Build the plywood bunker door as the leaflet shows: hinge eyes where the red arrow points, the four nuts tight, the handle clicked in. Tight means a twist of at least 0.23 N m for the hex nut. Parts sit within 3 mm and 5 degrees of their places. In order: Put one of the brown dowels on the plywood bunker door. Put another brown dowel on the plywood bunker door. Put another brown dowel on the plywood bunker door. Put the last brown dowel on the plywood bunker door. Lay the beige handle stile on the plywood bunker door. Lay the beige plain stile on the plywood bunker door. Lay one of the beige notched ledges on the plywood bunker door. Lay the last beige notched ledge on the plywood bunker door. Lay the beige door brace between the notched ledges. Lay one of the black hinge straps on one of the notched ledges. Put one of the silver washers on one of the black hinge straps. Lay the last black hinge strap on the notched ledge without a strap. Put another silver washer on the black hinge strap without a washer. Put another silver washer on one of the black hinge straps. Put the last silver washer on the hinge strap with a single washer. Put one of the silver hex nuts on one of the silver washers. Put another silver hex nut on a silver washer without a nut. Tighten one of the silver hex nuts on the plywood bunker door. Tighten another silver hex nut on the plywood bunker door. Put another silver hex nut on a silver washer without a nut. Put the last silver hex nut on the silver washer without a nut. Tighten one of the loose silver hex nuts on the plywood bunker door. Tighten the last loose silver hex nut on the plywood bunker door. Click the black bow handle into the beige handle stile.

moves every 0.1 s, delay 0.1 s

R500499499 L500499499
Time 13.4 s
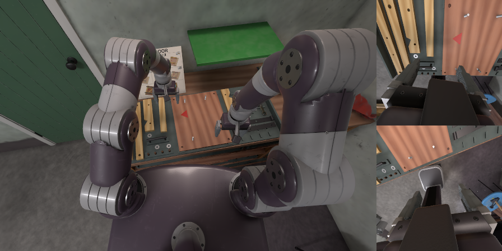C562 R542659326500600500600500500094e543539294 L472676378500600499600500500094e463568331

B503496503
B509486511
B518474522
B526463532
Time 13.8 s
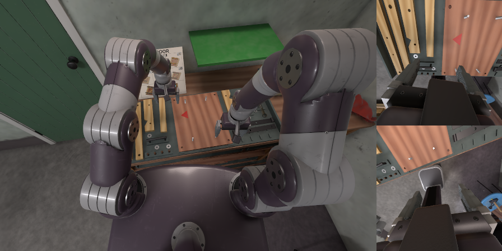C562 R543658327501600500600499500094e544539294 L473676379500600500600500500094e465568333

B531456537
B533453539
B531456537
B525464531
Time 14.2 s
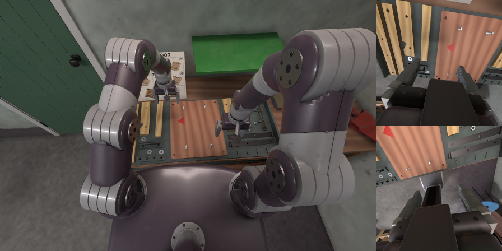C562 R541659326500600500600500500094e541539294 L471676378499600499600501500094e461568331

B517475521
B508488510
hold
hold
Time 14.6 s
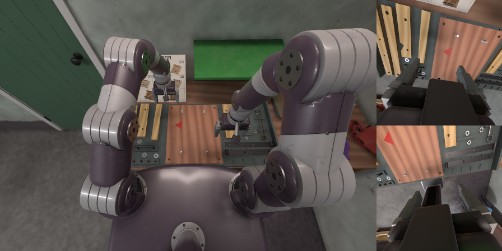C563 R541659325500600500600500500094e541539292 L471676377499600499600501500094e461568330

hold
hold
hold
hold
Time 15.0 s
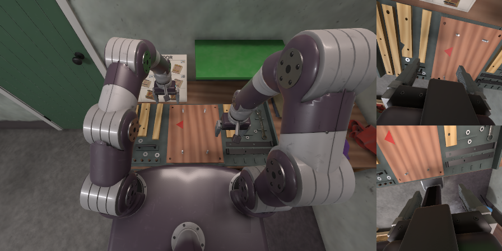C562 R542659326500600500600500500094e543540294 L472676379500600499600500500094e463568331

hold
hold
hold
hold
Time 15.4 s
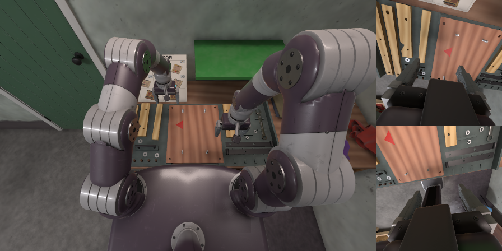C562 R542659326500600500600500500094e543539294 L472676378500600499600500500094e463568332

R510503505500503500500 L491500488
R521506510500507500500 L482501474500500500460
R530508514500511500500 L473501463500500500460
R533509515500512500500 L468500456500500500460
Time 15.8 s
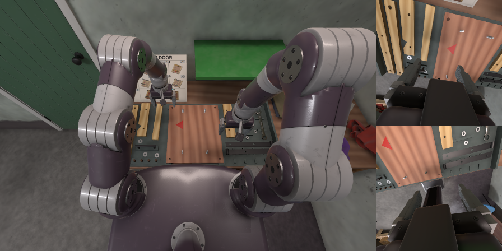C562 R549661330499600499600500491094e547542298 L465676370500600499600500500058e459563328

R529508514501510499500 L466501453500500500466
R522506511501508499500 L466501453
R514503507501505499500 L465501453
R508501503500503499500 L465501452
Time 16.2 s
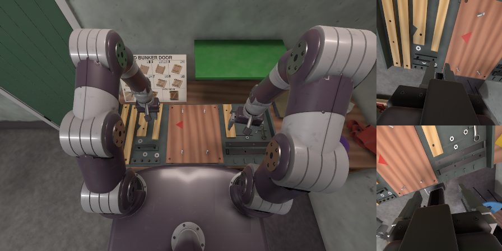C562 R559664335499600500598501479094e552545303 L451677351500600500600500500024e450556322

R504500501 L465502452
R502500500 L465502453
R501500500 L465502453
L466502453
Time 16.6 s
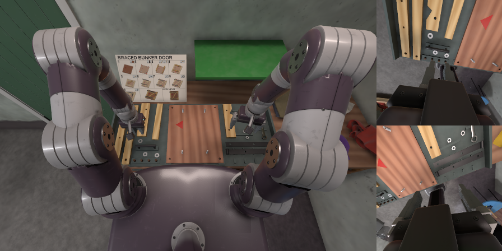C562 R560665335500600499598500478094e553545304 L437678332501600500600499500024e440553315

L470501458500500501500
L476501465
L484501476
L490500486
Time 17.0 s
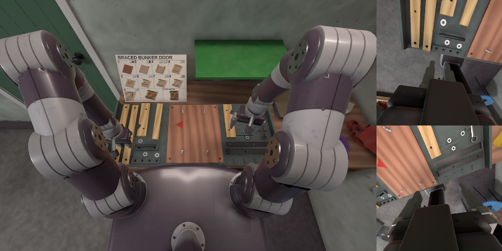C562 R561665336500600500598500478094e553545305 L427679317500600501600500500024e430552311

L494498494e497499491
R501499499e499501499 L497498497e501500492
Re500498501
hold
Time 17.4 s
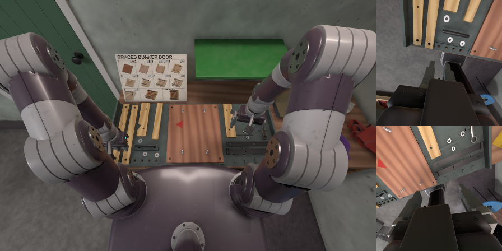C562 R561664335500600500598500478094e553545304 L425678316500600500600500500024e429551308

hold
hold
hold
hold
R500499498 L500499498
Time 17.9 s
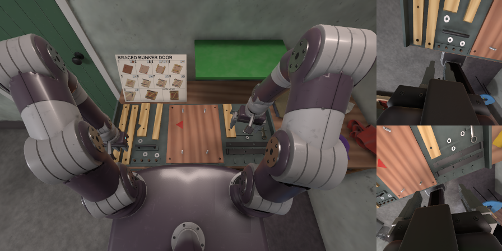C562 R561664335500600500598500478094e553545304 L425678316500600500600500500024e429552308

R501499498
R501499498 L500499498
hold
hold
R500499499
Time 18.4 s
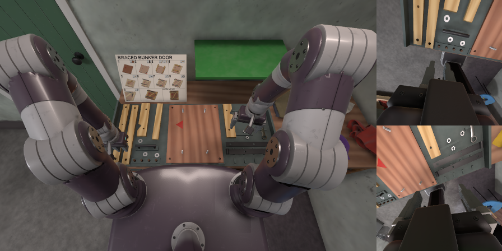C562 R561664335500600499598500478094e553545304 L425678315500600500600500500024e429552308

R500500499 L500500499
R500505499e500506499 L500505499e501506499
R500512499e500513499 L500512499e501513499
R500518498e500519499 L501518499e501519499
R500523499e501522501 L501522499e500523501
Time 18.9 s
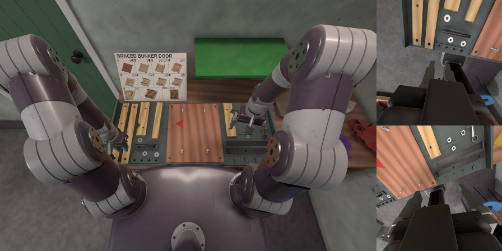C562 R561664335500600499598500478094e553544304 L425678316500600500600500500024e429551308

R500528499e501526504 L500528499e498528503
R500527499e501526503 L500527499e498527503
R500523499e500523500 L500523499e500524500
R500522499e500522499 L500522499e500523500
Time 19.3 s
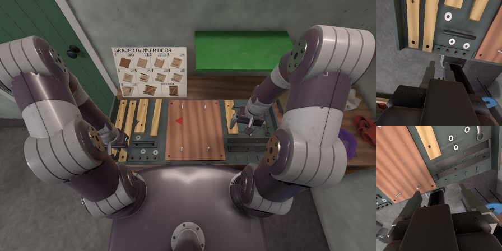C562 R561666335500600499598500478094e554545305 L425680315500600500600500500024e428552309

R501522498e500523499 L500522499e500523500
R501522499e500523500 L500522499e500523500
R500521499e500522500 L501521499e501522499
R500522499e500522500 L501521499e500522500
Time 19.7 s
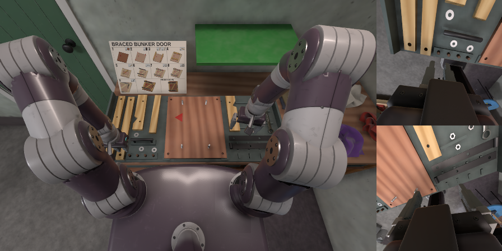C562 R561666335500600499598500478094e554546305 L425680316500600500600500500024e428553309

R500521499e500522499 L500521499e500522500
R500522499e500522500 L500522499e500523500
R500521499e500522500 L500522499e500523499
R500519499e500520497 L500519499e501520498
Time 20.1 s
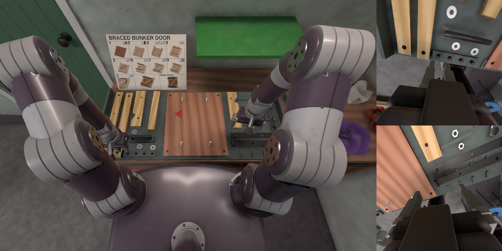C562 R561666335500600500598500478094e554546305 L425680316500600500600500500024e428553309

R500513499e499516494 L500513499e502514495
R500506499 L500506499e502507496
hold
hold
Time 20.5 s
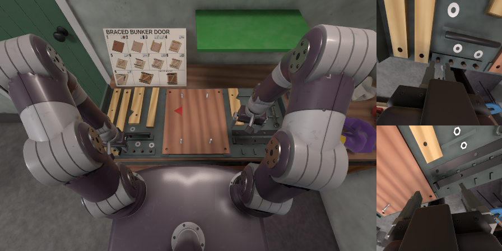C562 R561664335500600500598500478094e553545304 L425678316500600500600500500024e429551308

hold
hold
L501504499
L501509499
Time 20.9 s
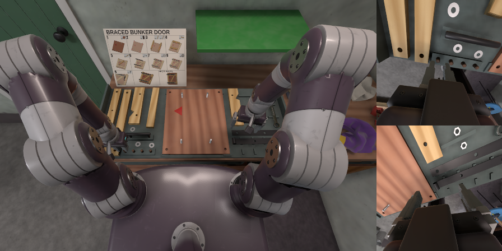C562 R561664335500600500598500478094e553545304 L425679316500600500600500500024e429552308

L501509499e496508509
Re500499501 L500505499e496505509
L500502500
L500502499
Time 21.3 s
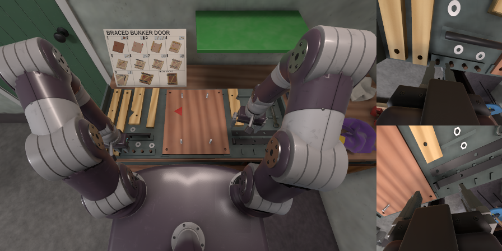C562 R561665335500600499598500478094e553545304 L425683316500600500600500500024e427555311

L500501499500501500500
hold
L500499499500500500500
hold
L500500499
L499504500
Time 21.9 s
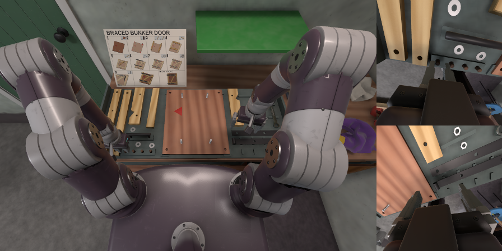C562 R561665335500600500598500478094e553545304 L425683316500600500600500500024e427556312

L498509500
L498511499
L499510499
L500507499
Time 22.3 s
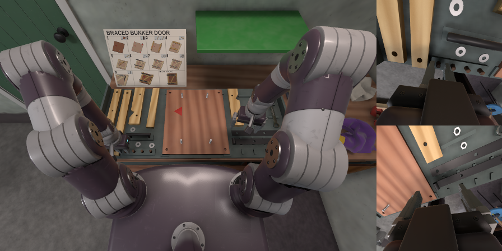C562 R561665335500600500598500478094e553545304 L425687316500600500600500500024e425560314

L501504499
hold
L500500499
hold
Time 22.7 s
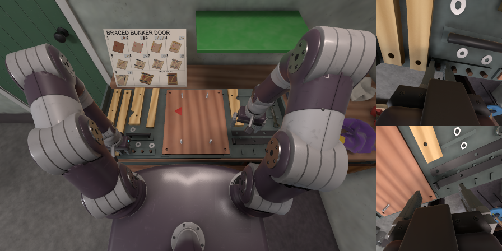C562 R561665335500600500598500478094e553545304 L425688316500600500600500499024e425561315

L500500499500500500476
hold
hold
hold
hold
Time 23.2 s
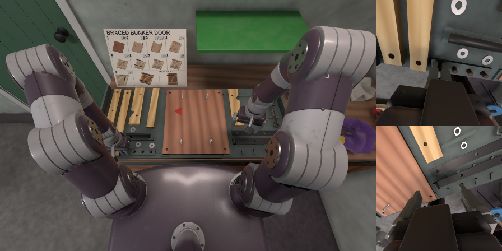C562 R561665335500600499598500478094e553545304 L425689316500600500600500500011e425561315

hold
L501483499
L501467500500501500500
L504455505500502500500
L509455513500504500500
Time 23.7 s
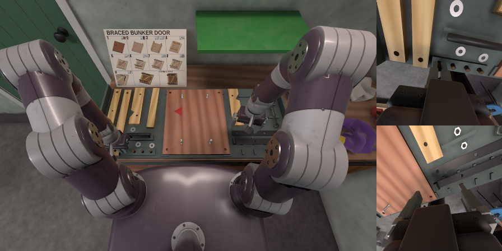C562 R561665335500600499598500478094e553545304 L425680316500600500600500499011e429551308

L517471529500507500500
L524492543500510499500
L528503551501510499500
L529506553502509499500
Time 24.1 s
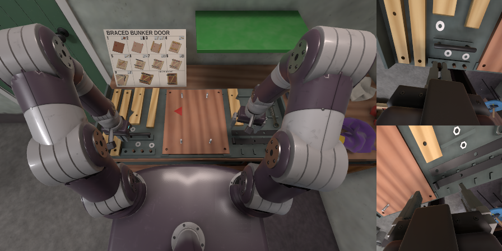C562 R561665335500600500598500478094e553545305 L432671330499600500599501488011e439548311

L529506552502507499500
L529505551502505499500
L529505551503503499500
L529506551
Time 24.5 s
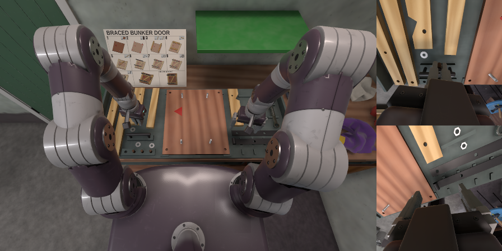C562 R561665335500600500598500478094e553545304 L442673349500600501598501480011e445553318

L529506552502501499500
L528506552502500499500
L528506551502499499500
L529505551502499499500
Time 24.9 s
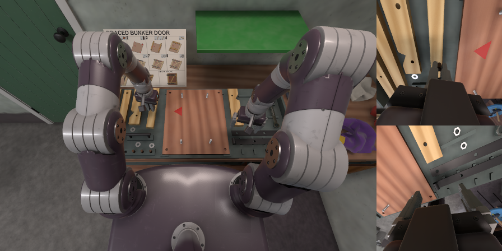C562 R561665335500600500598500478094e553545304 L455676373500600502598500479011e454565330

L529505551502498499500
L528506550503497499500
L525508546503497499500
L522510540502498499500
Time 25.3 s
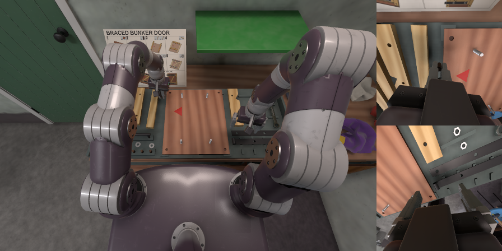C562 R561665335500600500598500478094e553545304 L467679394500600504598500482011e460580338

L515511527
L508512514502499500500
L503508505
L501505501
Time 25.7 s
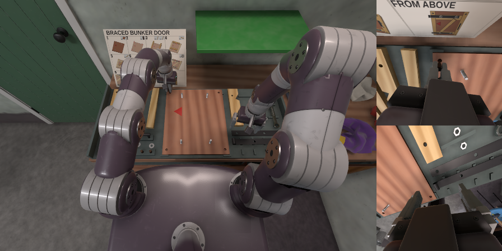C562 R560665335500600500598500478094e553545303 L472683403501600505599500484011e462591341

hold
hold
L499499499
hold
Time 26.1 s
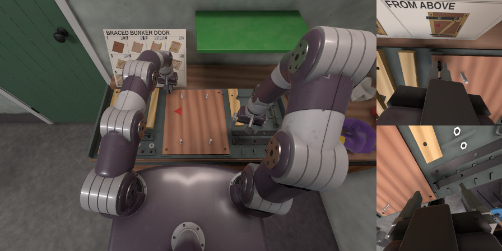C562 R561665335500600500598500478094e553545304 L472685404501600506599500484011e463592341

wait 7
L500501498
L500502498
L499503499
L499503499
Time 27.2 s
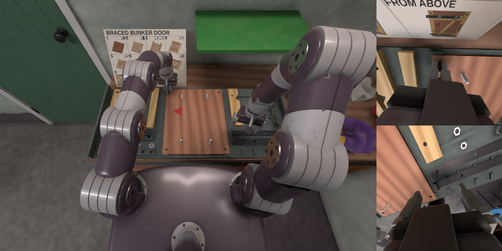C562 R560665335500600500598500478094e553545304 L472686404501600506599500484011e463592341

L499503499
L500503499
L500503499
L500503499
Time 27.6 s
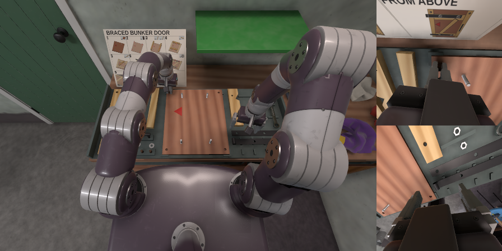C562 R561665335500600500598500478094e553545304 L472688404501600506599500484011e463594342

L500503499
L500502499
L499501499
hold
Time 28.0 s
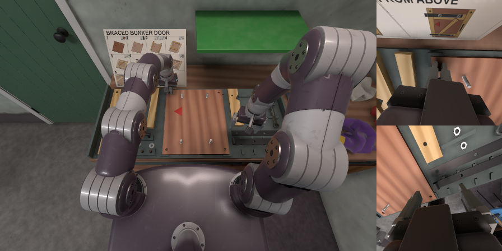C562 R560665335500600500598500478094e553545304 L472688404501600506599500484011e463595342

hold
L499501499500499500514
L499501499500499500511
L500501499500500500500
hold
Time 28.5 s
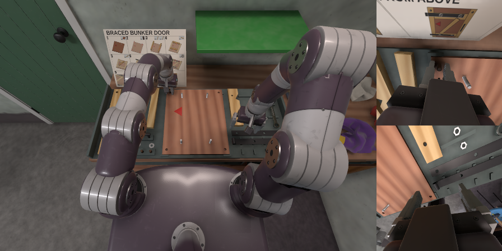C562 R561665335500600499598500478094e553545304 L472689404501600506599500485021e463595342

hold
hold
L499485497
L497472494
L491469480500499500500
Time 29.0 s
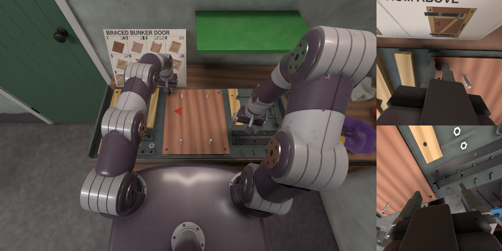C562 R561665335500600499598500478094e553545303 L472685403501600506599500484022e462590340

L485476464499498500505
L480485453499498500500
L478492449498498500500
L476496447498497500500
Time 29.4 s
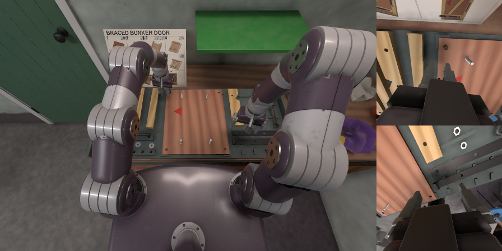C562 R560665335500600499598500478094e553545304 L467677391501600506599500486027e460575335

L477497447498496500500
L477497447498496500500
L477497447498496500500
L477497447498495501500
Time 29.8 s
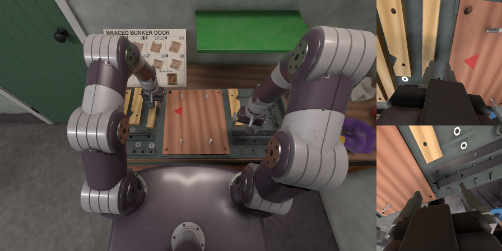C562 R561665335500600499598500478094e553545304 L456676367501600504600499492027e453559324

L477497448498494501500
L477497448498493500500
L477497447498492500500
L477497447498491500500
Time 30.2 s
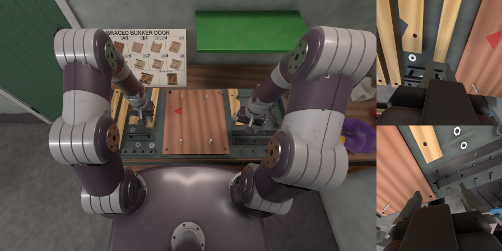C562 R561665335500600499598500478094e553545304 L447675346501600503600499501027e447552316

L477497447498490500500
L477499447498488501500
L478502450498487501500
L483511462499489500500
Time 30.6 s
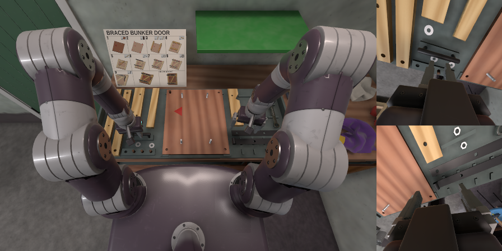C562 R561665335500600499598500478094e553545304 L438674324500600501599500516027e440549308

L490520476499493500500
L495519489499496500500
L498512496
L500506498500500500500
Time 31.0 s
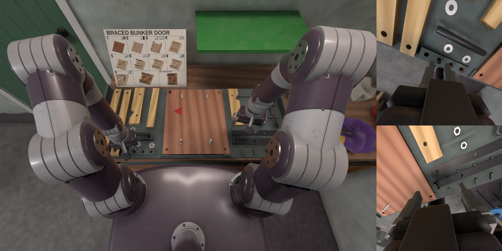C562 R561665335500600499598500478094e553545304 L434681316500600500597500526027e435555312

L501503499
L500501499
hold
hold
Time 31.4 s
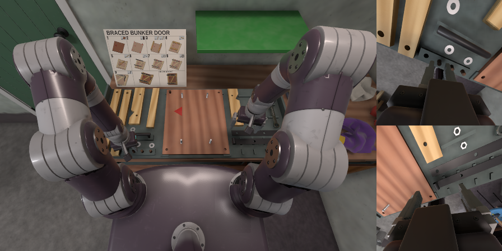C562 R561665335500600500598500478094e553545304 L434683316500600500597500525027e435555313

hold
L501508499
L501515499
L500514499
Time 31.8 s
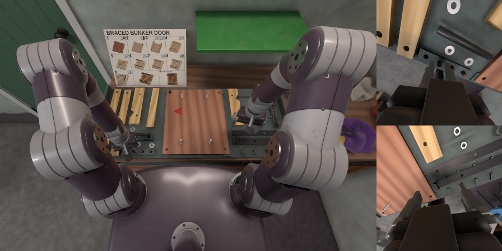C562 R561665335500600500598500478094e553545304 L434686316500600500597500525027e434559315

L500508500
L500504499
hold
hold
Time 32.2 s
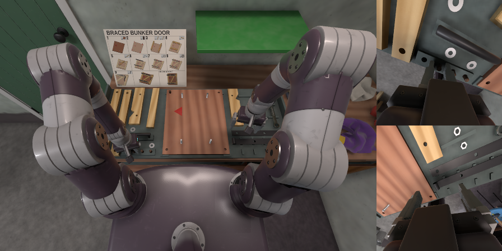C562 R561665335500600500598500478094e553545304 L434689316500600500597500525027e433561317

L500499499500500500474
hold
hold
hold
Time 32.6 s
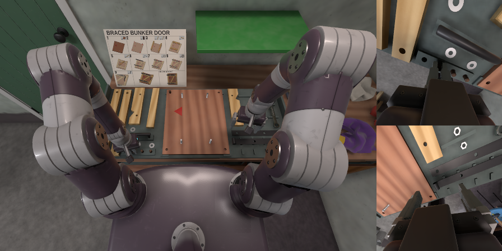C562 R561665335500600499598500478094e553545304 L434689316500600500597500525011e433561317

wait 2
L500485500
L503472501500501500500
L517470504500504500500
L532476508500508500500
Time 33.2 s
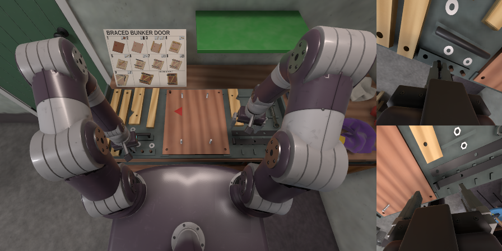C562 R561665335500600500598500478094e553545304 L437680317500600500597500523011e438553311

L544488510500511500500
L550499509500513500500
L553505504500514500500
L553505499500514500500
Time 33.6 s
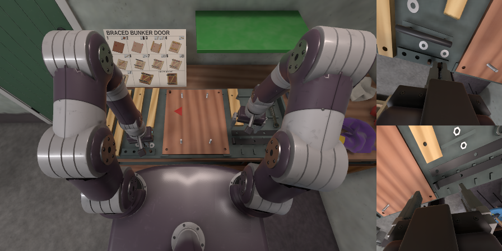C562 R561665335500600500598500478094e553545304 L453678320500600500600500508011e450551312

L546505495500512499500
L537506495500510499500
L524507496500506499500
L512507498500503499500
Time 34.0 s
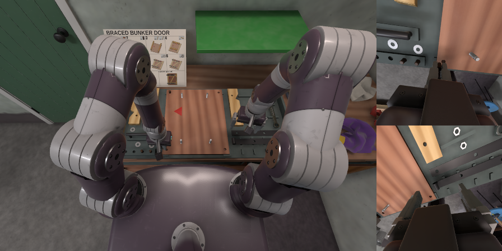C562 R560665335500600500598500478094e553545304 L471682318499600500600501492011e469555312

L504505500
L501503500
L500501499
hold
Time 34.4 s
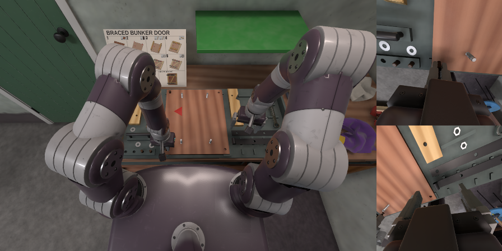C562 R561665335500600499598500478094e553545304 L472684318500600500600500491011e469557310

hold
hold
Re500500501 Le497501495
hold
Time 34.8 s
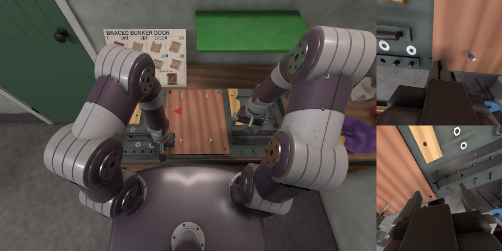C562 R560665335500600500598500478094e553545304 L472684318500600500600500491011e469557310

hold
hold
hold
L499502499
L499503499
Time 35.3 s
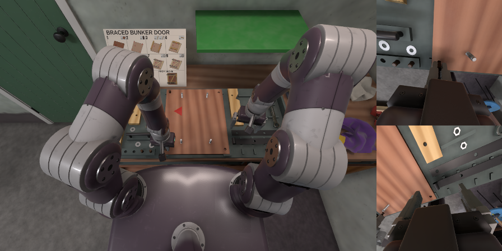C562 R560665335500600499598500478094e553545305 L472684318500600500600500491011e468558309

L499503499
L500503499
Re500500499 L500503499e503503508
L500503499e504502511
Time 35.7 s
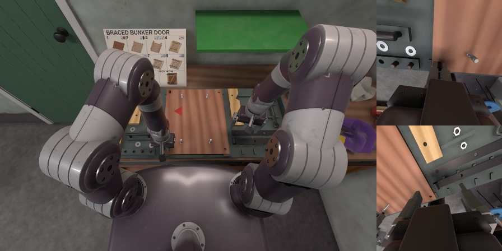C562 R561665335500600500598500478094e553545304 L472686318500600500600500491011e469559310

Re500499500 L499504499e504503511
L499504499e502504508
Re500500499 L500503499e503503507
L500503499e502503505
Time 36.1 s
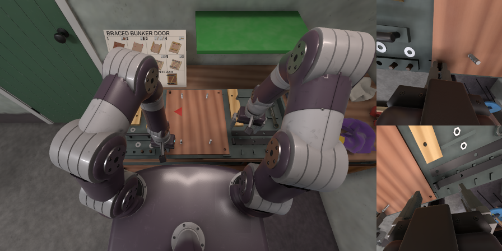C562 R560666335500600499598500478094e553546304 L472688318500600500600500491011e470561313

Re500500498 Le502502504
R500499499
hold
hold
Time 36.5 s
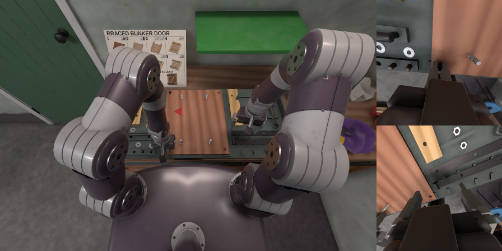C562 R561666335500600499598500478094e553546304 L472689318500600500600500491011e470562315

L499501499500500500515
L499501499500500500510
hold
hold
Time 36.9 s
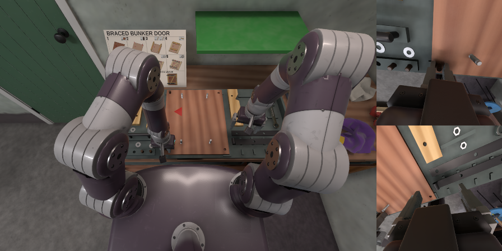C562 R561666335500600499598500478094e553546304 L472689318500600500600500491021e470562315

hold
hold
R513500499501505500500 L499486500
R529500499501510500500 L494474501500498500500
R543500499500514500500 L479473503500493500500
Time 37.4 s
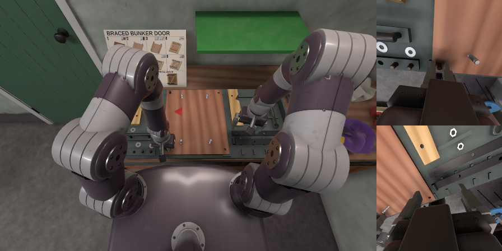C562 R566666335500600500596500472094e557547304 L471684318500600500600500492021e469557312

R550500499500516500500 L463481506500487500506
R554500500500518499500 L453491503499484500500
R554499500500518499500 L450498497499483500500
R547499499500516499500 L456502491500484500500
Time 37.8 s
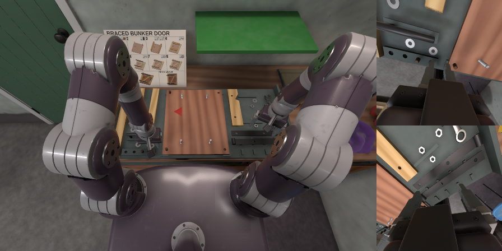C562 R588666335499600500586501449094e569549304 L454680319501600500599499512027e453553314

R538499498500513499500 L465504488500487501500
R526499498500508498500 L478505491500492501500
R515499499500505499500 L488506494500496501500
R508499500 L495505497
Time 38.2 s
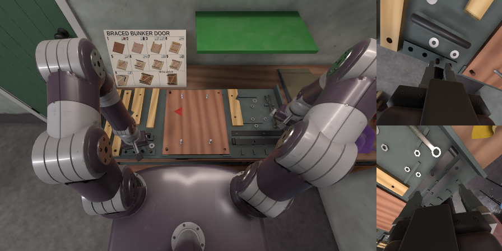C562 R599666334499600500579501439094e574551304 L444682316501600500597499525027e445555312

R504500500500501499500 L498503499
hold
L500500499
hold
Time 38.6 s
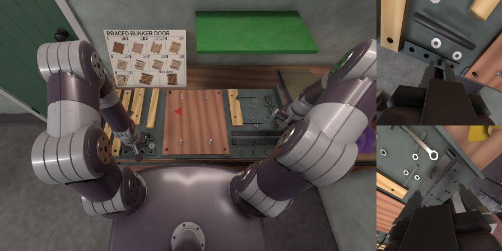C562 R601666334500600500578500437094e575552303 L444683315500600500597500525027e444556312

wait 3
R499499499
hold
hold
R499499500
hold
hold
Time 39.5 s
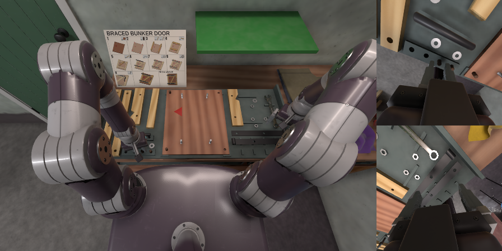C562 R601666335500600500578500437094e575552304 L444684315500600500597500525027e444556313

L499508499
L500515499
L500515499
L500509500
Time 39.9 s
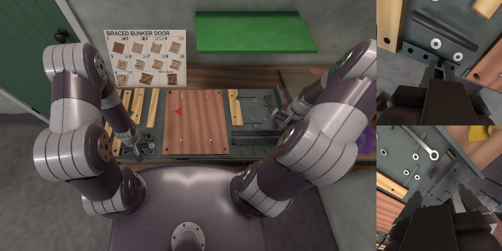C562 R601666335500600500578500437094e575552304 L444687315500600500597500525027e443560315

hold
hold
hold
L499500499500500500473
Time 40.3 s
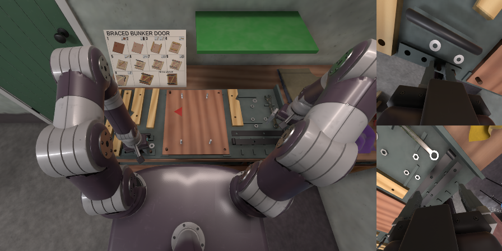C562 R601666335500600500578500437094e575552304 L444689316500600500597500525027e443562317

hold
hold
hold
hold
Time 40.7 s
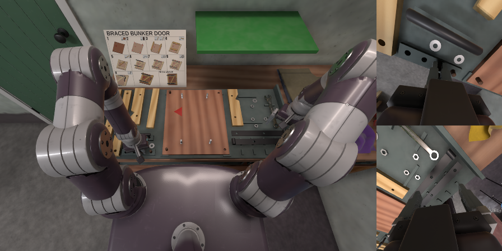C562 R601666335500600500578500437094e575552304 L444689316500600500597500525011e443562317

hold
L500484499
L503470500500501500500
L519468502500505500500
L536475504500510500500
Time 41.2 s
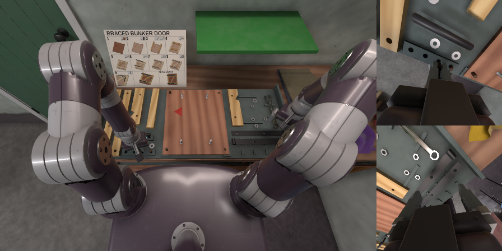C562 R601666335500600500578500437094e575552303 L445682316500600500597500524011e445556312

R500499499 L548485506500514500500
L554494507499515500500
Re500500499 L557498508500516500500e545500500
L557498507500516500500e542502492
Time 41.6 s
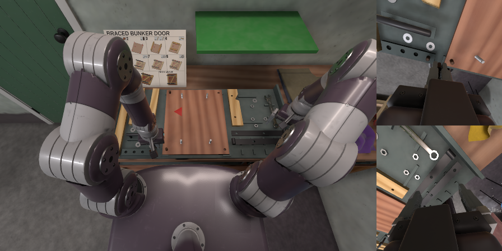C562 R601666335500600500578500437094e575552303 L465677318500600499600500505011e460551309

L557498505501516499500
L558499503501516499500
L559499501500516499500
L558500501499515499500
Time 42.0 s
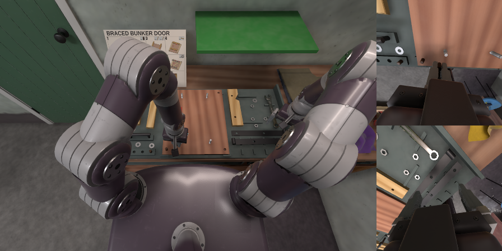C562 R601666335500600500578500437094e575552303 L491677321499600500598501479011e480552305

L558500499499515498500
L558499498500516498500
L557499497500516499500
L557499497500516499500
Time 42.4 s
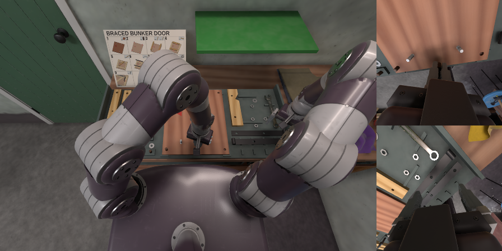C562 R601666335500600500578500437094e574552303 L515677320499600500591501458011e493556301

L557500496500516498500
L555502494500515498500
L545509494500512499500
L532516496500509499500
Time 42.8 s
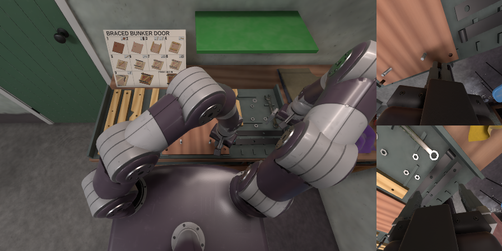C562 R600666335500600500578500437094e574552303 L536679319499600500580501441011e504564298

L517517498
L507513499500502499500
L501507499
L500503499
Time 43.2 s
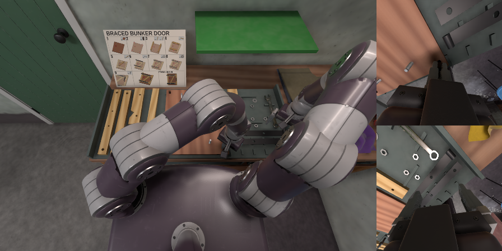C562 R600666335500600500578500437094e574552303 L541685318499600500577500437011e508569298

hold
L499500499
hold
hold
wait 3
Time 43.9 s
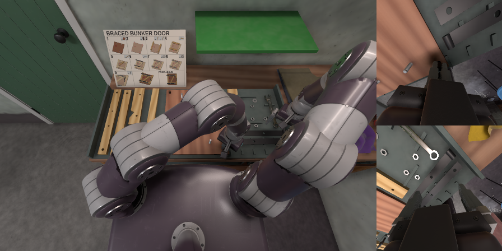C562 R600666335500600500578500437094e574552303 L541685318500600500578500437011e508570299

L498499499
hold
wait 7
L500501499
L500502500
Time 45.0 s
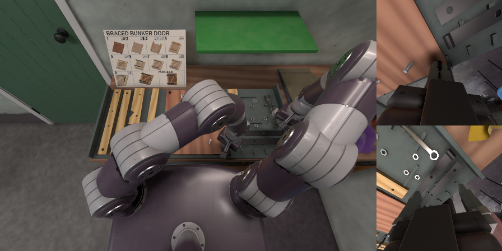C562 R600666335500600500578500437094e574552303 L541685318500600500578500437011e508570299

L499503500
L499503499
L499504499
L499503499
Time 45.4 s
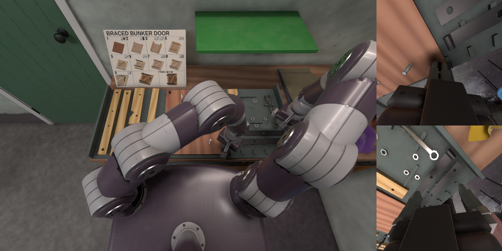C562 R600666335500600500578500437094e574552303 L541687318500600500578500437011e508571299

L499503499
L499503499
L499503499
L499503499
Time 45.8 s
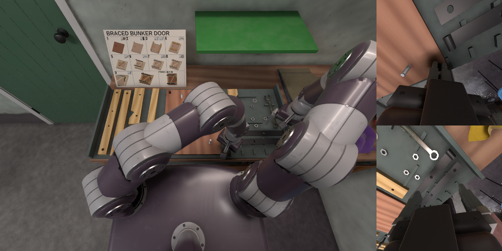C562 R600666335500600500578500437094e574552303 L541689318500600500578500437011e509572299

hold
hold
L499501499500500500514
L499501499500500500510
hold
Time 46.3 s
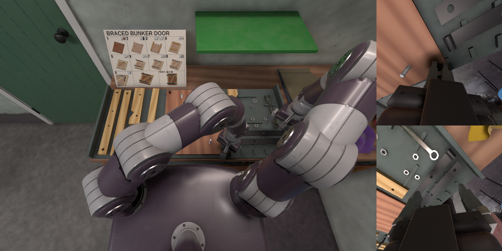C562 R600666335500600500578500437094e574552303 L541689318500600500578500437023e509573299

hold
hold
hold
R485501497500497500500 L498484500
R469502495500493500460 L493470500500499500500
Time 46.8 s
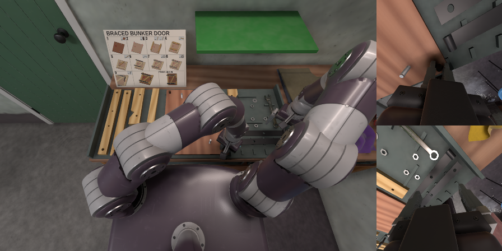C562 R598666334500600500579500438094e573551303 L541687318500600500578500437021e508571299

R455502493501488499460 L475469501500496499500
R447502492502485499460 L456477503500493500500
R443503492502483499472 L445485505500491500500
R443504492502482500500e473494501 L443491505500491501500
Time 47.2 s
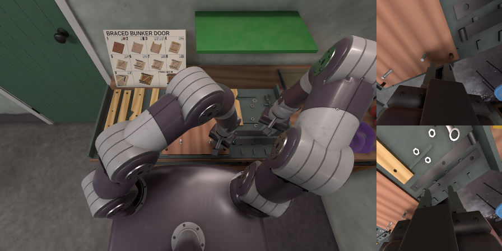C562 R578668332502600502590499455026e562548303 L526677320501600500583499444021e498559300

R446504492502481500500e473496501 L442495505500491501500
R449503492502480500500 L441495506500490501500
R451503493502480501500 L440495506500490501500
R452502494502480501500 L440495505500491501500
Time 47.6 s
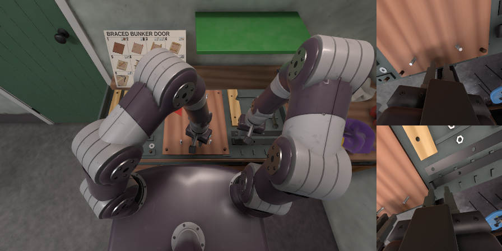C562 R557670330502600505598499482026e551548303 L502676323501600500590499456021e485553303

R454502493501480501500 L440495505500491501500
R455502493501480501500 L440495505500490501500
R455502494502481501500 L440495505500490501500
R455502494502481501500 L440495505500490502500
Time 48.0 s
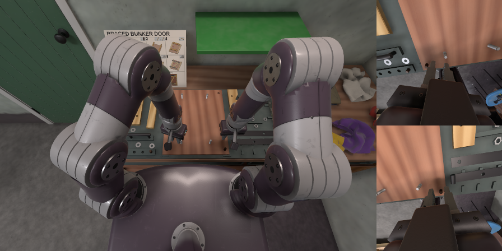C562 R541672328500600507600499507026e543548303 L481674325501600499594498467021e473550306

R454502494501480501500 L440495506501490502500
R453503493501480501500 L441495506501490502500
R452503493501480502500 L440495505500491501500
R451503492502480502500 L440494506500491501500
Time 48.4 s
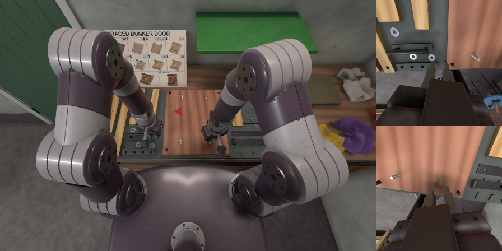C562 R522673326498600508594499535026e532549301 L457672327501600500598499480021e457548308

R448503492502480502500 L440494506500490502500
R445502492502480502500 L440495505500490502500
R442502491501481502500 L441495505500490502500
R441503491501482502500 L441495506500490502500
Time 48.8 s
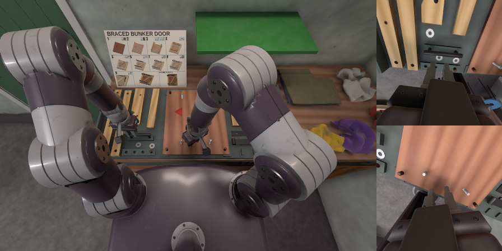C562 R498675323493599509578499563026e517552299 L430670331502600500600498496021e437547307

R441503490501483502500 L441494506500490502500
R441503490501485503500 L442494505500491502500
R441503491501486503500 L448495504500492502500
R443504491501487503500 L457496504500493501500
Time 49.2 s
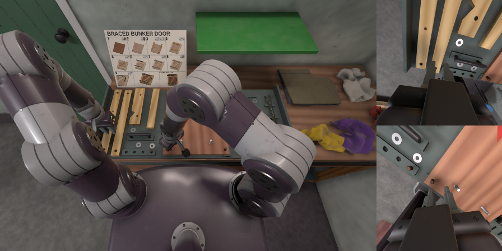C562 R474677320490599509562499578026e504557295 L407668333501600500600499508021e425549305

R447506492501489503500 L470497503499495501500
R454509493501491503500 L482497501499497501500
R470511495500494502500 L492498500500498502500
R486511497 L497498500
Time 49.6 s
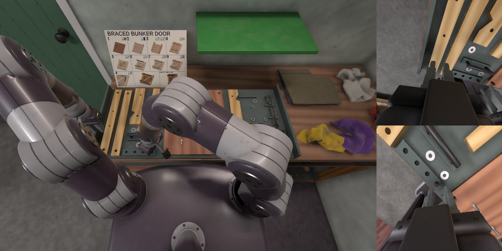C562 R456681318487599509551500586026e495564294 L399667334501600500599499514021e421551305

R495508499
R499505499 L500499500500500500500
hold
hold
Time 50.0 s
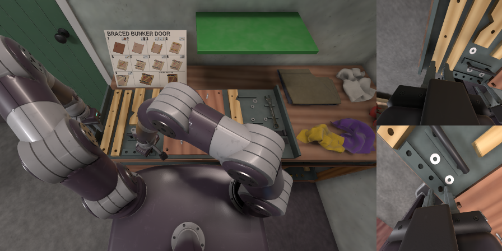C562 R454683317486599508551500586026e493567294 L398667335500600500599500514021e420551305

hold
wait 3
R502499500 L503499499
hold
hold
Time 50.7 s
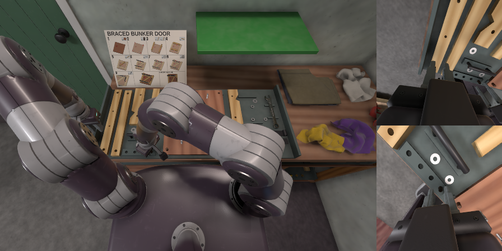C562 R454683318486599508551500586026e493566294 L398667335500600500599500514021e421551305

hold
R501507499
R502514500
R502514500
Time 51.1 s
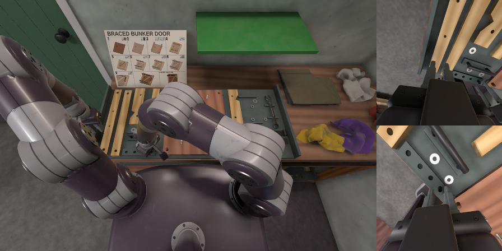C562 R454685318486599508551500586026e492569295 L398667335500600500599500514021e421551305

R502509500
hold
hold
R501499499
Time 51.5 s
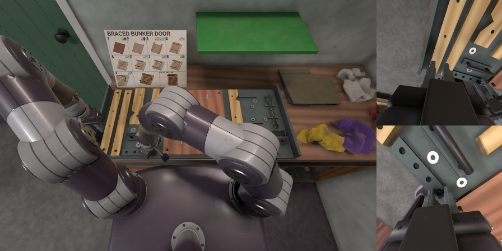C562 R455689318486599508551500586026e491571296 L398667335500600500599500514021e421551305

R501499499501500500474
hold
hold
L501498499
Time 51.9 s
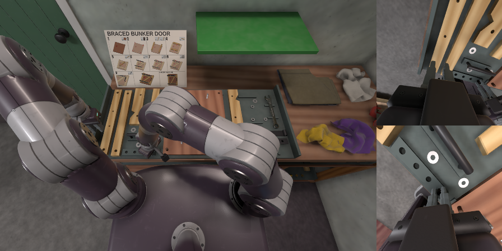C562 R455689318486599509551500586011e491570295 L398667335500600500599500514021e421551305

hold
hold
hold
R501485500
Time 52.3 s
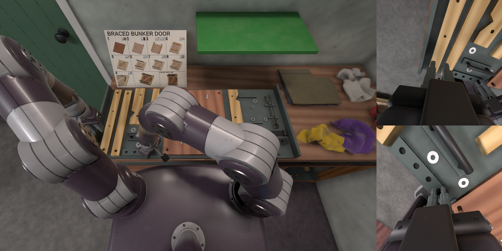C562 R455689318486599509551500586010e491570295 L398667335500600500599500514021e421550305

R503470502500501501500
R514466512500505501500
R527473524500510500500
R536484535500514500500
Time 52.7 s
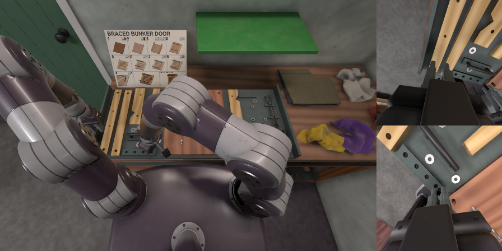C562 R460677323485598510557500582010e499561296 L398667335500600500599500514021e421550305

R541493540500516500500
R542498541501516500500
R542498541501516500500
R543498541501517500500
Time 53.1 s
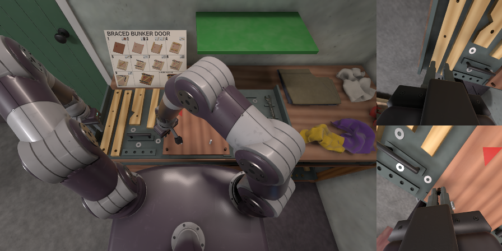C562 R475675337486598512572501570010e506559302 L398667334500600500599500514021e421551305

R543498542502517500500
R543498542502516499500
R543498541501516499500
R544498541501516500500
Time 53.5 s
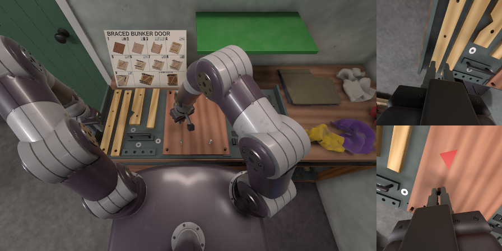C562 R494675356490598516587501549010e518560313 L398667334500600500599500514021e420550305

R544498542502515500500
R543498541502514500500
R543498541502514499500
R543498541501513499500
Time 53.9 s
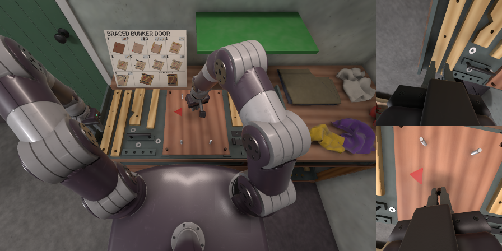C562 R512674373493598519595501530010e528563321 L398667334500600500599500514021e420550305

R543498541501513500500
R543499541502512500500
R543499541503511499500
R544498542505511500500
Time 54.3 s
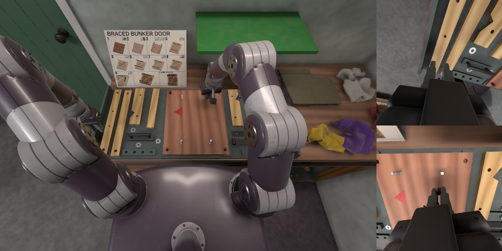C562 R530674390497598521599501513010e537569328 L398667334500600500599500514021e420550304

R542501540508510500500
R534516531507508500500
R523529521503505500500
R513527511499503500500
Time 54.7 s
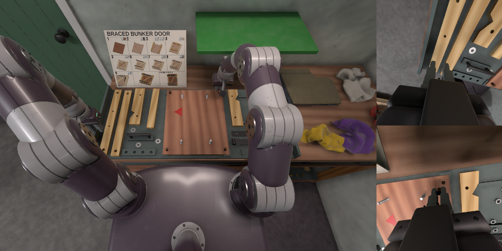C562 R543680403499596528600501502010e544579335 L398667334500600500599500514021e420550304

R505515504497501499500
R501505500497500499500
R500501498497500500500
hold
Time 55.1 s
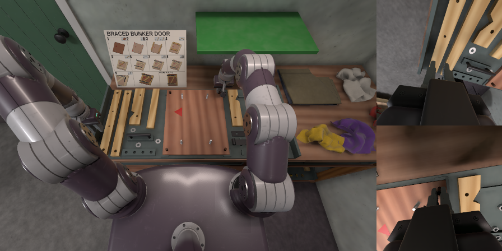C562 R545684404500597523600500501010e544583337 L398667334500600500599500514021e420550304

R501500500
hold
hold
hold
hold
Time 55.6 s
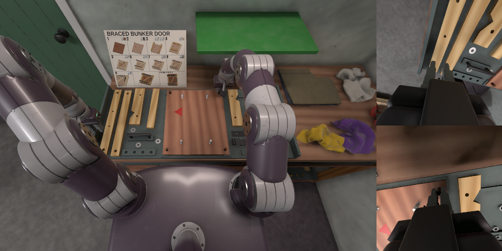C562 R545684405500597523600500501010e544584337 L398667334500600500599500514021e420550304

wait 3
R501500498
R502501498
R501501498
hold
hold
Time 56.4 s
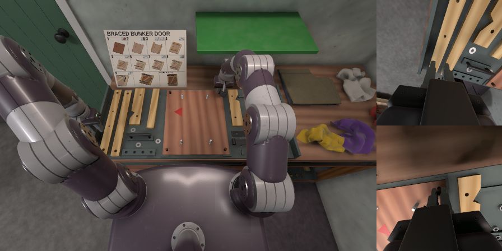C562 R545685404499597523600500501010e544584337 L398667334500600500599500514021e420550304

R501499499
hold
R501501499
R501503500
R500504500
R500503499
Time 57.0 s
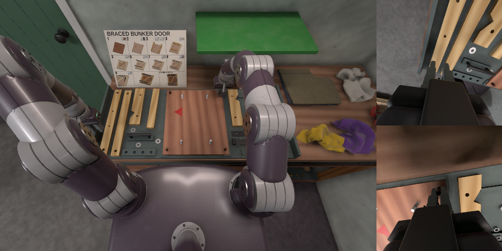C562 R545686404500597523600500501010e544585338 L398667334500600500599500514021e420550304

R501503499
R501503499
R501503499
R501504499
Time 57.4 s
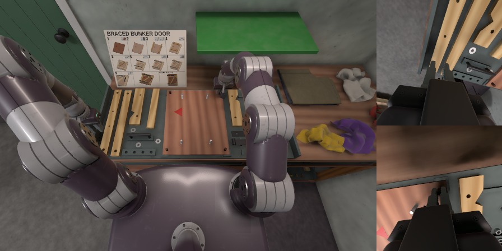C562 R545688404499597523600500501010e545586338 L398667334500600500599500514021e420550304

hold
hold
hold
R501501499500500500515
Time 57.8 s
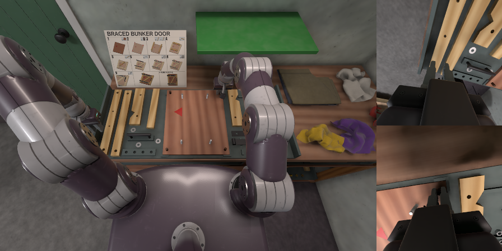C562 R545688405499597523600500501010e545587338 L398667334500600500599500514021e420551305

R501501499500500500510
R501501499
hold
hold
hold
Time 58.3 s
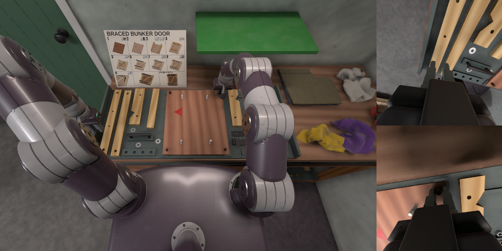C562 R545689404499597523600500501020e544587338 L398667334500600500599500514021e420550304

hold
R502486497503500500500 L500506513500502500500
R505473493505501500500 L500513528500504500528
R515470482500502500500 L500518541500506500500
R526476469493503500500 L499522547501508500500
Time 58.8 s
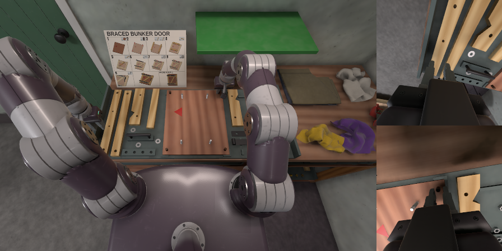C562 R546682402500596527600500500020e546578334 L398671342500600499599500511049e419557312

R534484460491505500500 L500525546501508500500
R536489457493506500500 L500526539501506501500
R537492456495507500500 L501522525
R536492456495508500500 L500517511502502500500
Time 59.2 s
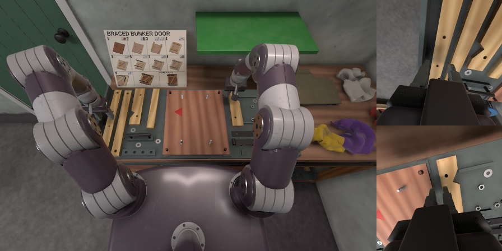C562 R558676388501598518600500494020e551570329 L397680358500600499600500501049e418567321

R536492455495508500500 L500511503
R536491455495508501500 L500506500
R536492456495509501500
R536493456495510501500
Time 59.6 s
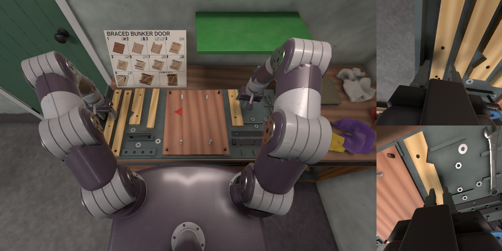C562 R574672368501599512598501482020e562560319 L397686361501600500600499500049e417573324

R536492456495511500500
R536492456495512500500
R535492456495512501500
R534492457495513501500
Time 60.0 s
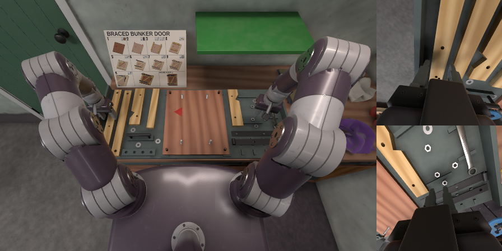C562 R589670350502600506594501466020e570555310 L397686361501600500600499500049e417573324

R530493463496512501500
R524495471497509501500
R515497480497506500500
R509497488498504500500
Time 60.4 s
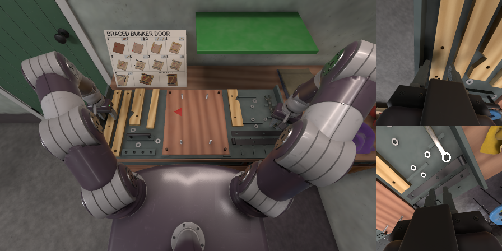C562 R600667337500600502588501453020e575553304 L397686361501600500600499500049e417573324

R505498493
R503499496
hold
hold
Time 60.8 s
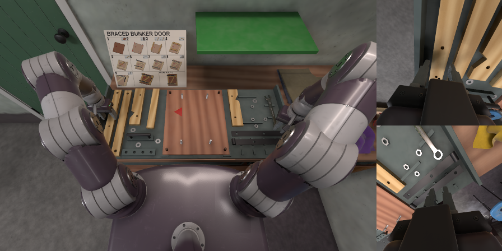C562 R601667334500600500587500451020e576552303 L397686361500600500600500500049e417573324

R500499499500501500500
hold
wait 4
L499500500
R499499499
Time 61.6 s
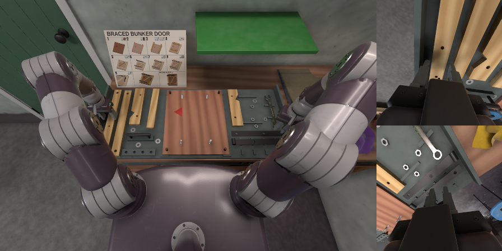C562 R601667334500600500587500450020e576552303 L397686361500600500600500500049e417573324

hold
hold
hold
L500506498
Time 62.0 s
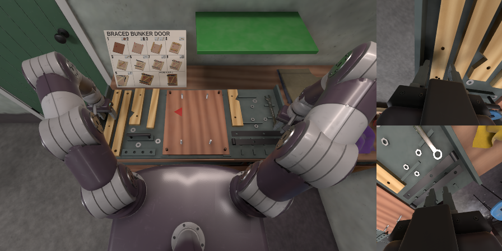C562 R601667334500600500587500450020e576552303 L397686362500600500600500500049e417573324

L500513498
L500514499
L500509500500500501500
hold
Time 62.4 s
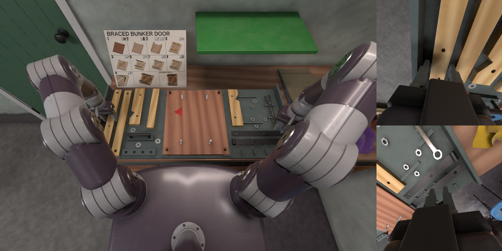C562 R601667334500600500587500450020e576552303 L397691361500600500600500500049e416577326

L501500499
hold
L500500499500500500460
L500500499500500500460
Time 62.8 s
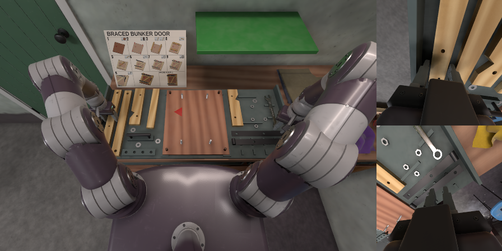C562 R601667334500600500587500450020e575552303 L397692361500600500600500500040e416577326

L500499499500500500461
hold
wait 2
L500485499
L501469499
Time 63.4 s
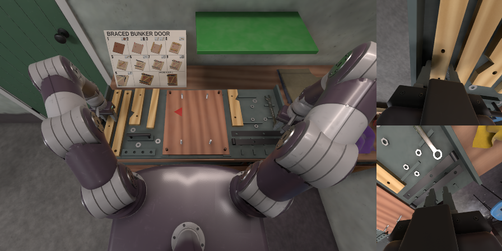C562 R601667334500600500587500450020e576552303 L397691361500600500600500500039e417577326

L508457500
L519455499
L535469499
R501500499 L549487499
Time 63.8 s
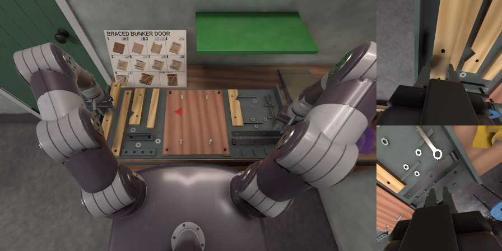C562 R601667334500600500587500450020e576552303 L405674362499600500600501500039e424563321

L556498500
L558499500
L558500499
L558499499
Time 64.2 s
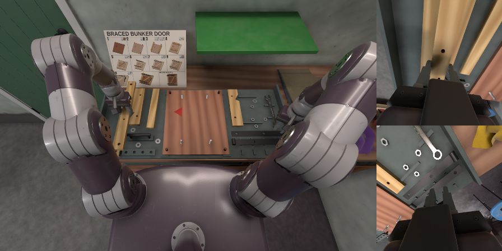C562 R601667334500600500587500450020e575552303 L428674361499600500600501500039e437559322

L558500499
L558500500
L558500499500500498500
L557500499
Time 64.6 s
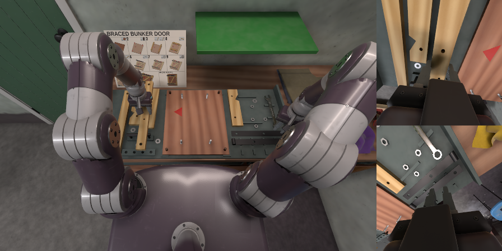C562 R601667334500600500587500450020e575552303 L452674361499600500600501500039e451559323

L557500499
L558500499
L558500499
L557500499
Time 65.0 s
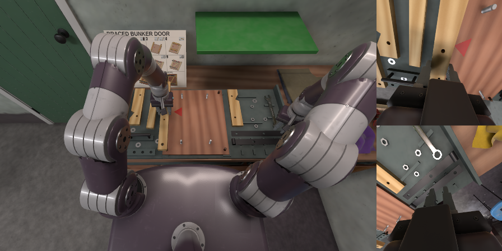C562 R601667334500600500587500450020e575552303 L475675361499600500600501500039e465560322

L557500499
L557500500
L557500499
L557500499
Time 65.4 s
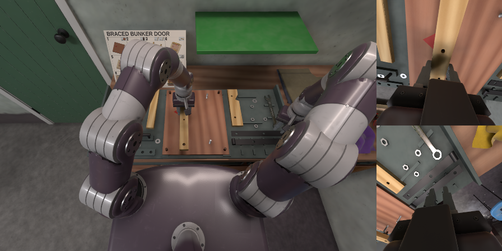C562 R601667334500600500587500450020e575552303 L496675361499600500600501500039e476563321

L558500500
L558500500
L557500499
L556501499
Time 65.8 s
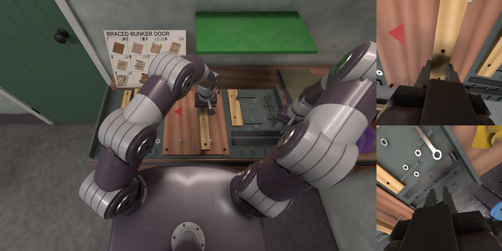C562 R601667334500600500587500450020e575552303 L523676361499600499600501500039e492572320

L551504499
L544507499
L529510499
L514511500
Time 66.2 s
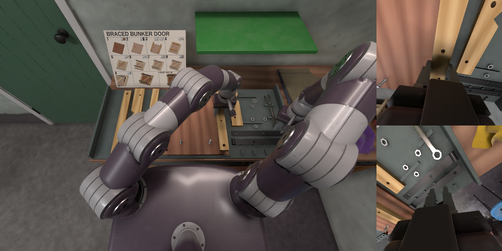C562 R601667334500600500587500450020e574552303 L540679361499600500600501500039e501583319

L504509500
L501505499
hold
hold
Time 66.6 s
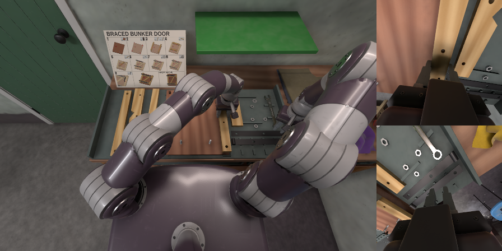C562 R601667334500600500587500450020e575552303 L542682361500600500600500500039e502586319

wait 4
L498498499
L497498499
hold
hold
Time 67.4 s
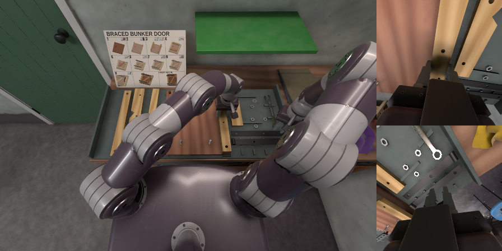C562 R601667334500600500587500450020e575552303 L541682361500600500600500500039e502585319

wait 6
L499501499
L500502499
L500503499
L499502499
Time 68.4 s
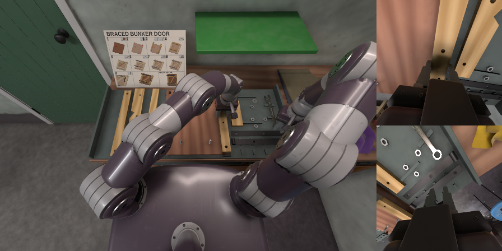C562 R601667334500600500587500450020e575552303 L541683361499600500600501500039e502586319

L499503499
L499503499
L499503499
L499503499
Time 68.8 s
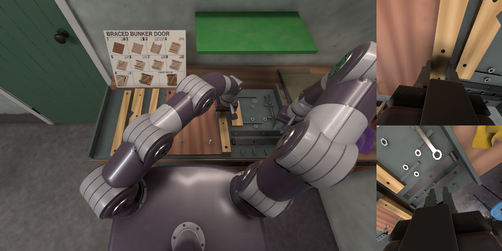C562 R601667334500600500587500450020e575552303 L541685361500600500600500500039e502588320

hold
hold
hold
hold
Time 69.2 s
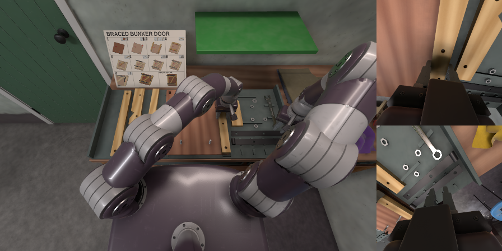C562 R601667334500600500587500450020e575552303 L541686361500600500600500500039e502588320

L499502499
L499505499
L500506499
L500505499500501499500
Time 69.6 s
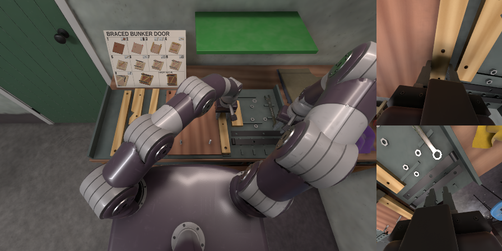C562 R601667334500600500587500450020e575552303 L541687361499600500600501500039e503589320

L499503499
hold
hold
L499500499500500500514
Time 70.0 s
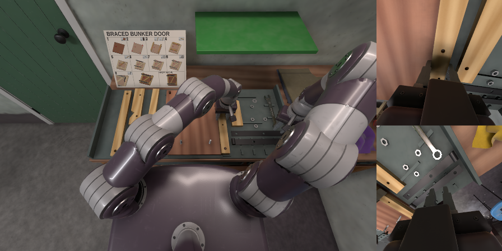C562 R601667334500600500587500450020e575552303 L542689361500600500600500499039e503590320

L499501499500500500510
hold
hold
hold
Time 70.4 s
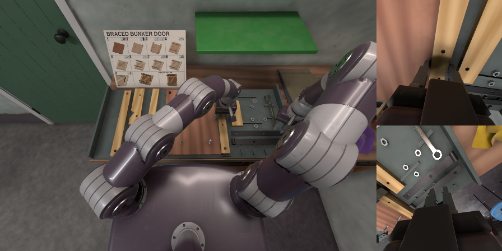C562 R601667334500600500587500450020e575552303 L541689361500600500600500499049e503591320

hold
L496485499
L490472499
L473474499
L455485498
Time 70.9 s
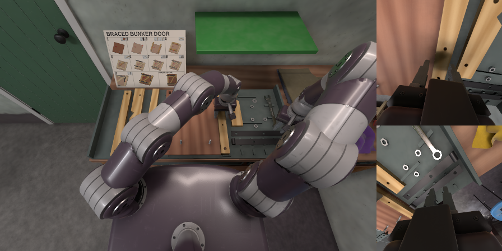C562 R601667334500600500587500450020e575552303 L536682361500600500600500499049e499582320

L445493498
L442497499
L441500498
L442501498
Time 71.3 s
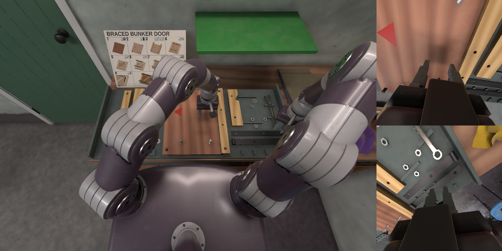C562 R601667334500600500587500450020e575552303 L514680361501600500600499499049e487571321

L442501498
L441500498
L441500498
L441500498
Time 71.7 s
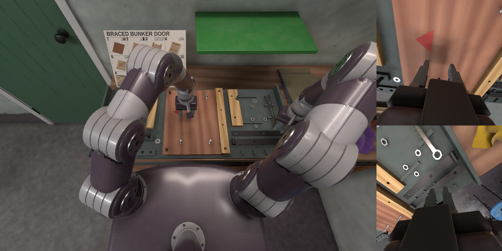C562 R601667334500600500587500450020e575552303 L490680361501600500600499499049e474566323

L441501498
L441501499
L441501499
L441501498
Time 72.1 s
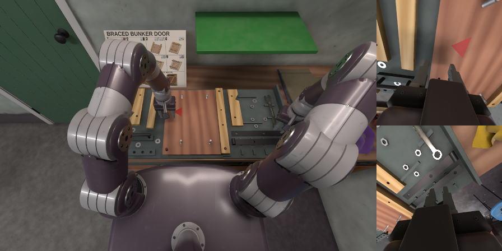C562 R601667334500600500587500450020e575552303 L466681360501600500600499499049e460564325

L441501498
L441501498
L442501498500499502500
L442501498
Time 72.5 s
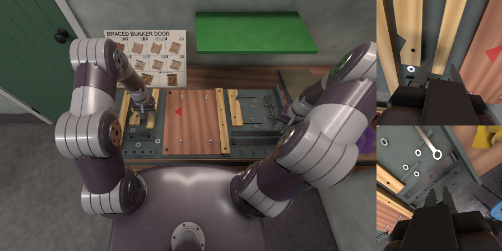C562 R601667334500600500587500450020e575552303 L443682360501600500600499500049e445564325

L441501499
L442501499
L447502499
L455504498
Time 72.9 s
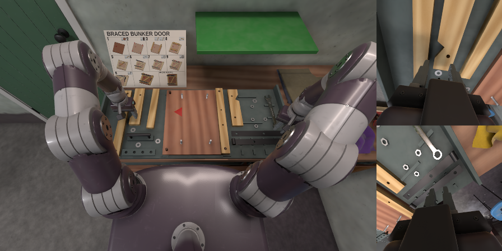C562 R601667334500600500587500450020e576552303 L422682360501600500600499500049e434565324

L470507499
L484508499
L494506500
L498504500
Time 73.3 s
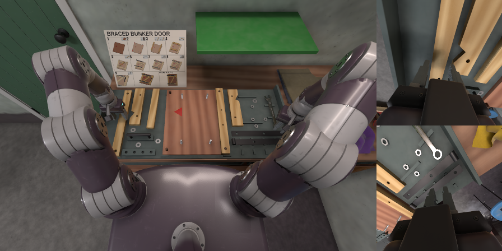C562 R601667334500600500587500450020e576552303 L412685360500600500600500500049e426569325

hold
hold
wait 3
L501500499
hold
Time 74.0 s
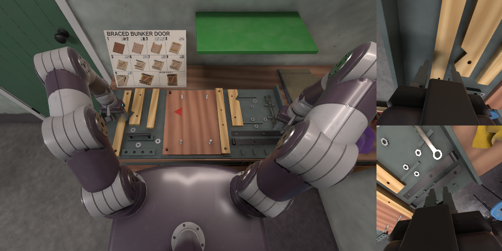C562 R601667334500600500587500450020e576552303 L412686360500600500600500500049e426570325

hold
hold
L500507499
L500514498
L500514498
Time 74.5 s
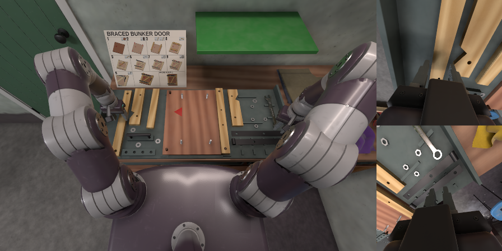C562 R601667334500600500587500450020e575552303 L412688360500600500600500500049e425572326

L500508499
L500503499
hold
hold
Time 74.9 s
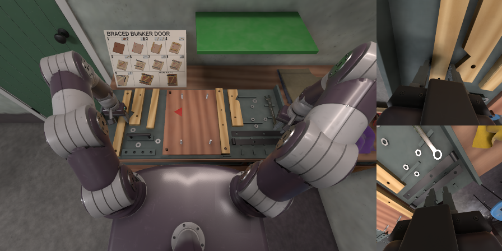C562 R601667334500600500587500450020e576552303 L412692359500600500600500500049e425574327

L500499500501500500460
L500499500500500500460
L500499499500500500460
hold
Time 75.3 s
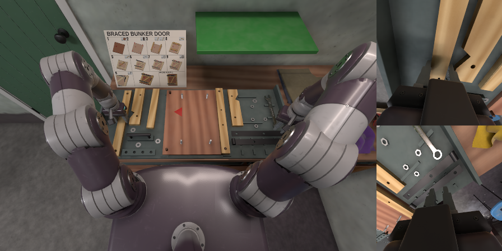C562 R601667334500600500587500450020e576552303 L412692360500600500600500500039e425574327

hold
hold
L499485499
L501470499
L510459500
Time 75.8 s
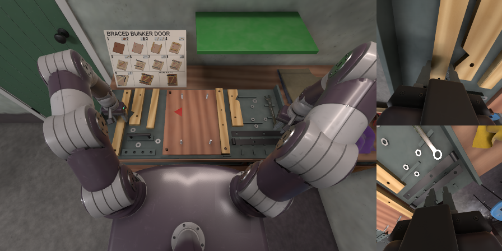C562 R601667334500600500587500450020e576552302 L412686359500600500600500500039e426569324

L521459500
L536472500
L549488500
L555498501
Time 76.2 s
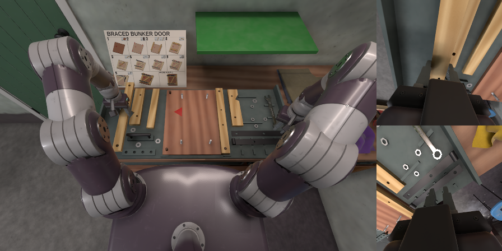C562 R601667334500600500587500450020e576552303 L425675360499600500600501500039e436560321

L556499501
L556499500
L557499499
L557499500
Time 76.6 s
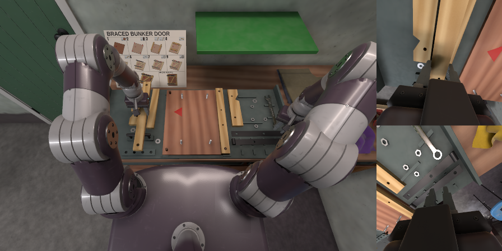C562 R601667334500600500587500450020e575552303 L448675360499600500600501500039e450559322

L555500501
L550506501
L542511500
L526513500
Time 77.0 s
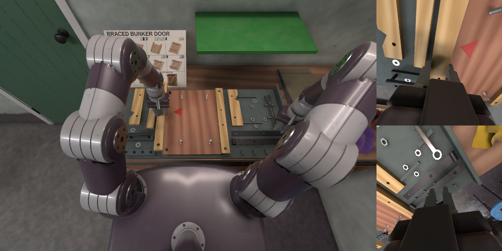C562 R601667334500600500587500450020e575552303 L469677361499600500600501500039e462562323

L512513499
L503510499
L500506499
L499502499
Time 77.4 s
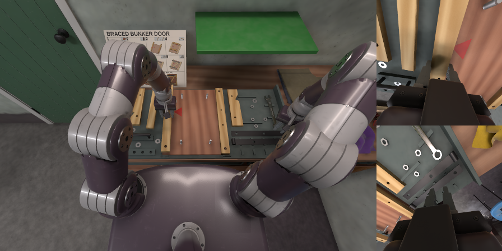C562 R601667334500600500587500450020e575552303 L472682361500600500600500500039e464565325

hold
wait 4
L498499499
hold
hold
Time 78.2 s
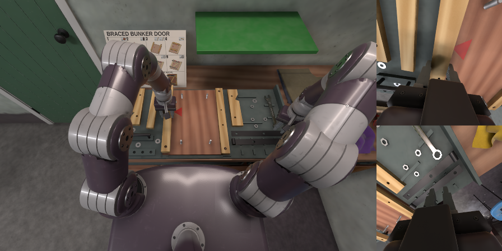C562 R601667334500600500587500450020e575552303 L472682361499600500600501500039e464565325

hold
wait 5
L500500498500500499500
L500501498
hold
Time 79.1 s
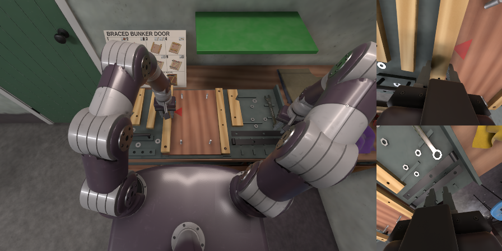C562 R601667334500600500587500450020e575552303 L472682361500600500600500500039e464565325

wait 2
L499500499
L499502499
L499503499
L500503499
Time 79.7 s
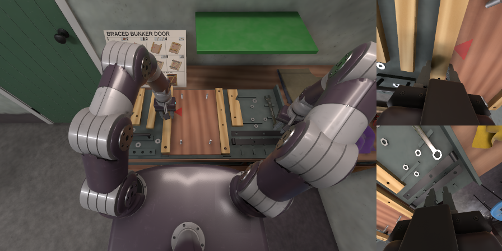C562 R601667334500600500587500450020e575552303 L472684361500600500600500500039e464566326

L500502500
L499502500
L499502499
L499502499
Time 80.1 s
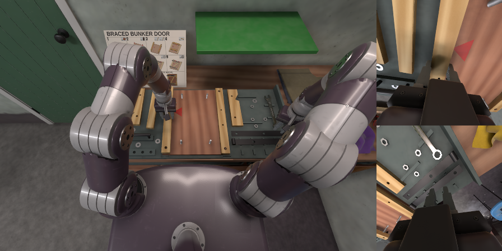C562 R601667334500600500587500450020e575552303 L472685361500600500600500500039e464568326

hold
hold
hold
L499502499
L499505499
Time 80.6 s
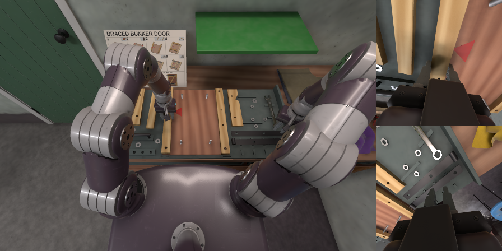C562 R601667334500600500587500450020e575552303 L472686361500600500600500500039e464568327

L499507498
L499506499
L499503499
hold
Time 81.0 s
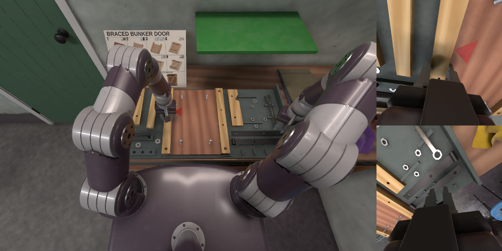C562 R601667334500600500587500450020e575552303 L472689361500600500600500500039e464570327

hold
L499501499500500500514
L499501499500500500510
hold
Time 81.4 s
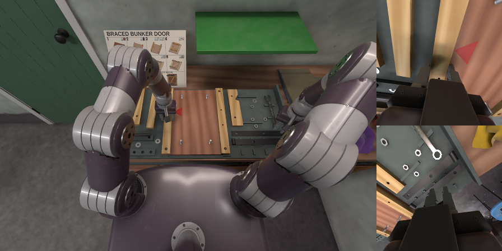C562 R601667334500600500587500450020e575552303 L472689361500600500600500500049e464570328

hold
hold
hold
L495488502
L489479508500500500519
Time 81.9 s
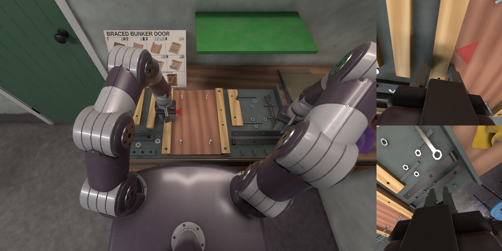C562 R601667334500600500587500450020e575552303 L471688361500600500600500500049e464569327

L476481518
L464491527
L458497532
L457499534
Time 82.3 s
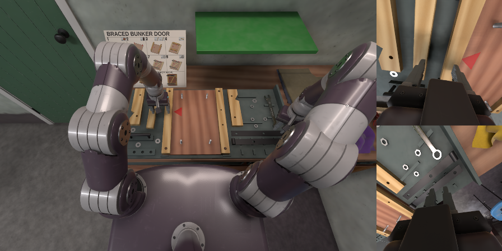C562 R601667334500600500587500450020e575552303 L461683370500600500600500500068e458568329

L457500533
L457500533
L457500533
L458501533
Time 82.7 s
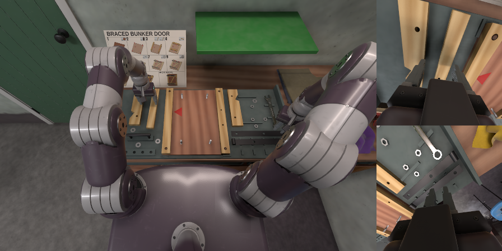C562 R601667334500600500587500450020e575552303 L441683386501600499600499500068e445578335

L463503529
L470505523
L481506514
L490507507
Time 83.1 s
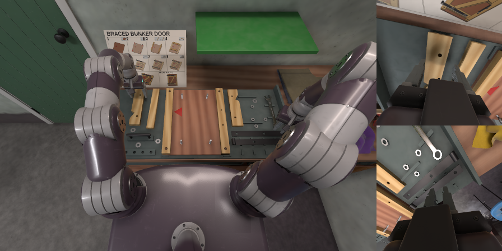C562 R601667334500600500587500450020e576552302 L429685395501600499600499500068e438588339

L497506502
L499504500
hold
hold
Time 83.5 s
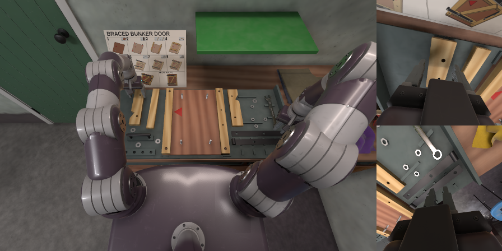C562 R601667334500600500587500450020e575552302 L428687396500600500600500500068e438591340

hold
hold
hold
L501499499
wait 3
L500505499
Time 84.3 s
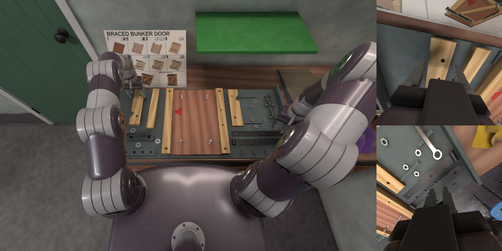C562 R601667334500600500587500450020e575552303 L429687396500600500600500500068e438590340

L500510499
L500512499
L500510499
L500507499
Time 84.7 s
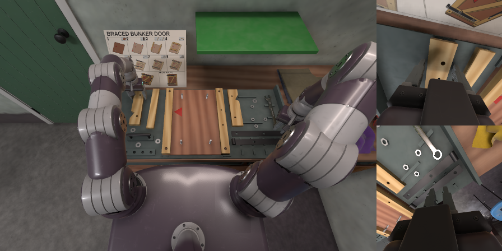C562 R601667334500600500587500450020e575552302 L429692396500600500600500500068e438594340

L500504499
L499501499
hold
hold
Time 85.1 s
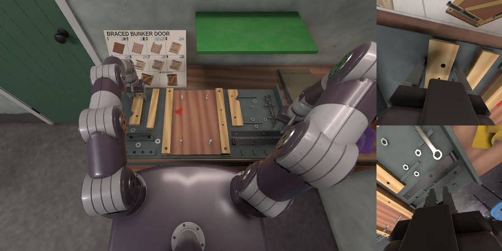C562 R601667334500600500587500450020e575552302 L429693396500600500600500500068e438595340

L500499499500500500460
L500499499500500500460
L500499499500500500460
L500499499501500500490
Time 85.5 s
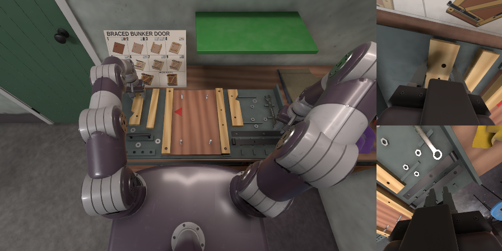C562 R601667334500600500587500450020e575552302 L429693396500600500600500500055e438595340

L500499499501500500490
L500499499500500500490
hold
hold
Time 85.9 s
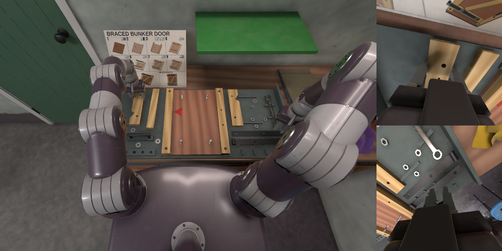C562 R601667334500600500587500450020e575552302 L429693396500600500600500500055e438595340

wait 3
L502485499500499500500
L506472499500496500500
L520469498500486500500
L534476497500477500500
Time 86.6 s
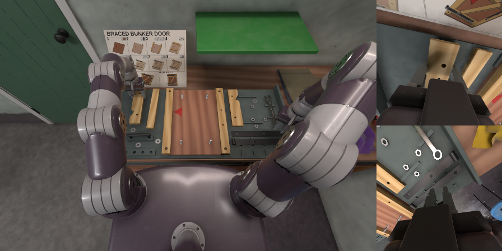C562 R601667334500600500587500450020e576552302 L431686396500600500600500505055e440588339

L542484497500471499500
L545490497499470499500
L545493497499469499500
L545494497500469499500
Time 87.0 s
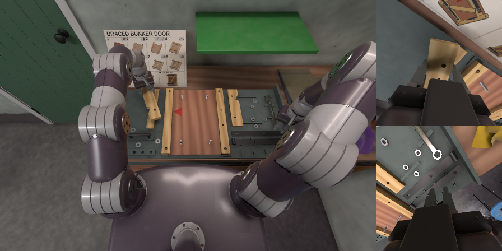C562 R601667334500600500587500450020e575552303 L448680396500600500589500545055e450583338

L544494496500469499500
L544493497500470499500
L544493497500470499500
L544494497500469499500
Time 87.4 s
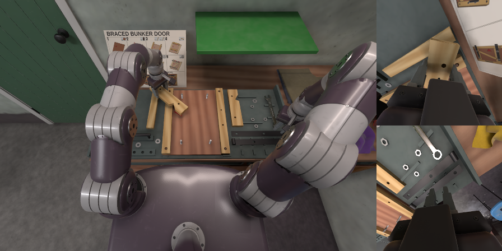C562 R601667334500600500587500450020e575552303 L467678395500600500560500580055e461581337

L544494497500469499500
L543494497500470499500
L539496497500473498500
L532500497501477498500
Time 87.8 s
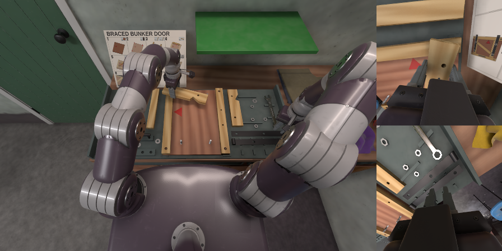C562 R601667334500600500587500450020e575552302 L485676394499600500520500598055e471583336

L521504498501485499500
L511507498500492499500
L504506499499497499500
L500503500499499500500
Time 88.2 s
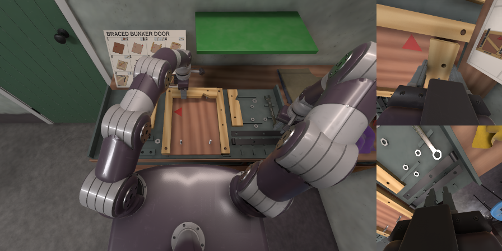C562 R601667334500600500587500450020e575552303 L493678393500600501500499600055e474586336

hold
L499499499
hold
hold
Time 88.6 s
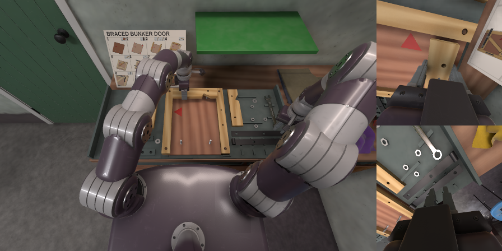C562 R601667334500600500587500450020e575552302 L493679393500600500500500600055e474587336

hold
hold
hold
L498498499
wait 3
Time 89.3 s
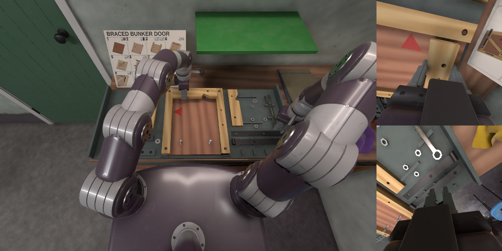C562 R601667334500600500587500450020e575552302 L493679393500600500500500600055e474587336

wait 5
L499500499
L499502499
L499502499
L499502499
L499502499
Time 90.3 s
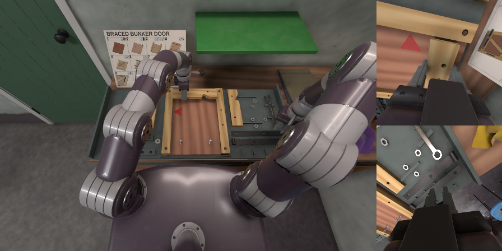C562 R601667334500600500587500450020e575552302 L493680393500600500500500600055e474588336

L499503499
L500503499
L500502499
hold
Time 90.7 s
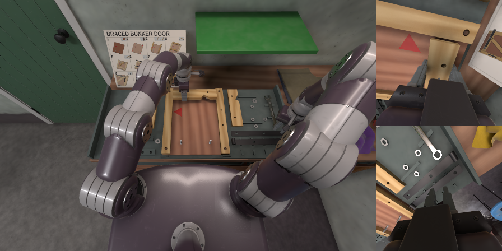C562 R601667334500600500587500450020e575552302 L493682393500600500500500600055e474589337

L499499499
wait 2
L499503499
L499507499
L499508499
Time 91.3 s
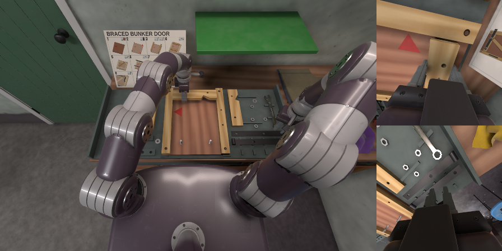C562 R601667334500600500587500450020e575552303 L493684393500600500500500600055e474590337

L499508499
L499508499
L499508499
L499508499
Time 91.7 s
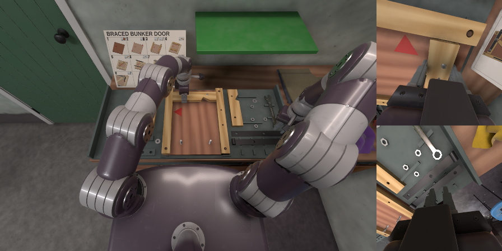C562 R601667334500600500587500450020e575552302 L493688393500600500500500600055e474593338

L499507499
L500504499
hold
hold
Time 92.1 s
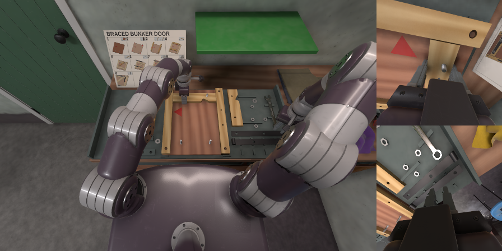C562 R601667334500600500587500450020e575552303 L493690394499600500500500600055e475595338

L499500499
L499500499500499499514
L499500499500499499510
hold
hold
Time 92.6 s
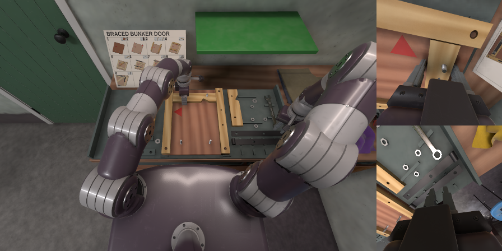C562 R601667334500600500587500450020e575552302 L493690393500600500499500600065e474595338

hold
hold
R491503509500497500500 L498484498
R482507520500493500540 L495470495
R474510530500490500540 L484466484500501500500
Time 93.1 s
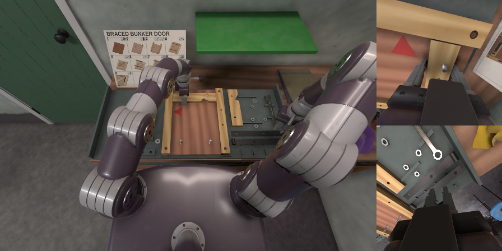C562 R599668337500600500588500452020e574554306 L493686393500600500499500600065e474590337

R469512536500488500536 L472472471500502500500
R465512539501487500500 L464480461500503500500
R464512540501486500500 L460487457499503500500
R465512540501486500500 L459491456499503501500
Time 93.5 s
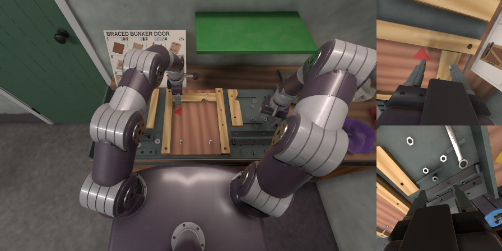C562 R587673352500600499595500468068e567560317 L481676381501600501503499600065e466570329

R466513541501487500500 L458491457499503501500
R465513540501487500500 L458491457499504501500
R466512540501487501500 L458491456
R470513535501488501500 L459492456499503501500
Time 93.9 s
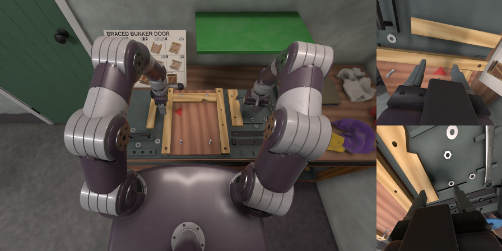C562 R573679369501600499599499487068e559569327 L464673364500600501508499600065e457558320

R476514528501491500500 L459492456499503500500
R484512517501494500500 L459491456499503500500
R492510508 L460491457499503501500
R497506503 L464492461499503501500
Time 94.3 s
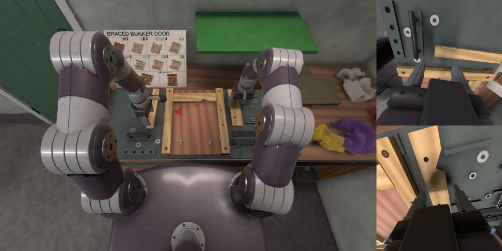C562 R565685380501600499600499499068e556577333 L448669347501600501512498599065e447550310

R499503501 L470494467498503501500
L479496477
L488498485499501501500
L494498492
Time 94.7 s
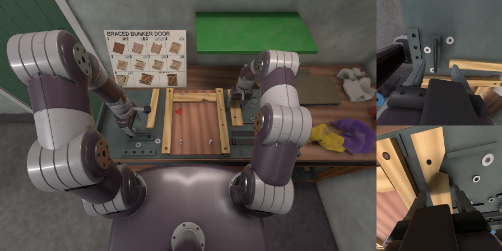C562 R564686380500600499600500499068e556578334 L438667336501600501515499599065e443547305

L497499495
L498499498
hold
hold
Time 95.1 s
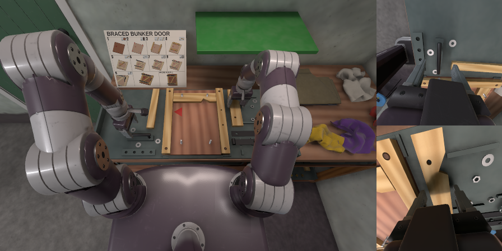C562 R564686380500600499600500499068e556578333 L436667334500600500515500599065e442547304

hold
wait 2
L501499499
hold
hold
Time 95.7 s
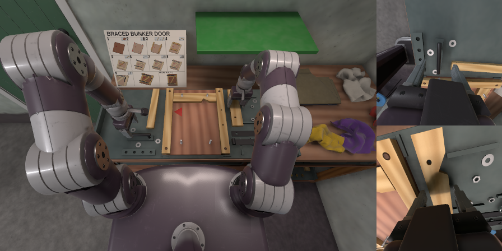C562 R564686380500600500600500499068e556578333 L436667334500600500515500599065e442547304

hold
R500505499501499500500 L500500499
R500511500
R500512499
R500509499 L500499499
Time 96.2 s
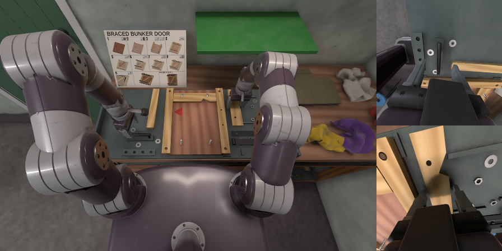C562 R564690381500600500600500500068e556581334 L436667334500600500515500599065e442547304

R500507499
R500504499
R500501500
R500500499
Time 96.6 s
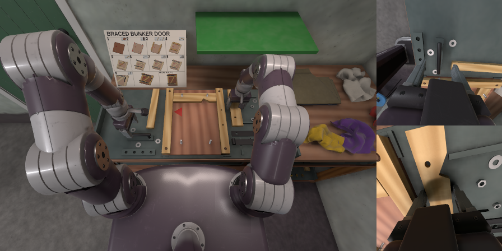C562 R565692381500600500600500500068e556582335 L436667334500600500515500599065e442547304

hold
R500499499500500500460
R500499499500500500460
R500499499500500500460
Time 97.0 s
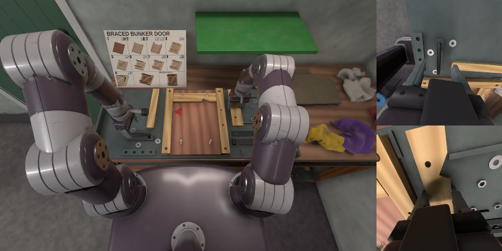C562 R565692381500600500600500500055e556582335 L436667334500600500515500599065e442547304

R500499499500500500490
R500499499500500500490
R500499499500500500490
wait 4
R498485498500499500500
R495472495500496500500
R484469484500487500500
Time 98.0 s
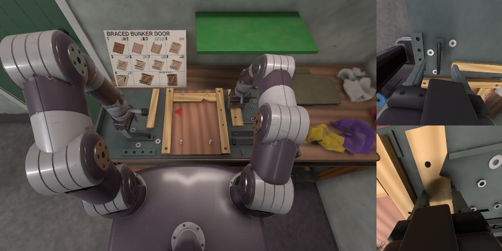C562 R564691380500600500600500500055e556581334 L436667334500600500515500599065e442547304

R472476472500477500500
R465484465499471500500
R463491463499469500500
R462495463499469500500
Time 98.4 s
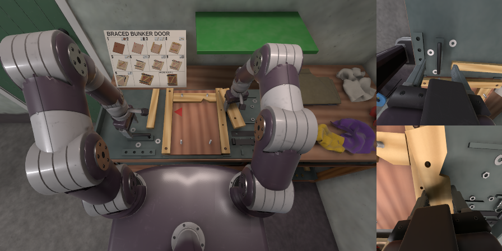C562 R552680369501600501594499534055e547566326 L436667334500600500515500599065e442547304

R462495463499469501500
R461495462499468501500
R461495462499468500500
R462495463500469500500
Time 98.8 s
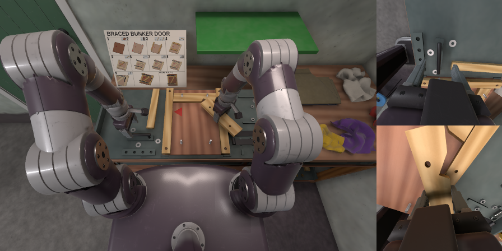C562 R536679355500600500570499572055e537560319 L436667334500600500515500599065e442547304

R462495463499469501500
R462494463499468501500
R463495463499469501500
R466497467500472501500
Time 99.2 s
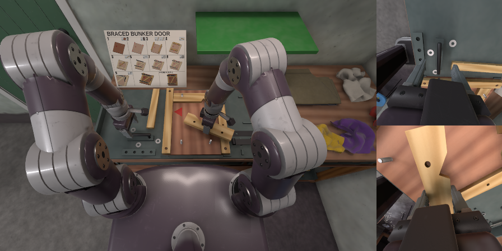C562 R520677340501600500531499595055e527556311 L436667334500600500515500599065e442547304

R472499472500476501500
R481502481499484500500
R490504490499492500500
R496504496500496501500
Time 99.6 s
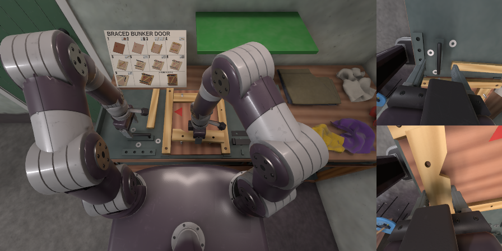C562 R510677331501600500504500600055e522555307 L436667334500600500515500599065e442547305

R499503498
hold
hold
R500499499
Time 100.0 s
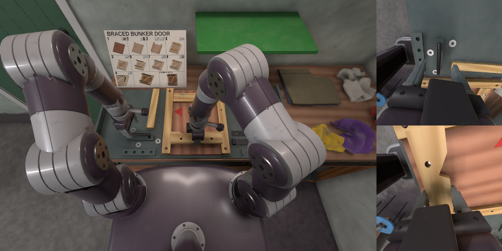C562 R509679330500600500500500600055e521556307 L436667334500600500515500599065e442547305

hold
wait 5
R501500499
R501501500
hold
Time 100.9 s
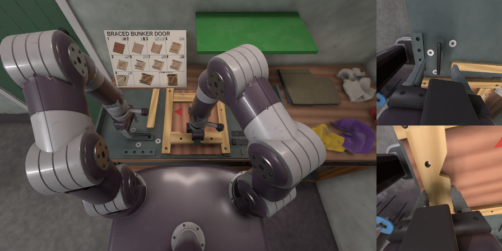C562 R509679330500600500500500600055e521556308 L436667334500600500515500599065e442547305

hold
hold
R500501499
R500502499
R501503499
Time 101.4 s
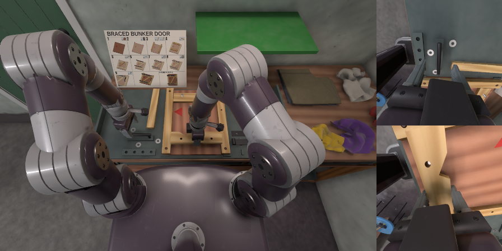C562 R508679330500600500500500600055e520557308 L436667334500600500515500599065e442547305

R501503499
R501503499
R500503499
hold
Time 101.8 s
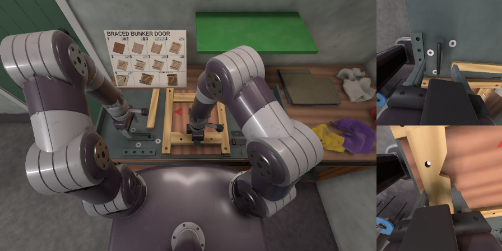C562 R509681330500600500500500600055e520558309 L436667334500600500515500599065e442547304

hold
hold
R501503499
R501507499
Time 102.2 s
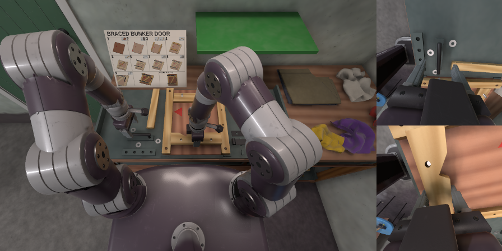C562 R508682330500600500500500600055e519559309 L436667334500600500515500599065e442547305

R501508499
R500508499
R500508499
R501508499
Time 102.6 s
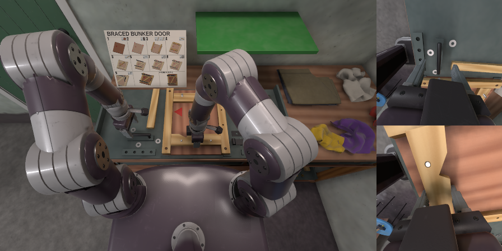C562 R508686330500600500500500600055e518562311 L436667334500600500515500599065e442547304

R501508499500500500500
R501508499
hold
R500501499
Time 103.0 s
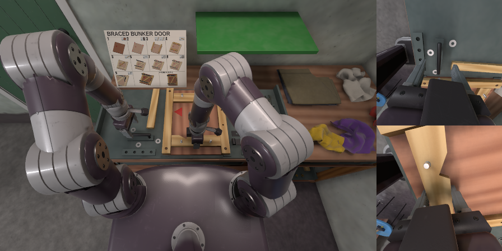C562 R509689330500600500500500600055e518565313 L436667334500600500515500599065e442547305

hold
hold
R501501499500500500514
R501501499500500500510
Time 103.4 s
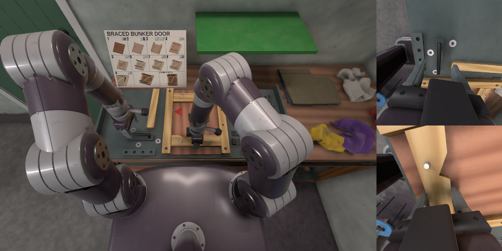C562 R509690330500600500500500600067e517565313 L436667334500600500515500599065e442547305

hold
hold
hold
hold
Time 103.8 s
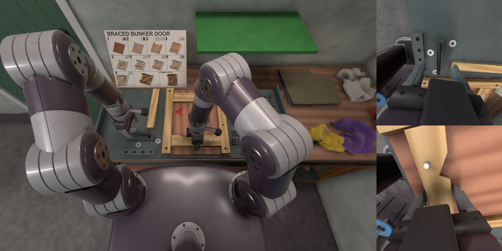C562 R509690330500600500500500600068e517565313 L436667334500600500515500599065e442547305

R500499499
hold
hold
hold
R502486499 L503502507500508500500
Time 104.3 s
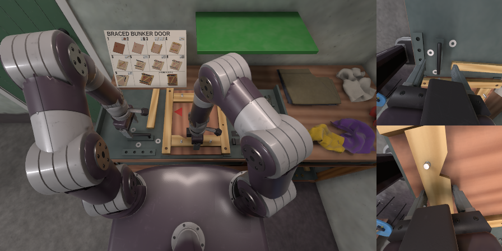C562 R508690330500600500500500600065e517565313 L436667334500600500515500599065e442547305

R506473500 L506506516500516500486
R520469501500503500500 L509509525500523500500
R536474501500505500500 L511510530500528500500
R548481502500507500500 L512510532501531501500
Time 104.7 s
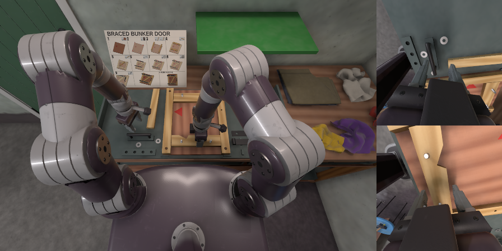C562 R516679331499600501504499600065e526556309 L439671344501600499544500590051e444552312

R553487502499508499500 L512510532501531500500
R555490502499508499500 L512510533501531500500
R555491502500508499500 L511511533501531500500
R554491503500508499500 L511511533501531500500
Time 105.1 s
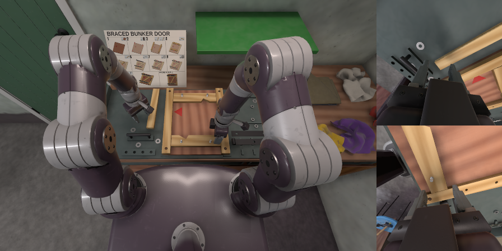C562 R535674332499600500514500599065e537552308 L443675356500600499576500565051e446557319

R554491502500508499500 L511510533501531500500
R555491503500508498500 L511510533501531500500
R555491502500508498500 L511511532501530500500
R554491503500508499500 L510512528501527500500
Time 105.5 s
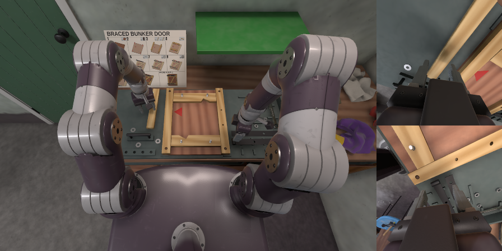C562 R561670333499600501526500596065e554549305 L448681372500600499598500521051e449569329

R553491502499508499500 L508512524501523500500
R546492502499507498500 L506511516501515500500
R536494501500505498500 L503510508501508500500
R524495500500503499500 L500507503
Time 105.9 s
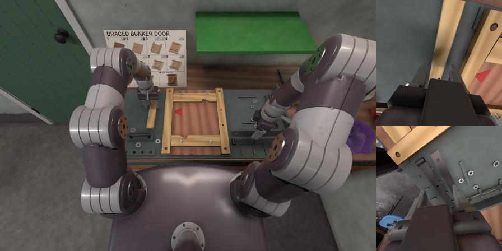C562 R579667334499600500536500593065e564549303 L451686379500600499600500497051e450576333

R514497499500502499500 L499503501501501500500
R507498499
L500500499
R501499500
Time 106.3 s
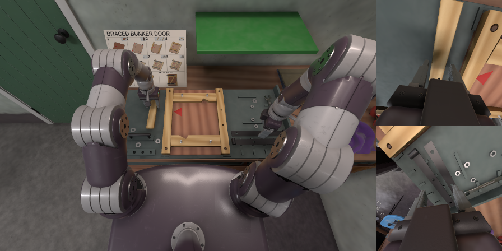C562 R583667334500600500537500593065e566549303 L451687380500600500600500496051e451577334

hold
R500499499
hold
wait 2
L499507499
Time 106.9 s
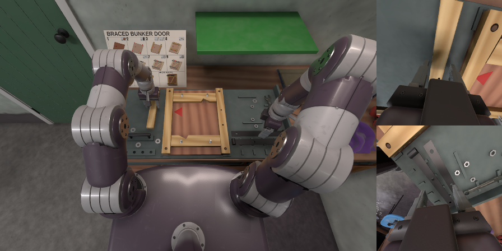C562 R584667334500600500537500593065e566549303 L451687380500600500600500496051e451577334

L499513499
L499513499
L499508500
L499504499
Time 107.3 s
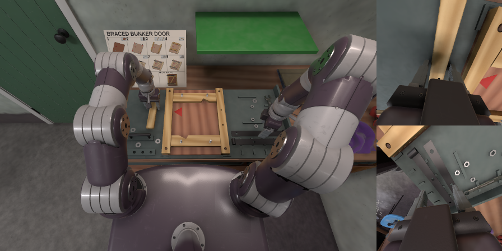C562 R584667334500600500537500593065e566549303 L451691380500600500600500496051e451580335

hold
hold
L500499499500500499460
L500500499500500499460
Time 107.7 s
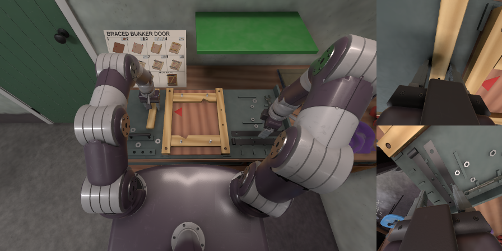C562 R584667334500600500537500593065e566549303 L451692380500600500600500496043e450581335

L500500499500500500460
L500500499500500500490
L500499499500500500490
L499499499500500500490
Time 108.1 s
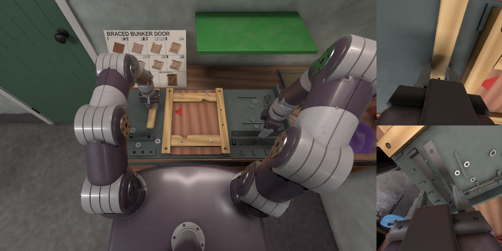C562 R584667334500600500537500593065e566549303 L451692380500600500600500496038e450581335

hold
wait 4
L500486499
L502472498
L510462496500503500500
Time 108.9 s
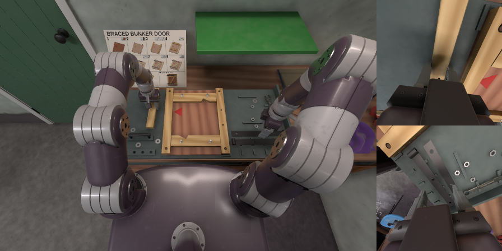C562 R584667334500600500537500593065e566549303 L451687379500600500600500496038e451577333

L521462492500506500500
L535474488500509500500
L546489484499511500500
L551498482499512500500
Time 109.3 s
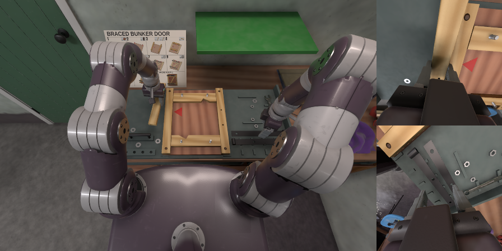C562 R584667334500600500537500593065e566549303 L461677376500600501599500486038e455568329

L552500483500513499500
L552500483500513499500
L552499482500513499500
L552499482500513499500
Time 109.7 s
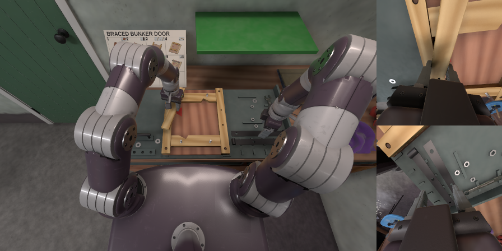C562 R584667334500600500537500593065e566549303 L485677368499600500594501466038e471567325

L551500483500512499500
L545504485500511499500
L537508487500509499500
L523511491500506499500
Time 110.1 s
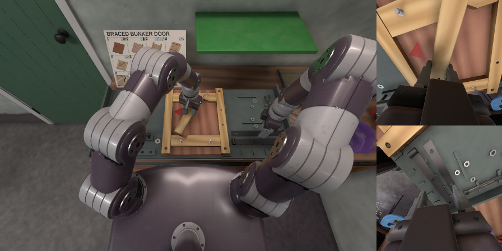C562 R583667334500600500537500593065e565549303 L504679362500600500588500452038e482569322

L510510496
L502508498
R499499499 L501504499
L500501499
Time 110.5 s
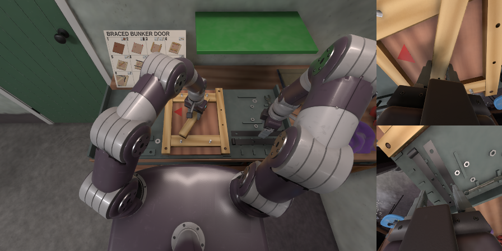C562 R584667334500600500537500593065e566549303 L507683361500600500587500450038e484572322

hold
hold
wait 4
L498499499
hold
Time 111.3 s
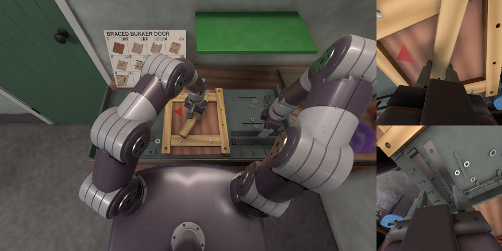C562 R584667334500600500537500593065e566549303 L507683361500600500587500450038e484572322

hold
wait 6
L500501500500501500500
L500502500
L499503499
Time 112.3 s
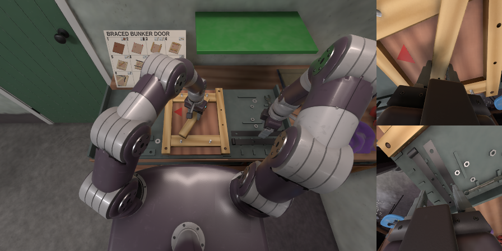C562 R584667334500600500537500593065e566549303 L507683361500600500586500449038e484573322

L499503499
L499503499
L499503499
L499503499
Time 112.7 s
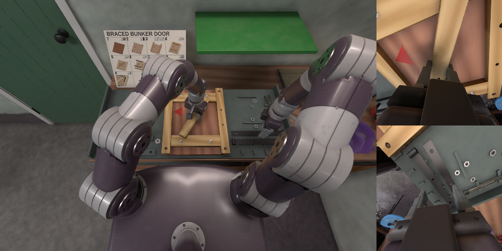C562 R584667334500600500537500593065e566549303 L507685361500600500586500449038e484574323

L499502499
L499501499
hold
hold
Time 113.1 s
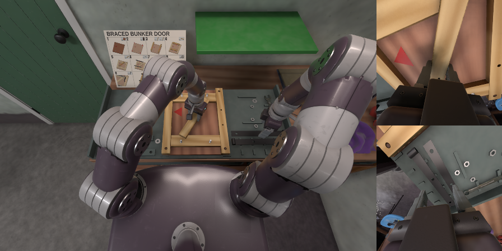C562 R584667334500600500537500593065e566549303 L507686361500600500586500449038e484575323

hold
L499502499
L499505499
L499507499500499500500
L500506499
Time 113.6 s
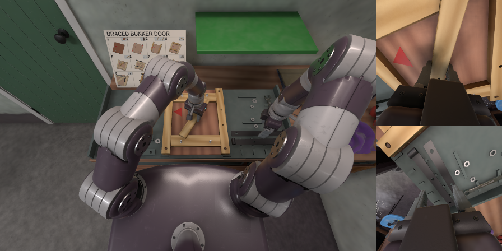C562 R584667334500600500537500593065e566549303 L507688361500600500586500449038e485576324

L500504499
hold
L499500499
hold
L499500499500500500514
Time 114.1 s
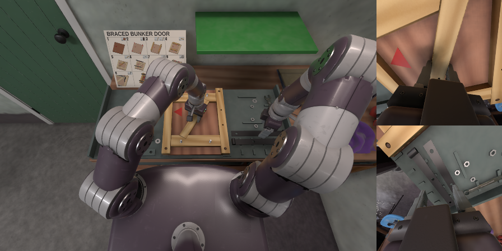C562 R584667334500600500537500593065e566549303 L507689361500600500587500450038e485577324

L499500499500500500510
L499500499
hold
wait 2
L500485497500502500500
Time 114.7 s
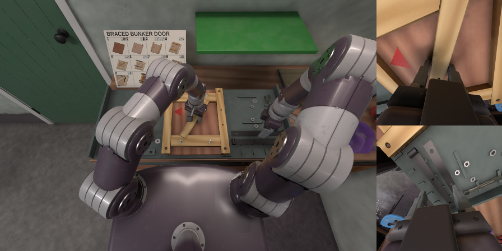C562 R584667334500600500537500593065e566549303 L507690361500600500587500450048e485577324

L502471494500505500500
L507470488500511500500
L511479481500516500494
L513488478500519500500
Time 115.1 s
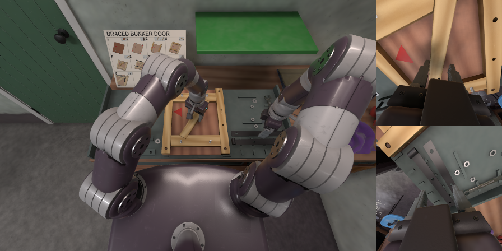C562 R584667334500600500537500593065e566549303 L509680358500600500581500441046e485569319

L513493478500519500500
L513495478500519500500
L512495478500520500500
L513495478500520500500
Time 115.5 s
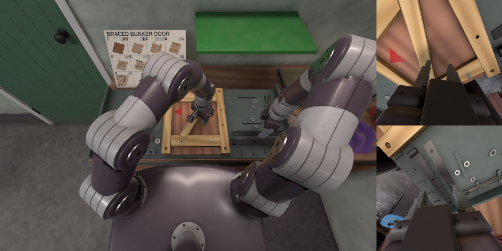C562 R584667334500600500537500593065e565549303 L515678349500600501561501421042e488565313

L513496477499519500500
L513496478499519500500
L512496478500520500500
L512496478500520500500
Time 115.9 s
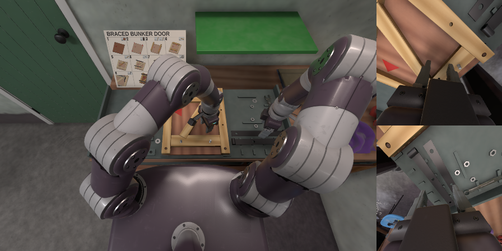C562 R584667334500600500537500593065e565549303 L520676340500600500536500407042e492563308

L512496478500519500500
L512498480499517500500
L510501483499515499500
L507504488500511499500
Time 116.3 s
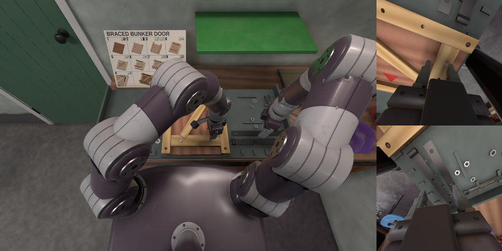C562 R584667334500600500537500593065e565549303 L526675332500600500510500400042e495562304

L504505492500506500500
L501504495
L500503497500501500500
L499502499
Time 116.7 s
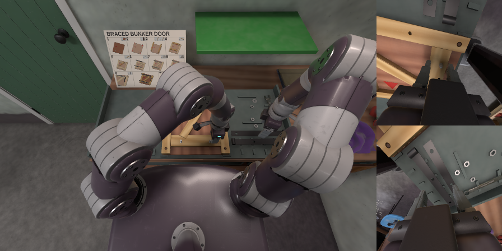C562 R583667334500600500537500593065e565549303 L527677329500600500502500400042e496563303

hold
hold
hold
B500497500
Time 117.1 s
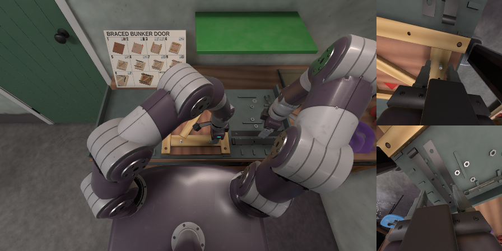C562 R583667334500600500537500593065e565549303 L527678329500600500501500400042e496563303

B500488500
B500475500
B500462499
B500452499
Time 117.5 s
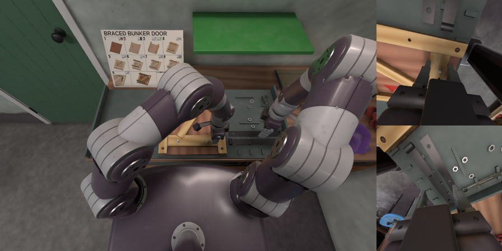C562 R585666334501600500537500593065e568549303 L528678329500600500501500400042e498563303

B500444499
B500440499
B500439499
B500442500
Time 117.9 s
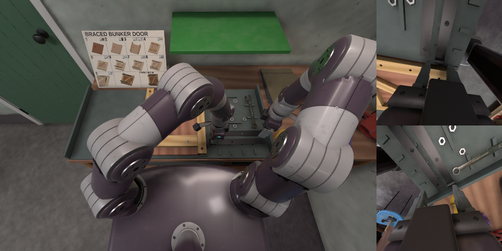C562 R583667334500600500537500593065e565549303 L527678329500600500501500400042e496563303

B500448500
B500457499
B500468499
B500481500
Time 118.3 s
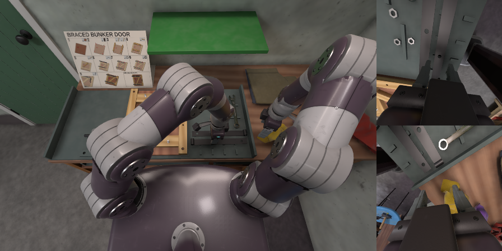C562 R582667334500600500537500593065e563549303 L526678329499600500501500400042e494563303

hold
hold
hold
hold
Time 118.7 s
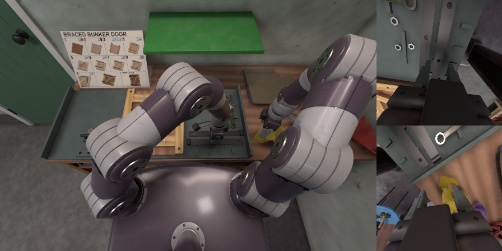C562 R583666334500600500537500593065e566549303 L527678329500600500501500400042e497563303

hold
hold
hold
hold
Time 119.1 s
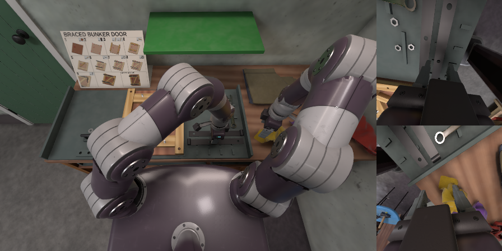C562 R583667334500600500537500593065e565549303 L527678329500600500501500400042e496563303

L499509499
L500519500
L501518500
L500511500
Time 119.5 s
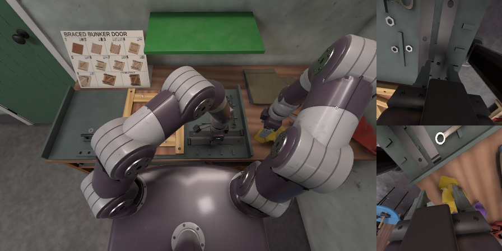C562 R583667334500600500537500593065e565549303 L527684329499600500501500400042e498568305

R499499499 L499506499
L499503499
hold
hold
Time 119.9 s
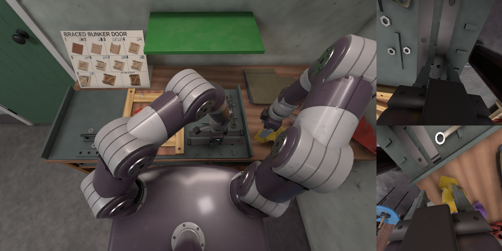C562 R584667334500600500537500593065e566549303 L528686329500600500501500400042e499569305

hold
L499499499500499500500
hold
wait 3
L498506499
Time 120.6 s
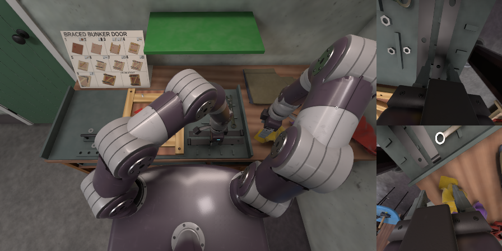C562 R584667334500600500537500593065e565549303 L528686329500600500502500400042e499569305

L497513499
L497513499
L498508499
L499504499
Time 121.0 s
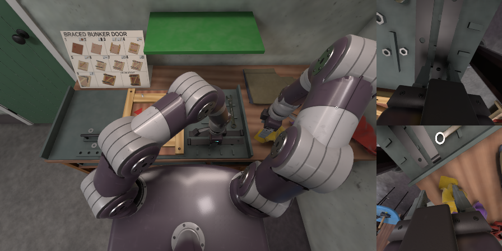C562 R584667334500600500537500593065e565549303 L527690329500600500502500400042e500573306

hold
L499500499
L499500499500500500460
L499499499500500500460
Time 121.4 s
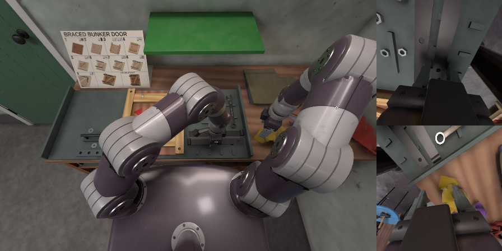C562 R584667334500600500537500593065e565549303 L527691329500600500502500400030e500573307

L500499499500500500470
hold
hold
L499499499
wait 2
L498484500
L495469503
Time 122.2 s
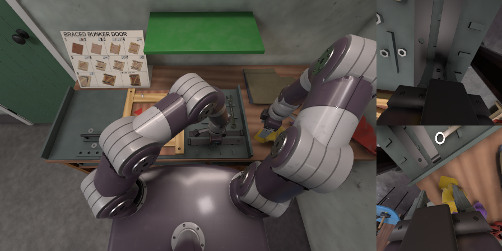C562 R584667334500600500537500593065e565549303 L527691329499600500502500400030e500572306

L482467513
L466474522
L456484530
L452492534501500500500
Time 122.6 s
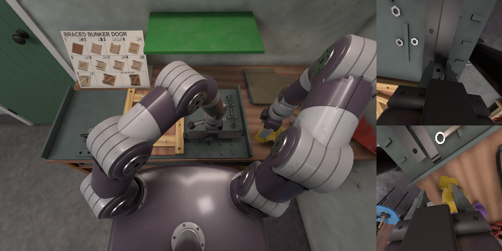C562 R583667334500600500537500593065e565549304 L518679336500600500502500400030e490563309

L451496535
L452496534
L452496534
L451496534
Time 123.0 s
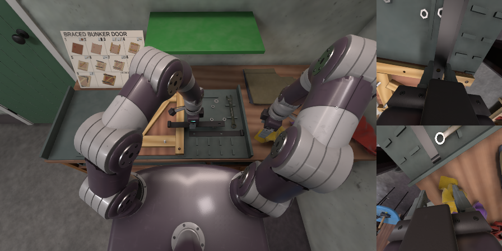C562 R584667334500600500537500593065e566549303 L498678350501600500502500400030e477563317

L451496535501501501500
L451496535
L451497535
L451496535
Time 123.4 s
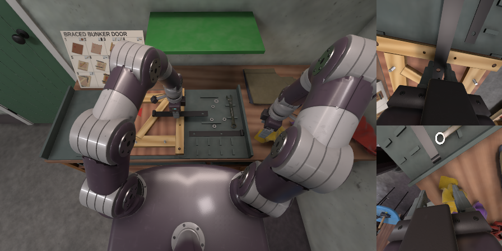C562 R584667334500600500537500593065e566549303 L479677364500600500501500400030e465565324

L451496534
L452496535
L451497535504500501500
L451497535506500501500
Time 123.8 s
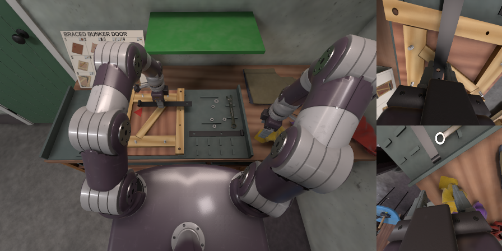C562 R584667334500600500537500593065e566549303 L459676379500600500501500400030e454570330

L451497535507500501500
L454499532505500501500
L467503523500500501500
L481507514496500500500
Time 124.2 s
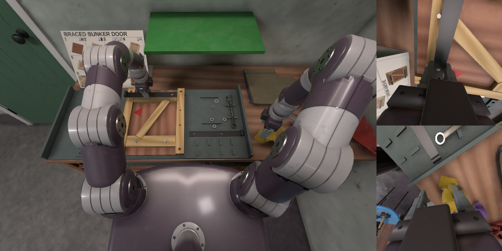C562 R584667334500600500537500593065e566549303 L441676393500600506500506400030e444577335

L492506506496500500500
L497502501497500500500
L500499499
hold
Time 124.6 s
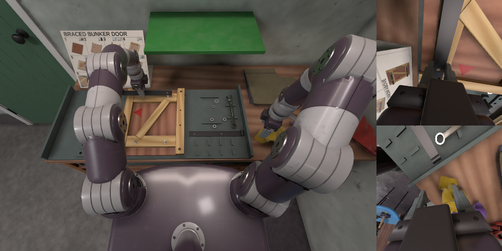C562 R584667334500600500537500593065e566549303 L437679395500600500500500400030e443583337

hold
hold
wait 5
L500500499
L501501499
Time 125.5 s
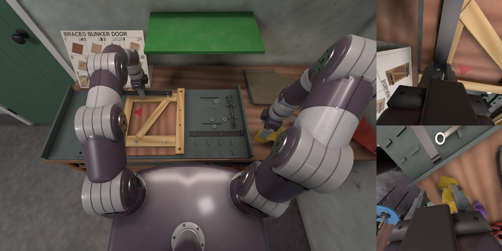C562 R584667334500600500537500593065e566549303 L438679395500600500500500400030e443583338

hold
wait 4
L500498498
hold
hold
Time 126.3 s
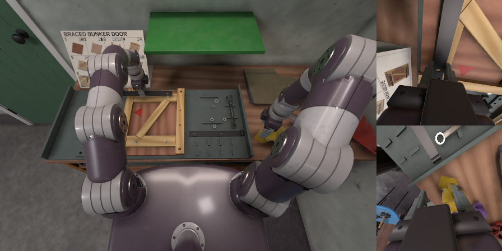C562 R584667334500600500537500593065e566549303 L438680395500600500500500400030e443583338

hold
L501499499
L501501499
L500502499
L500502499
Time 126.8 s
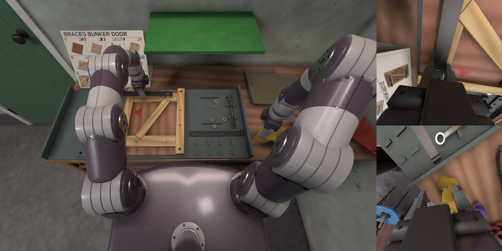C562 R584667334500600500537500593065e566549303 L438681395500600500500500400030e444584338

L500502499
L500502499
L499502499
L500501499
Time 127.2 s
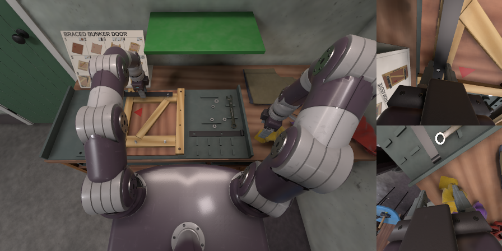C562 R584667334500600500537500593065e566549303 L438682395500600500500500400030e443585338

L500500499
hold
hold
hold
L500501499
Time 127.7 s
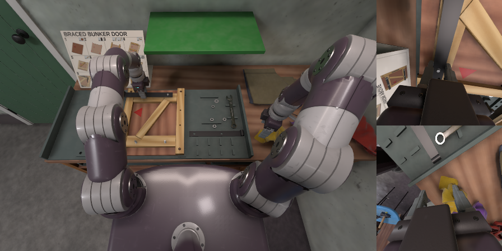C562 R584667334500600500537500593065e566549303 L438683395500600500500500400030e443585338

L500504499
L500505499
L500505499
hold
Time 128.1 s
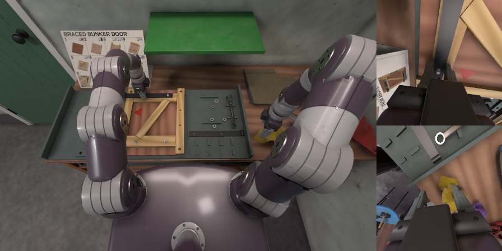C562 R584667334500600500537500593065e566549303 L438685395500600500500500400030e443587339

L500500499
hold
hold
L500499499500500500515
L500499499500500500510
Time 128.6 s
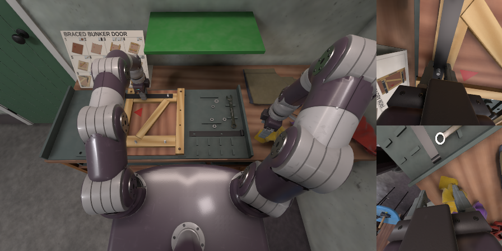C562 R584667334500600500537500593065e566549303 L438686395500600500500500400030e443588339

hold
hold
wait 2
L497486495
L494474488500500500503
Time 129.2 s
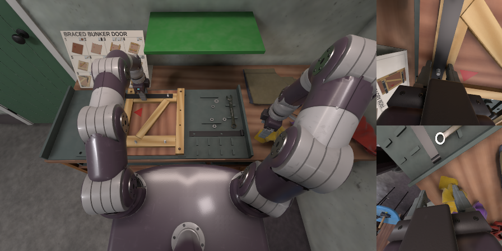C562 R584667334500600500537500593065e566549303 L438685395500600500500500400040e443586338

L487477472
L480490456500500500495
L476498449
L475501448
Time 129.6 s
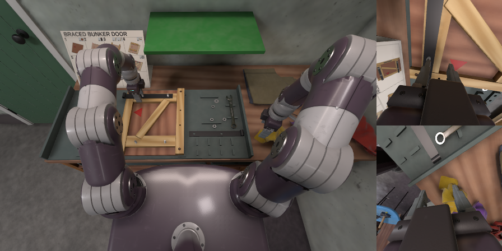C562 R584667334500600500537500593065e566549303 L432678382500600501500501400038e439572330

L475503447
L475504447
L475503447
L474503447
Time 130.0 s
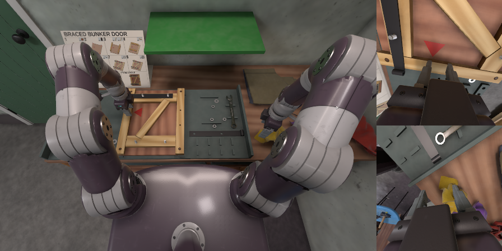C562 R584667334500600500537500593065e566549303 L422680361500600501500501400038e432564321

L474504446
L475504447
L477506452
L480509459
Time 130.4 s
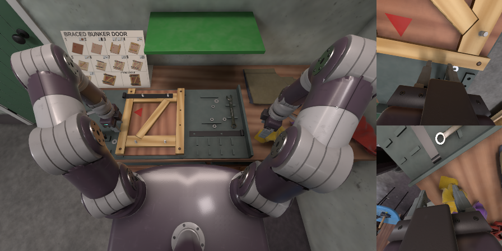C562 R584667334500600500537500593065e566549303 L411681340500600501500501400038e424561312

L487512472
L494512485
L498509494
L499505498
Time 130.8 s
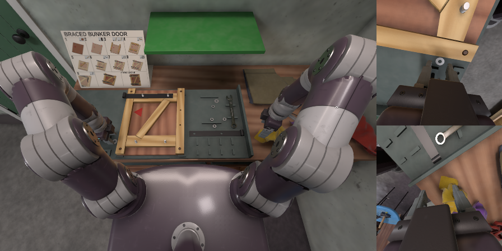C562 R584667334500600500537500593065e566549304 L407686330500600500500500400038e419563311

L500502499
hold
hold
hold
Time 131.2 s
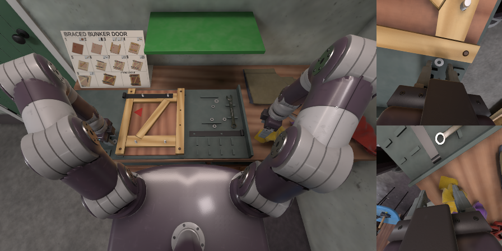C562 R584667334500600500537500593065e566549303 L407687330500600500500500400038e419564311

L500507499
L500514499
L500513499
L500508499
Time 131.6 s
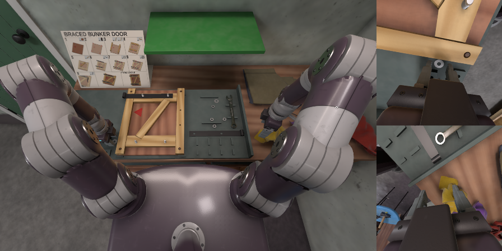C562 R584667334500600500537500593065e566549303 L407691330500600500500500400038e418567313

L500504499
L501502499
L501501499
L500500499
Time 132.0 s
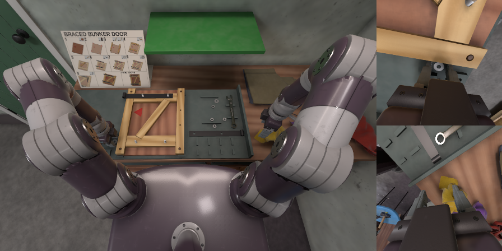C562 R584667334500600500537500593065e566549303 L407693330500600500500500400038e417569314

hold
L500500499500500500483
hold
hold
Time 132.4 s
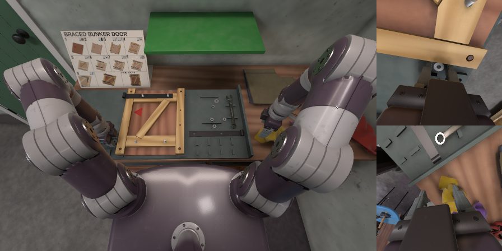C562 R584667334500600500537500593065e566549304 L407693330500600500500500400023e417569314

hold
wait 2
R496498500500508500500 L500486499
R491498500500517500477 L499470499
R488501501500525500500 L492459497500497500500
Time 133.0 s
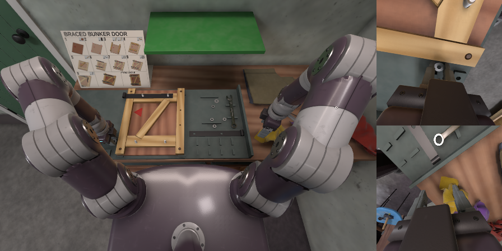C562 R582666335500600500548500588051e565549303 L406688330500600500500500400024e419564311

R486504501500530500500 L483457494500494500500
R484506502500532500500 L468466490500490500500
R483506502500532500500 L455479486499487500500
R483507502500532501500 L448487485499485500500
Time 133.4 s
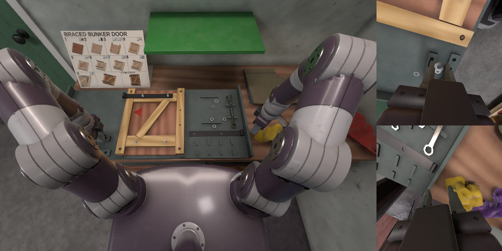C562 R576669336501600500581500558042e562550306 L394674327500600501513501401024e416555302

R484506502501533501500 L447489485499484500500
R485506502501533500500 L454490487500486500500
R485506501500532500500 L464492489500489501500
R486507501500532501500 L477495492499493501500
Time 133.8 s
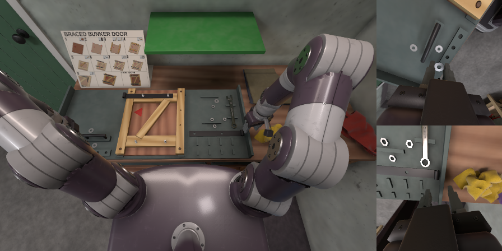C562 R569672337501600500599499515042e559552309 L376670322501600501532500405024e408556297

R486507502500532501500 L487496495499496501500
R485507502500532500500 L493497497500498501500
R485507502500533500500 L497498498
R485506502501533501500 L499499499500499500500
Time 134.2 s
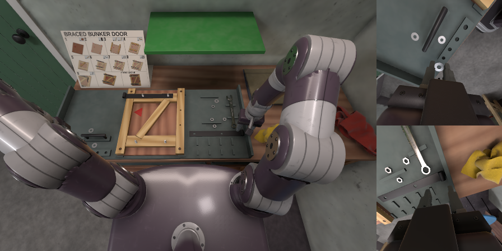C562 R563675339501600499595499468042e556554311 L372669321500600500536500407024e406557296

R486506502501532501500 L500499499
R486507502500532500500
R485507502500533500500
R485506502501532501500
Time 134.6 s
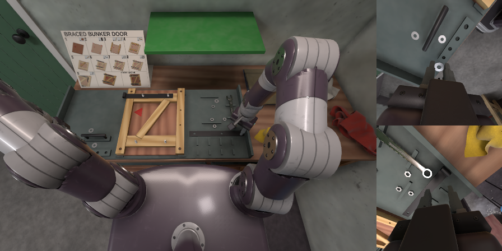C562 R556678340501600499569499428042e552556314 L371670321500600500537500407024e406557296

R485506502501532501500
R486507501500532500500
R486508502500532500500
R487510502501530501500
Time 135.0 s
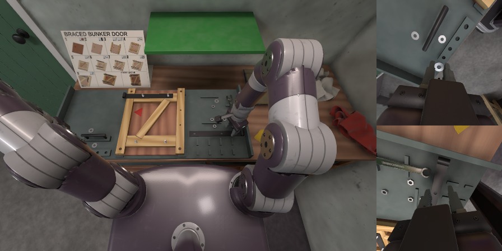C562 R550682341501600500530499404042e548559317 L371670321500600500537500407024e406557296

R488510501501526501500
R492509500500518500500
R496508500500511500500
R498506500501505501500
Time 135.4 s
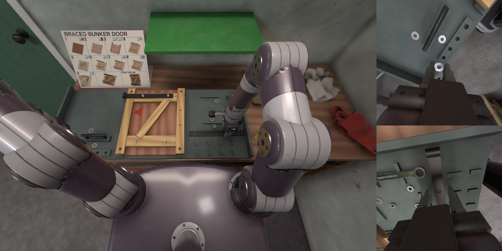C562 R546686342501600500501500400042e545562320 L371670321500600500537500407024e406557296

R500504499501502501500
hold
R501500499500500500500
hold
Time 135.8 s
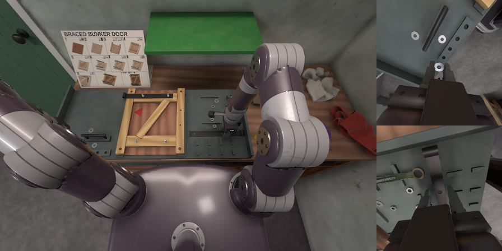C562 R546687342500600500499500400042e545563320 L371670321500600500537500407024e406557296

hold
hold
hold
L502499499
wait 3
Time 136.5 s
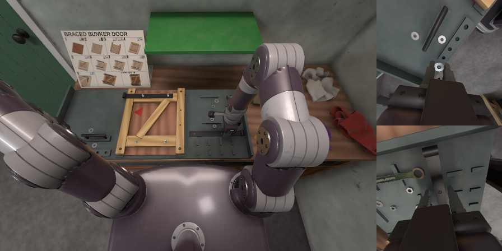C562 R546687342500600500500500400042e545563320 L372670321500600500537500407024e406557296

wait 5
R502507500
R503513501
R503513500
R502508500
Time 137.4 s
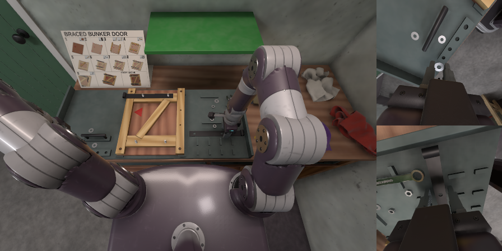C562 R546691342500600500499500400042e546567322 L372670321500600500537500407024e406557296

R501505499
hold
R500500499
R500499499500500500460
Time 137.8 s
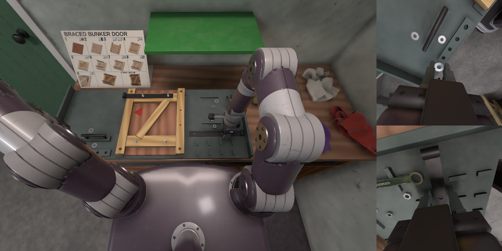C562 R546693342500600500500500400042e546568323 L372670321500600500537500407024e406557296

R501499499500500500460
R501500500500500500471
hold
hold
hold
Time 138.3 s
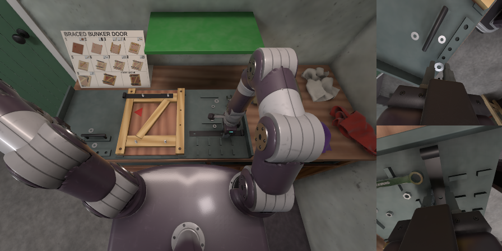C562 R546693342500600500500500400030e546568324 L372670321500600500537500407024e406557296

R501485499
R499469499500499500500
R492459498500493500500
R483459496500486500500
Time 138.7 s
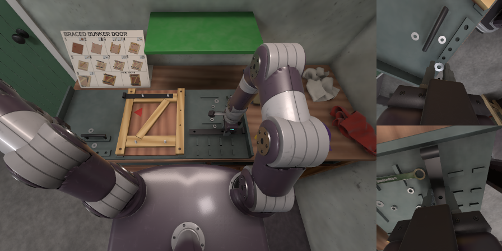C562 R545682342500600500504500400030e544559317 L372670321500600500537500407024e406557296

R472471495500478501500
R464487494499472501500
R461497494499469501500 L501499500
R460499494500468501500
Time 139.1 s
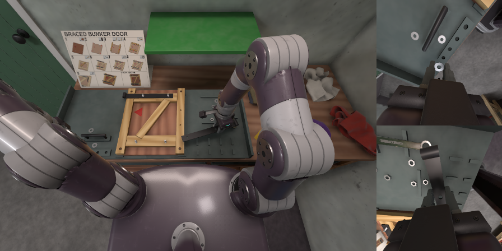C562 R531675340501600500540499408030e536554312 L372670321500600500537500407024e406557296

R460498494500468501500
R460498494500468501500
R460498493500468501500
R460499493500468501500
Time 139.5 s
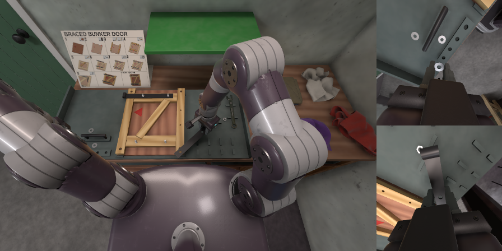C562 R514675339501600500577499436030e525555310 L372670321500600500537500407024e407557296

R461498494500468501500
R461498494499468501500
R460498493499468501500
R460498494500468502500
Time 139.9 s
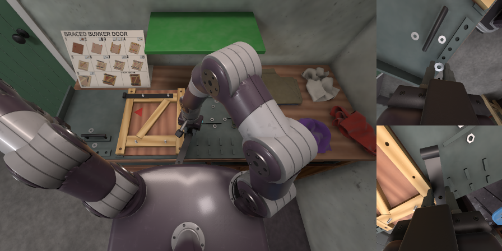C562 R498675337501600500597499478030e516556308 L372670321500600500537500407024e407557296

R460499494500468501500
R460499494499468501500
R460498494499468501500
R461498493500468501500
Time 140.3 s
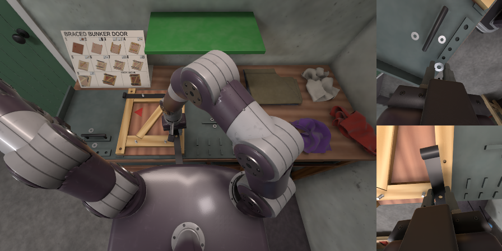C562 R481675335501600500597499524030e507560306 L372670321500600500537500407024e407557296

R460498493500468501500
R460498493500468501500
R460498494500468501500
R460499494500468501500
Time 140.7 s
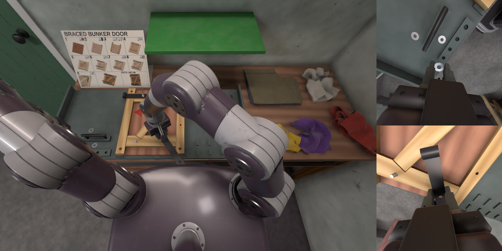C562 R464675333500600500576499565030e498564303 L372670321500600500537500407024e407557296

R460498494500468501500
R461498494500469501500
R461498493500469500500
R461499494500469500500
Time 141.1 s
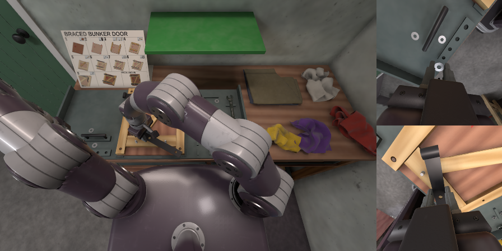C562 R449675331500600500544500590030e492568302 L372670321500600500537500407024e407557296

R464500494500471501500
R470503495500476501500
R480505496500484501500
R490506498500491501500
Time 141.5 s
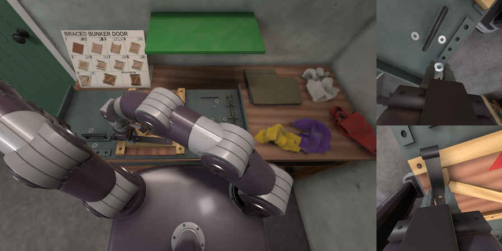C562 R435676329501600500504500600030e483578300 L372670321500600500537500407024e407556296

R496505499
R499503499500499500500
hold
hold
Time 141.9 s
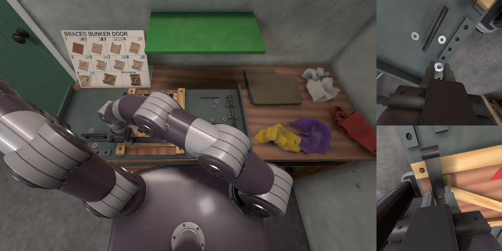C562 R433678329500600500501500600030e482581300 L372670321500600500537500407024e407556296

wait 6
R502499499
R502500498500499500500
R502500498
hold
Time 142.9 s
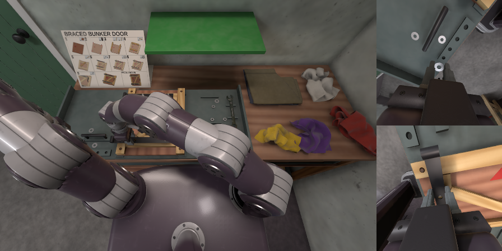C562 R433679329500600500500500600030e482581300 L372670321500600500537500407024e407556296

hold
R501500499
R501501499
R501502499
R501502499
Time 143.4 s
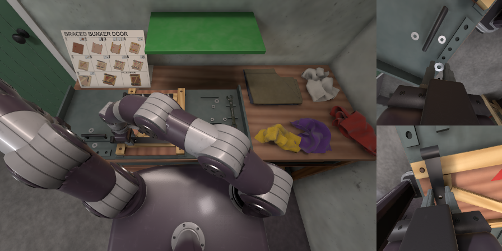C562 R433680329500600500500500600030e482581300 L372670321500600500537500407024e407556296

R502502499
R502501499
R501501499
R501501499
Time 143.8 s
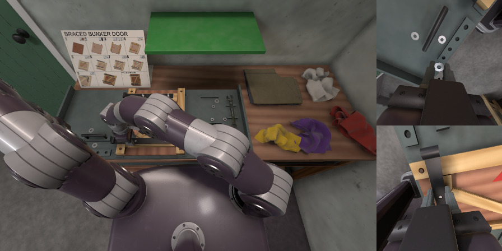C562 R433681329500600500500500600030e482582300 L372670321500600500537500407024e407556296

hold
hold
hold
R501501499
R501504499
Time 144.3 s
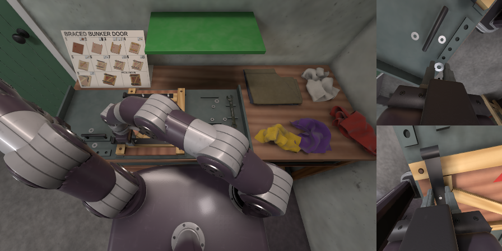C562 R433682329500600500500500600030e482583300 L372670321500600500537500407024e407556296

R501506499
R501506499
hold
hold
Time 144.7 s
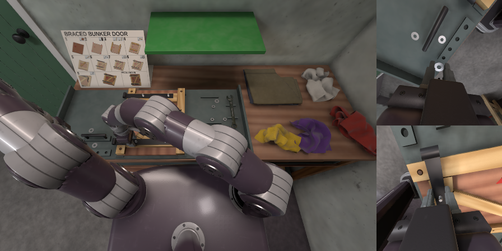C562 R433685329500600500500500600030e481585301 L372670321500600500537500407024e407556296

hold
R501500499500500500515
R501500499500500500509
hold
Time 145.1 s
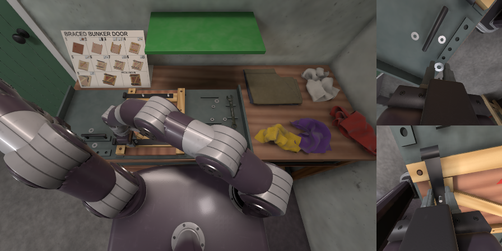C562 R433685329500600500500500600043e481585301 L372670321500600500537500407024e407557296

hold
hold
hold
R507486500500502500500 L516500500500497500500
R514475500500505500500 L531501502500493500500
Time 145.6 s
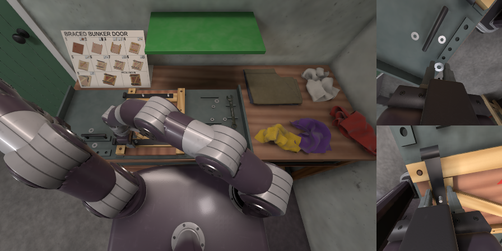C562 R434684329501600500501500600039e482583301 L375670321500600500538500408024e409556296

R527475501501511501500 L545502503501490500500
R540484501500516500500 L553503504501488500500
R547491502500519500500 L557503504500487500500
R547494503500519499500 L557504504500487499500
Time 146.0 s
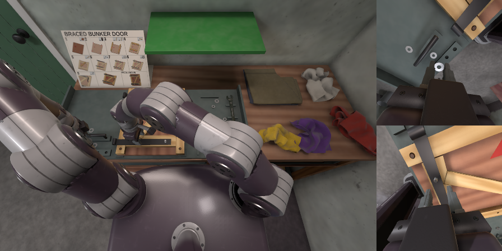C562 R448676330499600500521500598039e490570301 L395671323499600500553501415024e418552299

R547495502500519499500 L557504505501487498500
R547495502500519499500 L557504505501487498500
R548495502500519499500 L557504505500487499500
R548495502500519499500 L557504504500488499500
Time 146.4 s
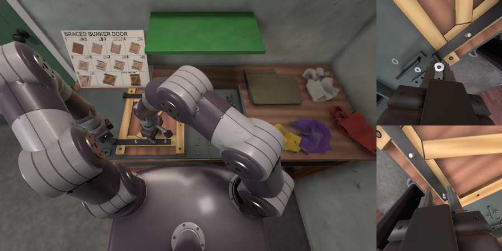C562 R467675331499600501547500588039e500562302 L418674325499600500568500427024e430551303

R548495502499520499500 L552506504501489499500
R548495502500520500500 L544508503501490498500
R547495503500519499500 L529510502500493498500
R547496503500519499500 L515510501
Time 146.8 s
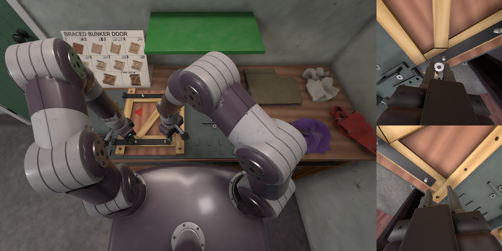C562 R486673332499600500569500572039e510556303 L435677326500600500577500437024e440552308

R547496503500519499500 L506508500
R547495502500519499500 L502504500501500500500
R548495502500519499500
R548495502500519499500
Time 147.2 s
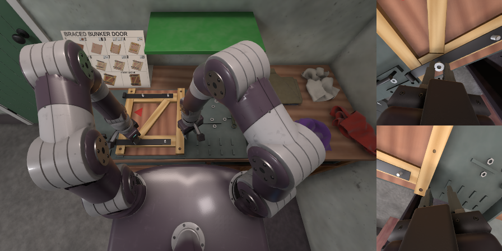C562 R506671333499600500586501550039e522552304 L436679326500600500578500437024e440554309

R547495502500519499500 L501499499
R547496502500520499500
R548496502500520499500
R548495502500519499500
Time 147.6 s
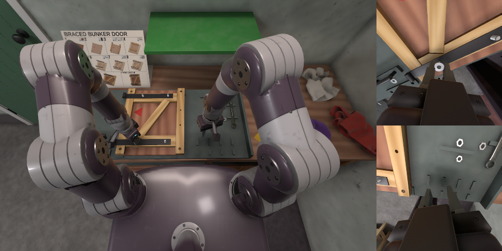C562 R523670333499600500596501528039e531549305 L436679326500600500578500437024e440554309

R547495503500519499500
R547496503500519499500
R547496503500519498500
R546495502500519498500
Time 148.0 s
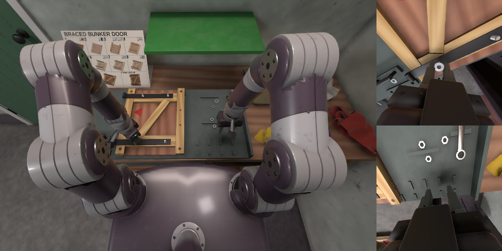C562 R542668334499600500600501500039e542548305 L436679326500600500578500437024e440554309

R541495502500517499500
R533496502500513499500
R522498501500509499500
R513498500500505499500
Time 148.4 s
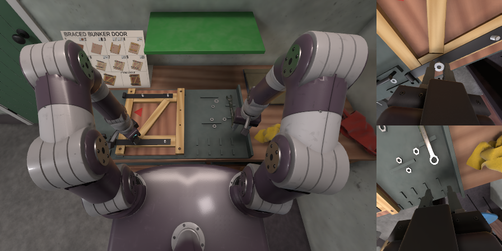C562 R558667335499600500598501479039e551547304 L436679326500600500578500437024e440554309

R507498500500503499500
R504499500
hold
hold
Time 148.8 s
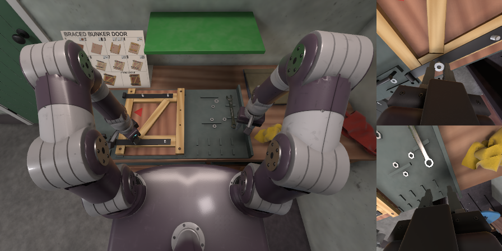C562 R561667335500600500597500475039e553547304 L436679326500600500578500437024e440554309

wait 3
L499500499
R499499499
hold
hold
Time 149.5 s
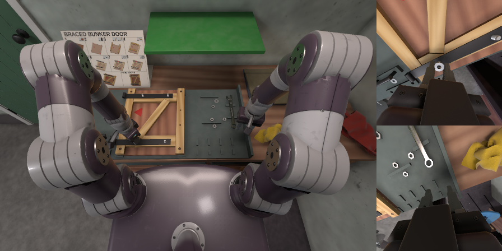C562 R560667335500600500597500475039e553547304 L436680326500600500578500437024e440554310

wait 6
L500501499
L500502498
L500503498
L500503499
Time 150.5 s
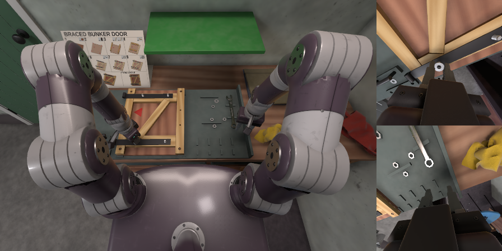C562 R560667335500600500597500475039e553547304 L436680326500600500578500437024e440555310

L500503500
L500503499
hold
hold
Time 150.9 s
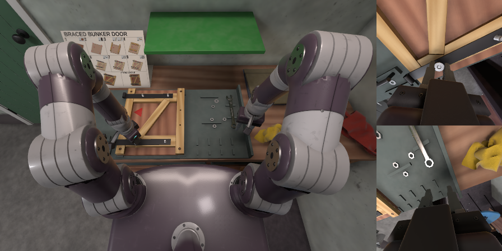C562 R560667335500600500597500475039e553547304 L436682326500600500578500437024e439556311

hold
L500502499
L500504499
L500505499500499500500
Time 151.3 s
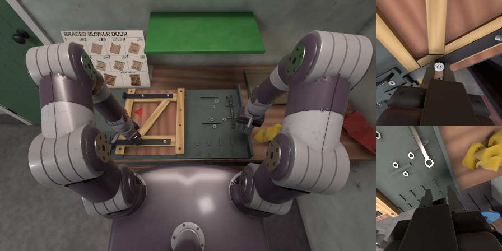C562 R560667335500600500597500475039e553547304 L436683326500600500578500437024e439557312

L500504500
L500503500
hold
hold
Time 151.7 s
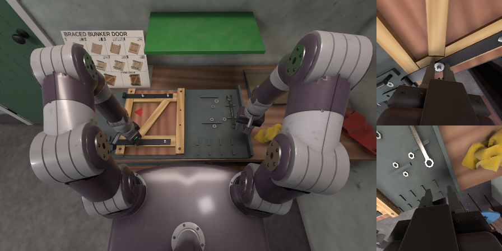C562 R560667335500600500597500475039e553547304 L436685326500600500578500438024e439559313

hold
L500499499500500500515
L500499499500500500511
hold
hold
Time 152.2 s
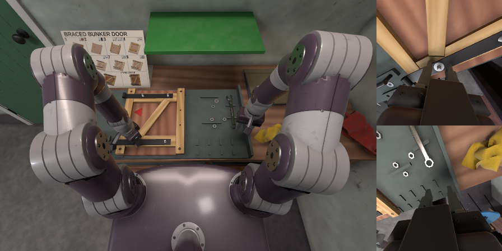C562 R560667335500600500597500475039e553547304 L436685326500600500578500438035e439559313

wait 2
L496488498500499500500
L489478498500496500503
L474479499500490500500
L459487498500485500500
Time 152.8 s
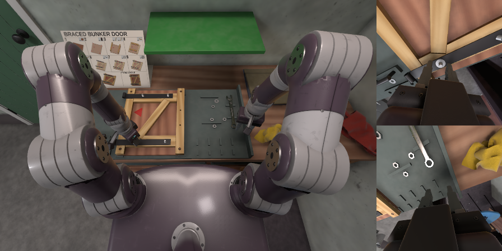C562 R560667335500600500597500475039e553547304 L434680326500600500580500440038e438555309

L451493499500482500500
L449496498500482501500
L449497498500482501500
L450497497500482501500
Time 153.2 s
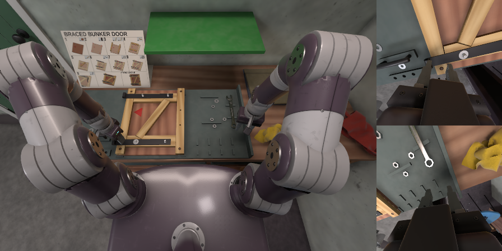C562 R560667335500600500597500475039e553547304 L416676326501600500592500460038e427553305

L450497497500481501500
L450498497499482501500
L452505498499483501500
L457513498500484501500
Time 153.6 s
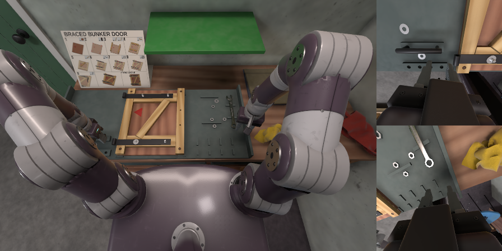C562 R560666335500600500597500475039e553547304 L395676326501600500599499485038e416556302

L472521498500490501500
L488524499500495501500
L497519499
L500511499
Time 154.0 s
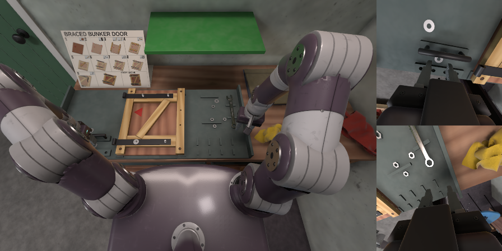C562 R561666335500600500597500475039e554547304 L383685325501600500600499501038e406566304

L501505499
L501503499
hold
hold
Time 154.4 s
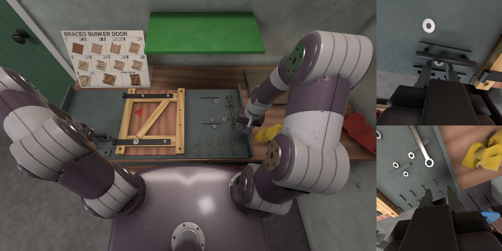C562 R560666335500600500597500475039e553547304 L383688325500600500600500501038e405567305

hold
hold
hold
L501498499
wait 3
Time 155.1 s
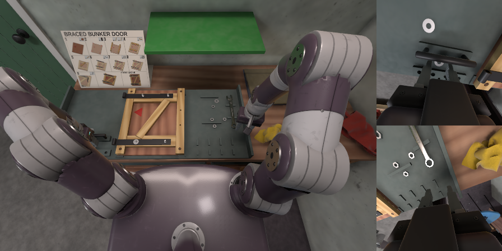C562 R560666335500600500597500475039e553547304 L383687325500600500600500501038e406567305

L501506499
L501513499
L501513499
L500509499
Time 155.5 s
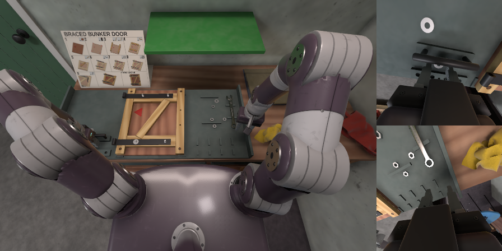C562 R560666335500600500597500475039e554547304 L383692325500600500600500501038e404570306

L500505499
hold
L501500499
L501499499500501501483
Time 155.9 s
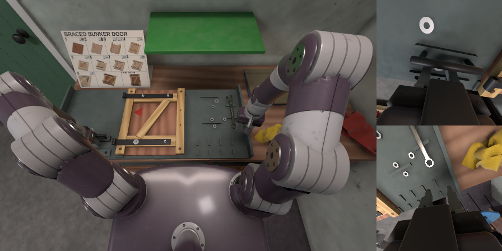C562 R560666335500600500597500475039e553547304 L383693325500600500600500501038e404572307

hold
L501499499500500500500
hold
hold
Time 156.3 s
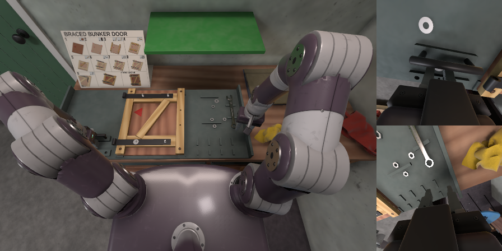C562 R560666335500600500597500475039e553547304 L383693325500600500600500500025e404572307

hold
L500484499
L501469501
L507459508
L515459516
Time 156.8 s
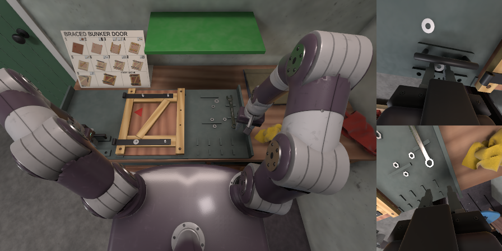C562 R561666335500600500597500475039e554547304 L383687325500600500600500500025e406567305

L524472529500499499500
L531488540500498499500
L535497546500498499500
L536498546501498499500
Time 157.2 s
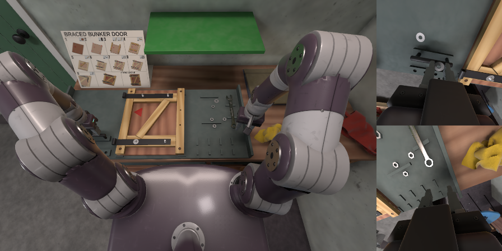C562 R560666335500600500597500475039e553547304 L394676339499600499600501502025e418560311

L536498546501498499500
L536498545501498500500
L536498546501498500500
L535498546501498499500
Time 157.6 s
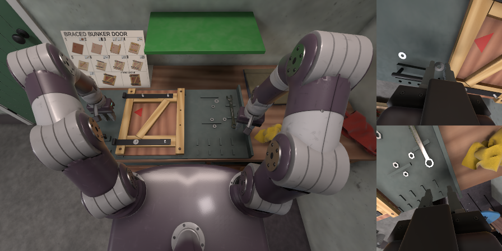C562 R560666335500600500597500475039e553547304 L408676358499600499600501505025e427564321

L535499546501498499500
L535499546501498499500
L536498545502498500500
L535499545502498500500
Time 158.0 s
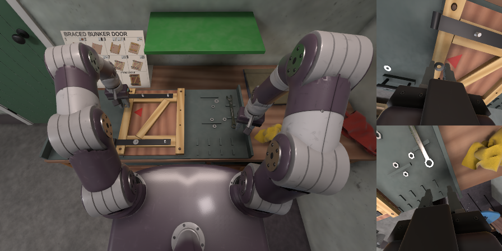C562 R560667335500600500597500475039e553547304 L422676377500600499600500508025e436571330

L533501541501498499500
L528504535
L518507523501499500500
L509509512
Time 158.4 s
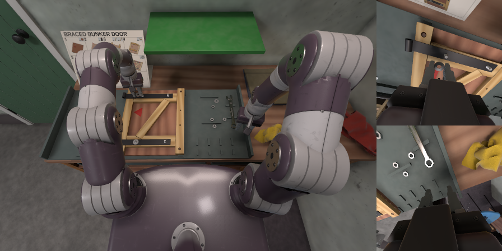C562 R560667335500600500597500475039e553547303 L434677393500600499599500511025e442581337

L504507504
L502504501
hold
hold
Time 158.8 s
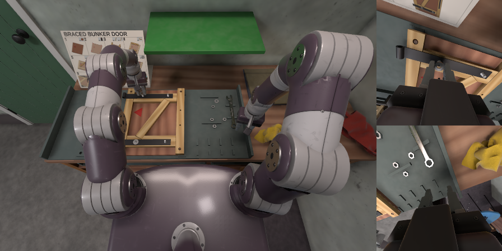C562 R560666335500600500597500475039e553547304 L436680395499600500599501511025e442583338

hold
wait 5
L499500499
L499501499
hold
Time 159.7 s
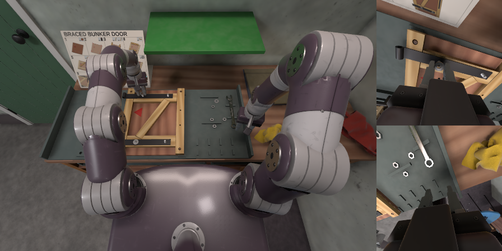C562 R560667335500600500597500475039e553547304 L436680395499600500599501511025e442584338

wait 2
L500500498
L500502498
L500503499
L500502499
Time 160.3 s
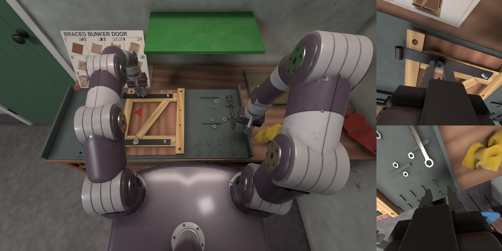C562 R560667335500600500597500475039e553547304 L436681395499600500599501511025e442584338

L500502499
L500502499
hold
hold
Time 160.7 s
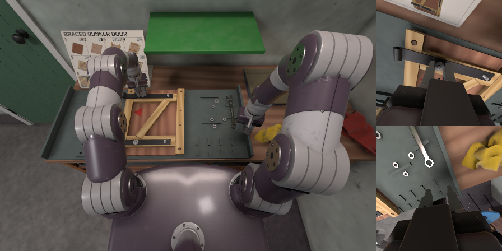C562 R560667335500600500597500475039e553547304 L436682395499600500599501511025e442585338

hold
hold
hold
L499499499
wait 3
L500502499
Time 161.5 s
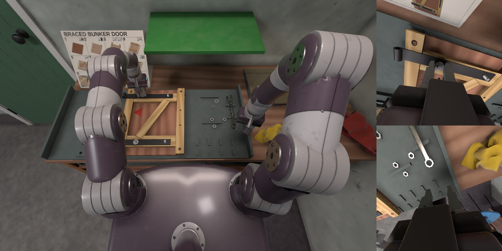C562 R560667335500600500597500475039e553547304 L435682395499600500599501511025e442585338

L500504499
L500505499
L500504499
hold
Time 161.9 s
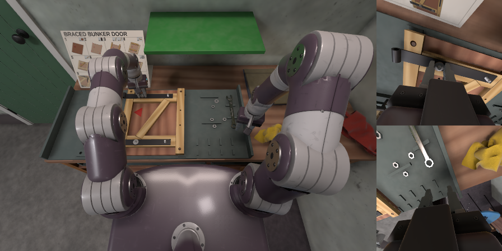C562 R560667335500600500597500475039e553547304 L435684395499600500599501511025e442587339

hold
hold
L500499499500500499515
L500500499500500499510
hold
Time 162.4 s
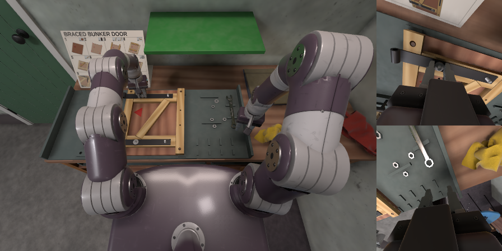C562 R560667335500600500597500475039e553547304 L435685395500600500599500511038e442587339

hold
hold
hold
L496487495501499500500
L490477491501497500503
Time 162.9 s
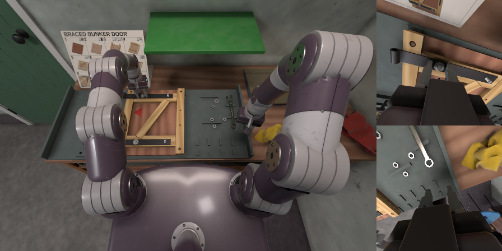C562 R560667335500600500597500475039e553547304 L435685395500600500599500511035e442587339

L477480482502494501500
L465491472503491501500
R500499499 L457498467504488501500
L456501466504487501500
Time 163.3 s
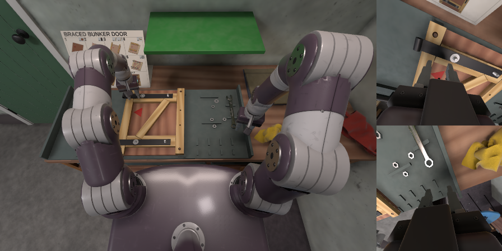C562 R560667335500600500597500475039e553547304 L422679385499600505597500524038e434575331

L457503466503487501500
L457503467503488502500
L456503467503487502500
L456503466504486502500
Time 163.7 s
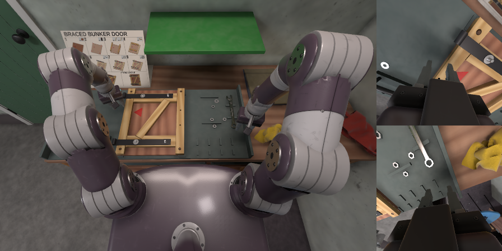C562 R560666335500600500597500475039e553547304 L404680371496599510591499541038e424570324

L456503466504486503500
L456504466503486503500
L456503466502486503500
L457503467503486503500
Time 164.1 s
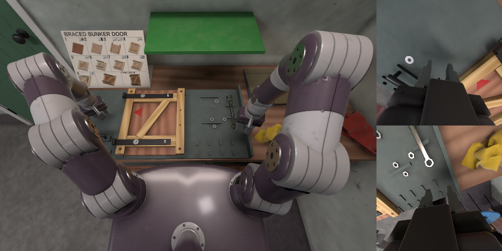C562 R560666335500600500597500475039e553547304 L388682359492599513582499557038e417569318

L462505471503487503500
L469507476502490503500
L480508484501494502500
L490507492500497501500
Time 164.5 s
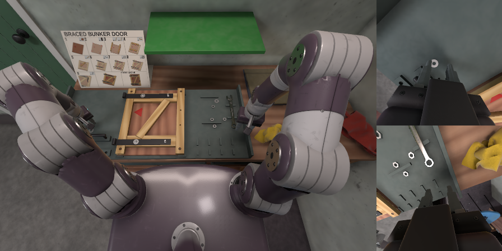C562 R561666335500600500597500475039e554547304 L373685348486598515572499570038e407570311

L496505497500498501500
L499503498
hold
hold
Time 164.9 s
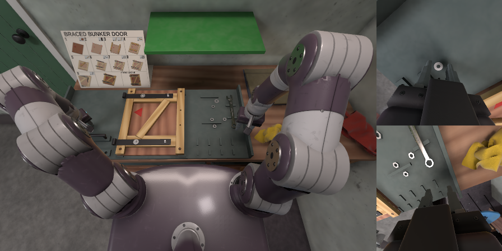C562 R561666335500600500597500475039e554547304 L372687347485598515570500571038e406572311

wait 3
L501499500
hold
hold
L501499499
hold
hold
L501506499
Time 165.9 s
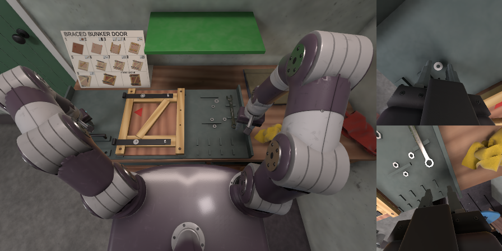C562 R561666335500600500597500475039e554547304 L372687347485598515570500571038e406572311

L501512499
L501513499
L500509499
L500505499
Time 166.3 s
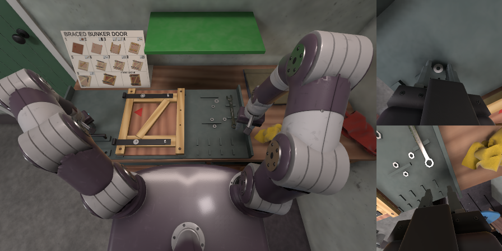C562 R561666335500600500597500475039e554547304 L372692347485598515570500571038e405576312

L501502499
hold
hold
hold
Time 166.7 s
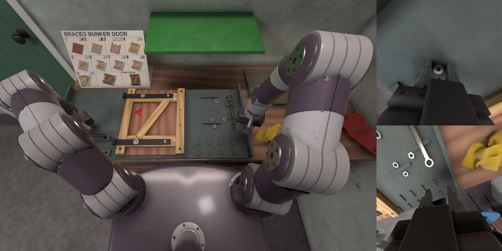C562 R560666335500600500597500475039e553547304 L372693347485598515570500571038e405576313

L501500499500500500483
hold
L501500500
hold
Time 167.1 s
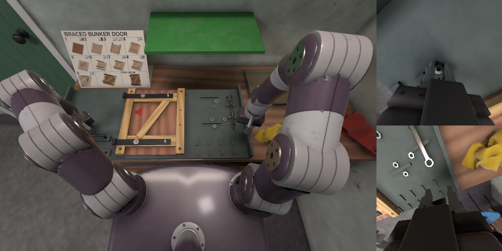C562 R560666335500600500597500475039e553547304 L372693347485598515570500571024e405576313

hold
hold
hold
L503485500500501500500
L507472503500502500500
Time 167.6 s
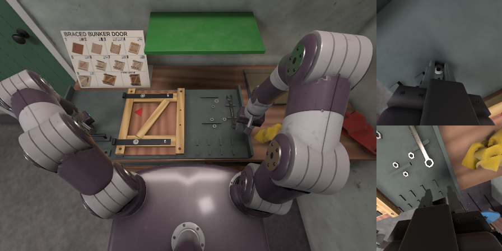C562 R561666335500600500597500475039e554547304 L373691347485598515571500571024e406575312

L522470511500506500500
L539478518500510500500
L549486524500514500500
L552491526500515500500
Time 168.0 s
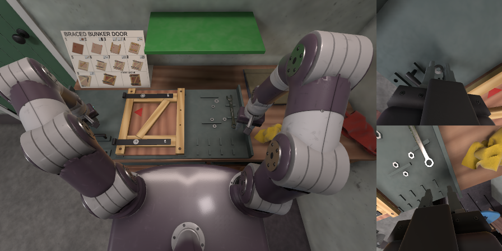C562 R561666335500600500597500475039e553547304 L383682353486598516578500563024e412568313

L553494527500516499500
L553495526500516499500
L553495526501516499500
L553494526501516499500
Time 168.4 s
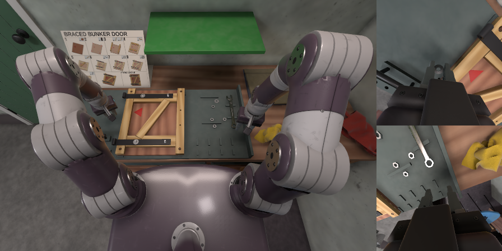C562 R560666335500600500597500475039e553547304 L407680365491598519591501541024e427565319

L554494526501516499500
L554494526500515500500
L553495526500515500500
L553495527500515499500
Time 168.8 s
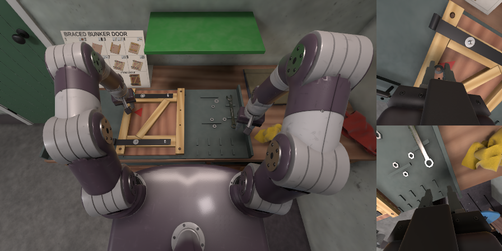C562 R560666335500600500597500475039e553547304 L426678375494598520597501523024e436565323

L553495526501514499500
L553494526501514499500
L553494526501513499500
L553495526501513499500
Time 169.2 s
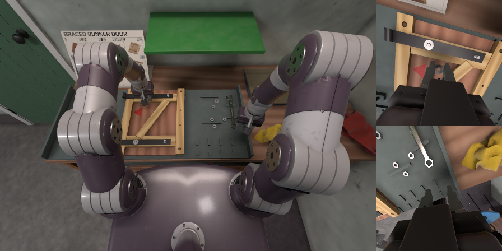C562 R560666335500600500597500475039e553547304 L451676387499598521600501501024e451568328

L551497525501512499500
L547498523502510499500
L533504516502507499500
L519509509501504499500
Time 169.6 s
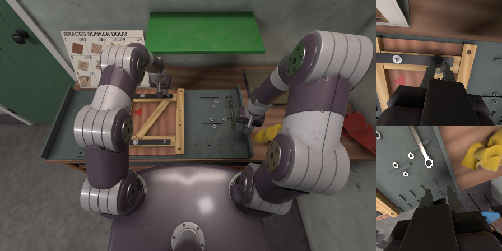C562 R560667335500600500597500475039e553547304 L468676396502598522599501488024e459572331

L508508504500502499500
L502504500499501500500
hold
L500499499
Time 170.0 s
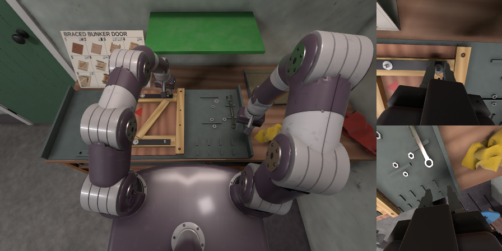C562 R560667335500600500597500475039e553547304 L471679397503598521599500485024e461577333

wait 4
L499499499
L498500499
hold
hold
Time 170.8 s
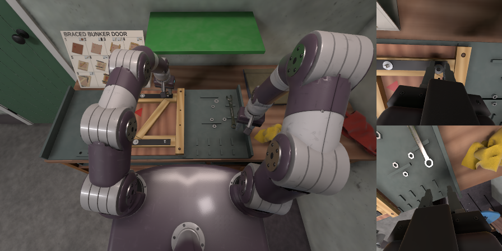C562 R560667335500600500597500475039e553547304 L471679397503598521599500485024e461577333

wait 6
L500500499
L500502499
L500503499
L499503499
L499503499
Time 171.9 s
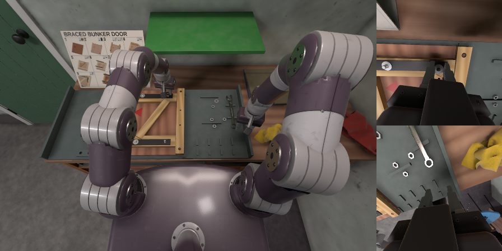C562 R560667335500600500597500475039e553547304 L471680397503598521599500485024e461578334

L500503499
hold
hold
L499499499
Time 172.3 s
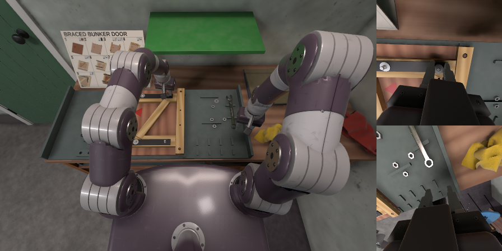C562 R560667335500600500597500475039e553547304 L471682397503598521599500485024e461579334

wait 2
L500501499
L500504499
L500505499
L500504499
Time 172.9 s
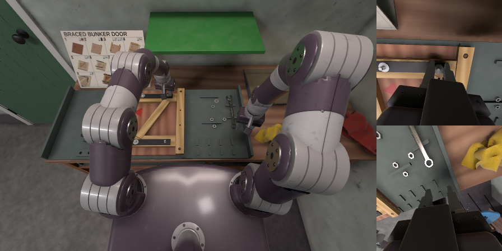C562 R560667335500600500597500475039e553547304 L471683397503598521599500485024e461580334

L499502499
hold
hold
L500499499
L500499499500500500511
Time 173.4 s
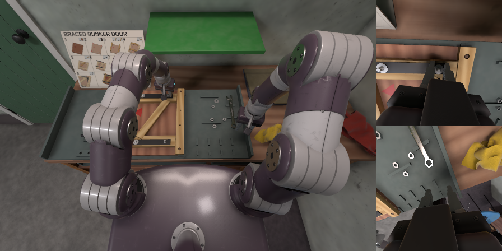C562 R560667335500600500597500475039e553547304 L471684397503598521599500485024e461580335

hold
hold
hold
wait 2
R495503511500499500500 L496487494500498500500
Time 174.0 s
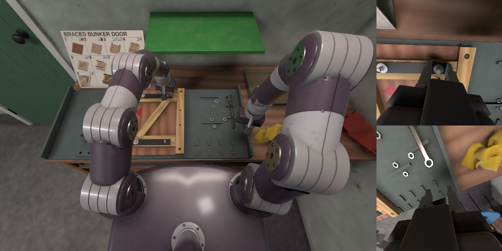C562 R560667335500600500597500475039e553547304 L471684397503598521599500485035e461580335

R491506525500497500500 L489475488499495500500
R487510537501495500500 L478476477498489500500
R484512544501494500500 L468485466497483500500
R482513548501494500500 L464490461496480499500
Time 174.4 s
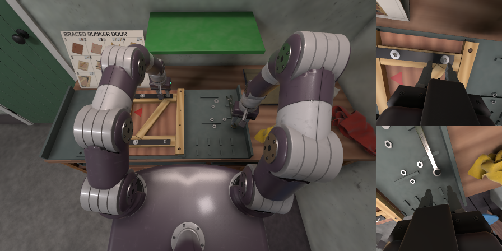C562 R556671349500600500598500481039e550553313 L462676389500598519600500500035e457570329

R481513548501494500500 L464492460495480499500
R481513549501494500500 L465493461495480500500
R482513549501494500500 L466494462496480500500
R482513549501494500500 L468494463496480499500
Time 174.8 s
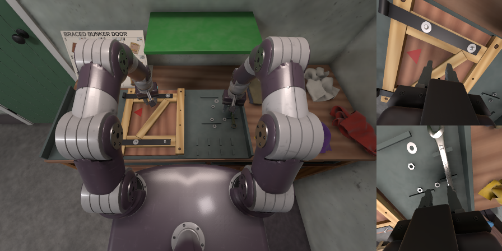C562 R549676370500600499599499489039e546565326 L448673373497599513596500528035e450561322

R482513548502494501500 L469494463496480499500
R483516547505494501500 L469494464496480499500
R484517543507494501500 L470494466497480499500
R489515529504496500500 L471494467497480499500
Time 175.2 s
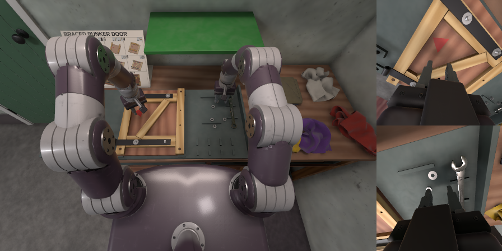C562 R542683389500600503600500498039e543579335 L436671359496600508584499554035e444556315

R495511514500498500500 L472494468497480498500
R499506504498500500500 L473495468497480498500
R500502501498500500500 L474495469497479498500
R500501499 L475495470497479498500
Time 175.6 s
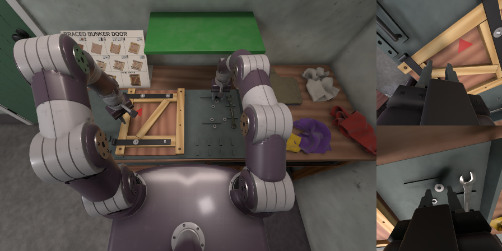C562 R541686393500600501600500499039e542585338 L426669348497600504568499573035e438553311

R500500499500500500500 L476495471498480499500
L479495475498482499500
L482496479499485499500
L488497485499490499500
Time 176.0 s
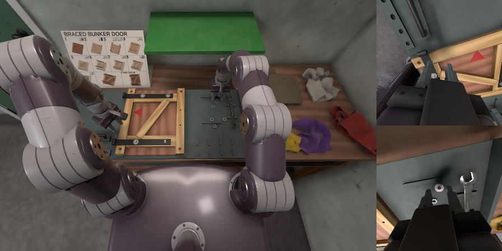C562 R541687393500600500600500499039e542586338 L417668337499600501546499589035e432550305

L493498491499494500500
L497498495499497500500
L499499497500498500500
hold
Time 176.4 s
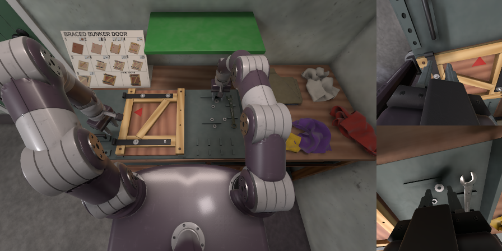C562 R541687393500600500600500499039e542586338 L414667334500600500539500592035e430549302

hold
L500499499
hold
L500499499
hold
L501499499
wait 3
R500507499
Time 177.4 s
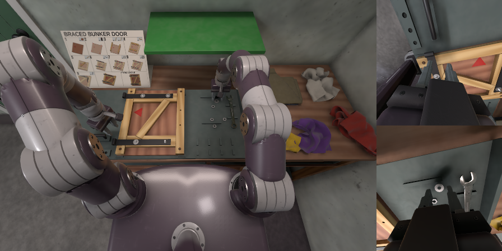C562 R541687393500600500600500499039e542586338 L414667334500600500538500592035e430549302

R500513499
R500513499
R501509499 L501499499
R501505499
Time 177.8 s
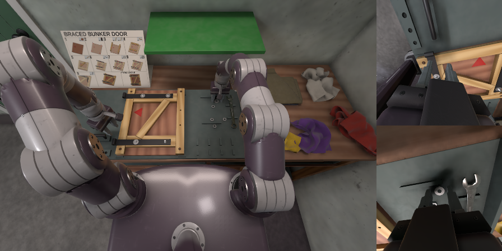C562 R541692393500600500600500499039e542589339 L414667334500600500538500592035e430549302

hold
R500500499
R500500499500500500482
hold
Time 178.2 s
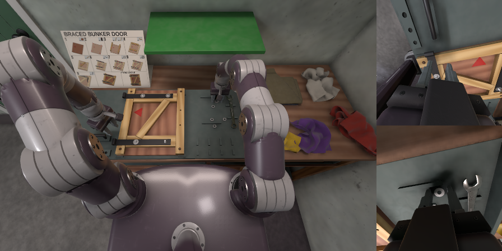C562 R541693393500600500600500499039e542590339 L414667334500600500538500592035e430549302

hold
hold
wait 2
R499485497503499501500
R495471494506498501500
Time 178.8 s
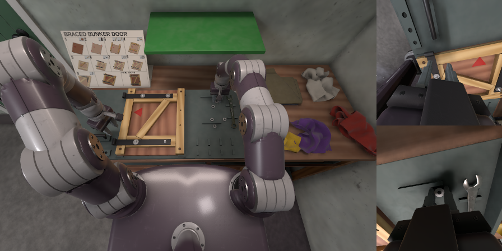C562 R541691392500600502600500500024e542588338 L414667334500600500538500592035e430549302

R483469482502494500500
R470478470496489499500
R462487463495486499500
R459492460497485500500
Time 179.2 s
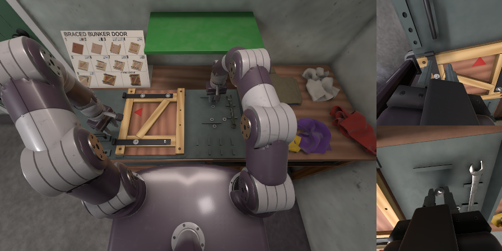C562 R530681383500600502599499513024e535575333 L414667334500600500538500592035e430549303

R459494459498485500500
R459494458499485500500
R459495458499485501500
R459495459499484501500
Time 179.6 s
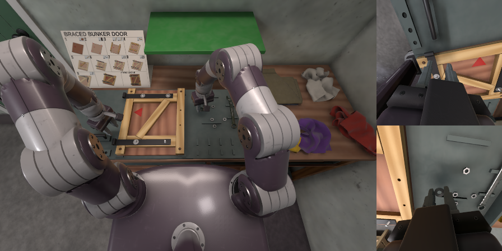C562 R512679367500600501594499534024e525567324 L414667334500600500538500592035e430549303

R459495459499484500500
R460495459499485500500
R460495459499485501500
R460495458499485501500
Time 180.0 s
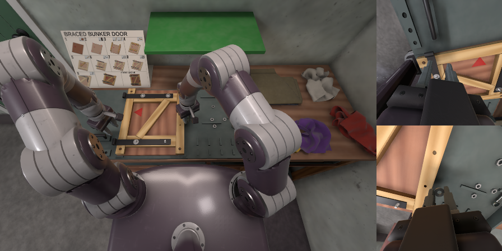C562 R497678352501600501586499552024e517564317 L414667334500600500538500592035e430549303

R459494459499485501500
R459495460499485501500
R463498462499486500500
R468500467499487500500
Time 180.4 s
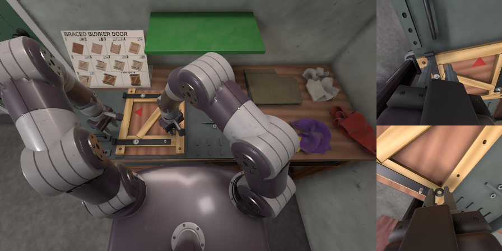C562 R478676335501600501571499570024e505561305 L414667334500600500538500592035e431549303

R479504478500491501500
R489508488
R496508495
R499505498499499500500
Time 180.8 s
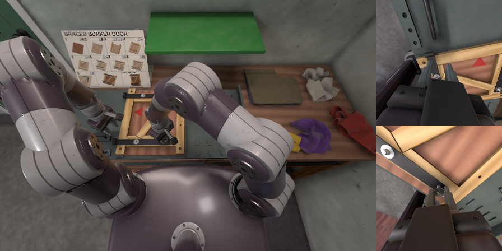C562 R472678329500600501565499576024e501562302 L414667334500600500538500592035e431549303

hold
hold
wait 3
R502499499
hold
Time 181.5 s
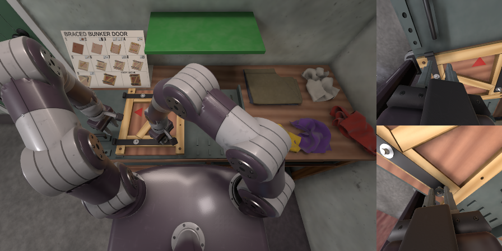C562 R471679329500600500565500576024e500563303 L414667334500600500538500592035e431549303

hold
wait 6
R501501499
R501503499
R501504499
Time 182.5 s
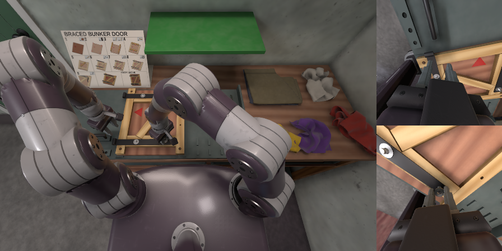C562 R472680329500600500565500576024e500564303 L414667334500600500538500592035e431549303

R501503500
R501503500
R501503499
hold
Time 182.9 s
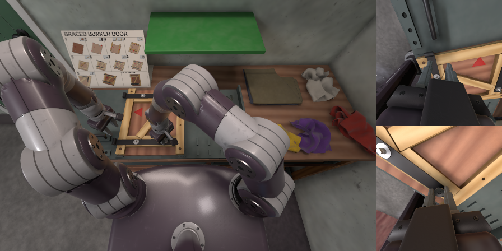C562 R472681329500600500565500576024e500565304 L414667334500600500538500592035e431549303

hold
hold
R501502499
R500504499
R500505499
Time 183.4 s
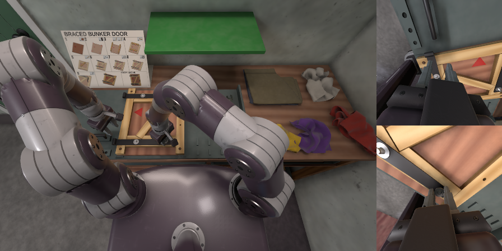C562 R472682329500600500565500576024e499565304 L414667334500600500538500592035e431549303

R501504499
R501502500
R501500500
hold
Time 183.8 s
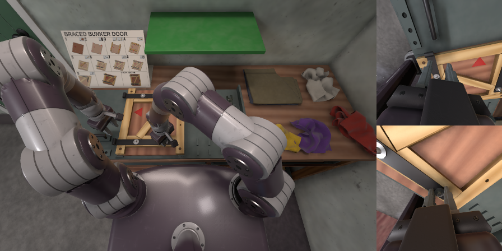C562 R472684329500600500565500576024e499567304 L414667334500600500538500592035e431549303

hold
R501499499501500500514
R501499499501500500511
hold
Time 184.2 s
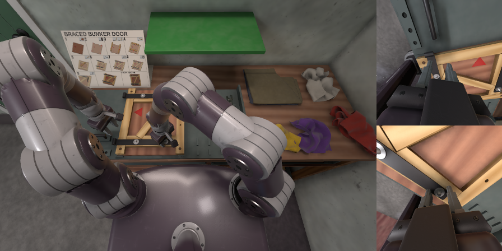C562 R472684329500600500565499576035e499567304 L414667334500600500538500592035e431549303

hold
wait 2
R506487500500502501500 L514501502500504501500
R515476500500505501500 L529503506501509502495
R533478501500511500500 L543504509501513503500
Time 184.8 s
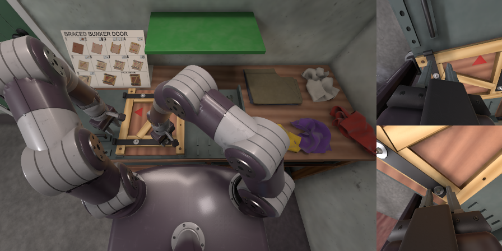C562 R475679329500600501567500574035e502563303 L420668335499600500544500590030e434549304

R548486502500516500500 L550505511502516503500
R555491503499519500500 L554506513502518502500
R555493503499519499500 L554507513502518501500
R556495502500519499500 L554507513502517501500
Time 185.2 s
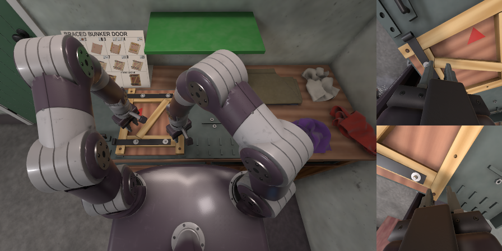C562 R495675330499600500583501555035e514555304 L440671340495600503564501577030e446551308

R556495502500519499500 L555507512503517501500
R557495502500520499500 L555506512503516501500
R557495503500520499500 L555506513503516501500
R557495503500520499500 L555507513503515501500
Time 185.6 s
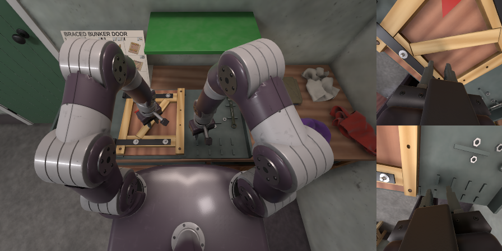C562 R518673331498600500595501530035e528551306 L462674346493599508580501560030e460554311

R556495503500519498500 L555507513503514501500
R556495503500519498500 L554506513503513500500
R556494503500520498500 L554506513504512500500
R556494502500520499500 L554507513504511500500
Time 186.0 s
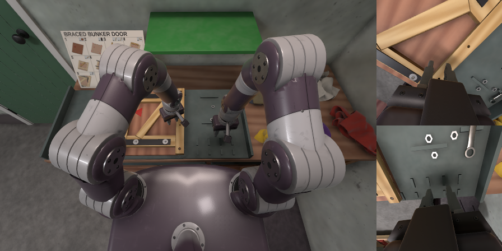C562 R541671332499600500600501502035e543549305 L484677352492599513590501544030e473560312

R556495502500519499500 L554507512503510500500
R555495503500519498500 L554506513503509500500
R555495503499520498500 L554506513504508500500
R556494503500520499500 L554506513504508500500
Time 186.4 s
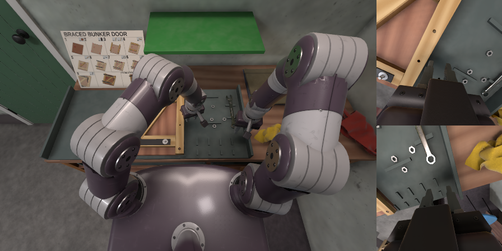C562 R564669334499600500597501475035e556548304 L506680357493598519595501532030e486568313

R554495502500519499500 L553507513504507500500
R547495502500517498500 L547508511503505500500
R539496502499514498500 L538509509503504500500
R526496501499509499500 L524509506502503499500
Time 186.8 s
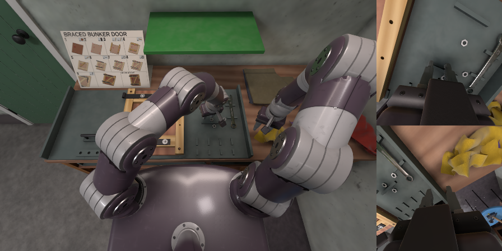C562 R584667334499600500588501452035e566549303 L525684362493597523597501525030e496578313

R515497501500505499500 L512508503
R506499500500503499500 L503506501
R503499499 L500503500
hold
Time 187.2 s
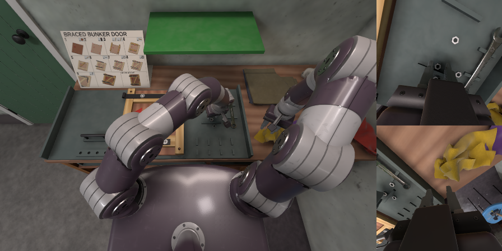C562 R589667335499600500585501447035e568550303 L529687363494597524597500524030e498581314

hold
hold
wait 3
R497499499
L498499499
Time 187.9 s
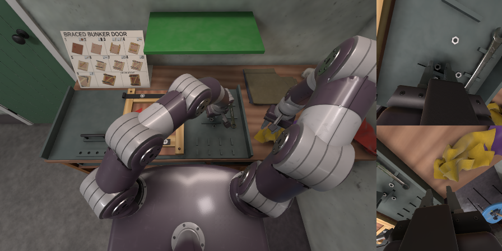C562 R589667335499600500585500447035e568550303 L529687363494597524597500524030e498581314

hold
hold
hold
hold
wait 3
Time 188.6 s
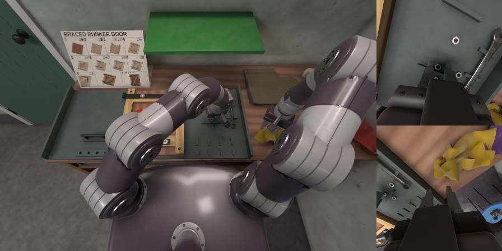C562 R588667335499600500585500447035e568550303 L529687363494597524597500524030e498581314

hold
L499506500500502500500
L499512500500504500500
L499512499
L499509499
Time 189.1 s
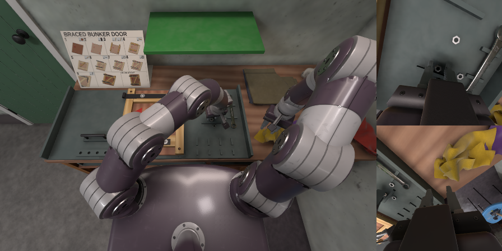C562 R588667335499600500585500447035e568550303 L529691363495597524598500520030e499584315

L500505499
L500502499
hold
hold
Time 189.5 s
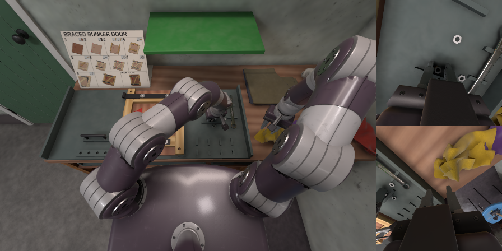C562 R588667335499600500585500447035e568550303 L529692363495597524598500520030e499585315

L499499499501500500470
hold
L499499499
hold
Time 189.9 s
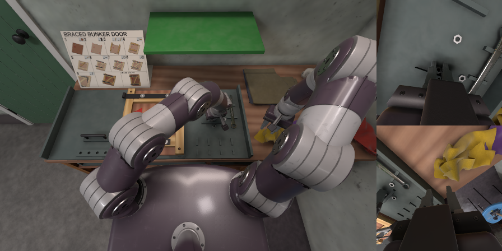C562 R588667335499600500585500447035e568550303 L529692363495597525598500520016e499585315

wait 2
R487502502500495499500 L497486499
R474507506500490499494 L493473497499501500500
R462510509500485500500 L479469493498502500500
R455512510500482500500 L463475488497503500500
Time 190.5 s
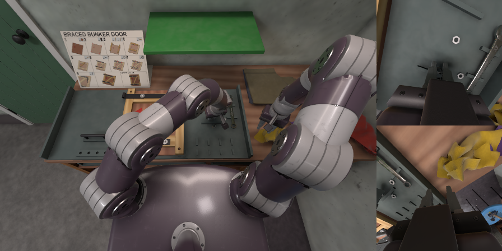C562 R581669337500600500590499456029e563551307 L527686362495597524598500519016e495577313

R452513511501480500500 L453482484496504499500
R451513511501480501500 L448488483496504500500
R452513511501480501500 L447491483496503500500
R452513512501480501500 L447491483495503501500
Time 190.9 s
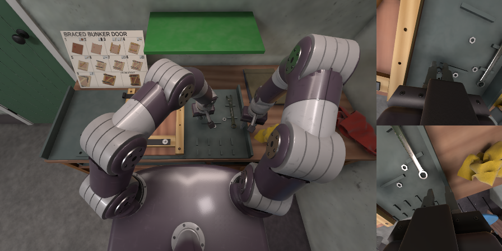C562 R562675342501600500598499482029e553555313 L508679357498598520599499514016e484565312

R452513512500480501500 L447491482495502501500
R452513511500480501500 L447491482496501500500
R456514510501482501500 L447491482496500500500
R462515509501485501500 L447491482495499501500
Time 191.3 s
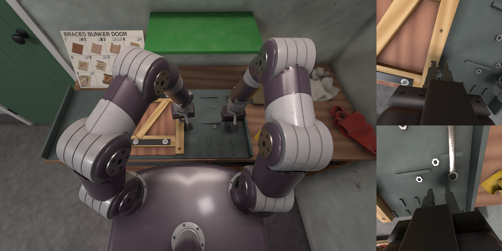C562 R543681347501600499599499511029e541560319 L487675350500599514599499511016e471557310

R475514506501490501500 L447491483495498501500
R486511503500494501500 L447491483496497501500
R494507500 L448491483496496500500
R498504500 L448491482496495500500
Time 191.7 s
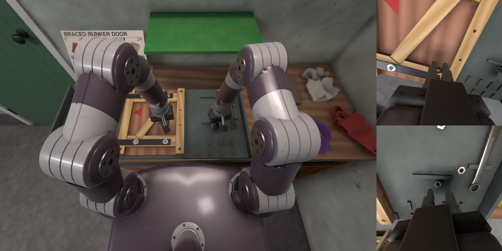C562 R534686350501600499597500524029e537565322 L465672343500600508599499514016e458551308

L447491482496493501500
L449492482496493501500
L456493485496494501500
L466494488497495501500
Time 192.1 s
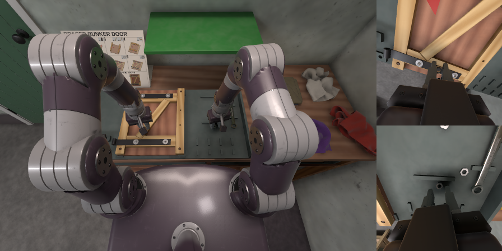C562 R534687350500600500597500524029e537565323 L445668337501600503597499523016e446548305

L477496492497496501500
L487497495
L493498497499499500500
L497499497500499500500
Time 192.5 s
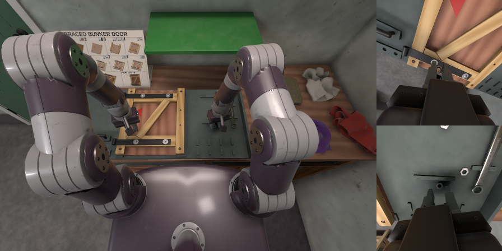C562 R534687350500600500597500524029e537565323 L437667334500600500596500527016e443547304

L499499498
hold
hold
hold
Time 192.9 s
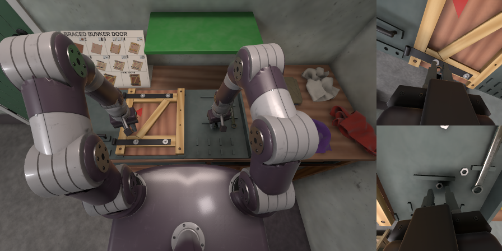C562 R534687350500600500597500524029e537565322 L436667334500600500596500528016e442547303

hold
hold
R502500499 L501499499
hold
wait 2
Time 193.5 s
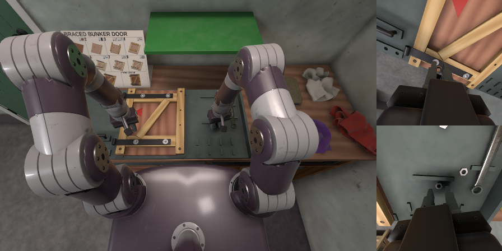C562 R534687350500600500597500524029e537566323 L436667334500600500596500528016e442547303

R500506499
R501512499501501500500
R501513499
R500509499
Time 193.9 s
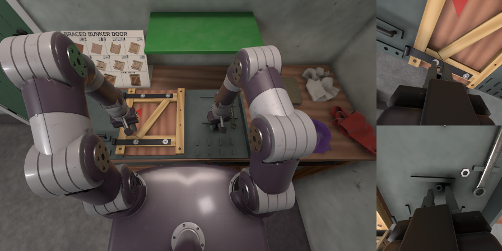C562 R535691350500600500597500523029e537569324 L436667334500600500596500528016e442547303

R500504499
R500501499500500500500
hold
hold
R501499500500500500471
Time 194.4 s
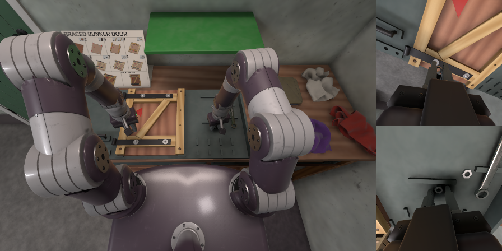C562 R534693350500600500597500523029e537570325 L436667334500600500596500528016e442547303

hold
hold
R500500499
hold
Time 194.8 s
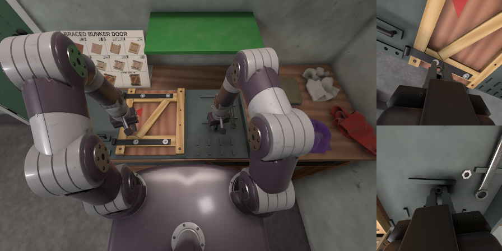C562 R535693350500600500597500523016e537570325 L436667334500600500596500528016e442547303

hold
R498486498 L500501513501502501500
R494473496500498500500 L500503529503503501500
R480470492500494500500 L500505543505504501500
R465477486500489500500 L500505551507505501500
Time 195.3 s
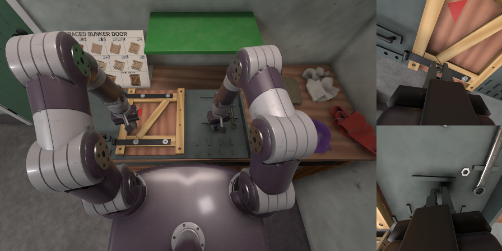C562 R533686349500600501597500525016e535563320 L436668342499600502597500525016e442550309

R454484481499486500500 L500505555507505501500
R451489479499485501500 L500505556507505501500
R450492479499485501500 L500505556508505502500
R450493479499485501500 L500505556508504502500
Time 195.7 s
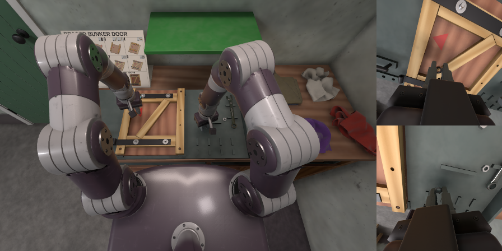C562 R514680342501600501590499543016e523559313 L436671365498599510598500518016e443558319

R449493479500485501500 L500505555508504501500
R449493479500485501500 L500505555508504501500
R449493479499485501500 L500507549507503501500
R450493479499485501500 L501509540506502501500
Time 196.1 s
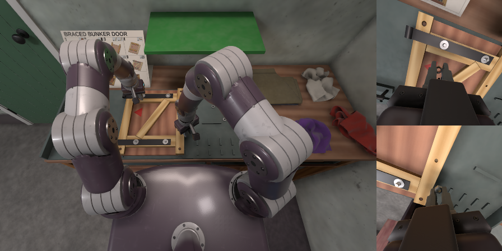C562 R493677334501600501579498561016e510558306 L436674388497598520599500513016e443569329

R455496481499486501500 L501510525
R463500483499488501500 L501509512503501500500
R477504489500492501500 L501506504
R489507494 L501503501
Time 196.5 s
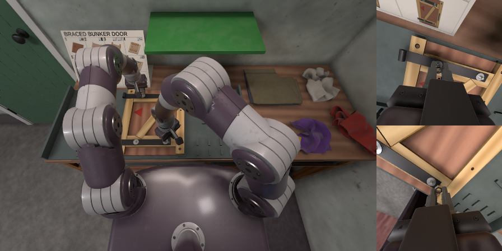C562 R477676328501600500568499574016e503560302 L436678397497597524599500511016e443574332

R496506498500499501500
R499504499
hold
hold
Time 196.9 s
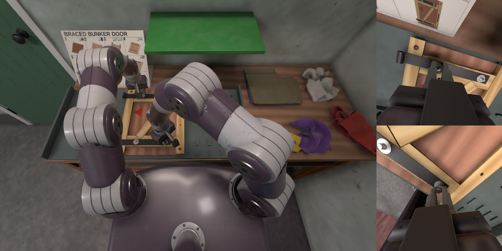C562 R473679327500600500565500576016e501562302 L436679397497597525599500511016e443575333

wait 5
L501498499
hold
hold
L501499499
hold
R501500499
R501501499
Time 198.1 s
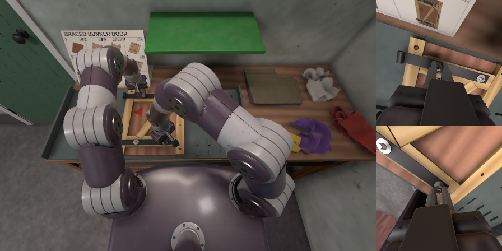C562 R473679327500600500565500576016e501562302 L436679397498597525599500511016e443575333

R501501499
R501500499
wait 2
R501501499 L501500499
R501502499 L501502499
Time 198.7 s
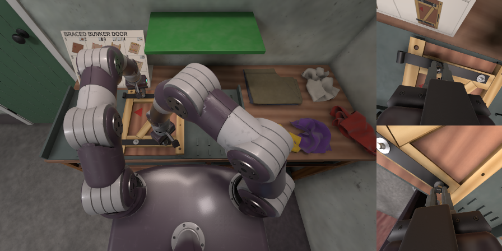C562 R473680327500600500565500576016e500563302 L436679397498597525599500511016e443575333

R501503499 L501503499
R501503499 L501503499
R501503499 L501502499
R501502499 L501502499
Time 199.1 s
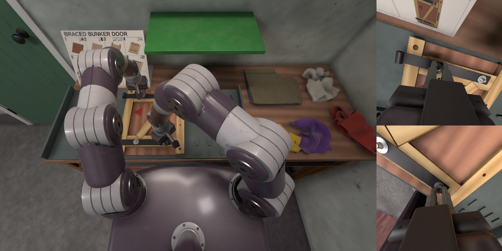C562 R473681327500600500565500576016e500564302 L436681397497597525599500511016e443576333

R501502499 L501503499
R501502499 L501504499
R501502499
hold
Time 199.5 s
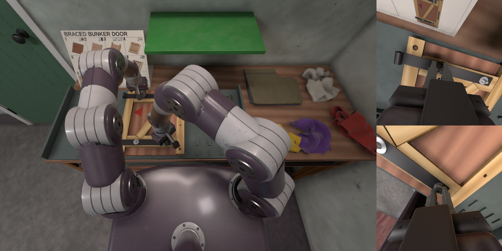C562 R473682327500600500565500576016e500564303 L436682397497597525599500511016e443577334

hold
R501502499500500500515 L501500499500500500514
R501502499500500500510 L501500499500500500509
hold
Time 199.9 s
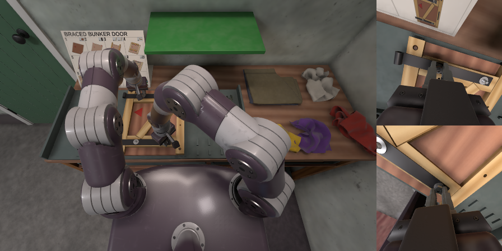C562 R473683327500600500565500576031e499565303 L436682397497597525599500511030e443578334

hold
R501498499500491501500 L501499498499491498500
R500498499500475500500 L501499498498476494500
R499499500500463500500 L501499498497465491500
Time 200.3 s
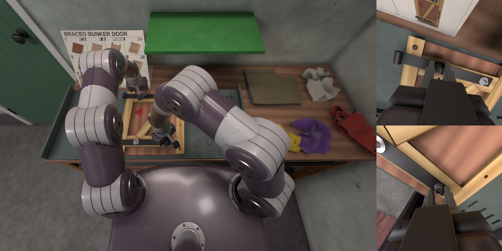C562 R473683327500600500558500582026e500565303 L436682397497597523598498520025e443578334

R499499500500459500500 L501499498496461491500
R500499500500459500500 L501499498496460492500
R500499500500459500500 L501499497496460492500
R499499500500459500500 L502498498497459493500
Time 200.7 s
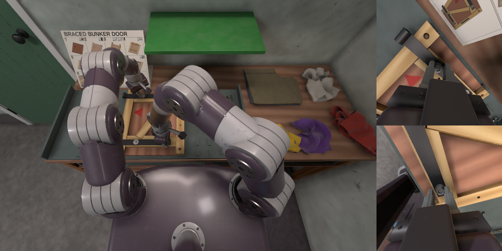C562 R473683327500600500503500600026e499565303 L436683396498599516571490570026e443580335

R499499499500459501500 L502498498496459493500
R499498499500459501500 L502499497496460494500
R500499500500459500500 L501499498496460495500
R500499500500459500500 L501500497496459496500
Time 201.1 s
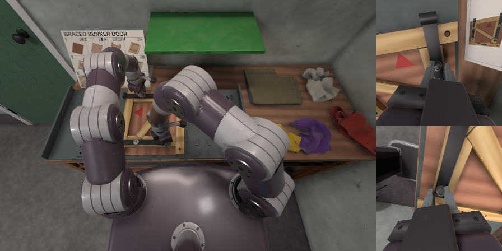C562 R472682327500600500446500584026e499565303 L436682396499600509518491598025e443582336

R499499500500459500500 L501499498496459496500
R499499500501459501500 L501499497496459497500
R500499501500459501500 L501498498495459498500
R500499500500468500500 L501499498496468499500
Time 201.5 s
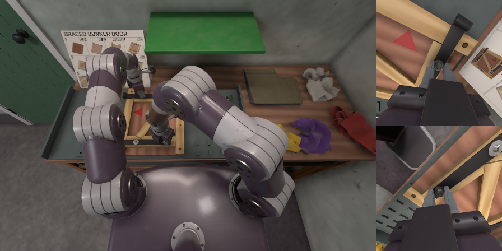C562 R472682328500600500408500539026e499565303 L436683395500600502459498591025e443585338

R500499500500484500500 L501499499498484500500
R501499499 L501499499500496500500
hold
R501499499500500500474 L501499499501501500475
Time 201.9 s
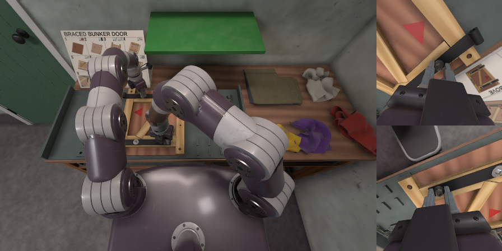C562 R472682328500600500402500518026e499565303 L436683395500600500440500580025e443585338

hold
L501499499500500500500
hold
R501499499501512500500 L501499499500511500500
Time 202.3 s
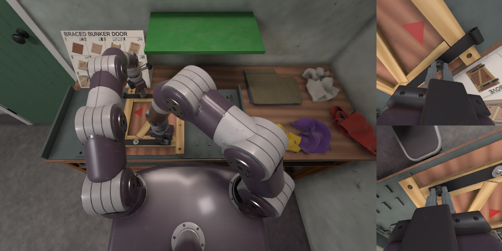C562 R471682328500600500402500518016e499565303 L436683395500600500441500581016e443585338

R501500499501532500500 L501499499500532501500
R501500499500547500500 L501499499500548501500
R501500499500553500500 L501499499500553501500
R501500499500553500500 L501499499500553500500
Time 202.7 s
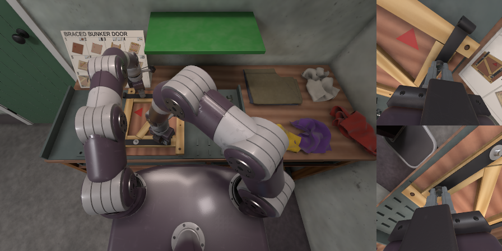C562 R472682328500600500422500562016e499565303 L436683395500600500486500599016e443585338

R501500499500553500500 L501499499500553500500
R501500499500553500500 L501499499500553501500
R501500499500553500500 L501499499500553501500
R501500499500553500500 L501499499500553501500
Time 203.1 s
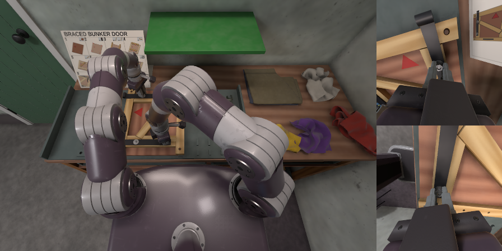C562 R472682328500600500488500599016e499565303 L436683395500600500559500581016e443585338

R501500499500553500500 L501499499500553500500
R501500499500553500500 L501499499500553500500
R501500499500553500500 L501499499500553501500
R501500499500553500500 L501499499500553501500
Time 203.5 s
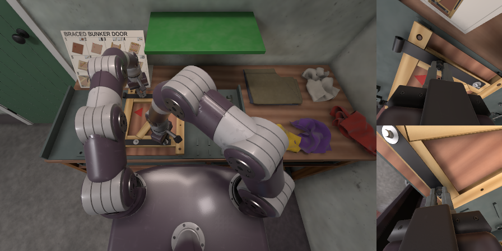C562 R472682328500600500560500580016e499565303 L436683395500600500599500516016e443586338

R501500499500553500500 L501499499500553501500
R501500499500553501500 L501499499500553500500
R501500499500552501500 L501499499500553500500
R501500499500553500500 L501499499501553501500
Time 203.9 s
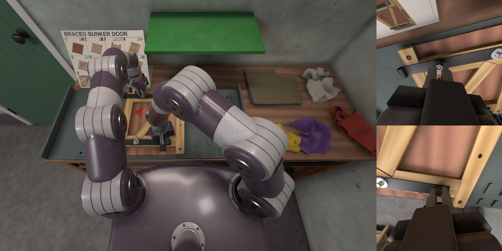C562 R472682328500600500599500515016e499565303 L436683395500600499582499443016e443586338

R501500499500553500500 L501499499501553501500
R501500499500553500500 L501499499500553501500
R501500499500553500500 L501499499500553501500
R501500499500553500500 L501499499500553500500
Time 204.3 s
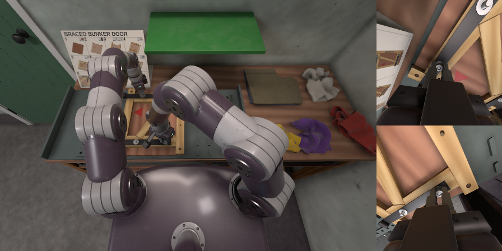C562 R472682328500600500587500450016e499565303 L436683395500600500528500404016e443586338

R501500499500553500500 L501499499500553500500
R501500499500553500500 L501499499501553501500
R501500499500553500500 L501499499501553501500
R501500499500553500500 L501499499500553500500
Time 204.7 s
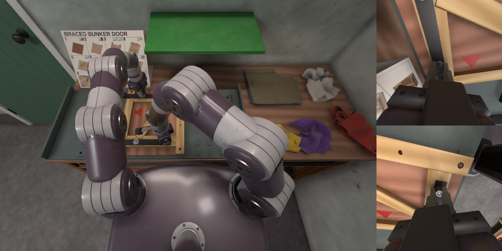C562 R472682328500600500527500404016e499565303 L436683395500600500453500411016e443586338

R501500499500553500500 L501499499500553500500
R501500499500541500500 L501499498500541500500
R501499499500521500500 L501499498500521500500
hold
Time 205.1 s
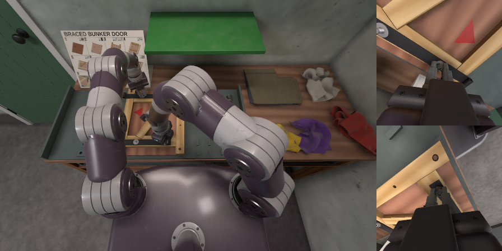C562 R472682328500600500455500411016e499565303 L436683395500600500406500467016e443586338

hold
hold
hold
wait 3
R501499499500500500515 L501498499500500500515
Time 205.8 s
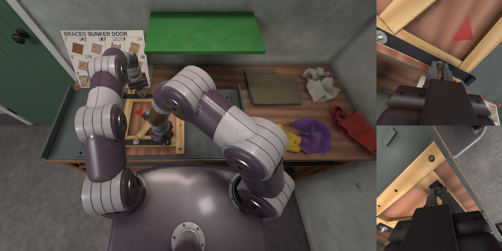C562 R472682328500600500453500412016e499565303 L436683395500600500405500469016e443585338

R501499499500500500509 L501498499500500500509
hold
L501499499
R501499499501488500500 L501499499500488500500
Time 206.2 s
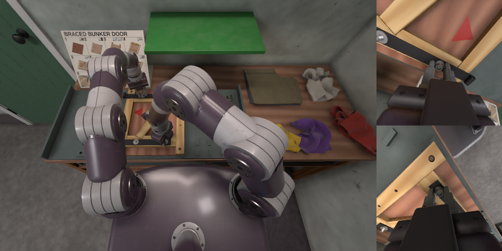C562 R472682328500600500453500412025e499565303 L436683395500600500405500469025e443586338

R501499499501467500500 L501499499500466500500
R501499499500451500500 L501499499500450500500
R501499500500445500500 L501499499500445500500
R501500500500444500500 L501499499500445500500
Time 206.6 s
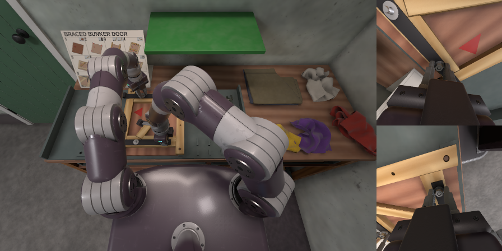C562 R472682328500600500512500401025e499565303 L436683395500600500441500420025e443586338

R501500499500444500500 L501499499500445500500
R501499499500445500500 L501499499500445500500
R501499499500445500500 L501499499500445500500
R501499499500445500500 L501499499500444500500
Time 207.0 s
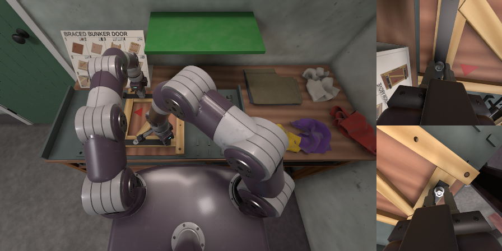C562 R472682328500600501580500440025e499565303 L436683395500600500516500401025e443585338

R501499499500445500500 L501499499500444499500
R501499499500445500500 L501498499500445499500
R501499499500444500500 L500498499500445500500
R501499499500444500500 L501499499500445500500
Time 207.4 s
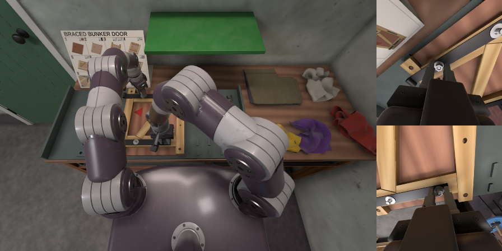C562 R472682328500600501600500506025e499565303 L436683395500600500577500436025e443585338

R501499499500445500500 L501499498500445499500
R500500499500445500500 L501499498500445499500
R500500499500445500500 L500499499500444500500
R501499499500445500500 L501499499500444500500
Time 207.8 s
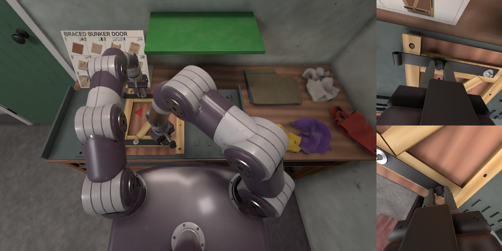C562 R472682328500600500556500583025e499565303 L436683395500600500598500521025e443585338

R501499500500445500500 L501498499500445499500
R501499500500444500500 L501498499500445499500
R501499499501444500500 L501499499500445500500
R501499499501445500500 L501499499500445500500
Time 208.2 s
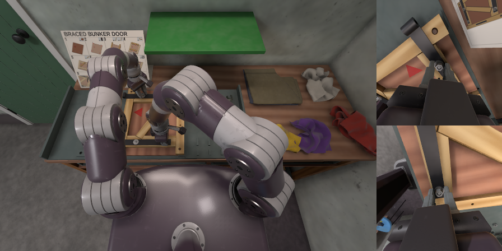C562 R472682328500600500479500598025e499565303 L436683395500600500553500585025e443586338

R501499499500445500500 L501499499500445500500
R501499499500445500500 L501499499500445500500
R501500499500445500500 L501499499500445500500
R501500499500445500500 L501498500501444500500
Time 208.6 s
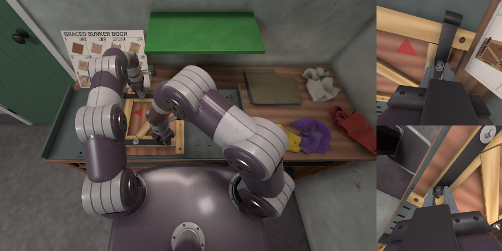C562 R472682328500600500415500553025e499565303 L436683395500600499476501597025e443586338

R501499499500445500500 L501498499501444500500
R501499499501456500500 L501499499500457500500
R501499499501478501500 L501499499500479500500
hold
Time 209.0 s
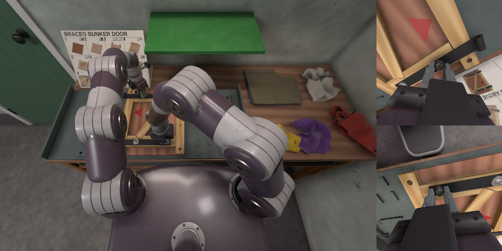C562 R472682328500600500400500497025e499566303 L436683395500600499426500568025e443586338

R501499499500500500500
R501499499500500500475 L501499499500500500475
hold
hold
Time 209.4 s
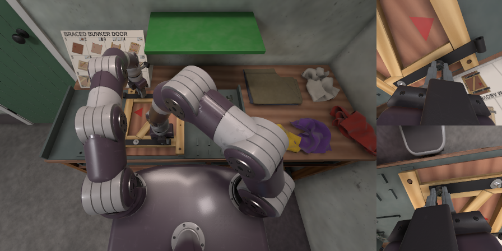C562 R472682328500600500400500496016e499565303 L436683395500600500425500566016e443586338

hold
R501499499500513500500 L501499499500512500500
R501499499500534500500 L501499499500534500500
R501499499500549500500 L501499499500549500500
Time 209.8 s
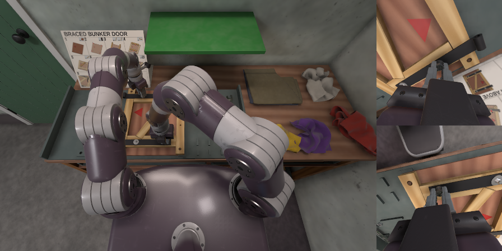C562 R472682328500600500402500518016e499565303 L436683395500600500441500581016e443586338

R501499499500554500500 L501499499500554500500
R501499499500555500500 L501499499500555500500
R501499499500555500500 L500499499500555500500
R501499499500555500500 L500499499500555501500
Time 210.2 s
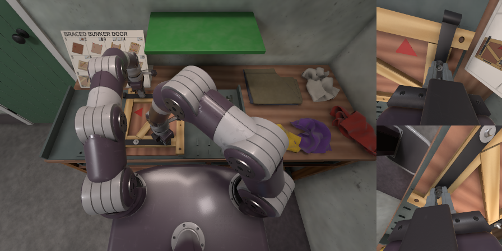C562 R472682328500600500444500583016e499565303 L436683395500600500517500599016e443586338

R501499499500556500500 L500499499501556501500
R501499499500556500500 L501499499500556501500
R501499499500555500500 L501499499500555501500
R501499499500555500500 L501499499500555500500
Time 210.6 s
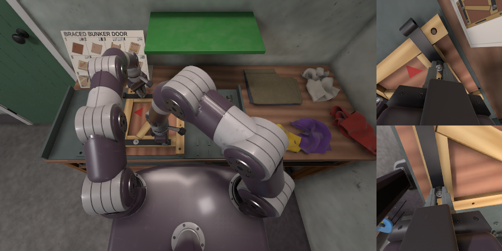C562 R472682328500600500521500598016e499566303 L436683395500600500583500556016e443586338

R501499499500555501500 L501499499500555500500
R501499499500555501500 L501499499500555501500
R501499499500555500500 L501499499500555501500
R501499499500555500500 L501499499500555501500
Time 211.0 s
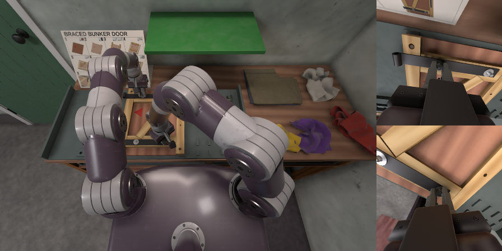C562 R472683328500600500585500553016e499566303 L436683395500600500598500479016e443586338

R501499499500556500500 L501499499501556501500
R501499499500556500500 L501499499501556500500
R501499499500555501500 L501499499500555500500
R501499499500555501500 L501499499500555501500
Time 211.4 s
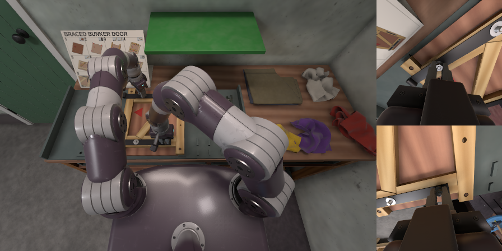C562 R472683328500600500597500475016e499566303 L436683395500600500553500415016e443586338

R501499499500555500500 L501499499500555501500
R501499499500555500500 L501499499500555501500
R501499499500555500500 L501499499501555501500
R501499499500555500500 L501499499501555500500
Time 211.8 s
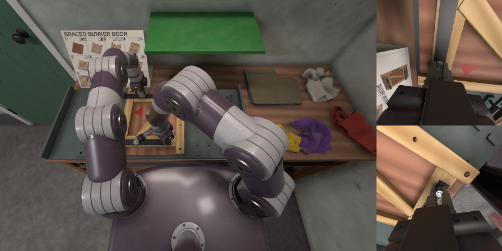C562 R472683328500600500549500413016e499566303 L436683395500600500476500403016e443586338

R501499499500556500500 L501499499500556500500
R501499499500556500500 L501499499500556501500
R501499499500555500500 L501499499500555501500
R501499499500543500500 L501499499500543500500
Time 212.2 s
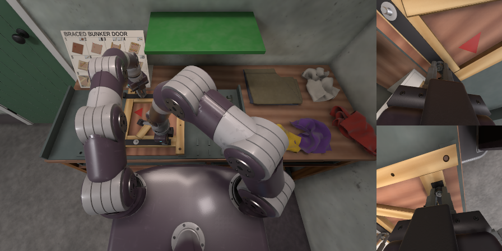C562 R472683328500600500471500404016e499566303 L436683395500600500413500451016e443586338

R501499499500522500500 L501499499500522500500
hold
hold
R501499499500500500514 L501499499500500500515
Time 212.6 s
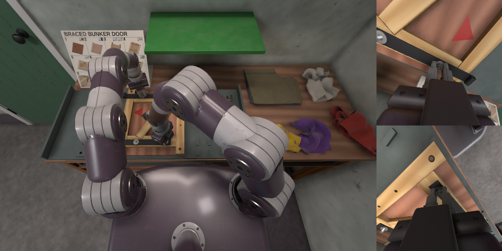C562 R472683328500600500453500412016e499566303 L436683395500600500405500469016e443586338

R501499499500500500509 L501499499500500500509
hold
hold
R500499499501496500500 L501498499501496500500
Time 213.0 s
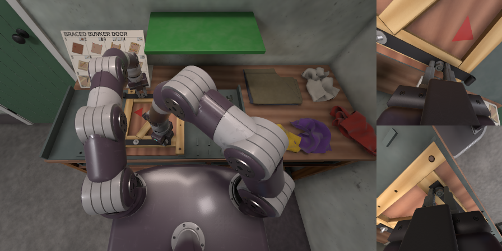C562 R472683328500600500453500412025e499566303 L436683395500600500405500469025e443586338

R501499499501477500500 L501499499501477500500
R501499499500457500500 L501499498500457500500
R501499499500447500500 L501499498499447500500
R501500500500445500500 L501498499500445500500
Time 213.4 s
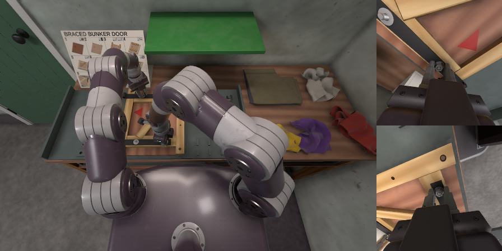C562 R472683328500600500503500400025e499566303 L436683395500600500433500426025e443586338

R501500499500445500500 L501499499500445500500
R501499499500445500500 L501499499500445500500
R501499499500445500500 L500499499500445500500
R501499499500444500500 L501498499500444500500
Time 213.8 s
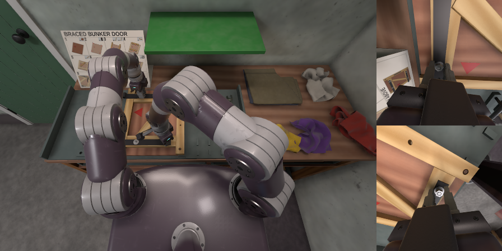C562 R472683328500600500567500425025e499566303 L436683395500600500496500400025e443586338

R500499499500445500500 L501499499500445499500
R500499499500445500500 L501499499500445499500
R501499499500445500500 L500499499500445500500
R501499499500444500500 L501498499500444500500
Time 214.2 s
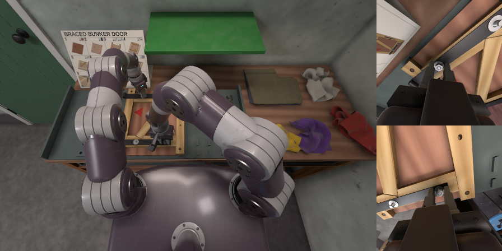C562 R472683328500600500600500506025e499566303 L436683395500600500576500436025e443586338

R501499499500444500500 L501499499500444500500
R501499500500445500500 L501499499500445500500
R501500500500445500500 L501499499500445500500
R501500499500445500500 L501498499500445499500
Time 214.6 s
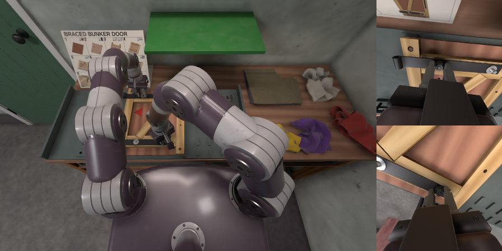C562 R472683328500600500564500577025e499566303 L436683395500600500599500511025e443586338

R501499499500445500500 L501499499500445499500
R501499499500445500500 L501499499500445500500
R501499499501444500500 L501499499500445500500
R501499499501444500500 L501498499501444500500
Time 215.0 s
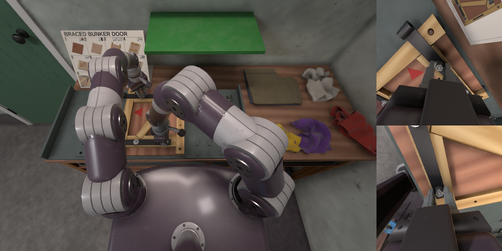C562 R472683328500600500489500599025e499566303 L436683395500600499561500579025e443586338

R501499499500445500500 L501498499501444500500
R501499499500445500500 L501499499500445500500
R501499499500445500500 L501499499500445499500
R501499499500445500500 L501499499500445499500
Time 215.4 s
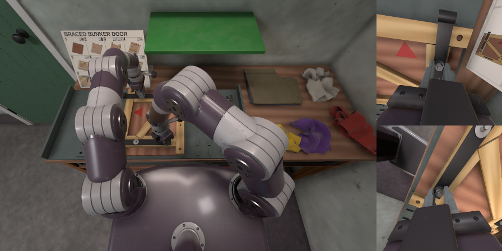C562 R472683328500600500427500569025e499566303 L436683395500600500495500600025e443586338

R501499499500445500500 L501499499500445500500
R501500499500449500500 L501499499500449500500
R501500499500467501500 L501498499500467500500
R501499499501487501500
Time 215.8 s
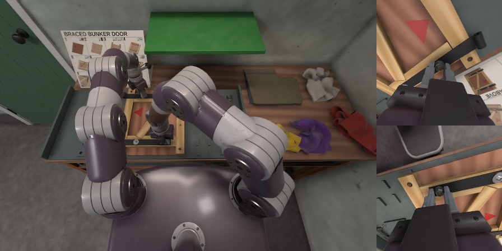C562 R472683328500600500400500498025e499566303 L436683395500600500426500568025e443586338

hold
R500499499500500500475 L501499499501500500475
hold
hold
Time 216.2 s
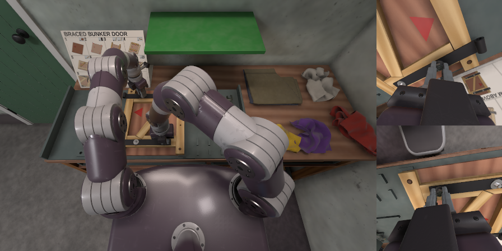C562 R472683328500600500400500496016e499566303 L436683395500600500425500566016e443586338

L501499499
R501499500500504500500 L501499499500504500500
R501499500500523500500 L501499499500523501500
R501499500500543500500 L501499499500543501500
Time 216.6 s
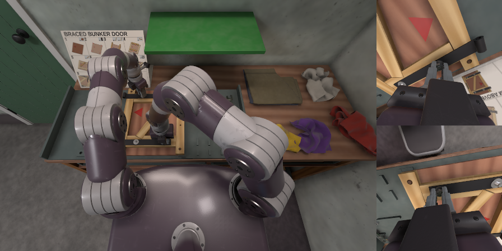C562 R472683328500600500400500509016e499566303 L436683395500600500434500575016e443586338

R501499500500553500500 L501499499500553501500
R501499500500556500500 L501499499500555500500
R501499500500556500500 L501499499500555501500
R501499499500556500500 L501499499500555501500
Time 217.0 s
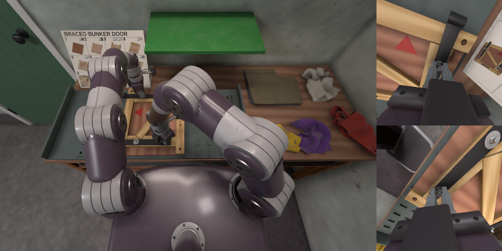C562 R472683328500600500436500577016e499566303 L436683395500600500507500600016e443586338

R501499499500556500500 L501499499500555501500
R501499499500556500500 L501499499500555500500
R501499499500555500500 L501499499500555501500
R501499499500555500500 L501499499500555501500
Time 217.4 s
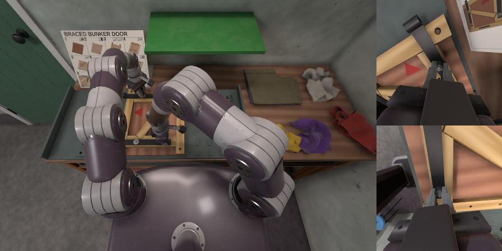C562 R472683328500600500501500600016e499566303 L436683395500600500570500572016e443586338

R501499499500555500500 L501499499500555501500
R501499499500555500500 L501499499500556501500
R501499499500555500500 L501499499500556501500
R501499499500555500500 L501499499500555501500
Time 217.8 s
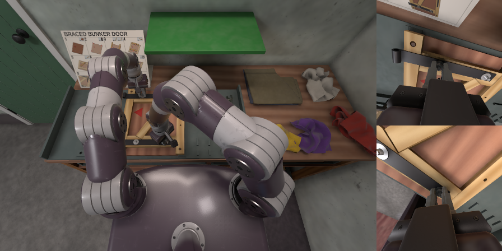C562 R472683328500600500579500561016e499566303 L436683395500600500599500489016e443586338

R501499499500555500500 L501499499500555501500
R501499498500556500500 L501499499500555501500
R501499498500556500500 L501499499500555501500
R501499498500555500500 L501499499501555501500
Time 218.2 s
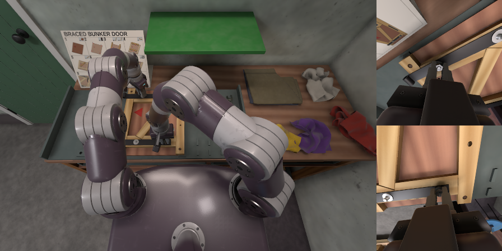C562 R472683328500600501599500485016e499566303 L436683395500600499561499421016e443586338

R501499498500555500500 L501499499501556501500
R501499498500555501500 L501499499501556501500
R501499499500555501500 L501499499500555500500
R500499499500555500500 L501499499500555500500
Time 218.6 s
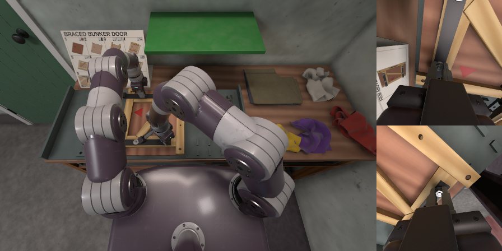C562 R472683328500600500558500418016e499566303 L436683395500600500485500401016e443586338

R500499499500556500500 L501499499501555501500
R500499499500556501500 L501499499501555501500
R500499499500555501500 L501499499500555500500
R500499499500551500500 L501499499500552500500
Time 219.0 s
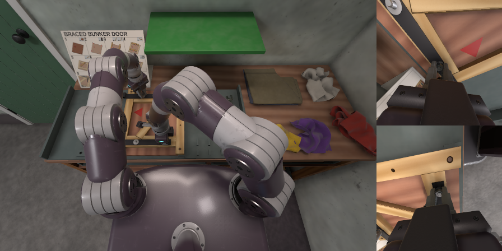C562 R472683328500600500481500402016e499566303 L436683395500600500419500442016e443586338

R500499499500533500500 L501499499500533500500
R500499499500513501500 L501499499500513500500
hold
hold
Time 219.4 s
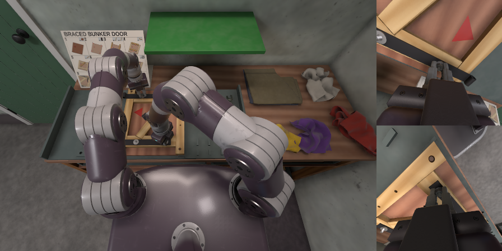C562 R472683328500600500453500412016e499566303 L436683395500600500405500469016e443586338

R500499499500500500515 L501499499500500500514
R500499499500500500509 L501499499500500500509
hold
hold
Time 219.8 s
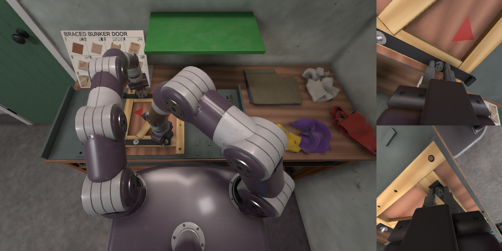C562 R472683328500600500453500412025e499566303 L436683395500600500405500469025e443586338

R502499499500496500500 L501499499501496500500
R502499499500477500500 L501499499501477500500
R501499499500457500500 L501498499500457500500
R500500499500447500500 L501498499500447500500
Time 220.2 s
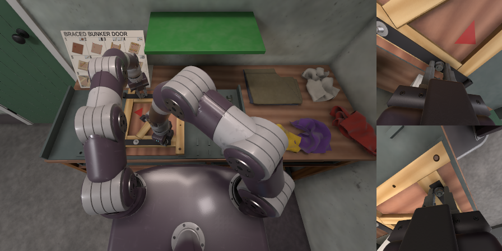C562 R472683328500600500473500404025e499566303 L436683395500600500414500449025e443586338

R501500499500445501500 L501499499500445500500
R501499499500445501500 L500499499500445499500
R501499500500445500500 L501499499500445499500
R501499500500445500500 L501499499500444500500
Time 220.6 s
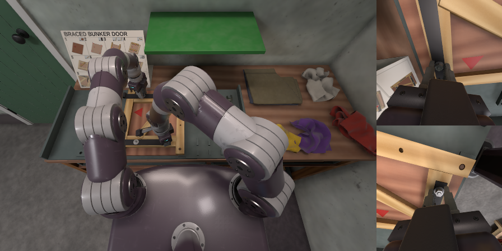C562 R472683328500600500559500419025e499566303 L436683395500600500486500401025e443586338

R501499499500444500500 L501499499500444500500
R501499499500444500500 L501499499500445500500
R501499499500445500500 L501498498500445499500
R501499499500445500500 L501498499500445499500
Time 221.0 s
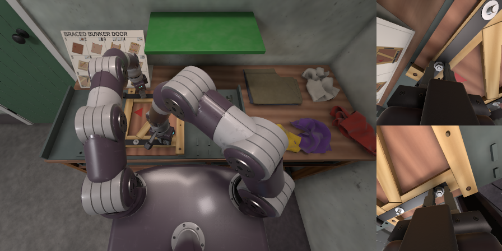C562 R472683328500600500599500487025e499566303 L436683395500600500562500422025e443586338

R501499499500445500500 L500499499500445500500
R501500499500445500500 L501499499499445500500
R501500499500445500500 L501499499500445499500
R501499499500445500500 L501499499500444499500
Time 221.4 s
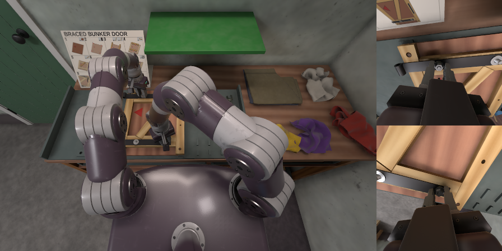C562 R472683328500600500578500562025e499566303 L436683395500600500600500490025e443586338

R500499499500445500500 L501499499500444500500
R500499499500444500500 L501498499500445500500
R501499499500444500500 L501498499500445500500
R501499499500445501500 L501499499500445500500
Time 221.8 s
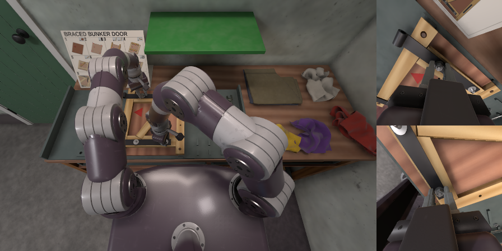C562 R472683328500600500509500600025e499566303 L436683395500600500576500565025e443586338

R501499499500445501500 L501499499501445500500
R501499499501445500500 L501499499501445500500
R501499499501445500500 L501498499500445499500
R501499499500445500500 L501499499500445499500
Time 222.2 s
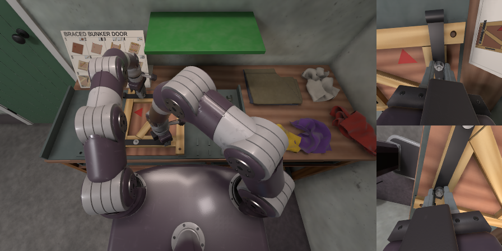C562 R472683328500600500435500576025e499566303 L436683395500600500506500600025e443586338

R501499500500445500500 L500499499500444500500
R501500500501444500500 L501499499500444500500
R501500499501448500500 L501498499500449500500
R501499499500467500500 L501498499501468500500
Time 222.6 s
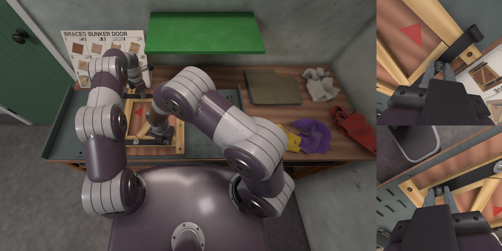C562 R472683328500600500400500507025e499566303 L436683395500600499433500574025e443586338

L501499499501487500500
R501499499 L501499499500498500500
R501499499500500501475 L501499499500501500475
hold
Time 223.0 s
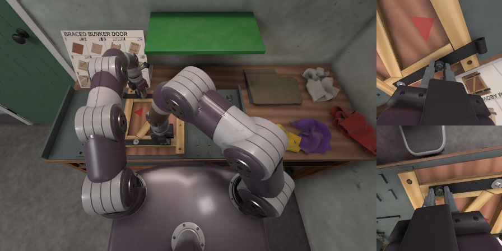C562 R472683328500600500400500496017e499566303 L436683395500600500425500566016e443586338

L501499499500500500500
hold
R501499499500504500500 L501499499500504500500
R501499499500523500500 L501499499500523500500
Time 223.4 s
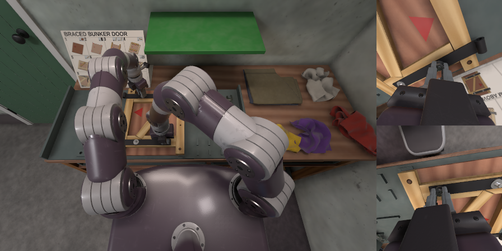C562 R472683328500600500400500498016e499566303 L436683395500600500427500568016e443586338

R501499499500543500500 L501499499500542501500
R501499499500553500500 L501499499500553501500
R501499499500555500500 L501499499500555501500
R501499499500555500500 L501499499500555500500
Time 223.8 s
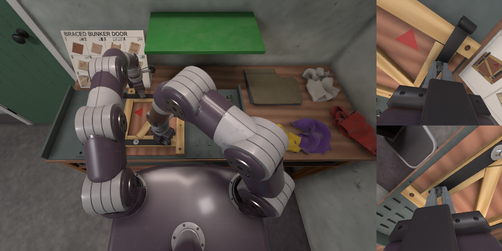C562 R472683328500600500422500563016e499566303 L436683395500600500487500599016e443586338

R501499499500555500500 L501499499500555500500
R501499499500555500500 L501499499500555501500
R501499499500555500500 L501499499500555501500
R501499499500555500500 L501499499500555501500
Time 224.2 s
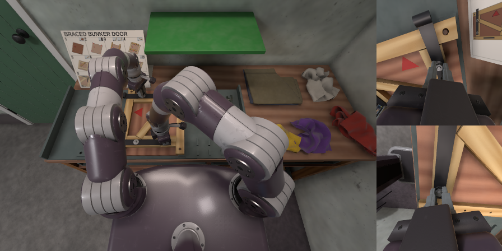C562 R472683328500600501491499600016e499566303 L436683395500600500562500578016e443586338

R501499499499556500500 L501499499500556500500
R501499499499556500500 L501499499500556500500
R501499499500555500500 L501499499500555501500
R501499499500555500500 L501499499500555501500
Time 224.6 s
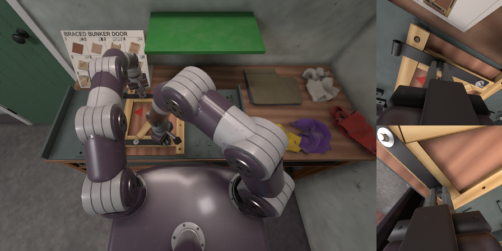C562 R472683328500600500566500575016e499566303 L436683395500600500600500509016e443586338

R501499499500555500500 L501499499500555501500
R501499499500555500500 L501499499500555501500
R501499499500555500500 L501499499500555501500
R501499499500556500500 L501499499500556501500
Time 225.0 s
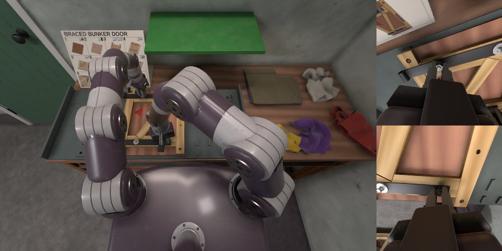C562 R472683328500600500600500505016e499566303 L436684395500600500576500435016e443586338

R501499499500556500500 L501499499501556501500
R501499499500555500500 L501499499501555500500
R501499499500555500500 L501499499500555500500
R501499499500555500500 L501499499500555501500
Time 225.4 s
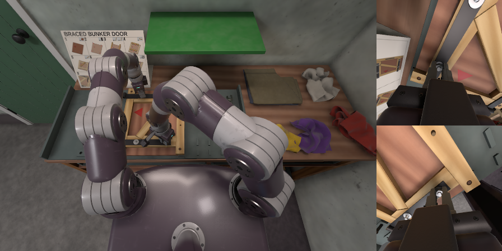C562 R472683328500600500579500439016e499566303 L436684395500600500515500401016e443586338

R501499499500555500500 L501499499500555501500
R501499499500556500500 L501499499500556501500
R501499499500556500500 L501499499501556500500
R501499499500555500500 L501499499501555500500
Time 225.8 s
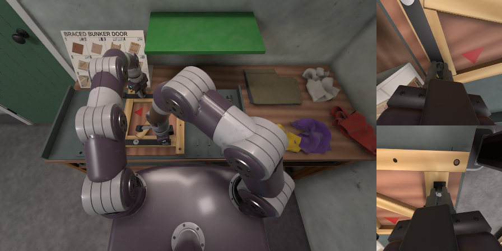C562 R472683328500600500501500400016e499566303 L436684395500600500431500427016e443586338

R501499499500551500500 L501499499500551500500
R501499499500533500500 L501499499500533500500
R501499499500513500500
hold
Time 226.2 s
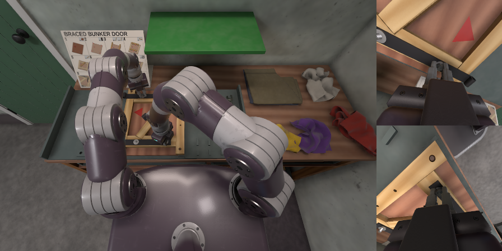C562 R472683328500600500453500412016e499566303 L436684395500600500405500468016e443586338

hold
R501499499500500500515 L501499499500500500514
R501499499500500500509 L501499499500500500509
hold
hold
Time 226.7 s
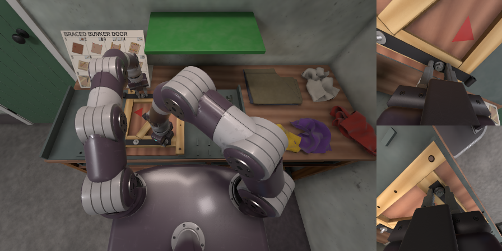C562 R472683328500600500453500412025e499566303 L436684395500600499405500468025e443587338

R501499499500496500500 L500498499501496500500
R501499499500477500500 L500499499501478500500
R501499499500457500500 L501499499500458500500
R501500499500447500500 L501499499499447500500
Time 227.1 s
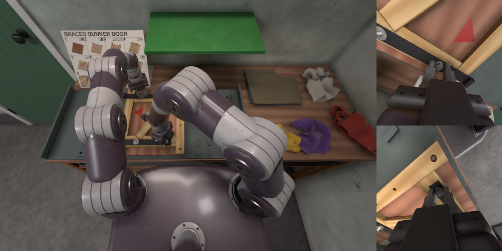C562 R472683328500600500465500406025e499566303 L436684395500600500410501457025e443586338

R501500499500445500500 L501498499500445500500
R501499499500445501500 L501499499500444500500
R500499499500445501500 L501499499500444500500
R501499499500445500500 L501499499500445500500
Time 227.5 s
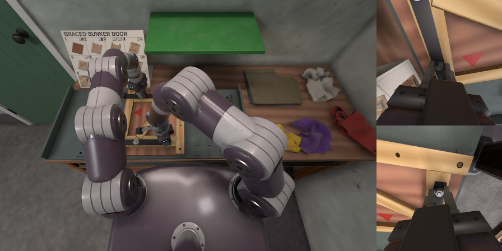C562 R472683328500600500541500409025e499566303 L436684395500600500467500406025e443586338

R501499499500444500500 L501498499500445500500
R501499500500444500500 L501499499500445499500
R501499500500445500500 L501499499500445499500
R501499499500445500500 L501499499500444500500
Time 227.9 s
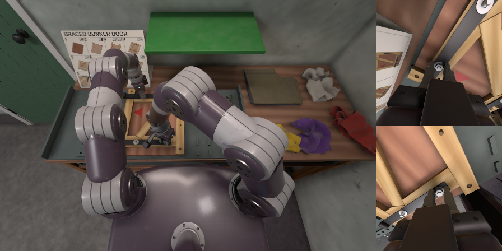C562 R472683328500600500597500477025e499566303 L436684395500600500554500416025e443586338

R501499499500445500500 L501498499500445500500
R501500499500445500500 L501498499500445500500
R501500499500445500500 L501499499500445499500
R501499499500444500500 L501499499500445499500
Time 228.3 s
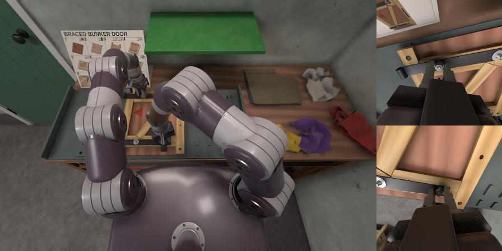C562 R472683328500600500584500554025e499566303 L436684395500600500598500481025e443586338

R501499499500444500500 L501499499500444500500
R500499499500445501500 L501499499500444500500
R501499499500445501500 L501499499500445499500
R501499499501445500500 L500498499500445499500
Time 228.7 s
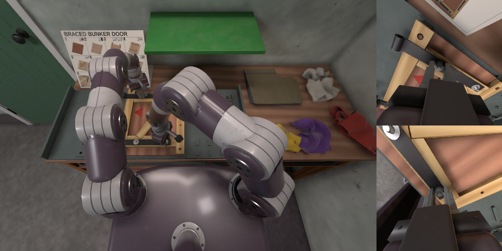C562 R472683328500600500520500598025e499566303 L436684395500600500582500558025e443586338

R501499499501445500500 L501498499500445500500
R501499499500445500500 L501499499500445500500
R501499499500444500500 L501499499500445500500
R501500500500444500500 L501499499500444500500
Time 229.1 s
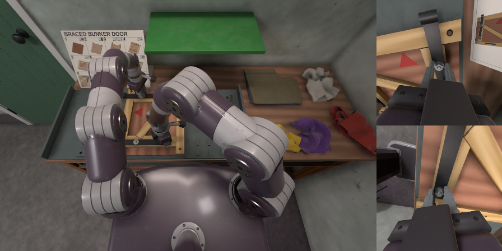C562 R472683328500600500443500582025e499566303 L436684395500600500516500599025e443587338

R501500499501445500500 L501499499501444500500
R501499499501445500500 L501499499501445500500
R501498499500448500500 L501498499500449500500
R501499499500467500500 L501498499500467500500
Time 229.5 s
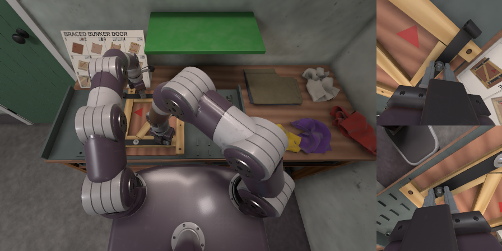C562 R472683328500600500401500516025e499566303 L436684395500600500440500580025e443586338

L501499499500487500500
R500499499500498501500
R500499499500500500475 L501499499500501500475
hold
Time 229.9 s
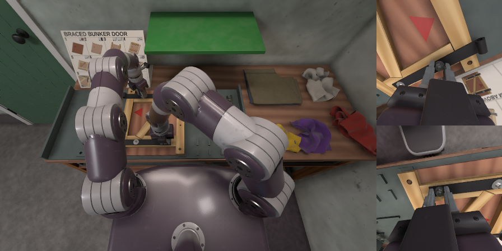C562 R472683328500600500400500496025e499566303 L436684395500600500425500566023e443586338

hold
hold
R501499499500504501500 L501499499500503500500
R501499499500522501500 L501499499500522500500
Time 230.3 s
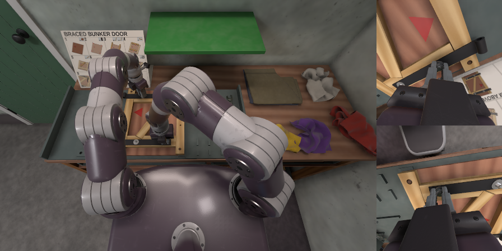C562 R472683328501600500400501497016e499566303 L436684395500600500426500567016e443586338

R501499499500542500500 L501499499500542500500
R501500499500553500500 L501499499500553500500
R501500499500555500500 L501499499500555500500
R501500499500555500500 L501499499500555500500
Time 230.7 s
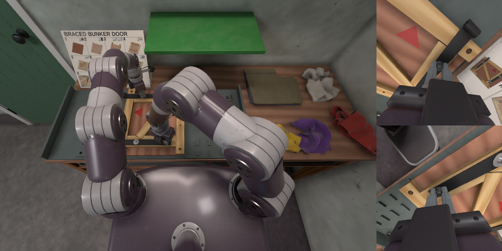C562 R472683328500600500411500545016e499566303 L436684395500600500467500594016e443587338

R501500499500555500500 L501499499501555501500
R501500499500555500500 L501499499501555501500
R501500499500555500500 L501499499500555500500
R501500499500555500500 L501499499500555500500
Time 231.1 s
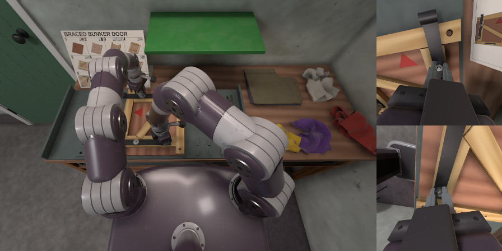C562 R472683328500600500480500598016e499566303 L436684395500600500554500584016e443586338

R501500499500555500500 L501499499500554501500
R501500499500555500500 L501499499500555501500
R501500499500555500500 L501499499500555501500
R501500499500555501500 L501499499500555501500
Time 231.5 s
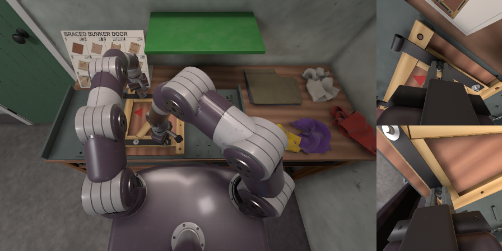C562 R472683328500600500557500582016e499566303 L436684395500600500598500520016e443586338

R501500499500555501500 L501499499500555501500
R501500499500555500500 L501499499500555501500
R501500499500555500500 L501499499500555501500
R501500499500555500500 L501499499500555501500
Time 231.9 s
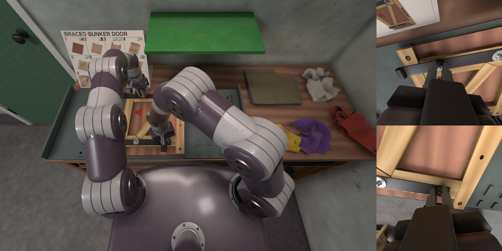C562 R472683328500600500599500517016e499566303 L436684395500600500583500444016e443587338

R501500499500555500500 L501499499500555501500
R501500499500555500500 L501499499500555501500
R501500499500555500500 L501499499501555501500
R501500499500555500500 L501499499501555500500
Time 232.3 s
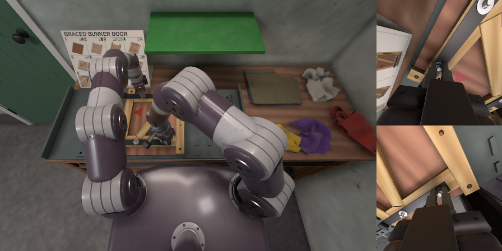C562 R472683328500600500581500441016e499566303 L436684395500600500518500402016e443587338

R501500499500553500500 L501499499500552500500
R501500499500542500500 L501499499500541500500
R501499499500531500500 L501499499500531501500
R501499499500525500500 L501499499501525501500
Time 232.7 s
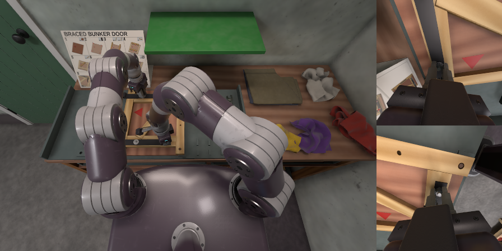C562 R472683328500600500531500405016e499566303 L436684395500600500458500409016e443587338

R501499499500524500500 L501499499501524500500
R501499499500524500500 L501499499500524500500
R501499499500522500500 L501499499500522500500
R501499499501515500500 L501499499500515500500
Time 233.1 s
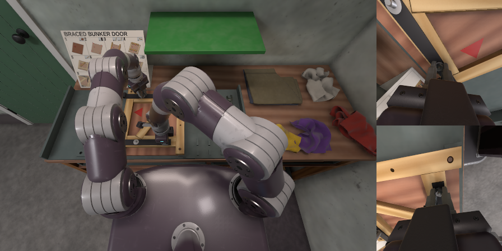C562 R472683328500600500493500400017e499566303 L436684395500600500427500432017e443587338

hold
hold
hold
R500499499500501500514 L500498499500501500515
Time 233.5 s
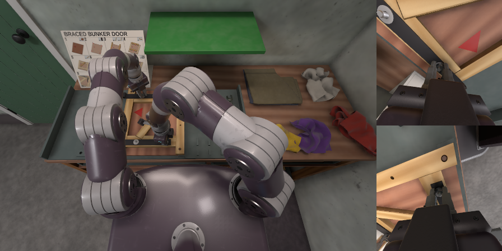C562 R472683328500600500485500401017e499566303 L436684395500600500421500438017e443587338

R500499499500501500509 L500498499500501500509
hold
L501499499
hold
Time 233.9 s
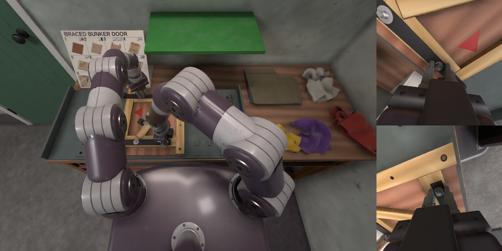C562 R472683328500600500484500401026e499566303 L436684395500600500421500439026e443587338

hold
R505485500 L504486498504499501500
R512473500 L510474496508497501500
R529473500500501501500 L527475491509493500500
R547483501 L542487486508489499504
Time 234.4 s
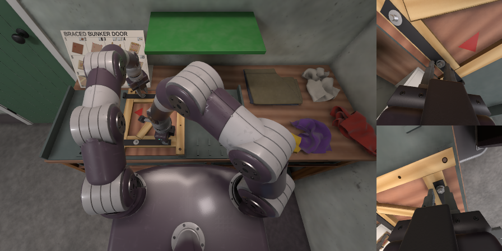C562 R477676328500600501484501401026e505559302 L441677394499600509424505435026e446576334

R556490503 L550497484502487498500
R559494504500501499500 L552502484496486497500
R558496504 L552504484493486497500
R558497503500502499500 L552504483493486498500
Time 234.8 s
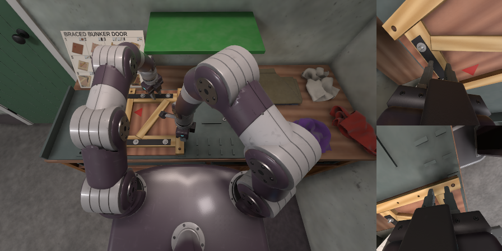C562 R497673330499600500482500402026e515554303 L459677388500600509436507423030e454572332

R558497502 L553504482494486499500
R559496502 L554504482495485500500
R559496502500501498500 L554504482496485500500
R559497502 L554504483498485499500
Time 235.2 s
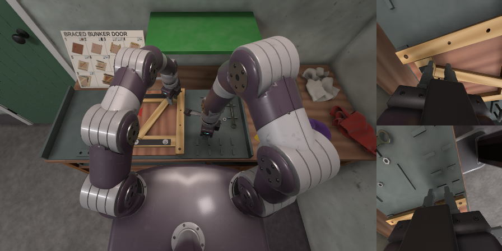C562 R521671331499600500481500402026e529550304 L481679381499600501454500411030e466574331

R558496503500501499500 L554504483499485499500
R558496503500502499500 L553504483500485499500
R558496503 L553503483500486499500
R558496503500501498500 L554504483500486499500
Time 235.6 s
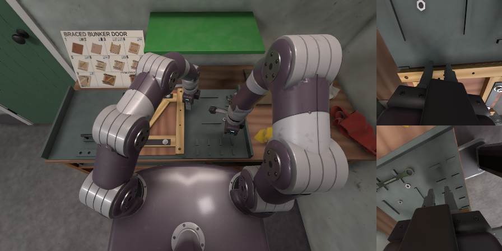C562 R545670332498600500478500402026e543548304 L503680374499600500474500403030e479576327

R557496503500501498500 L554504482499485499500
R558497503 L554504483500485499500
R558496503500501498500 L553504483500485499500
R558496503500501498500 L552504483500486499500
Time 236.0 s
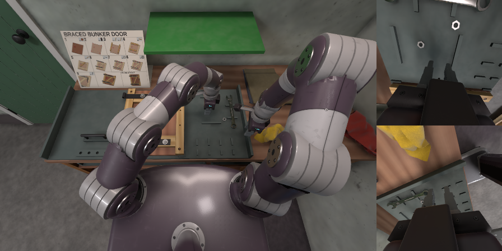C562 R570669333498600500477500403026e557548304 L525682367499600500496500400030e492581323

R557496502500501498500 L546505485500487499500
R556496503500501499500 L539507487500489499500
R550496503500501499500 L525509492500493499500
R542497502500501498500 L512509496500497499500
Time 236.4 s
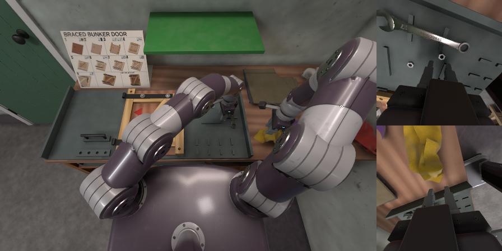C562 R595667334498600500476500403026e572551303 L544685361499600500514500401030e503591319

R529497501500501498500 L503507498500499499500
R517498500 L501503499
R508498500
R504499500
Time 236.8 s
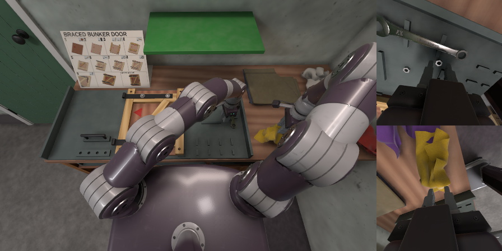C562 R604667335499600500475500403026e577553303 L546688361500600500515500401030e504594319

L499499499
hold
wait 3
L498499499
R498498499 L497499499
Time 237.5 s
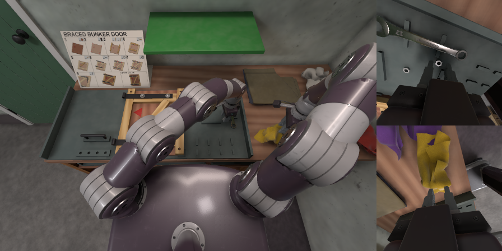C562 R605667335500600500475500403026e577553303 L546688361500600500515500401030e504593319

R497498499
hold
hold
hold
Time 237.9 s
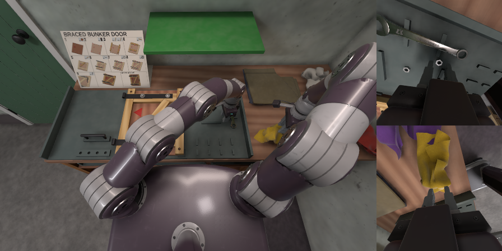C562 R604666335500600500475500403026e576553303 L545688361500600500515500401030e504593319

L499506499500498500500
L498512499500497500500
L498513499500497500500
L499508499
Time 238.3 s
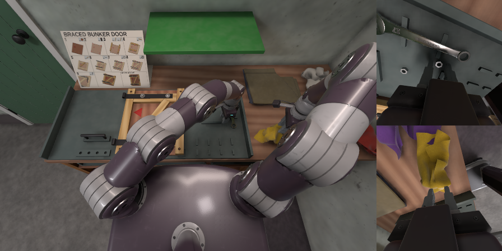C562 R604667335500600500475500403026e576553303 L545692361500600500518500402030e504596319

L499504499
L499502499
hold
hold
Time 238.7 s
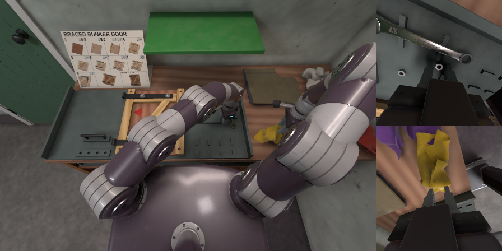C562 R604666335500600500475500403026e576553303 L545693361500600500518500402030e504597320

L499499499500500500470
hold
hold
hold
hold
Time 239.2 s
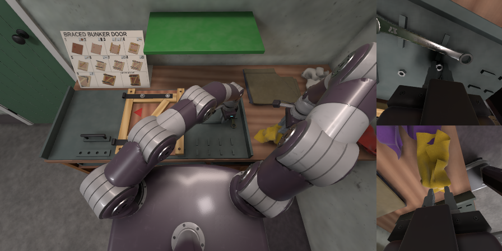C562 R604667335500600500475500403026e576553303 L545693361500600500518500402016e504598319

hold
R492495504500493499500 L497484499500499500500
R483493510500485498506 L491471497500497500500
R474496515500477497500 L476469494500491500500
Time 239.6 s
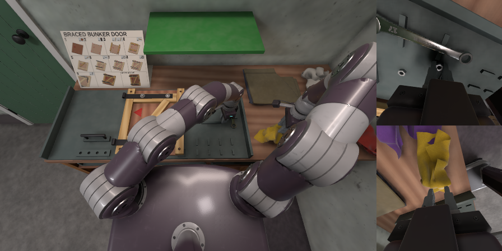C562 R602666336501600500481500402027e573552304 L544689361500600500519500402016e503592319

R469503518500472497496 L461476489500484500500
R467507521500470497500 L453483488499481500500
R467508522501469497500 L451489487499480500500
R466508521502469497500 L451492487499480501500
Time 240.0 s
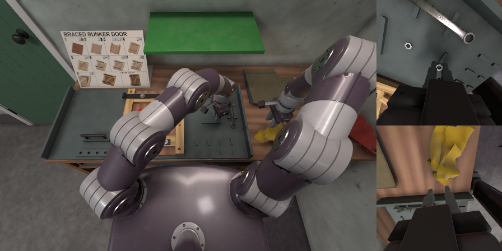C562 R590667345506600501521500402029e566553309 L529681357501600500540500409016e494575317

R466509521502469497500 L451492487500480501500
R465509522502469498500e490505508 L451492487500480501500e477475499
R465508522503469498500e481509512 L451492487499480501500
R464508523503469498500e481508513 L451492487499480501500
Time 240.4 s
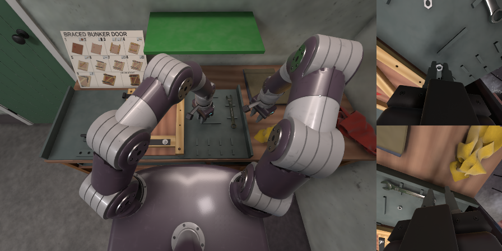C562 R576672354508600506562500421029e558557315 L509679352500600500565500424016e484565316

R464509523503469498500 L451492487500479500500
R463509524504468498500 L451492487500479500500
R462509523504468499500 L451492487500480501500
R462509524504469499500 L451492488500480501500
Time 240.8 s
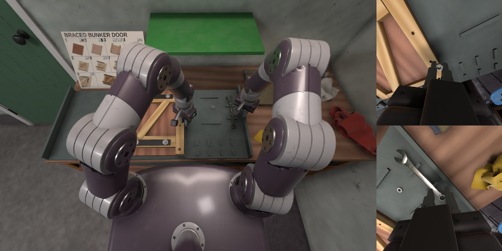C562 R564676363508599512587499451029e552560319 L492676347501600500582499443016e475559314

R462509524505469500500 L451492487499480501500
R461509525505469500500 L451492487499480501500
R461509525505470500500 L451492487500480501500
R464511522504472501500 L451492488500480501500
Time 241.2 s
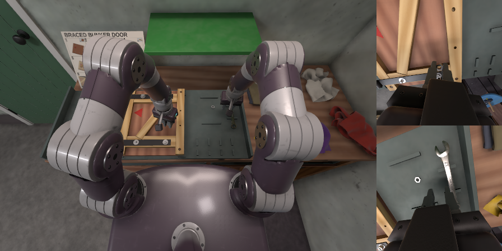C562 R546680376501598521600499500029e544567325 L470673342501600500596499472016e460552311

R469512518503476501500 L451493487500480501500
R480511512502485501500 L452493487500480501500
R490509506502492501500 L453492487500480501500
R496506502 L457493489499482501500
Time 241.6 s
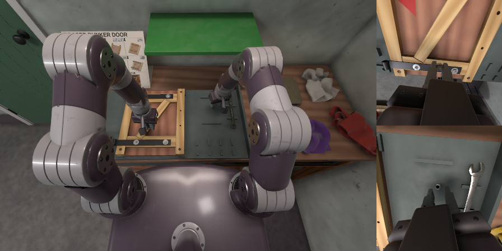C562 R535685382494597523596499528029e541573329 L450670337501600500600499500016e449549306

R499503500 L464494490499485501500
L475496493500490502500
R501500499 L485497496500494502500
R501500499 L493498498500496501500
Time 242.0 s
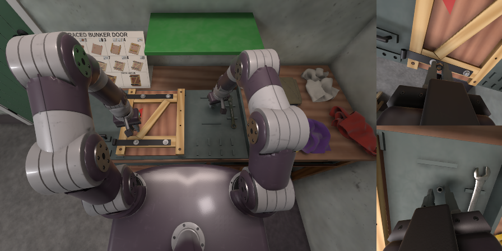C562 R535687383493597524595500530029e541574329 L437668334500600500598500519016e443547304

L497498499
hold
hold
hold
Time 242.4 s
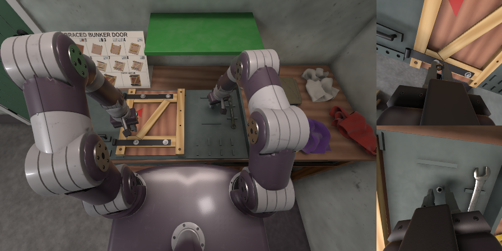C562 R535687383493597524595500530029e540574329 L436668334500600500598500521016e442547304

hold
hold
R501499499 L501500499
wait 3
R501507500
R501513500500499500500
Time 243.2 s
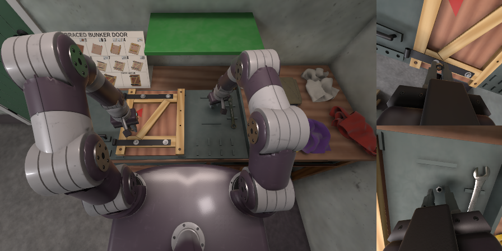C562 R535687383493597524595500530029e541575330 L436668334500600500598500521016e442547304

R501513499
R500508500
R500505499
hold
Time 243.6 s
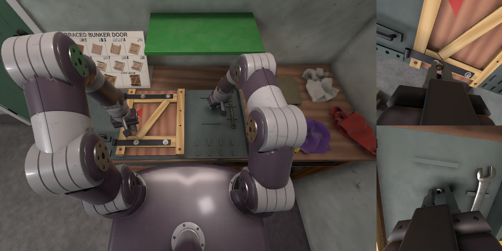C562 R535693383493597523595500531029e541578331 L436668334500600500598500521016e442547304

hold
R500499499
R500499499500500500471
hold
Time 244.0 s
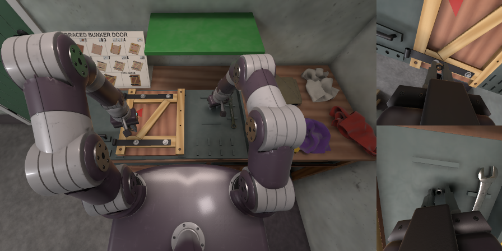C562 R535693383493597524595500531016e541578331 L436668334500600500598500521016e442547304

hold
hold
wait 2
R499486499 L501509491
R494473500 L501520483500499500500
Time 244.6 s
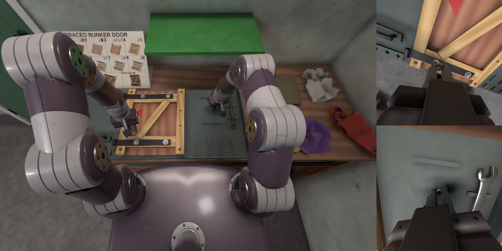C562 R535693383493597523595500531016e541578331 L436668334500600500598500521016e442547304

R479471504500497500500 L500524480
R464476507500495500500 L500521482
R453483510500494500500 L500516488
R449489511500494501500 L500510493
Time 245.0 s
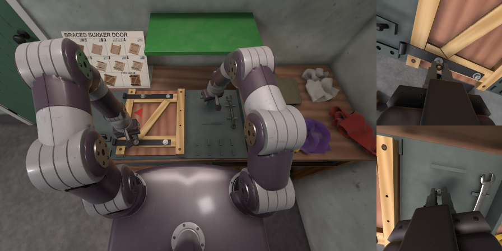C562 R522681386492597523593499536016e533571328 L436679326500600500597500522016e440554309

R448493510500494501500 L500505497
R447493510500495501500 L501503498
R447492510500495501500
R448492510500495501500
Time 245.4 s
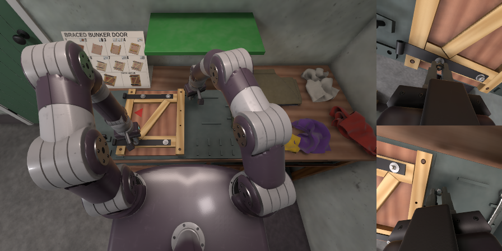C562 R500678391490597522590500543016e522575329 L436681325500600500597500522016e440555310

R448492510501496501500
R449493510501497501500
R454497509501497501500
R463501507
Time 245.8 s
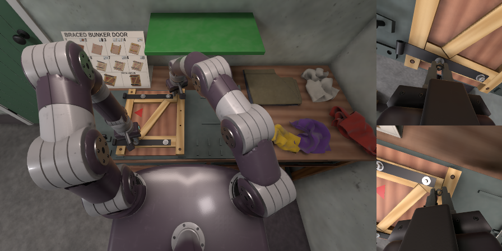C562 R481676395489597522588499547016e514581329 L436680325500600500597500522016e440555310

R477505504500499501500
R489507502500499501500
R497506501
R500504500
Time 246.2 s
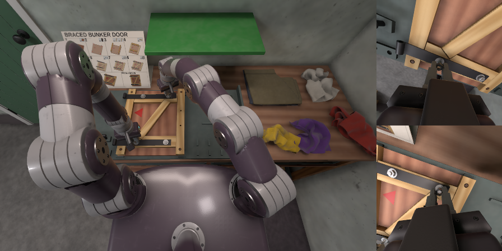C562 R472679397488597521588500548016e508589330 L436680325500600500597500522016e440555309

hold
hold
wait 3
R502499499
hold
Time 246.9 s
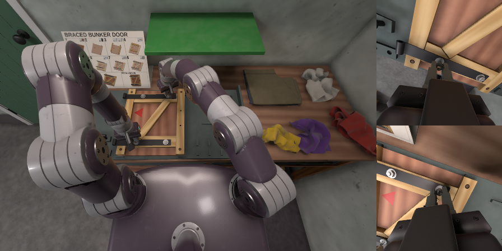C562 R472679397488597522588500548016e508590331 L436680325500600500597500522016e440555310

hold
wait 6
R501500498 L501500500
L501501500500499500500
R501500498
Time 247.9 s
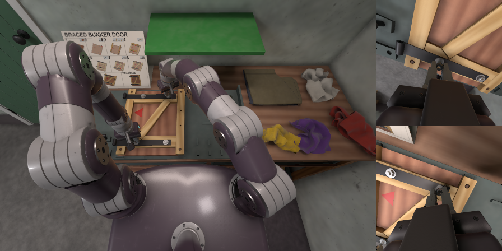C562 R473679397488597522588500548016e508590331 L436681325500600500597500522016e440555310

L501500499
hold
hold
R501501499 L501501500
R501503499 L501503500
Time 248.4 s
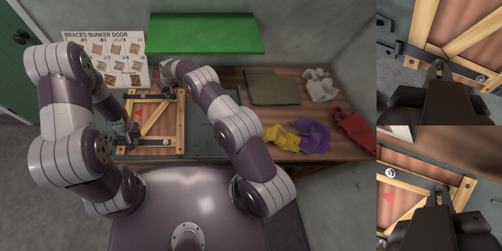C562 R473680397488597522588500548016e508590331 L437681325500600500597500523016e440556310

R501504499 L501503499500501500500
R501503499 L501503499
R501503499 L501503499
R501504499 L501503499
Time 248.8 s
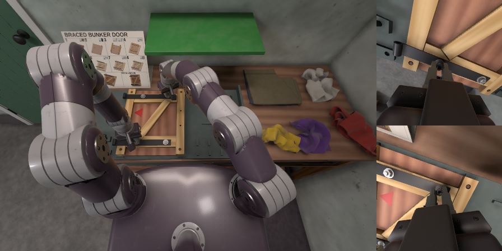C562 R473681397488597522588500548016e508591331 L437683325500600500598500522016e440557312

L501502499
hold
hold
R501500498500500500515 L501501499500500500514
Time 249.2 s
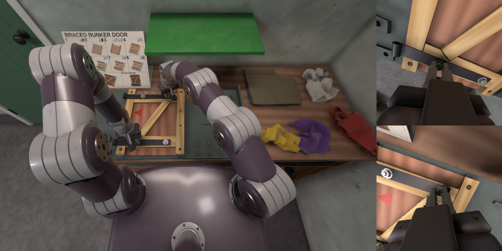C562 R473682397488597522588500548016e508592331 L437684326500600500598500522016e440558312

R501500498500500500509 L501501499500500500509
hold
hold
R501498499501490498500 L501498499500489500500
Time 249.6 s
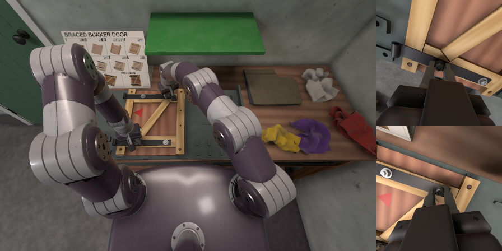C562 R473683397488597522588500548025e508592331 L437684325500600500598500522025e440558312

R501498499503472494500 L501498499500471500500
R501499500504459491500 L501499499500457500500e501500499
R501499500505454490500 L500499500500453500500
R501499499505453490500 L500498500500452500500
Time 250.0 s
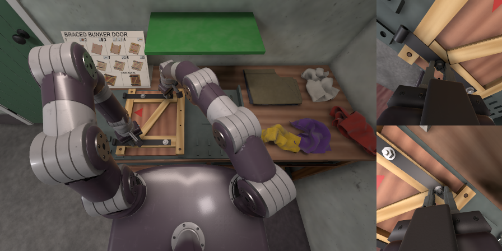C562 R473682397489597520552488585025e508592331 L437683325500600499573500569025e440557312

R501498499505453490500e500500501 L501498500501452500500e501500498
R501499499504454490500 L501499499501452500500
R501499499504454490500 L501499499500452500500
R501498500505453491500e499502501 L501498500500452500500e500500500
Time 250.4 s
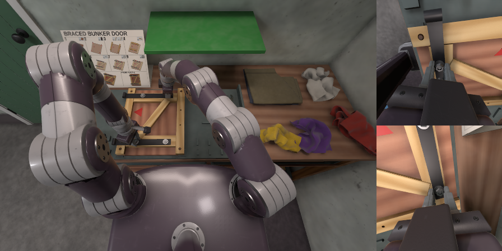C562 R473681397490598519485480597025e507592332 L436682326500600500511500599025e440556312

R501500499504453491500 L501499500500452500500
R501499499504453491500 L501499499500452500500
R501498499504453491500 L500498499500452500500
R501499499503463493500 L500498499500463500500
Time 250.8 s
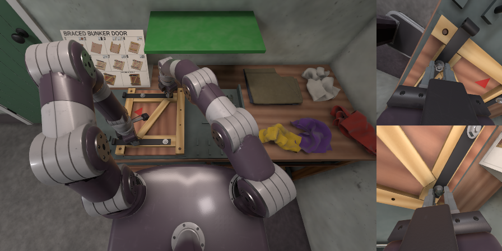C562 R473681397491598517425482564025e507593332 L436682326500600500445500583025e440556311

R501499499502481497500 L501499499500481500500
R501499499
hold
R501499499500501500475 L501499499501501500475
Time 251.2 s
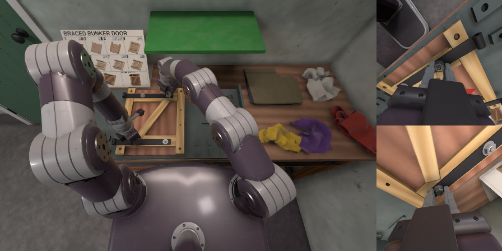C562 R473681397491598517415484550025e507593332 L436682326500600499431500573025e440556311

hold
hold
hold
R501499499499511502500 L501499499500511500500
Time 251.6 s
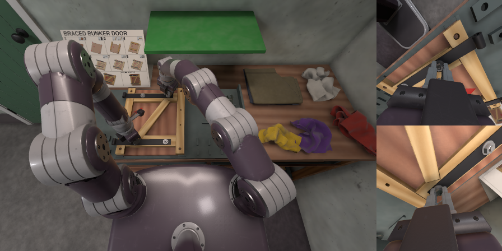C562 R473681397491598517415484550016e507593332 L437682326500600500432500573016e440556311

R501499499497531506500 L501499499500532500500
R501499499495547508500 L501499499500548501500
R501499499495552509500 L501499499500552501500
R501499499495552509500 L501499499500553500500
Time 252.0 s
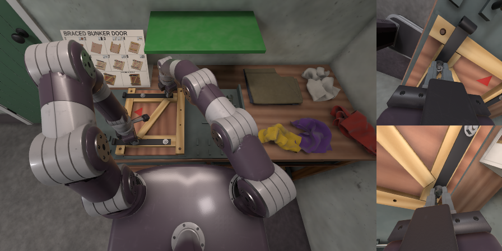C562 R473680397492598516450482585016e507593332 L436682326500600500475500597016e440556311

R501500499496552509500 L501499499500553500500
R501500499495552509500 L501499499500553500500
R501500499495552509500 L501499499500553500500
R501500499495552509500 L501499499500553501500
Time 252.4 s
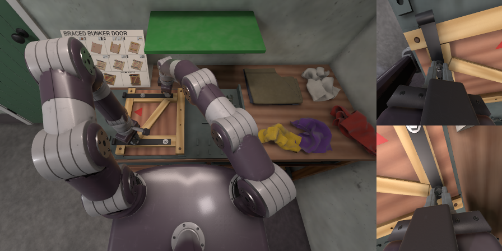C562 R473680397491598516524486596016e507593332 L437682326500600500549500587016e440555313

R501500499495552509500 L501499499500553501500
R501500499495552509500 L501499499500553500500
R501500499495552509500 L501499499499553500500
R501500499495552509500 L501499499499553500500
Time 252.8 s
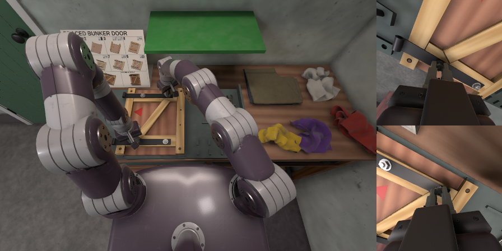C562 R473681397491598517585498553016e507593332 L437682326500600501596500528016e439555316

R501500499495552509500 L501499499500553501500
R501499499495552510500 L501499499500553501500e501501497
R501499499495552510500 L500499499500553501500e500500501
R501499499495553510500 L500499499500552501500e499500502
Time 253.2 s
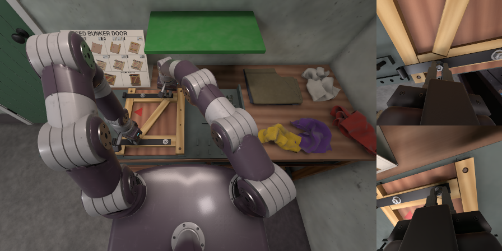C562 R473681397492598517597512480016e507594332 L437682326500600500588500453016e439555317

R501499499495553510500 L500499499500552501500e500500501
R501499499495552510500 L500499499500552501500e501501500
R501499499495552509500 L500499499500553501500e501500500
R501500499495552509500 L500499499500553501500e501500500
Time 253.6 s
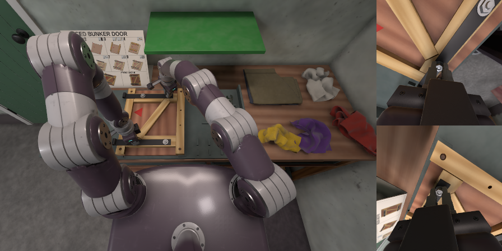C562 R473681397491598516546518413016e507594332 L437682326501600500521500402016e438556317

R501500499496552509500 L500499499500552501500e501501500
R501500499496552509500 L500499499500552501500e501501500
R501500499495552509500 L500499499500553501500e501500500
R501500499495552509500 L500499499500552501500e501500499
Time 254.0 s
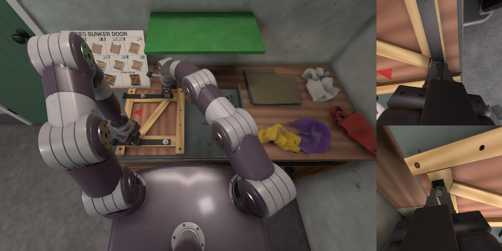C562 R473681397491598516471513405016e507594332 L436683326500600500446500416016e438556317

R501500499495552508500 L500499499500552501500e502501496
R501500499496541506500 L500499499500541501500
R501500499498521504500 L500499499500520500500
L500499499500505500500
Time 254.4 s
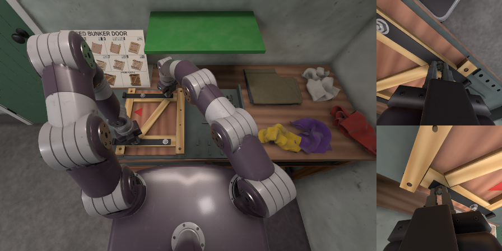C562 R473681397491598516425505434016e507594332 L437682326500600500410500456016e439555317

hold
hold
R501500499500500500514 L500499499500499501514
R501500499500500500509 L500499499500499501509
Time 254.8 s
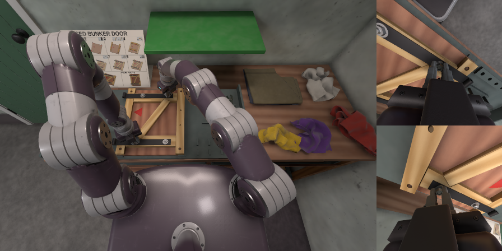C562 R473681397491598517424504435024e507594332 L436682326500600500409500458030e438555317

hold
hold
R501498499501488498500 L502499499501487500500
R501498499504467494500 L502499499501466500500
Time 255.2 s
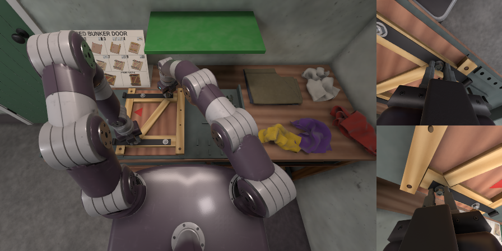C562 R473681397491598516428505431025e507594332 L436682326500600500412500452025e439555317

R501499499505452492500 L501499499500451500500
R501499499505446491500 L500500499500445499500
R501499499505445491500 L501500499500444499500
R501498499505446491500 L501499499500445500500
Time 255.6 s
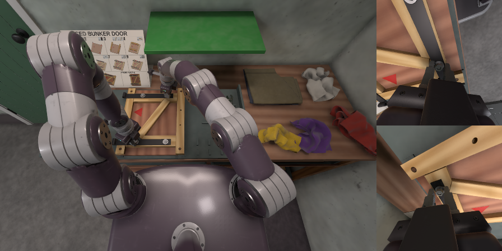C562 R473681397491598517485515402025e507594332 L436682326500600500460500408025e439555317

R501499499505446492500 L501499498500445500500
R501499499505446492500 L501499499500445500500
R501499499506445491500 L501499499500446500500
R501499499506445491500 L501500499500446500500
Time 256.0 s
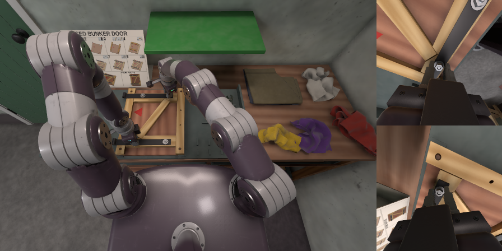C562 R473681397491598517568518429025e507594332 L436682326500600500548500412025e439555317

R501499499505446491500 L501500499500445500500
R501499499505446491500 L501499499500445500500
R501499499506446491500 L501499498500446500500
R501499499506446491500 L501500499501446500500
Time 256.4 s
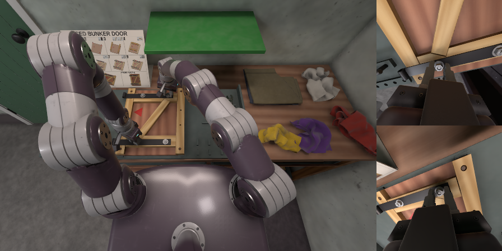C562 R473681397491598517599511490025e507594332 L436682326500600500593500464025e439555317

R501498499505446491500 L501500499501445500500
R501499498505445491500 L501499499500445500500
R501499499505445491500 L501499498500445499500
R501499499506446491500 L501500498500446500500
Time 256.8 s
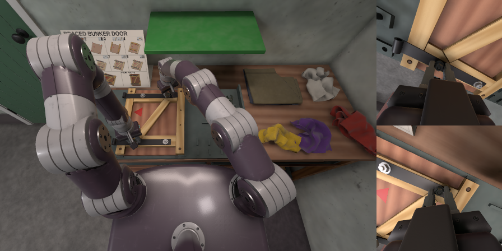C562 R473681397491598516570495572025e507594332 L436682326500600500586500551025e439555316

R501499499506446491500 L501499499500446500500
R501498499506446491500 L500499500500446500500
R501499499505446491500 L500499500500445500500
R501499499505446491500 L501499499500445500500
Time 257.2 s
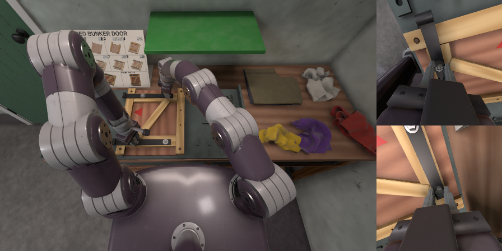C562 R473681397491598517497483599025e507594332 L436682326500600499523501597025e438555318

R501499499506446491500 L501499499501446500500
R501498499506446491500 L501499499501446500500
R501499499506446491500 L501499499501445500500
R501499499505445491500 L501499499500445500500
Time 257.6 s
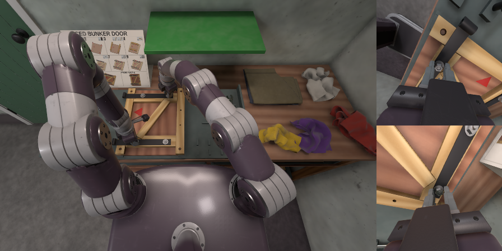C562 R473681397491598517426482565025e507594332 L436682326500600500445500584025e439555317

R501499499504457493500 L501499499500457500500
R501499499502479497500 L501499499500479500500
hold
R501499499500500500500
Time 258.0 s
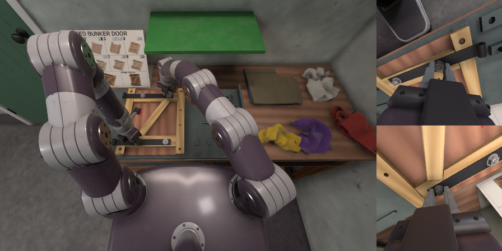C562 R473681397491598516406486532025e507594332 L436682326500600500417500556025e439555317

R501499499500500500475 L501499499500501500475
hold
hold
hold
R501499499499512502500 L501500499501512500500
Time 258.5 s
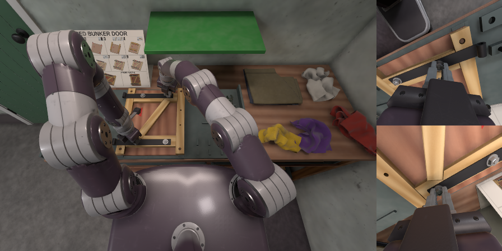C562 R473681397491598516406486532016e507594332 L437682326500600499418500557016e439555317

R501499499497533506500 L501500499500533500500
R501499499496548508500 L501500499500549500500
R501499499495554509500 L501500499500555501500
R501499499495555510500 L501500499500555501500
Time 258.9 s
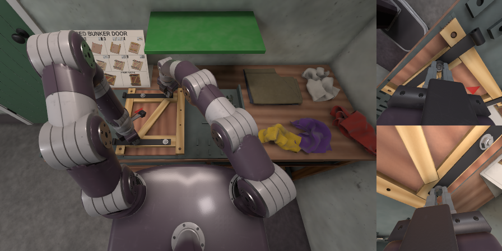C562 R473681397492598517434482573017e507594332 L437682326500600500456500590016e439555317

R501499499495554510500 L501500499500555500500
R501499499495554510500 L501500499500555500500
R501499499495554509500 L501500499500555500500
R501499499495554509500 L501500499500555500500
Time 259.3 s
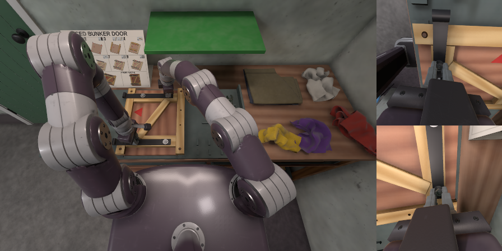C562 R473681397491598517509484598016e507594332 L436682326500600500534500594016e439555317

R501499499495554509500 L501500499500555501500
R501500499495555510500 L501500499500555501500
R501500499495555509500 L501500499500555501500
R501500499494554509500 L501500499500555501500
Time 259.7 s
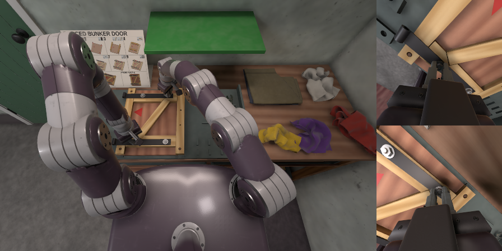C562 R473681397491598517571494570016e507594332 L436682326500600500587500549016e439555317

R501499499494554510500 L501500499500555501500
R501499499495554510500 L501500499500554500500
R501499499495554510500 L501500499500554500500
R501499499495555510500 L501500499500555501500
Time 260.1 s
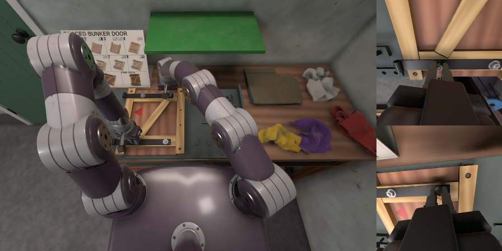C562 R473681397492598517599510489016e507594332 L437682326501600500592500461016e439555317

R501499499495555511500 L500500499500555501500
R501499499495554510500 L500500499500554501500
R501499499495554510500 L500500499500554501500
R501499499495554510500 L500500499500555501500
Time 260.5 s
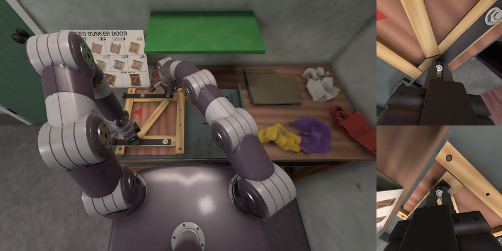C562 R473681397491598516567518428017e507594332 L436682326500600500545500411016e438555317

R501500499495555510500 L500500499500555501500
R501500499495555509500 L500500499500554501500
R501500499495554509500 L501500499500554501500
R501500499495554509500 L501500499500555501500
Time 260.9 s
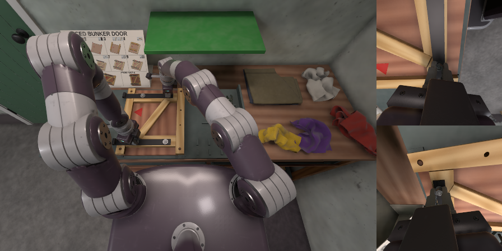C562 R473681397491598516483515403016e507594332 L436682326501600500458500409016e438556317

R501500499495554509500 L501500499500555501500
R501500499496542507500 L501500499500542501500
R501500499498522504500 L501500499500521500500
hold
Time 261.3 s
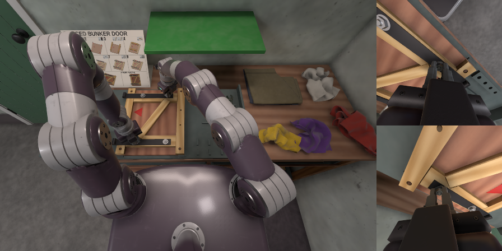C562 R473681397491598517425504434016e507594332 L437682326500600500410500456016e439556317

hold
hold
R501500499500500500515 L501499499500499500514
R501500499500500500509 L501499499500499500509
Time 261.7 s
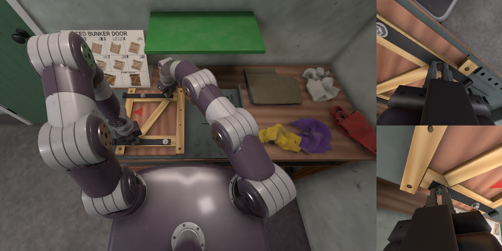C562 R473681397491598517424504435028e507594332 L437682326500600500409500458018e439556317

hold
R501498499
R501498499501488498500 L500500499500488501500
R501498499503467494500 L500500499500466500500
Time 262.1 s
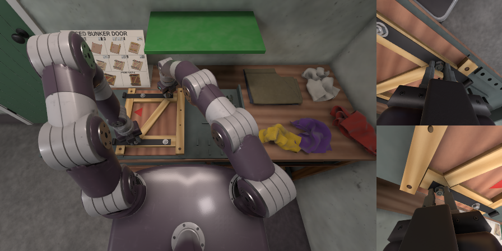C562 R473681397491598517428505431025e507594332 L436682326500600500412500452025e439556317

R501499499505451492500 L501499499500450500500
R501499499505446491500 L501499499500445500500
R501499499505446491500 L501499499500445500500
R501499499505446491500 L501500499501445500500
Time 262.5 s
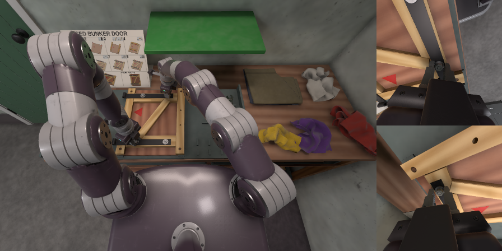C562 R473681397491598516495516401025e507594332 L436682326500600500470500405025e438555317

R501499499506446492500 L501500498500445500500
R501499499506446492500 L501499498500446500500
R501499499505446491500 L501499499500446500500
R501499499505445491500 L501499499500446500500
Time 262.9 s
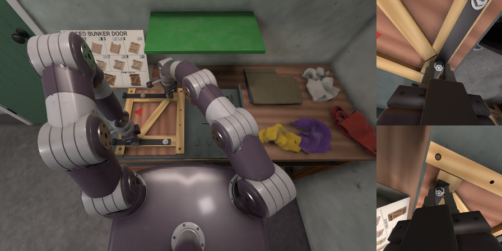C562 R473682397491598517568518429025e507594332 L436682326500600500548500412025e439556317

R501499499505445491500 L501499499500445500500
R501499499506446491500 L501500499500445500500
R501499498506446491500 L501500499501446500500
R501499498505446491500 L501500499501446500500
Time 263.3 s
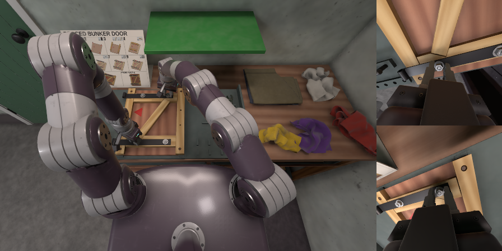C562 R473682397491598517599511490025e507594332 L436682326500600500593500464025e439556317

R501499499505446491500 L501499498500445499500
R501499500506446491500 L501499499500445499500
R501499499506446491500 L501500499500445499500
R501499499505445491500 L501500499500446500500
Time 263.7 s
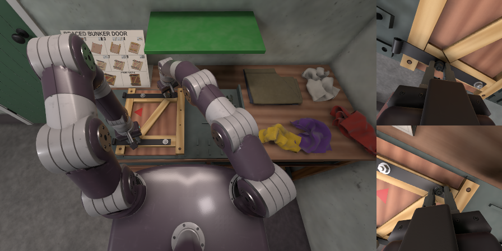C562 R473682397491598517570494571025e507594332 L436683326500600500586500551025e439556316

R501498499505445491500 L501498499500446500500
R501499499506446491500 L501498499500445500500
R501499499506446491500 L501499499501445500500
R501499498506446491500 L501499499501446500500
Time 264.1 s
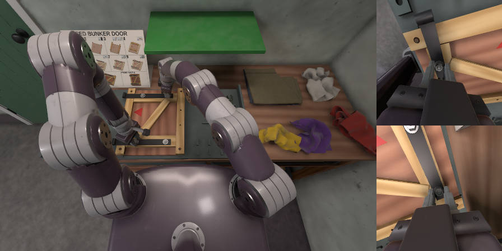C562 R473682397491598516497483599025e507594332 L436683326500600500522500597025e439556317

R501499499506446491500 L501499499500446500500
R501499499506446491500 L501499499500445500500
R501499499505446491500 L500500499500445500500
R501499499505446491500 L500499499501446500500
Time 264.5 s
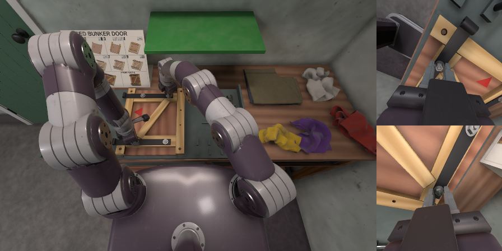C562 R473682397491598516426482565025e507594332 L436683326500600500445500584025e439556317

R501499499504457493500 L501499499501458500500
R501499499503478497500 L501499499500479500500
hold
L501499499500500500500
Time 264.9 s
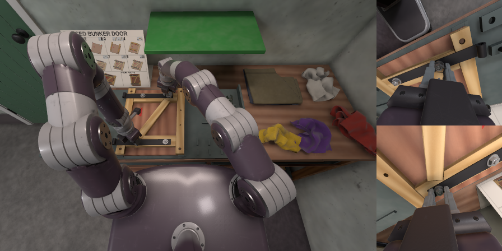C562 R473682397491598517406486531025e507594332 L436682326500600499417500556025e439556318

R501499499500501500475 L501499499501501500475
hold
hold
L501499499500500500500
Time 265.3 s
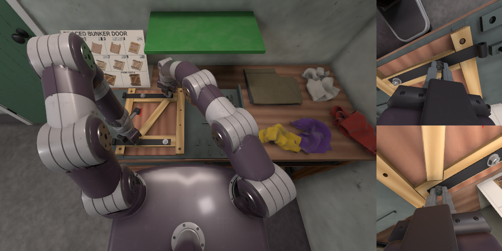C562 R473682397491598517406486532017e507594332 L436682326500600500418500557016e439556316

R501498499499512502500 L501499499500512500500
R501498499497533506500 L501499499500533500500
R501498499495548508500 L501499499500549501500
R501498499495553510500 L501499499500555501500
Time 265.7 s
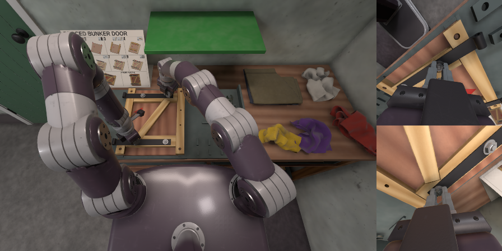C562 R473682397492598516427483566017e507595332 L437682326500600500447500585016e439556317

R501499499495554510500 L501499499500555500500
R501499499495555510500 L501499499500555500500
R501499499495555509500 L501499499500555501500
R501499499495554509500 L501499499500555501500
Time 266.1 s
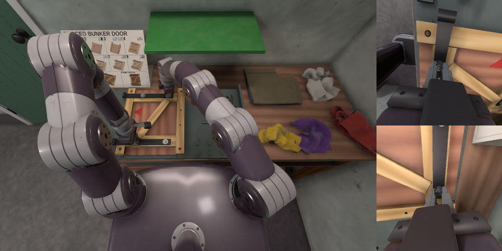C562 R473682397491598516499483599017e507595332 L436682326500600500526500597016e439556317

R501499499495554510500 L501499499500554500500
R501499499495554510500 L501499499500554500500
R501499499495554509500 L501499499500555501500
R501499499495554509500 L501499499500555501500
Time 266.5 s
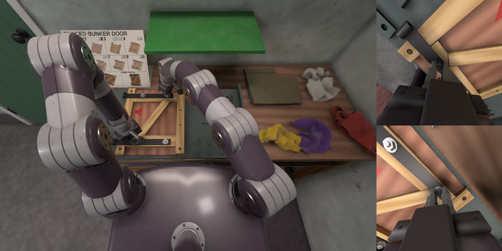C562 R473682397491598517563493577016e507594332 L436683326500600500582500557016e439556317

R501499499495554509500 L501499499500554501500
R501499499494555510500 L501499499500554501500
R501499499494555510500 L501499499500555501500
R501499499495554510500 L501499499500555501500
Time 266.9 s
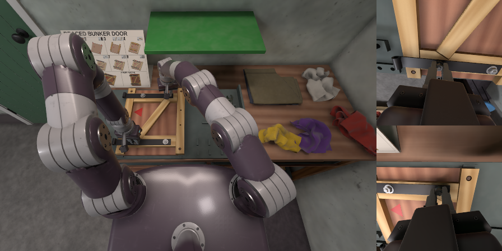C562 R473682397492598516600509499016e507595332 L437683326500600500596500471016e439556316

R501500499495554510500 L501499499499555501500
R501500499495554510500 L501499499499555501500
R502500499495554510500 L501499499500554501500
R502500499495555510500 L501499499500554500500
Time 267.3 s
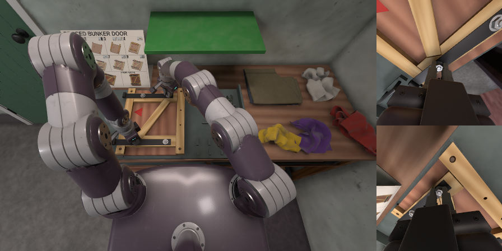C562 R473682397492598516575517436016e507595332 L437683326500600500554500416016e439556317

R502500499495555510500 L501499499500555500500
R502500499495554509500 L501499499500555501500
R501500499495554509500 L501499499500555501500
R501500499495555509500 L501499499500554500500
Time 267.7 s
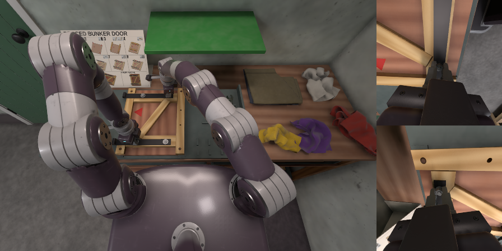C562 R473681397491598516494516401016e507595332 L437683326500600500467500406016e439556317

R501500499495555509500 L501499499500554500500
R502500499495554509500 L501499499500555500500
R502500499496542507500 L501499499500543500500
R502500499498522504500 L501499499500521500500
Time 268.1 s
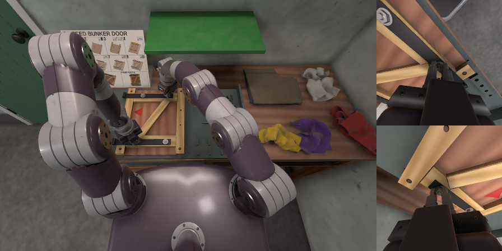C562 R473682397491598517428505431016e508594332 L437683326500600500412500453016e439556318

hold
hold
hold
hold
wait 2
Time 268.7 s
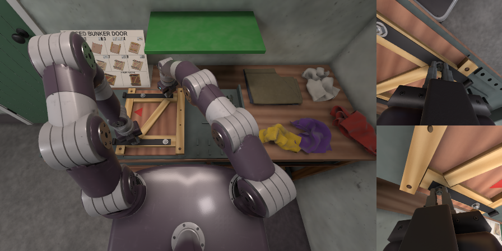C562 R473682397490598517424504435016e508594332 L437683326500600500410500457016e439556318

hold
R501500499500499499515 L502499499500500500515
R501500499500499499509 L502499499500500500509
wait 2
R501498499501488498500 L500499498501488500500
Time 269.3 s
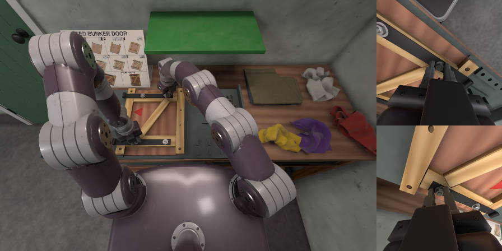C562 R473682397491598517424504435025e507595332 L437683326500600499410500457025e439556317

R501498499503467495500 L500499498501467500500
R501499499505452492500 L501499499500451500500
R501499499506447491500 L501500499500445500500
R501499499505446491500 L501500499500445500500
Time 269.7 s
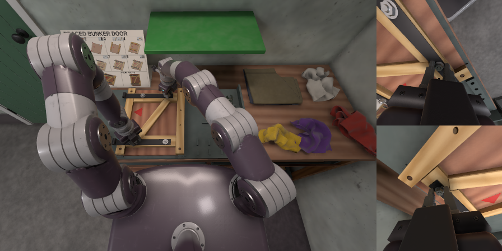C562 R473682397491598517465513407025e507595332 L437683326500600500442500418025e439556317

R501499499505446491500 L501499499500445500500
R501499499505445492500 L501499499500445500500
R501499499505445492500 L501500499500445500500
R501499499506446491500 L501499499500446500500
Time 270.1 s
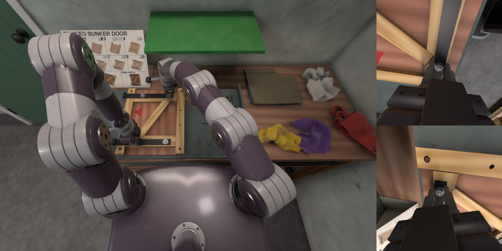C562 R473682397491598516544519412025e507595332 L437683326500600500520500402025e439556317

R501499499506446491500 L501499498500446500500
R501499498505446491500 L501499498500446500500
R501499499505446491500 L501500499501445499500
R501499499505446491500 L501499499501445499500
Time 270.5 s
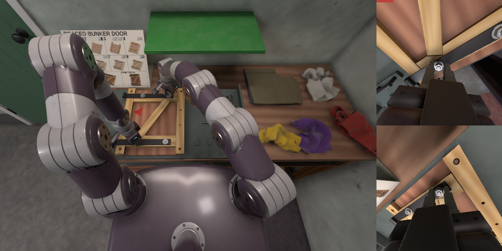C562 R473682397491598517595514471025e507595332 L437683326500600500584500446025e439556317

R501499499505446491500 L501500499500445500500
R501498499506446491500 L501500499500446500500
R501498499506445491500 L501499499500446500500
R501499499505445491500 L501499498500446500500
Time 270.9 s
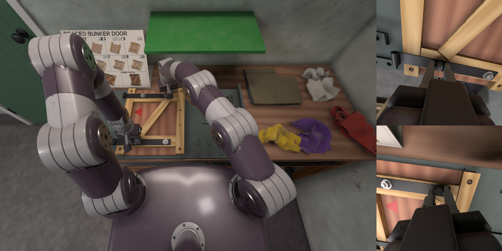C562 R473682397491598517588500548025e507594332 L437683326500600500597500523025e439556316

R501500499505446491500 L501499499500445500500
R501499499506446491500 L501499500500445500500
R501498499506446491500 L501499499500445500500
R501498498506446491500 L500499499501446500500
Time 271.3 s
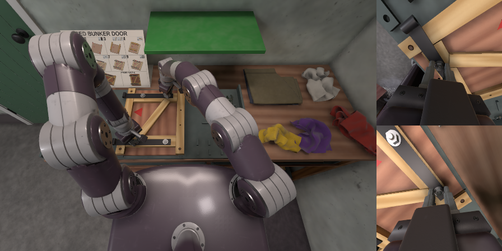C562 R473682397491598517527486595025e507595332 L437683326500600500550501586025e439556318

R501499499505446491500 L500499499501446500500
R501499499505445491500 L501499499500445500500
R501499499506446491500 L501499499500445499500
R501499499506446491500 L501499499501446500500
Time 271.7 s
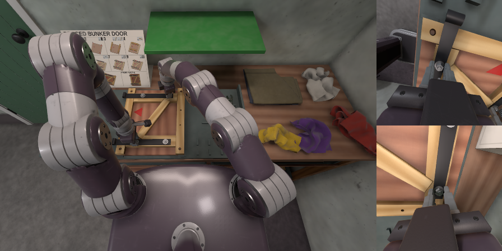C562 R473682397491598516449481584025e507595332 L437683326500600499473501596025e439556317

R501499499506446491500 L501499499501446500500
R501499499504457493500 L501499499500458500500
R501499499502478497500 L501499499500479500500
L501499499500494500500
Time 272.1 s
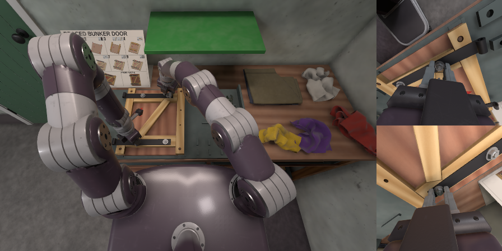C562 R473682397491598517408486536025e507595332 L437683326500600500421500561025e439556317

L501499499
R501499499500501500475 L501499499500501500475
R501499499
hold
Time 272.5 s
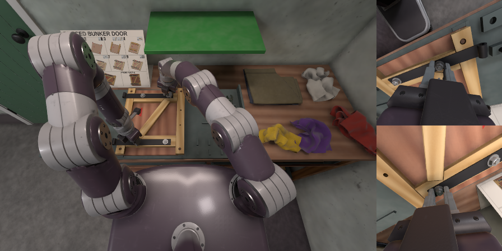C562 R473682397491598516406486532017e507595332 L437683326500600500418500557016e439556317

hold
R501499499499512502500 L501500499500512500500
R501499499497533506500 L501500499500533500500
R501499499496548509500 L501500499500549500500
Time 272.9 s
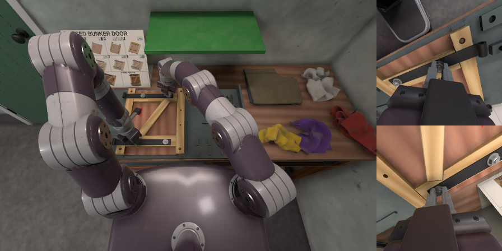C562 R473682397492598517411485543016e507595332 L437683326500600500425500567016e439556317

R501499499495553510500 L501500499500555500500
R501499499495554509500 L501500499500556500500
R501499499495555509500 L501500499500556500500
R501499499495555510500 L501500499500555501500
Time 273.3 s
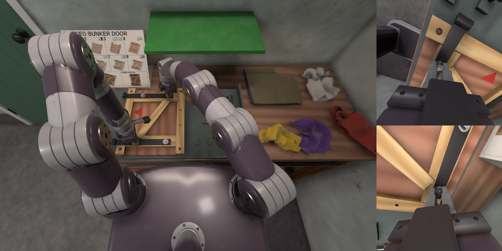C562 R473682397492598517469481593016e507595332 L437683326500600500495500600016e439556317

R501500499495554510500 L501500499500555501500
R501500499494554510500 L501500499500555500500
R501500499494554509500 L501500499500554500500
R501500499495554509500 L502500499500554500500
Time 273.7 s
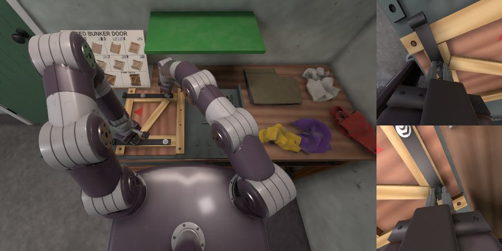C562 R473682397491598516547490588016e507595332 L437683326500600500569500572016e439556317

R501500499495554509500 L501500499500555500500
R501500499495554510500 L501500499500555500500
R501500499494554510500 L501500499500555501500
R501499499494554510500 L501500499500554501500
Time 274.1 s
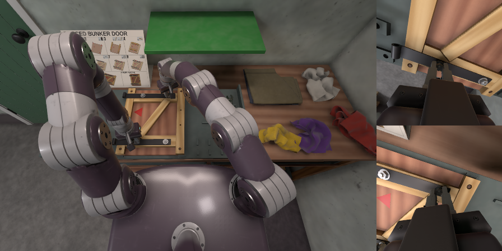C562 R473682397491598517596504528016e507595332 L437683326500600500600500501016e439556317

R501499499495555510500 L501500499500554501500
R501499499495555510500 L501500499499555501500
R501499499495554510500 L501500499499555501500
R501499499495554510500 L501500499500555501500
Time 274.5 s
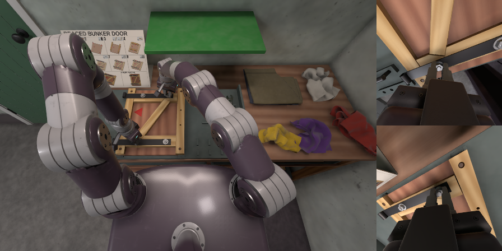C562 R473682397492598517586515451016e507595332 L437683326500600500570500428016e439556317

R501499499495554510500 L501500499500554500500
R501499499495554510500 L501500499500554500500
R502500499495555510500 L501500499500555500500
R502500499495555509500 L501500499500555501500
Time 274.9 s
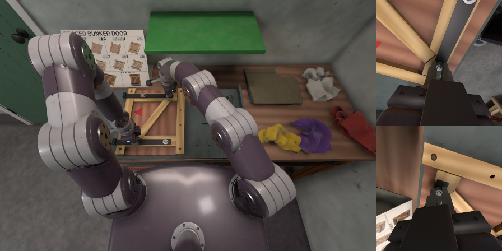C562 R473682397491598516523518404016e507595332 L437683326500600500497500400016e439556317

R502500499495554509500 L501500499500555501500
R501500499495554509500 L501500499500554500500
R501500499495554509500 L501500499500554500500
R501500499496542507500 L501500499500543500500
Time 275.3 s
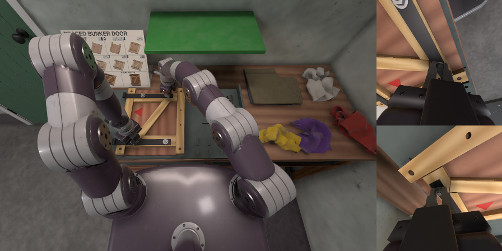C562 R473682397491598517446509416016e507595332 L437683326500600500426500433016e439556317

R501500499498522503500 L501500499500522500500
hold
hold
hold
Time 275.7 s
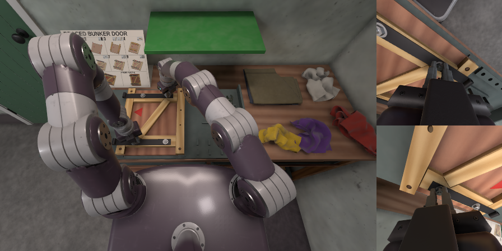C562 R473682397491598517424504435016e507595332 L436683326500600500409500458016e439556317

R501500499500500500515 L501500499500499500515
R501500499500500500509 L501500499500499500509
L501499499
hold
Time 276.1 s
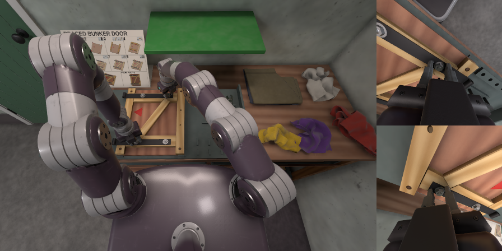C562 R473682397491598517424504435025e507595332 L436683326500600500409500458025e439556317

R501498499501488498500 L501499499500487500500
R501498499503467495500 L501499499500466500500
R501499499505451492500 L501499499500451500500
R501499499506446491500 L501499499500445500500
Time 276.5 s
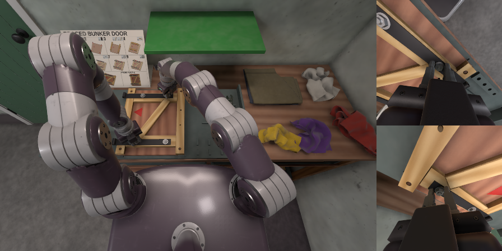C562 R473682397491598516439508421025e507595332 L437683326500600500421500439025e439556317

R501499499505446491500 L501500499500445500500
R501499499505446491500 L501500499500445500500
R501499499505445492500 L501499499500445500500
R501499499505445492500 L501499499500445500500
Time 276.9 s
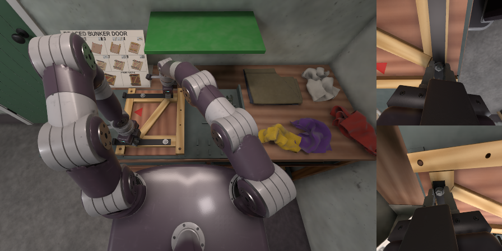C562 R473682397491598517524518405025e507595332 L437683326500600500499500400025e439556317

R501499499505446491500 L501499499500446500500
R501499499506446491500 L501500499500446500500
R501499499506446491500 L501500498500445500500
R501499499505446491500 L501499498500445500500
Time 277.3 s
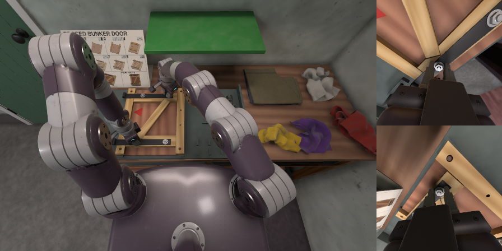C562 R473682397491598517587516453025e507595332 L437683326500600500572500430025e439556317

R501499499505446491500 L501499498500446500500
R501499499505446491500 L501500499500446500500
R501499499506446491500 L501500499500445500500
R501499499506445491500 L501499499501445500500
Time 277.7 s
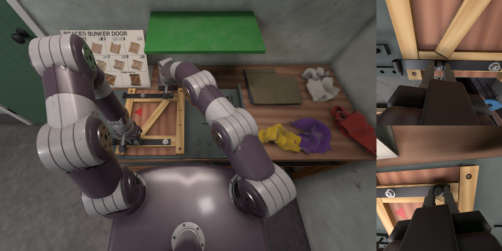C562 R473682397491598516596504529025e507595332 L437683326500600499600500503025e439556316

R501498498505445491500 L501499499501446500500
R501499499505446491500 L501499499500446500500
R501499499506446491500 L501499499500445500500
R502499499506446491500 L500499499500445500500
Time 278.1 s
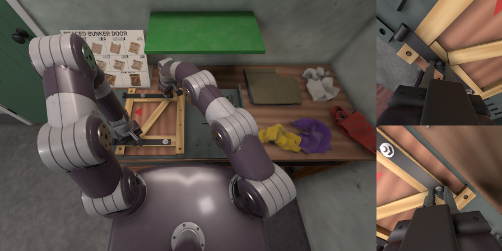C562 R473682397491598516546490588025e507595332 L437683326500600500567500574025e439556318

R501498499506446491500 L500499499500446499500
R501499499505446491500 L501499499501446499500
R501499499505446491500 L501499499501445500500
R501499499506445491500 L501499499500445500500
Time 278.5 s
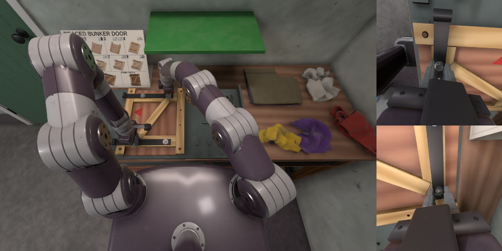C562 R473682397491598516468482593025e507595332 L437683326500600500493500600025e439556316

R501499499506445491500 L501499499500446500500
R501499499506446491500 L501499499500446500500
R501499499504458493500 L501499499500457500500
R501499499502479497500 L501499499500478500500
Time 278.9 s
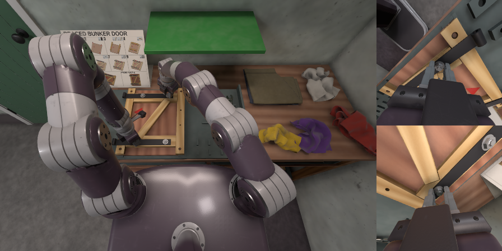C562 R473682397491598517410485542025e507595332 L437683326500600500424500565025e439556317

R501499499501494499500
hold
R501499498500500500475 L501500499501501500475
hold
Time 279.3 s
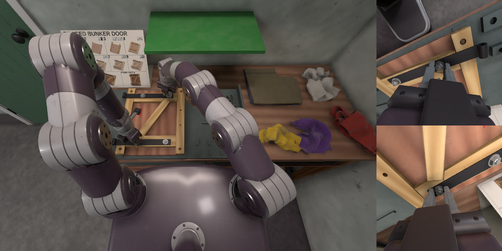C562 R473682397491598517406486531025e507595332 L437683326500600499417500556025e439556317

R501499499 L501499499
hold
R501499499499512502500 L501499499500512500500
R501499499497533506500 L501499499500534500500
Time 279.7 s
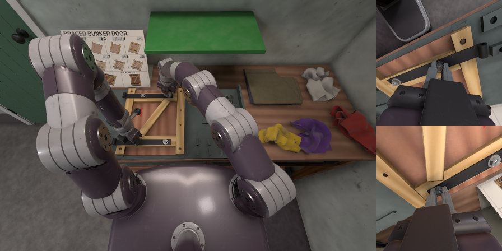C562 R473682397491598517406486533016e507595332 L437683326500600500418500558016e439556316

R501499499495548509500 L501499499500549501500
R501499499495554510500 L501499499500554501500
R501499499495554509500 L501499499500555501500
R501499499495554509500 L501499499499555500500
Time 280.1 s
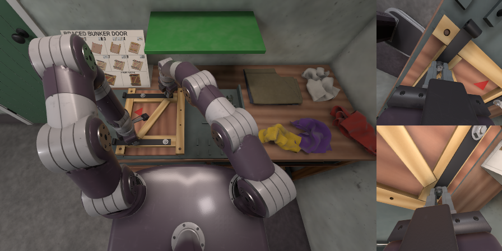C562 R473682397491598517451481585017e507595332 L437683326500600500475500597016e439556316

R501499499495554510500 L501499499499554500500
R501499499495554510500 L501499499500554501500
R501500499495554509500 L501499499500554501500
R501500499495554509500 L502499499500554500500
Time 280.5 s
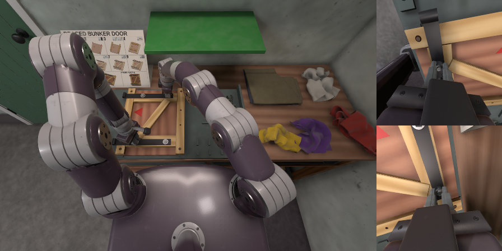C562 R473682397491598517528486595016e507595332 L437683326500600500552500585016e439556318

R501500499495554509500 L501499499500554500500
R501500499495554510500 L501499499500555500500
R501500499494554510500 L501499499500555500500
R501500499494553510500 L501499499500554501500
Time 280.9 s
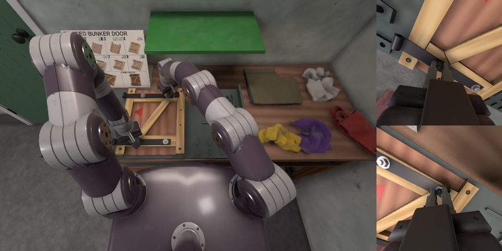C562 R473682397491598517588500548016e507595332 L437683326500600500598500522016e438556318

R501499499494554509500 L501499499500554501500
R501499499495554509500 L501499499500554501500
R501499499495554510500 L501499499500554501500
R501499499495554511500 L501499499500554501500
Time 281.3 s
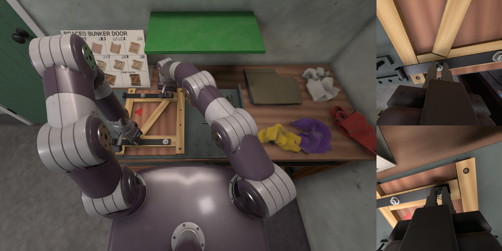C562 R473682397492598516598511481016e507596332 L437683326500600500589500454016e439556317

R501499499495554510500 L501499499500554501500
R502499499495554509500 L501499499500555501500
R502499499496554509500 L501499499500555501500
R502500499496554510500 L501499499500554501500
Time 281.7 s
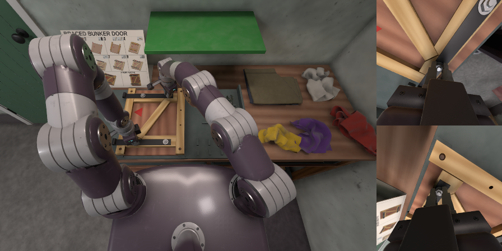C562 R473682397492598516545518412016e507595332 L437683326500600500519500402016e439556317

R501500499496547509500 L501499499500547501500
R501500499497535506500 L501499499500535501500
R501500499497526504500 L501499499500526500500
R501500499498523504500 L501499499500523500500
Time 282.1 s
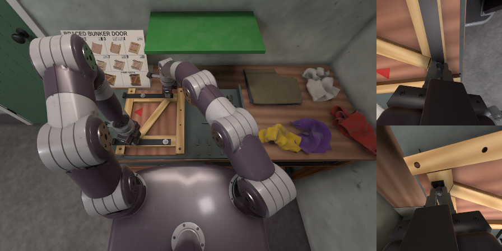C562 R473682397491598517485515402016e507595332 L437683326500600500459500409016e439556317

R502500499498523504500 L501499499500523500500
R502500499498523504500 L501499499500523500500
R501500499498519503500 L501499499500519500500
hold
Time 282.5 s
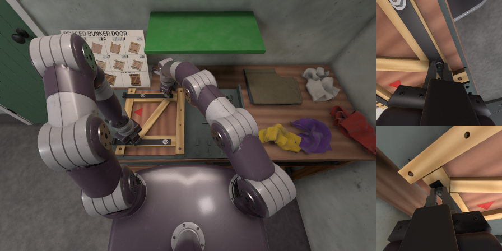C562 R473682397491598516455510411017e507595332 L437683326500600499433500426017e439556317

L501499499501504500500
hold
R501500500501501500500
hold
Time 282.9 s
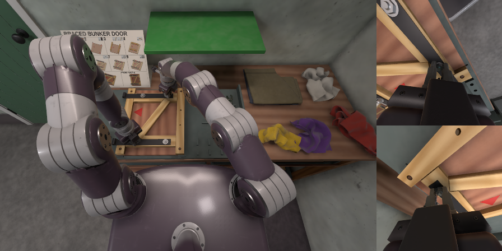C562 R473682397491598516451509414017e507595332 L436683326500600500429500429017e439557317

hold
R501500499500501500514 L501499499500501500515
R501500499500501500509 L501499499500501500509
hold
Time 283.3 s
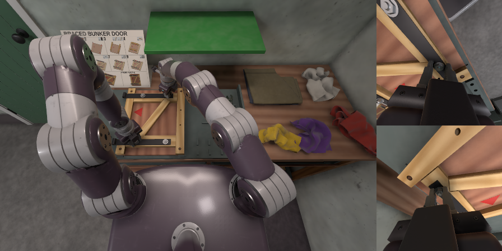C562 R473683397491598516450509414026e507595332 L437683326500600500429500430028e439556317

R500498500501500500500
hold
hold
hold
hold
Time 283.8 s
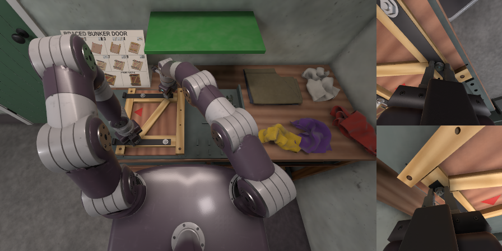C562 R473682397491598517450510414026e507595332 L437683326500600500428500430026e439556317

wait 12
Le502502493
Le504503484
R502494498502500501500 L500493499500497500500
R503484498504500502500 L497482499500492500500
R511477493503497502500 L494476500500485500500
R525476483498493499500 L490481500500476500500
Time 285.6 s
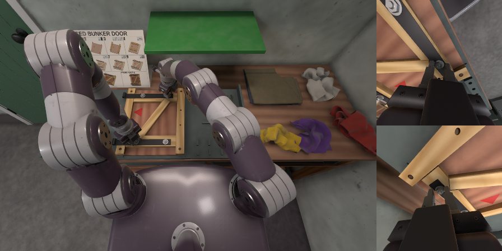C562 R473678397489597520450512414026e509587330 L436678326500600500434500425026e438550317

R538481474494489496500 L487489500500470500500
R545488468494487496500 L486494501499467500500e504508456
R548494466496487497500 L486496502500467500500
R551497464497487497500 L489496498499462498500
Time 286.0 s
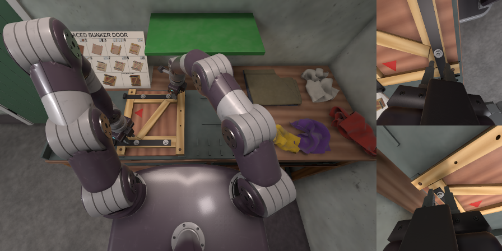C562 R489673386490599513465509407026e518572326 L429676327497600501465500406026e435549313

R550493465497487497500 L489493500500457496500
R550496465497488497500 L488497502501462497500
R550496467497489497500 L485499502500467500500
R550496466497490497500 L486499502500467501500
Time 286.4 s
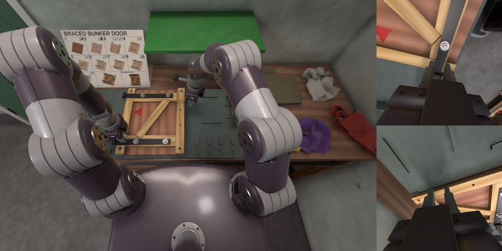C562 R509670372491599509482507402026e529561321 L424673328501600500519500402026e431549310

R550496465497491497500 L486499502500467501500
R550496465497491497500 L486498501500468500500
R549496465497492497500 L486498501500468500500
R549496466497494496500 L485499501501468500500
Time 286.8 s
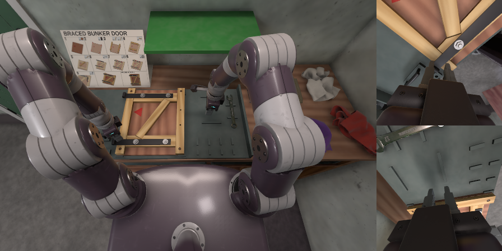C562 R526669360493600505494505400026e537555315 L418673329500600500557499418026e428550309

R550496466497495496500 L485499501500468500500
R550495467498496496500 L485499501500467500500
R547496468498498497500 L486499501500467501500
R541497471498499497500 L486499501500468501500
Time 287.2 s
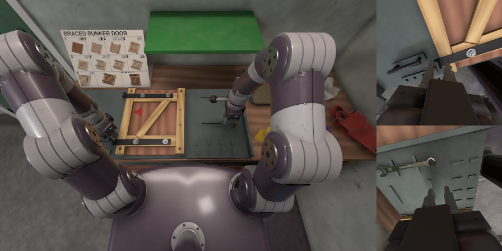C562 R549667344497600502502502400026e549549306 L411673330501600500591499459026e424551308

R532498478 L486498501500468500500
R520498486498500498500 L485499502500467500500
R512498492 L485499502500467500500
R506499496 L486499501500468500500
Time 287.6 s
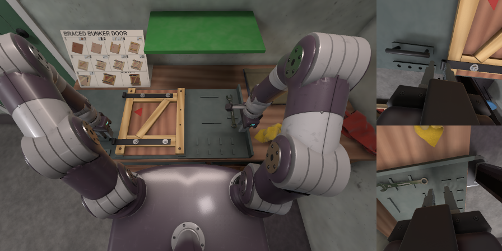C562 R560666336499600500502500400026e553547303 L405673331500600499600500506026e420552308

R503499497500500499500 L486499501501468501500
L485498501501467501500
L485498501500467500500
R501500499 L486499501500468500500
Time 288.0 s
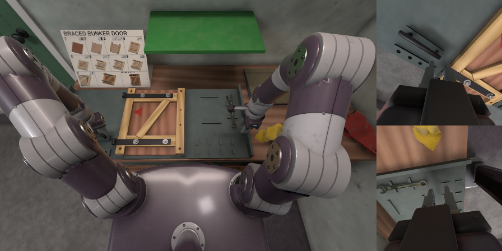C562 R561666336500600500502500400026e554547303 L399673332500600500586500551026e417553307

L486499501500468500500
L486499501500467500500
L485499501501467500500
L486500501501468500500
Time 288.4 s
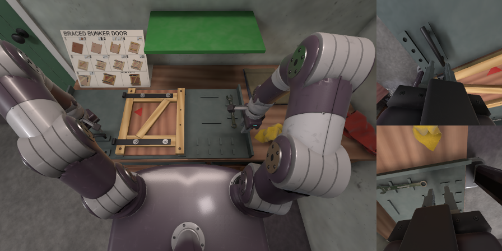C562 R561666336500600500502500400026e554547303 L393673332500600499553500585026e414554307

L486501501500469500500
L487503501500471500500
L490504501500477501500
L493504501500484501500
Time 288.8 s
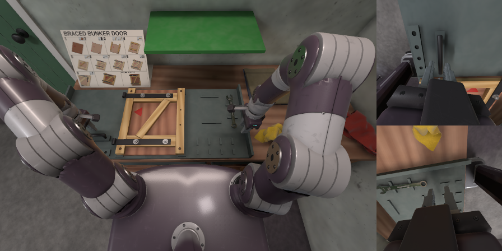C562 R561666336500600500502500400026e554547303 L388674333501600500516500599026e411556307

L497505499500491500500
L499504499501496500500
L500502499
hold
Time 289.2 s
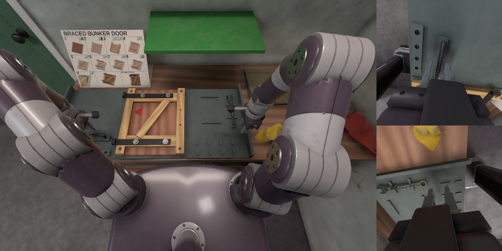C562 R561666336500600500502500400026e554547303 L385676334500600500499500600026e409559308

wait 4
R500500499
hold
hold
hold
L501505500
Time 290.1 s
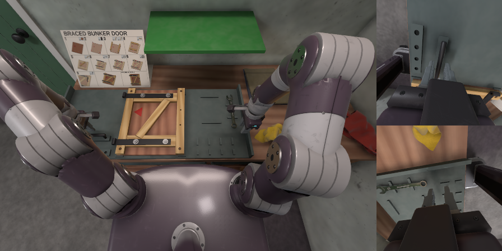C562 R561666335500600500502500400026e554547303 L385676334500600500500500600026e409559308

L501511500
L500513500
L500511499
L501509498
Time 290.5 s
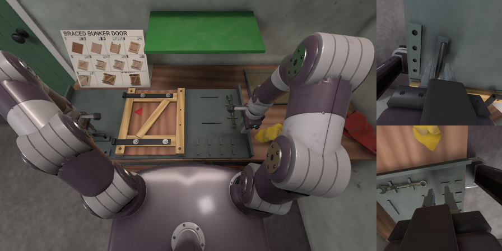C562 R561666336500600500502500400026e554547303 L385681334500600500500500600026e408562310

L501505499
hold
L500500499
L500500499500500500474
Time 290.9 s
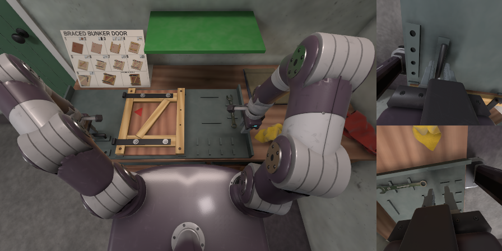C562 R561666335500600500502500400026e554547303 L385683334500600500500500600026e407564310

hold
L501499499
hold
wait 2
L501485499
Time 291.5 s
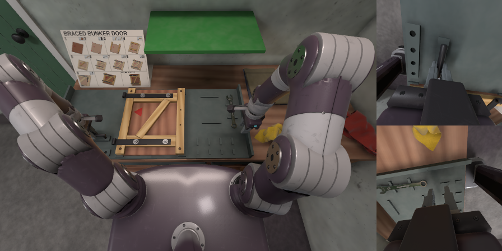C562 R561666335500600500502500400026e554547303 L385683334500600500500500600013e407564310

L503471500
R501499499 L512462502500505500500
L523464505500510500500
L534477508500514500500
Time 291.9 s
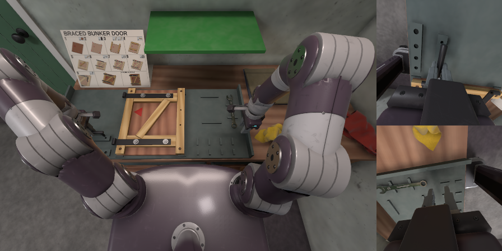C562 R561666335500600500502500400026e554547303 L387674334500600500502500600013e412557307

L541491510499517500500
L543498511499519500500
L543500511500519499500
L544500510501519499500
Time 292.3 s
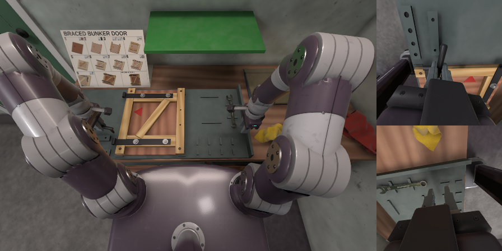C562 R561666336500600500502500400026e553547303 L402668338499600499525501597013e422551308

L544500510501519499500
L544499511500519499500
L544500511500519499500
L544500511500519499500
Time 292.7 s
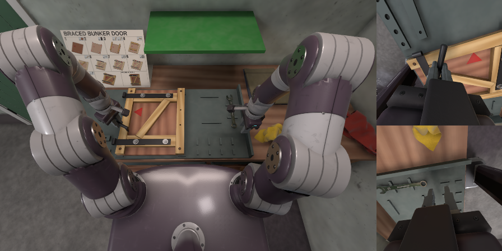C562 R561666336500600500502500400026e553547303 L422669343499600500553501585013e435550313

L544500511500519499500
L544500511500519499500
L544500511500519499500
L544500511501519499500
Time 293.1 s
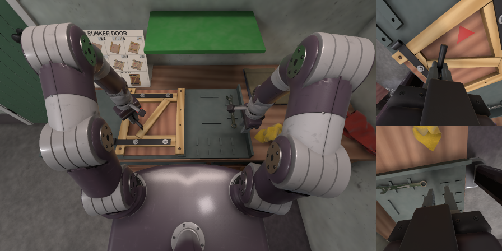C562 R561666336500600500502500400026e553547303 L440669348499600499574501567013e446550316

L544500511501519499500
L544500511500519499500
L544500511500519499500
L543500511500519499500
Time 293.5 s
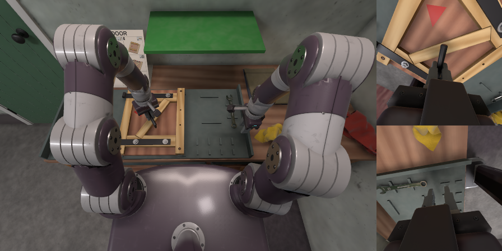C562 R561666336500600500502500400026e553547303 L458670353499600499590501545013e457552318

L543500511501519499500
L544500511500519499500
L543500511500519499500
L539503510500517499500
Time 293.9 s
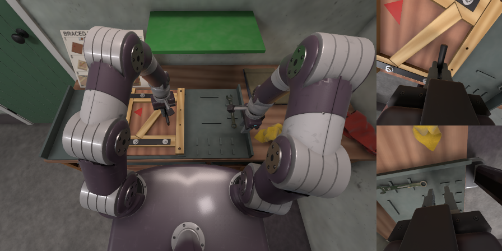C562 R561666335500600500502500400026e553547303 L476670357499600499598501519013e467556320

L532506508501514499500
L521508506501509499500
L511508503501505499500
L504506501
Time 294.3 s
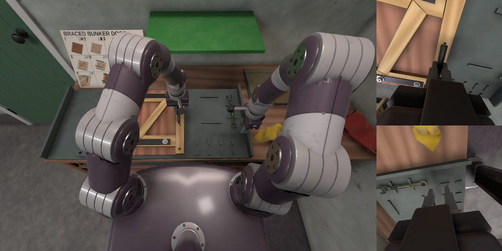C562 R561666335500600500502500400026e553547303 L487672360499600500600501502013e472559321

L501504499
L500501499500500500500
hold
hold
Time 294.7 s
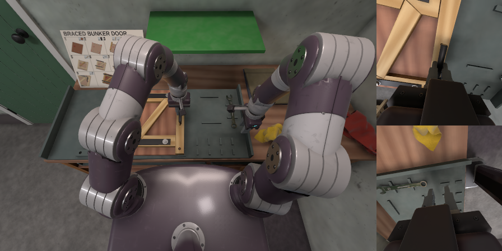C562 R561666335500600500502500400026e553547303 L488675361500600500600500501013e473561322

hold
hold
L498499499
L497499500
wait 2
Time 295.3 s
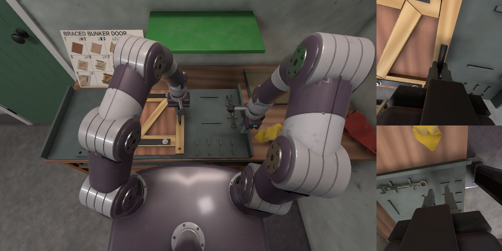C562 R561666335500600500502500400026e553547303 L488675361500600500600500501013e473561322

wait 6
L500500498500501500500
L500501498
hold
hold
hold
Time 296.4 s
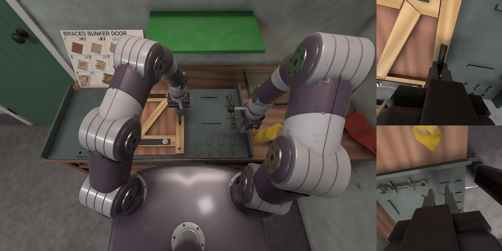C562 R561666335500600500502500400026e553547303 L488675361500600500600500500013e473561322

L499499499
L499500499
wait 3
L499500498
L499502498500501500500
L499502499
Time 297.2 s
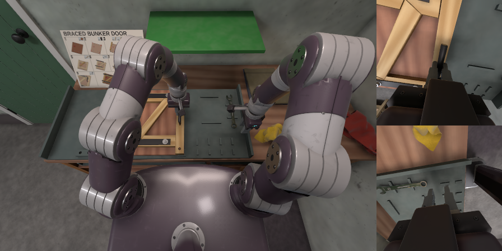C562 R561666335500600500502500400026e553547303 L488676361500600500600500500013e473562322

L500502499
L500502499
L499503499
hold
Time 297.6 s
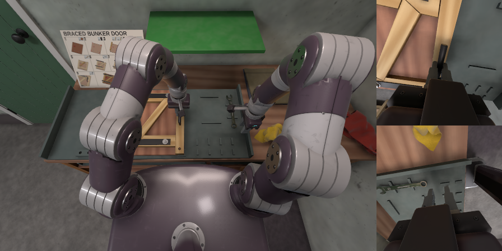C562 R561666335500600500502500400026e553547303 L488677361500600500600500499013e473562323

hold
hold
L500503499
L500506499
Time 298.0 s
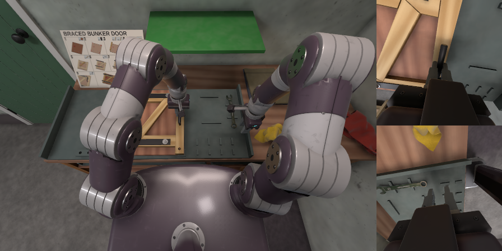C562 R561666335500600500502500400026e553547303 L488678360500600500600500499013e473563324

L499505499
hold
hold
L499502499
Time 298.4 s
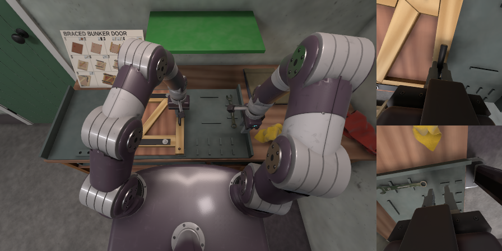C562 R561666335500600500502500400026e553547303 L488679361499600500600500499013e473564324

L499504499
L499505499
L499506499
hold
hold
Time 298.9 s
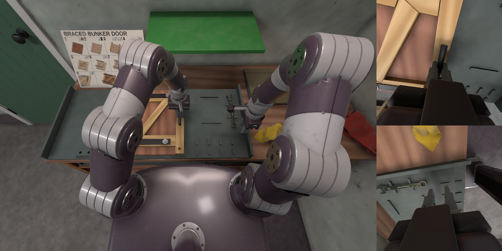C562 R561666336500600500502500400026e553547304 L488679361500600500600500499013e474565325

L499504499
L499501499
L499500499
L499498499
L499497499
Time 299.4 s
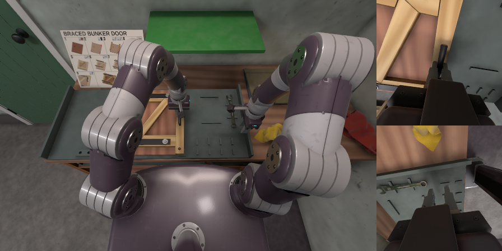C562 R561666336500600500502500400026e553547303 L488679361500600500600500499013e474564324

L499496499
hold
hold
hold
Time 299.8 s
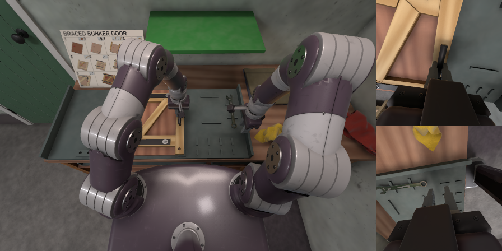C562 R561666335500600500502500400026e553547303 L488679360500600500600500499013e473564324

hold
hold
hold
hold
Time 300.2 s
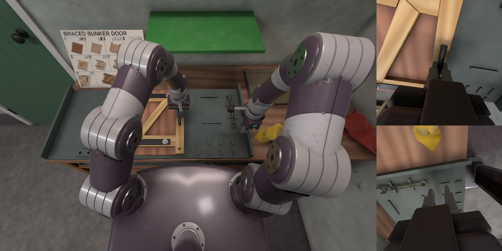C562 R561666335500600500502500400026e553547303 L488679360500600500600500499013e473564324

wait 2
L500500499
L500502499
hold
L499500499
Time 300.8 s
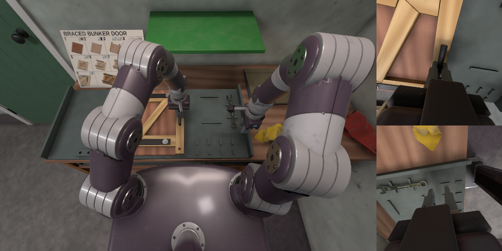C562 R561666335500600500502500400026e553547303 L488679360500600500600500499013e474564324

hold
hold
L499500499500500500514
L499500499500500500510
hold
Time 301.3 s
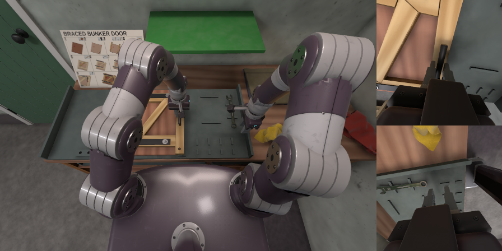C562 R561666335500600500502500400026e553547303 L488679360500600500600500499027e474564324

hold
hold
hold
L495487498500499500500
R500500499500500500540 L489477495500498500540
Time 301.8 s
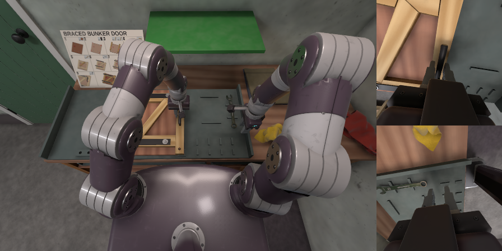C562 R561666335500600500502500400026e553547303 L487678360499600499600501499023e473563323

R500499499500500500540 L474477490501495499540
R500499499500500500536 L459484484500493500540
L451490482500491500517
L450494481500490500500
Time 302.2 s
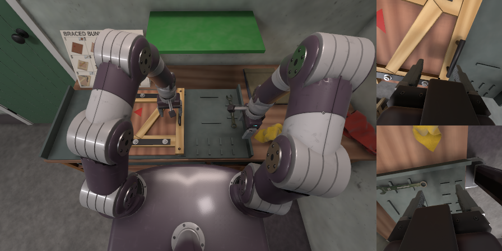C562 R561666336500600500502500400080e553547303 L473671355500600500600500509080e464554319

L449496481500490501500
L449496480499491501500
L449495480499491501500
L449495480499490501500
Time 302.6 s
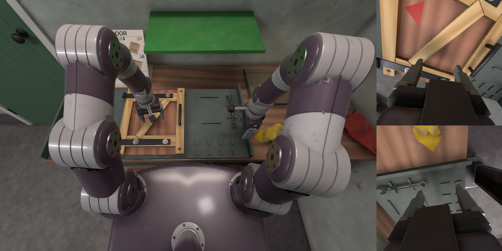C562 R561666336500600500502500400080e554547303 L455669348501600500598499520080e454551316

L449496480500490501500
L449496480500491501500
L449496480499491501500
L451495481499491501500
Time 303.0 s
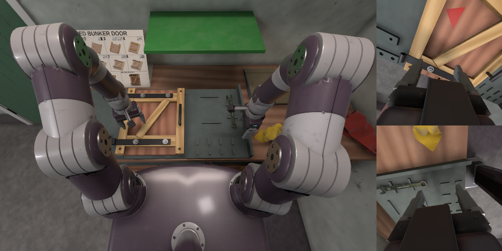C562 R561666336500600500502500400080e554547303 L431667340501600500594499535080e438547310

L459496483500492501500
L468497487500493502500
L479498491
L487498495499498501500
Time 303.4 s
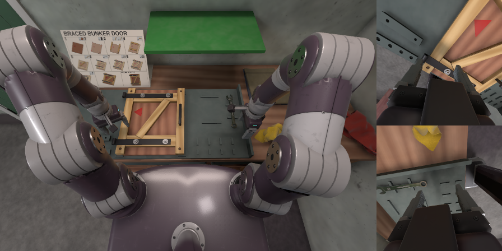C562 R562666336500600500502500400080e554547303 L418666335501600500590499544080e431547306

L493499497
L496499498500499501500
hold
hold
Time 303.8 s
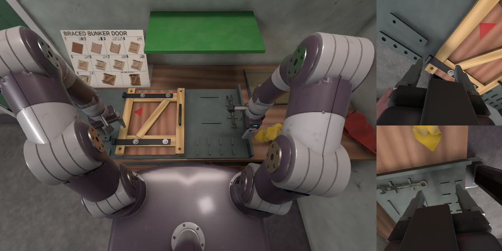C562 R562666336500600500502500400080e554547303 L416666334500600500589500545080e430547305

hold
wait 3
L501499499
hold
hold
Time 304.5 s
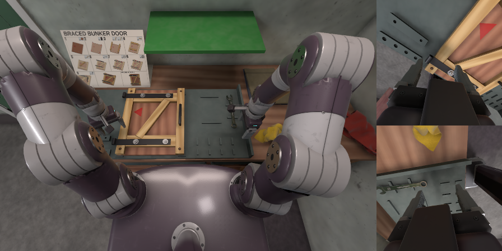C562 R562666336500600500502500400080e554547303 L416666334500600500589500545080e430547305

hold
hold
hold
hold
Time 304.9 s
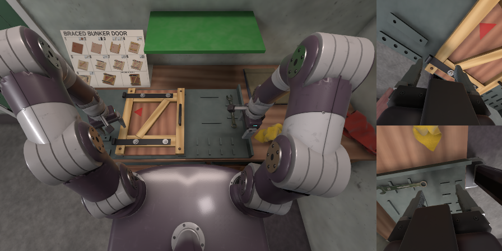C562 R562666336500600500502500400080e554547303 L416666334500600500589500545080e430547305

hold
hold
hold
hold
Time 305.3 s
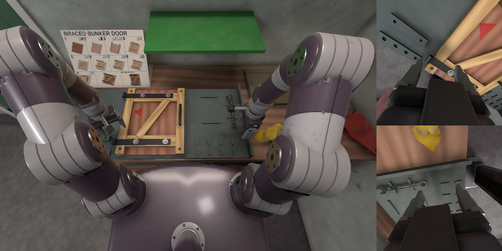C562 R562666336500600500502500400080e554547303 L416666334500600500589500545080e430547305

done
